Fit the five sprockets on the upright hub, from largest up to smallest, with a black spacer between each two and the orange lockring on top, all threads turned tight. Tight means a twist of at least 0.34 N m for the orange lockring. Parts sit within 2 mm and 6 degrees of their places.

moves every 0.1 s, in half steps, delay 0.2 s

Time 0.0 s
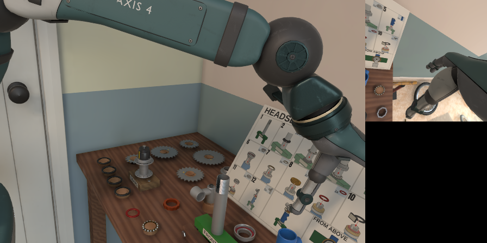C520 R555558335500600499599500485096t515488623i521606624m504606625e439494349

hold
Rm500498500
Ri498500500m500481499
Ri496500500m500456485
Ri495500500m501445462
Rm502460457
Ri498500500m502483470
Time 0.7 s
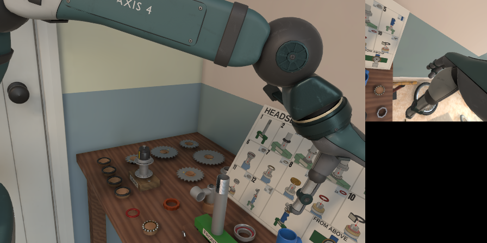C520 R555558335500600499599500485080t515488623i517606624m504560609e439494349

hold
Rm500499494
Rt500501500i500499500m500500495
R496498517500498500500t500512501i500489501
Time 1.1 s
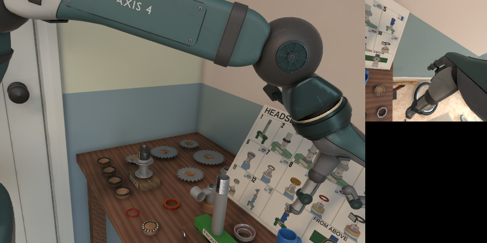C520 R555558335500600499599500485071t515488623i516605624m506543577e439494349

R489494543500492500500t500513501i500487501
R480490572500488500500t500513499i499487497
R477488591500484500500i499493498
R474488602500482500500t500505497i500497497
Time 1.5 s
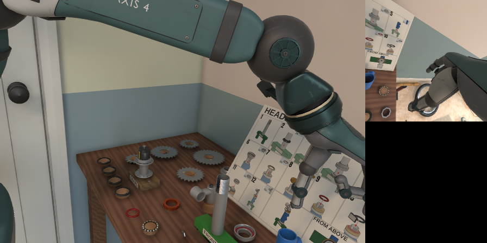C520 R553557343500600499600500490051t515501624i515591624m506544575e436493351

R472486605500480500500t500507501i500494501m500500499
R469486606500480500500t500499500i500500499m500500499
R466488606500480500500t500502501i500498500
R466490606501480498500t501507501i501493499m500500498
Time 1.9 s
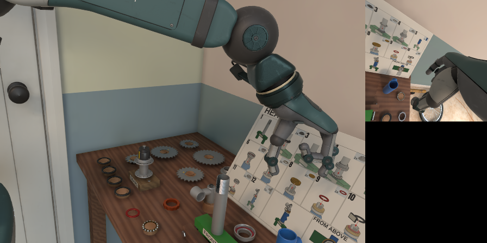C520 R547554363501600499600500504041t515508623i515585623m506544574e430490356

R462492605501480498500t500515500i501486499m500500497
R457490602500480500500t497497497i500504499m500500501
R451492600502480501500t497492497
R445496598502480501500
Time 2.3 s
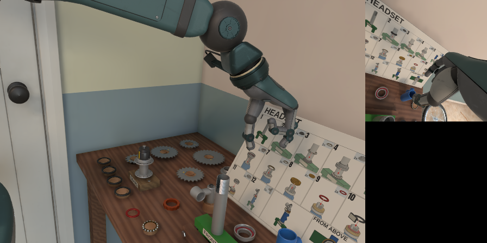C520 R539552384502600499598499519030t515516623i516578622m506544572e424488360

R440498595500478500500
R433498590500478500500
R428498587503480500500
R422500582503480500500
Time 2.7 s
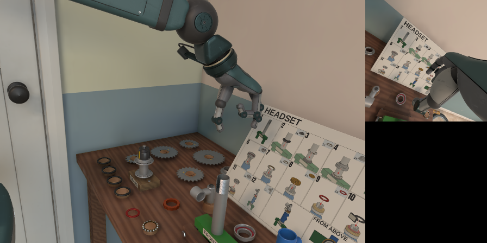C520 R525551405502600500593498536044t513506621i515587621m506544574e417487361

R418500577500478500500
R414500572500478500500t502500500
R411502569502478501500
R407510561502478501500
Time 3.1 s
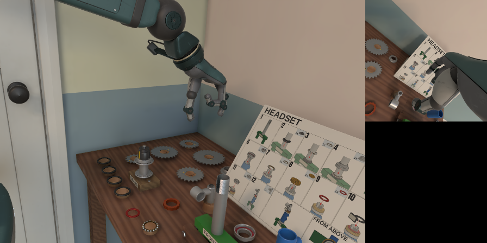C520 R510552418503600500588498548044t513506621i515587621m506544574e409485360

R405520557502478501500
R405528550502478501500
R404536545502478501500
R406540539502480501500
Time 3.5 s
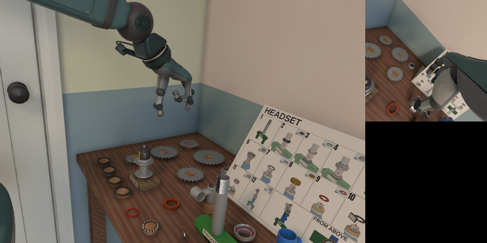C520 R492555429503600501579497561044t515506621i515587621m506544574e401485356

R411544535502480501500
R423542529502482501500
R440532521502486501500
R461520514502492501500
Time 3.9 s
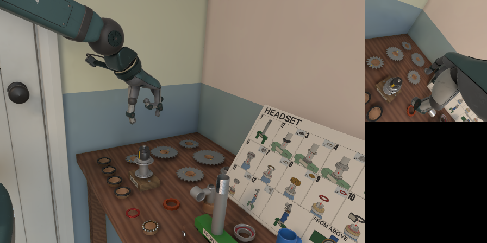C520 R474564436503600502570496572044t515506621i515587621m506544574e396485351

hold
hold
hold
R499500502
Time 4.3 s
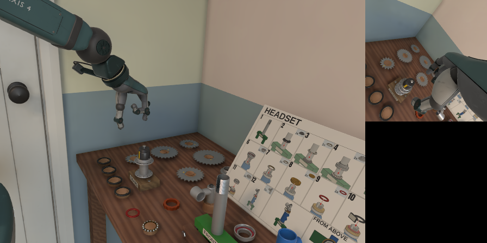C520 R469566437502600503567496574044t515506621i515587621m506544574e396485350

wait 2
Re503492502
hold
Re505484506
R500502500e507480507
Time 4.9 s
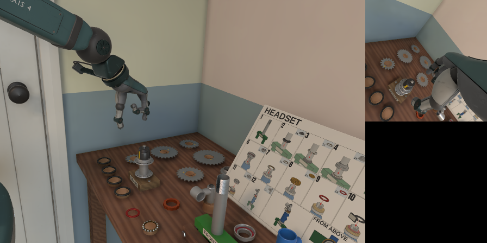C520 R469566438502600503567496574044t515506621i515587621m506544574e396484351

Re509476509
Re509476509
Re510472510
Re511468513
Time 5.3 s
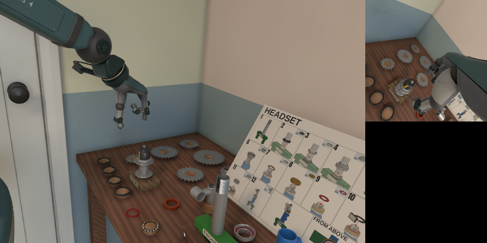C520 R469567438502600503567496574044t515506621i515587621m506544574e397479352

Re512466514
Re514466515
R500502500e516464516
Re516460519
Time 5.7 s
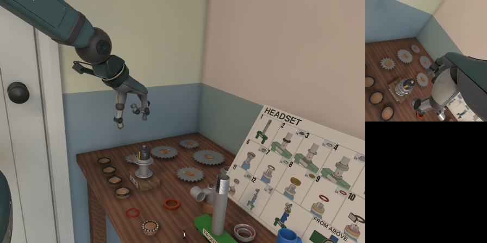C520 R469567438502600503567496574044t515506621i515587621m506544574e400472355

Re519458521
Re519458521
Re521460522
Re521460522
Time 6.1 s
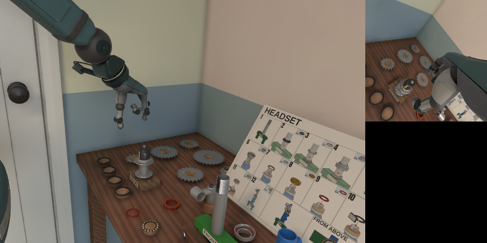C520 R469567438502600503567496574044t515506621i515587621m506544574e404464359

Re521460525
Re523460526
Re525462527
Re525462527
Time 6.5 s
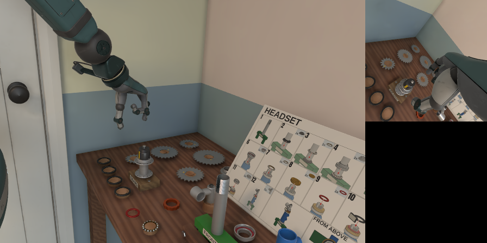C520 R469567438502600503567496574044t515506621i515587621m506544574e408456364

Re526464529
Re526466529
Re526468529
Re526468529
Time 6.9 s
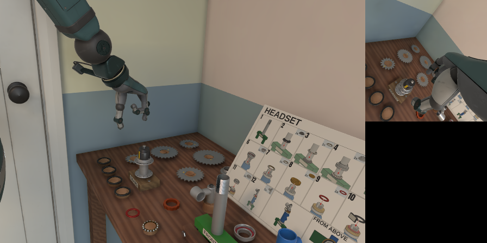C520 R469567438502600503567496574044t515506621i515587621m506544574e413448370

Re528470530
Re528470530
Re528472530
R500498500e528474530
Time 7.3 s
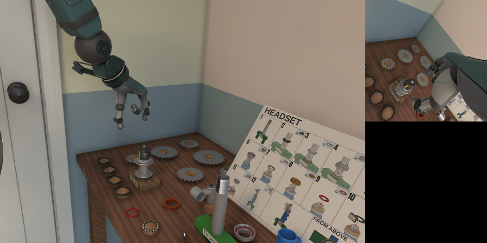C520 R469567438502600503567496574044t515506621i515587621m506544574e419442376

Re528474530
Re528476533
Re528478533
Re526482529
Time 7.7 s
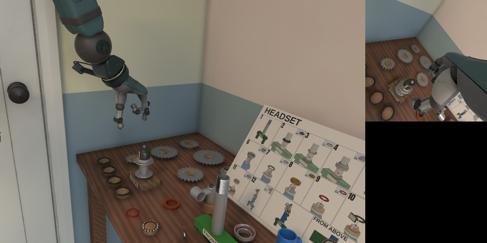C520 R469567438502600503567496574044t515506621i515587621m506544574e425436383

Re521486522
Re517488517
R501498498e512490514
Re511492513
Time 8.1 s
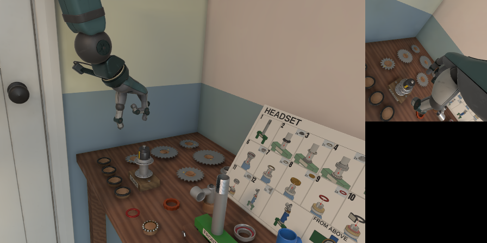C520 R469567438502600503567496574044t515506621i515587621m506544574e430433388

hold
Re507494507
hold
hold
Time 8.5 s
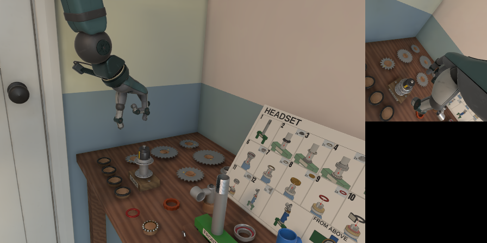C520 R469567438502600503567496574044t515506621i515587621m506544574e432432390

hold
hold
Ri506499503m499495503
Ri506500503m499500507
Ri506520497m499504511
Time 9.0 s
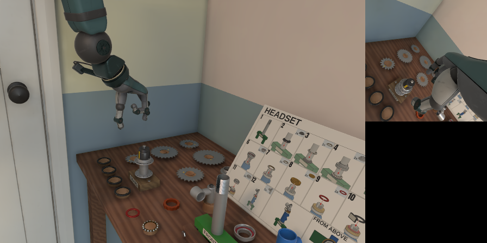C520 R469567438502600503567496574044t515506621i515587621m506543574e432432390

Ri503520497m500505512
Ri502520496m500507511
Ri502519493m500508511
Ri502519491m500509511
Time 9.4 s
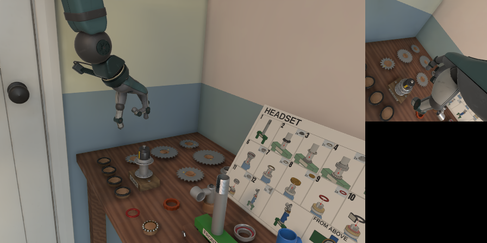C520 R469567438502600503567496574054t515506621i523606621m505545588e432432390

Ri502518490m500510510
Ri501515490m500512510
Ri501511491m500513509
Ri501507494m500514508
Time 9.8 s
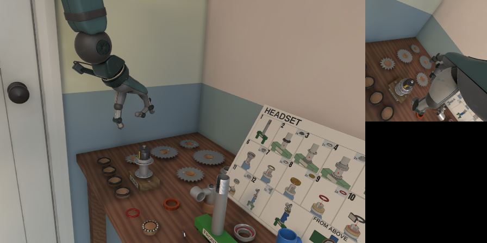C520 R469567438502600503567496574072t515506621i525629610m505557601e432432390

Rm500515507
R503498502m499516505
R520500517505502496500m499517504
R540500533513506492500m500517503
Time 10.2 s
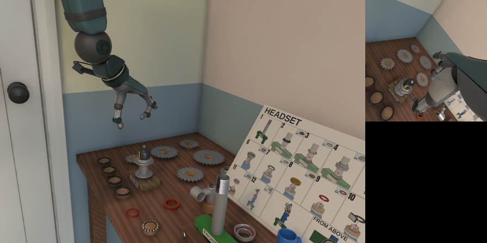C520 R469567438502600503567496574086t515506621i526638603m505576612e432432390

R557502551521508488500m500518501
R569502559525510486500m500518500
R575510563524508487500m500514500
R577520565519508491500m500510500
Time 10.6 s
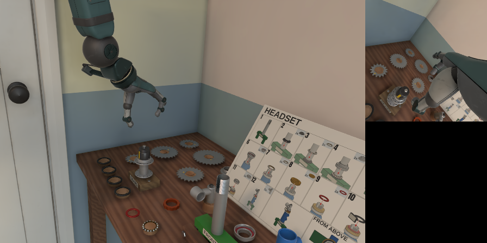C520 R480567448510598515570482569096t515506621i526638603m505601616e437437395

R573534562511506495500m500508501
R568548556503504502500m500507501
R562560551495504507500m500506501
R558566549491502509500m500506501
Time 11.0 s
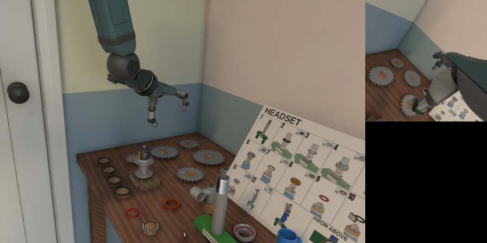C520 R494572460514596523572474564096t515506621i526638603m505613617e446449403

R557568548490502510500m500506500
R558570546487502511500m500506500
R558570546487500511500m500507500
R558570546487500511500m500506499
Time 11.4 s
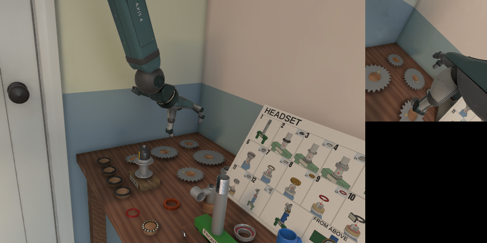C520 R506586470507598516575484564096t515506621i526638603m505621617e454464410

R556568545489502512500m500506499
R555566544489502512500m500507498
R548558539491500509500m500506499
R540548531493500507500m500506498
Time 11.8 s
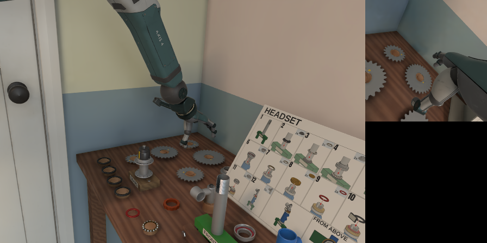C520 R519602480497600506576498565096t515506621i526638603m504631616e459485414

R524528517m500506498
Rm500506497
Rm500506497
Rm500505497
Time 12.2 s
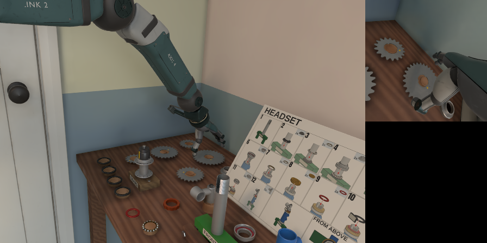C520 R524609485494600503576503565096t515506621i526638603m504639613e461497415

R500502500
R498510499
R495520497
R495530497
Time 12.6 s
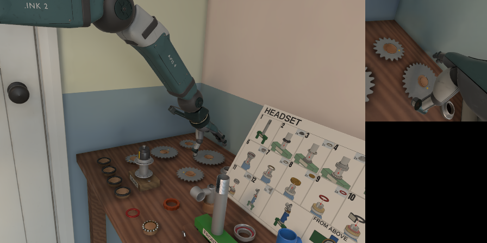C520 R524609485494600503576502565096t515506621i526638603m504644611e461498415

R498536499
R503528502500502500500
R507514505
R507506505
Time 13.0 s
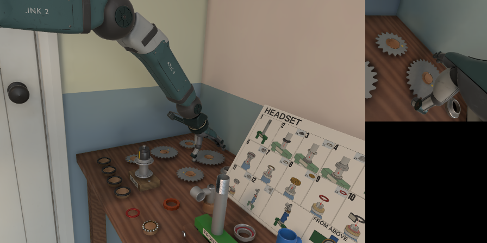C520 R523615484494600503576503565096t515506621i526638603m504644611e461503415

hold
hold
R501504498
Rm500491506
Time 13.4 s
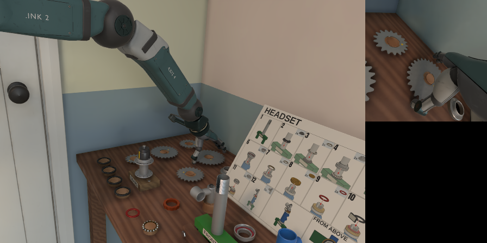C520 R524616485494600503577503564096t515502620i526638603m504644611e461505415

Rm500485510
R500504500m500484510
Rm500485508
Rm499484507
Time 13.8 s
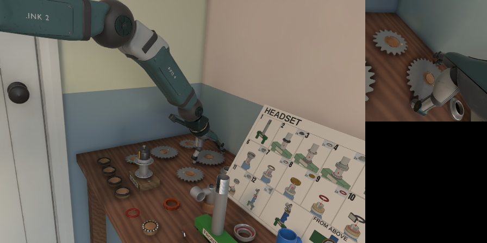C520 R524616485494600503577503564096t515502621i526638603m504631619e461505415

R498504499500500500500m499483507
Rm499483506
Rm499483506
Rm499483506
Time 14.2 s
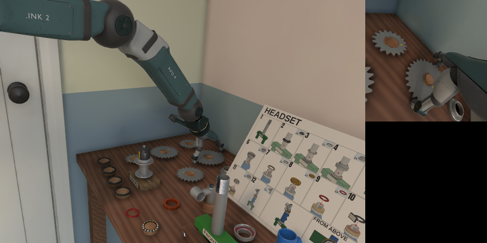C520 R525616485495600504577502564096t515501620i526638603m504626621e461505415

Rm500483506
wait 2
R497504498
R498502499
R500502500
R500502500
R500502500
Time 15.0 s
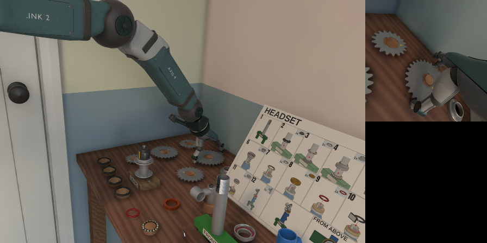C520 R525615486495600504577501564096t515500620i526638603m504624622e461505415

R500502500
Rt500508501
R498500499
Rm500487504
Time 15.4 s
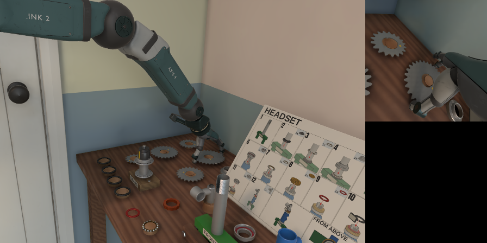C520 R525615486495600504577501564096t515499620i526638603m504623623e461505415

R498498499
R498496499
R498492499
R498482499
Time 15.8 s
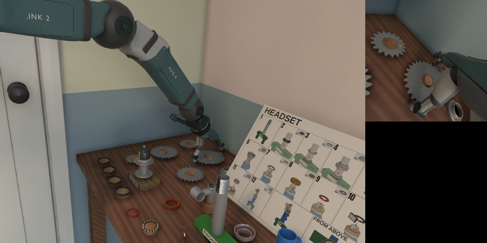C520 R525615486495600503577502564096t515499620i526638603m503622623e461505415

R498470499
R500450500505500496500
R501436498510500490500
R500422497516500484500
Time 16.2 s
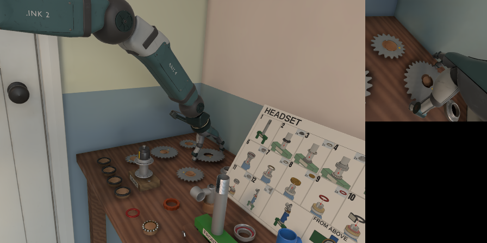C520 R525611486494600503577502564096t516498620i526638603m503621623e461499415

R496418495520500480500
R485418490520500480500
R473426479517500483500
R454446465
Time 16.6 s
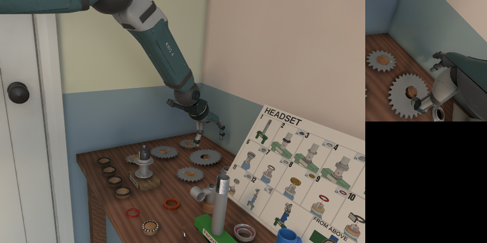C520 R525595485507599516576485563096t515507621i526638603m504610627e459481413

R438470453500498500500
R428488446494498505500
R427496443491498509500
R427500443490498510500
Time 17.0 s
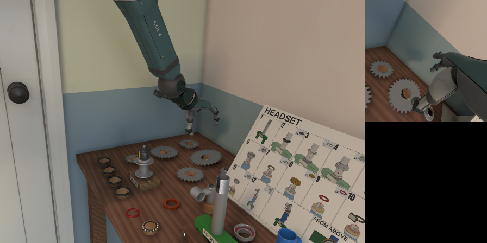C520 R515585478512597521574477563096t515507621i526638603m504610627e454466410

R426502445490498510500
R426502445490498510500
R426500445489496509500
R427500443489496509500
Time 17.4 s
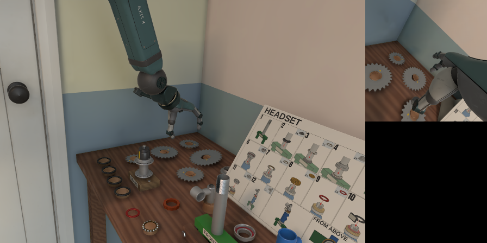C520 R500584465506599515575485565096t515507621i526638603m504610627e450457407

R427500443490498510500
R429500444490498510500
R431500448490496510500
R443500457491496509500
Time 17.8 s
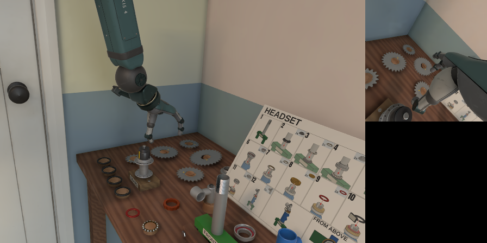C520 R484584453499600509574495567096t515507621i526638603m504610627e445450404

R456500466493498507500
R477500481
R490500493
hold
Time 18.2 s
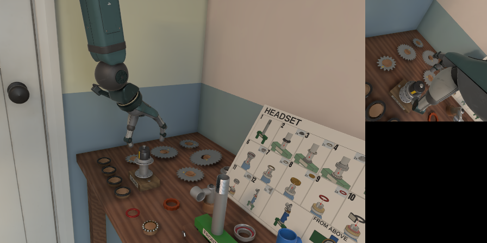C520 R473584444494600503573502569096t515507621i526638603m504610627e442446403

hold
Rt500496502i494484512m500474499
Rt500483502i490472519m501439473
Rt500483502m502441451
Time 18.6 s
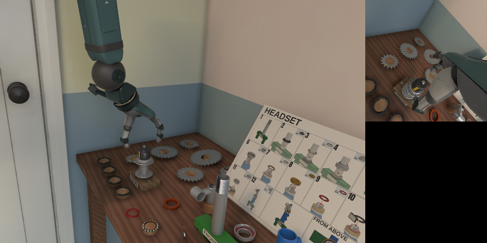C520 R472584444494600503573502569096t515507621i526638603m504608627e442446403

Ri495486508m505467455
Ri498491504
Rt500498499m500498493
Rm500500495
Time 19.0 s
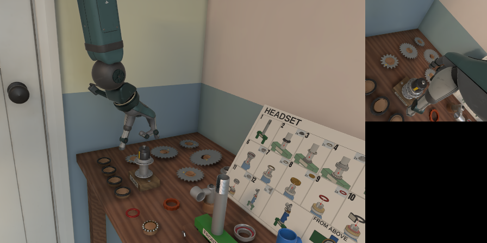C520 R473584444494600503573502569073t515490624i516611622m506544580e442446403

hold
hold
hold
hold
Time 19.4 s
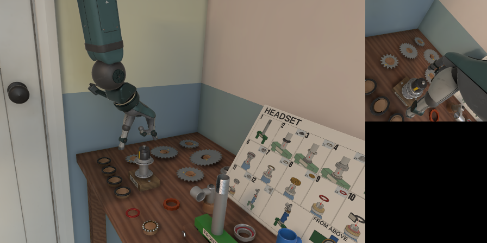C520 R473584444494600503573502569072t515488623i515606624m506544574e442446403

hold
R520500517502500497500t500513502i500493502
R542502535503502495500t500517500i500488502
R561502549506502495500t500516496i500488501
R571500556509502491500t500510492i500488495
R575500561510502490500t500504494i500490491
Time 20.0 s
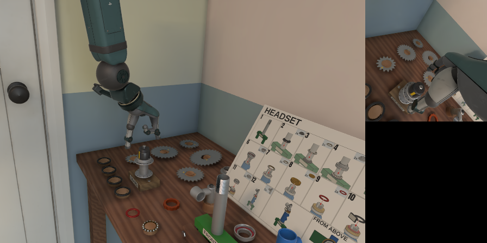C520 R478584449496600505573500568053t515502624i515596626m506544574e445449404

R576500562510504490500t500502496
R576500562510504493500t500504498i500498501
R577500560509504491500t500500499i500500499
R577500560510502490500t498500499i500500498
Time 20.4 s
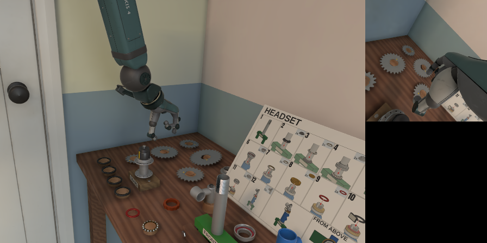C520 R494584462502599511574491567040t515509616i515584617m506544574e449456407

R577502560510502490500t500499500
R576504562509502491500
R575510561507502493500
R563534550501502498500
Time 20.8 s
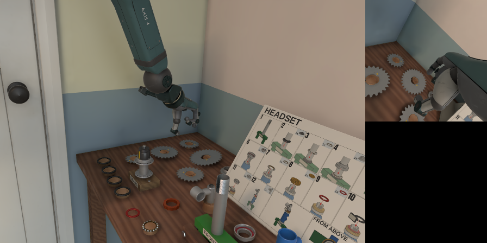C520 R511585475508598517574482564039t514510616i515584617m506544574e454466410

R548560536493502507500
R524580517485500514500
R505586503483500517500
R496578495483500517500
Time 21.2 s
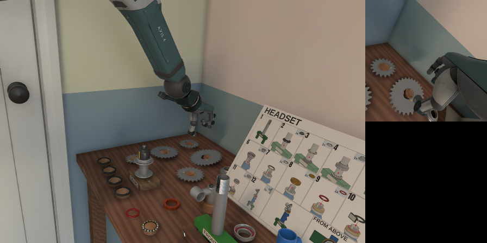C520 R522593485506599515575486564039t515510616i515584616m506544574e459483414

R496562495485500514500
R498536496491500509500
hold
hold
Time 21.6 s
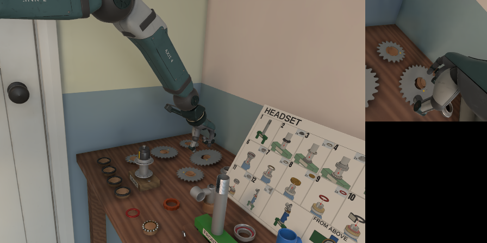C520 R521609484495600503576502565039t515510616i515584616m506544574e460495415

hold
R500500500t500498502i500503505
Rt500497504
Rt500498504
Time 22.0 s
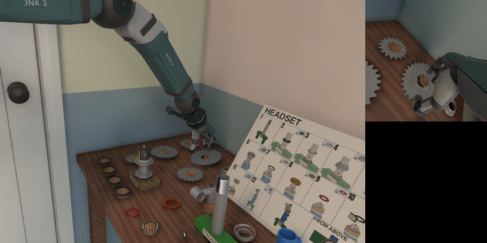C520 R521609484494600503576503565039t515510616i515585617m506544574e460495415

hold
Rt500500501
Rt500499500
Rt500499500
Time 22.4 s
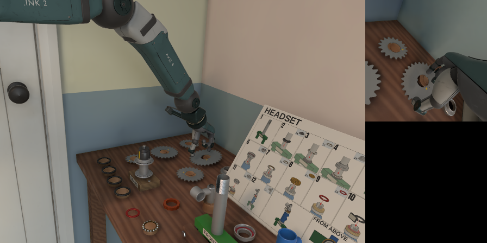C520 R521609484494600503576503565043t515507620i515587621m506544574e460495415

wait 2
Ri505496503m499496504
Ri506508501m499502509
Ri506520497m499504511
Ri504520497m500506512
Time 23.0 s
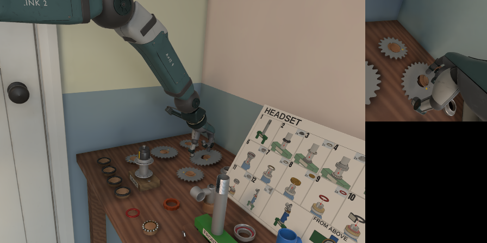C520 R521609484494600503576503565043t515506620i519588623m506542579e460495415

Ri503519495m500507511
Ri502519492m500508511
Ri502519491m499509511
Ri501517490m500511510
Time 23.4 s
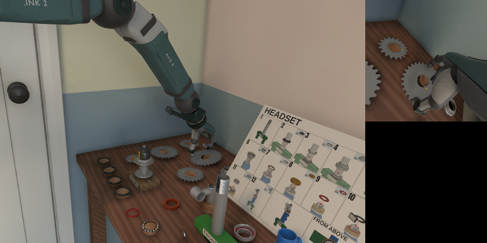C520 R521609484494600503576503565061t515507620i524615617m505551594e460495415

Ri501512492m500512509
Ri501509494m500513508
Ri501506496m500514507
Ri500505497m500515506
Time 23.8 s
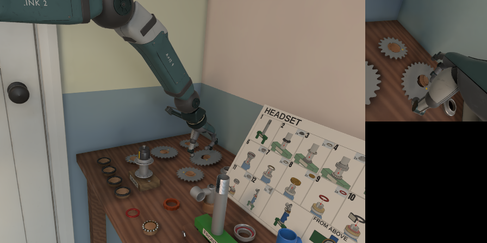C520 R521609484494600503576503565078t515506620i525634606m505565606e460495415

R499500502i500502498m500516505
R492504511502498497500i500501499m500517504
R485510521503496495500m500517502
R480518528506494495500m500518501
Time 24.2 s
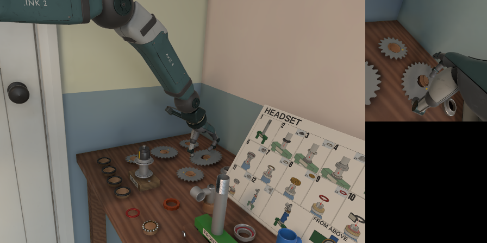C520 R520610485495600504575501566091t515506620i525638603m505588615e460495416

R484524530506494495500m499516500
R490526517m499512501
R498524506m500509501
R506514502m500507501
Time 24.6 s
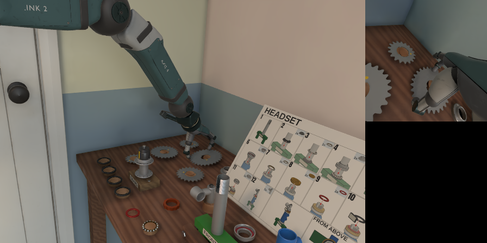C520 R518614490498600507573497568096t515506620i526638603m504606615e458500418

R510506503500502500500m500508501
R510502503m500507501
R510502503m500507501
R512502501m500506500
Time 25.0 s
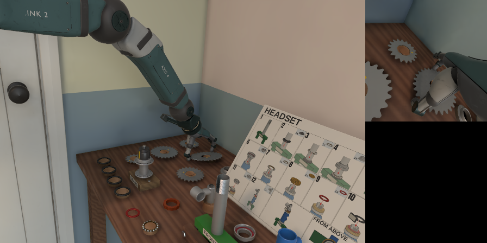C520 R519615490498600507574497567096t515504620i526638603m504616617e458503418

R510502500m500506500
R509502501m500506500
R509502501m500506500
R509502501m500506499
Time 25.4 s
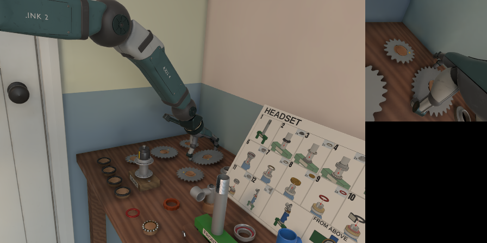C520 R521615491498600506574497567096t516504620i526638603m504625617e459505417

R507502500m500507498
Rm500507498
Rt499502501m500506498
R494500498m500506498
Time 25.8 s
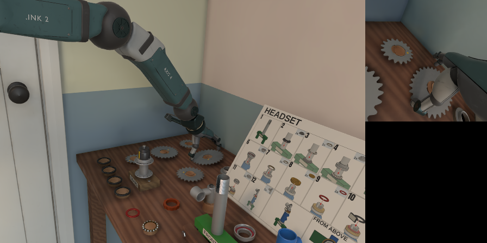C520 R522615491498600506574497567096t516504620i526638603m504634615e459506417

R488496496m500506497
R494486488499502502500m500506497
R507474480498504503500
R519476474495506504500
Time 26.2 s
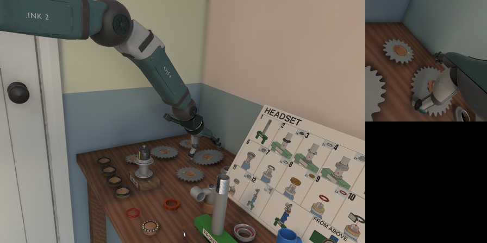C520 R521614490497600506574498567096t515506621i526638603m504642612e459503417

R523488475494506505500
R517496483
hold
hold
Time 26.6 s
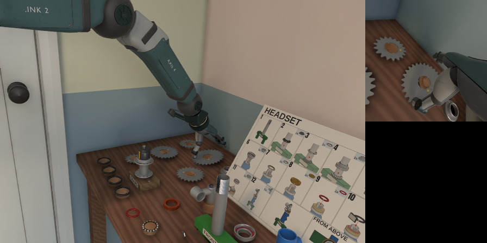C520 R525611485494600503577502564096t515506621i526638603m504644611e461500415

hold
R490496490498500503500
R481492479495500504500
R470486469494500505500
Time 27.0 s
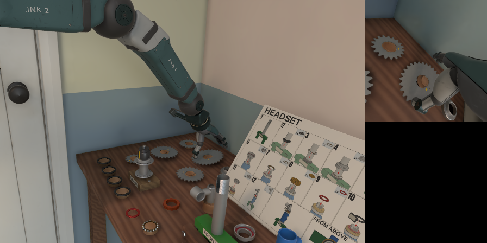C520 R524611484494600503577503564096t515506621i526638603m504644611e461499415

R463486462493500507500
R462490460491500509500
R466496466493500507500
R480508480
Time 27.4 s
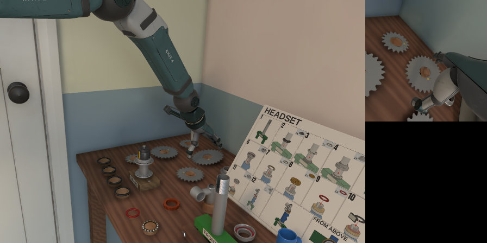C520 R517608477489599498576509564096t515506621i526638603m504644611e460489414

R493516493498500503500
R498518499
R500512500
R502508501
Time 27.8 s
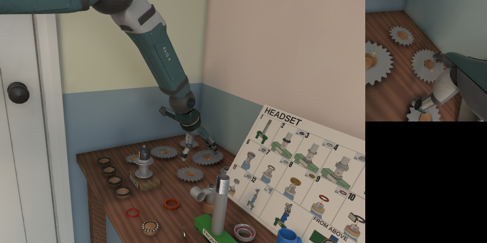C520 R514611474487599496576513564096t515506621i526638603m504644611e460489414

R503508500
Rm500500499
R503504500
R504502498500502500500m499500500
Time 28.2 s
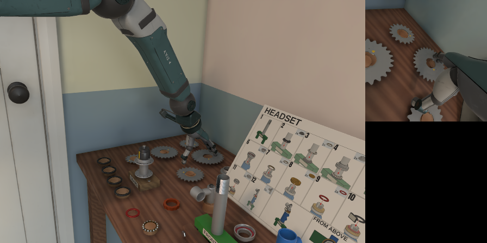C520 R515612474487599496576512564096t515506621i526638603m505644610e460490414

R506502499
Rm498499502
R504498501m500499501
R503486502
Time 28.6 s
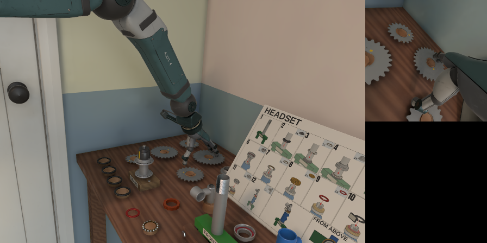C520 R515613474487599496577512563096t515506621i526638603m504644610e461491414

R507478507501500498500m501500500
R521486525506500495500
R536500543509498491500
R540508548509498491500
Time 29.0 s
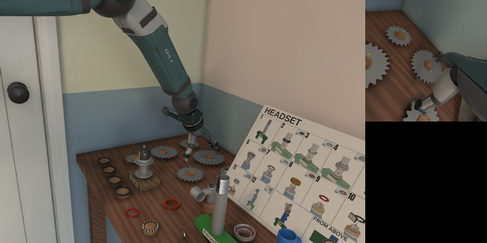C520 R518609476489599498577510563096t515506621i526638603m504644611e461490414

R534506542507498493500
R520504524506500495500
hold
hold
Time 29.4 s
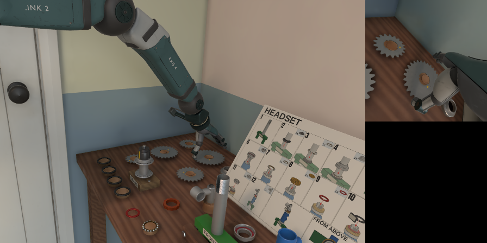C520 R525611485494600502577503564096t515506621i526638603m504644611e461500415

hold
R493512495
R487526493
R494528498
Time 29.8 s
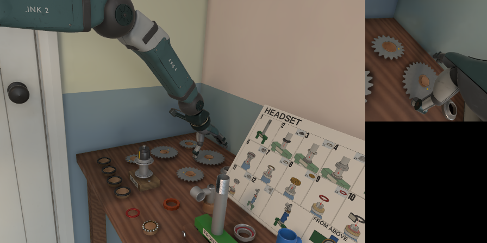C520 R524612485494600503577502564096t515506621i526638603m504644611e461500415

R505522506
R508512506
hold
R500504500500500500500
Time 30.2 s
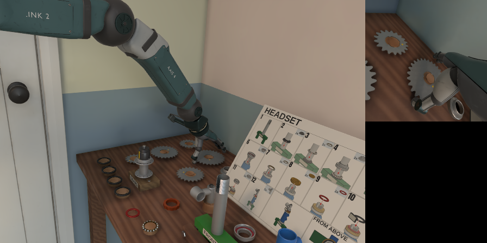C520 R524616485494600503577503564096t515504621i526638603m504644611e461505415

hold
Rm500492505
Rm500485510
R501504498m500484510
Rm500485508
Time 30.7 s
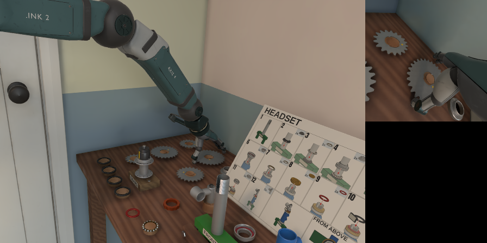C520 R524616485494600503577503564096t515504621i526638603m504636616e461505415

Rm500487506
Rm499483507
Rm499483507
Rm499483506
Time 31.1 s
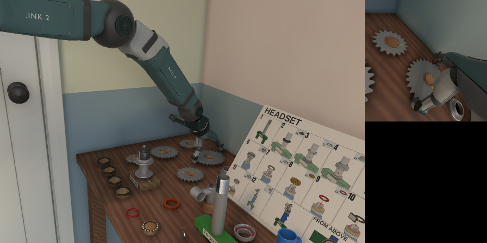C520 R525616485494600503577502564096t515503621i526638603m504628621e461505415

Rm499483506
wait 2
R497504498498500503500
R498502499
hold
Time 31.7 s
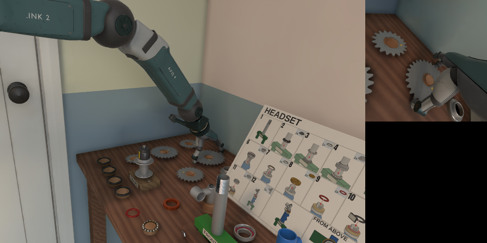C520 R525616486495600504576501564096t515502621i526638603m503625622e461505415

R500502497
R501502498
hold
R500502500
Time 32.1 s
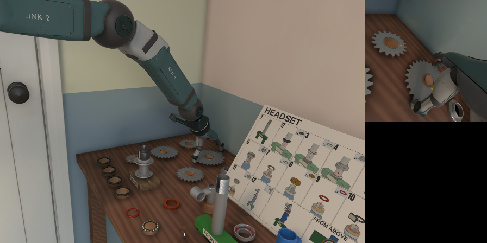C520 R525615486495600503576502564096t515500620i526638603m503623623e461505415

hold
R500500497t500507501
R498498496
R498496499
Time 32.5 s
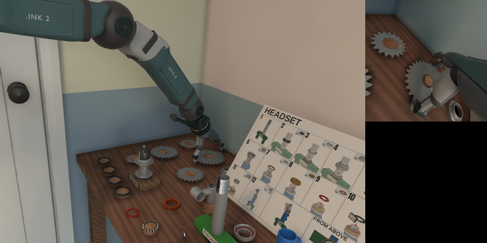C520 R525615486495600503576502564096t515499620i526638603m503623623e461505415

R498492499
R498490499
R498488499
hold
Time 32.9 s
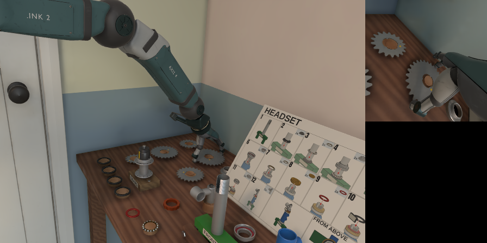C520 R525614486494600503577503564096t515499621i526638603m503622624e461504415

Rt499509501
hold
hold
R501490498
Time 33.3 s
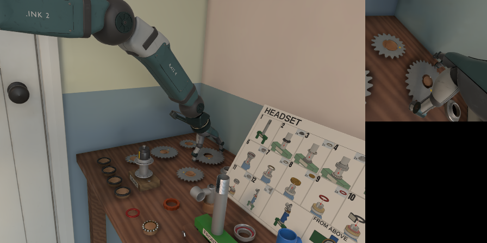C520 R525613486494600503577503564096t515498620i526638603m503621624e461503415

R501478498
R501462498502500497500
R498448499507500493500
R497434498512500487500
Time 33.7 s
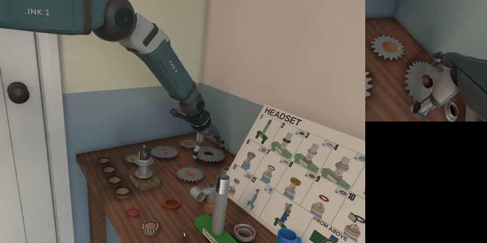C520 R525609486495600503577502564096t515498621i526638603m503621624e461499415

R497424498517500483500
R493420493518500481500
R485422487518500481500
R469434475512500487500
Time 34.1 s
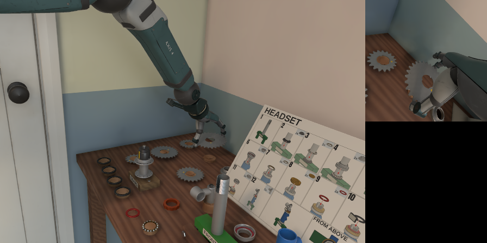C520 R525594485506599515576486564096t515498620i526638603m503621624e459483414

R452450464507498493500
R441472455500498500500
R436490452494498505500
R433498450491498509500
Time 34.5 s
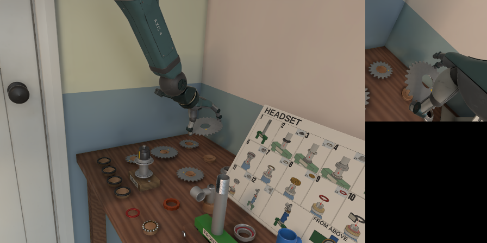C520 R516583478512597521574477563096t515498620i526638603m503621624e455468410

R431500448491498509500
R433500450491498509500
R433502450490498510500
R433502450490498510500
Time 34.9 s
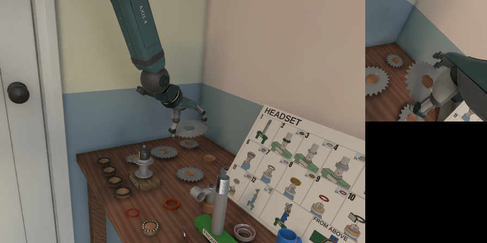C520 R500583466506599515574485565096t515498620i526638603m503621624e451459408

R433500450490496510500
R434498448490496507500
R436500449491496509500
R436500452491498509500
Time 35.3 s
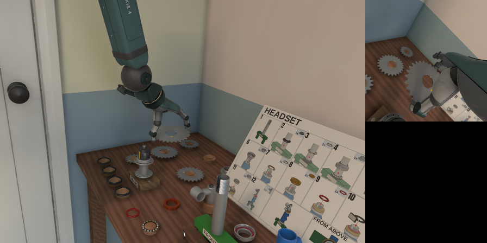C520 R486583455500600509573494568096t515498620i526638603m503621624e447451405

R439500454491498509500
R449498461493496507500
R462500470494498505500
R479500485
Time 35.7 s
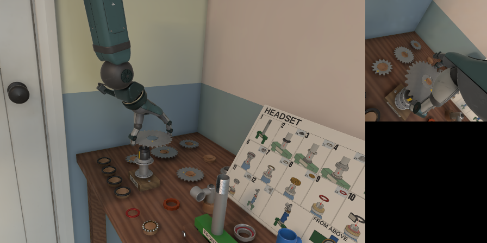C520 R475583447495600504572500569096t515498620i526638603m503621624e443446403

R492500494
hold
hold
R499510502497496498500
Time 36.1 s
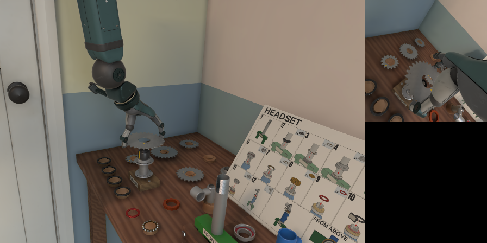C520 R472583444494600503572503569096t515498620i526638603m503621624e442446403

R497522500495492497500
R498526499
R498524499
R500514500
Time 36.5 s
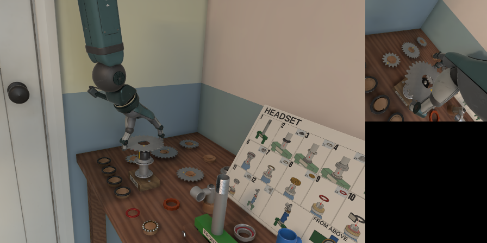C520 R472587444495600500570503572096t515498620i526638603m503621624e443448405

R502506501
R503502500
R504502498
R503502500
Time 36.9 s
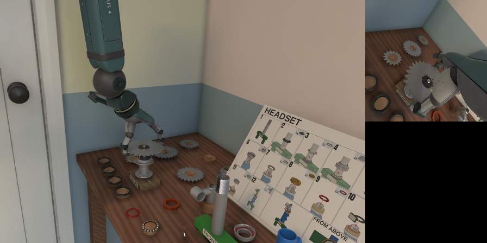C520 R472589444495600500570503572096t515498620i526638603m503621624e444450406

R503502500
R501502498
R500502497
R497500498
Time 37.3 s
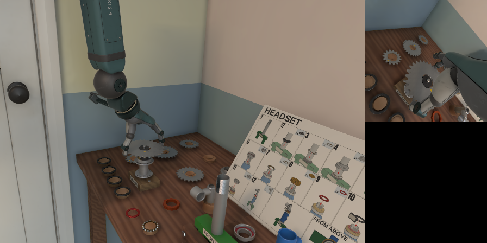C520 R473590444495600500570503572096t515498620i526638603m503621624e445451406

R496500499
R498500503501498498500
R500502503
R502502501500500500500
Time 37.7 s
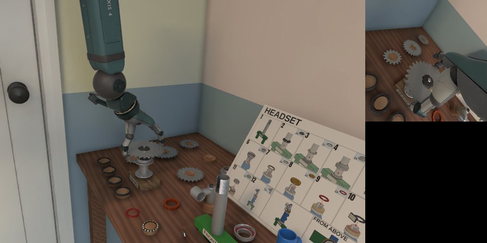C520 R472590445496600501569502572096t515498621i526638603m502621624e445451406

hold
R501502498
hold
R501502498
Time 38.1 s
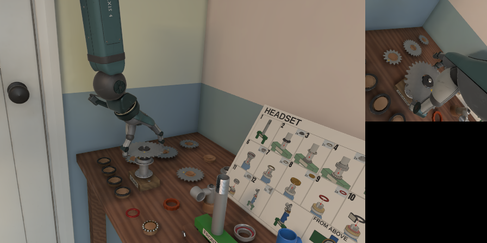C520 R473591445496600501569503572096t515498621i526638603m502621624e445452407

hold
hold
hold
Rt500499500m500514493
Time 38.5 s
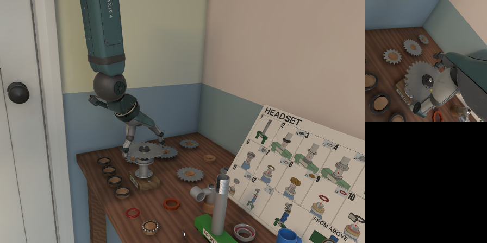C520 R473591445496600501569503572096t515498621i526638603m502621624e445452407

Rt500499500m500516491
Rt499500500m500516491
R500500500t500501500m500512492
Rm500506497
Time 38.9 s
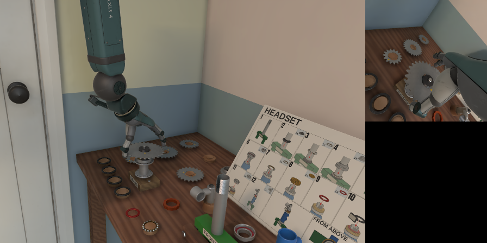C520 R473591444496600501569503572096t515497620i526638603m502636616e445452407

Rm500504498
hold
hold
Rm501500500
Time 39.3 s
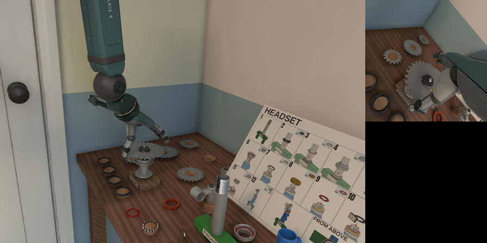C520 R473591444496600501569503572096t514495622i526638603m502643612e445452407

hold
hold
R494496491506500495500
R490492480512500487500
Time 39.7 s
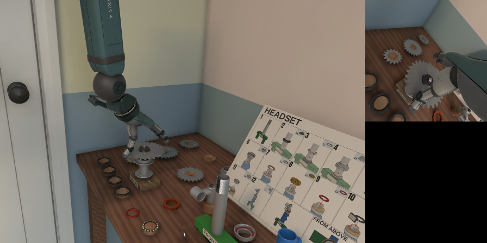C520 R473591444496600501569503572096t514498621i526638603m503643612e445452407

R498490472517500480500
R512490469517500476500m500500499
R532492469515506479500
R546494469510510485500m501501499
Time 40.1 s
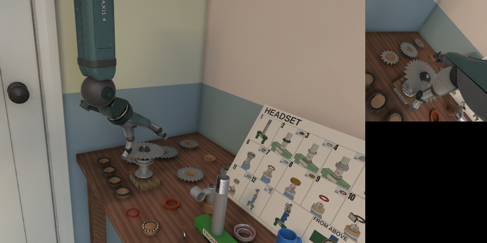C520 R473589440509599511569486571096t514499621i526638603m503643612e447453406

R560500479504512491500
R560504489501510496500
R535504506
R507502517500498500500
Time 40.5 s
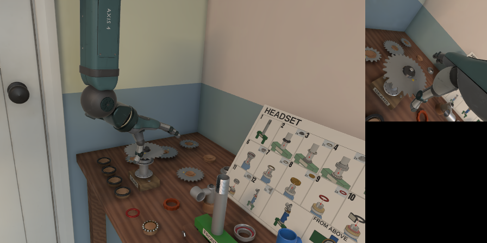C520 R484589436517597515572478565096t514499621i526638603m504644611e453456403

R486500517500494500500
R479500509
R477500505500496500500
R477500505500496500500
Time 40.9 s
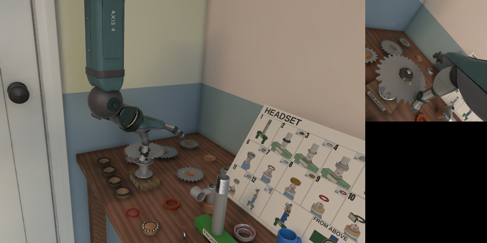C520 R482589438516598515571478567096t512498621i526638603m504644611e452456404

R477500508500494500500
R477500511500494500500
R478500514500494500500
R478498514502494501500
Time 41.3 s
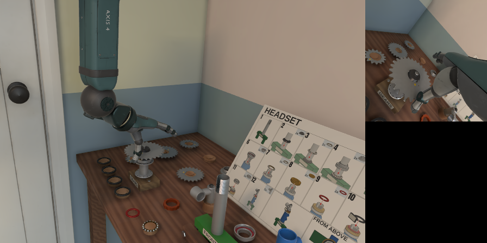C520 R478589440516598515568478570096t513498621i526638603m504644611e450456406

R478498517502494501500
R480500518500494500500
R482500519500494500500
R483500520501494498500
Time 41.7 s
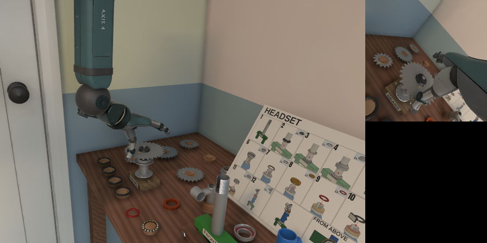C520 R473589443515598516565478573096t513497621i526638603m504644611e448456408

R486498520501494498500
R489500519
R492500519502496501500
R492498514499496502500
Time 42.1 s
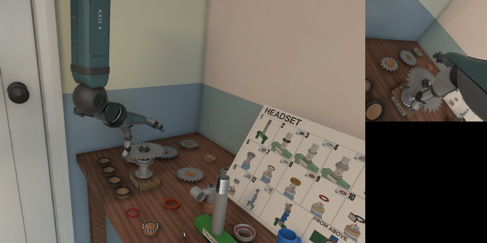C520 R470589446515597517562478576096t514497621i526638603m504644611e445456410

R491494506495498504500
R492488494493500507500
R508478486493504507500
R525472486495508504500
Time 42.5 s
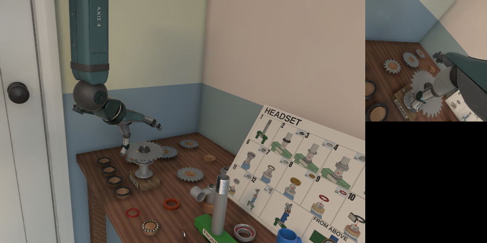C520 R469588447511598514561482577096t514499621i526638603m504644611e444453410

R523480489
hold
hold
hold
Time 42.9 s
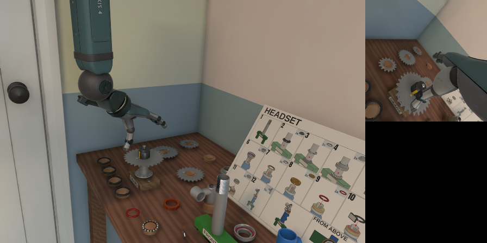C520 R472584445510599512564484575096t514499621i526638603m504644611e443449405

Rt501495503i491475518m499447515
Rt496491502i490469520m501407491
Rt501492502m502413455
Rt502492499i497487506
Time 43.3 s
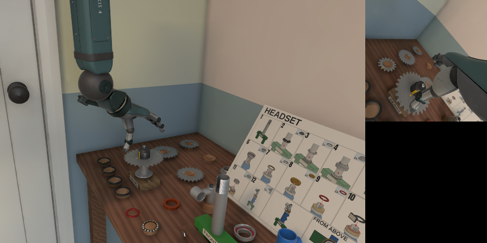C520 R472584445510599512564484575092t514496624i518619618m505588624e443449405

Rt503495499m501490473
Rt500497499
hold
Rm500500499
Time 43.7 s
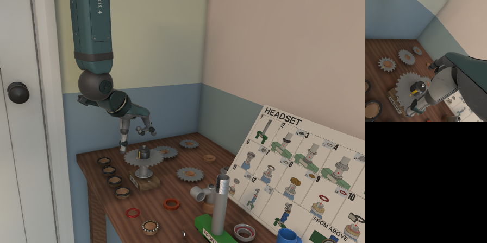C520 R472584445510599512564484575071t516488623i515606624m506543575e443449405

hold
R499494494499504504500t500515501i500488502
R494482484499510512500t500516500
R491476471500518517500t500514497i500487500
R490482463501524523500t500510492i500489492
R489492460500526524500t500505494i500489487
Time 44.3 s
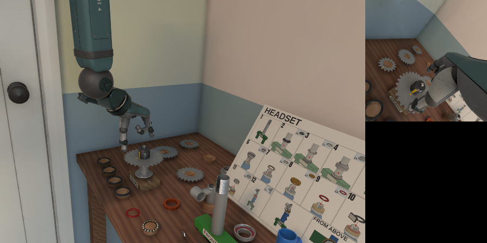C520 R471582443506599511568488572052t515502624i515594626m506544574e442445402

R491496461500526524500t500502495i500496492
R489496460498528523500t500503495i500499497
R490498459498528523500t500509496i501495501m500500499
R489500460499528522500t499502496i500499497m501500500
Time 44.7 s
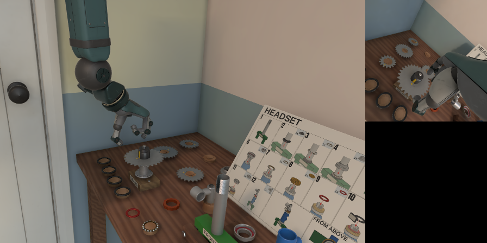C520 R468580435491599512582501558039t516509616i515583615m506544574e441441397

R489502460499530522500t500505500i501494499m500500499
R489506460500530520500t501510499i501489497m500500497
R489514460502530518500t500498499i500502499m500500501
R492534467506530512500
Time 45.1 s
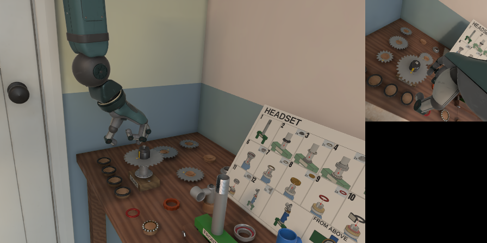C520 R465580427478596515591515539030t515515613i516578614m506544573e441439394

R495562477512526504500i499508500m500500502
R498582489517516493500
R502594504520506482500
R505590511521500478500
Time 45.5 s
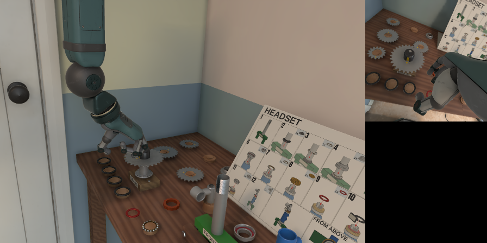C520 R463589421476593526596519522034t515513612i516581613m506544574e451450400

R503578512518498478500
R501554508514498483500
R500526503
R502506501
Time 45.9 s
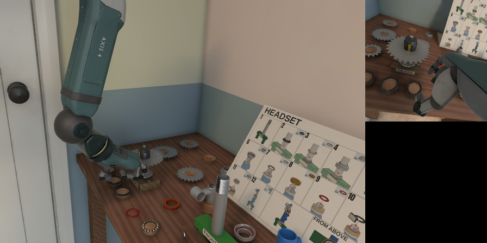C520 R464606424488592538597503523035t515512612i515581613m506544574e460475409

hold
R500500500
R498512506500498500500
R495532514500496500500
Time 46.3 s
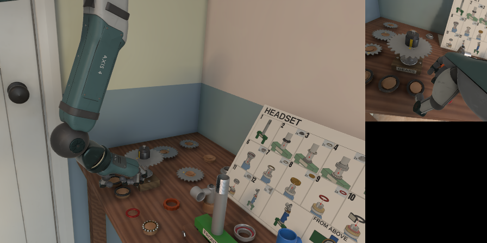C520 R465608424490591540597500523035t515512612i515581613m506544574e460477410

R493544520500494500500
R493540517500494500500
R495526511
R498512503
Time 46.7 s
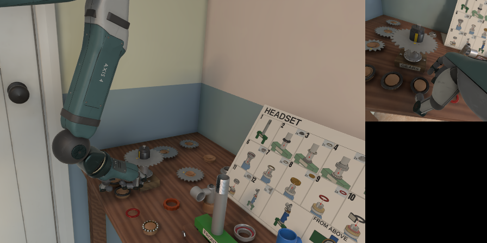C520 R464615427489591540597500526035t515512612i515581613m506544574e460484413

hold
hold
hold
Rt501505495i501495495
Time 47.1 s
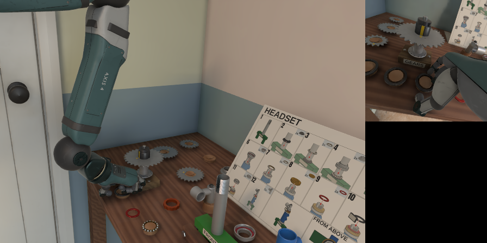C520 R463617428489591540596500527035t515512612i515581613m506544574e460486414

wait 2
Rt500503498i500497499
Rt500502499
Rt500503499i500496499m500500498
Rt500505499i501494498m500500497
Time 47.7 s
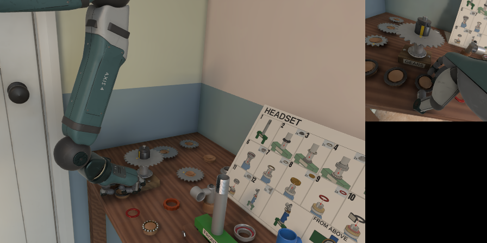C520 R463617428489591540596500527025t516519606i516575608m506544574e460486414

Rm500500497
Rm500500497
Rm500500497
Rt501505499m500500497
Ri501495499m500500497
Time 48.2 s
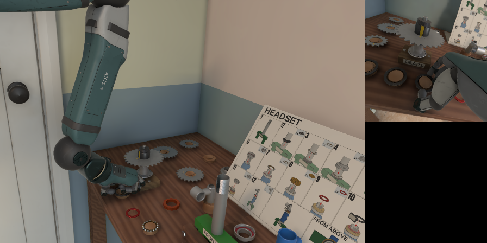C520 R463617428489591540596500527024t516519606i517574607m506544570e460486414

hold
Rm500500497
R500498500
R500494500m500500497
R500488500
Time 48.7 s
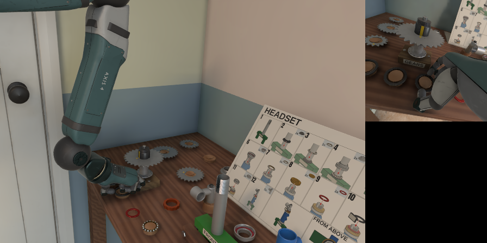C520 R463617428489591540596500527024t517519606i517574607m506544565e460486414

R500478500
R498462499498500503500m500501499
R495444494491500509500
R489426487485500514500
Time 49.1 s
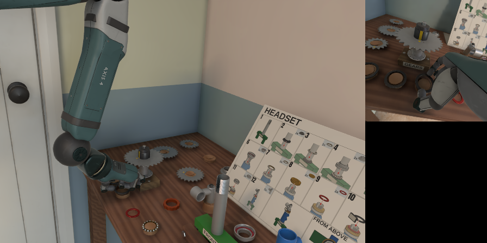C520 R463612428488591539596501527024t517520607i517574607m506544563e459480413

R487414481480500520500
R490412486479500522500
R502414501482500519500
R519432526491498509500
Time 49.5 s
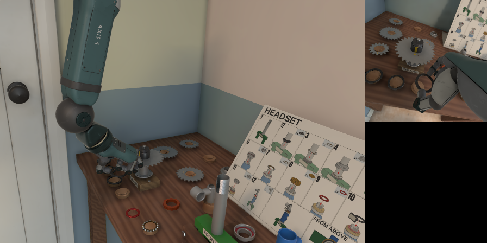C520 R460596424477593528595516525024t517520607i517574607m506545563e451456404

R538460554505496496500
R549486572515496486500
R554498576520496480500
R548502566520496480500
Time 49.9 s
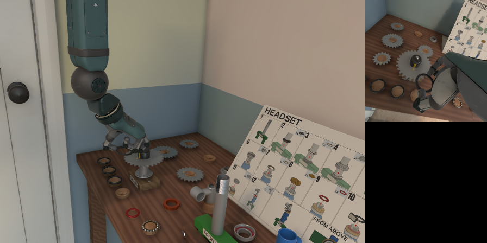C520 R467586434477593528595515527024t517520607i517574607m506545563e445447401

R538502554517498483500
R526502536513498489500
R511502515
hold
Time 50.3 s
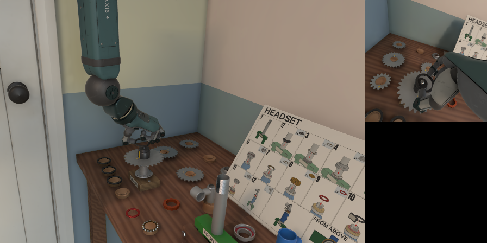C520 R476587446487591538595501530024t517520607i517574607m506545563e448452405

hold
hold
hold
R501510498
R500520497
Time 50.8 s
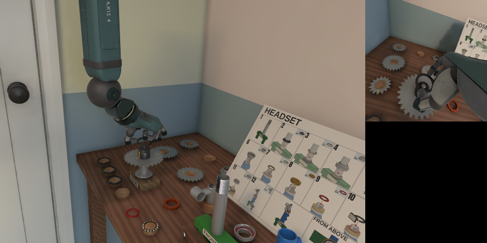C520 R476587446488591539595500530024t517520607i517574607m506545563e448453405

R500526497
R500522500501500498500
R502516501506500495500
R502510501511502491500
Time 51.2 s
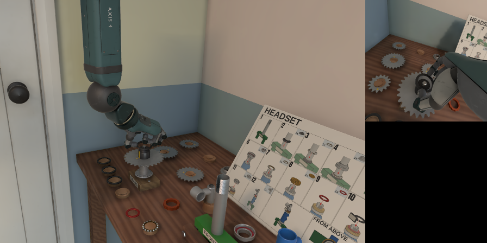C520 R476591446488591539595500530024t517520607i517574607m506545563e450457407

R500506500507500493500
R497502500
R496500499
R497502498
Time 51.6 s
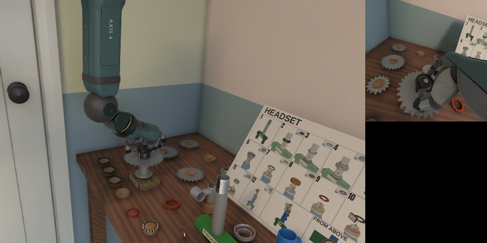C520 R476593446492590543595494530024t517520607i517574607m506545563e451460409

R498502496
R501502496
R502502497500502500500
R506502499
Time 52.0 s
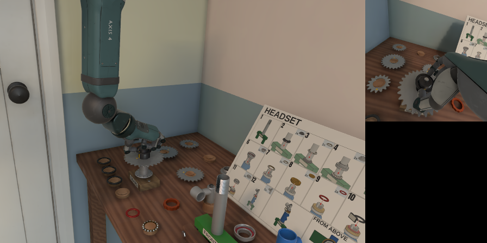C520 R476593446492590544595494530024t517520607i517574607m506545563e452461409

R503500502
R502500504
R499500504
R497502505500498500500
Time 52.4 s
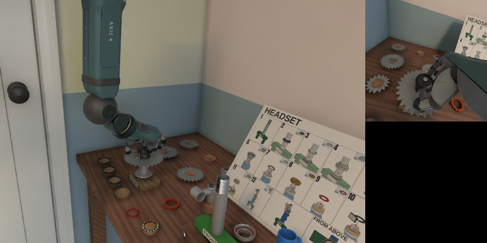C520 R476593446492590544595494530024t517519607i517574607m506545563e452461409

R496502502
R497502498
R499502494
R502502494500502500500
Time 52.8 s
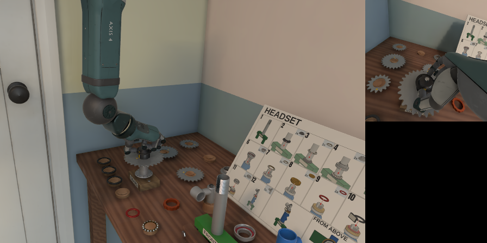C520 R476593446492590544595494530024t516520607i517574607m506545563e452461409

R502502497
R503502500
R503502502495500504500
R502502504490500510500
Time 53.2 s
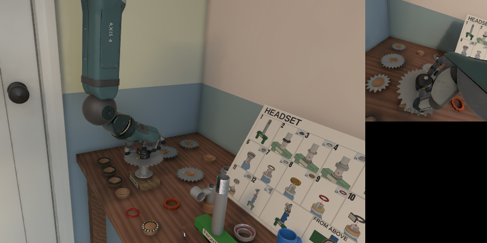C520 R476594446492590544595494530025t517519607i517574607m506545563e452462409

hold
hold
hold
Rt499504499i500496500
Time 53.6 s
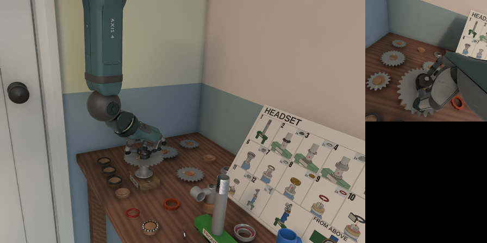C520 R476594446488591540595500530025t517519607i517574607m506545563e451460408

Rt500501500i500499500
Rt500499500i500501500
Rt499497501i500503500
Rt499495503i499505502
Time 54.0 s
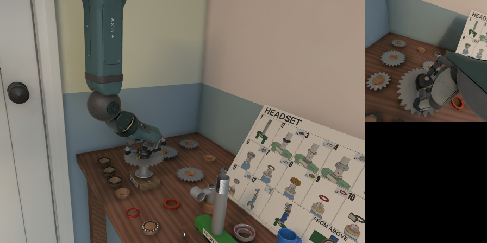C520 R476594446488591540595500530025t517519607i517574608m506545563e451460408

Rt499491510i499510513m500499505
Rt499490512m500498507
Rm500498507
Rt498496504i499503502m500500506
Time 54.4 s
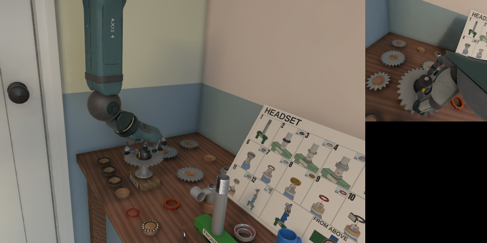C520 R476594446488591540595500530039t516510616i516584619m506543567e451460408

Rm500501504
Rt500500501m500501503
Rt499500500
R498498499
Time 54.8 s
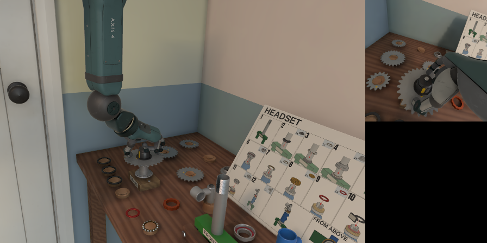C520 R476594446488591540595500530043t515506620i515587621m506543573e451460408

R500490500
R500480500498498499500t501499500
R500472500495490494500
R500466500489482487500
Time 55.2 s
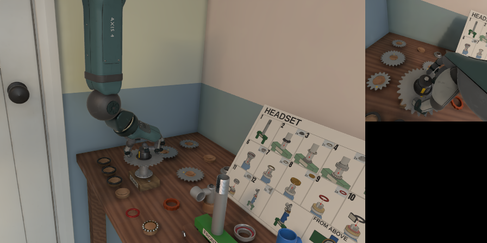C520 R476593446488591540595500530043t514507620i515587621m506544574e450458408

R500468500488478486500
R499472502486478485500
R499474502486478485500
R500476503489478485500
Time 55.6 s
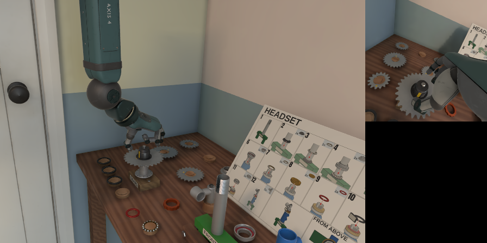C520 R476586445492595530590494544044t515506620i515587621m506544574e447451405

R499486502493486490500
hold
hold
R500500500
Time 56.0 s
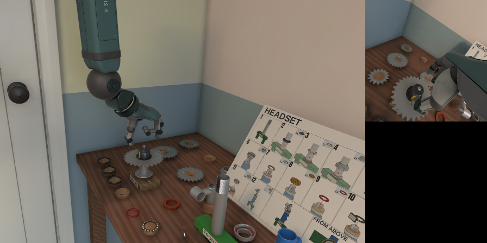C520 R476583446496597524584490553044t515506620i515587621m506544574e445448403

Ri506498503m499495502
Ri506496503m499499507
Ri506518498m499504511
Ri504520497m500505512
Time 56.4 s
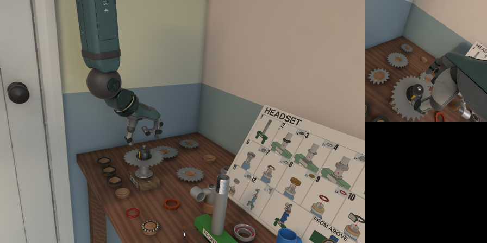C520 R476583446496597524584490553042t515506620i519586623m506540577e445448403

Ri503520496m500506512
Ri502519494m500508511
Ri502519492m500509511
Ri501518491m500510510
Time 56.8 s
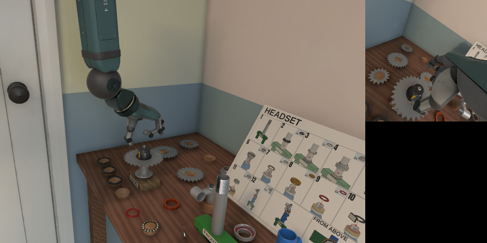C520 R476583446496597524584490553061t515506621i524615618m505550595e445448403

Ri501516490m500512510
Ri501511492m499513509
Ri501508494m499514508
Ri501506496m500515507
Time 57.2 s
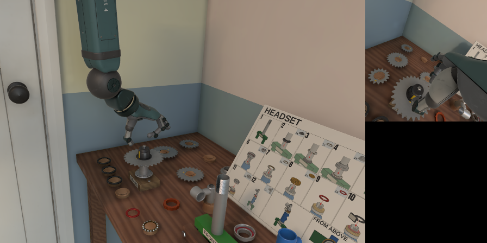C520 R476583446496597524584490553077t515505620i525633607m505563606e445448403

Rt500501500m500516506
R502500504500498500500i500501499m500517504
R506500526498492496500m500517503
R512498555496484492500m500516502
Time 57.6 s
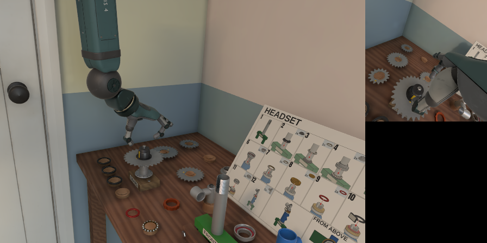C520 R476583446496597524584490553089t515506621i526638603m505583615e445449403

R518498582494478488500m500512502
R521500594492474487500m500509502
R521512598492474487500m500507502
R521526598493478490500m500506502
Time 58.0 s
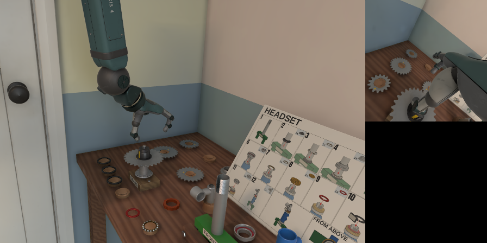C520 R480583461500598519574487566096t515506620i526638603m505600618e443452408

R518548589492484497500m500506502
R516566578492490501500m500506502
R516580568492494504500m500506501
R515582562492496504500m500507501
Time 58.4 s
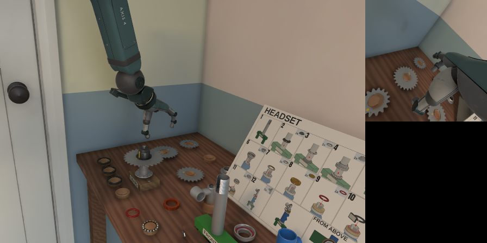C520 R484592479501599513565490575096t515506620i526638603m504609621e445464417

R512574553494496505500m500507500
R508560540495498504500m500507500
R505534521m500507500
R503512507m500506500
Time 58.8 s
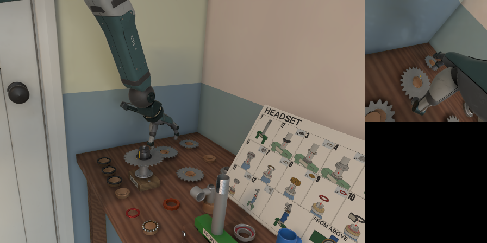C520 R486607490497600507563497578096t515506620i526638603m504618621e447481423

Rm500506499
Rm500506499
R500500500m500504499
R498508499500500500500
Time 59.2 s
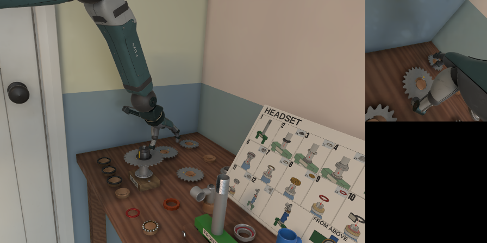C520 R487609491497600507563496578096t515506620i526638603m504627620e447483424

R494518498500498500500
R494530498
R497534500
R502526504
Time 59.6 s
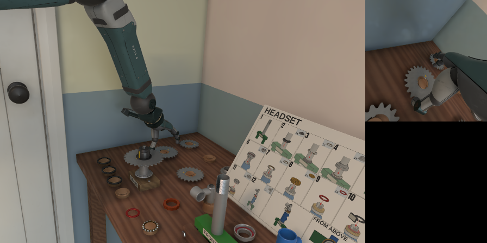C520 R486612491497600507562496578096t515506620i526638603m504628620e447486425

R505512506500500500500
R504506505
hold
R502506501
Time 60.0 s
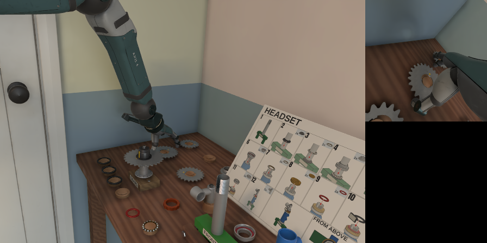C520 R486615492497600507562497578096t515503620i526638603m504628620e447489425

hold
Rm500493503
Rm500490504
Rm500490504
Rm500490503
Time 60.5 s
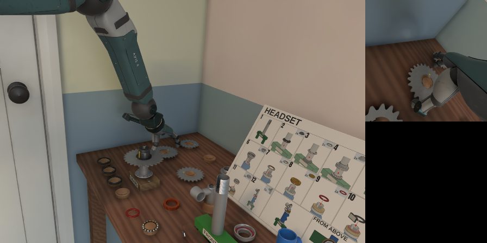C520 R486615492497600506562497578096t515502620i526638603m504622623e447489425

Rm500490503
Rm500492502
Rm499490502
Rm499490502
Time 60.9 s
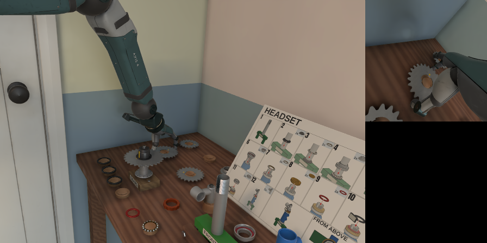C520 R487615492497600507562497578096t515503620i526638603m504614625e447489425

Rm499490502
Rm499490502
Rm499490502
hold
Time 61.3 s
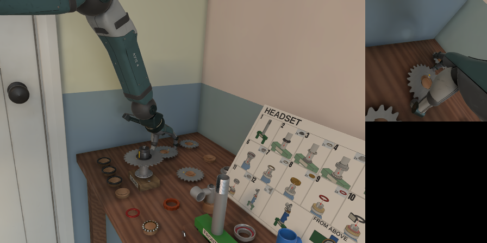C520 R487615492497600507562496578096t516502620i526638603m504610626e447489425

hold
R500504497
R501502498
hold
R500500500
hold
R502498501
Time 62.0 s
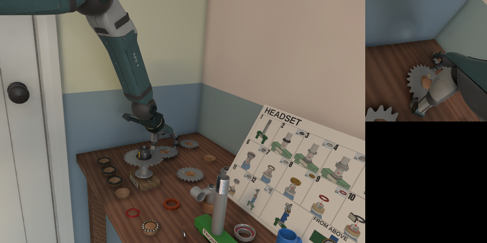C520 R487615492498600507562496578096t516502620i526638603m503609626e447489425

hold
R501496498
R501494498m500493501
R500490500t499506500
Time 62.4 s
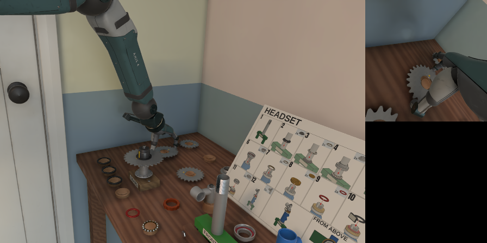C520 R487615493497600507562496578096t516501620i526638603m503608626e447489425

R500482500m500493501
R500470497
R497454488501500498500
R493440475504502498500
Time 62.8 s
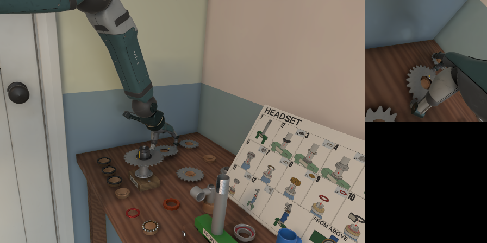C520 R487612492497600507562496578096t516501620i526638603m502608626e447486424

R489430460507502497500
R487426449508504496500
R483428441509504494500
R483432438506504495500
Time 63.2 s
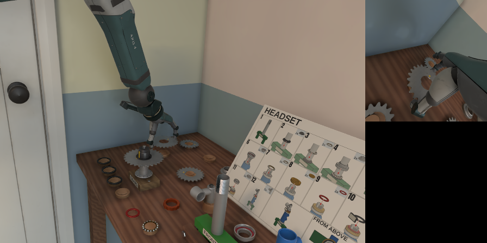C520 R485599486499599510563492577096t516501620i526638603m502608626e445471420

R480442432502504497500
R479454423501506498500
R477472415498506503500
R477486412494508505500
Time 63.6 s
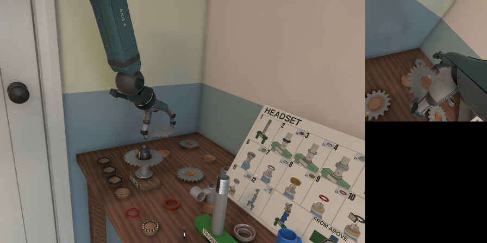C520 R481586473503599515565487574096t515501620i526638603m502608626e443456412

R478496413491508506500
R479500416490508507500
R481502430490506507500
R487502446494506505500
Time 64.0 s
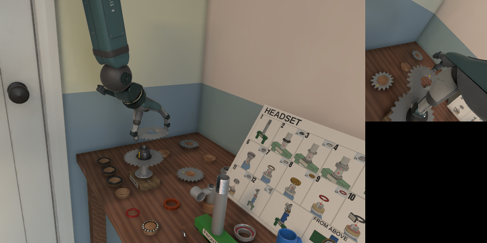C520 R476583455501599511570492571096t515501620i526638603m502608626e442449406

R494502471
R498500489
hold
hold
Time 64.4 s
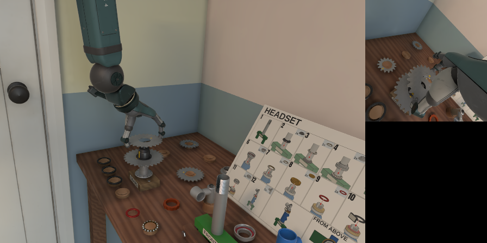C520 R474584445498600508572496569096t515501620i526638603m502608626e443447403

R498510499500502503500
R494520498502506504500
R494524498
R496520499502502501500
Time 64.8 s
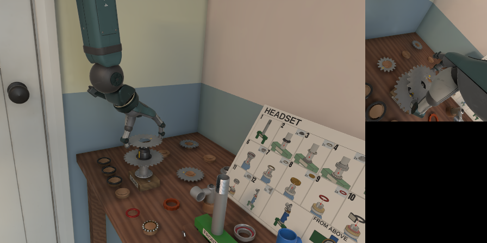C520 R473585445497600508573497568096t515501620i526638603m502608626e444448404

R500514500
R502506501
R503504500
R503502500
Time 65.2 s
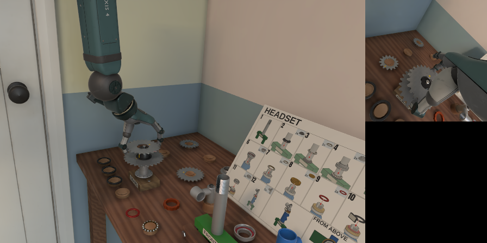C520 R473589445496600509574497567096t515501620i526638603m502608626e445451406

R504502501
R504502501
R501502498
R498500496
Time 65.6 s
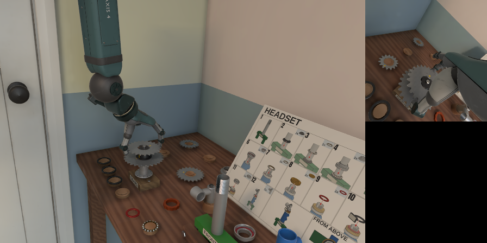C520 R473590445496600509574497567096t515501620i526638603m502608626e446452406

R497500498
R496500499
R497502500
R499502502
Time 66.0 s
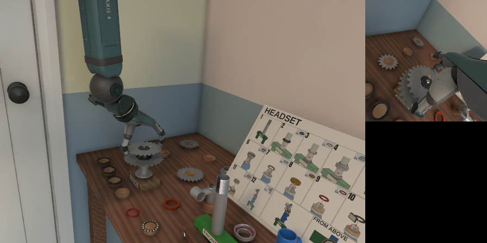C520 R473590445496600509574497567096t515501620i526638603m502608626e446452407

hold
R500502500
R501504498
hold
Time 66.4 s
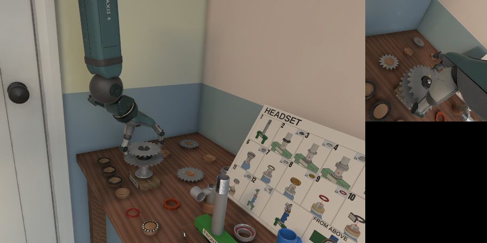C520 R473590445496600509574497567096t515502620i526638603m502609626e446453407

hold
hold
Rt500499500m500510497
Rt500499500
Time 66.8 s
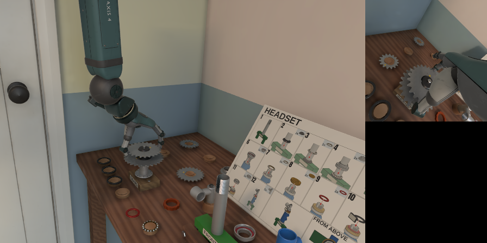C520 R473591445496600509574497567096t515502620i526638603m502609626e446453407

Rt500501500m500510497
Rt500501500m500510496
Rm501510496
Rm501509496
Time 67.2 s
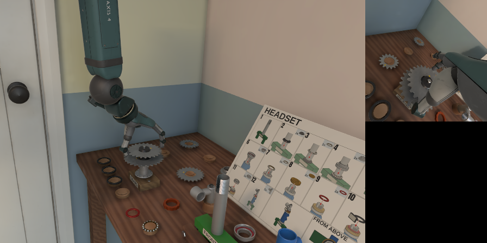C520 R473591445496600509574497567096t515502620i526638603m502619623e446453407

Rm501506497
Rm500505498
hold
Rm500503499
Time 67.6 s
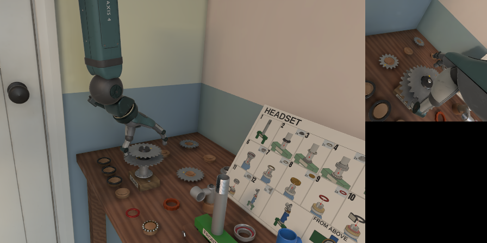C520 R473591445496600509574497567096t515502620i526638603m503630618e446453407

Rm500503499
Rm500503499
R498500499501500498500
R487498498505496493500
R477494498509490487500
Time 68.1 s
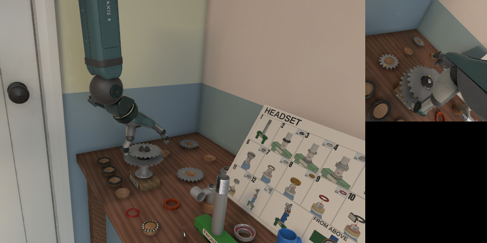C520 R473591445497600509574496567096t515502620i526638603m503636616e446453407

R473492507510484480500m501500500
R473494520508478479500
R477498535505478479500
R483502544503480485500m501500499
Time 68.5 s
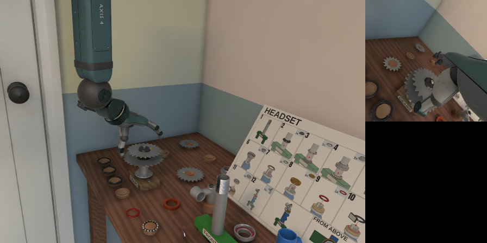C520 R468589447508599515565483574096t515502620i526638603m503636616e444455410

R500504532503490492500
R515502510502500497500
R519502491500504500500
R511500481500506500500
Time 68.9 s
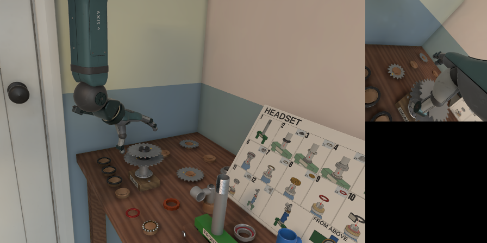C520 R468590453514597518558477578096t515502620i526638603m504636616e443457413

R508500479
R508500479500506500500
R512498479500506500500
R512496479500506500500
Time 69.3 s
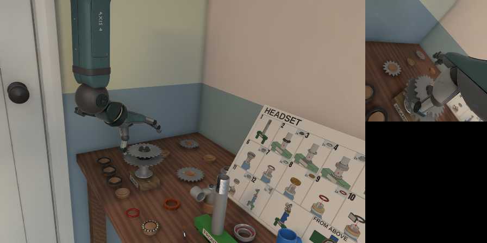C520 R470590449514597517561478576096t516502620i526638603m504636616e445457411

R514496480500506500500
R516498482500506500500
R517498483500506500500
R517498483500506500500
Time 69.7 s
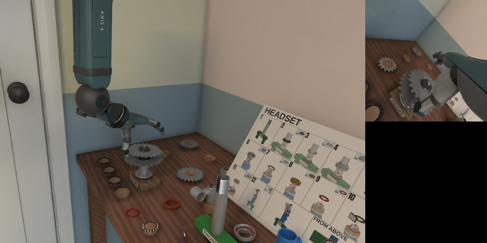C520 R473589445515597517564477573096t516502620i526638603m504636616e447456409

R519498487500506500500
R521500488500504500500
R523500489498504499500
R523500489500506500500
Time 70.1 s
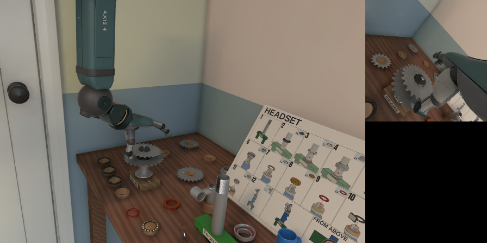C520 R477589442515597517567477571096t515501620i526638603m504636616e449456407

R521498491500506500500
R522500493500504500500
R523500495500504500500
R522500493500504500500
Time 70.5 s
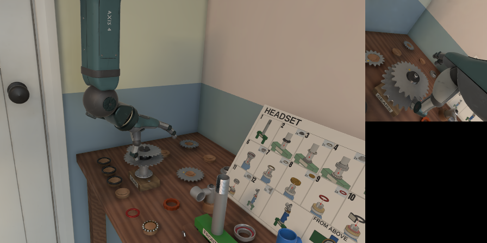C520 R481589440516597516569477568096t515501620i526638603m504636616e451456405

R515498489499504502500
R510496485498504503500
R505488493493502507500
R499480504490498510500
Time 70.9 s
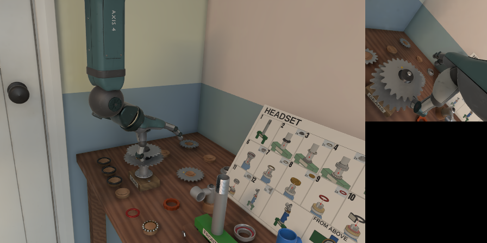C520 R485589438516598514572479566096t515502620i526638603m504636616e452456403

R489478512493496507500
R481482513499494502500
R484490508
hold
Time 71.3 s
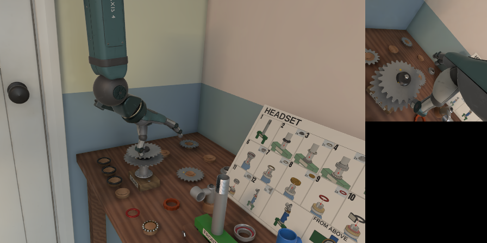C520 R483585440511599510571485569096t515502620i526638603m504636616e449450402

hold
hold
R494502488505502496500
R483508478509502491500
R467520491507496493500
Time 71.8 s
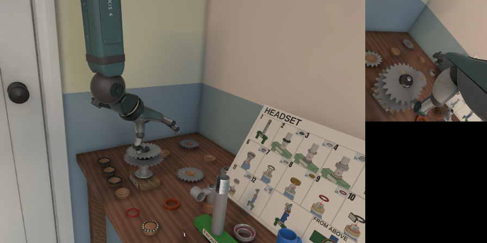C520 R482585440511599511571484569096t515502620i526638603m504636615e448450402

R457528511503490495500
R474522523501490498500
R501508523501496498500
R515500510
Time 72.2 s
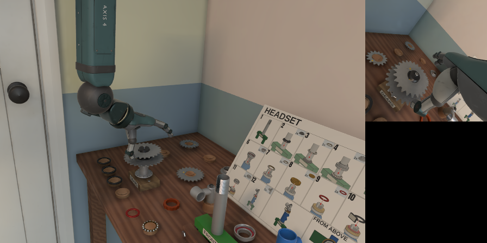C520 R475589440515598516567478571096t515502620i526638603m504636615e449456407

R517500497500504500500
R519500494500506500500
R520500492500506500500t500501500
R520500492500504500500t500501500
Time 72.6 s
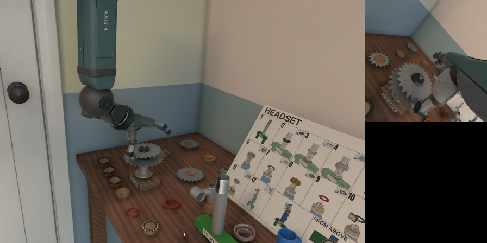C520 R478589441516597516568478570096t515501620i526638603m504636615e450456406

R521500495500504500500
R522500496500504500500
R521500495500504500500
R514498490499504502500
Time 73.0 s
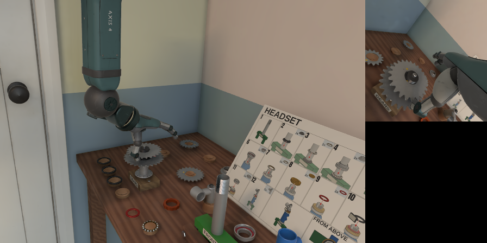C520 R483589440516597515570478568096t515500619i526638603m504636615e452456405

R508496486498504503500
R506488492493502507500
R500480503490500510500
R489478512494496505500
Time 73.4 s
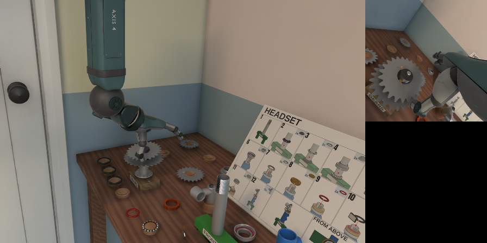C520 R485588438514598513572481566096t515501620i526638603m504636615e452454403

R481482513499494502500
R486490510
hold
R499500502
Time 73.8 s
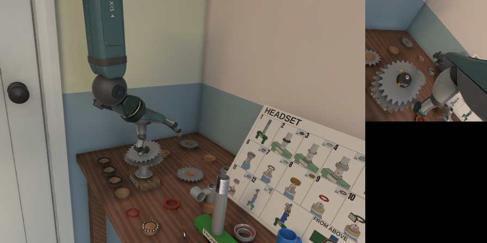C520 R482585440511599511571485569096t515501620i526638603m504636615e448450402

hold
R498500499501500498500
R494500488503500495500
R488504479507500493500
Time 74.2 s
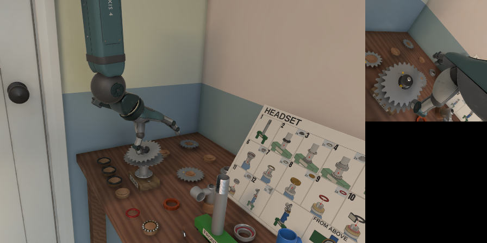C520 R482585440511599511571484569096t515501620i526638603m504636615e448450402

R472516487507498493500
R460530504506492495500
R458536521502488497500
R464532530500488500500
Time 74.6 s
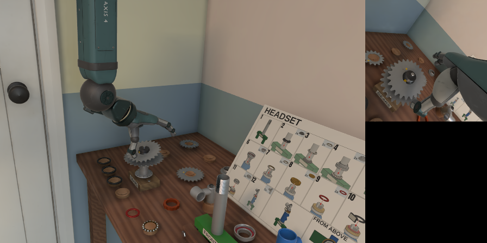C520 R477588439516598516568478570096t515501620i526638603m504636615e449455405

R486518527
R507508517
R511500508
hold
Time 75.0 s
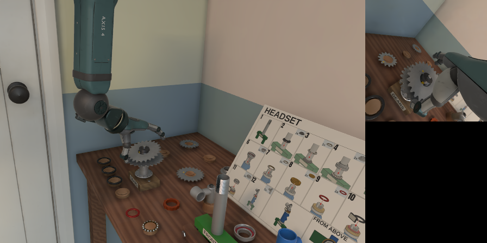C520 R474592444515597517565478573096t515501620i526638603m504636615e449459410

R502492501
R502488501
R500488500
R501492498
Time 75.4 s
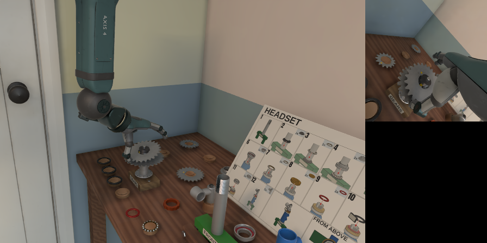C520 R474591444515598516565478573096t515501620i526638603m504636615e448458409

R503496495500502500500
R509498491
R511498491500504500500
R514498490500504500500
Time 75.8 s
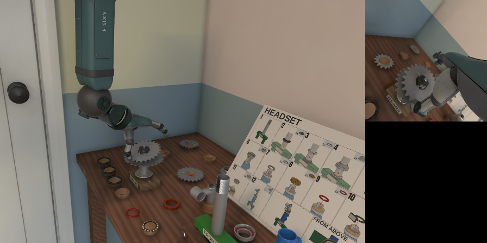C520 R475590443515598516565478572096t515501620i526638603m504636615e448457408

R516500492500504500500
R519500491500504500500
R521500491500506500500
R520498490500506500500
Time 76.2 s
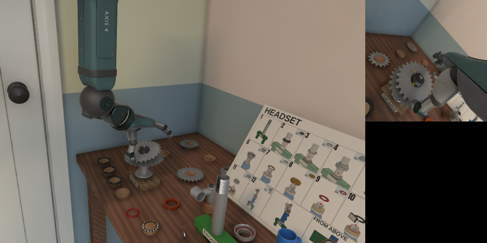C520 R478590441515598516568478570096t515501620i526638603m504636615e450457407

R515496486498504503500
R510488485494504505500
R507478497493502507500
R505470511494498505500
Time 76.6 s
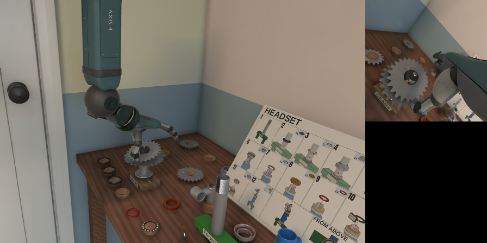C520 R481589439514598513571481568096t515501620i526638603m504636615e451455404

R503478512
hold
hold
R500500500
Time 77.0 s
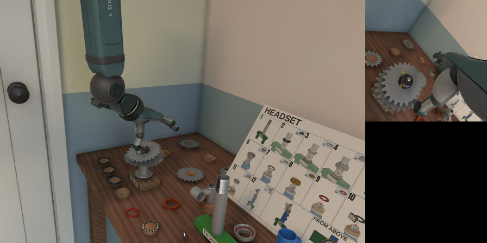C520 R482585440512599511570484569096t515501620i526638603m504636615e448450402

R498500499
R494500488505502496500
R488502479507502493500
R472516487507498493500
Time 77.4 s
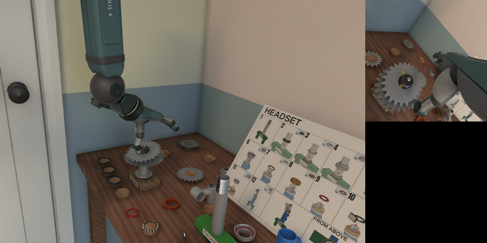C520 R482585440513598512571483569096t515501620i526638603m504636615e448450402

R459530505505492496500
R457536523501488498500
R462532532500488500500
R486520527500492500500
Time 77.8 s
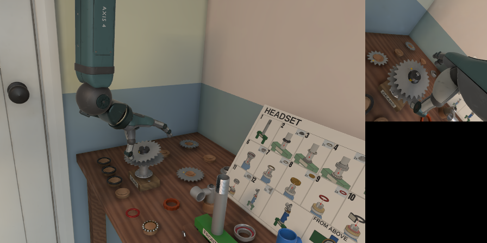C520 R474590441515598516566478572096t515501620i526638603m504636615e449456407

R506508516
R511500508
hold
R502492501
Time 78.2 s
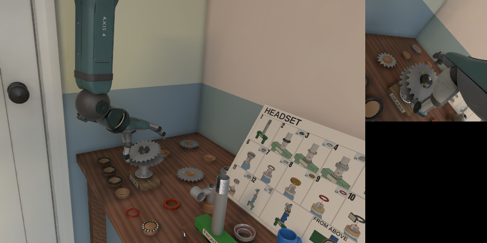C520 R474592444515598516564478573096t515500619i526638603m504636615e449459410

R502488501
R500488500
R500492500
R503496495500502500500
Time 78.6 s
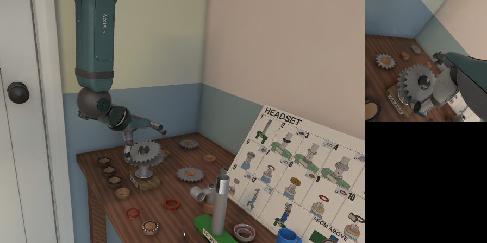C520 R474590444515597517564478573096t515501620i526638603m504636615e448457409

R509498491500504500500
R513498489500504500500
R514500490500504500500
R516500492500504500500
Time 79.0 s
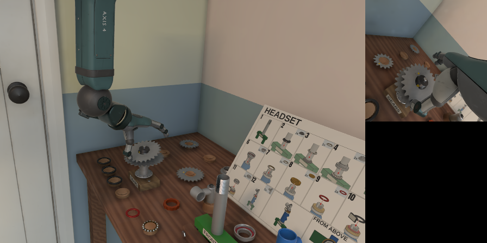C520 R475590443515598516566478572096t515501620i526638603m504636615e449457408

R517500490500506500500
R520500490
R520498490500506500500
R515494486498506503500
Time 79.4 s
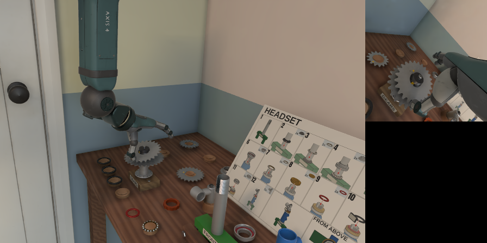C520 R479590441516597516568478570096t515501620i526638603m504636615e450457406

R512488484493504507500
R508478496493502507500
R506470512494498505500
R505478513
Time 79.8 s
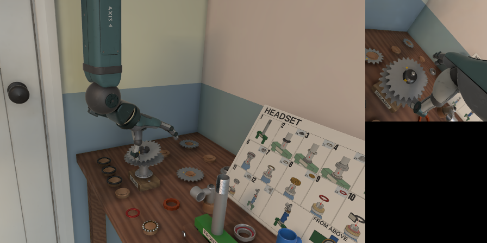C520 R481587439512598512571483568096t515501620i526638603m504636615e450453403

hold
hold
R500500500
R498500499
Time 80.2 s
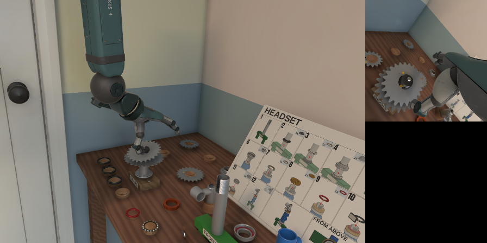C520 R482585440511599511570485569096t515501620i526638603m504636615e448450402

R494500488505502496500
R488502479507502493500
R473516486507498493500
R460532504506492495500
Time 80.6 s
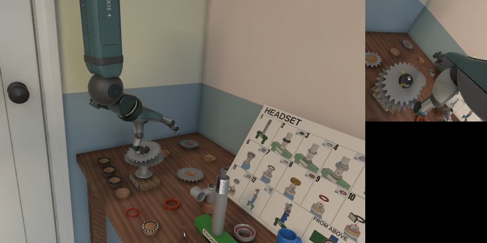C520 R481585438514598513571481568096t515501620i526638603m504636615e449451402

R457536523502488497500
R462532532500488500500
R485520528500492500500
R506508516500498500500
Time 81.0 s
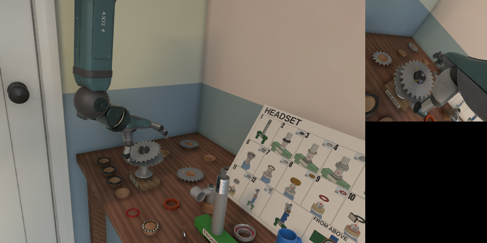C520 R473591442515597517565478572096t515501620i526638603m504636615e449458409

R511500508
R505498503
R502492501
R500488500
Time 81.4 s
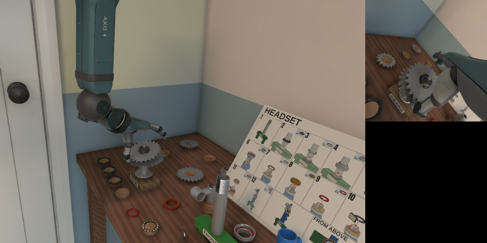C520 R474592444515597517565478573096t515500619i526638603m504636615e449459410

R500488500
R500492500
R505496496500502500500
R510498493500504500500
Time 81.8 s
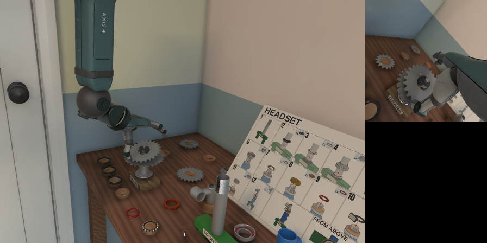C520 R474590444515597517565478573096t515501620i526638603m504636615e448457409

R513498489500504500500
R513500489500504500500
R514500490500504500500
R519500491500504500500
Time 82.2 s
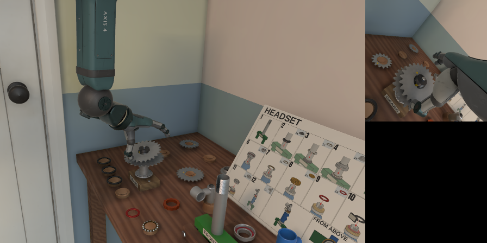C520 R476590442515597516566478571096t515501620i526638603m504636615e449457408

R521500491500506500500
R520500490
R515494486495504504500
R510488483493504507500
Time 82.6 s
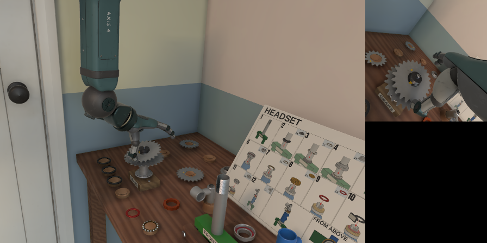C520 R480590441516597516569478569096t515501620i526638603m504636615e451457406

R508476496494502508500
R505470511497500505500
R505478513498498503500
hold
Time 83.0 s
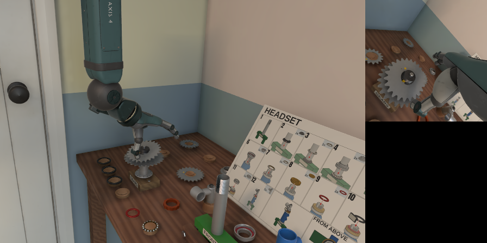C520 R482586440512599512571484569096t515501620i526638603m504636615e449451402

hold
R500500500
R498500499501500498500
R494500488503500495500
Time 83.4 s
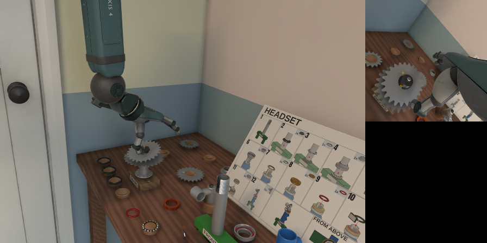C520 R482585440511599511571484569096t515501620i526638603m504636615e448450402

R488502479507502493500
R473516486507498493500
R460530504503492495500
R457536523502488497500
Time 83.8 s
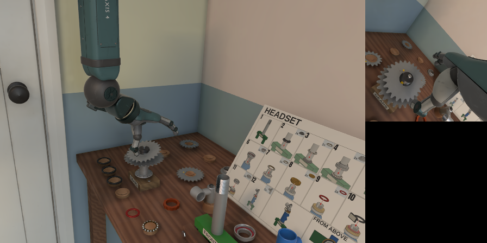C520 R479586438515598515570479568096t515501620i526638603m504636615e449452403

R464532530501488498500
R486520527
R507508517
hold
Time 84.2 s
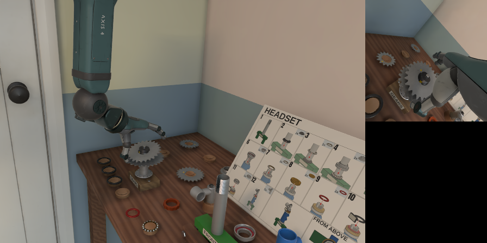C520 R473592443515597517564477573096t515501620i526638603m504636615e449459410

R503498502
R500492503
R502488501
R500488500
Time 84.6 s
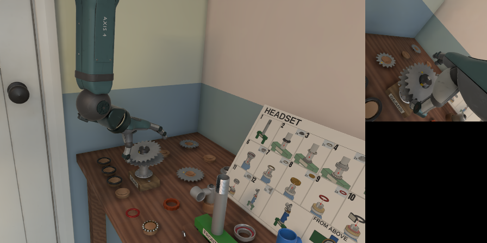C520 R474592444515597517564477573096t515501619i526638603m504636615e449459410

R501492498
R505496496500502500500
R510498493500504500500
R511498491500504500500
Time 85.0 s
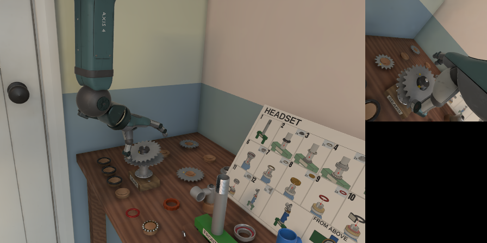C520 R474590444515597517565477573096t515501620i526638603m504636615e448457409

R513500489500504500500
R515500489500504500500
R519500491500506500500
R520500492
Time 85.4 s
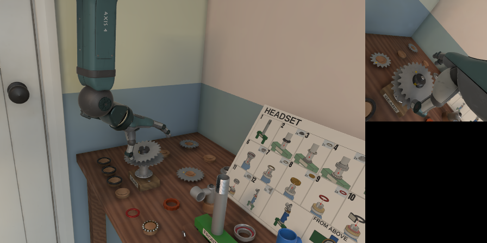C520 R477590442516597516567477571096t515501620i526638603m504636615e450457407

R519500491499504502500
R515494486497506505500
R512488484494506505500
R508476496494502505500
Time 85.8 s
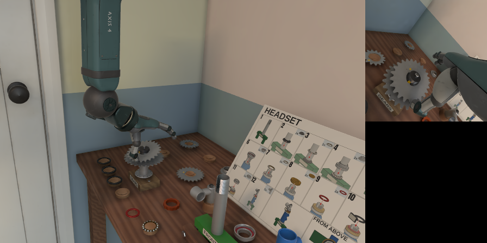C520 R481589440515598515570479568096t515501620i526638603m504636615e451456405

R505470511494498505500
R502478514
R501492506
hold
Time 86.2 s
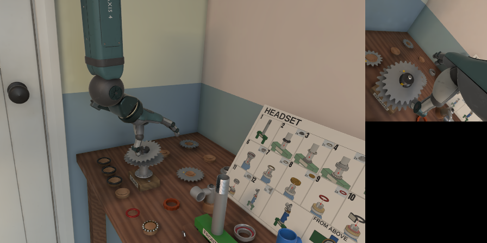C520 R482585440511599511571484569096t515501620i526638603m504636615e448450402

hold
Rm500491505
hold
Rm499490505
Rm499490504
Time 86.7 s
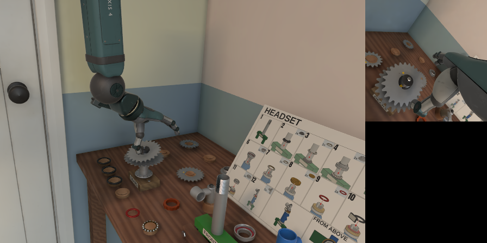C520 R482585440511599511571484569096t515501620i526638603m504631618e448450402

Rm500490504
Rm500490504
Rm500490503
Rm500490503
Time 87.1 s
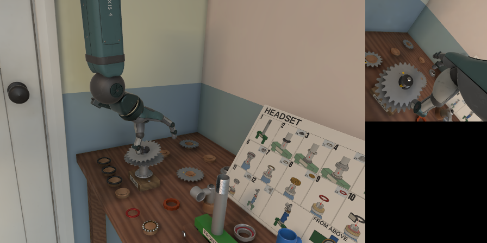C520 R482585440511599511571484569096t515501620i526638603m504619624e448450402

Rm500490502
Rm500492501
hold
Rm500496500
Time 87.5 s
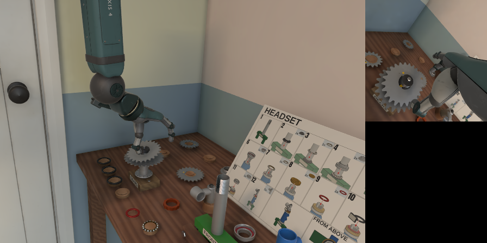C520 R482585440511599511571484569096t515502620i526638603m504605627e448450402

R497500500m500496500
R485502507500496500500
R470504515500492500500m500497499
R452506522500488500500
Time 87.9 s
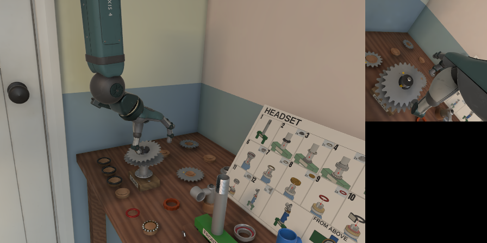C520 R481585441511599511570484570096t515502620i526638603m504600627e448450403

R443508525499486502500m500498499
R453514521499488502500m500497499
R473518513500492500500
R490516507
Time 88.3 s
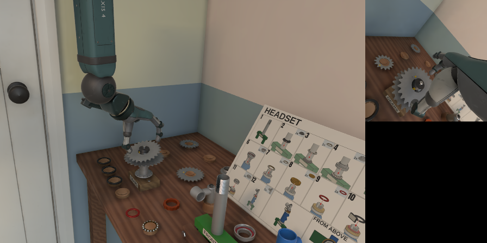C520 R472586445510599512564485575096t515502620i526638603m504597626e444451407

R496512502
R499510502m500499500
R500508503
R505506503
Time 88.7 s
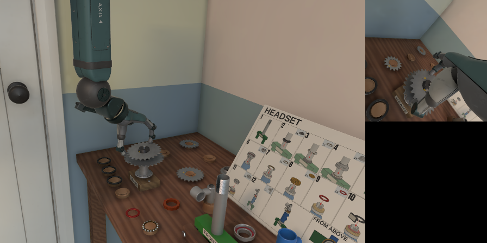C520 R470589446510599512562485577096t515502620i526638603m504595625e444454409

R508502503
R508500503500502500500
R509500501
R508500499500502500500
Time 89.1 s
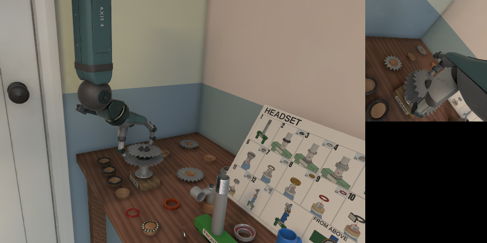C520 R471590447510599512562485577096t515502620i526638603m504594625e445455410

R509500494500502500500
R509500491500504500500m501501500
R511500488500504500500
R512500487500504500500
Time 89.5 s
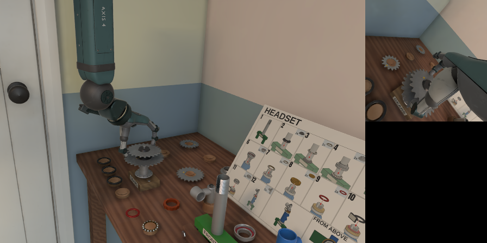C520 R472590446510599512564485575096t516501620i526638603m504594625e446455409

R514498488500504500500m499500500
R517498487500504500500
R515498486500506500500
R504496483505504496500
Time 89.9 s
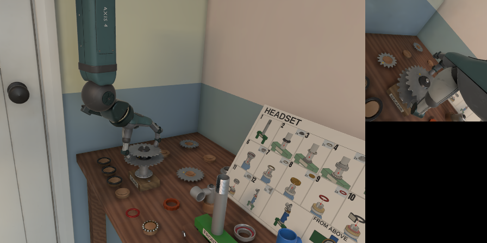C520 R475590444510599512566485573096t516501620i526638603m504595625e448455407

R492492484509500491500
R477490498507496493500
R468492514505492496500
R467496523501490498500
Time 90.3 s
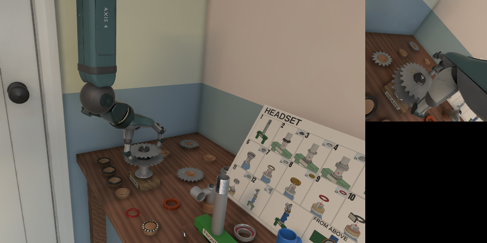C520 R475589441514598515567479572096t515501620i526638603m504595625e448455407

R472498522501490498500
R484498516
hold
hold
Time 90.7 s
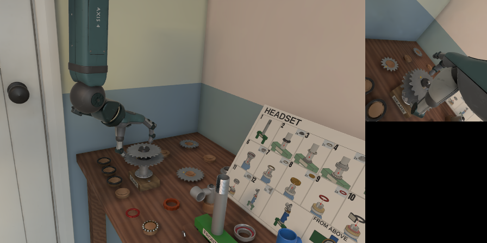C520 R469588445515597518561477576096t515501620i526638603m504595625e445455410

hold
R492502514500496500500
R485504531500492500500
R485504548499490502500
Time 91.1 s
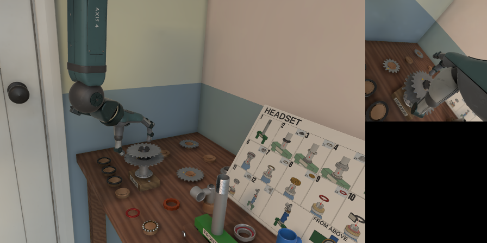C520 R468588447514597518561477576096t515501620i526638603m504595625e444455410

R489504561499490502500
R500502569500490500500
R513500568
R528502557
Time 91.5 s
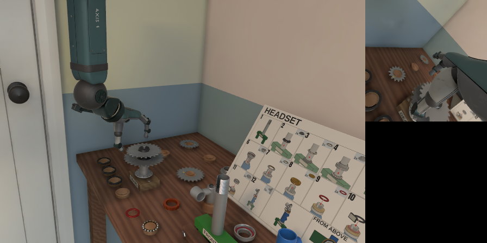C520 R466589458512598518555478581096t515501620i526638603m504595625e441457414

R536506543
R531506515500504500500
R520502490
R503500478501504498500
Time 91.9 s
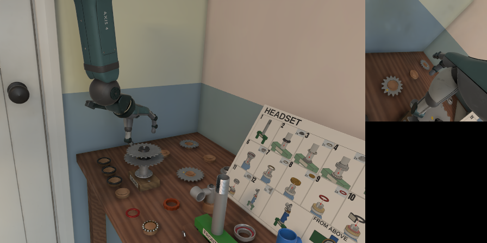C520 R472590467512598518555478580096t515501620i526638603m504595625e442459416

R492498480
R486500482500500500500
R486500482
R488500482
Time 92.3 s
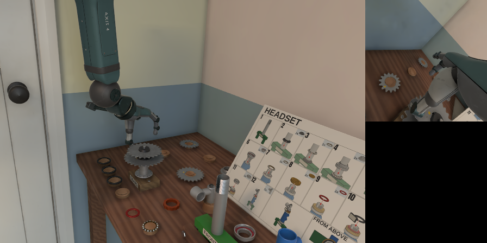C520 R471590463513597518556478580096t517502620i526638603m504595625e442458415

R490498480
R491498481
R492500480500502500500
R495500479
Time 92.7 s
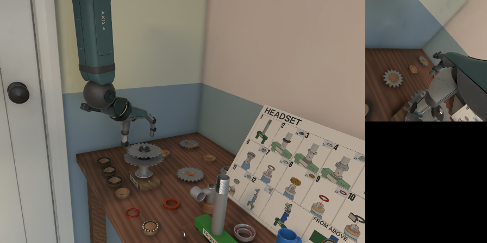C520 R470590459513597518556478579096t517502620i526638603m504595625e442457414

R498500479500502500500
R500500480500502500500
R501500478500504500500
R503500478500504500500
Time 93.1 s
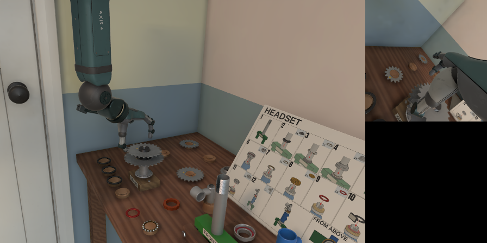C520 R469590455513597518558478578096t516502620i526638603m504595625e443457413

R505498476500504500500
R506498477500504500500
R508500479500504500500
R510500483500504500500
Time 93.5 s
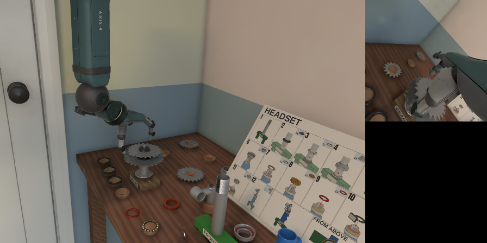C520 R470589450514597518560477577096t516501620i526638603m504595625e444457412

R509500484500504500500
R509500487500504500500
R508498489499504502500
R502494487495502504500
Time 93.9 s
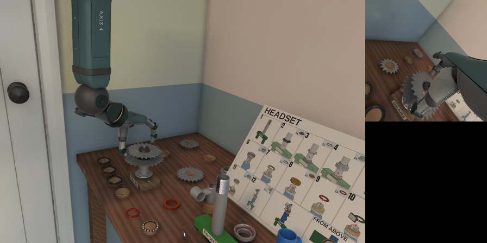C520 R472589447514597518562477575096t516501620i526638603m504595625e446457410

R499488484491502506500
R512478487493504507500
R525472493495506504500
R522480496
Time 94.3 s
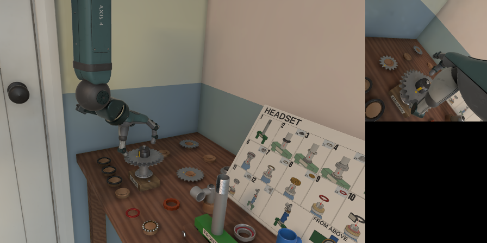C520 R473587444511599513565483574096t515501620i526638603m504595625e445452407

R511492498499502502500
hold
R500500500
Rt500499503i495484513m500475493
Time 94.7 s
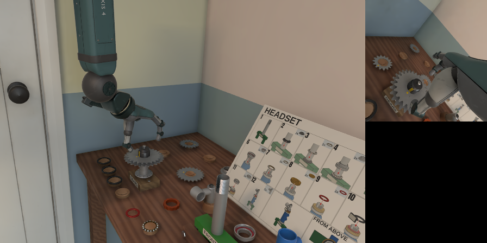C520 R475585444510599512567485573096t515501620i526638603m504595625e445450404

Rt500491504i491472519m502449460
Rt500487503i491476516m502455454
Rm502479465
Ri498490504
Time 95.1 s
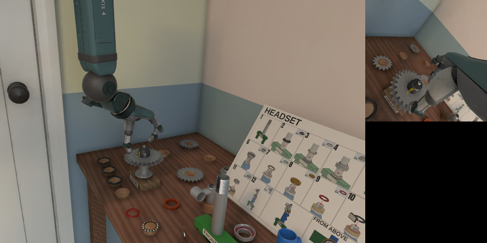C520 R475585444510599512567485573073t515493624i517615620m505547591e445450405

Rm501499494
Rm500500495
hold
Ri500503499
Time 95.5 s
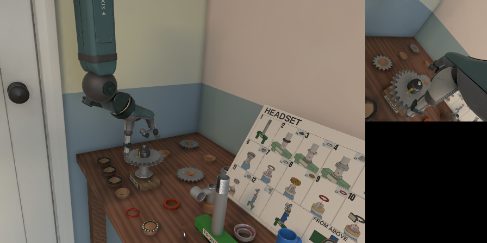C520 R475585444510599512567485573069t515488623i516603625m506543576e445450405

hold
hold
hold
R490486500495492497500t500508501i500495501
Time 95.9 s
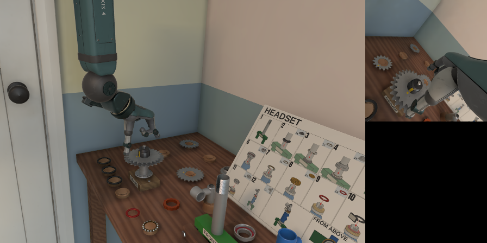C520 R475585444510599512567485573071t515488623i516604624m506543574e445450405

R478472499489484495500t500516500i500488501
R467474498486478492500t500515499i500488501
R460486498484472491500t500511494i500492498
R458494500483470490500t499506493i499491489
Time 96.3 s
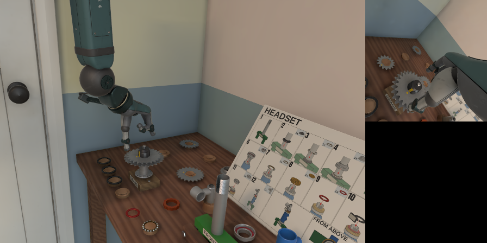C520 R471581443513599506559487580050t516502624i516592626m506543574e441445403

R458500500483470490500
R458508500483470490500t500504492
R457522499484470491500t500504498i500499501
R458550500486474492500t500513496i501490499m500500498
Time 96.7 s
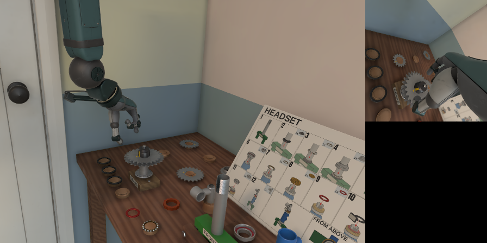C520 R463580442520598498539494592039t515509616i515583616m506543574e436443404

R463574500489478495500t500505497i501496499m501500500
R471590499495486497500t500509496i501492497m500500498
R478592499t501511496i502489496m500500497
R484584498500496500500t500494501i500505499m500500501
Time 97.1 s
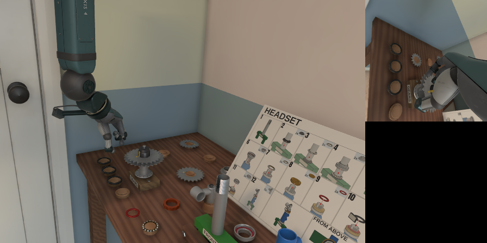C520 R456594442525597494524500597026t515519611i516576615m506543573e438454414

R487568501t500489501i499510499
R492538501
R497514500
R500500500
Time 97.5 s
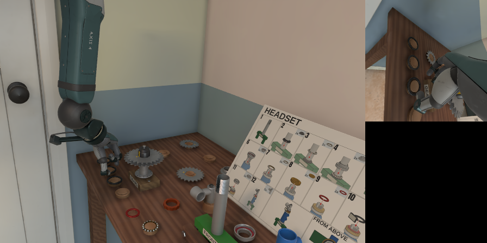C520 R454609442525597494522500598034t515513611i515581613m506543574e441468422

hold
hold
hold
R506522499500502500500
R511542498500504500500
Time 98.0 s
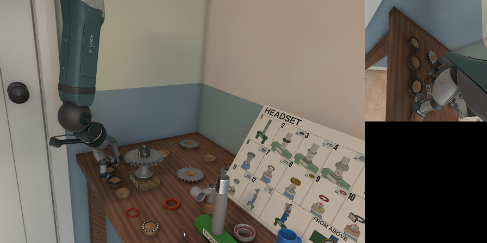C520 R454608442525597494522500598036t515512611i515582613m506543574e441469422

R514546498
R511534498500502500500
R506518499
R501506498
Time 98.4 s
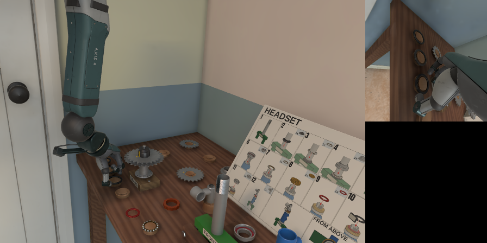C520 R456617442525597494524500597036t515512611i515582613m506543574e444477424

hold
hold
Rt501506495i501495495
hold
Ri500496496
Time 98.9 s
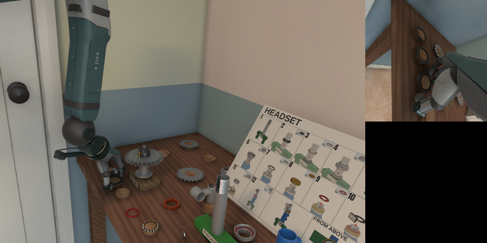C520 R456617442525597494524500597033t516513610i516580611m506543574e445478424

Rt500504499i500497499
Rt500501500i500499500
Rt500503499i500497499m500500499
Rt501505499i501495498m500500497
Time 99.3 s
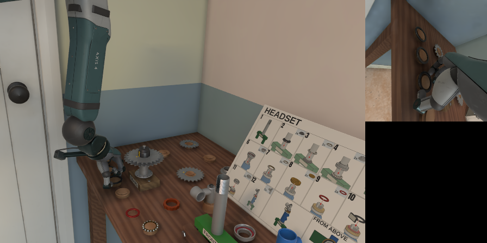C520 R456617442525597494524500597026t516518607i516576608m506543574e445478424

Ri501494498
Rt500505499i501494499m500500497
Rm500500497
Rt500506499m500500497
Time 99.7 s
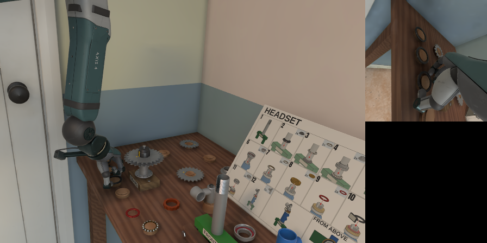C520 R456617442525597494524500597024t516519606i516574607m506543571e445478424

Rt500503500i500497500m500500497
Rt501503500m500500497
hold
hold
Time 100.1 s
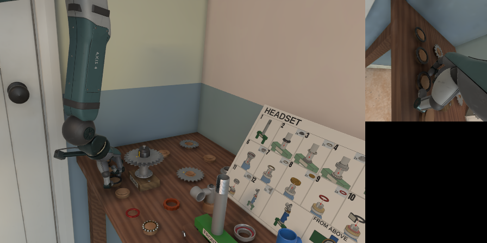C520 R456617442525597494524500597024t516520606i516575608m507544566e444478424

R500498500
R500492500
R500484500
R500476500
R497458498
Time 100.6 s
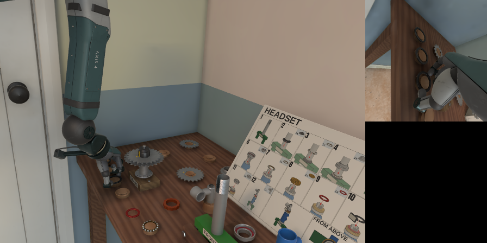C520 R456616442525597494524500597024t517520606i516574608m507544566e444476423

R494440498t500504499i500496499m500501500
R487424498500498500500t500503499i500497499
R485416497500496500500m500500501
R494414498500498500500
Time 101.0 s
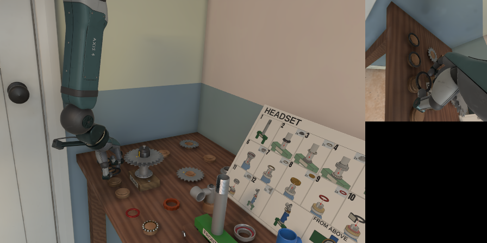C520 R455606441525597494524500597024t516520606i516574608m507544566e441464419

R509418501500502500500m500500501
R541442507500508500500m500500501
R570468513500514500500
R584488516500516500500
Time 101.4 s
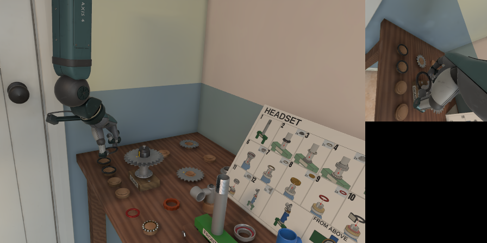C520 R455589442525597494523500597024t516520606i516574608m507544567e436448410

R584498513500516500500
R569502510500512500500
R554502507500508500500
R532500503
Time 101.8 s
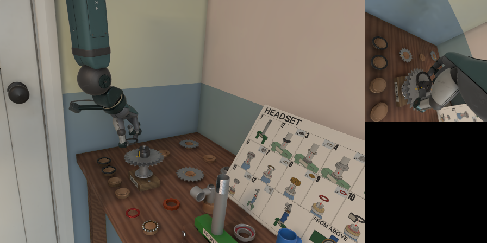C520 R471587444524597491534500594024t516520606i516574608m506544568e442449406

R513500499500502500500
hold
hold
R500504497508510503500
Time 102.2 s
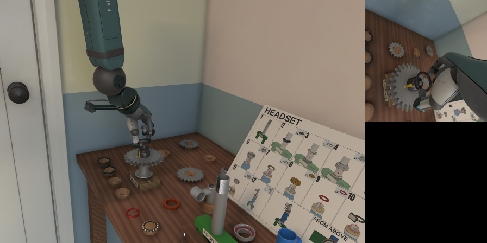C520 R477587445524597490537500593024t516520606i516574608m506544568e443449406

R500508497514520508500
R501512496517524510500
R501514496516522509500
R499520494513516507500
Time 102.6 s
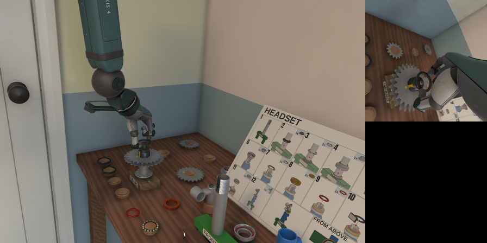C520 R477588445520598495545496589024t516520606i516574608m506544568e445451406

R500522497508510503500
R501520498508504496500
R504512501511500491500
R500506500
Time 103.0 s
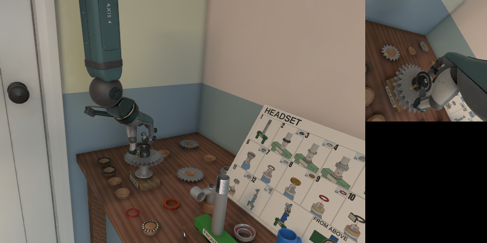C520 R477592445516599501554490583024t516520606i516574608m506544568e447456408

R496502502
R494500501
R495500497501500498500
R497502493
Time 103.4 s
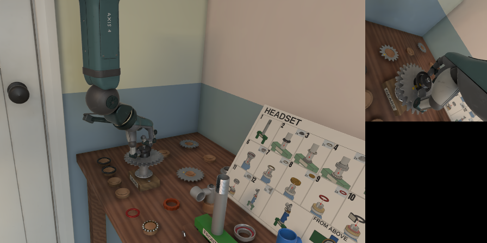C520 R477593445519598505554485583023t516520606i516574608m506544568e448458409

Rt501502500
R502502497
R504502498t501503500i501495499m500500499
R504502501i501494498m500501498
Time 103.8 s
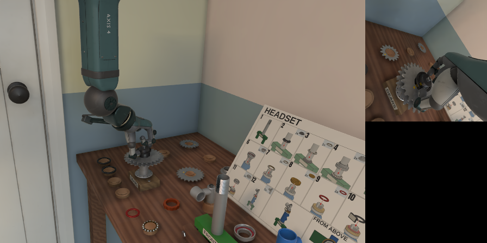C520 R476593445520598506554484583023t516521606i516575608m506544568e448458410

R502502504m500500497
R499502504t500504499i500495499m500501498
R498502503t500503499i500497499m500500499
R496502499m500500501
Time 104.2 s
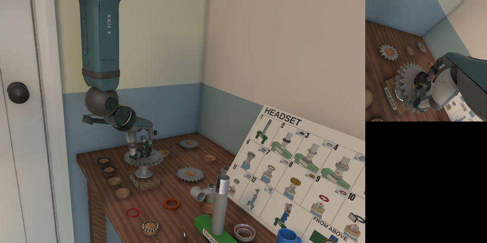C520 R477594445520598506554484583024t516520607i516574607m507544565e448459410

R495502497m500499502
R496502495
R499502494t502503500i501495499
R502504494t502504499i501493498m500501499
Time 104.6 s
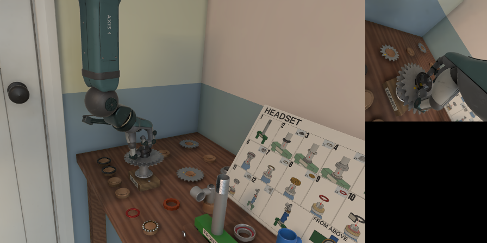C520 R477594445520598506554484583023t515521606i516575607m507544566e448459410

R502504497499502502500t501505499i501492498m500501498
R501504498494500505500m500501498
R499502502489500509500m500500498
R499500502491500509500m500500498
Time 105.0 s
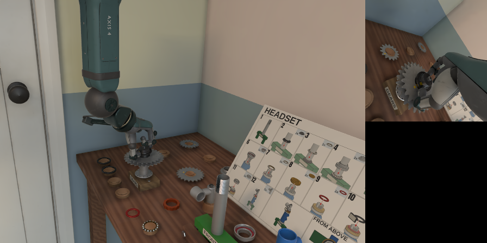C520 R477594445519598505554485583023t517521606i516575608m506545565e449459410

Rt500504499i501493498
Rt500503499i501494498
Rt500501500i500495499m500500501
Ri500497499
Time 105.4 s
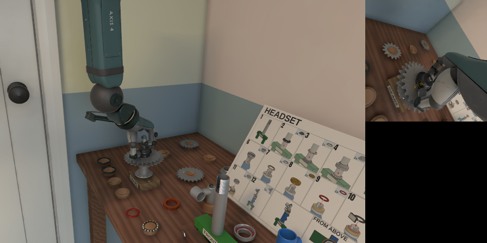C520 R477595445515599501555491583023t516521606i516575608m507545563e448457409

Rt500501500i500499500
Rt500499500i500501500m500500499
Rt499497500i500504500
Rt500495501i499506503
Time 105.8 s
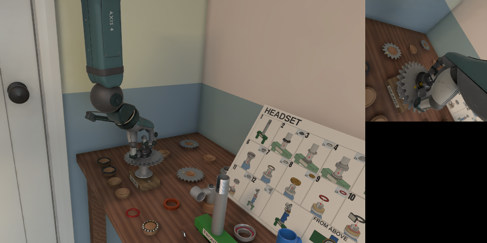C520 R477595445515599501555491583024t516521606i516575608m506545564e448457409

Rt500491510i499512515m500499505
R500500500t500484516i499523516m500498507
Rt499477515i500516511m500499508
Rt499478509i501508503m500500506
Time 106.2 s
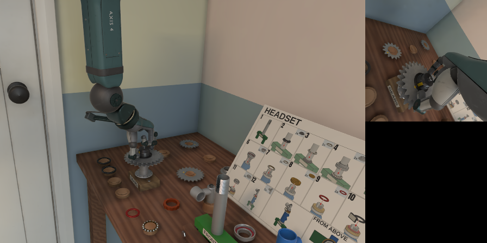C520 R477594445515599501555491583036t516514613i515587619m507544566e448457409

Rt498478501i501502500
Rt501488497m500500502
Rt501489497i501500500
Rm500500501
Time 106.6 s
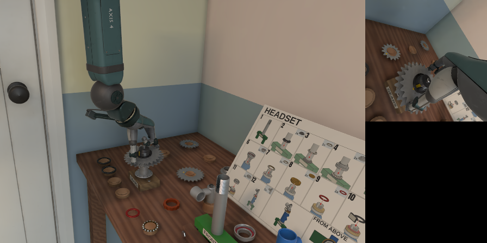C520 R477593445514599500555492583062t515495625i515602625m507543573e448456409

hold
R497504498
R497496498t501506502i500493502
R497484498t501509503m500500498
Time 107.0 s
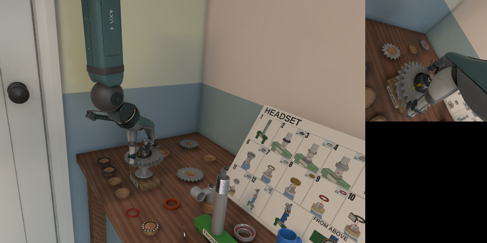C520 R477594445515599500555491583071t515487623i515603625m506543574e448457409

R497466498504504501500
R500454497506508502500t500507502i500493502m500500497
R501454498508510503500t500498499i500505498m500500502
R502462501507510505500
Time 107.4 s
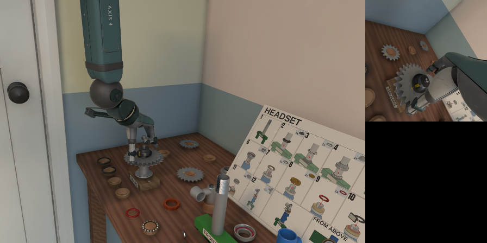C520 R476589445514599502556490582060t516494625i516596627m507543572e446452406

R500478500505506503500i500506498
hold
hold
hold
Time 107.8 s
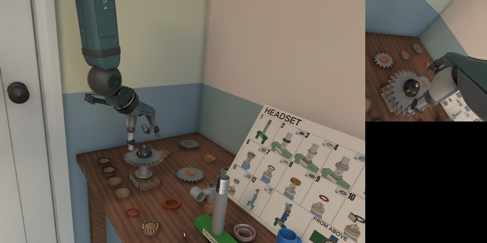C520 R476583444512599505561488579065t516492624i515601625m507543574e444448403

R513500519498502503500t500502501i500497501
R530500541497504508500
R543502557496506512500
R547506565495506514500
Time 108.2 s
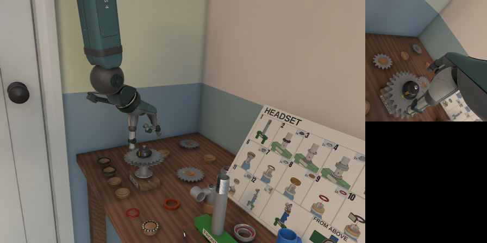C520 R480583450508600504562492578063t516493625i515599625m506543574e444448404

R543512557493506513500
R533520546496504509500
R519524526
R506526509
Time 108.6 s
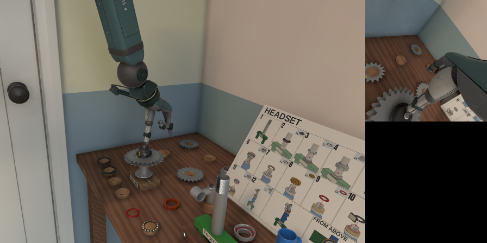C520 R487586460501600500565500576062t516494625i515599626m506543574e446454407

R502520501
R501514498
R501510498
R498510499
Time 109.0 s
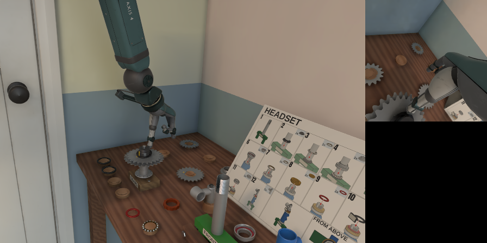C520 R488590461500600500566500575062t516494625i515599626m506543574e448457409

R498508499
hold
R500482500
R498460496
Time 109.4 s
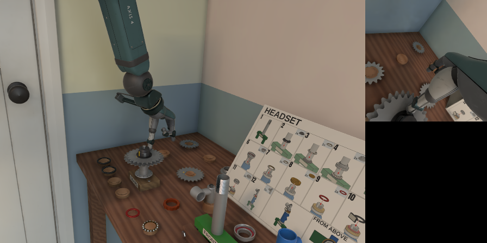C520 R488592461501600500566500575062t516494625i515599626m506543574e448459410

R479454478504500498500
R461464458509500494500
R450476447511500491500
R448486446511500491500
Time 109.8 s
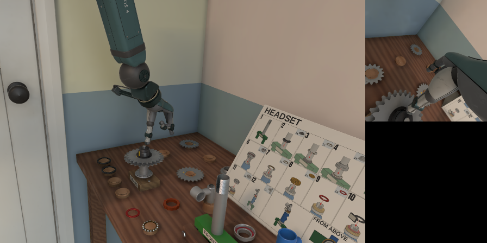C520 R484584457503600503566496575062t516494625i515599626m506543574e445451406

R457492454509498491500
R467496467506498495500
R481498482504500498500
hold
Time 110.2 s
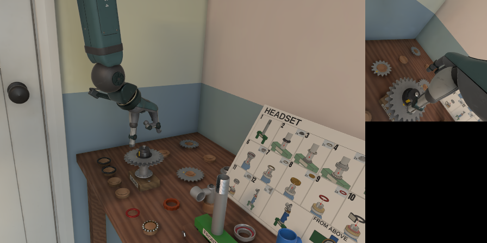C520 R476581448509599510565487575062t516494625i515599626m506543574e442447404

hold
hold
R525500506499504502500t500498499i500503499
R554500514497506500500
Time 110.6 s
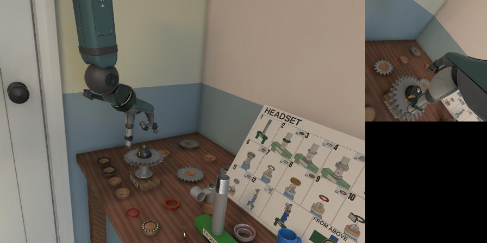C520 R475581447509599511565486575062t516494625i515599626m506543574e442447404

R579498520496510502500
R591498521498512503500
R595504521498512503500
R594518520495510504500
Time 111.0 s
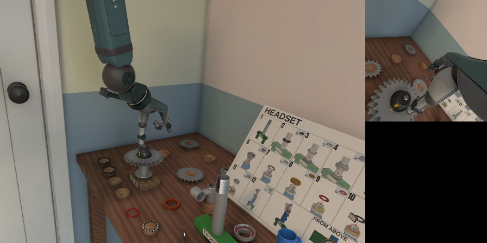C520 R489581451508599508570489571065t516492624i515602625m506543574e447449402

R583544518494508505500
R567568513494506505500
R547586509494504505500
R533590506495504507500
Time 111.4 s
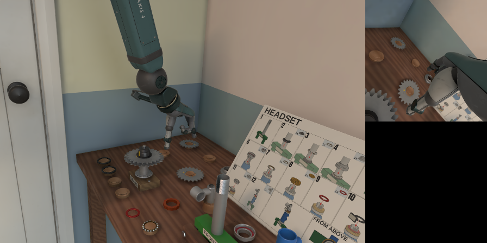C520 R506590455504600504574495567065t516492624i515602625m506543574e455460404

R524582505497502505500
R518564503498502503500
R510536500
hold
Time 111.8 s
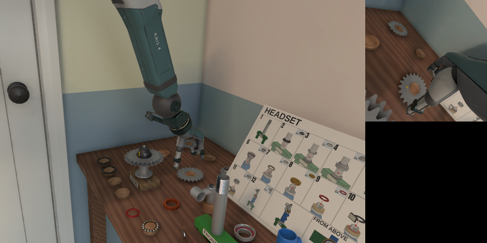C520 R511606456500600500576500565065t516492624i515602625m506543574e461475408

R501500498
R500500500
R500504500
R500516500
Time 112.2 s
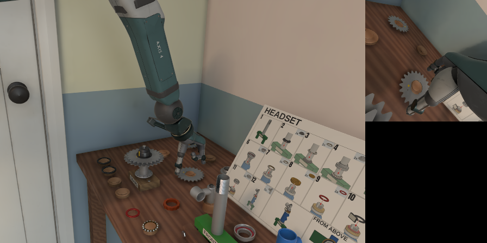C520 R512608456500600500576500565065t516492624i515602625m506543574e462477408

R500530500
R500534500
R498528499
R500514500
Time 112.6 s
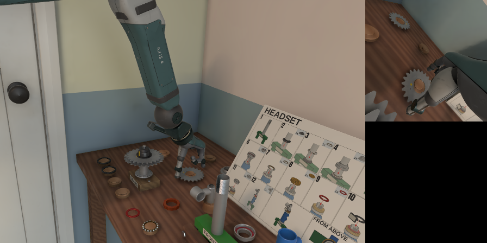C520 R512613456500600500576500565065t516492624i515602625m506543574e463481409

hold
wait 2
Rt500507501i500492501
hold
hold
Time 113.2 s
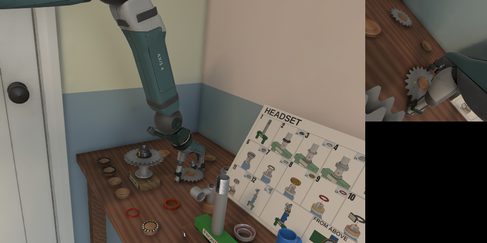C520 R512615456500600500576500565065t516492624i515601625m506543574e463483409

hold
Rt500506501i500494501m500500497
Rt500508501i500492501
Ri500492501m500500497
Rm500500497
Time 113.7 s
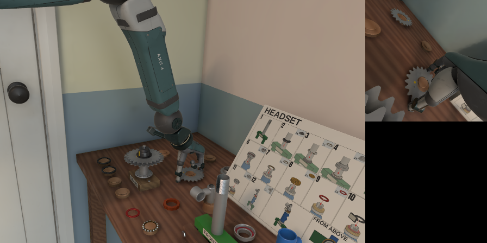C520 R512615456500600500576500565056t516498625i515595626m507543572e463483409

Rt500508501m500500497
Rm500500497
hold
Ri500492501m500500497
hold
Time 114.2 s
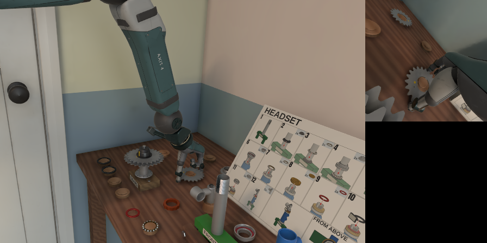C520 R512615456500600500576500565056t516498625i515594626m507543568e463483409

Rm500500497
R501498498
R501494498
R500486500m500501498
R498478499
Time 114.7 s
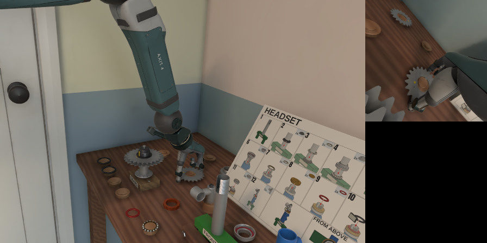C520 R512615456500600500576500565056t516498625i515594626m507543564e463483409

R496460499
R492438497501498498500
R483422496503498495500
R476412493505498493500
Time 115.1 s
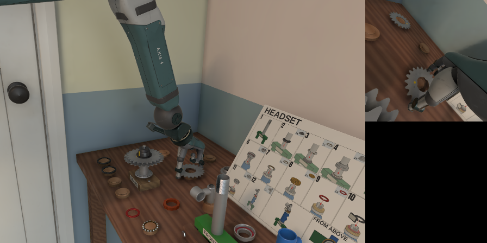C520 R511608456500600500576500565056t516498625i515594626m507544563e461475408

R465412490503498495500
R452420485502496497500
R435440481501494498500
R419464479499492502500
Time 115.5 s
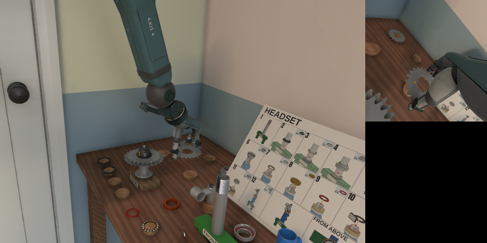C520 R505591454504600504574494567056t516498625i515594626m507544563e454458404

R410484478497490505500
R409496477495490507500
R417502478494490505500
R432504481494492505500
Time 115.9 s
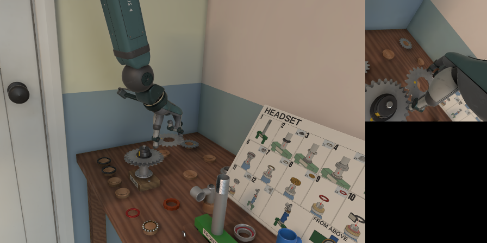C520 R489584449503600503570496571056t516498625i515594626m507544563e447449402

R454502489497494505500
R480500498
R494500501
hold
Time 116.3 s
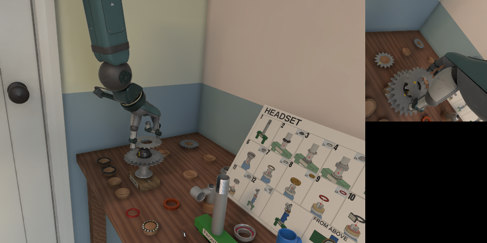C520 R476584445500600500567500575056t516498625i515594626m507544563e443447403

hold
R497510500
R497518500499500502500
R497522500
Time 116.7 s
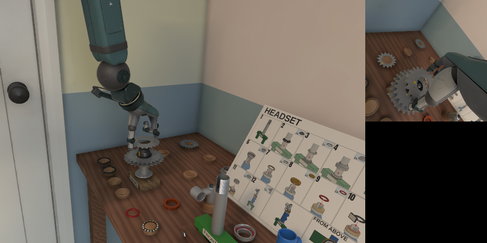C520 R476584446500600500567500575056t516498625i515594626m507544563e443448404

R498520499
R500512500
R502506501
R503504500
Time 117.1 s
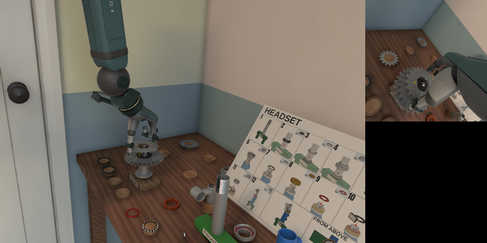C520 R475589446499600499567501575056t516498625i515594626m507544563e445451406

hold
R504502501
hold
R501502498
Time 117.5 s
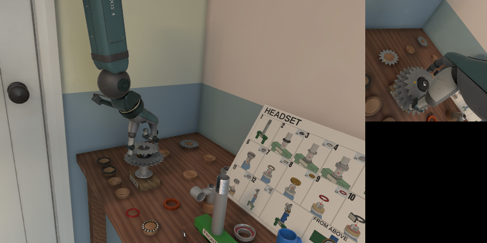C520 R476590446499600499567501575056t516498625i515594626m507544563e446451406

hold
R497502498
R494500501
R498500503
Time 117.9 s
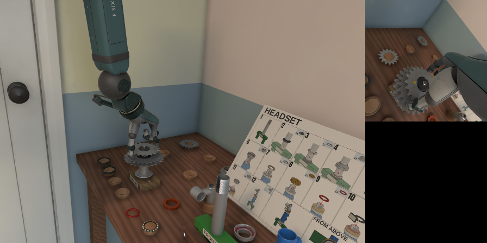C520 R476590446499600499567501574056t516498625i515594626m507544563e446452406

R500500503t499507501m500501500
R502502501
hold
R501504498
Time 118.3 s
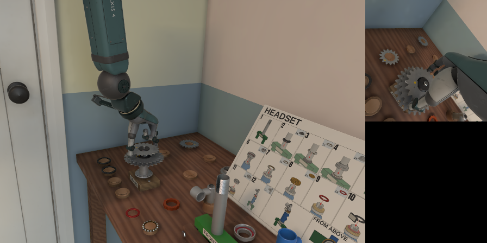C520 R476590446499600499567501575056t515498625i515594626m507545563e446452406

hold
hold
hold
Rt500504501i500496501
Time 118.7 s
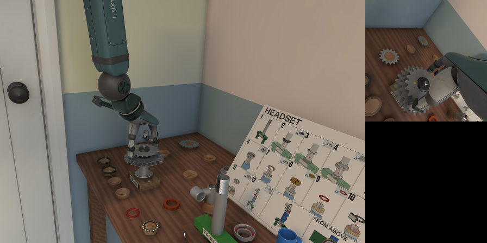C520 R476591446499600499567501575057t514498625i515594626m507545563e446452406

Rt500499500i500499500
Rt500498500i500502500
R500500500t500496500i500504500
Rt500493498i500510498m500499503
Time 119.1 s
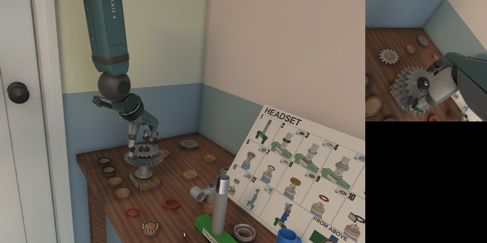C520 R476591446499600499567501575059t514496625i515595626m507545563e446452406

Rt501494498m500499506
hold
Rm500500506
Rt500499500m500500505
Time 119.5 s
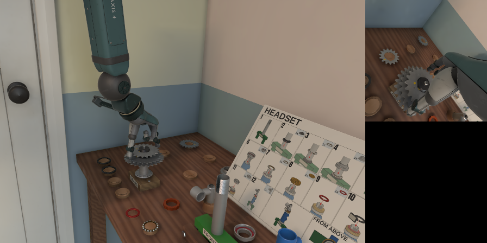C520 R476591446499600499567501575069t515490623i515604624m507544567e446452407

Rt500499500m500499505
hold
hold
Ri500501500
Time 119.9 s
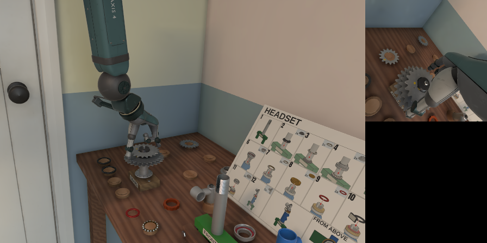C520 R476591446499600499567501575071t515488623i515605624m507543573e446452407

hold
hold
hold
hold
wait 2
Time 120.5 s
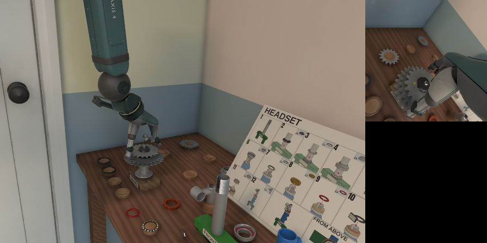C520 R476591446499600499567501575072t515488623i515606624m507543574e446452407

hold
R498496499506500495500
R498488496516500484500
R496484495519500484500
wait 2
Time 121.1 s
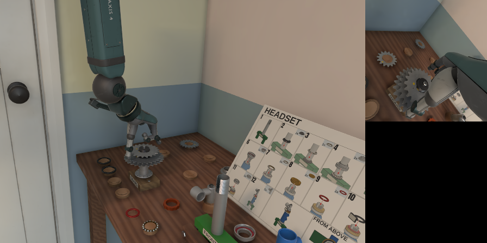C520 R476589446507599508566490574072t515488623i515606624m507543574e446453407

hold
R489494505513496489500
R479486509522494479500
R471484513527492475500
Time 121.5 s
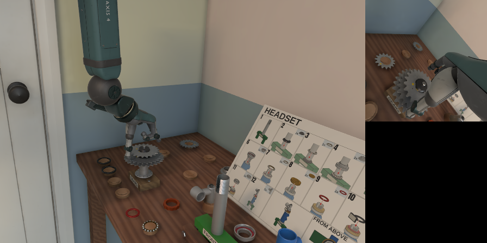C520 R475588446510599512565484574072t515488623i515606624m507543574e446453407

R469486522528490478500
R473494545519488487500
R481500560509488494500
R502502546
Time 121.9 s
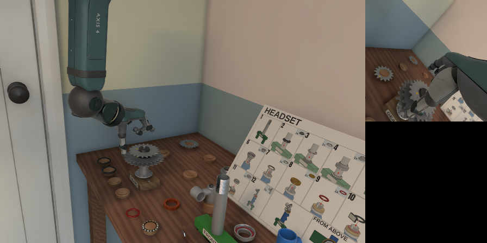C520 R470585452523593530556462573071t515488623i515606624m507543574e445459413

R517504517501500498500
R517502493500504500500
R507500480500504500500
R502498477500504500500
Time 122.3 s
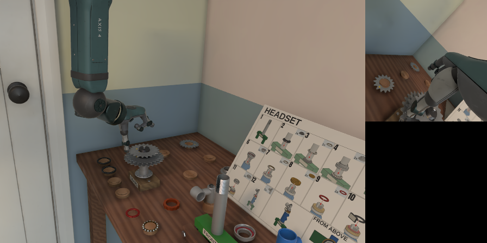C520 R472586457524592531555461574072t516487623i515606624m507543574e444460414

R503500478500504500500
R508500479500504500500
R508500479500504500500
R507500483500504500500
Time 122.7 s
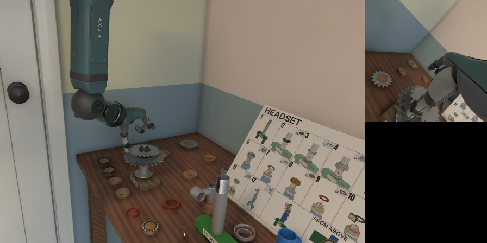C520 R473586453524592530557461572072t516487623i515606624m507543574e446460413

R508500489500504500500t498501500
R508500489
R508498489500504500500t499502500
R501496488499502502500
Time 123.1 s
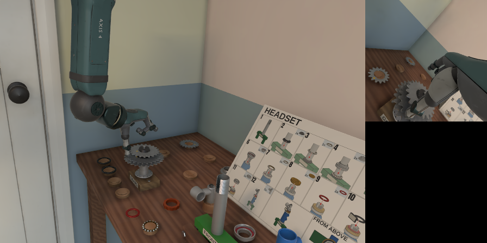C520 R474586449525592530559461571072t515487622i515606624m507543574e448460412

R495494487495500504500
R501490491487502511500
R515488496481504516500t500499500
R525488503479504519500
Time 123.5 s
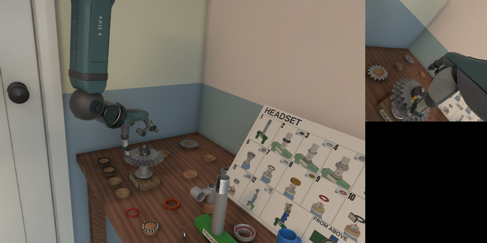C520 R474585447522594526561466571070t515489623i515606624m507543574e447457409

R525494506479504519500
R517496504486502512500
R507498500494500505500
hold
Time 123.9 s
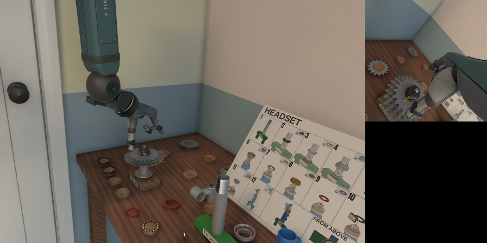C520 R478583447511599512566483573071t515488623i515606624m507543574e445450405

hold
R500500500
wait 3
R477498508495494504500t500506502i500497501
R452500515490488507500t500516501i500488502
R432514520489484509500t500517498
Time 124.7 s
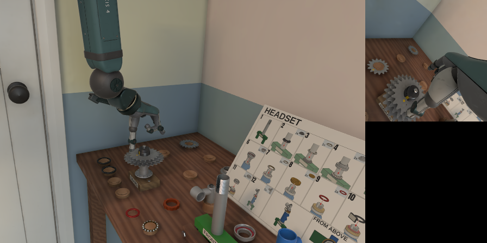C520 R478583447510599511566485573071t515488623i515606624m507543574e444449405

R424534524489482509500t500512495i500487496
R428554525490482507500t500508491i500489491
R435568522494484505500t500503495i500492491
R440576519497486505500t500504492i500496492
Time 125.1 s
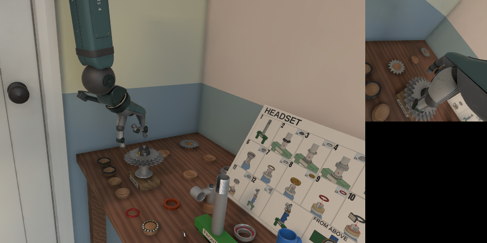C520 R464588451503600504557495582044t515506621i515589623m507543574e439451411

R444576517498488503500t500504498i500498500
R452566515499488502500t500513496i501490499m500500498
R462552512499490502500t500501498i500499497m500501500
R477530508m500500501
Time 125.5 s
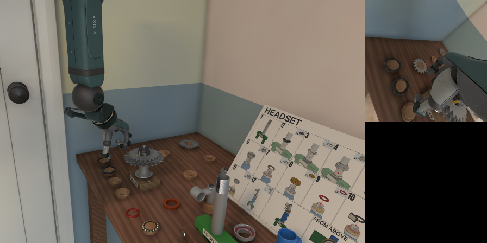C520 R452603455500600501549499587035t515512614i515582616m507543574e437465422

R490510503500498500500
hold
hold
R500520500
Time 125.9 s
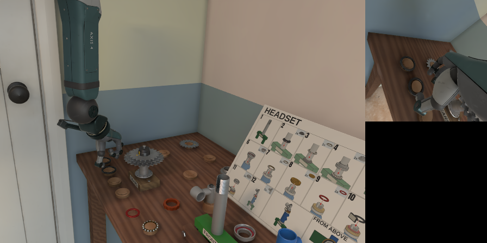C520 R448609456500600500546500589034t515513611i515581612m507543574e436468424

R500542500
R500546500
R502534501
R500518500
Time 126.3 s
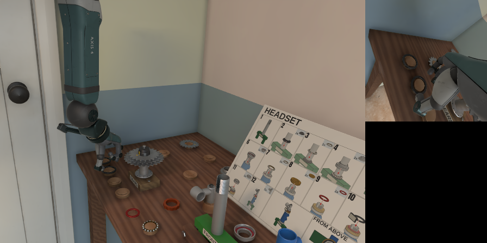C520 R448615456500600500546500589035t515512611i515581612m507543575e437474427

hold
hold
hold
Rt501505495i501495495
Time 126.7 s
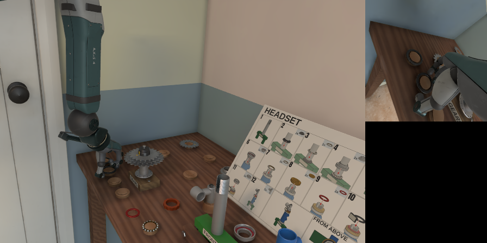C520 R448618456500600500546500589035t515512611i515581612m507543575e438477427

hold
Ri501496497
Rt500503499i500497500
Rt500501500i500498500m500500499
Rt500504499i500496499m500500498
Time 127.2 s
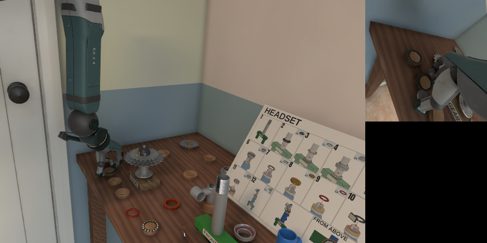C520 R448618456500600500546500589027t516518607i516576608m507543575e438477427

Rt501506499i501494498m500500497
Rm500500497
Rm500500497
Rt500503499i500497499m500500497
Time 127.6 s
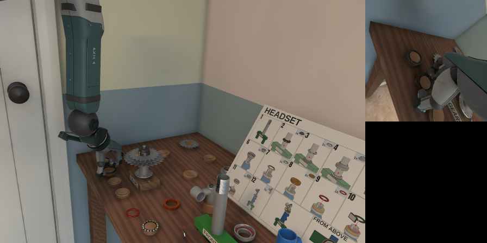C520 R448617456500600500546500589024t516519606i516574607m507543572e438477427

Rm500500497
Rm500500497
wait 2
R500500500
R500496500
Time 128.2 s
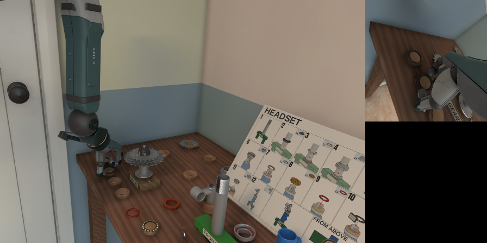C520 R448617456500600500546500589024t516520606i516574607m507543567e438477427

R500488500
R501476498
R507458497500502500500t500504499i500496499m500501499
R513440495500504500500
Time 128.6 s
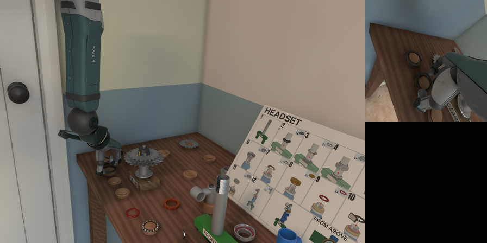C520 R448615456500600500546500589024t516520606i516574607m507543567e437474427

R524424490501506498500t501505499i501494499m500501498
R534414487503508500500
R544414483503512500500t500505499m500501498
R555424478501516498500
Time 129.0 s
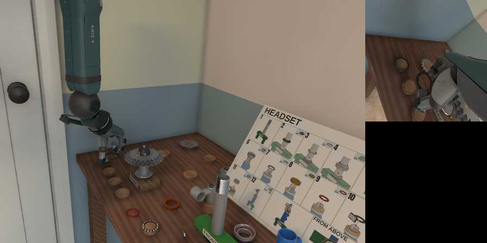C520 R453600455501600501550498587024t517520606i516574608m507545565e437460419

R570442474500518500500
R583462470497520500500
R581482469496520502500
R569494473497516500500
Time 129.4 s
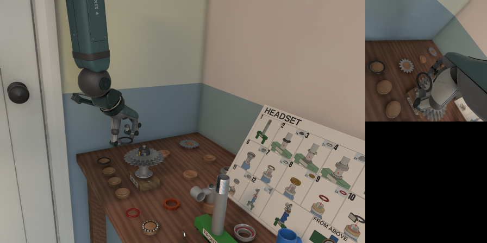C520 R466587449501600501560498580024t516520606i517574608m507545564e440449408

R547500479499512502500
R523502489
hold
hold
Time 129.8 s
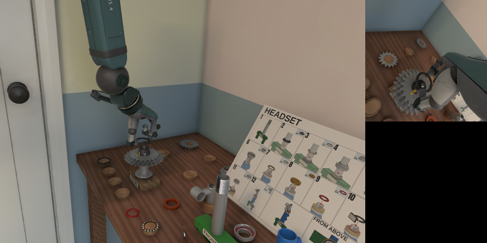C520 R476587446500600500567500574024t516520606i517574608m507545564e444449404

hold
R501510496
R501522496
R500526497
R501524498501500498500
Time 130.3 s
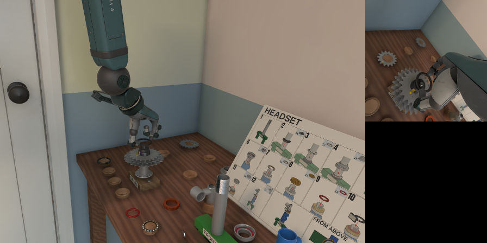C520 R476588445500600500567500574024t516520606i517574608m507545564e446451405

R503516500506500495500
R502510501510500490500
R499504502
R496504502502498497500
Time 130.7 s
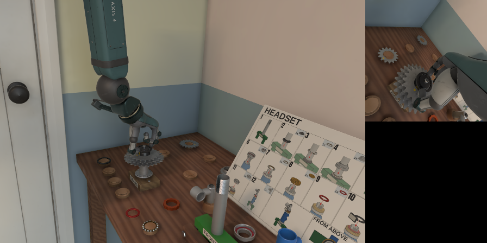C520 R477593445502600503567496574024t516520606i517574608m507545564e448455407

R496502499
R495502497
R498500496
R501502496500502500500
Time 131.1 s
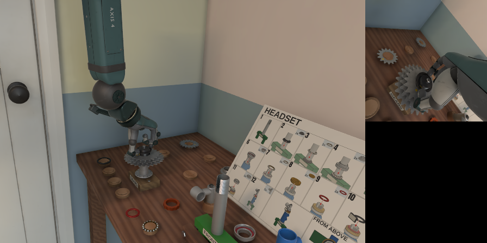C520 R476593445505600505566493575024t516520606i517574608m507545564e448456408

R503502495
R504502498
R503502502
R502502504
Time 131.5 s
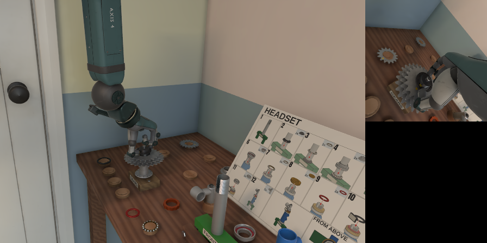C520 R476593444505600505567493574024t516520606i517574608m507545564e448456408

R499502504
R498502503
R496502499500500500500
hold
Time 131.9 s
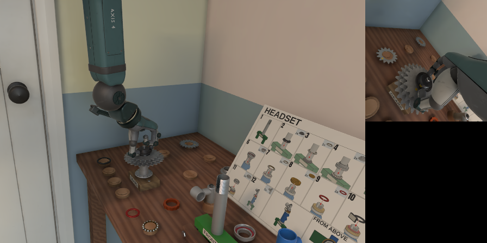C520 R477594445505600505567493574025t516520606i517574608m507545564e448456408

R496502495
R499502494
R502502494
R502502497t501503499i500495498m500500499
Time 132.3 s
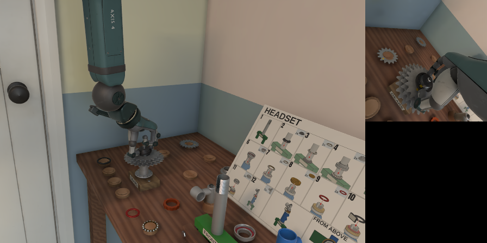C520 R476594445505600505567493574024t516520606i517575608m507545564e448457408

R501502498494500505500
R500502500490500510500t500502500i500496499
R499502502
R499500502498500503500t500503499
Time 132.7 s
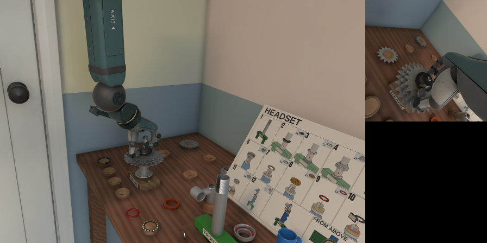C520 R476595445503600502567497574024t517520606i516575608m507545563e448456408

R498500499
Rt500503499
hold
Ri501495498m500500501
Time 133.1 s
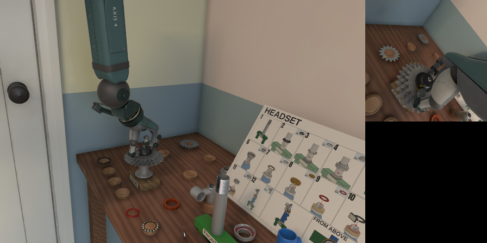C520 R476595445500600500567500574025t517520606i516575608m507545563e448456408

Rt500502500i500497499
Rt501500500i500500501m500500499
Rt498498500i500502500m500500499
Rt499495502i499504500
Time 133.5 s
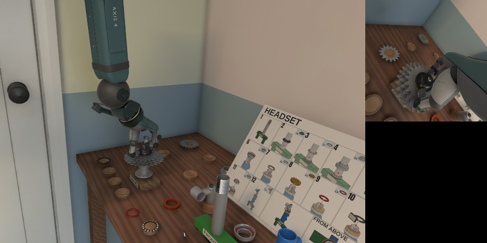C520 R476595445500600500567500574025t517520606i516575608m507545563e448456408

Rt499492507i499510509m500499503
Rt501488514i499519517m500499506
Rt499481515i499514515
Rt498481510i500516509m500500506
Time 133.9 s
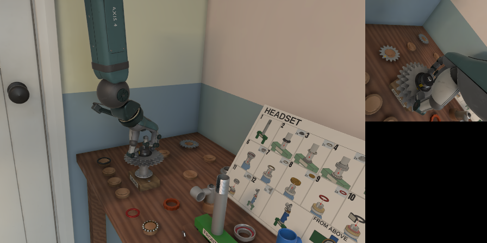C520 R476592445501600501567498574036t516511617i515580621m507544567e448455407

Rt500485504i502517502m500500505
Ri502511500m500499505
Rt502500501i502512499
Rt501502501i501508499
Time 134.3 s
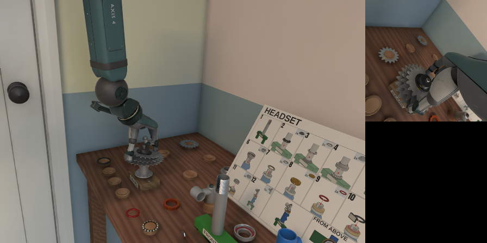C520 R476593445502600502567498574059t515494624i515592627m507544573e447455407

Rt500508501i500493501m500500499
Rm500500498
hold
Rt500509502i500492501m500500498
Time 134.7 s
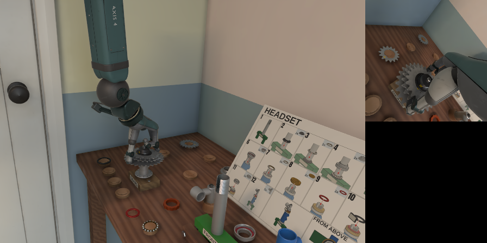C520 R476594445501600501567499574062t516493624i516598626m507543573e448455408

R500500500t500511502i500491501
R500492497
R500478497500500500500t500513502i500491501m500500499
R500460497502500497500t500514502i500491501
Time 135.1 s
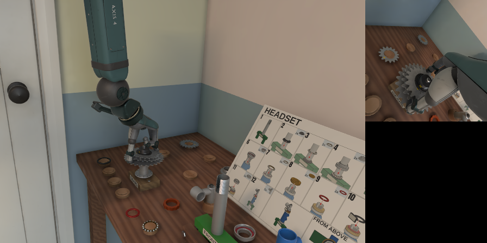C520 R476593445501600501567499574060t516494624i516595627m507543571e447455407

R500452500506500495500t500512502i500494500m500500499
R502456501507500493500t500509501i500501499m500500499
R502470501t500504500i500502499
R500484500t499490498i499516497m500500504
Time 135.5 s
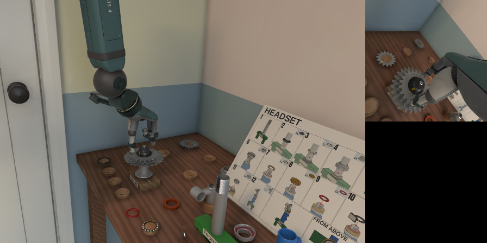C520 R476585445504600504567494574041t516507626i516582629m507543570e444448404

R500496500501500498500i499516497
hold
Rt500496499i500507498
Ri500505498
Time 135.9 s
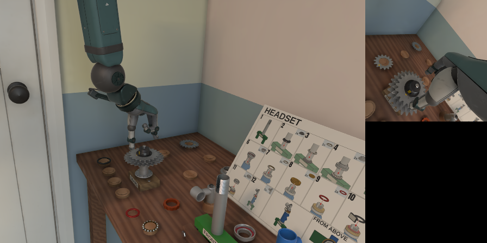C520 R476583445505600505567493574054t514498625i515592627m507543574e443447403

R500498500
Rt501511501i500498500e495500497
R500498500t501527501i501482502m500500497e490502490
Rt500498500i500506498m500500501e486504485
Re482506480
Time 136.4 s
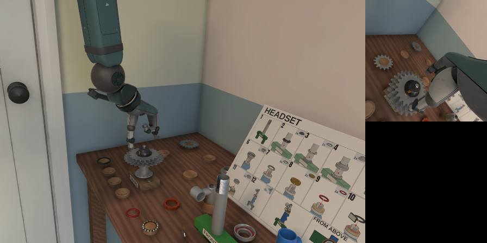C520 R476583445505600505567493574048t515503625i515589628m507543574e443447402

Re484506484
Re484506484
Ri500505498e484506484
Rt501500500i500505499e490504490
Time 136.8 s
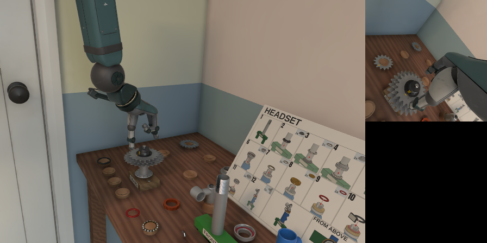C520 R476583445505600505567493574054t515498625i515593627m507543575e442447401

Rt501515501i500493501m500500498e480508480
Rt501530500i501477501m500500497e474510474
R500498500t502536497i502467499m500500497e475510473
Rt500485499i500513497m500500501e477510477
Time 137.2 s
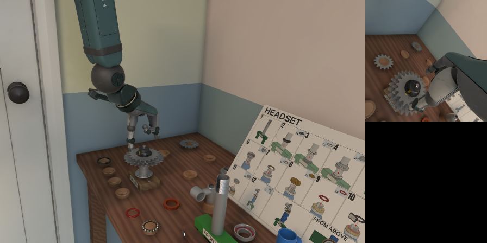C520 R476583445505600505567493574046t516505625i515590628m507543574e439449398

R500500500e486508485
Rt499473499e489506487
hold
hold
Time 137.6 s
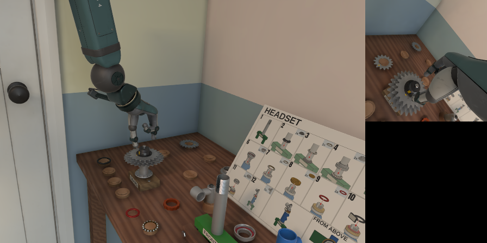C520 R476583445505600505567493574051t516502626i515593626m507543573e436450395

hold
hold
R513500524503498500500
R526500550505498496500
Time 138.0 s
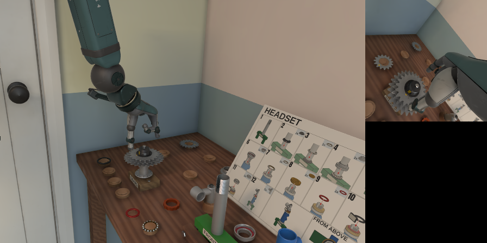C520 R476583445505600505567493574058t515497624i515597625m507543574e436450395

R538500571506496495500
R544500580507496493500
R546500587507496493500
R547500590510496493500
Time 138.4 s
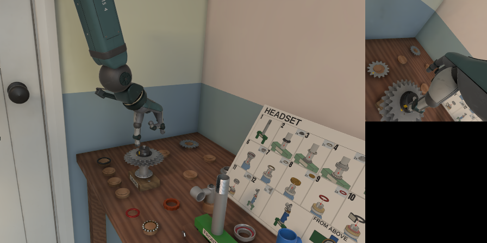C520 R482583456508599509565489575058t515497624i515597625m507543574e439455400

R547500590510496493500
R548498588510496493500
R548498588510496493500
R547498590510496493500
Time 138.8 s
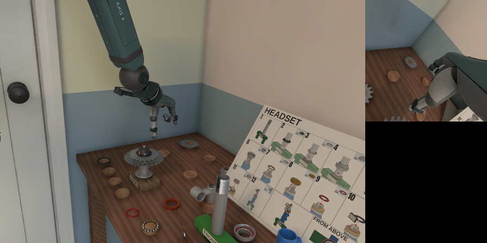C520 R492583475512598515562481576058t515497624i515597625m507543574e442463407

R547500590510496493500
R549500589510498493500
R548504588509498494500
R547512585506498495500
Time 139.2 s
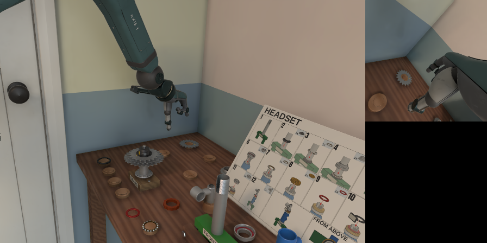C520 R504582496517596522559472576058t515497624i515597625m507543574e445474414

R541538573496498502500
R531564556485498511500
R519582536478500517500
R510586517474500519500
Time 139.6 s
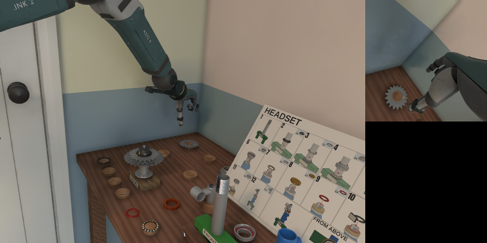C520 R512588510516596521558474577058t515497624i515597625m507543574e449492421

R504580505474500519500
R503566502478500517500
R502540501489500509500
hold
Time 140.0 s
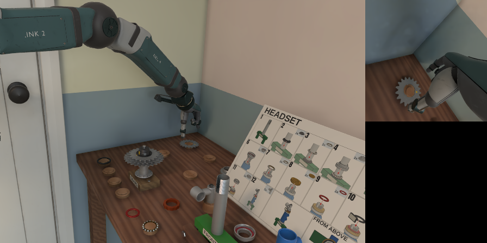C520 R513605513502600503560496580058t515497624i515597625m507543574e451515424

hold
hold
R500516500
R500532500
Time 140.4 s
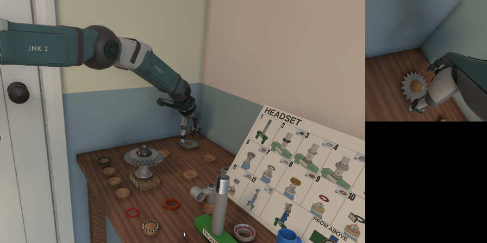C520 R513608513500600500560500580058t515497624i515597625m507543574e451518424

R501536498
R503524500
R500512500
hold
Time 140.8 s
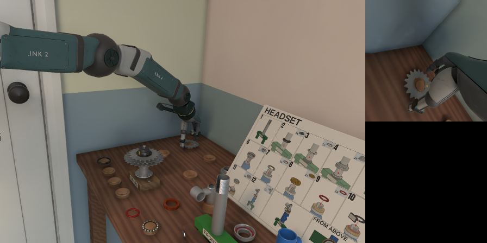C520 R513614513500600500560500580058t515497624i515597625m507543574e451525423

R500500500
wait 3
Rt501507501i502500500
hold
Ri503500500
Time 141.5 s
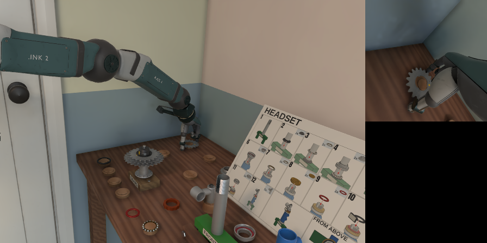C520 R513615513500600500560500580058t515497624i515597625m507543574e451526423

Rt500504500
Rt500503500i502499500
Ri502499500
R500500500t500502499i502499500
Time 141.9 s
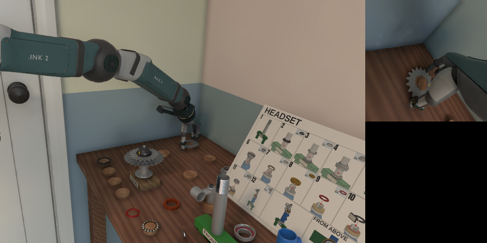C520 R513615513500600500560500580050t516504625i520596625m507543574e451526423

Ri502498500
Ri501498500
Ri500498500
Ri500498500
Ri500498500
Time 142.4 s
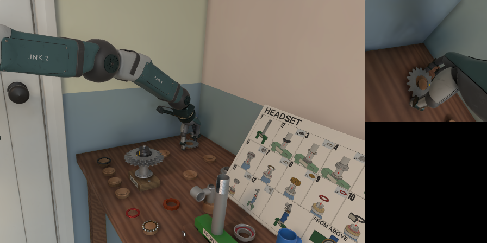C520 R513615513500600500560500580048t516505624i521592625m507543574e451526423

Ri500498500
Ri500498500
Ri500498500
Ri500498500
R500498500i500497500
hold
R500496500i500496500
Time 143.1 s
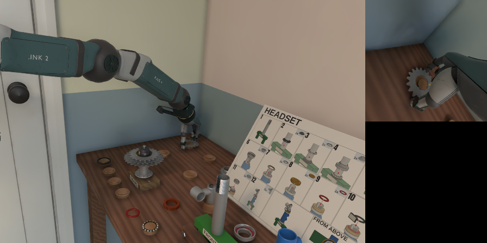C520 R513615513500600500560500580047t516504624i521591625m507543574e451526423

R500494500
R500490500
R500484500
R500474500501500498500
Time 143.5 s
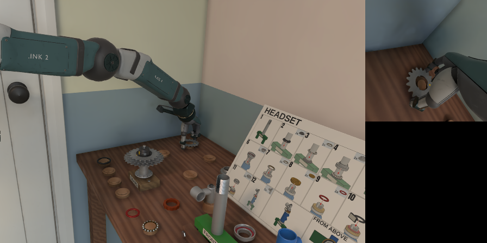C520 R513613513500600500560500580047t516504624i521590625m507543574e451524423

R500454497506500495500
R498434496511500491500
R498418496519500487500
R495416494526500481500
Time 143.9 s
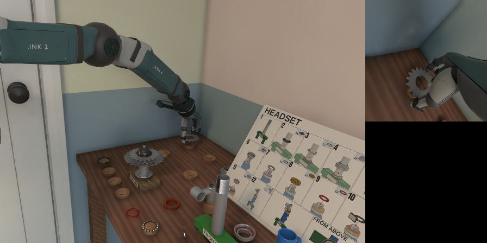C520 R513602513505600506560492580047t516504624i521590625m507543574e451511423

R488418482527500480500
R481424464523500482500
R471444445513502489500
R462470429503502500500
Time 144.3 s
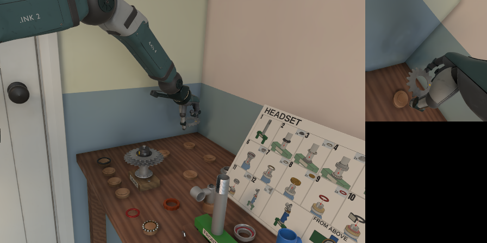C520 R512587510517596523557472577047t516504624i521590625m507543574e449488420

R458490421494502505500
R456498420490502507500
R455502419489502509500
R456504417489504509500
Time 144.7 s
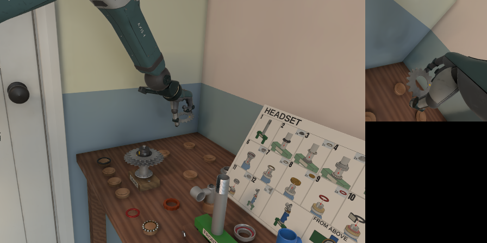C520 R503583495517596522559473576048t516504624i521590625m507543574e445473413

R459504417489504509500
R458504418487504511500
R458504418487504511500
R458502418489504509500
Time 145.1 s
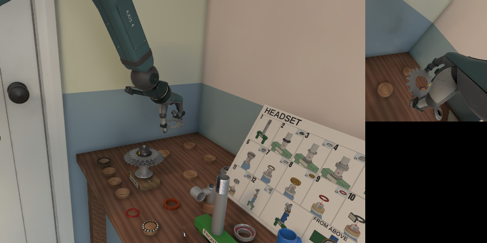C520 R494583477511598515562481576048t516504624i521590625m507543574e442464407

R458502418489504509500
R458504418487504511500
R459504419487504511500
R461502423489504509500
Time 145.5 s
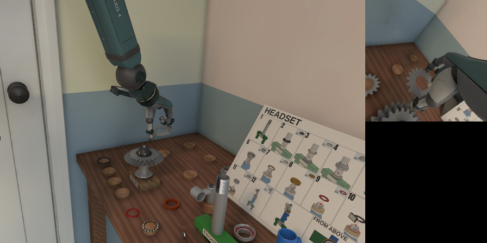C520 R485583460506600507565491575048t516504624i521590625m507543574e439456401

R466500434491504506500
R474500450494502505500
R487502471495502504500
hold
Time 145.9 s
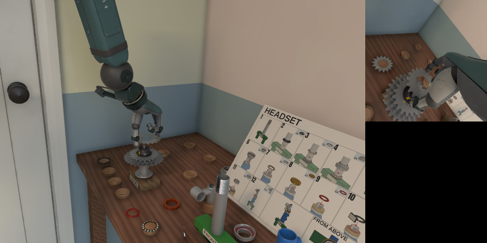C520 R477584446501600501567498574048t516504624i521590625m507543574e437451396

hold
hold
R498510499499502504500
R497518500498506506500
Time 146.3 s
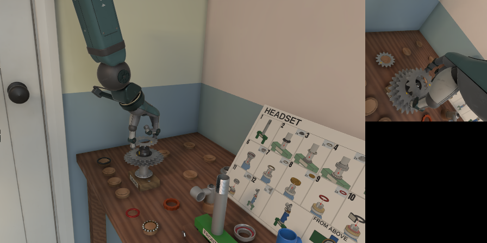C520 R477584445500600500567500574048t516504624i521590625m507543574e437450395

R497522500498504506500
R500518500
R500512500
R502506501
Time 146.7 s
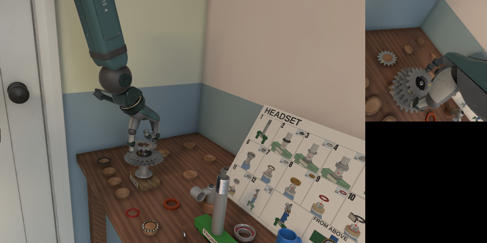C520 R476588445496600499569503572048t516504624i521590625m507543574e439453397

R502504501
R503502500
R504502498500502500500
R503502500
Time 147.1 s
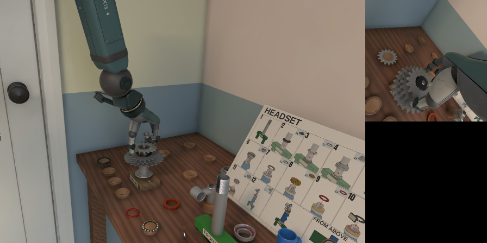C520 R477589445496600499569503572048t516504624i521590625m507543574e439454398

R500502500
R498502499
R497502498
R496502499
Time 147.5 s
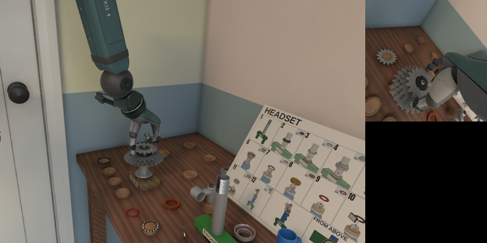C520 R477590445496600499570503572048t516504624i521590625m507543574e440454398

R498500503
R500500503500500500500
R502502501505508503500
R502504497510516507500
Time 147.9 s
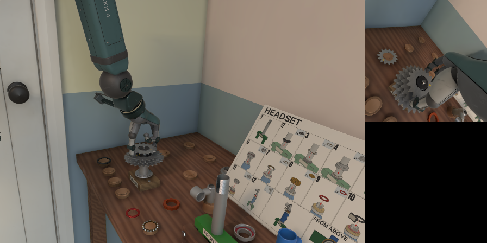C520 R476590445496600499570503572047t516504624i521590625m507543574e440454398

R501504496513524509500
R501504496516526509500
R501502496516526509500
R501502496517526510500
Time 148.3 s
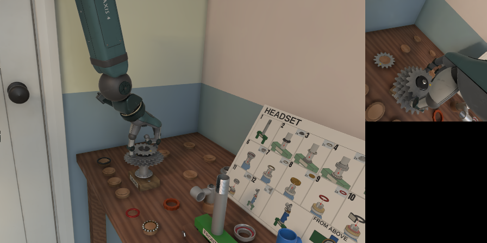C520 R476591445491599509579502561047t516504624i521590625m507543574e441455399

R501500496517528510500
R502502494517526510500
R501502496517526510500
R501502496517524510500
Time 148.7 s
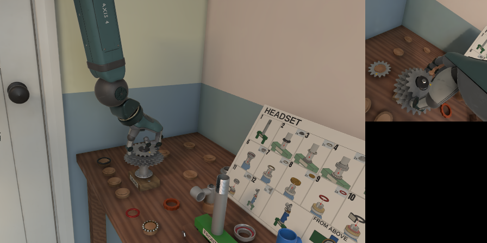C520 R476591444487596523590501544047t516504624i521590625m507543574e442456399

R500500497510516507500
hold
hold
hold
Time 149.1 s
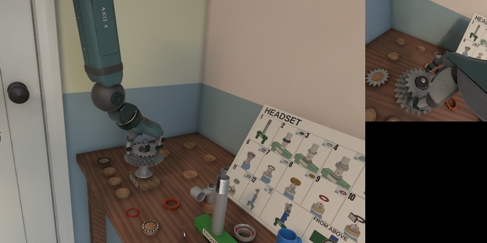C520 R476591444485594532594503534047t516504624i521590625m507543574e443457399

Rt500501500i500501500
Rt501500500i500501500
Rt500498500i500502501
Rt500495501i501503501
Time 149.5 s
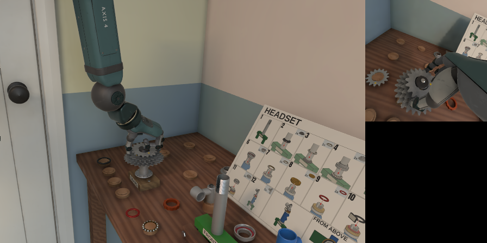C520 R476591444485594532594503534048t516504624i521591625m507543574e443457399

Rt499489500i499509500
Ri497508499
Ri495505499
Rt500498500
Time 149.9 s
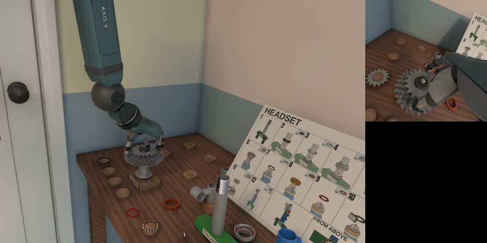C520 R476591444485594532594503534062t515494624i520600625m507543574e443457399

Ri497501500
Ri498500500
hold
hold
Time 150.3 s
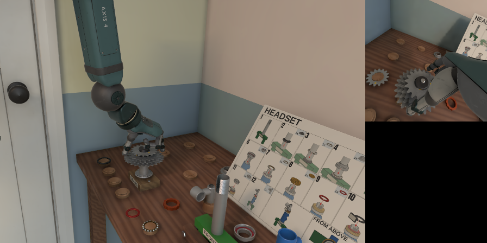C520 R476591444485594532594503534065t515492624i515601625m507543574e443457399

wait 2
R499498502498494496500
R497496508495486489500
R495494511494478484500
R493492513493476483500
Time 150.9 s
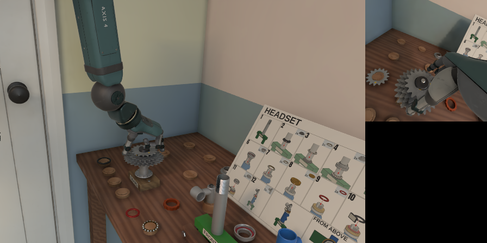C520 R476591445487595530592501538065t515492624i515601625m507543574e442457399

R492492511492476484500
R491492513493478483500
R491494509495482487500
hold
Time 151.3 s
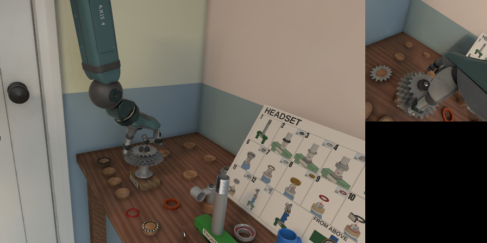C520 R475589447495597523584492554065t515492624i515601625m507543574e441456400

R499500502
R499500502500500500500
hold
R500500500
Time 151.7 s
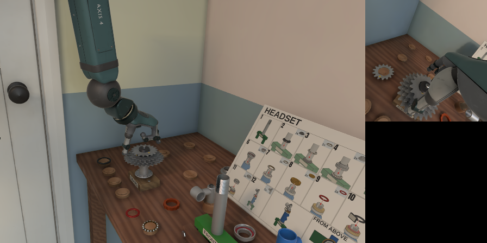C520 R474589448496598522581490557065t515492624i515601625m507543574e440456400

R501500498501498498500
R501494496502492487500
R499490492505486476500
R497488488507484470500
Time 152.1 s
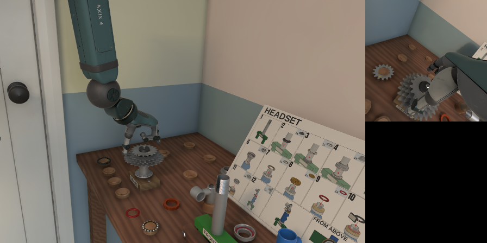C520 R475588447500597522580487559065t515492624i515601625m507543574e440456400

R498488486506484467500
R502490484506486467500
R508490481505490469500
R535496476501502481500
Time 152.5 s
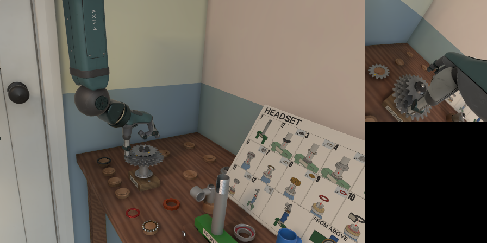C520 R475586445519594527567467566065t515492624i515601625m507543574e442458401

R560500474500512493500
R574502486500514497500
R566504503500510500500
R536504518500502500500
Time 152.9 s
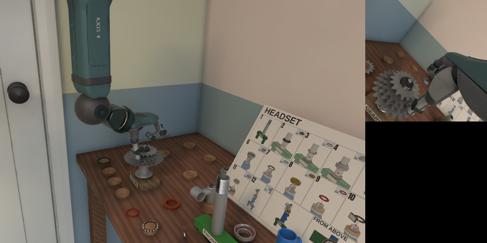C520 R486585441528592527567461563065t515492624i515601625m507543574e447460399

R504502522500496500500
R486500512
R483500500
R482500494500498500500
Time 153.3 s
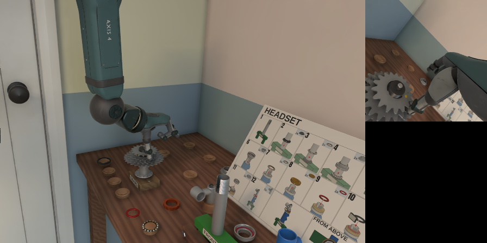C520 R489586444528592527567461563065t513492624i515601625m507543574e448461400

R482498497500498500500
R481498499500498500500
R481500499500498500500
R482500502500496500500
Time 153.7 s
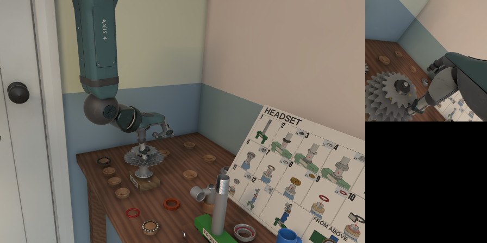C520 R485586444528592527566461564065t514492624i515601625m507543574e446461400

R483500503
R482500504500496500500t502501500
R481500506500496500500t502501501
R483500507500496500500
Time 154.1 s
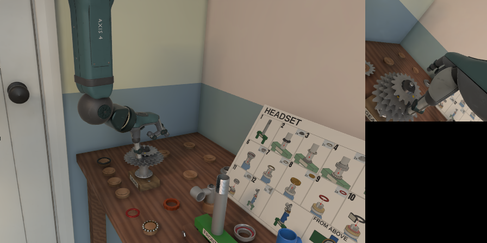C520 R482586444527592528564461566065t515492624i515601625m507543574e445461401

R484500508500496500500
R485500511500496500500
R485500514500496500500
R485500514500496500500t500502500
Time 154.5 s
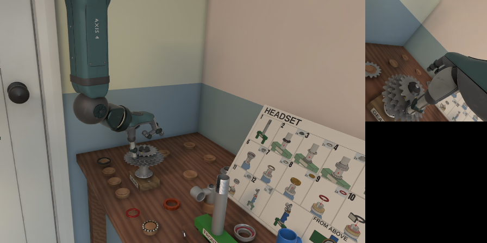C520 R478586446526592529562461568065t516492624i515601625m507543574e444461403

R488500513500496500500t500502501
R489498512500496500500
R492498511t500502501
R492500511500498500500
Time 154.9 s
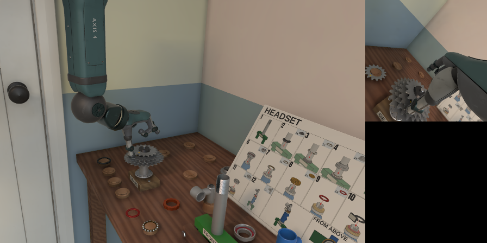C520 R475586448525592529560461570066t516491624i515601625m507543574e442460404

R493500510500498500500
R490498503499498502500
R489494495495498504500t499503501
R497490493487500511500t499501500
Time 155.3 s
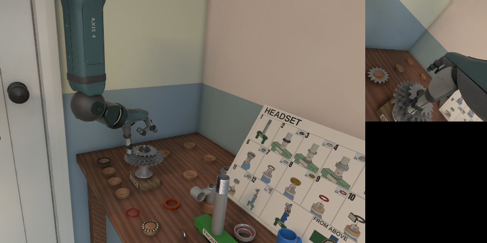C520 R474585450524592530559462571065t516492624i515601625m507543574e441460405

R512486497481504516500t499499500
R523488502479504519500
R525492503477504518500
R516496502486502512500
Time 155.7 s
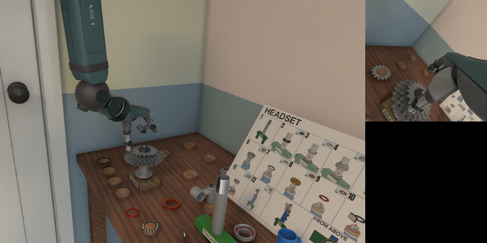C520 R475584449515597518563476574064t515493625i515601625m507543574e438454399

hold
R501500498499500502500
hold
hold
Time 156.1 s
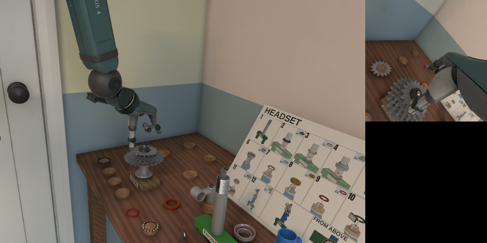C520 R477583449510599512565485575064t515493624i515601625m507543574e437452398

R490500490507500493500
R478502482515498486500
R481510482521498481500
R490516490524500480500
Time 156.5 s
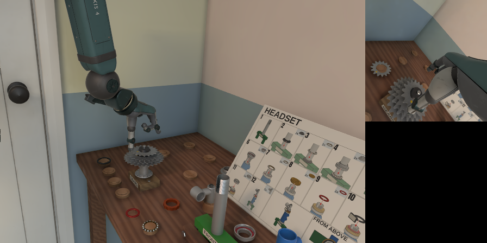C520 R475583447515598517564478574064t515493624i515601625m507543574e437453398

R500516503519500484500
R507510515511500491500
R504504515505498496500
R499500512
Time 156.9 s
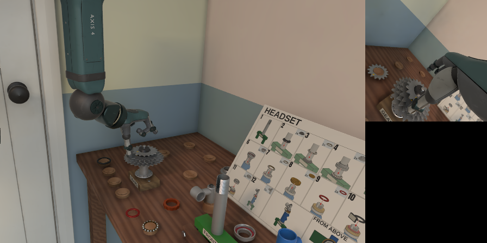C520 R475586448525592529560462570064t515493624i515601625m507543574e442460404

R496500509500498500500
R494500508500498500500
R490498500499498502500
R489494495495498504500
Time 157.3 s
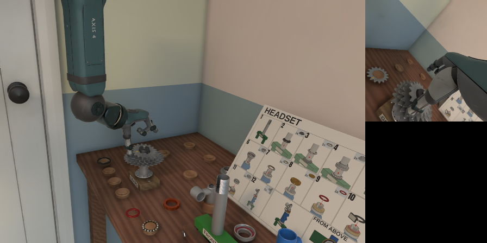C520 R474586450525592530559461571066t515491624i515601625m507543574e441461405

R499490494487500511500
R512486497481502516500
R523488499476504520500
R523492502477504518500
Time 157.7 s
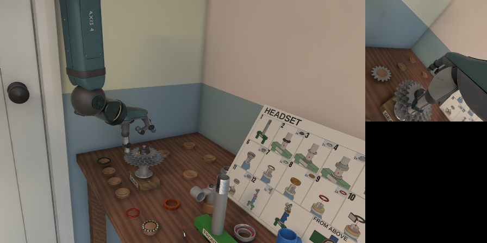C520 R474584449519596522561471573065t515492624i515601625m507543574e439456401

R518496503486502512500
hold
hold
hold
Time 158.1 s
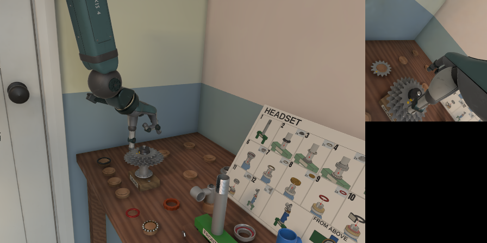C520 R477583449510599512565484575065t515492624i515601625m507543574e437452398

R479498512499494502500t500511500i500488499
R457498526498488503500t500511499i500486496
R439502537496484502500t500509497i500488493
R430512543495480504500t500507492i500495492
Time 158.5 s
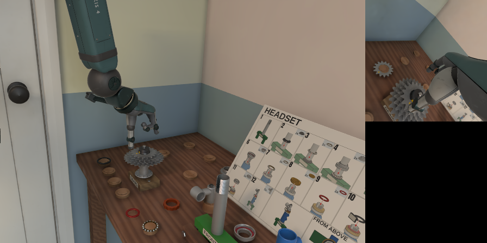C520 R471583452509599511561486578048t515503624i515588623m507543574e435452399

R427528547494480505500i500496492
R429544545494480505500t500503494i500497494
R434556541494482505500t500504495i500499500
R438562539494484505500t500508498i500495500m500500499
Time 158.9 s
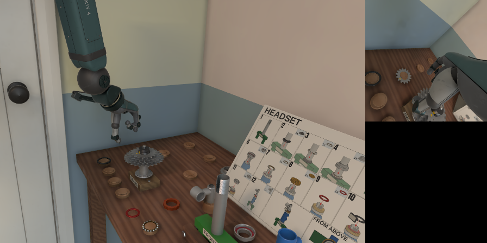C520 R458588460505600508551491586039t515509617i515582614m507543574e430455406

R440564536492484504500t500502496i500499499m500500501
R444562534492484504500t500504500i500496499m499500500
R449554530493488503500t501508499i501492498m500500497
R459544523496490502500t500498498i500502499m500500501
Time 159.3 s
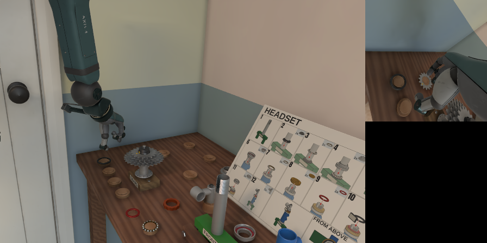C520 R446602467501600502540497591032t515514613i515580613m506543574e428465417

R476526513t500496498m500500501
R491508506499498502500
hold
hold
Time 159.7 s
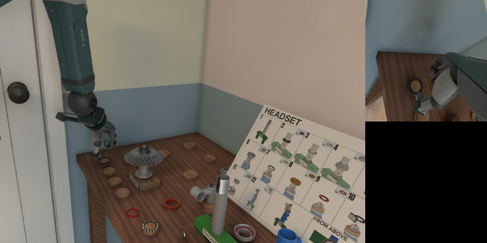C520 R441608471500600500536500593034t515513612i515581612m506543574e426470422

R500522500
R500542500
R500546500
R500534500
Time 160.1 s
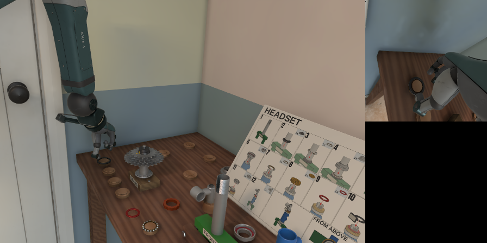C520 R441613471500600500536500593035t515512612i515581612m506543574e427473424

R500518500
hold
hold
hold
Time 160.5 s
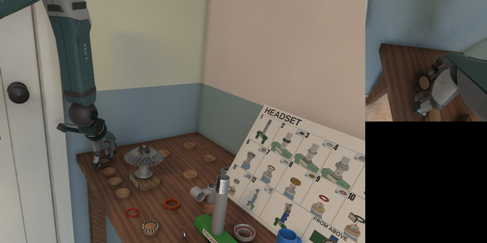C520 R441617471500600500536500593035t515512612i515581612m506543574e428478426

Rt501505495i501495495
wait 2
Rt500503498i500496499
Ri500499500
Rt500504499i500497499m500500498
Rt500501500i500499500m500501500
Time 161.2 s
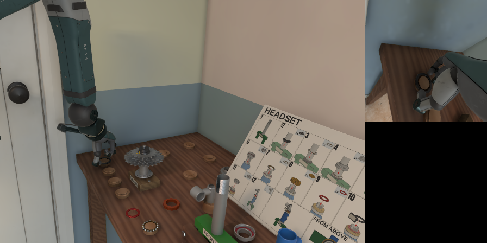C520 R441617471500600500536500593025t516519606i516575607m506543574e428478426

Rt500502500i500497500m500500499
Rt500504500i501495499m500500497
Rt500505499i501494498
Rt500506499i501494498m500500497
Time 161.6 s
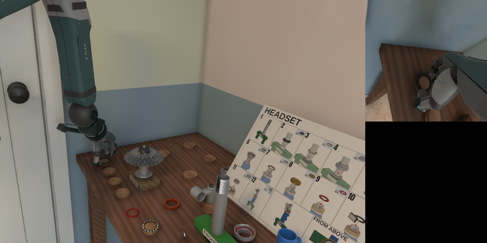C520 R441616471500600500536500593024t516519607i516574608m506544571e428478426

Rm500500497
Rm500500497
Rm500500497
hold
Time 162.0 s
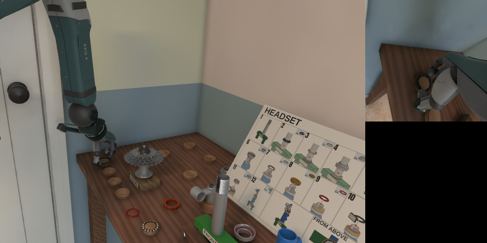C520 R441616471500600500536500593024t516519607i517574608m506544568e428478426

R500496500m500500497
R500488500
R501476498
R509462494503502500500m500501498
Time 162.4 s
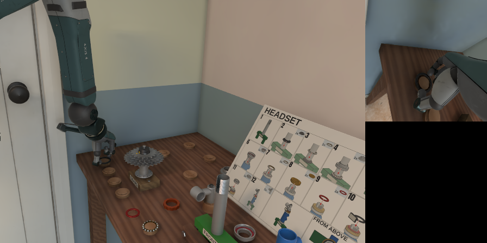C520 R441616471500600500536500593024t516519607i517574608m506544565e427477426

R520446485504506498500
R535434476507510497500
R547430465507514497500
R555432458508516496500
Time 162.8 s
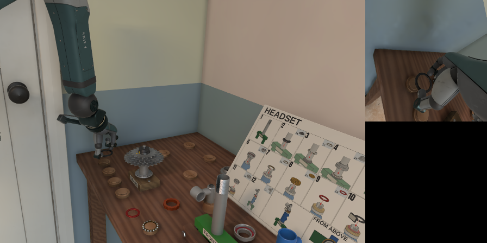C520 R445605468501600503540497592025t516519607i517574608m506545563e428468419

R559436456508516496500
R563440454505518496500
R569448451502520497500
R573462449497522500500
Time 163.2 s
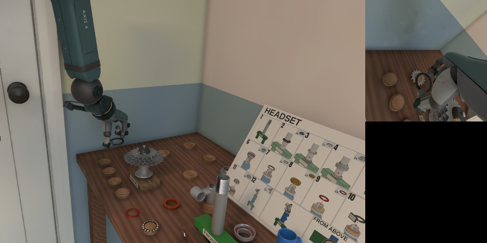C520 R457591459504600508550491586025t516519607i517574608m506545563e431457408

R577478447492522504500
R572490451490520507500
R559498459490516507500
R541500470494512505500
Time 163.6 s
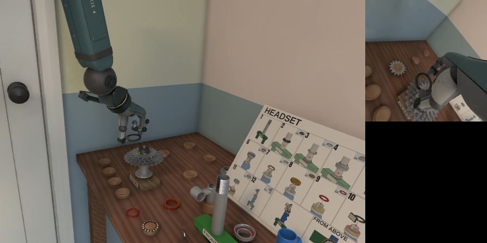C520 R471586449502600503563496577025t516519607i517574608m506545563e435452399

R520500485496506502500
hold
hold
hold
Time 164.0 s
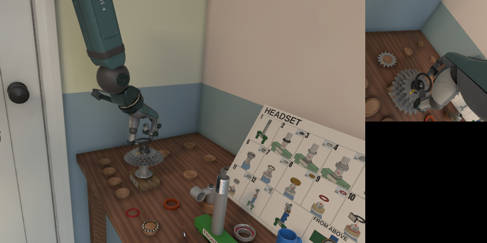C520 R476586445500600500567500574025t516519607i517574608m506545563e437452397

R501512498
R502524497
R501528498
R501526498501500498500
R502518501506500495500
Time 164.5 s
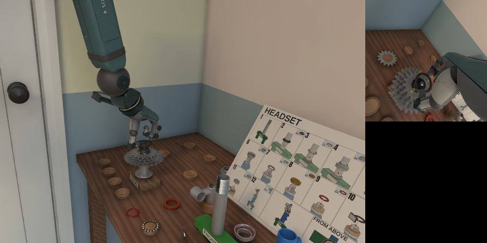C520 R476589445500600500567500574025t516519607i517574608m506545563e439454399

R502510501510500490500
R499506502507500493500
R497504500
R496502499
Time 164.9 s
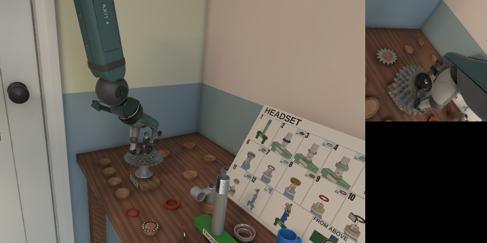C520 R477592445504600504567494574025t516519607i517574607m506545563e441457401

R495502497
R498502496
R501502496
R504502498
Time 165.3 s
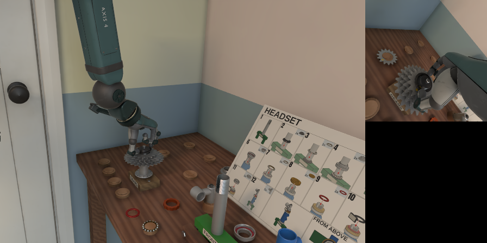C520 R476593445504600505567493574024t516520607i517574607m506545563e441457401

R506500499
R504500501
R502502504
R499502504
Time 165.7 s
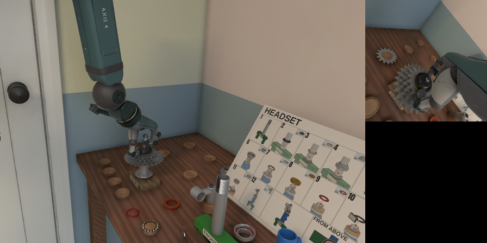C520 R477593445505600505567493574024t516520607i517574607m506545563e442458401

R497502505
R496502502t502506498i501495499
R496502499
R498502496
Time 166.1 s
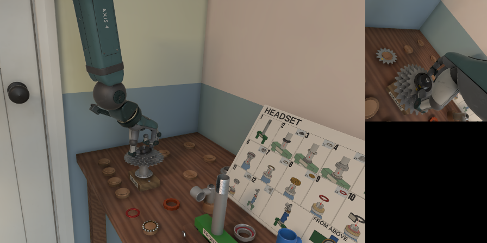C520 R477593445504600505567493574024t515519607i516573607m506545563e442458401

R501502496
R502502497
R504504498
R502504501495500504500
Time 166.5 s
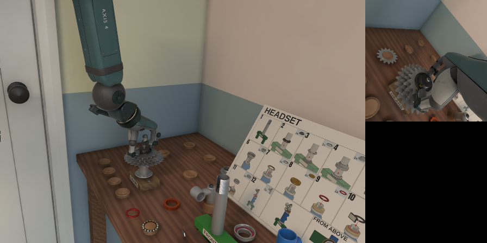C520 R476594445505600505567493574024t516520606i517574608m506545563e442458401

R500502503491500509500
R499500504493500507500
hold
hold
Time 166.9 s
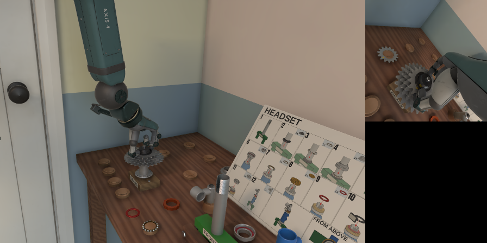C520 R477594445501600501567498574024t516520606i516574608m506545563e442458401

hold
Rt501503499i500497499
Rt501500500i500499500
Rt498498501i500502500
R500502500t499495502i500505500
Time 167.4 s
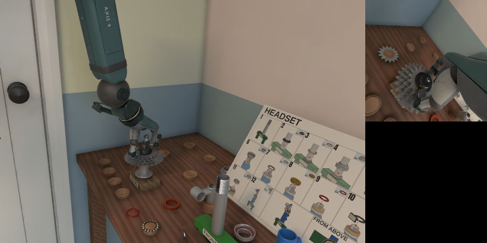C520 R477594445500600501567499574024t516520607i516574608m506545563e442458401

Rt499493506i499509506m500499503
Rt498493505m500499506
R500502497499500502500t498493505i499506506m500500506
Rt498493503i499505503m500500506
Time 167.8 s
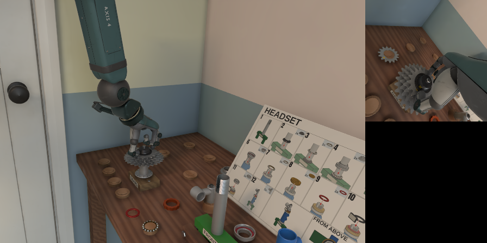C520 R477593445501600501567499574032t514515611i516580612m506544567e442457401

Rt499494503i499505503m500500506
R498512499t499495502
R498508499t500495502
R498500499t501496501
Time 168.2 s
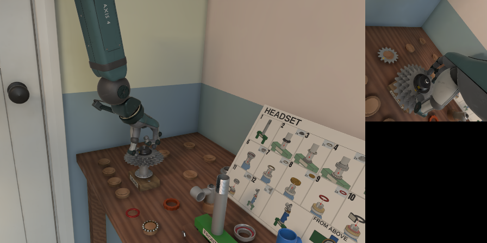C520 R477593445501600501567499574037t513511613i515583614m506544573e441457400

R498486499501500498500t503497501
R498468499503500495500t504499500i500501500
R498454499506500495500t502502499i500498498
R500456500506500495500t500503499i500497498
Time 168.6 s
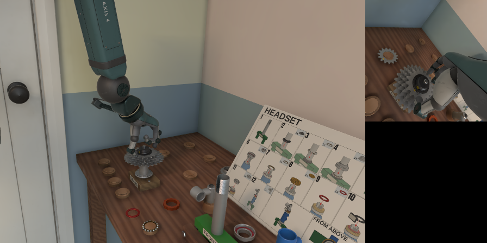C520 R477589445502600502567498574042t515508614i515585615m506544574e439454398

R500470500506500495500t499503499
R500486500
hold
hold
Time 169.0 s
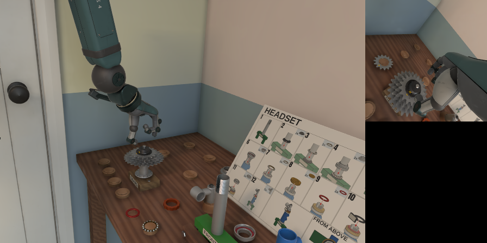C520 R476583445505600505567493574037t515511613i515583614m506544574e436450395

hold
Rt501503498i501498499
Rt500507499i501492499m500500499
Rt500502496i501496494m500500501
Rt500505500i501495499m500500499
Rt501513497i502488497m500500497
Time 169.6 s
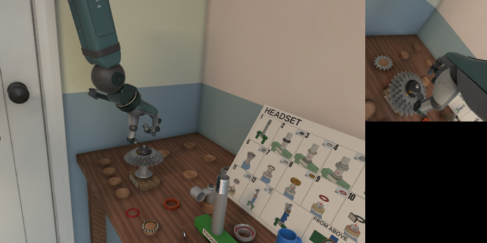C520 R476583445505600505567493574030t515516611i516578612m506544573e436450395

Rt500500501i500499499m500499500
Rt501507496i501494494m500500499
Rt500493497i499508498m500500502
Ri499507500
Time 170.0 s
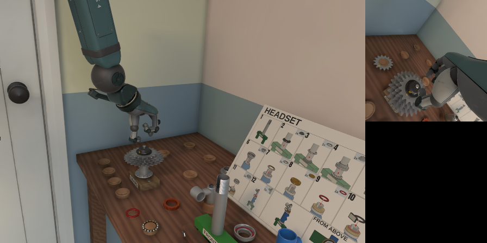C520 R476583445505600505567493574020t516522610i517571609m506543573e436450395

hold
Rt500497500
hold
hold
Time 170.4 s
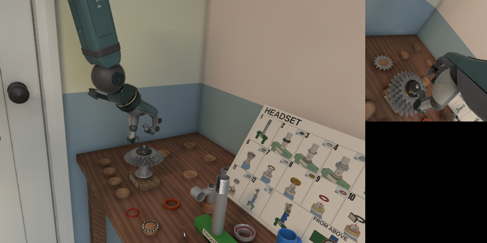C520 R476583445505600505567493574029t516516607i516578607m506543574e436450395

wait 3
Ri505492504
hold
Ri504492504
Ri501495503
Ri500498503
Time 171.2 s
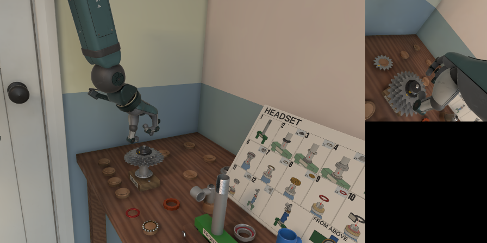C520 R476583445505600505567493574026t516516607i520571611m506543574e436450395

Ri500501504
Ri500503504
Ri500503503
Ri500504503
Ri500505503
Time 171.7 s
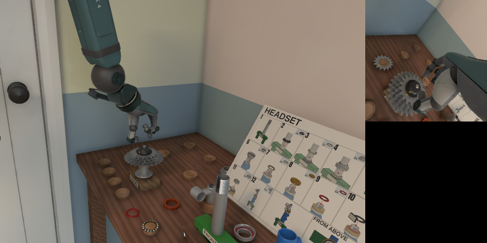C520 R476583445505600505567493574026t516516607i521572618m506543574e436450395

Ri500505503
Ri500505503
R499500504i500505502
R490498525502494497500i500505502
R480498549505488496500i500505502
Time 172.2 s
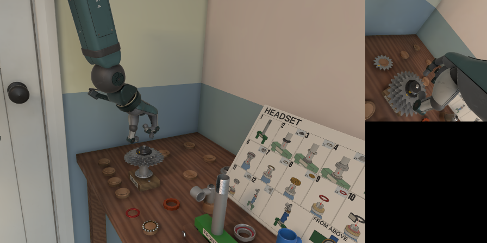C520 R476583445505600505567493574030t516516607i521579622m506543574e436450395

R472508571507484493500i500505502
R466522582509482494500i500505501
R466544579508484496500i500506501
R470566570505486496500i500506501
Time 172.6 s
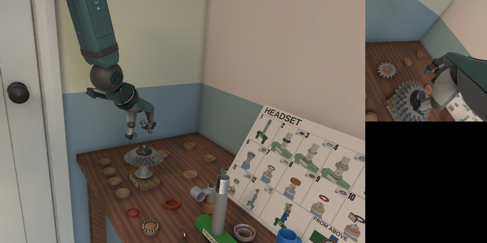C520 R472584456508599510560487579033t516516607i521585625m506543574e435454402

R475584556504490498500i500506500
R480588545503492500500i500506500
R484580536500494500500i500506500
R487564528500494500500i500505500
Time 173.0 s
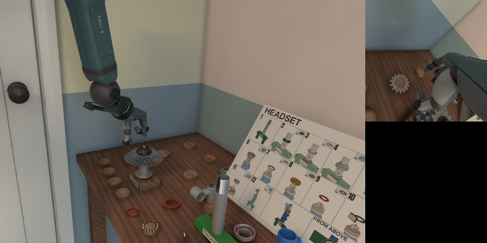C520 R467598470509599514552484584037t516516607i521593626m506543574e437469416

R491536516i500503500
hold
hold
hold
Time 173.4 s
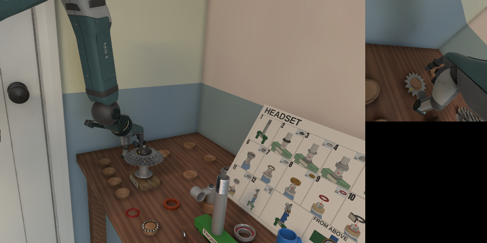C520 R465609475508599514549484586040t516516607i521600626m506543574e438477421

R501518498
R500534497
R502536504
R506526509
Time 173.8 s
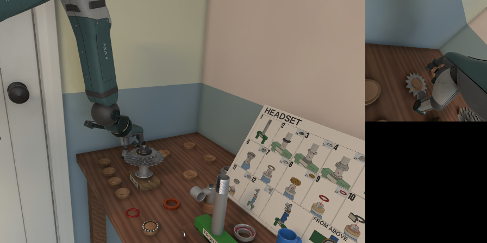C520 R465611475508599514549484586040t516516607i521600626m506543574e439480422

R504514508
hold
hold
hold
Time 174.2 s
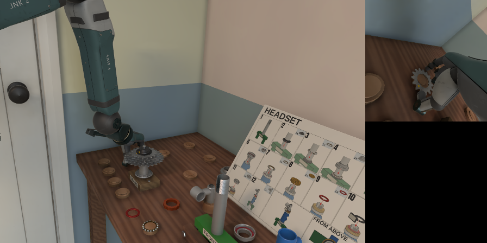C520 R466616476508599514549484586040t516516607i521600626m506543574e440483423

Ri500497500
Ri500492501
hold
Ri500492501
Ri500492501
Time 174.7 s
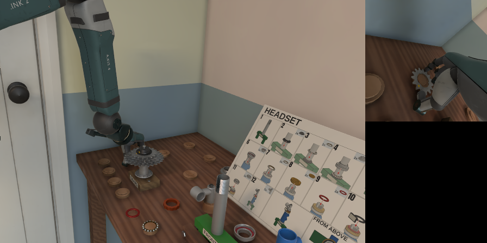C520 R465616476508599514549484586037t516516607i521593626m506543574e440483423

Ri500492500
Ri500492500
Ri500492500
Ri501492500
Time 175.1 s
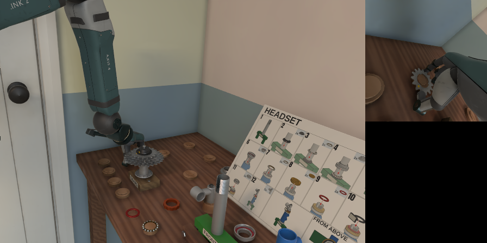C520 R466616476508599514549484586034t516515607i521587627m506543574e439483423

hold
hold
hold
hold
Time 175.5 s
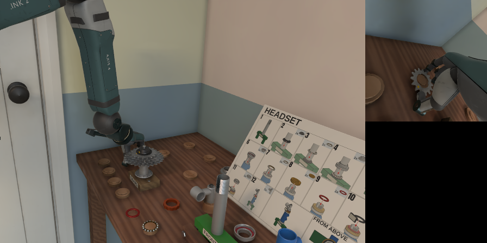C520 R466616476508599514549484586034t516515607i523586627m506543574e440483423

hold
R500500500
R500498500
R500496500
R500494500
R500492500
R500484500
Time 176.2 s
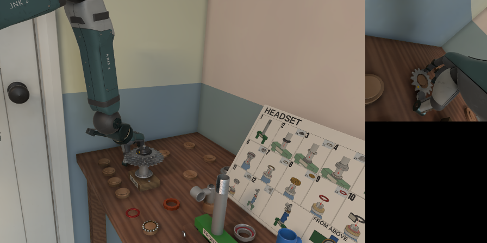C520 R466615476508599514549484586034t516515607i523585627m506543574e439483423

R501474498
R502454494
R503436490500502500500
R506420485
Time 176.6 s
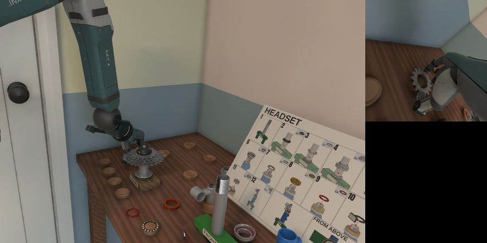C520 R466611476508599514549484586034t516515607i523585627m506543574e438478421

R508414479500504500500
R513416465500506500500
R516424450500510500500
R522446435499512502500
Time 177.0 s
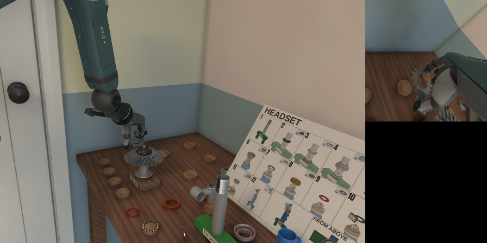C520 R467595472509599514551483584034t516515607i523585627m506543574e435463412

R526470423499514502500
R529488418500516500500
R529498418500516500500
R527504428500514500500
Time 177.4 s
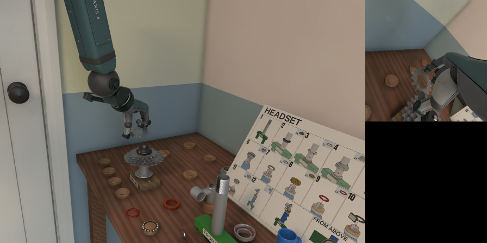C520 R471585458509599513559484579034t516515607i523585627m506543574e435454401

R520504445500512500500
R512502469
R507500487
hold
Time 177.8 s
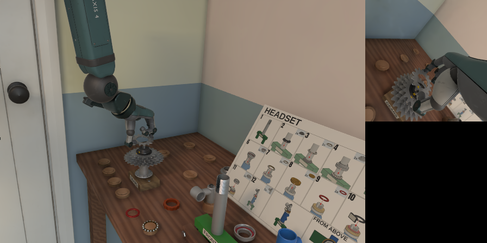C520 R476585445511599513566483573034t516515607i523585627m506543574e438453397

hold
R500506500492492497500
R498512499485484494500
R498518499486486495500
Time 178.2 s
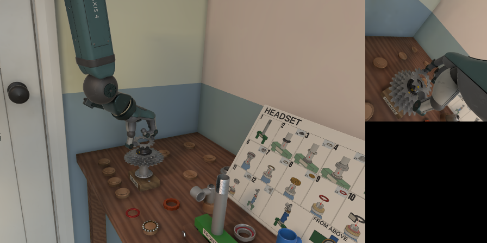C520 R476585444511599512566484573034t516515607i523585627m506543574e439453397

R500518500
R502514501498498499500
R502508501
R502502501
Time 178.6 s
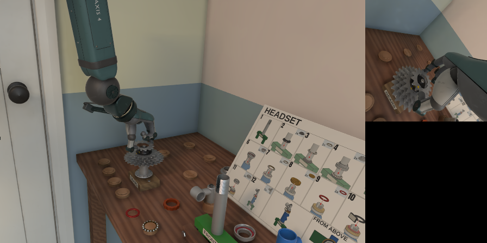C520 R476589444513599505560488579034t516515607i523585627m506543574e440455399

R503502500
R503502500
R504502501
R501502498
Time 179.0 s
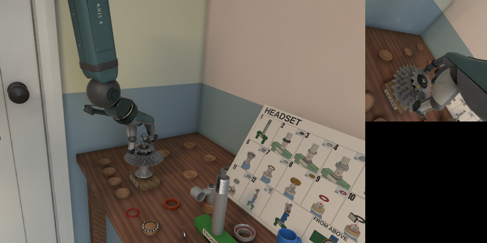C520 R477590444514599505560488579034t516515607i523585627m506543574e440456400

hold
R497502498
R496502499
R496502502
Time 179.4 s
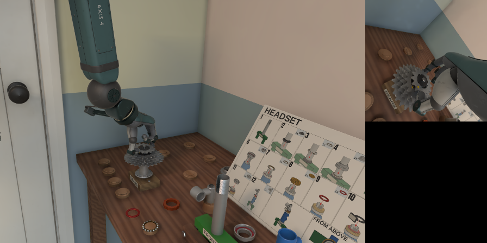C520 R477590444514599505560488579034t516515607i523585627m506543574e441456400

R500502503
R500502500505500496500
R500504497509500491500
R500502497507500493500
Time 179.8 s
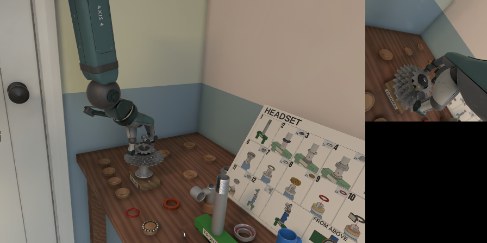C520 R477591444514599506560487579034t516515607i523585627m506543574e441457400

hold
hold
Ri500505500
Ri500503500
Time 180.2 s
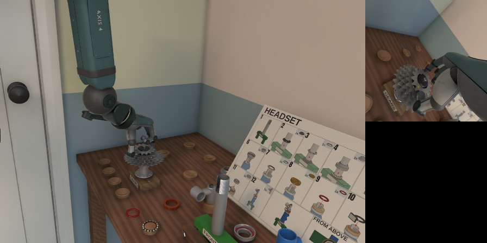C520 R477591444518598510559482579034t516515607i523585627m506543574e442458401

Ri499504500
Rt500499500
Ri500502500
R500500500i500504500
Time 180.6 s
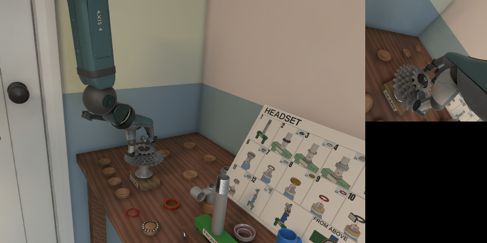C520 R476591444518598509559482579035t516516607i522589627m506543574e442458401

Ri500505499
Ri499506499
Ri499505499
hold
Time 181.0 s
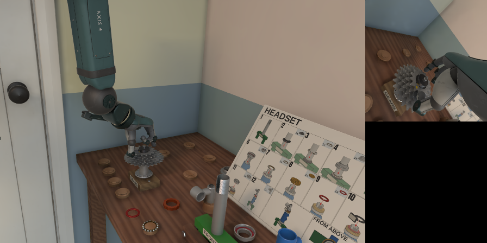C520 R476591444518598510559482579039t516515607i522595626m506543574e442458401

Ri500503499
hold
R498500499
R492500494504502501500
R487498491506504502500i500499500
R488502499503508510500
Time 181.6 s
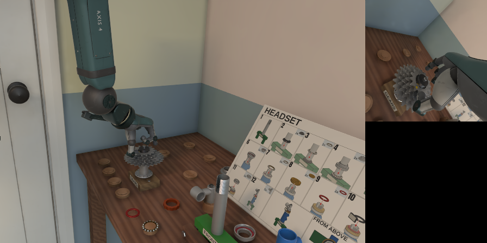C520 R476591443518598510559481578041t516515607i521600625m506543574e442458401

R493504513500510517500i500499501
R502504518498506513500i500499501
R506502516498502506500i500500501
R502500514i500503499
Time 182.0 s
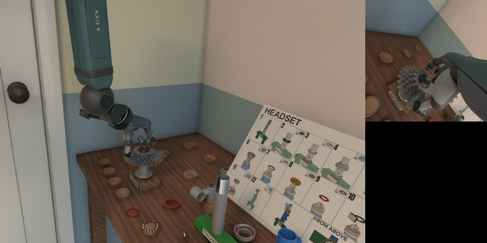C520 R474592445510599511565485575041t516515607i521599626m506543574e441458402

R497500510i500505499
R496500509500498500500i500505499
R495500507i500503499
R490494500495498504500i500505498
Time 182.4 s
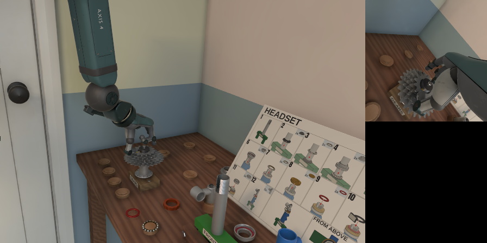C520 R474592447509599511565486575044t516515607i521604625m506543574e441458402

R489488492494498505500i500504498
R503474490500502500500i500503499
R519466491507504493500i500503499
R516476494507504493500
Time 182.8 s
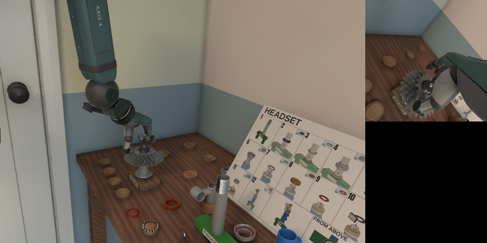C520 R473590447507599508564489576044t516515607i521604625m506543574e439455400

R507492497i500504499
hold
hold
R491502491504500498500
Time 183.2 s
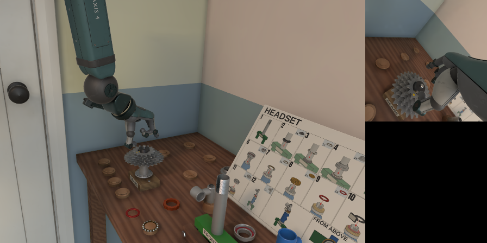C520 R475586446511599512565484574045t516515607i521607624m506543574e438454398

R483506486505500496500
R487522491500498500500
R497536500494498505500
R507530510494500505500
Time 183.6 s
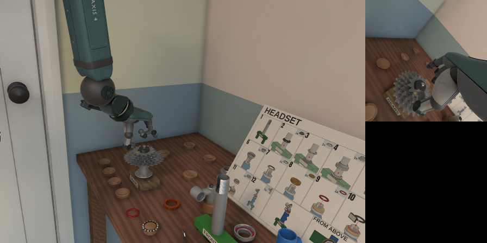C520 R473587444512598514565482574045t516515607i521607624m506543574e439455400

R511512515
R505500513
R500498510500498500500t500501500
R499500512
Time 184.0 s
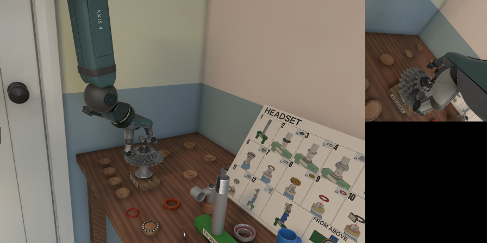C520 R474592446509599511565486575046t516514608i521607624m506543574e441458402

R495500507499498502500
R490494497495498504500
R489486492494498505500
R503474492500502500500
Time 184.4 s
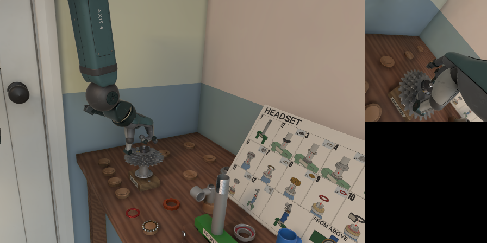C520 R474592448508599510564487576045t516515607i521607624m506543574e440457402

R517468493507504493500
R516476494507504493500
hold
hold
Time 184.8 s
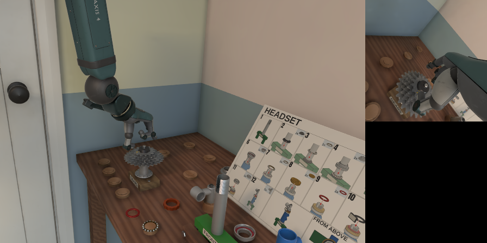C520 R475586446510599511565485575045t516515607i521607624m506543574e438454398

hold
hold
hold
hold
Rt501495510i494497501
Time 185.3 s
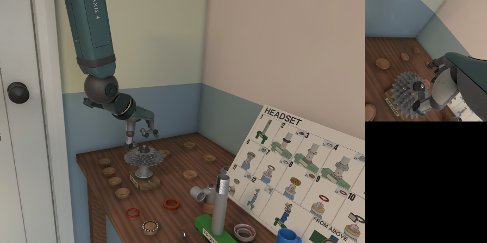C520 R475586446510599511565485574045t516515607i521607624m506543574e438453398

Rt501484516i494498500
Rt499476513
hold
Rt501489501
Rt500496500
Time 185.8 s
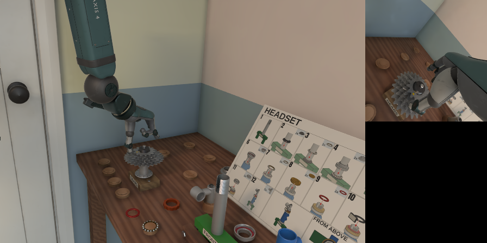C520 R475586446510599511565485574065t516493624i515602625m506543574e438453398

Rt499498500
hold
Rt499499500
R505488496500502500500t500512501i500489500
R511468488499504502500t500513501i500488500
R524464470497510505500t500512500i500489498
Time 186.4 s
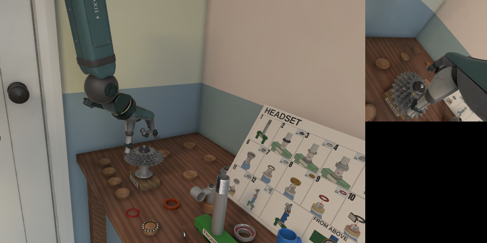C520 R475586446510599511565485574068t515489623i515602625m506543574e438453398

R542480449493516507500t500509496i500490487
R553510437491520509500t500510490i500495492
R553540437491520509500t500505493i500497492
R546562442493518507500t500502495i500499496
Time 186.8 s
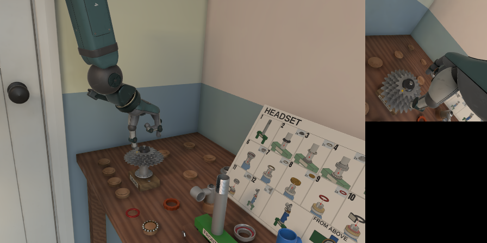C520 R481581438507599507572489569042t516506622i515583618m506543574e439449391

R542574449494516505500t500503498i500498500
R539578452495514504500t500510497i501492499m500500498
R538576453498514503500t499502499i500498499m500500501
R536570457498512503500t500506500i501494498m500500498
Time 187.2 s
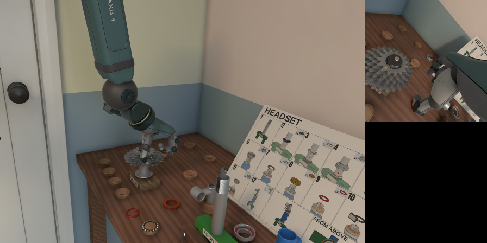C520 R490594427502600502580497559036t516511615i515581614m506543574e451459392

R530560462498510503500t501510499i501490497m500500497
R520542472499508502500t500497497i499504500m500500501
hold
R503504495
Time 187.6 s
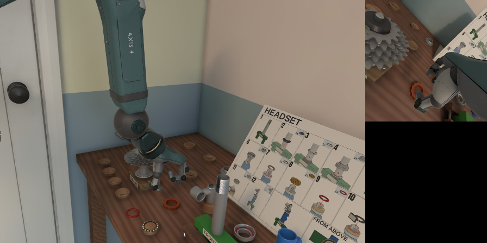C520 R497608419500600500585500552021t516521614i517571612m506544571e461469392

hold
hold
hold
R501520498
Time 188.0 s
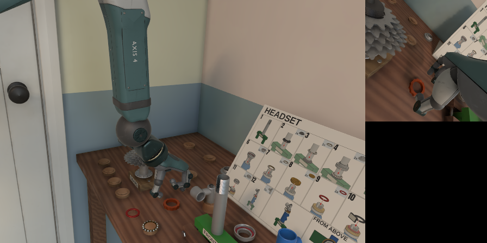C520 R497609418500600500586500551034t515512612i515581613m506543574e461470392

R504542498
R504546498
R502534497500500500500
R500518497
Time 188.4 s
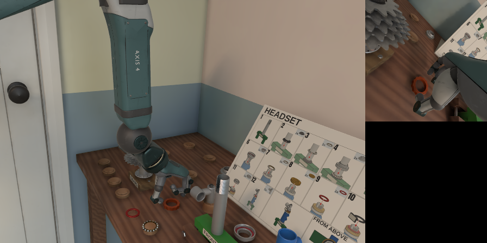C520 R498616418500600500586500551035t515512612i515581613m506543574e465476394

hold
R500502500i500501500
hold
Rt501505495i501496495
R500504500
R500506500i501496496
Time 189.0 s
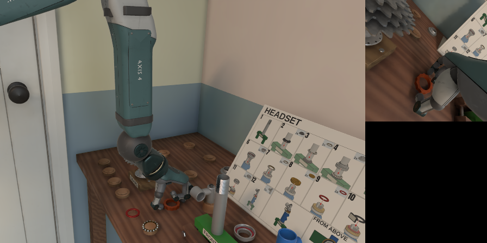C520 R498618418500600500586500551033t515514610i515580611m506543574e466478394

R500506500t501504499i501497499
R500504500t501505500i501495500
R502504501t500500499i500495500
Rt500500499i500499500
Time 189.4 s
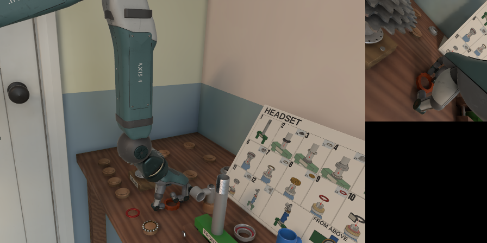C520 R498619418500600500586500551025t516519607i517575608m506543574e466479394

Rt500503499i500498499m500500498
Rt500505499i500498499m500500497
R500502497i500497499m500500497
Rt500504500i500496499m500500497
Rm500500497
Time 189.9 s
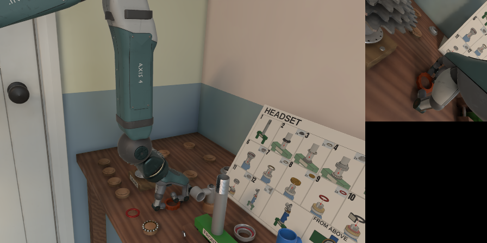C520 R498619418500600500586500551024t516519606i516574607m506544572e466479394

Rm500500497
R500500500
R500498500i501496499m500500497
R500494500
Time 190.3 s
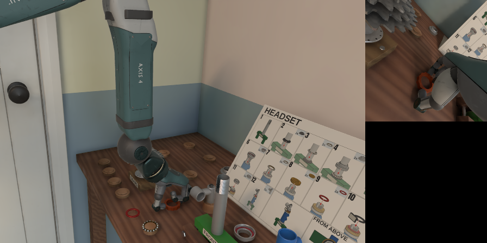C520 R498619418500600500586500551024t516519606i516574607m506544568e466479394

R500490500m500500497
R500482500
R499472502m500501498
R494456508500498500500
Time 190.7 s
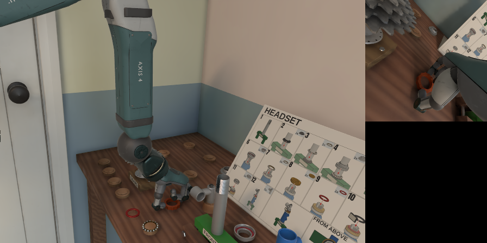C520 R498618418500600500586500551024t516519607i517574607m506544565e465477394

R487440518501494498500
R477430528502492497500
R470428538502488497500
R467428543502486497500
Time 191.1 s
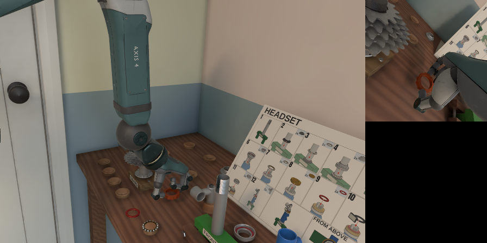C520 R496608420501600500584499553025t516519607i517574607m506545564e459467393

R465428546502486497500
R460432550502486497500
R456440555501484498500
R451456561499482502500
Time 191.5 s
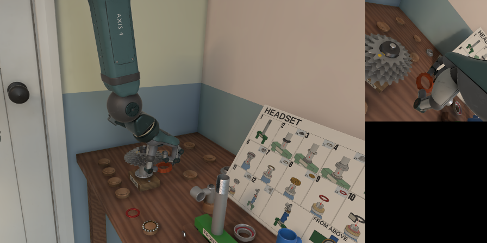C520 R490593429504600503579495561025t516519607i517574607m506545564e447455392

R451472566497480505500
R457488560495484507500
R465498546495488507500
R480502525498492503500
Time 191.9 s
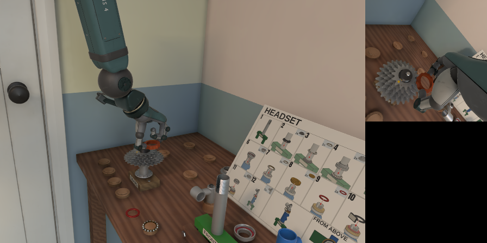C520 R480584441502600502570497571025t516519607i517574607m506545564e438451394

R491502509
hold
R499500502
hold
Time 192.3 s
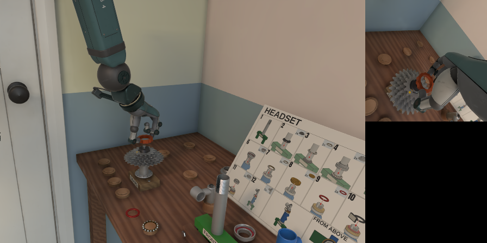C520 R477585445500600500567500574025t516519607i517574607m506545564e437451396

hold
R500510500503512510500
R501522498504522518500
R501528498504522515500
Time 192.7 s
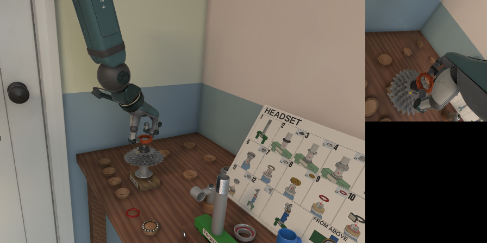C520 R476585445500600500567500574025t516519607i517574607m506545564e437452396

R501526498503514510500
R500518500501508506500
R500510500
R500506500
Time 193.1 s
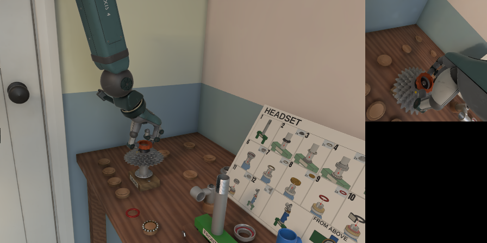C520 R476590445490599503576506564025t516519607i517574607m506545564e440455399

R500506500
Rt502504499m500501499
R500504500
hold
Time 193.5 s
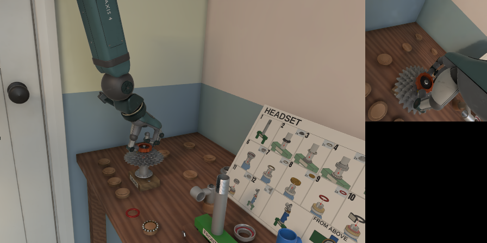C520 R476592445489599503577506564025t516519607i517574607m506545564e441456399

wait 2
Rt500502499i500498500
Rt500500501i500499500
Rt498498501i500502500
Rt499495502i499504501
Rt499492507i499510510m500499503
Rt500486515i499520519m500499506
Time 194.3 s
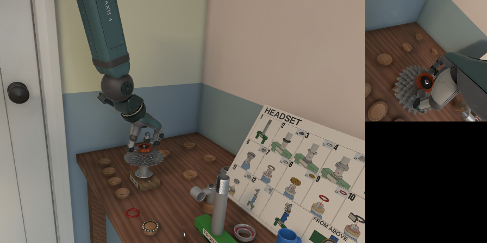C520 R476592445489599503577506564027t516518607i517575607m506546563e441456400

Rt498479515i499522516
Rt499481509i500524508m500500506
R503508502t501492502i501508499m500499505
Rt501499499m500499505
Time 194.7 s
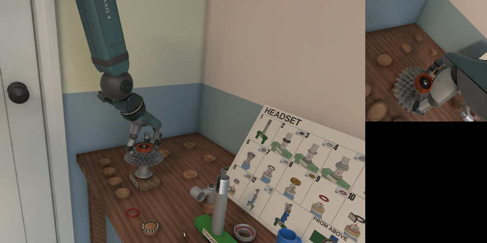C520 R476592446490599504577506564062t514495625i515601625m506544569e441456400

Rt500501500i500499500
hold
R498498499
R498492499i499501499
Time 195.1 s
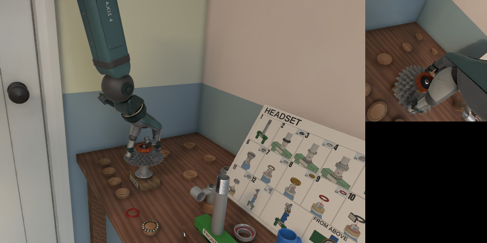C520 R476592446489599503577506564062t515494624i516599626m506543574e441456400

R498488499
R500482500i499503498
R508478503502498497500i500503499
R522476511507494487500
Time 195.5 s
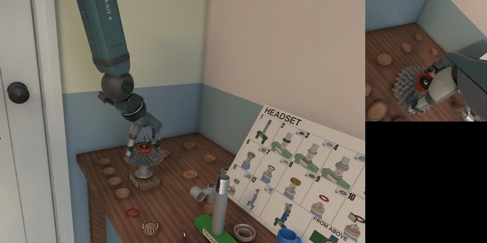C520 R476591445489599503577506564060t515494625i515596626m506543574e440454398

R531478515508492481500i500503499
R537478517510492480500
R536478516510492480500
R536478516508492479500
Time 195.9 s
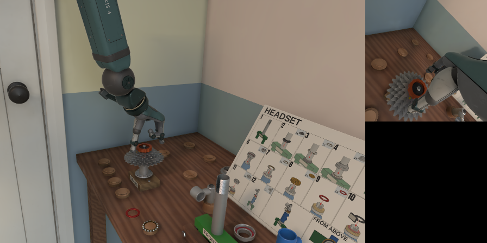C520 R481586448498600507574496567060t515494625i515596627m506543574e440453397

R530488514506494482500
R519506508504496488500
R504516498503498492500
R488510486
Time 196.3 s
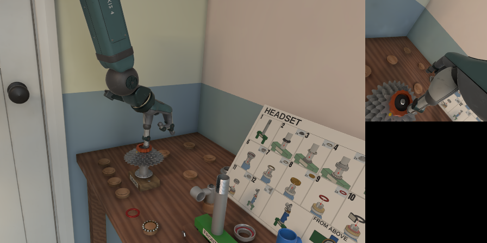C520 R488582451511599513569483570060t515494625i515595627m506543574e441455397

R473510483501498498500
R463512490500496500500
R460512501500494500500t499495499
R462512512501492498500t500493498
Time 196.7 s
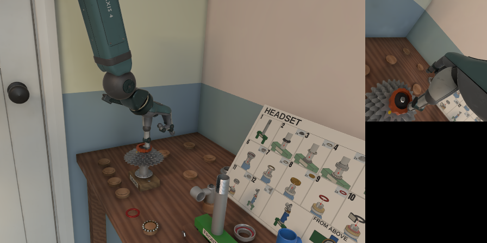C520 R486583450513598514568481571055t515499626i515595627m506543574e440454397

R469512522501490498500t501491498
R478512531501492498500t503490498
R490510535502494501500t506490498
R503510534t508491499
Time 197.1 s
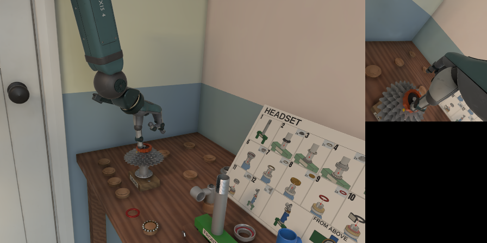C520 R479583453512598514564482575056t510498625i515595627m506543574e438454400

R517506527503500500500t507497500
R528504520503502500500t507502501
R535504510503504500500t506507502
R538504498503508500500t503511503
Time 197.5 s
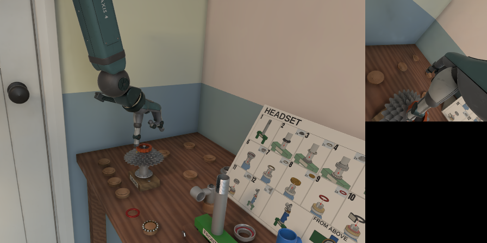C520 R481584459512598514562482576071t515483621i515595627m506543574e439456402

R536506484503508500500t500513504
R529506474501508498500t498513503
R519504467502506497500t497511502
R507504463502506497500t494510502
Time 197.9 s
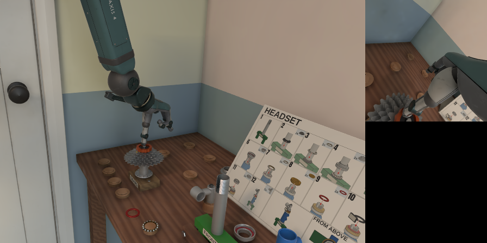C520 R488584458512598513566482573065t521489623i515595627m506543574e441457400

R497502463501504498500t492508501
R483504468t488504501
R474504479t487501500
R464504489498494499500t485496499
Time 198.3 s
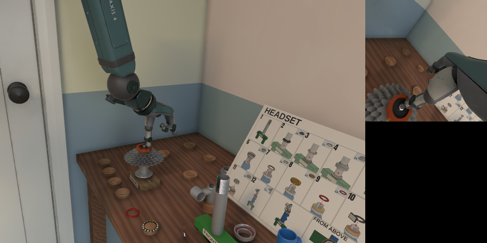C520 R488584451513598514569481570053t524501625i515595627m506543574e442455398

R460504501498492499500t485490498
R459504513498490499500t487484497
R465504522499490502500t491479496
R472504529499490502500t498476495
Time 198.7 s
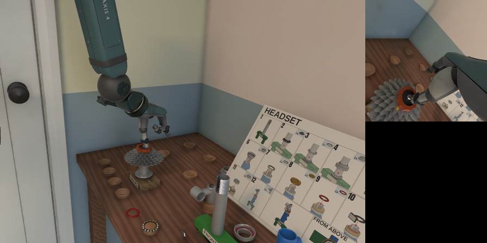C520 R483584451513598515566480572042t512512627i515595627m506543574e440455399

R487504532499494502500t505476495
R503506534t509481496
R516504526t513485498
R524504517t516491499
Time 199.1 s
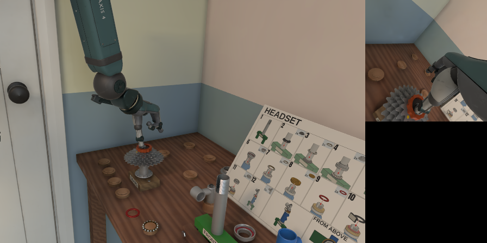C520 R479584457513598515562481576060t500494622i515595627m506543574e438456401

R525502510502504501500t516497501
Rt517503503
Rt514507503
Rt513509503
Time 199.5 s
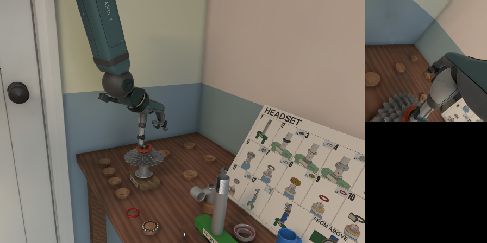C520 R483584461512598514563481576072t511482620i515595627m506543574e439457402

R503502500t513511503
Rt513511503
Rt514511503
Rt514512503
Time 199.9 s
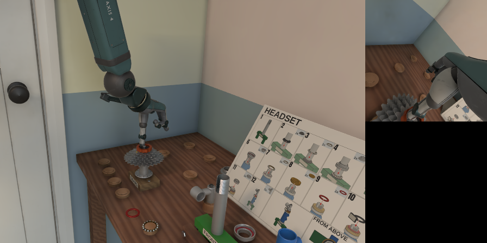C520 R483584460512598514562482576067t512487622i515595627m506543574e439457402

R515502496503504500500t515513503
R529502491503508500500t515514503
R536504481503510500500t513515503
R533504472503510500500t509516503
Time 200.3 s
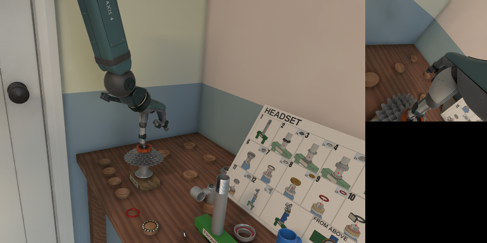C520 R484584460512598513563482576066t516488623i515595627m506543574e440457402

R523506465503510500500t504516503
R511504464503508500500t501514502
R497502466t497511502
R485504470t495506501
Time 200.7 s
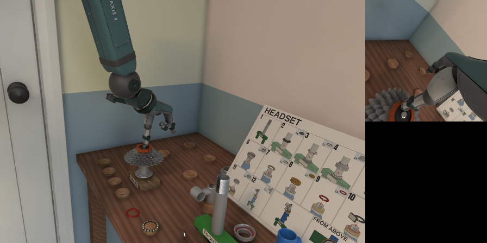C520 R489584454513598513568482571055t530499625i515596627m506543574e442456399

R474504479t494499501
R465504487500496500500t491492500
R458504500498492499500t488484499
R457504511497490500500t486476497
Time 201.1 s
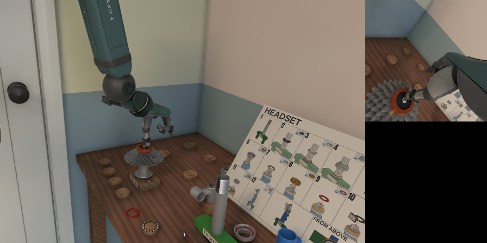C520 R486584450513598515568480570038t527516626i515596627m506543574e441455398

R463508520499490502500t488470496
R473510527499492502500t493465495
R486510530498494503500t499462494
R500510527t503462492
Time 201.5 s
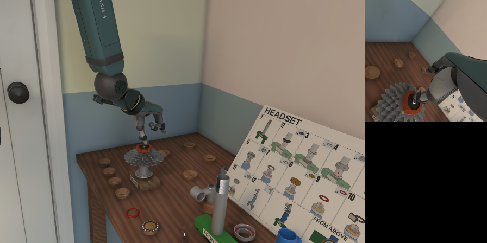C520 R480583455513598515563480575040t508514625i515596627m506543574e438455400

R514506522t504471491
R524502515500502500500
R530502502500506500500t508485495
R536502491502508501500t510492497
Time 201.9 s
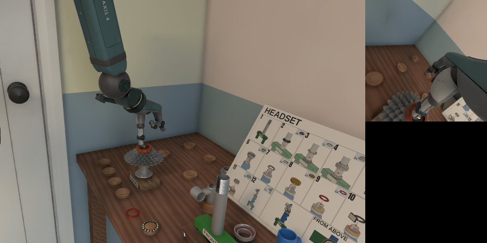C520 R482584460512598514562481576071t508483620i515596627m506543574e439457402

R534500480502510501500t508498500
R527502470500508500500t502504502
R517502463500506500500t496509503
R505502462500506500500t489512504
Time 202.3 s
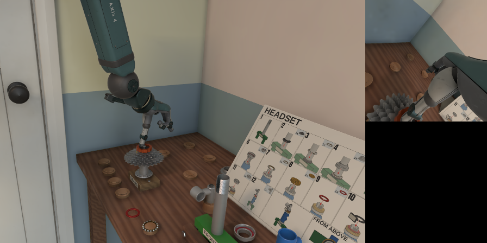C520 R488584458513598514566481572078t525476618i515596627m506543574e442457400

R491504464t487511504
R479506470t482511503
R467506484500494497500t489510502
R460508494500492497500t490507500
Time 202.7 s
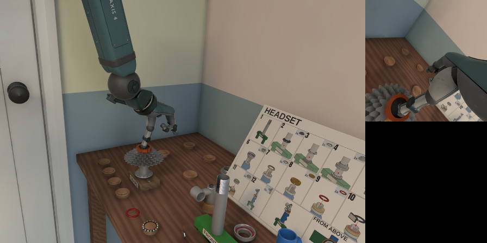C520 R489584451512598514570482569066t525488622i515596627m506543574e442455397

R461508507501492498500
R464506516501490498500
R471504526500490500500t505497500
R480504535500492500500t508496501
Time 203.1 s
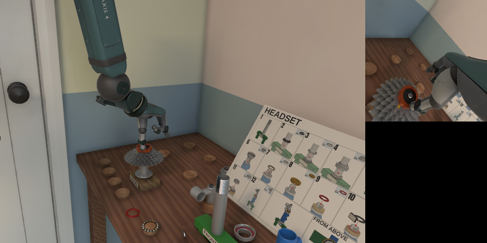C520 R482584450513598514566481572056t511499623i515596627m506543574e439454399

R493506537502494501500
R506506536t507499501
R520504531503500500500
R533504523504502498500
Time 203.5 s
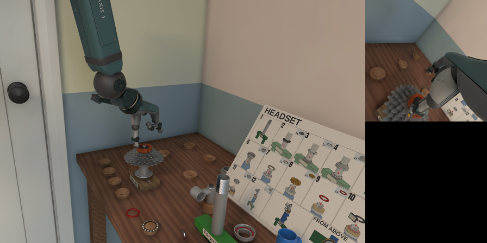C520 R479584456511598514562482576062t515492623i515596627m506543574e438455401

R537504510501504498500t498504501
R538504495501506498500t494505501
R534502483501508498500t493505502
R527502473501508498500t489502501
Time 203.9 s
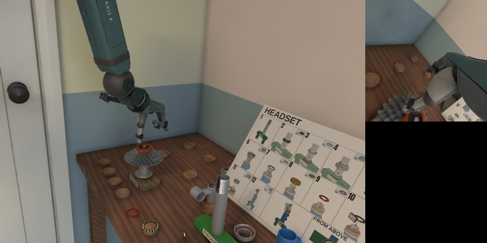C520 R485584460512598514564482575063t529492623i515596626m506543574e441457402

R514504463501506498500t487496500
R498504462500504497500t487492499
R485504462498502499500t486488498
R474506467t490483496
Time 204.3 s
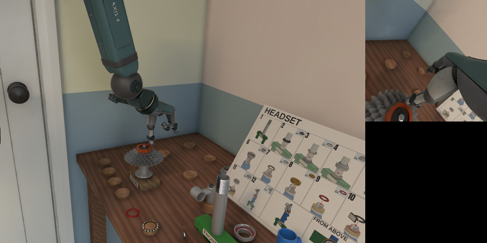C520 R490584455513598515568480570048t522506626i515596626m506543574e443457399

R476504478t497485496
Rt501490497
Rt504498500
Rt505503502
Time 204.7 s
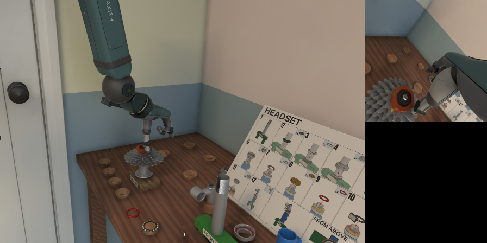C520 R486585449513598514569481570063t509491623i515597626m506543574e442456398

Rt505505502
R490500500500498500500
R474500501500496500500t503504501
R467502508500494500500t504503501
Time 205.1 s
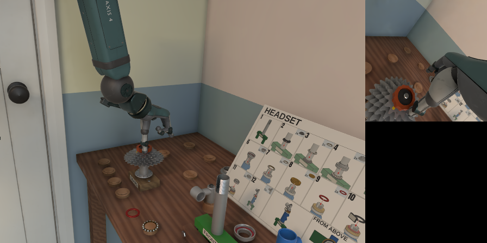C520 R486585449513598514568481570063t512491623i515597626m506543574e442455398

R466502517500492500500t506503501
R473502527500492500500t507503501
R484500536500492500500t508504502
R498500540t507505502
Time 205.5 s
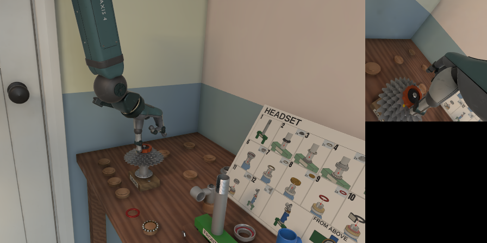C520 R479585451513598514564481574063t512492624i515597626m506543574e439455400

R509500539502498501500t504507502
R522500531t501507501
R530500519501502498500t498507501
R537500507501504498500t495506501
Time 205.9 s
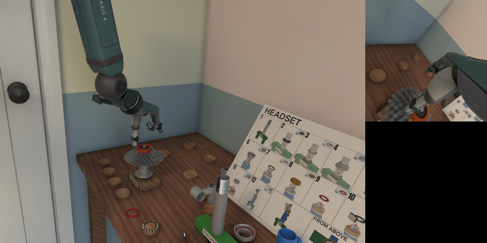C520 R479585459511598514562482576062t521493625i515597626m506543574e439457402

R538502495501506498500t492504501
R534502483500508500500t490501500
R525502471500508500500t488497499
R514502463500506500500t489494498
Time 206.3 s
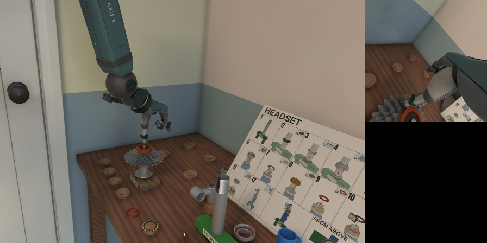C520 R487585460512598514565481573053t523502626i515597626m506543574e441458401

R502502460498504499500t491490498
R488502462498502499500t494487497
R477502467t498486497
R470502481500498500500t502489498
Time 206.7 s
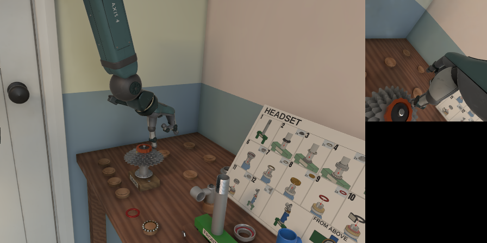C520 R490585453513598513568481570053t510502625i515597626m506543574e443457399

R464502492500496500500t504493499
R465500504500494500500t505499500
R468498517500492500500t504504501
R475500529500492500500t503505501
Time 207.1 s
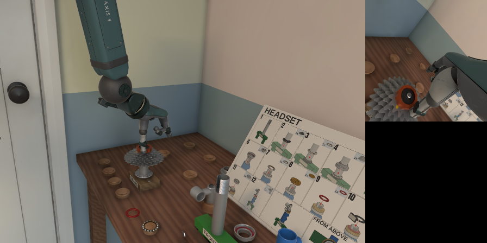C520 R483585449513598514567481572066t511489623i515597626m506543574e440455399

R483500534500492500500
R496500537500494500500t503505502
R509500539t503507502
R521500532t502509503
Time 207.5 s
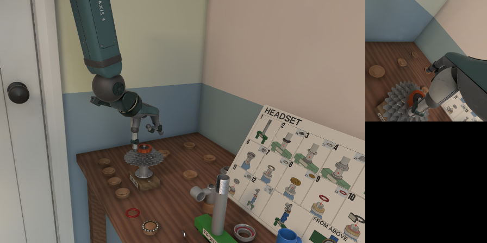C520 R478585455512598514563481576066t513489623i515597626m506543574e438456401

R533502523501502498500t500511503
R539502508501506498500t497512502
R540504496501506498500t492511502
R534504483501506498500t489507501
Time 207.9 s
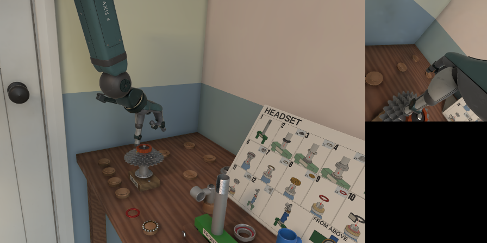C520 R482585460512598514563482575064t525492624i515598626m506543574e440457402

R525504471500506500500t487501500
R516502464500506500500t488497499
R502502462500506500500t491492498
R490502463t495490498
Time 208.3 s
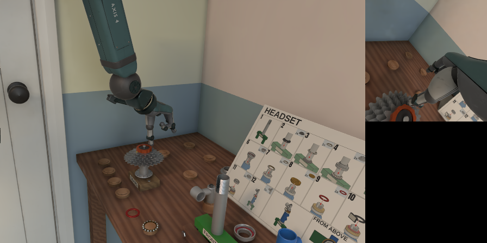C520 R490585455513598514568481571050t514505626i515598626m506543574e443457400

R480500469t500489498
R481500479t503491498
Rt505492499
Rt505495499
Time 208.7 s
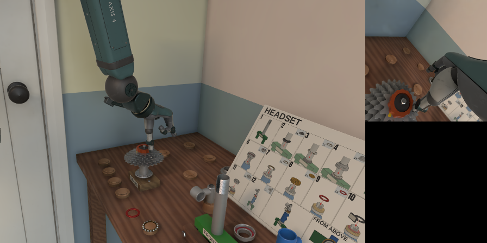C520 R487585450513598514569481570059t508497624i515598626m506543574e442456398

Rt505498500
Rt505500500
R490500500500498500500t505501501
R474500501500496500500t505501501
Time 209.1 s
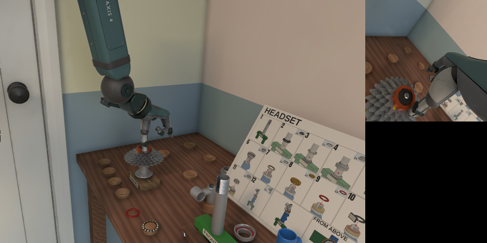C520 R486585449513598514569481570064t512491623i515598626m506543574e442456398

R465502507500494500500t506502501
R468500517501492498500t506502501
R476500527500492500500t505503501
R484500536500492500500t503504501
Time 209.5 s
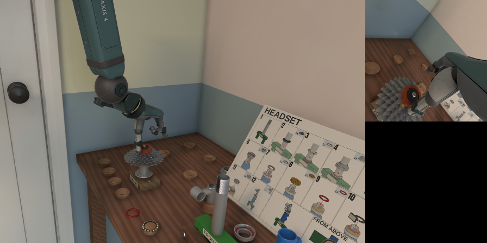C520 R480585451513598514565481573064t515491624i515598626m506543574e440455399

R496500537t502505501
R509500536t500506501
R522502528
R531500522t497507502
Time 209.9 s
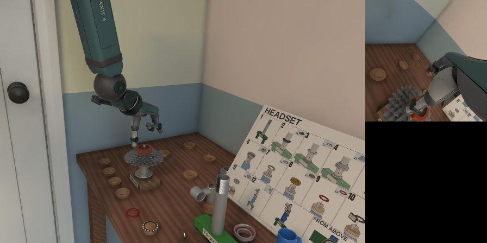C520 R479585458512598514562481576064t520491624i515598626m506543574e438456402

R536500508501504498500t494507502
R538502495501506498500t491506501
R534502480500508500500
R525504469498506499500t486499499
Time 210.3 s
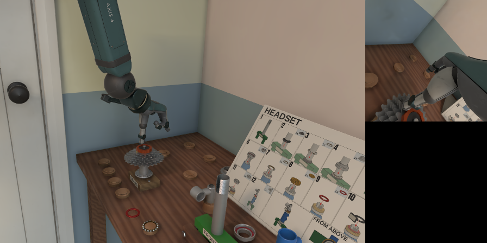C520 R486585460512598515565481574056t525499626i515598626m506543574e441458402

R514502463498506499500t488494498
R501502461500506500500t491491498
R490502463t496489498
R479502468t501490498
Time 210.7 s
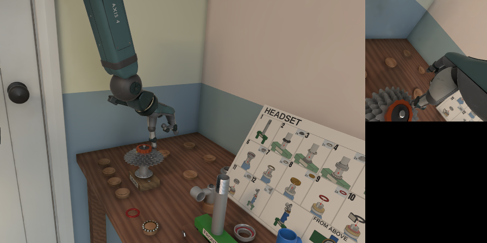C520 R490585453513598514568481570054t509502625i515598626m506543574e443457399

R471500479498498499500t503492499
R464500492500494500500t505494499
R464502506500494500500t506498500
R468500517500492500500t505503501
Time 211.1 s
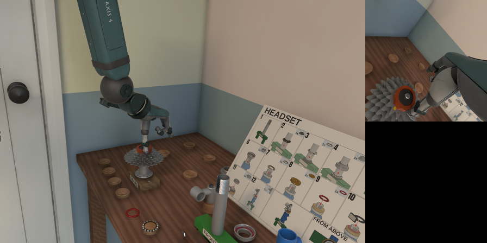C520 R484585449513598514567481571065t510491623i515598626m506543574e441455399

R474500526500492500500t504504501
R483500534500492500500t503505501
R497500539500494500500t503506501
R509500539t503507502
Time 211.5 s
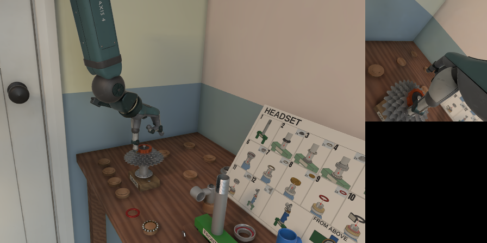C520 R478585454512598515563481575066t514490623i515598626m506543574e439456401

R522500531t501509502
R532500520500502500500t499510502
R539502508500504500500t496510502
R540502496501506498500t491508502
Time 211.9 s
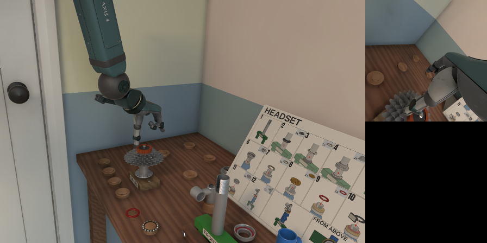C520 R481585460512598514563482576063t523492624i515598626m506543574e439457402

R534502483501506498500t489505501
R525504471501506498500t486500500
R516504464500506500500t489496499
R503502461500506500500t492492498
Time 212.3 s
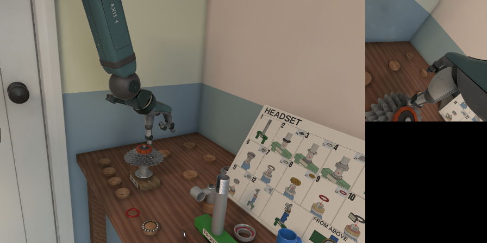C520 R489585457513598514567481572051t517504626i515598626m506543574e442458401

R490502463t496490498
R479500468t500490498
R481500479t503491498
Rt505493499
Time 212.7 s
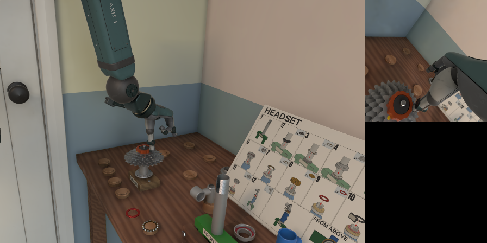C520 R487585450513598514569481570057t507498624i515598626m506543574e442456399

Rt506496499
Rt505500501
Rt505502501
R490500500500498500500
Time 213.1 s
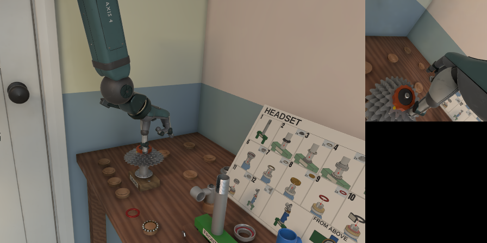C520 R486585449513598514569481570064t512491623i515598626m506543574e442456398

R474502501500496500500t505503501
R467502508500494500500t506502501
R467500518500492500500t507503501
R475500529500492500500t508504501
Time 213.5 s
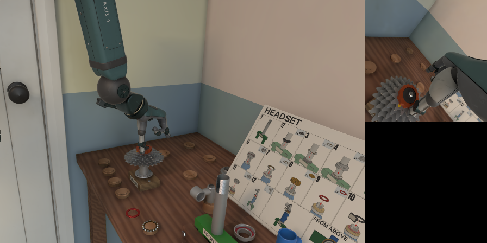C520 R482585450513598514566481572063t511492624i515598626m506543574e441455399

R484500536500494500500
R498500538502496501500t506506501
R510500537t503506502
R522500528
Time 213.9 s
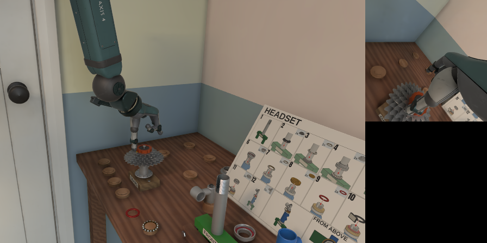C520 R479585457512598514563482576062t520493624i515598626m506543574e438456402

R530500519501502498500t497504501
R534500507501504498500t495504501
R538500495501506498500t492504500
R533502482500506500500t490501500
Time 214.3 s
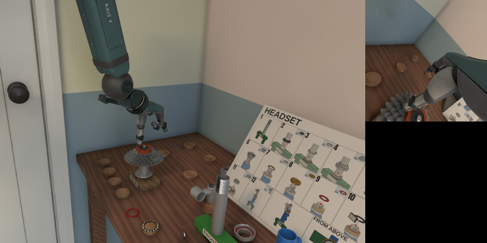C520 R484585460512598515564481575059t525497625i515598626m506543574e440458403

R524502470498506499500t488497499
R514502463498506499500t488493498
R502502460500506500500t490490498
R486504461t493487497
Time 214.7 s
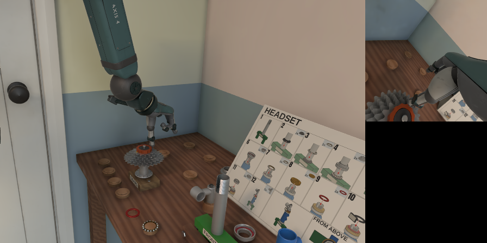C520 R490585456513598514568481571050t516505626i515598626m506543574e443458400

R476502468t497487497
R468502480498498499500t502490497
R464500492500494500500t504493499
R465500504500492500500t505498500
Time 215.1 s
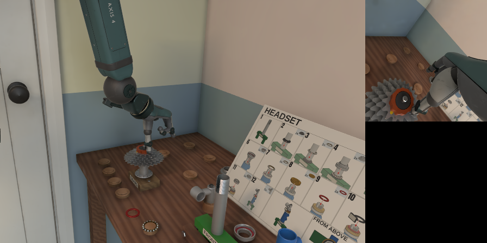C520 R485586449513598514568481571064t509491623i515598626m506543574e442456399

R468500517500492500500t505503501
R473500527499492502500t504505501
R483500534499492502500t503505501
R496500537500494500500t503505502
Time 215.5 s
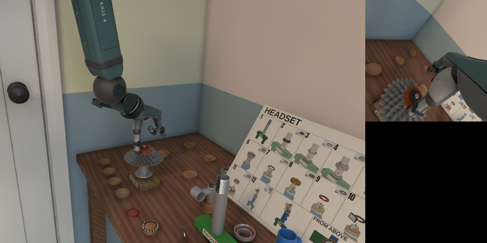C520 R479586452512598514564481574065t513490623i515598626m506543574e439455400

R509500536t502506502
R522502531t501508502
R533502523501502498500t500511503
R537502510501504498500t497512503
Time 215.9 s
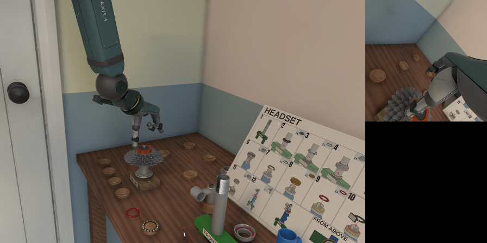C520 R480585459511598514562482576068t519487623i515598626m506543574e439457402

R541504497501506498500t492514503
R538502485501508498500t490514503
R530504475501506498500t484513503
R517504466501504496500t480506501
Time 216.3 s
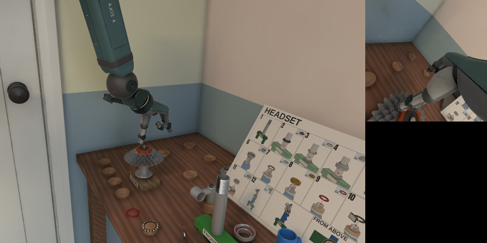C520 R487585459511598514567482573059t534497624i515598626m506543574e442458401

R505504462501502496500t475502501
R492504463500500497500t470496500
R476504468t475489497
R473502483t483488496
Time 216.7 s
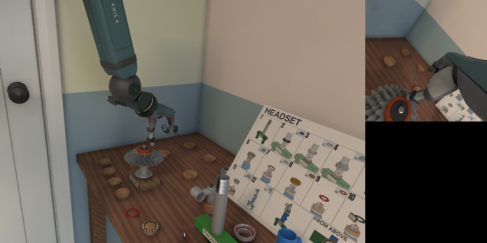C520 R490585451513598514570481569047t515508626i515598626m506543574e443457399

Rt499492499
R496502499t509495500
Rt512497501
Rt508499501
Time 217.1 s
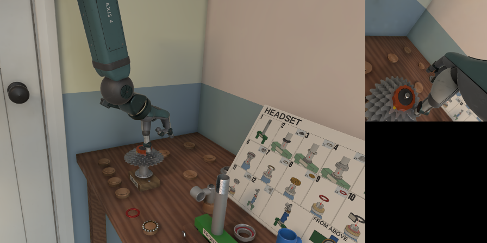C520 R486586449513598514569481570060t507495624i515598626m506543574e442456398

Rt506499501
R498500499t507500501
R486500500500498500500t508500500
R470502504500494500500t509500500
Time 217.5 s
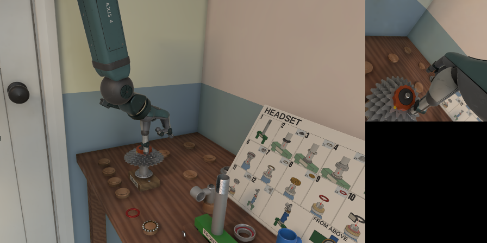C520 R486586449513598514568481571061t510494624i515598626m506543574e442456398

R465502512500492500500t511500500
R469502522500492500500t512501501
R481502530502494501500
R492500536502494501500
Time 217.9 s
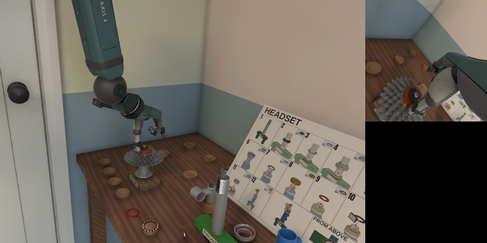C520 R479586451513598514564481575064t518492624i515598626m506543574e439456400

R503500537t501503501
R514500532t498503501
R525500523t496503501
R532498513500504500500t495502500
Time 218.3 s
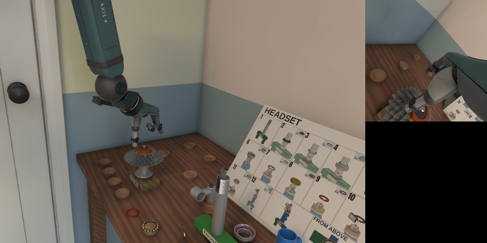C520 R479586459512598515562481576061t522494625i515598626m506543574e439457403

R537500500500506500500t493502500
R538500488501506498500t490501500
R532500476501506498500t485501500
R525500469500506497500t480503501
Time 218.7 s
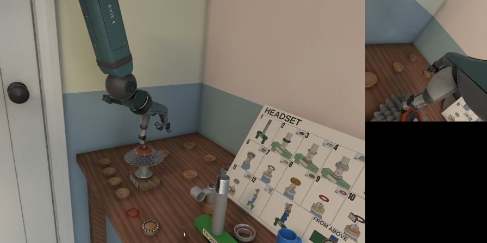C520 R486586459512598514566481573062t534493623i515598626m506543574e442458402

R508504461498504499500t473499500
R496502460t464497501
R476506465t476488497
R469502478t490491497
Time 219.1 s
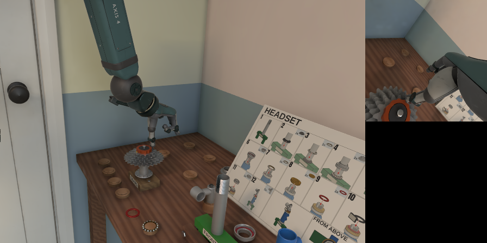C520 R490586452513598514570481569053t513502625i515598626m506543574e444457399

R480500491t505497500
Rt510499501
Rt509500501
Rt505501500
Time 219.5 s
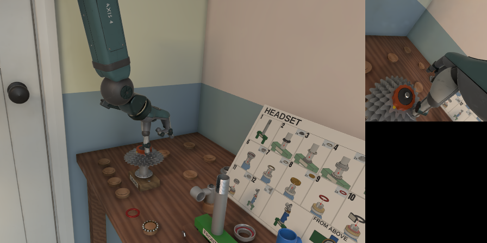C520 R486586449514598514568481570062t510494624i515598626m506543574e442456399

R499498502t504508500i500497499
R500492500t505512498i500493499
R501486498t505514493i500492497
R503482500t504515488i500490490
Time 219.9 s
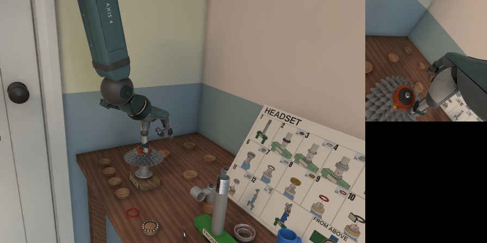C520 R486585449514598514568481571055t511498623i515593626m506543574e442456398

R500482500497498500500t504510496i500490493
R486492495488490499500t501514498i501485497m500500498
R474504491480480498500t500501496i500499493m500501500
R470510491476476495500t500507493i501495498m500500499
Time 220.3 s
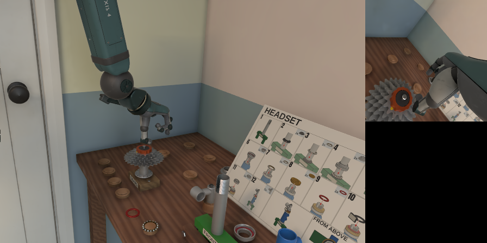C520 R484583448514599509564484575027t516517616i516576618m506544573e440453396

R470512491476474495500t501514492i502487497m500500497
R469512492475472497500t500495499i500504497m500500501
R471510492478474497500t500498501i500501498m500500501
R482506494487484498500t499488502i498511498m500500502
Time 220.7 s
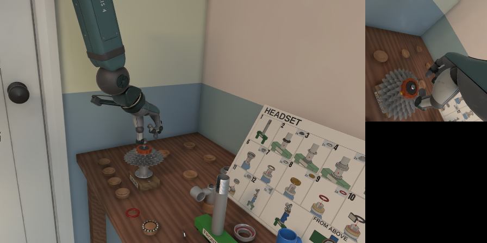C520 R478585446517598494548497588023t516520610i516574613m506544573e437452397

Rm500500501
R499500502
Rt500498500
hold
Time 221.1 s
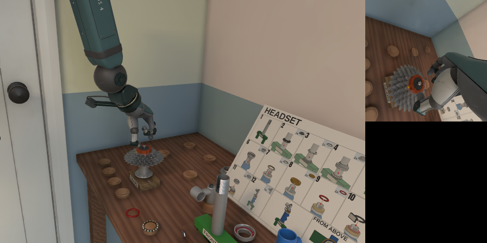C520 R477586445518598491544500590034t515513611i515581612m506544574e436452397

hold
R500508500
R500522500
R500530500
R501526498
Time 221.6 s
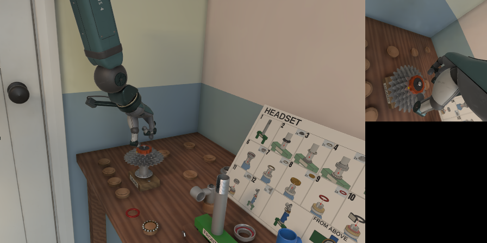C520 R476588445517598491544500590035t515512611i515581612m506544574e437453398

R501514498
R500506500
hold
R500500500
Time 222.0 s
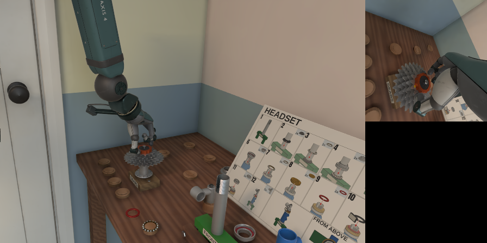C520 R477591445518598491544500590035t515512611i515581612m506544574e439456401

Rt500501499i500499498
Rt501505495i501495495
R500504500t501505496
Ri501496498
R500504500t501505499i501495500
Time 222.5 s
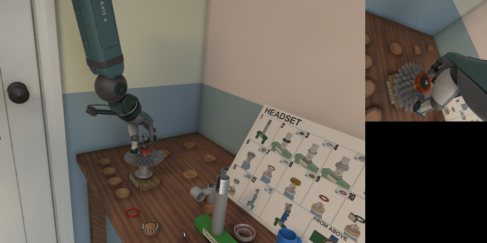C520 R477591445518598491544500590030t516516608i516578609m506544574e439456401

Rt501505499i501495500
Ri500498500
Rt500504499i501495498m500500499
R500498500t500512497i502487495m500500497
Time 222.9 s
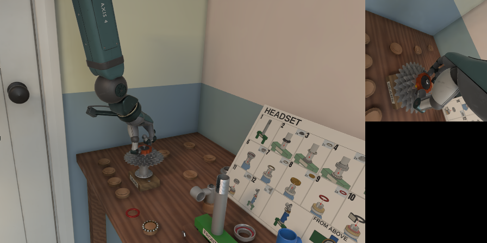C520 R477592445517598492544500590024t517520607i516574608m506544574e440456401

Rt501520494i503480491
Rt502522493i504479491m500500497
Rt502523492i504479490m500500497
Rm500500497
Rm500500497
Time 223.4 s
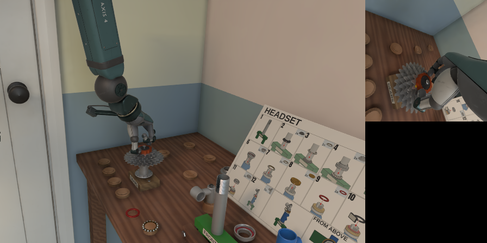C520 R477592445517598491544500590023t517520607i517573608m506544571e440456401

Ri504478490m500500497
R500500500502504501500
R500500500504508505500m500500497
R500500500504512508500
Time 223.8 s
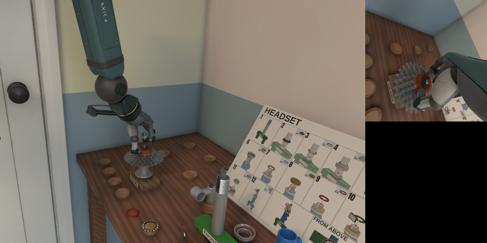C520 R477592445517598491545500590023t517520608i518573608m506544567e440456401

R500500500504512508500
R500500500504512508500t502523490m500501498
R500500500504512508500
R500502500504512508500
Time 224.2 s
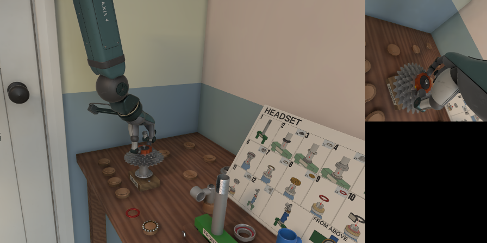C520 R477592445511599493552500586023t516520608i519573608m506544564e440456400

R501502498505512506500
R501502498505512506500
R501502498504512508500
R502502497504512508500t507522490
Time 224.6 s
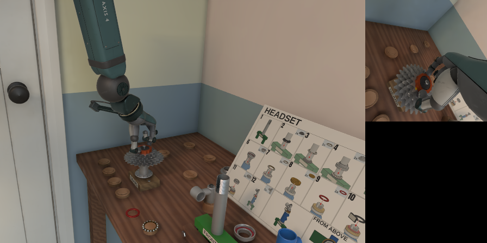C520 R476592445506600496559499581023t513520608i520573608m506545563e440456400

R502502497505512506500
R502502497505512506500
R502502497504514508500t510522490
R505502496504514508500
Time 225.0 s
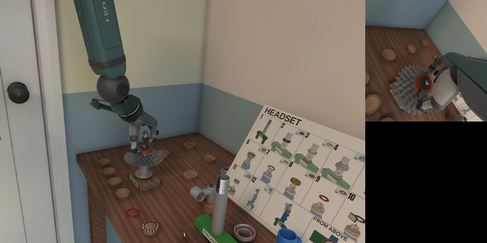C520 R476592446501600500565499576023t511521608i520573608m506545563e440456400

R505502496505514506500
R503502495505514506500
R503502495505514506500t512523490
R503502495507514507500
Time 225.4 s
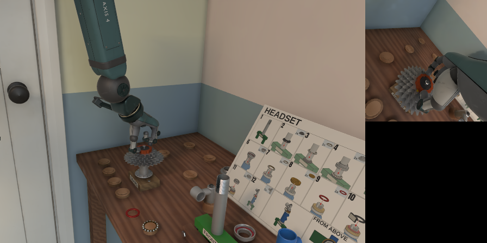C520 R476592446497600503571500570023t511521608i520573608m506545563e440456400

R502502497507514507500
R502502497507514507500
R502502497508514506500
R503502495508514506500t513523489
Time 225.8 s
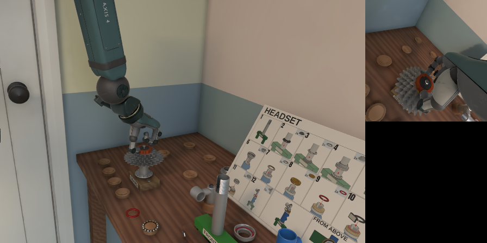C520 R476592446493599509577500563023t510521608i520573608m506545563e441456400

R503502495507514507500
R505502496507514507500t514523489i500478489
R504502498508514506500
R503502495508514506500
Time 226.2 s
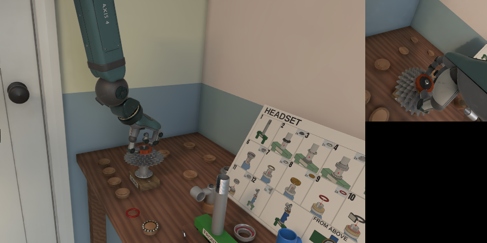C520 R476592446491599514582500557023t511521608i520574609m506545563e441456400

R507504493508514506500t510523490i504478490
R507504493508514506500
R506504492508514506500
R506504492508514506500t503521491
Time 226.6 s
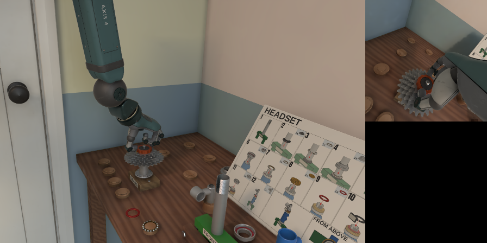C520 R475591446489597520586499551023t518521608i516574609m506545563e442457400

R504502491508514506500
R504502491505512506500
R507502490502508504500
hold
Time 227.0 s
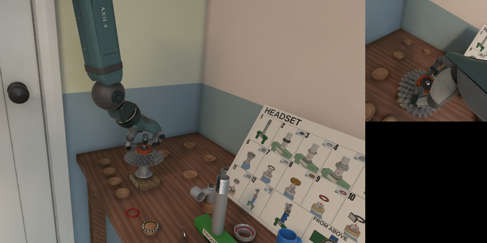C520 R475591447488596527590499544022t522522607i517574609m506545563e442457400

R504502491
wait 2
Rt501515495i502484494
Rt500505499i500495499
Rt500499500i500501500
Rt498496500i499504500
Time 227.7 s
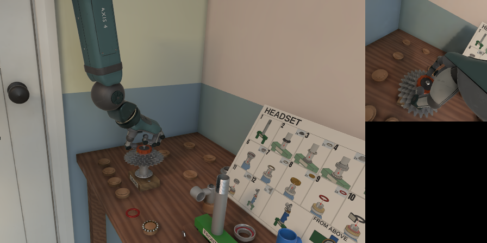C520 R475591447488595528590500543022t522521607i518573609m506545563e442457400

Rt499494500i499506499m500500501
Rt496491504i498509504m500499505
Rt495494504i498505504m500500506
Rm500500506
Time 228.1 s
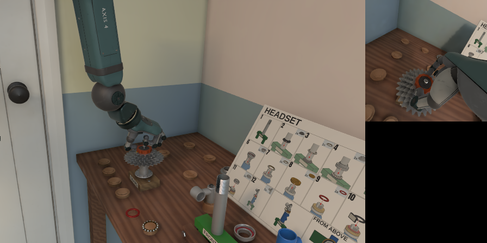C520 R476592446487595528591500541030t522517608i517578608m506545563e443457400

Rt497500500i500499500m500500506
Rt498500500m500499505
hold
Rt499500500
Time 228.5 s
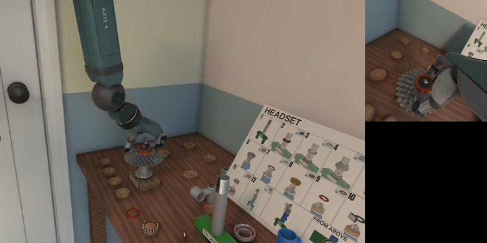C520 R476592446487595528591500541035t516512611i515582612m506544572e443457400

R500498500m500500501
hold
R500498500
hold
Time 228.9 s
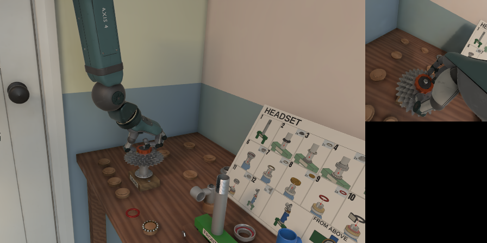C520 R476591446487595528591500541035t515512611i515581612m506543574e442457400

hold
R500500500495488494500
R499500502488478486500
R500498503486472482500
R500498503486470482500
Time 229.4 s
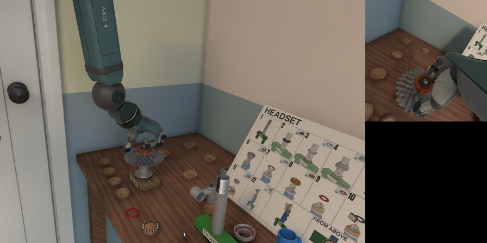C520 R476591446490597523588498548035t515512611i515581612m506543574e442457400

R499500502484470481500
R499500502484470484500
R498500503484472484500
R498500503486472482500
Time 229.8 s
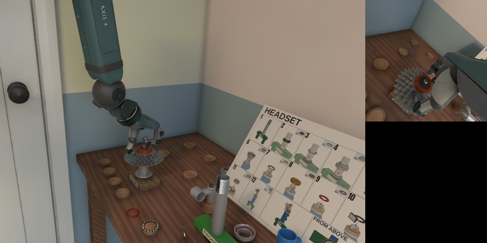C520 R476591445499599510575494566035t515512611i515581612m506543574e441457400

R499500502486470482500
R499500502486470482500
R499500502486472482500
R499500502486472482500
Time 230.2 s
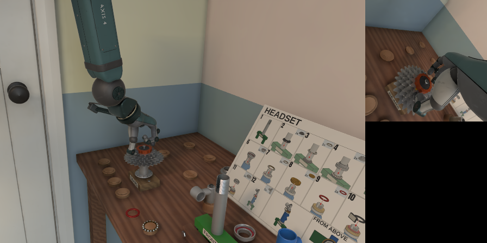C520 R476591445511599500558493581035t515512611i516581612m506543574e440456400

R497500500486472482500
R497500500486472482500
R497500500486470482500
R497500500484472484500
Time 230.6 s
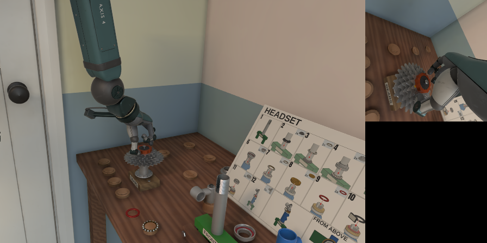C520 R477591445524597494539496592035t515512611i515581612m506543574e439456401

R497500500490482490500
hold
hold
R500502500t501505496i501495496
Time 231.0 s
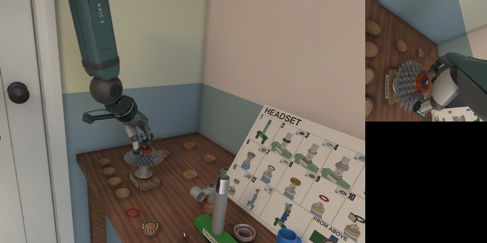C520 R477591445533594491526500596035t515512611i516581612m506543574e439456402

R500504500
R500506500i501496497
Rt500504498i500497499
Rt500505499i500495500
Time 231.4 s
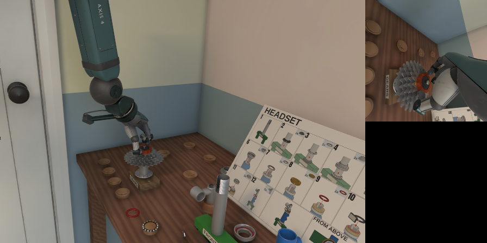C520 R477592445533594491527500596028t516517607i517577608m506543574e439457402

R500498500t501505500i500495500
Rt500502500i500497499
R501498498t501511497i502489495m500500497
Rt501509497i502491496
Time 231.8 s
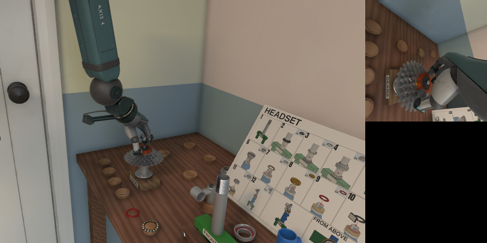C520 R477592445533594491527500596024t516520607i516574608m506543574e439457402

Rt500507498i501492497m500500497
Rt500508498i501491497m500500497
Rm500500497
Rt500509498i501490497
R500498500502502501500
R500498500502506504500t500511497i502488496m500500499
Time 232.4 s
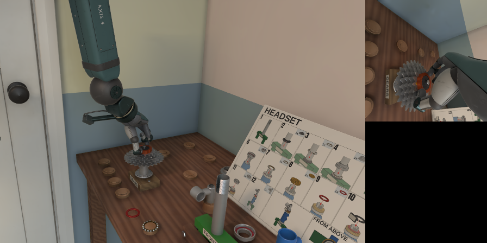C520 R477592445533594491527501596023t517520607i516574608m506544569e439457402

R500500500503508507500t501512496
R501500498504510508500t501513496i502487495m500501498
R503500500503512510500
R503498500503512510500t502514496i502486495
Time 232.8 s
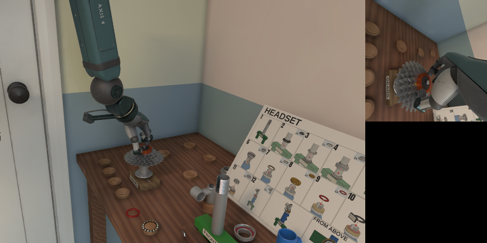C520 R476592445529595491531500595023t515520607i517574608m506544568e439456402

R503498500503512510500t503515495
R503500500504512508500i502485495
R504500498504512508500t504516494m500500499
R502500497504514508500t505517494
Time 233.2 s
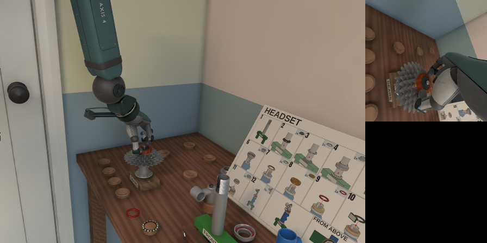C520 R476592446522597491538500592024t514520607i517573607m506545566e439456401

R502500497503514510500t505518493i502484494
R502500497504512508500
R504500498504512508500
R505500496504514508500t507519493i503483493m500500499
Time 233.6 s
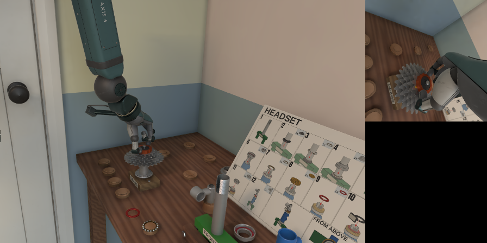C520 R476592446515598492546500589024t512520607i516573608m506545566e439456401

R505500496504514508500t507520492i503482493
R505500496504514508500
R505502496504514508500t508521491i503481492m500500499
R505502496505514506500
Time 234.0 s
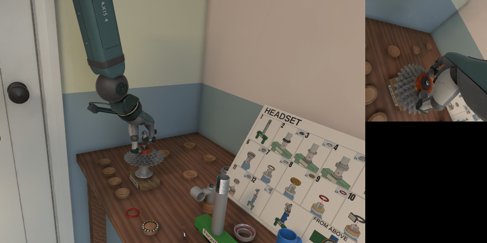C520 R476592446510599494553500585023t512520607i517573608m506545565e440456400

R505502496505514506500t508522491i502480491
R505502496505514506500
R505502496505514506500t509523490i503479490m500500499
R506502495505514506500
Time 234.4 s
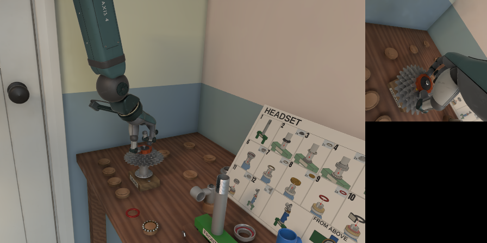C520 R476592446504600497560500580023t511521607i517574608m506545564e440456400

R506502495505516506500
R506502495505516506500t511524489i503478490
R506502495505516506500
R506502495505516506500
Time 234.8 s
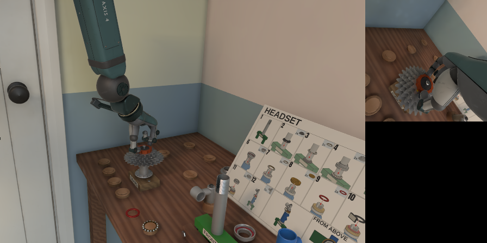C520 R475591446500600501567500574023t510521607i518574608m506545563e440456400

R507504493505516506500
R507504493505516506500t513524489
R507504493507516507500
R509504491508516506500
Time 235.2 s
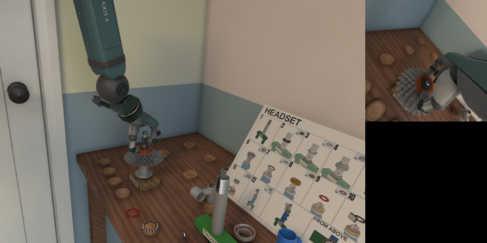C520 R475591446496600505573500569023t510521607i518574608m506545563e440456400

R509504491507514505500
R509504491505514506500
R510504490505514506500
R510504490504512505500
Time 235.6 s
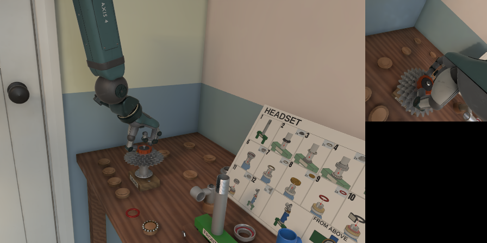C520 R475591447493599510578500562023t518521607i518574608m506545563e441456400

hold
hold
Rt504518493i502483493
Rt501506498i500494498
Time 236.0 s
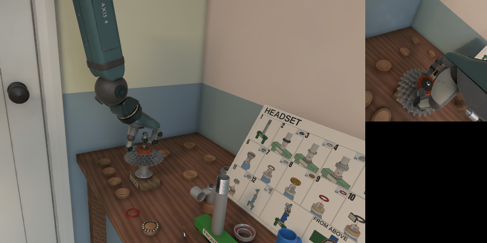C520 R475591447491599513581500559023t518521608i518574608m506545563e441456400

Rt499499500i499501500
Rt499497500i499504500
R503502495t497495500i499506500
Rt496491504i498508504m500499505
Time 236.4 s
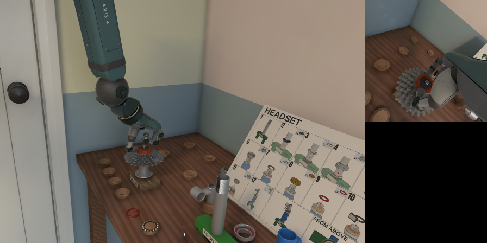C520 R476592446491599513582500558025t518519607i518574608m506545563e441456400

Rt498494504i498505504m500500506
R500500500m500500506
Rt500500501i499500500m500500506
Ri499499500m500499505
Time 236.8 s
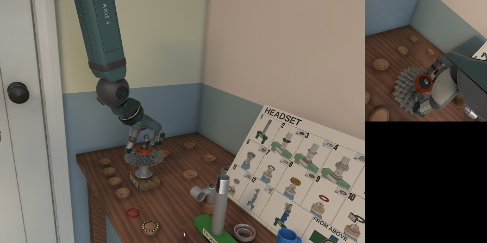C520 R476592445490599513582501557035t515512611i516582612m506544569e441456400

R501500498
R501500498
R501498498t500500499
R500498500
hold
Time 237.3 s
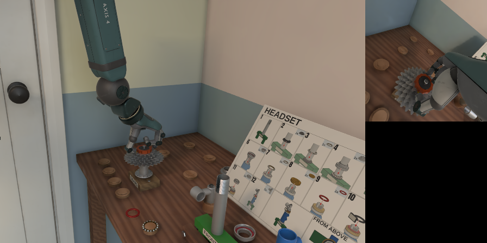C520 R476592445490599513582501558034t515512611i515581612m506543574e441456399

hold
R500500500496490492500
R499500502490478486500
R499498502487472483500
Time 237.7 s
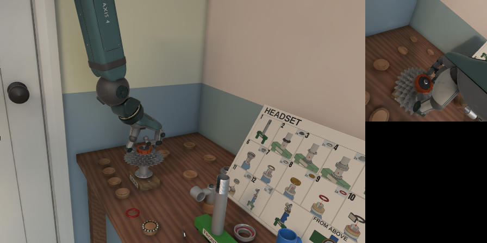C520 R476591445492599511580500560034t515513610i515581612m506543574e441456399

R499498502487472483500
R499498502487472483500
R496500502487472483500
R498500503489472485500
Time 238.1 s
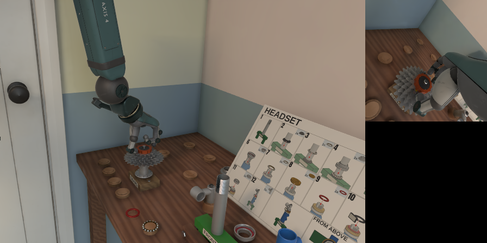C520 R476591445503600502566497575034t515513610i515581612m506543574e440456400

R499500502489474485500
R500500500487474483500
R497500500487472483500
R497500500487472483500
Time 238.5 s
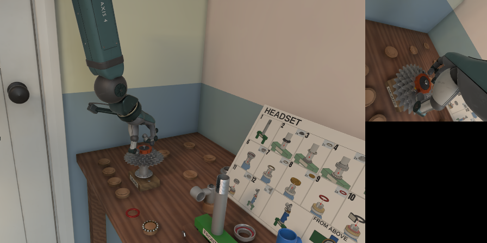C520 R477591445515599495550497587034t515513610i515581612m506543574e440456400

R497500500489474485500
R497500500493484490500
hold
R500500500
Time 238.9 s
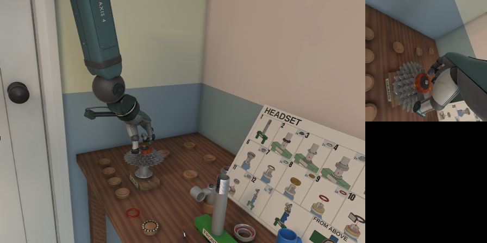C520 R477591445526596490534500594034t515513610i515581612m506543574e439456401

hold
Rt501505496i501495495
R500502500
R500504500i501496497
R500504500t501505499i501495500
Rt501505500
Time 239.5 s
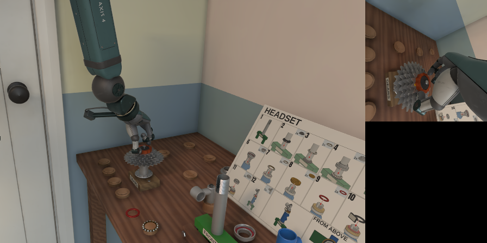C520 R477591445526596490534500594027t516517607i516576607m506543574e439456401

Ri500498500
Rt500502499i500496498
R500500500m500500499
Rt500502499i501496499m500500498
Rt500503499
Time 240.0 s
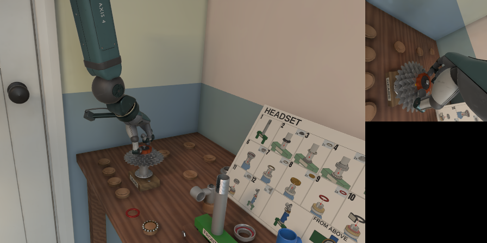C520 R477592445526596490534500594023t517519606i516573607m506543573e439456401

Rt500504499i501495499m500500498
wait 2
Rt500506499i501493498m500501499
Rm500501498
R501500498500504503500t500507498i501492498m500500498
R501500498503510507500t500508498i501491497m500500497
R501500498504512508500t500509497i501490497m500500497
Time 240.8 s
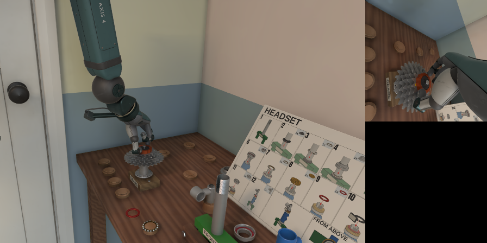C520 R477592445525596490535500594024t517520607i517573607m506544569e439456401

R501500498504512508500t501510497
R501498498503512510500i502489497m500500498
R501498498503512510500t503511497m500500499
R503500500504512508500i502488496
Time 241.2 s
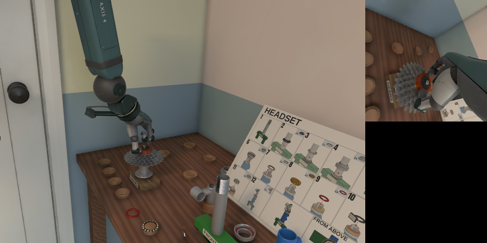C520 R476592445519598491543500591023t515520607i517573607m506544566e439456401

R501500498504512508500t503512496m500500501
R502500497504512508500t504513496i502487496
R504500498504512508500i501487495
R502500497504514508500t505514495i501486495
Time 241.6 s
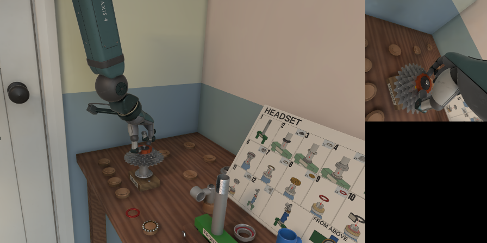C520 R476591446512599493550500587023t514520607i518573608m506544566e439456400

R502500497505514506500
R502500497505514506500t505515495i502485495
R505500496505512506500
R505502496504512508500t505516494i502484494m500500499
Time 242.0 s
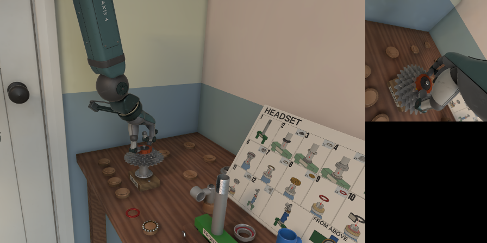C520 R476591446507600495557500582023t514520607i517573608m506544567e440456400

R505502496504514508500
R505502496505514506500t505518494i502483493
R505502496505514506500
R505502496505514506500t507519493i502482492m500501499
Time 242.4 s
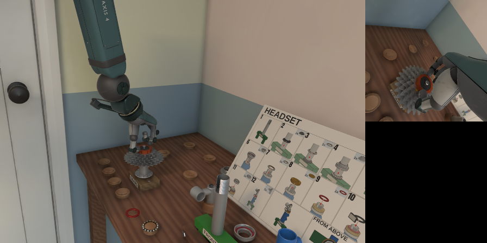C520 R476591446502600498564500577023t513520607i517573608m506544566e440456400

R506502495505514506500
R506502495505514506500t508520492i502481492
R506502495507516507500
R507502493508516506500t509521491i502480491m500500499
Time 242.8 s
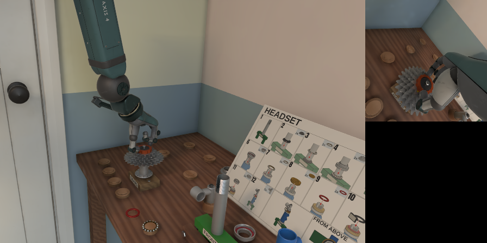C520 R475591446497600502570500572024t512520607i517573608m506545565e440456400

R507502493508516506500
R509502491505514506500t510522490i503479490m500500499
R509502491505514506500
R509502491508516506500t510523490i503477490m500500499
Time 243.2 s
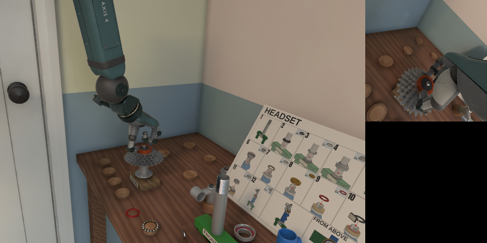C520 R475591446493600507576500565024t512520608i517574608m506545564e440456400

R509502491508516506500
R510502490508516506500
R509502487508516506500
R509502487508516506500
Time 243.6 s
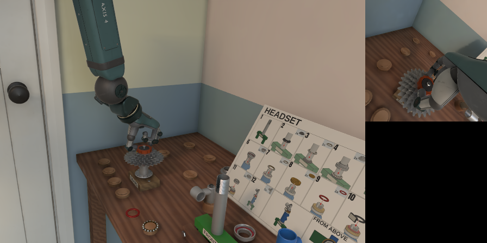C520 R475591447491599513581500559023t517521608i516574608m506545563e441456400

R509502487507516507500
hold
hold
hold
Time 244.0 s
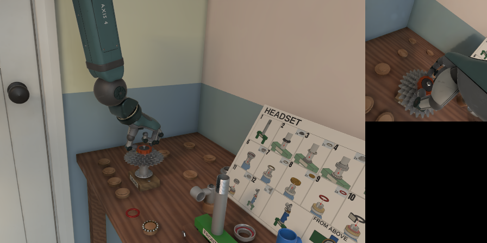C520 R475591447489598518585500553023t517520608i516573608m506545563e441456400

Rt503512496i502488496
Rt499500500i500499500
Rt499498500i499502500
Rt498496500i499505500
Rt498491504i498510505m500499503
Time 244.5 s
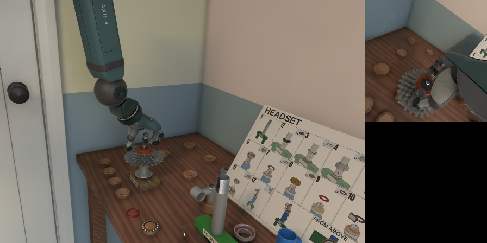C520 R476591446489598518585500552024t517520608i516573608m506545563e442456400

R500500500t499493504i499507504m500499506
Rt499496502i500503502m500500506
R500500500m500500506
Rm500500505
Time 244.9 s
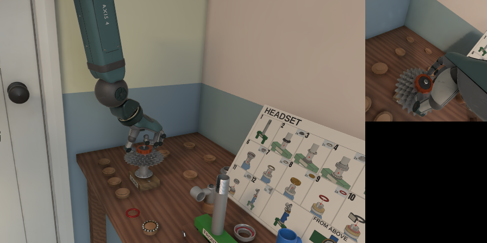C520 R476591446489598518586501551036t515512611i515582612m506544569e442456399

Rm500499504
R501500498
R501498498m500500501
R501496498
hold
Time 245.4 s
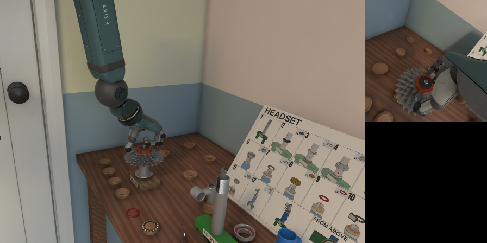C520 R476592446489598518586500551035t515512611i516581612m506543574e442456399

hold
hold
R498482499t500496508i499508512
R495462497500498497500t501486513i500519513
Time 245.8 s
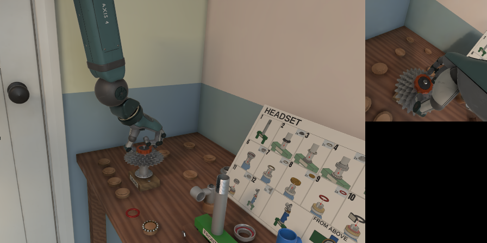C520 R476591445489598518586501551036t515512611i515582613m506543574e441456399

R486440485495488494500t499478510i501518508
R475430473489480487500t500483504
R468430465486472485500t500490500i500506499
R463436462484470484500
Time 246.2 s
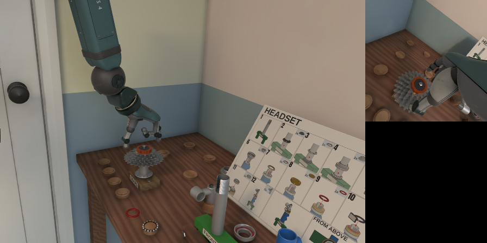C520 R474580442492599514582498558065t515492623i516602624m506543574e434447392

R467446467486472485500t500498500e441462441
R473458473489478487500
R483478483493488493500
hold
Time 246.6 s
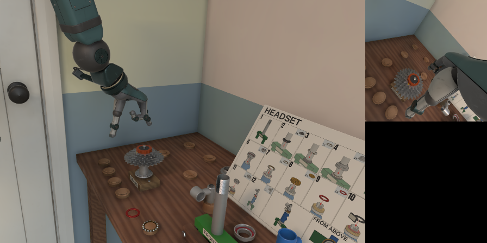C520 R467569435502600504569496573072t515488623i515606624m506543574e423439380

R499500502499500502500
R500500503
R500500500500500500500
hold
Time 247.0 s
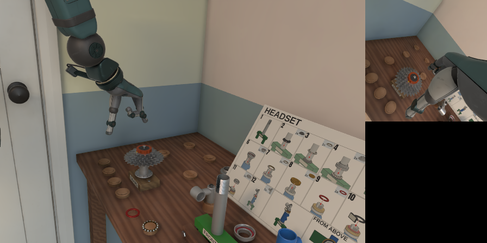C520 R466568434502600503567497574072t515488623i515606624m506543574e421438379

hold
hold
hold
hold
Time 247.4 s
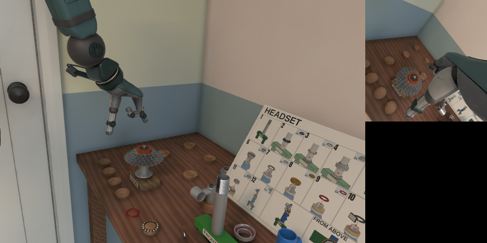C520 R466568434502600503567497574072t515488623i515606624m506543574e421438379

hold
hold
hold
hold
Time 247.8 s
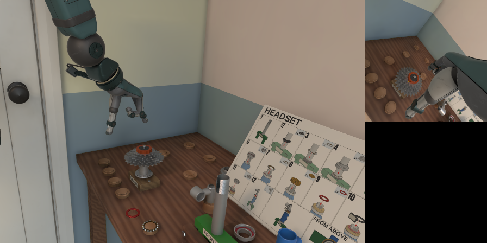C520 R466568434502600503567497574072t515488623i515606624m506543574e421438379

hold
hold
hold
hold
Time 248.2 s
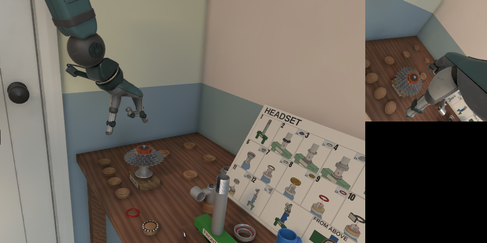C520 R466568434502600503567497574072t515488623i515606624m506543574e421438379

done
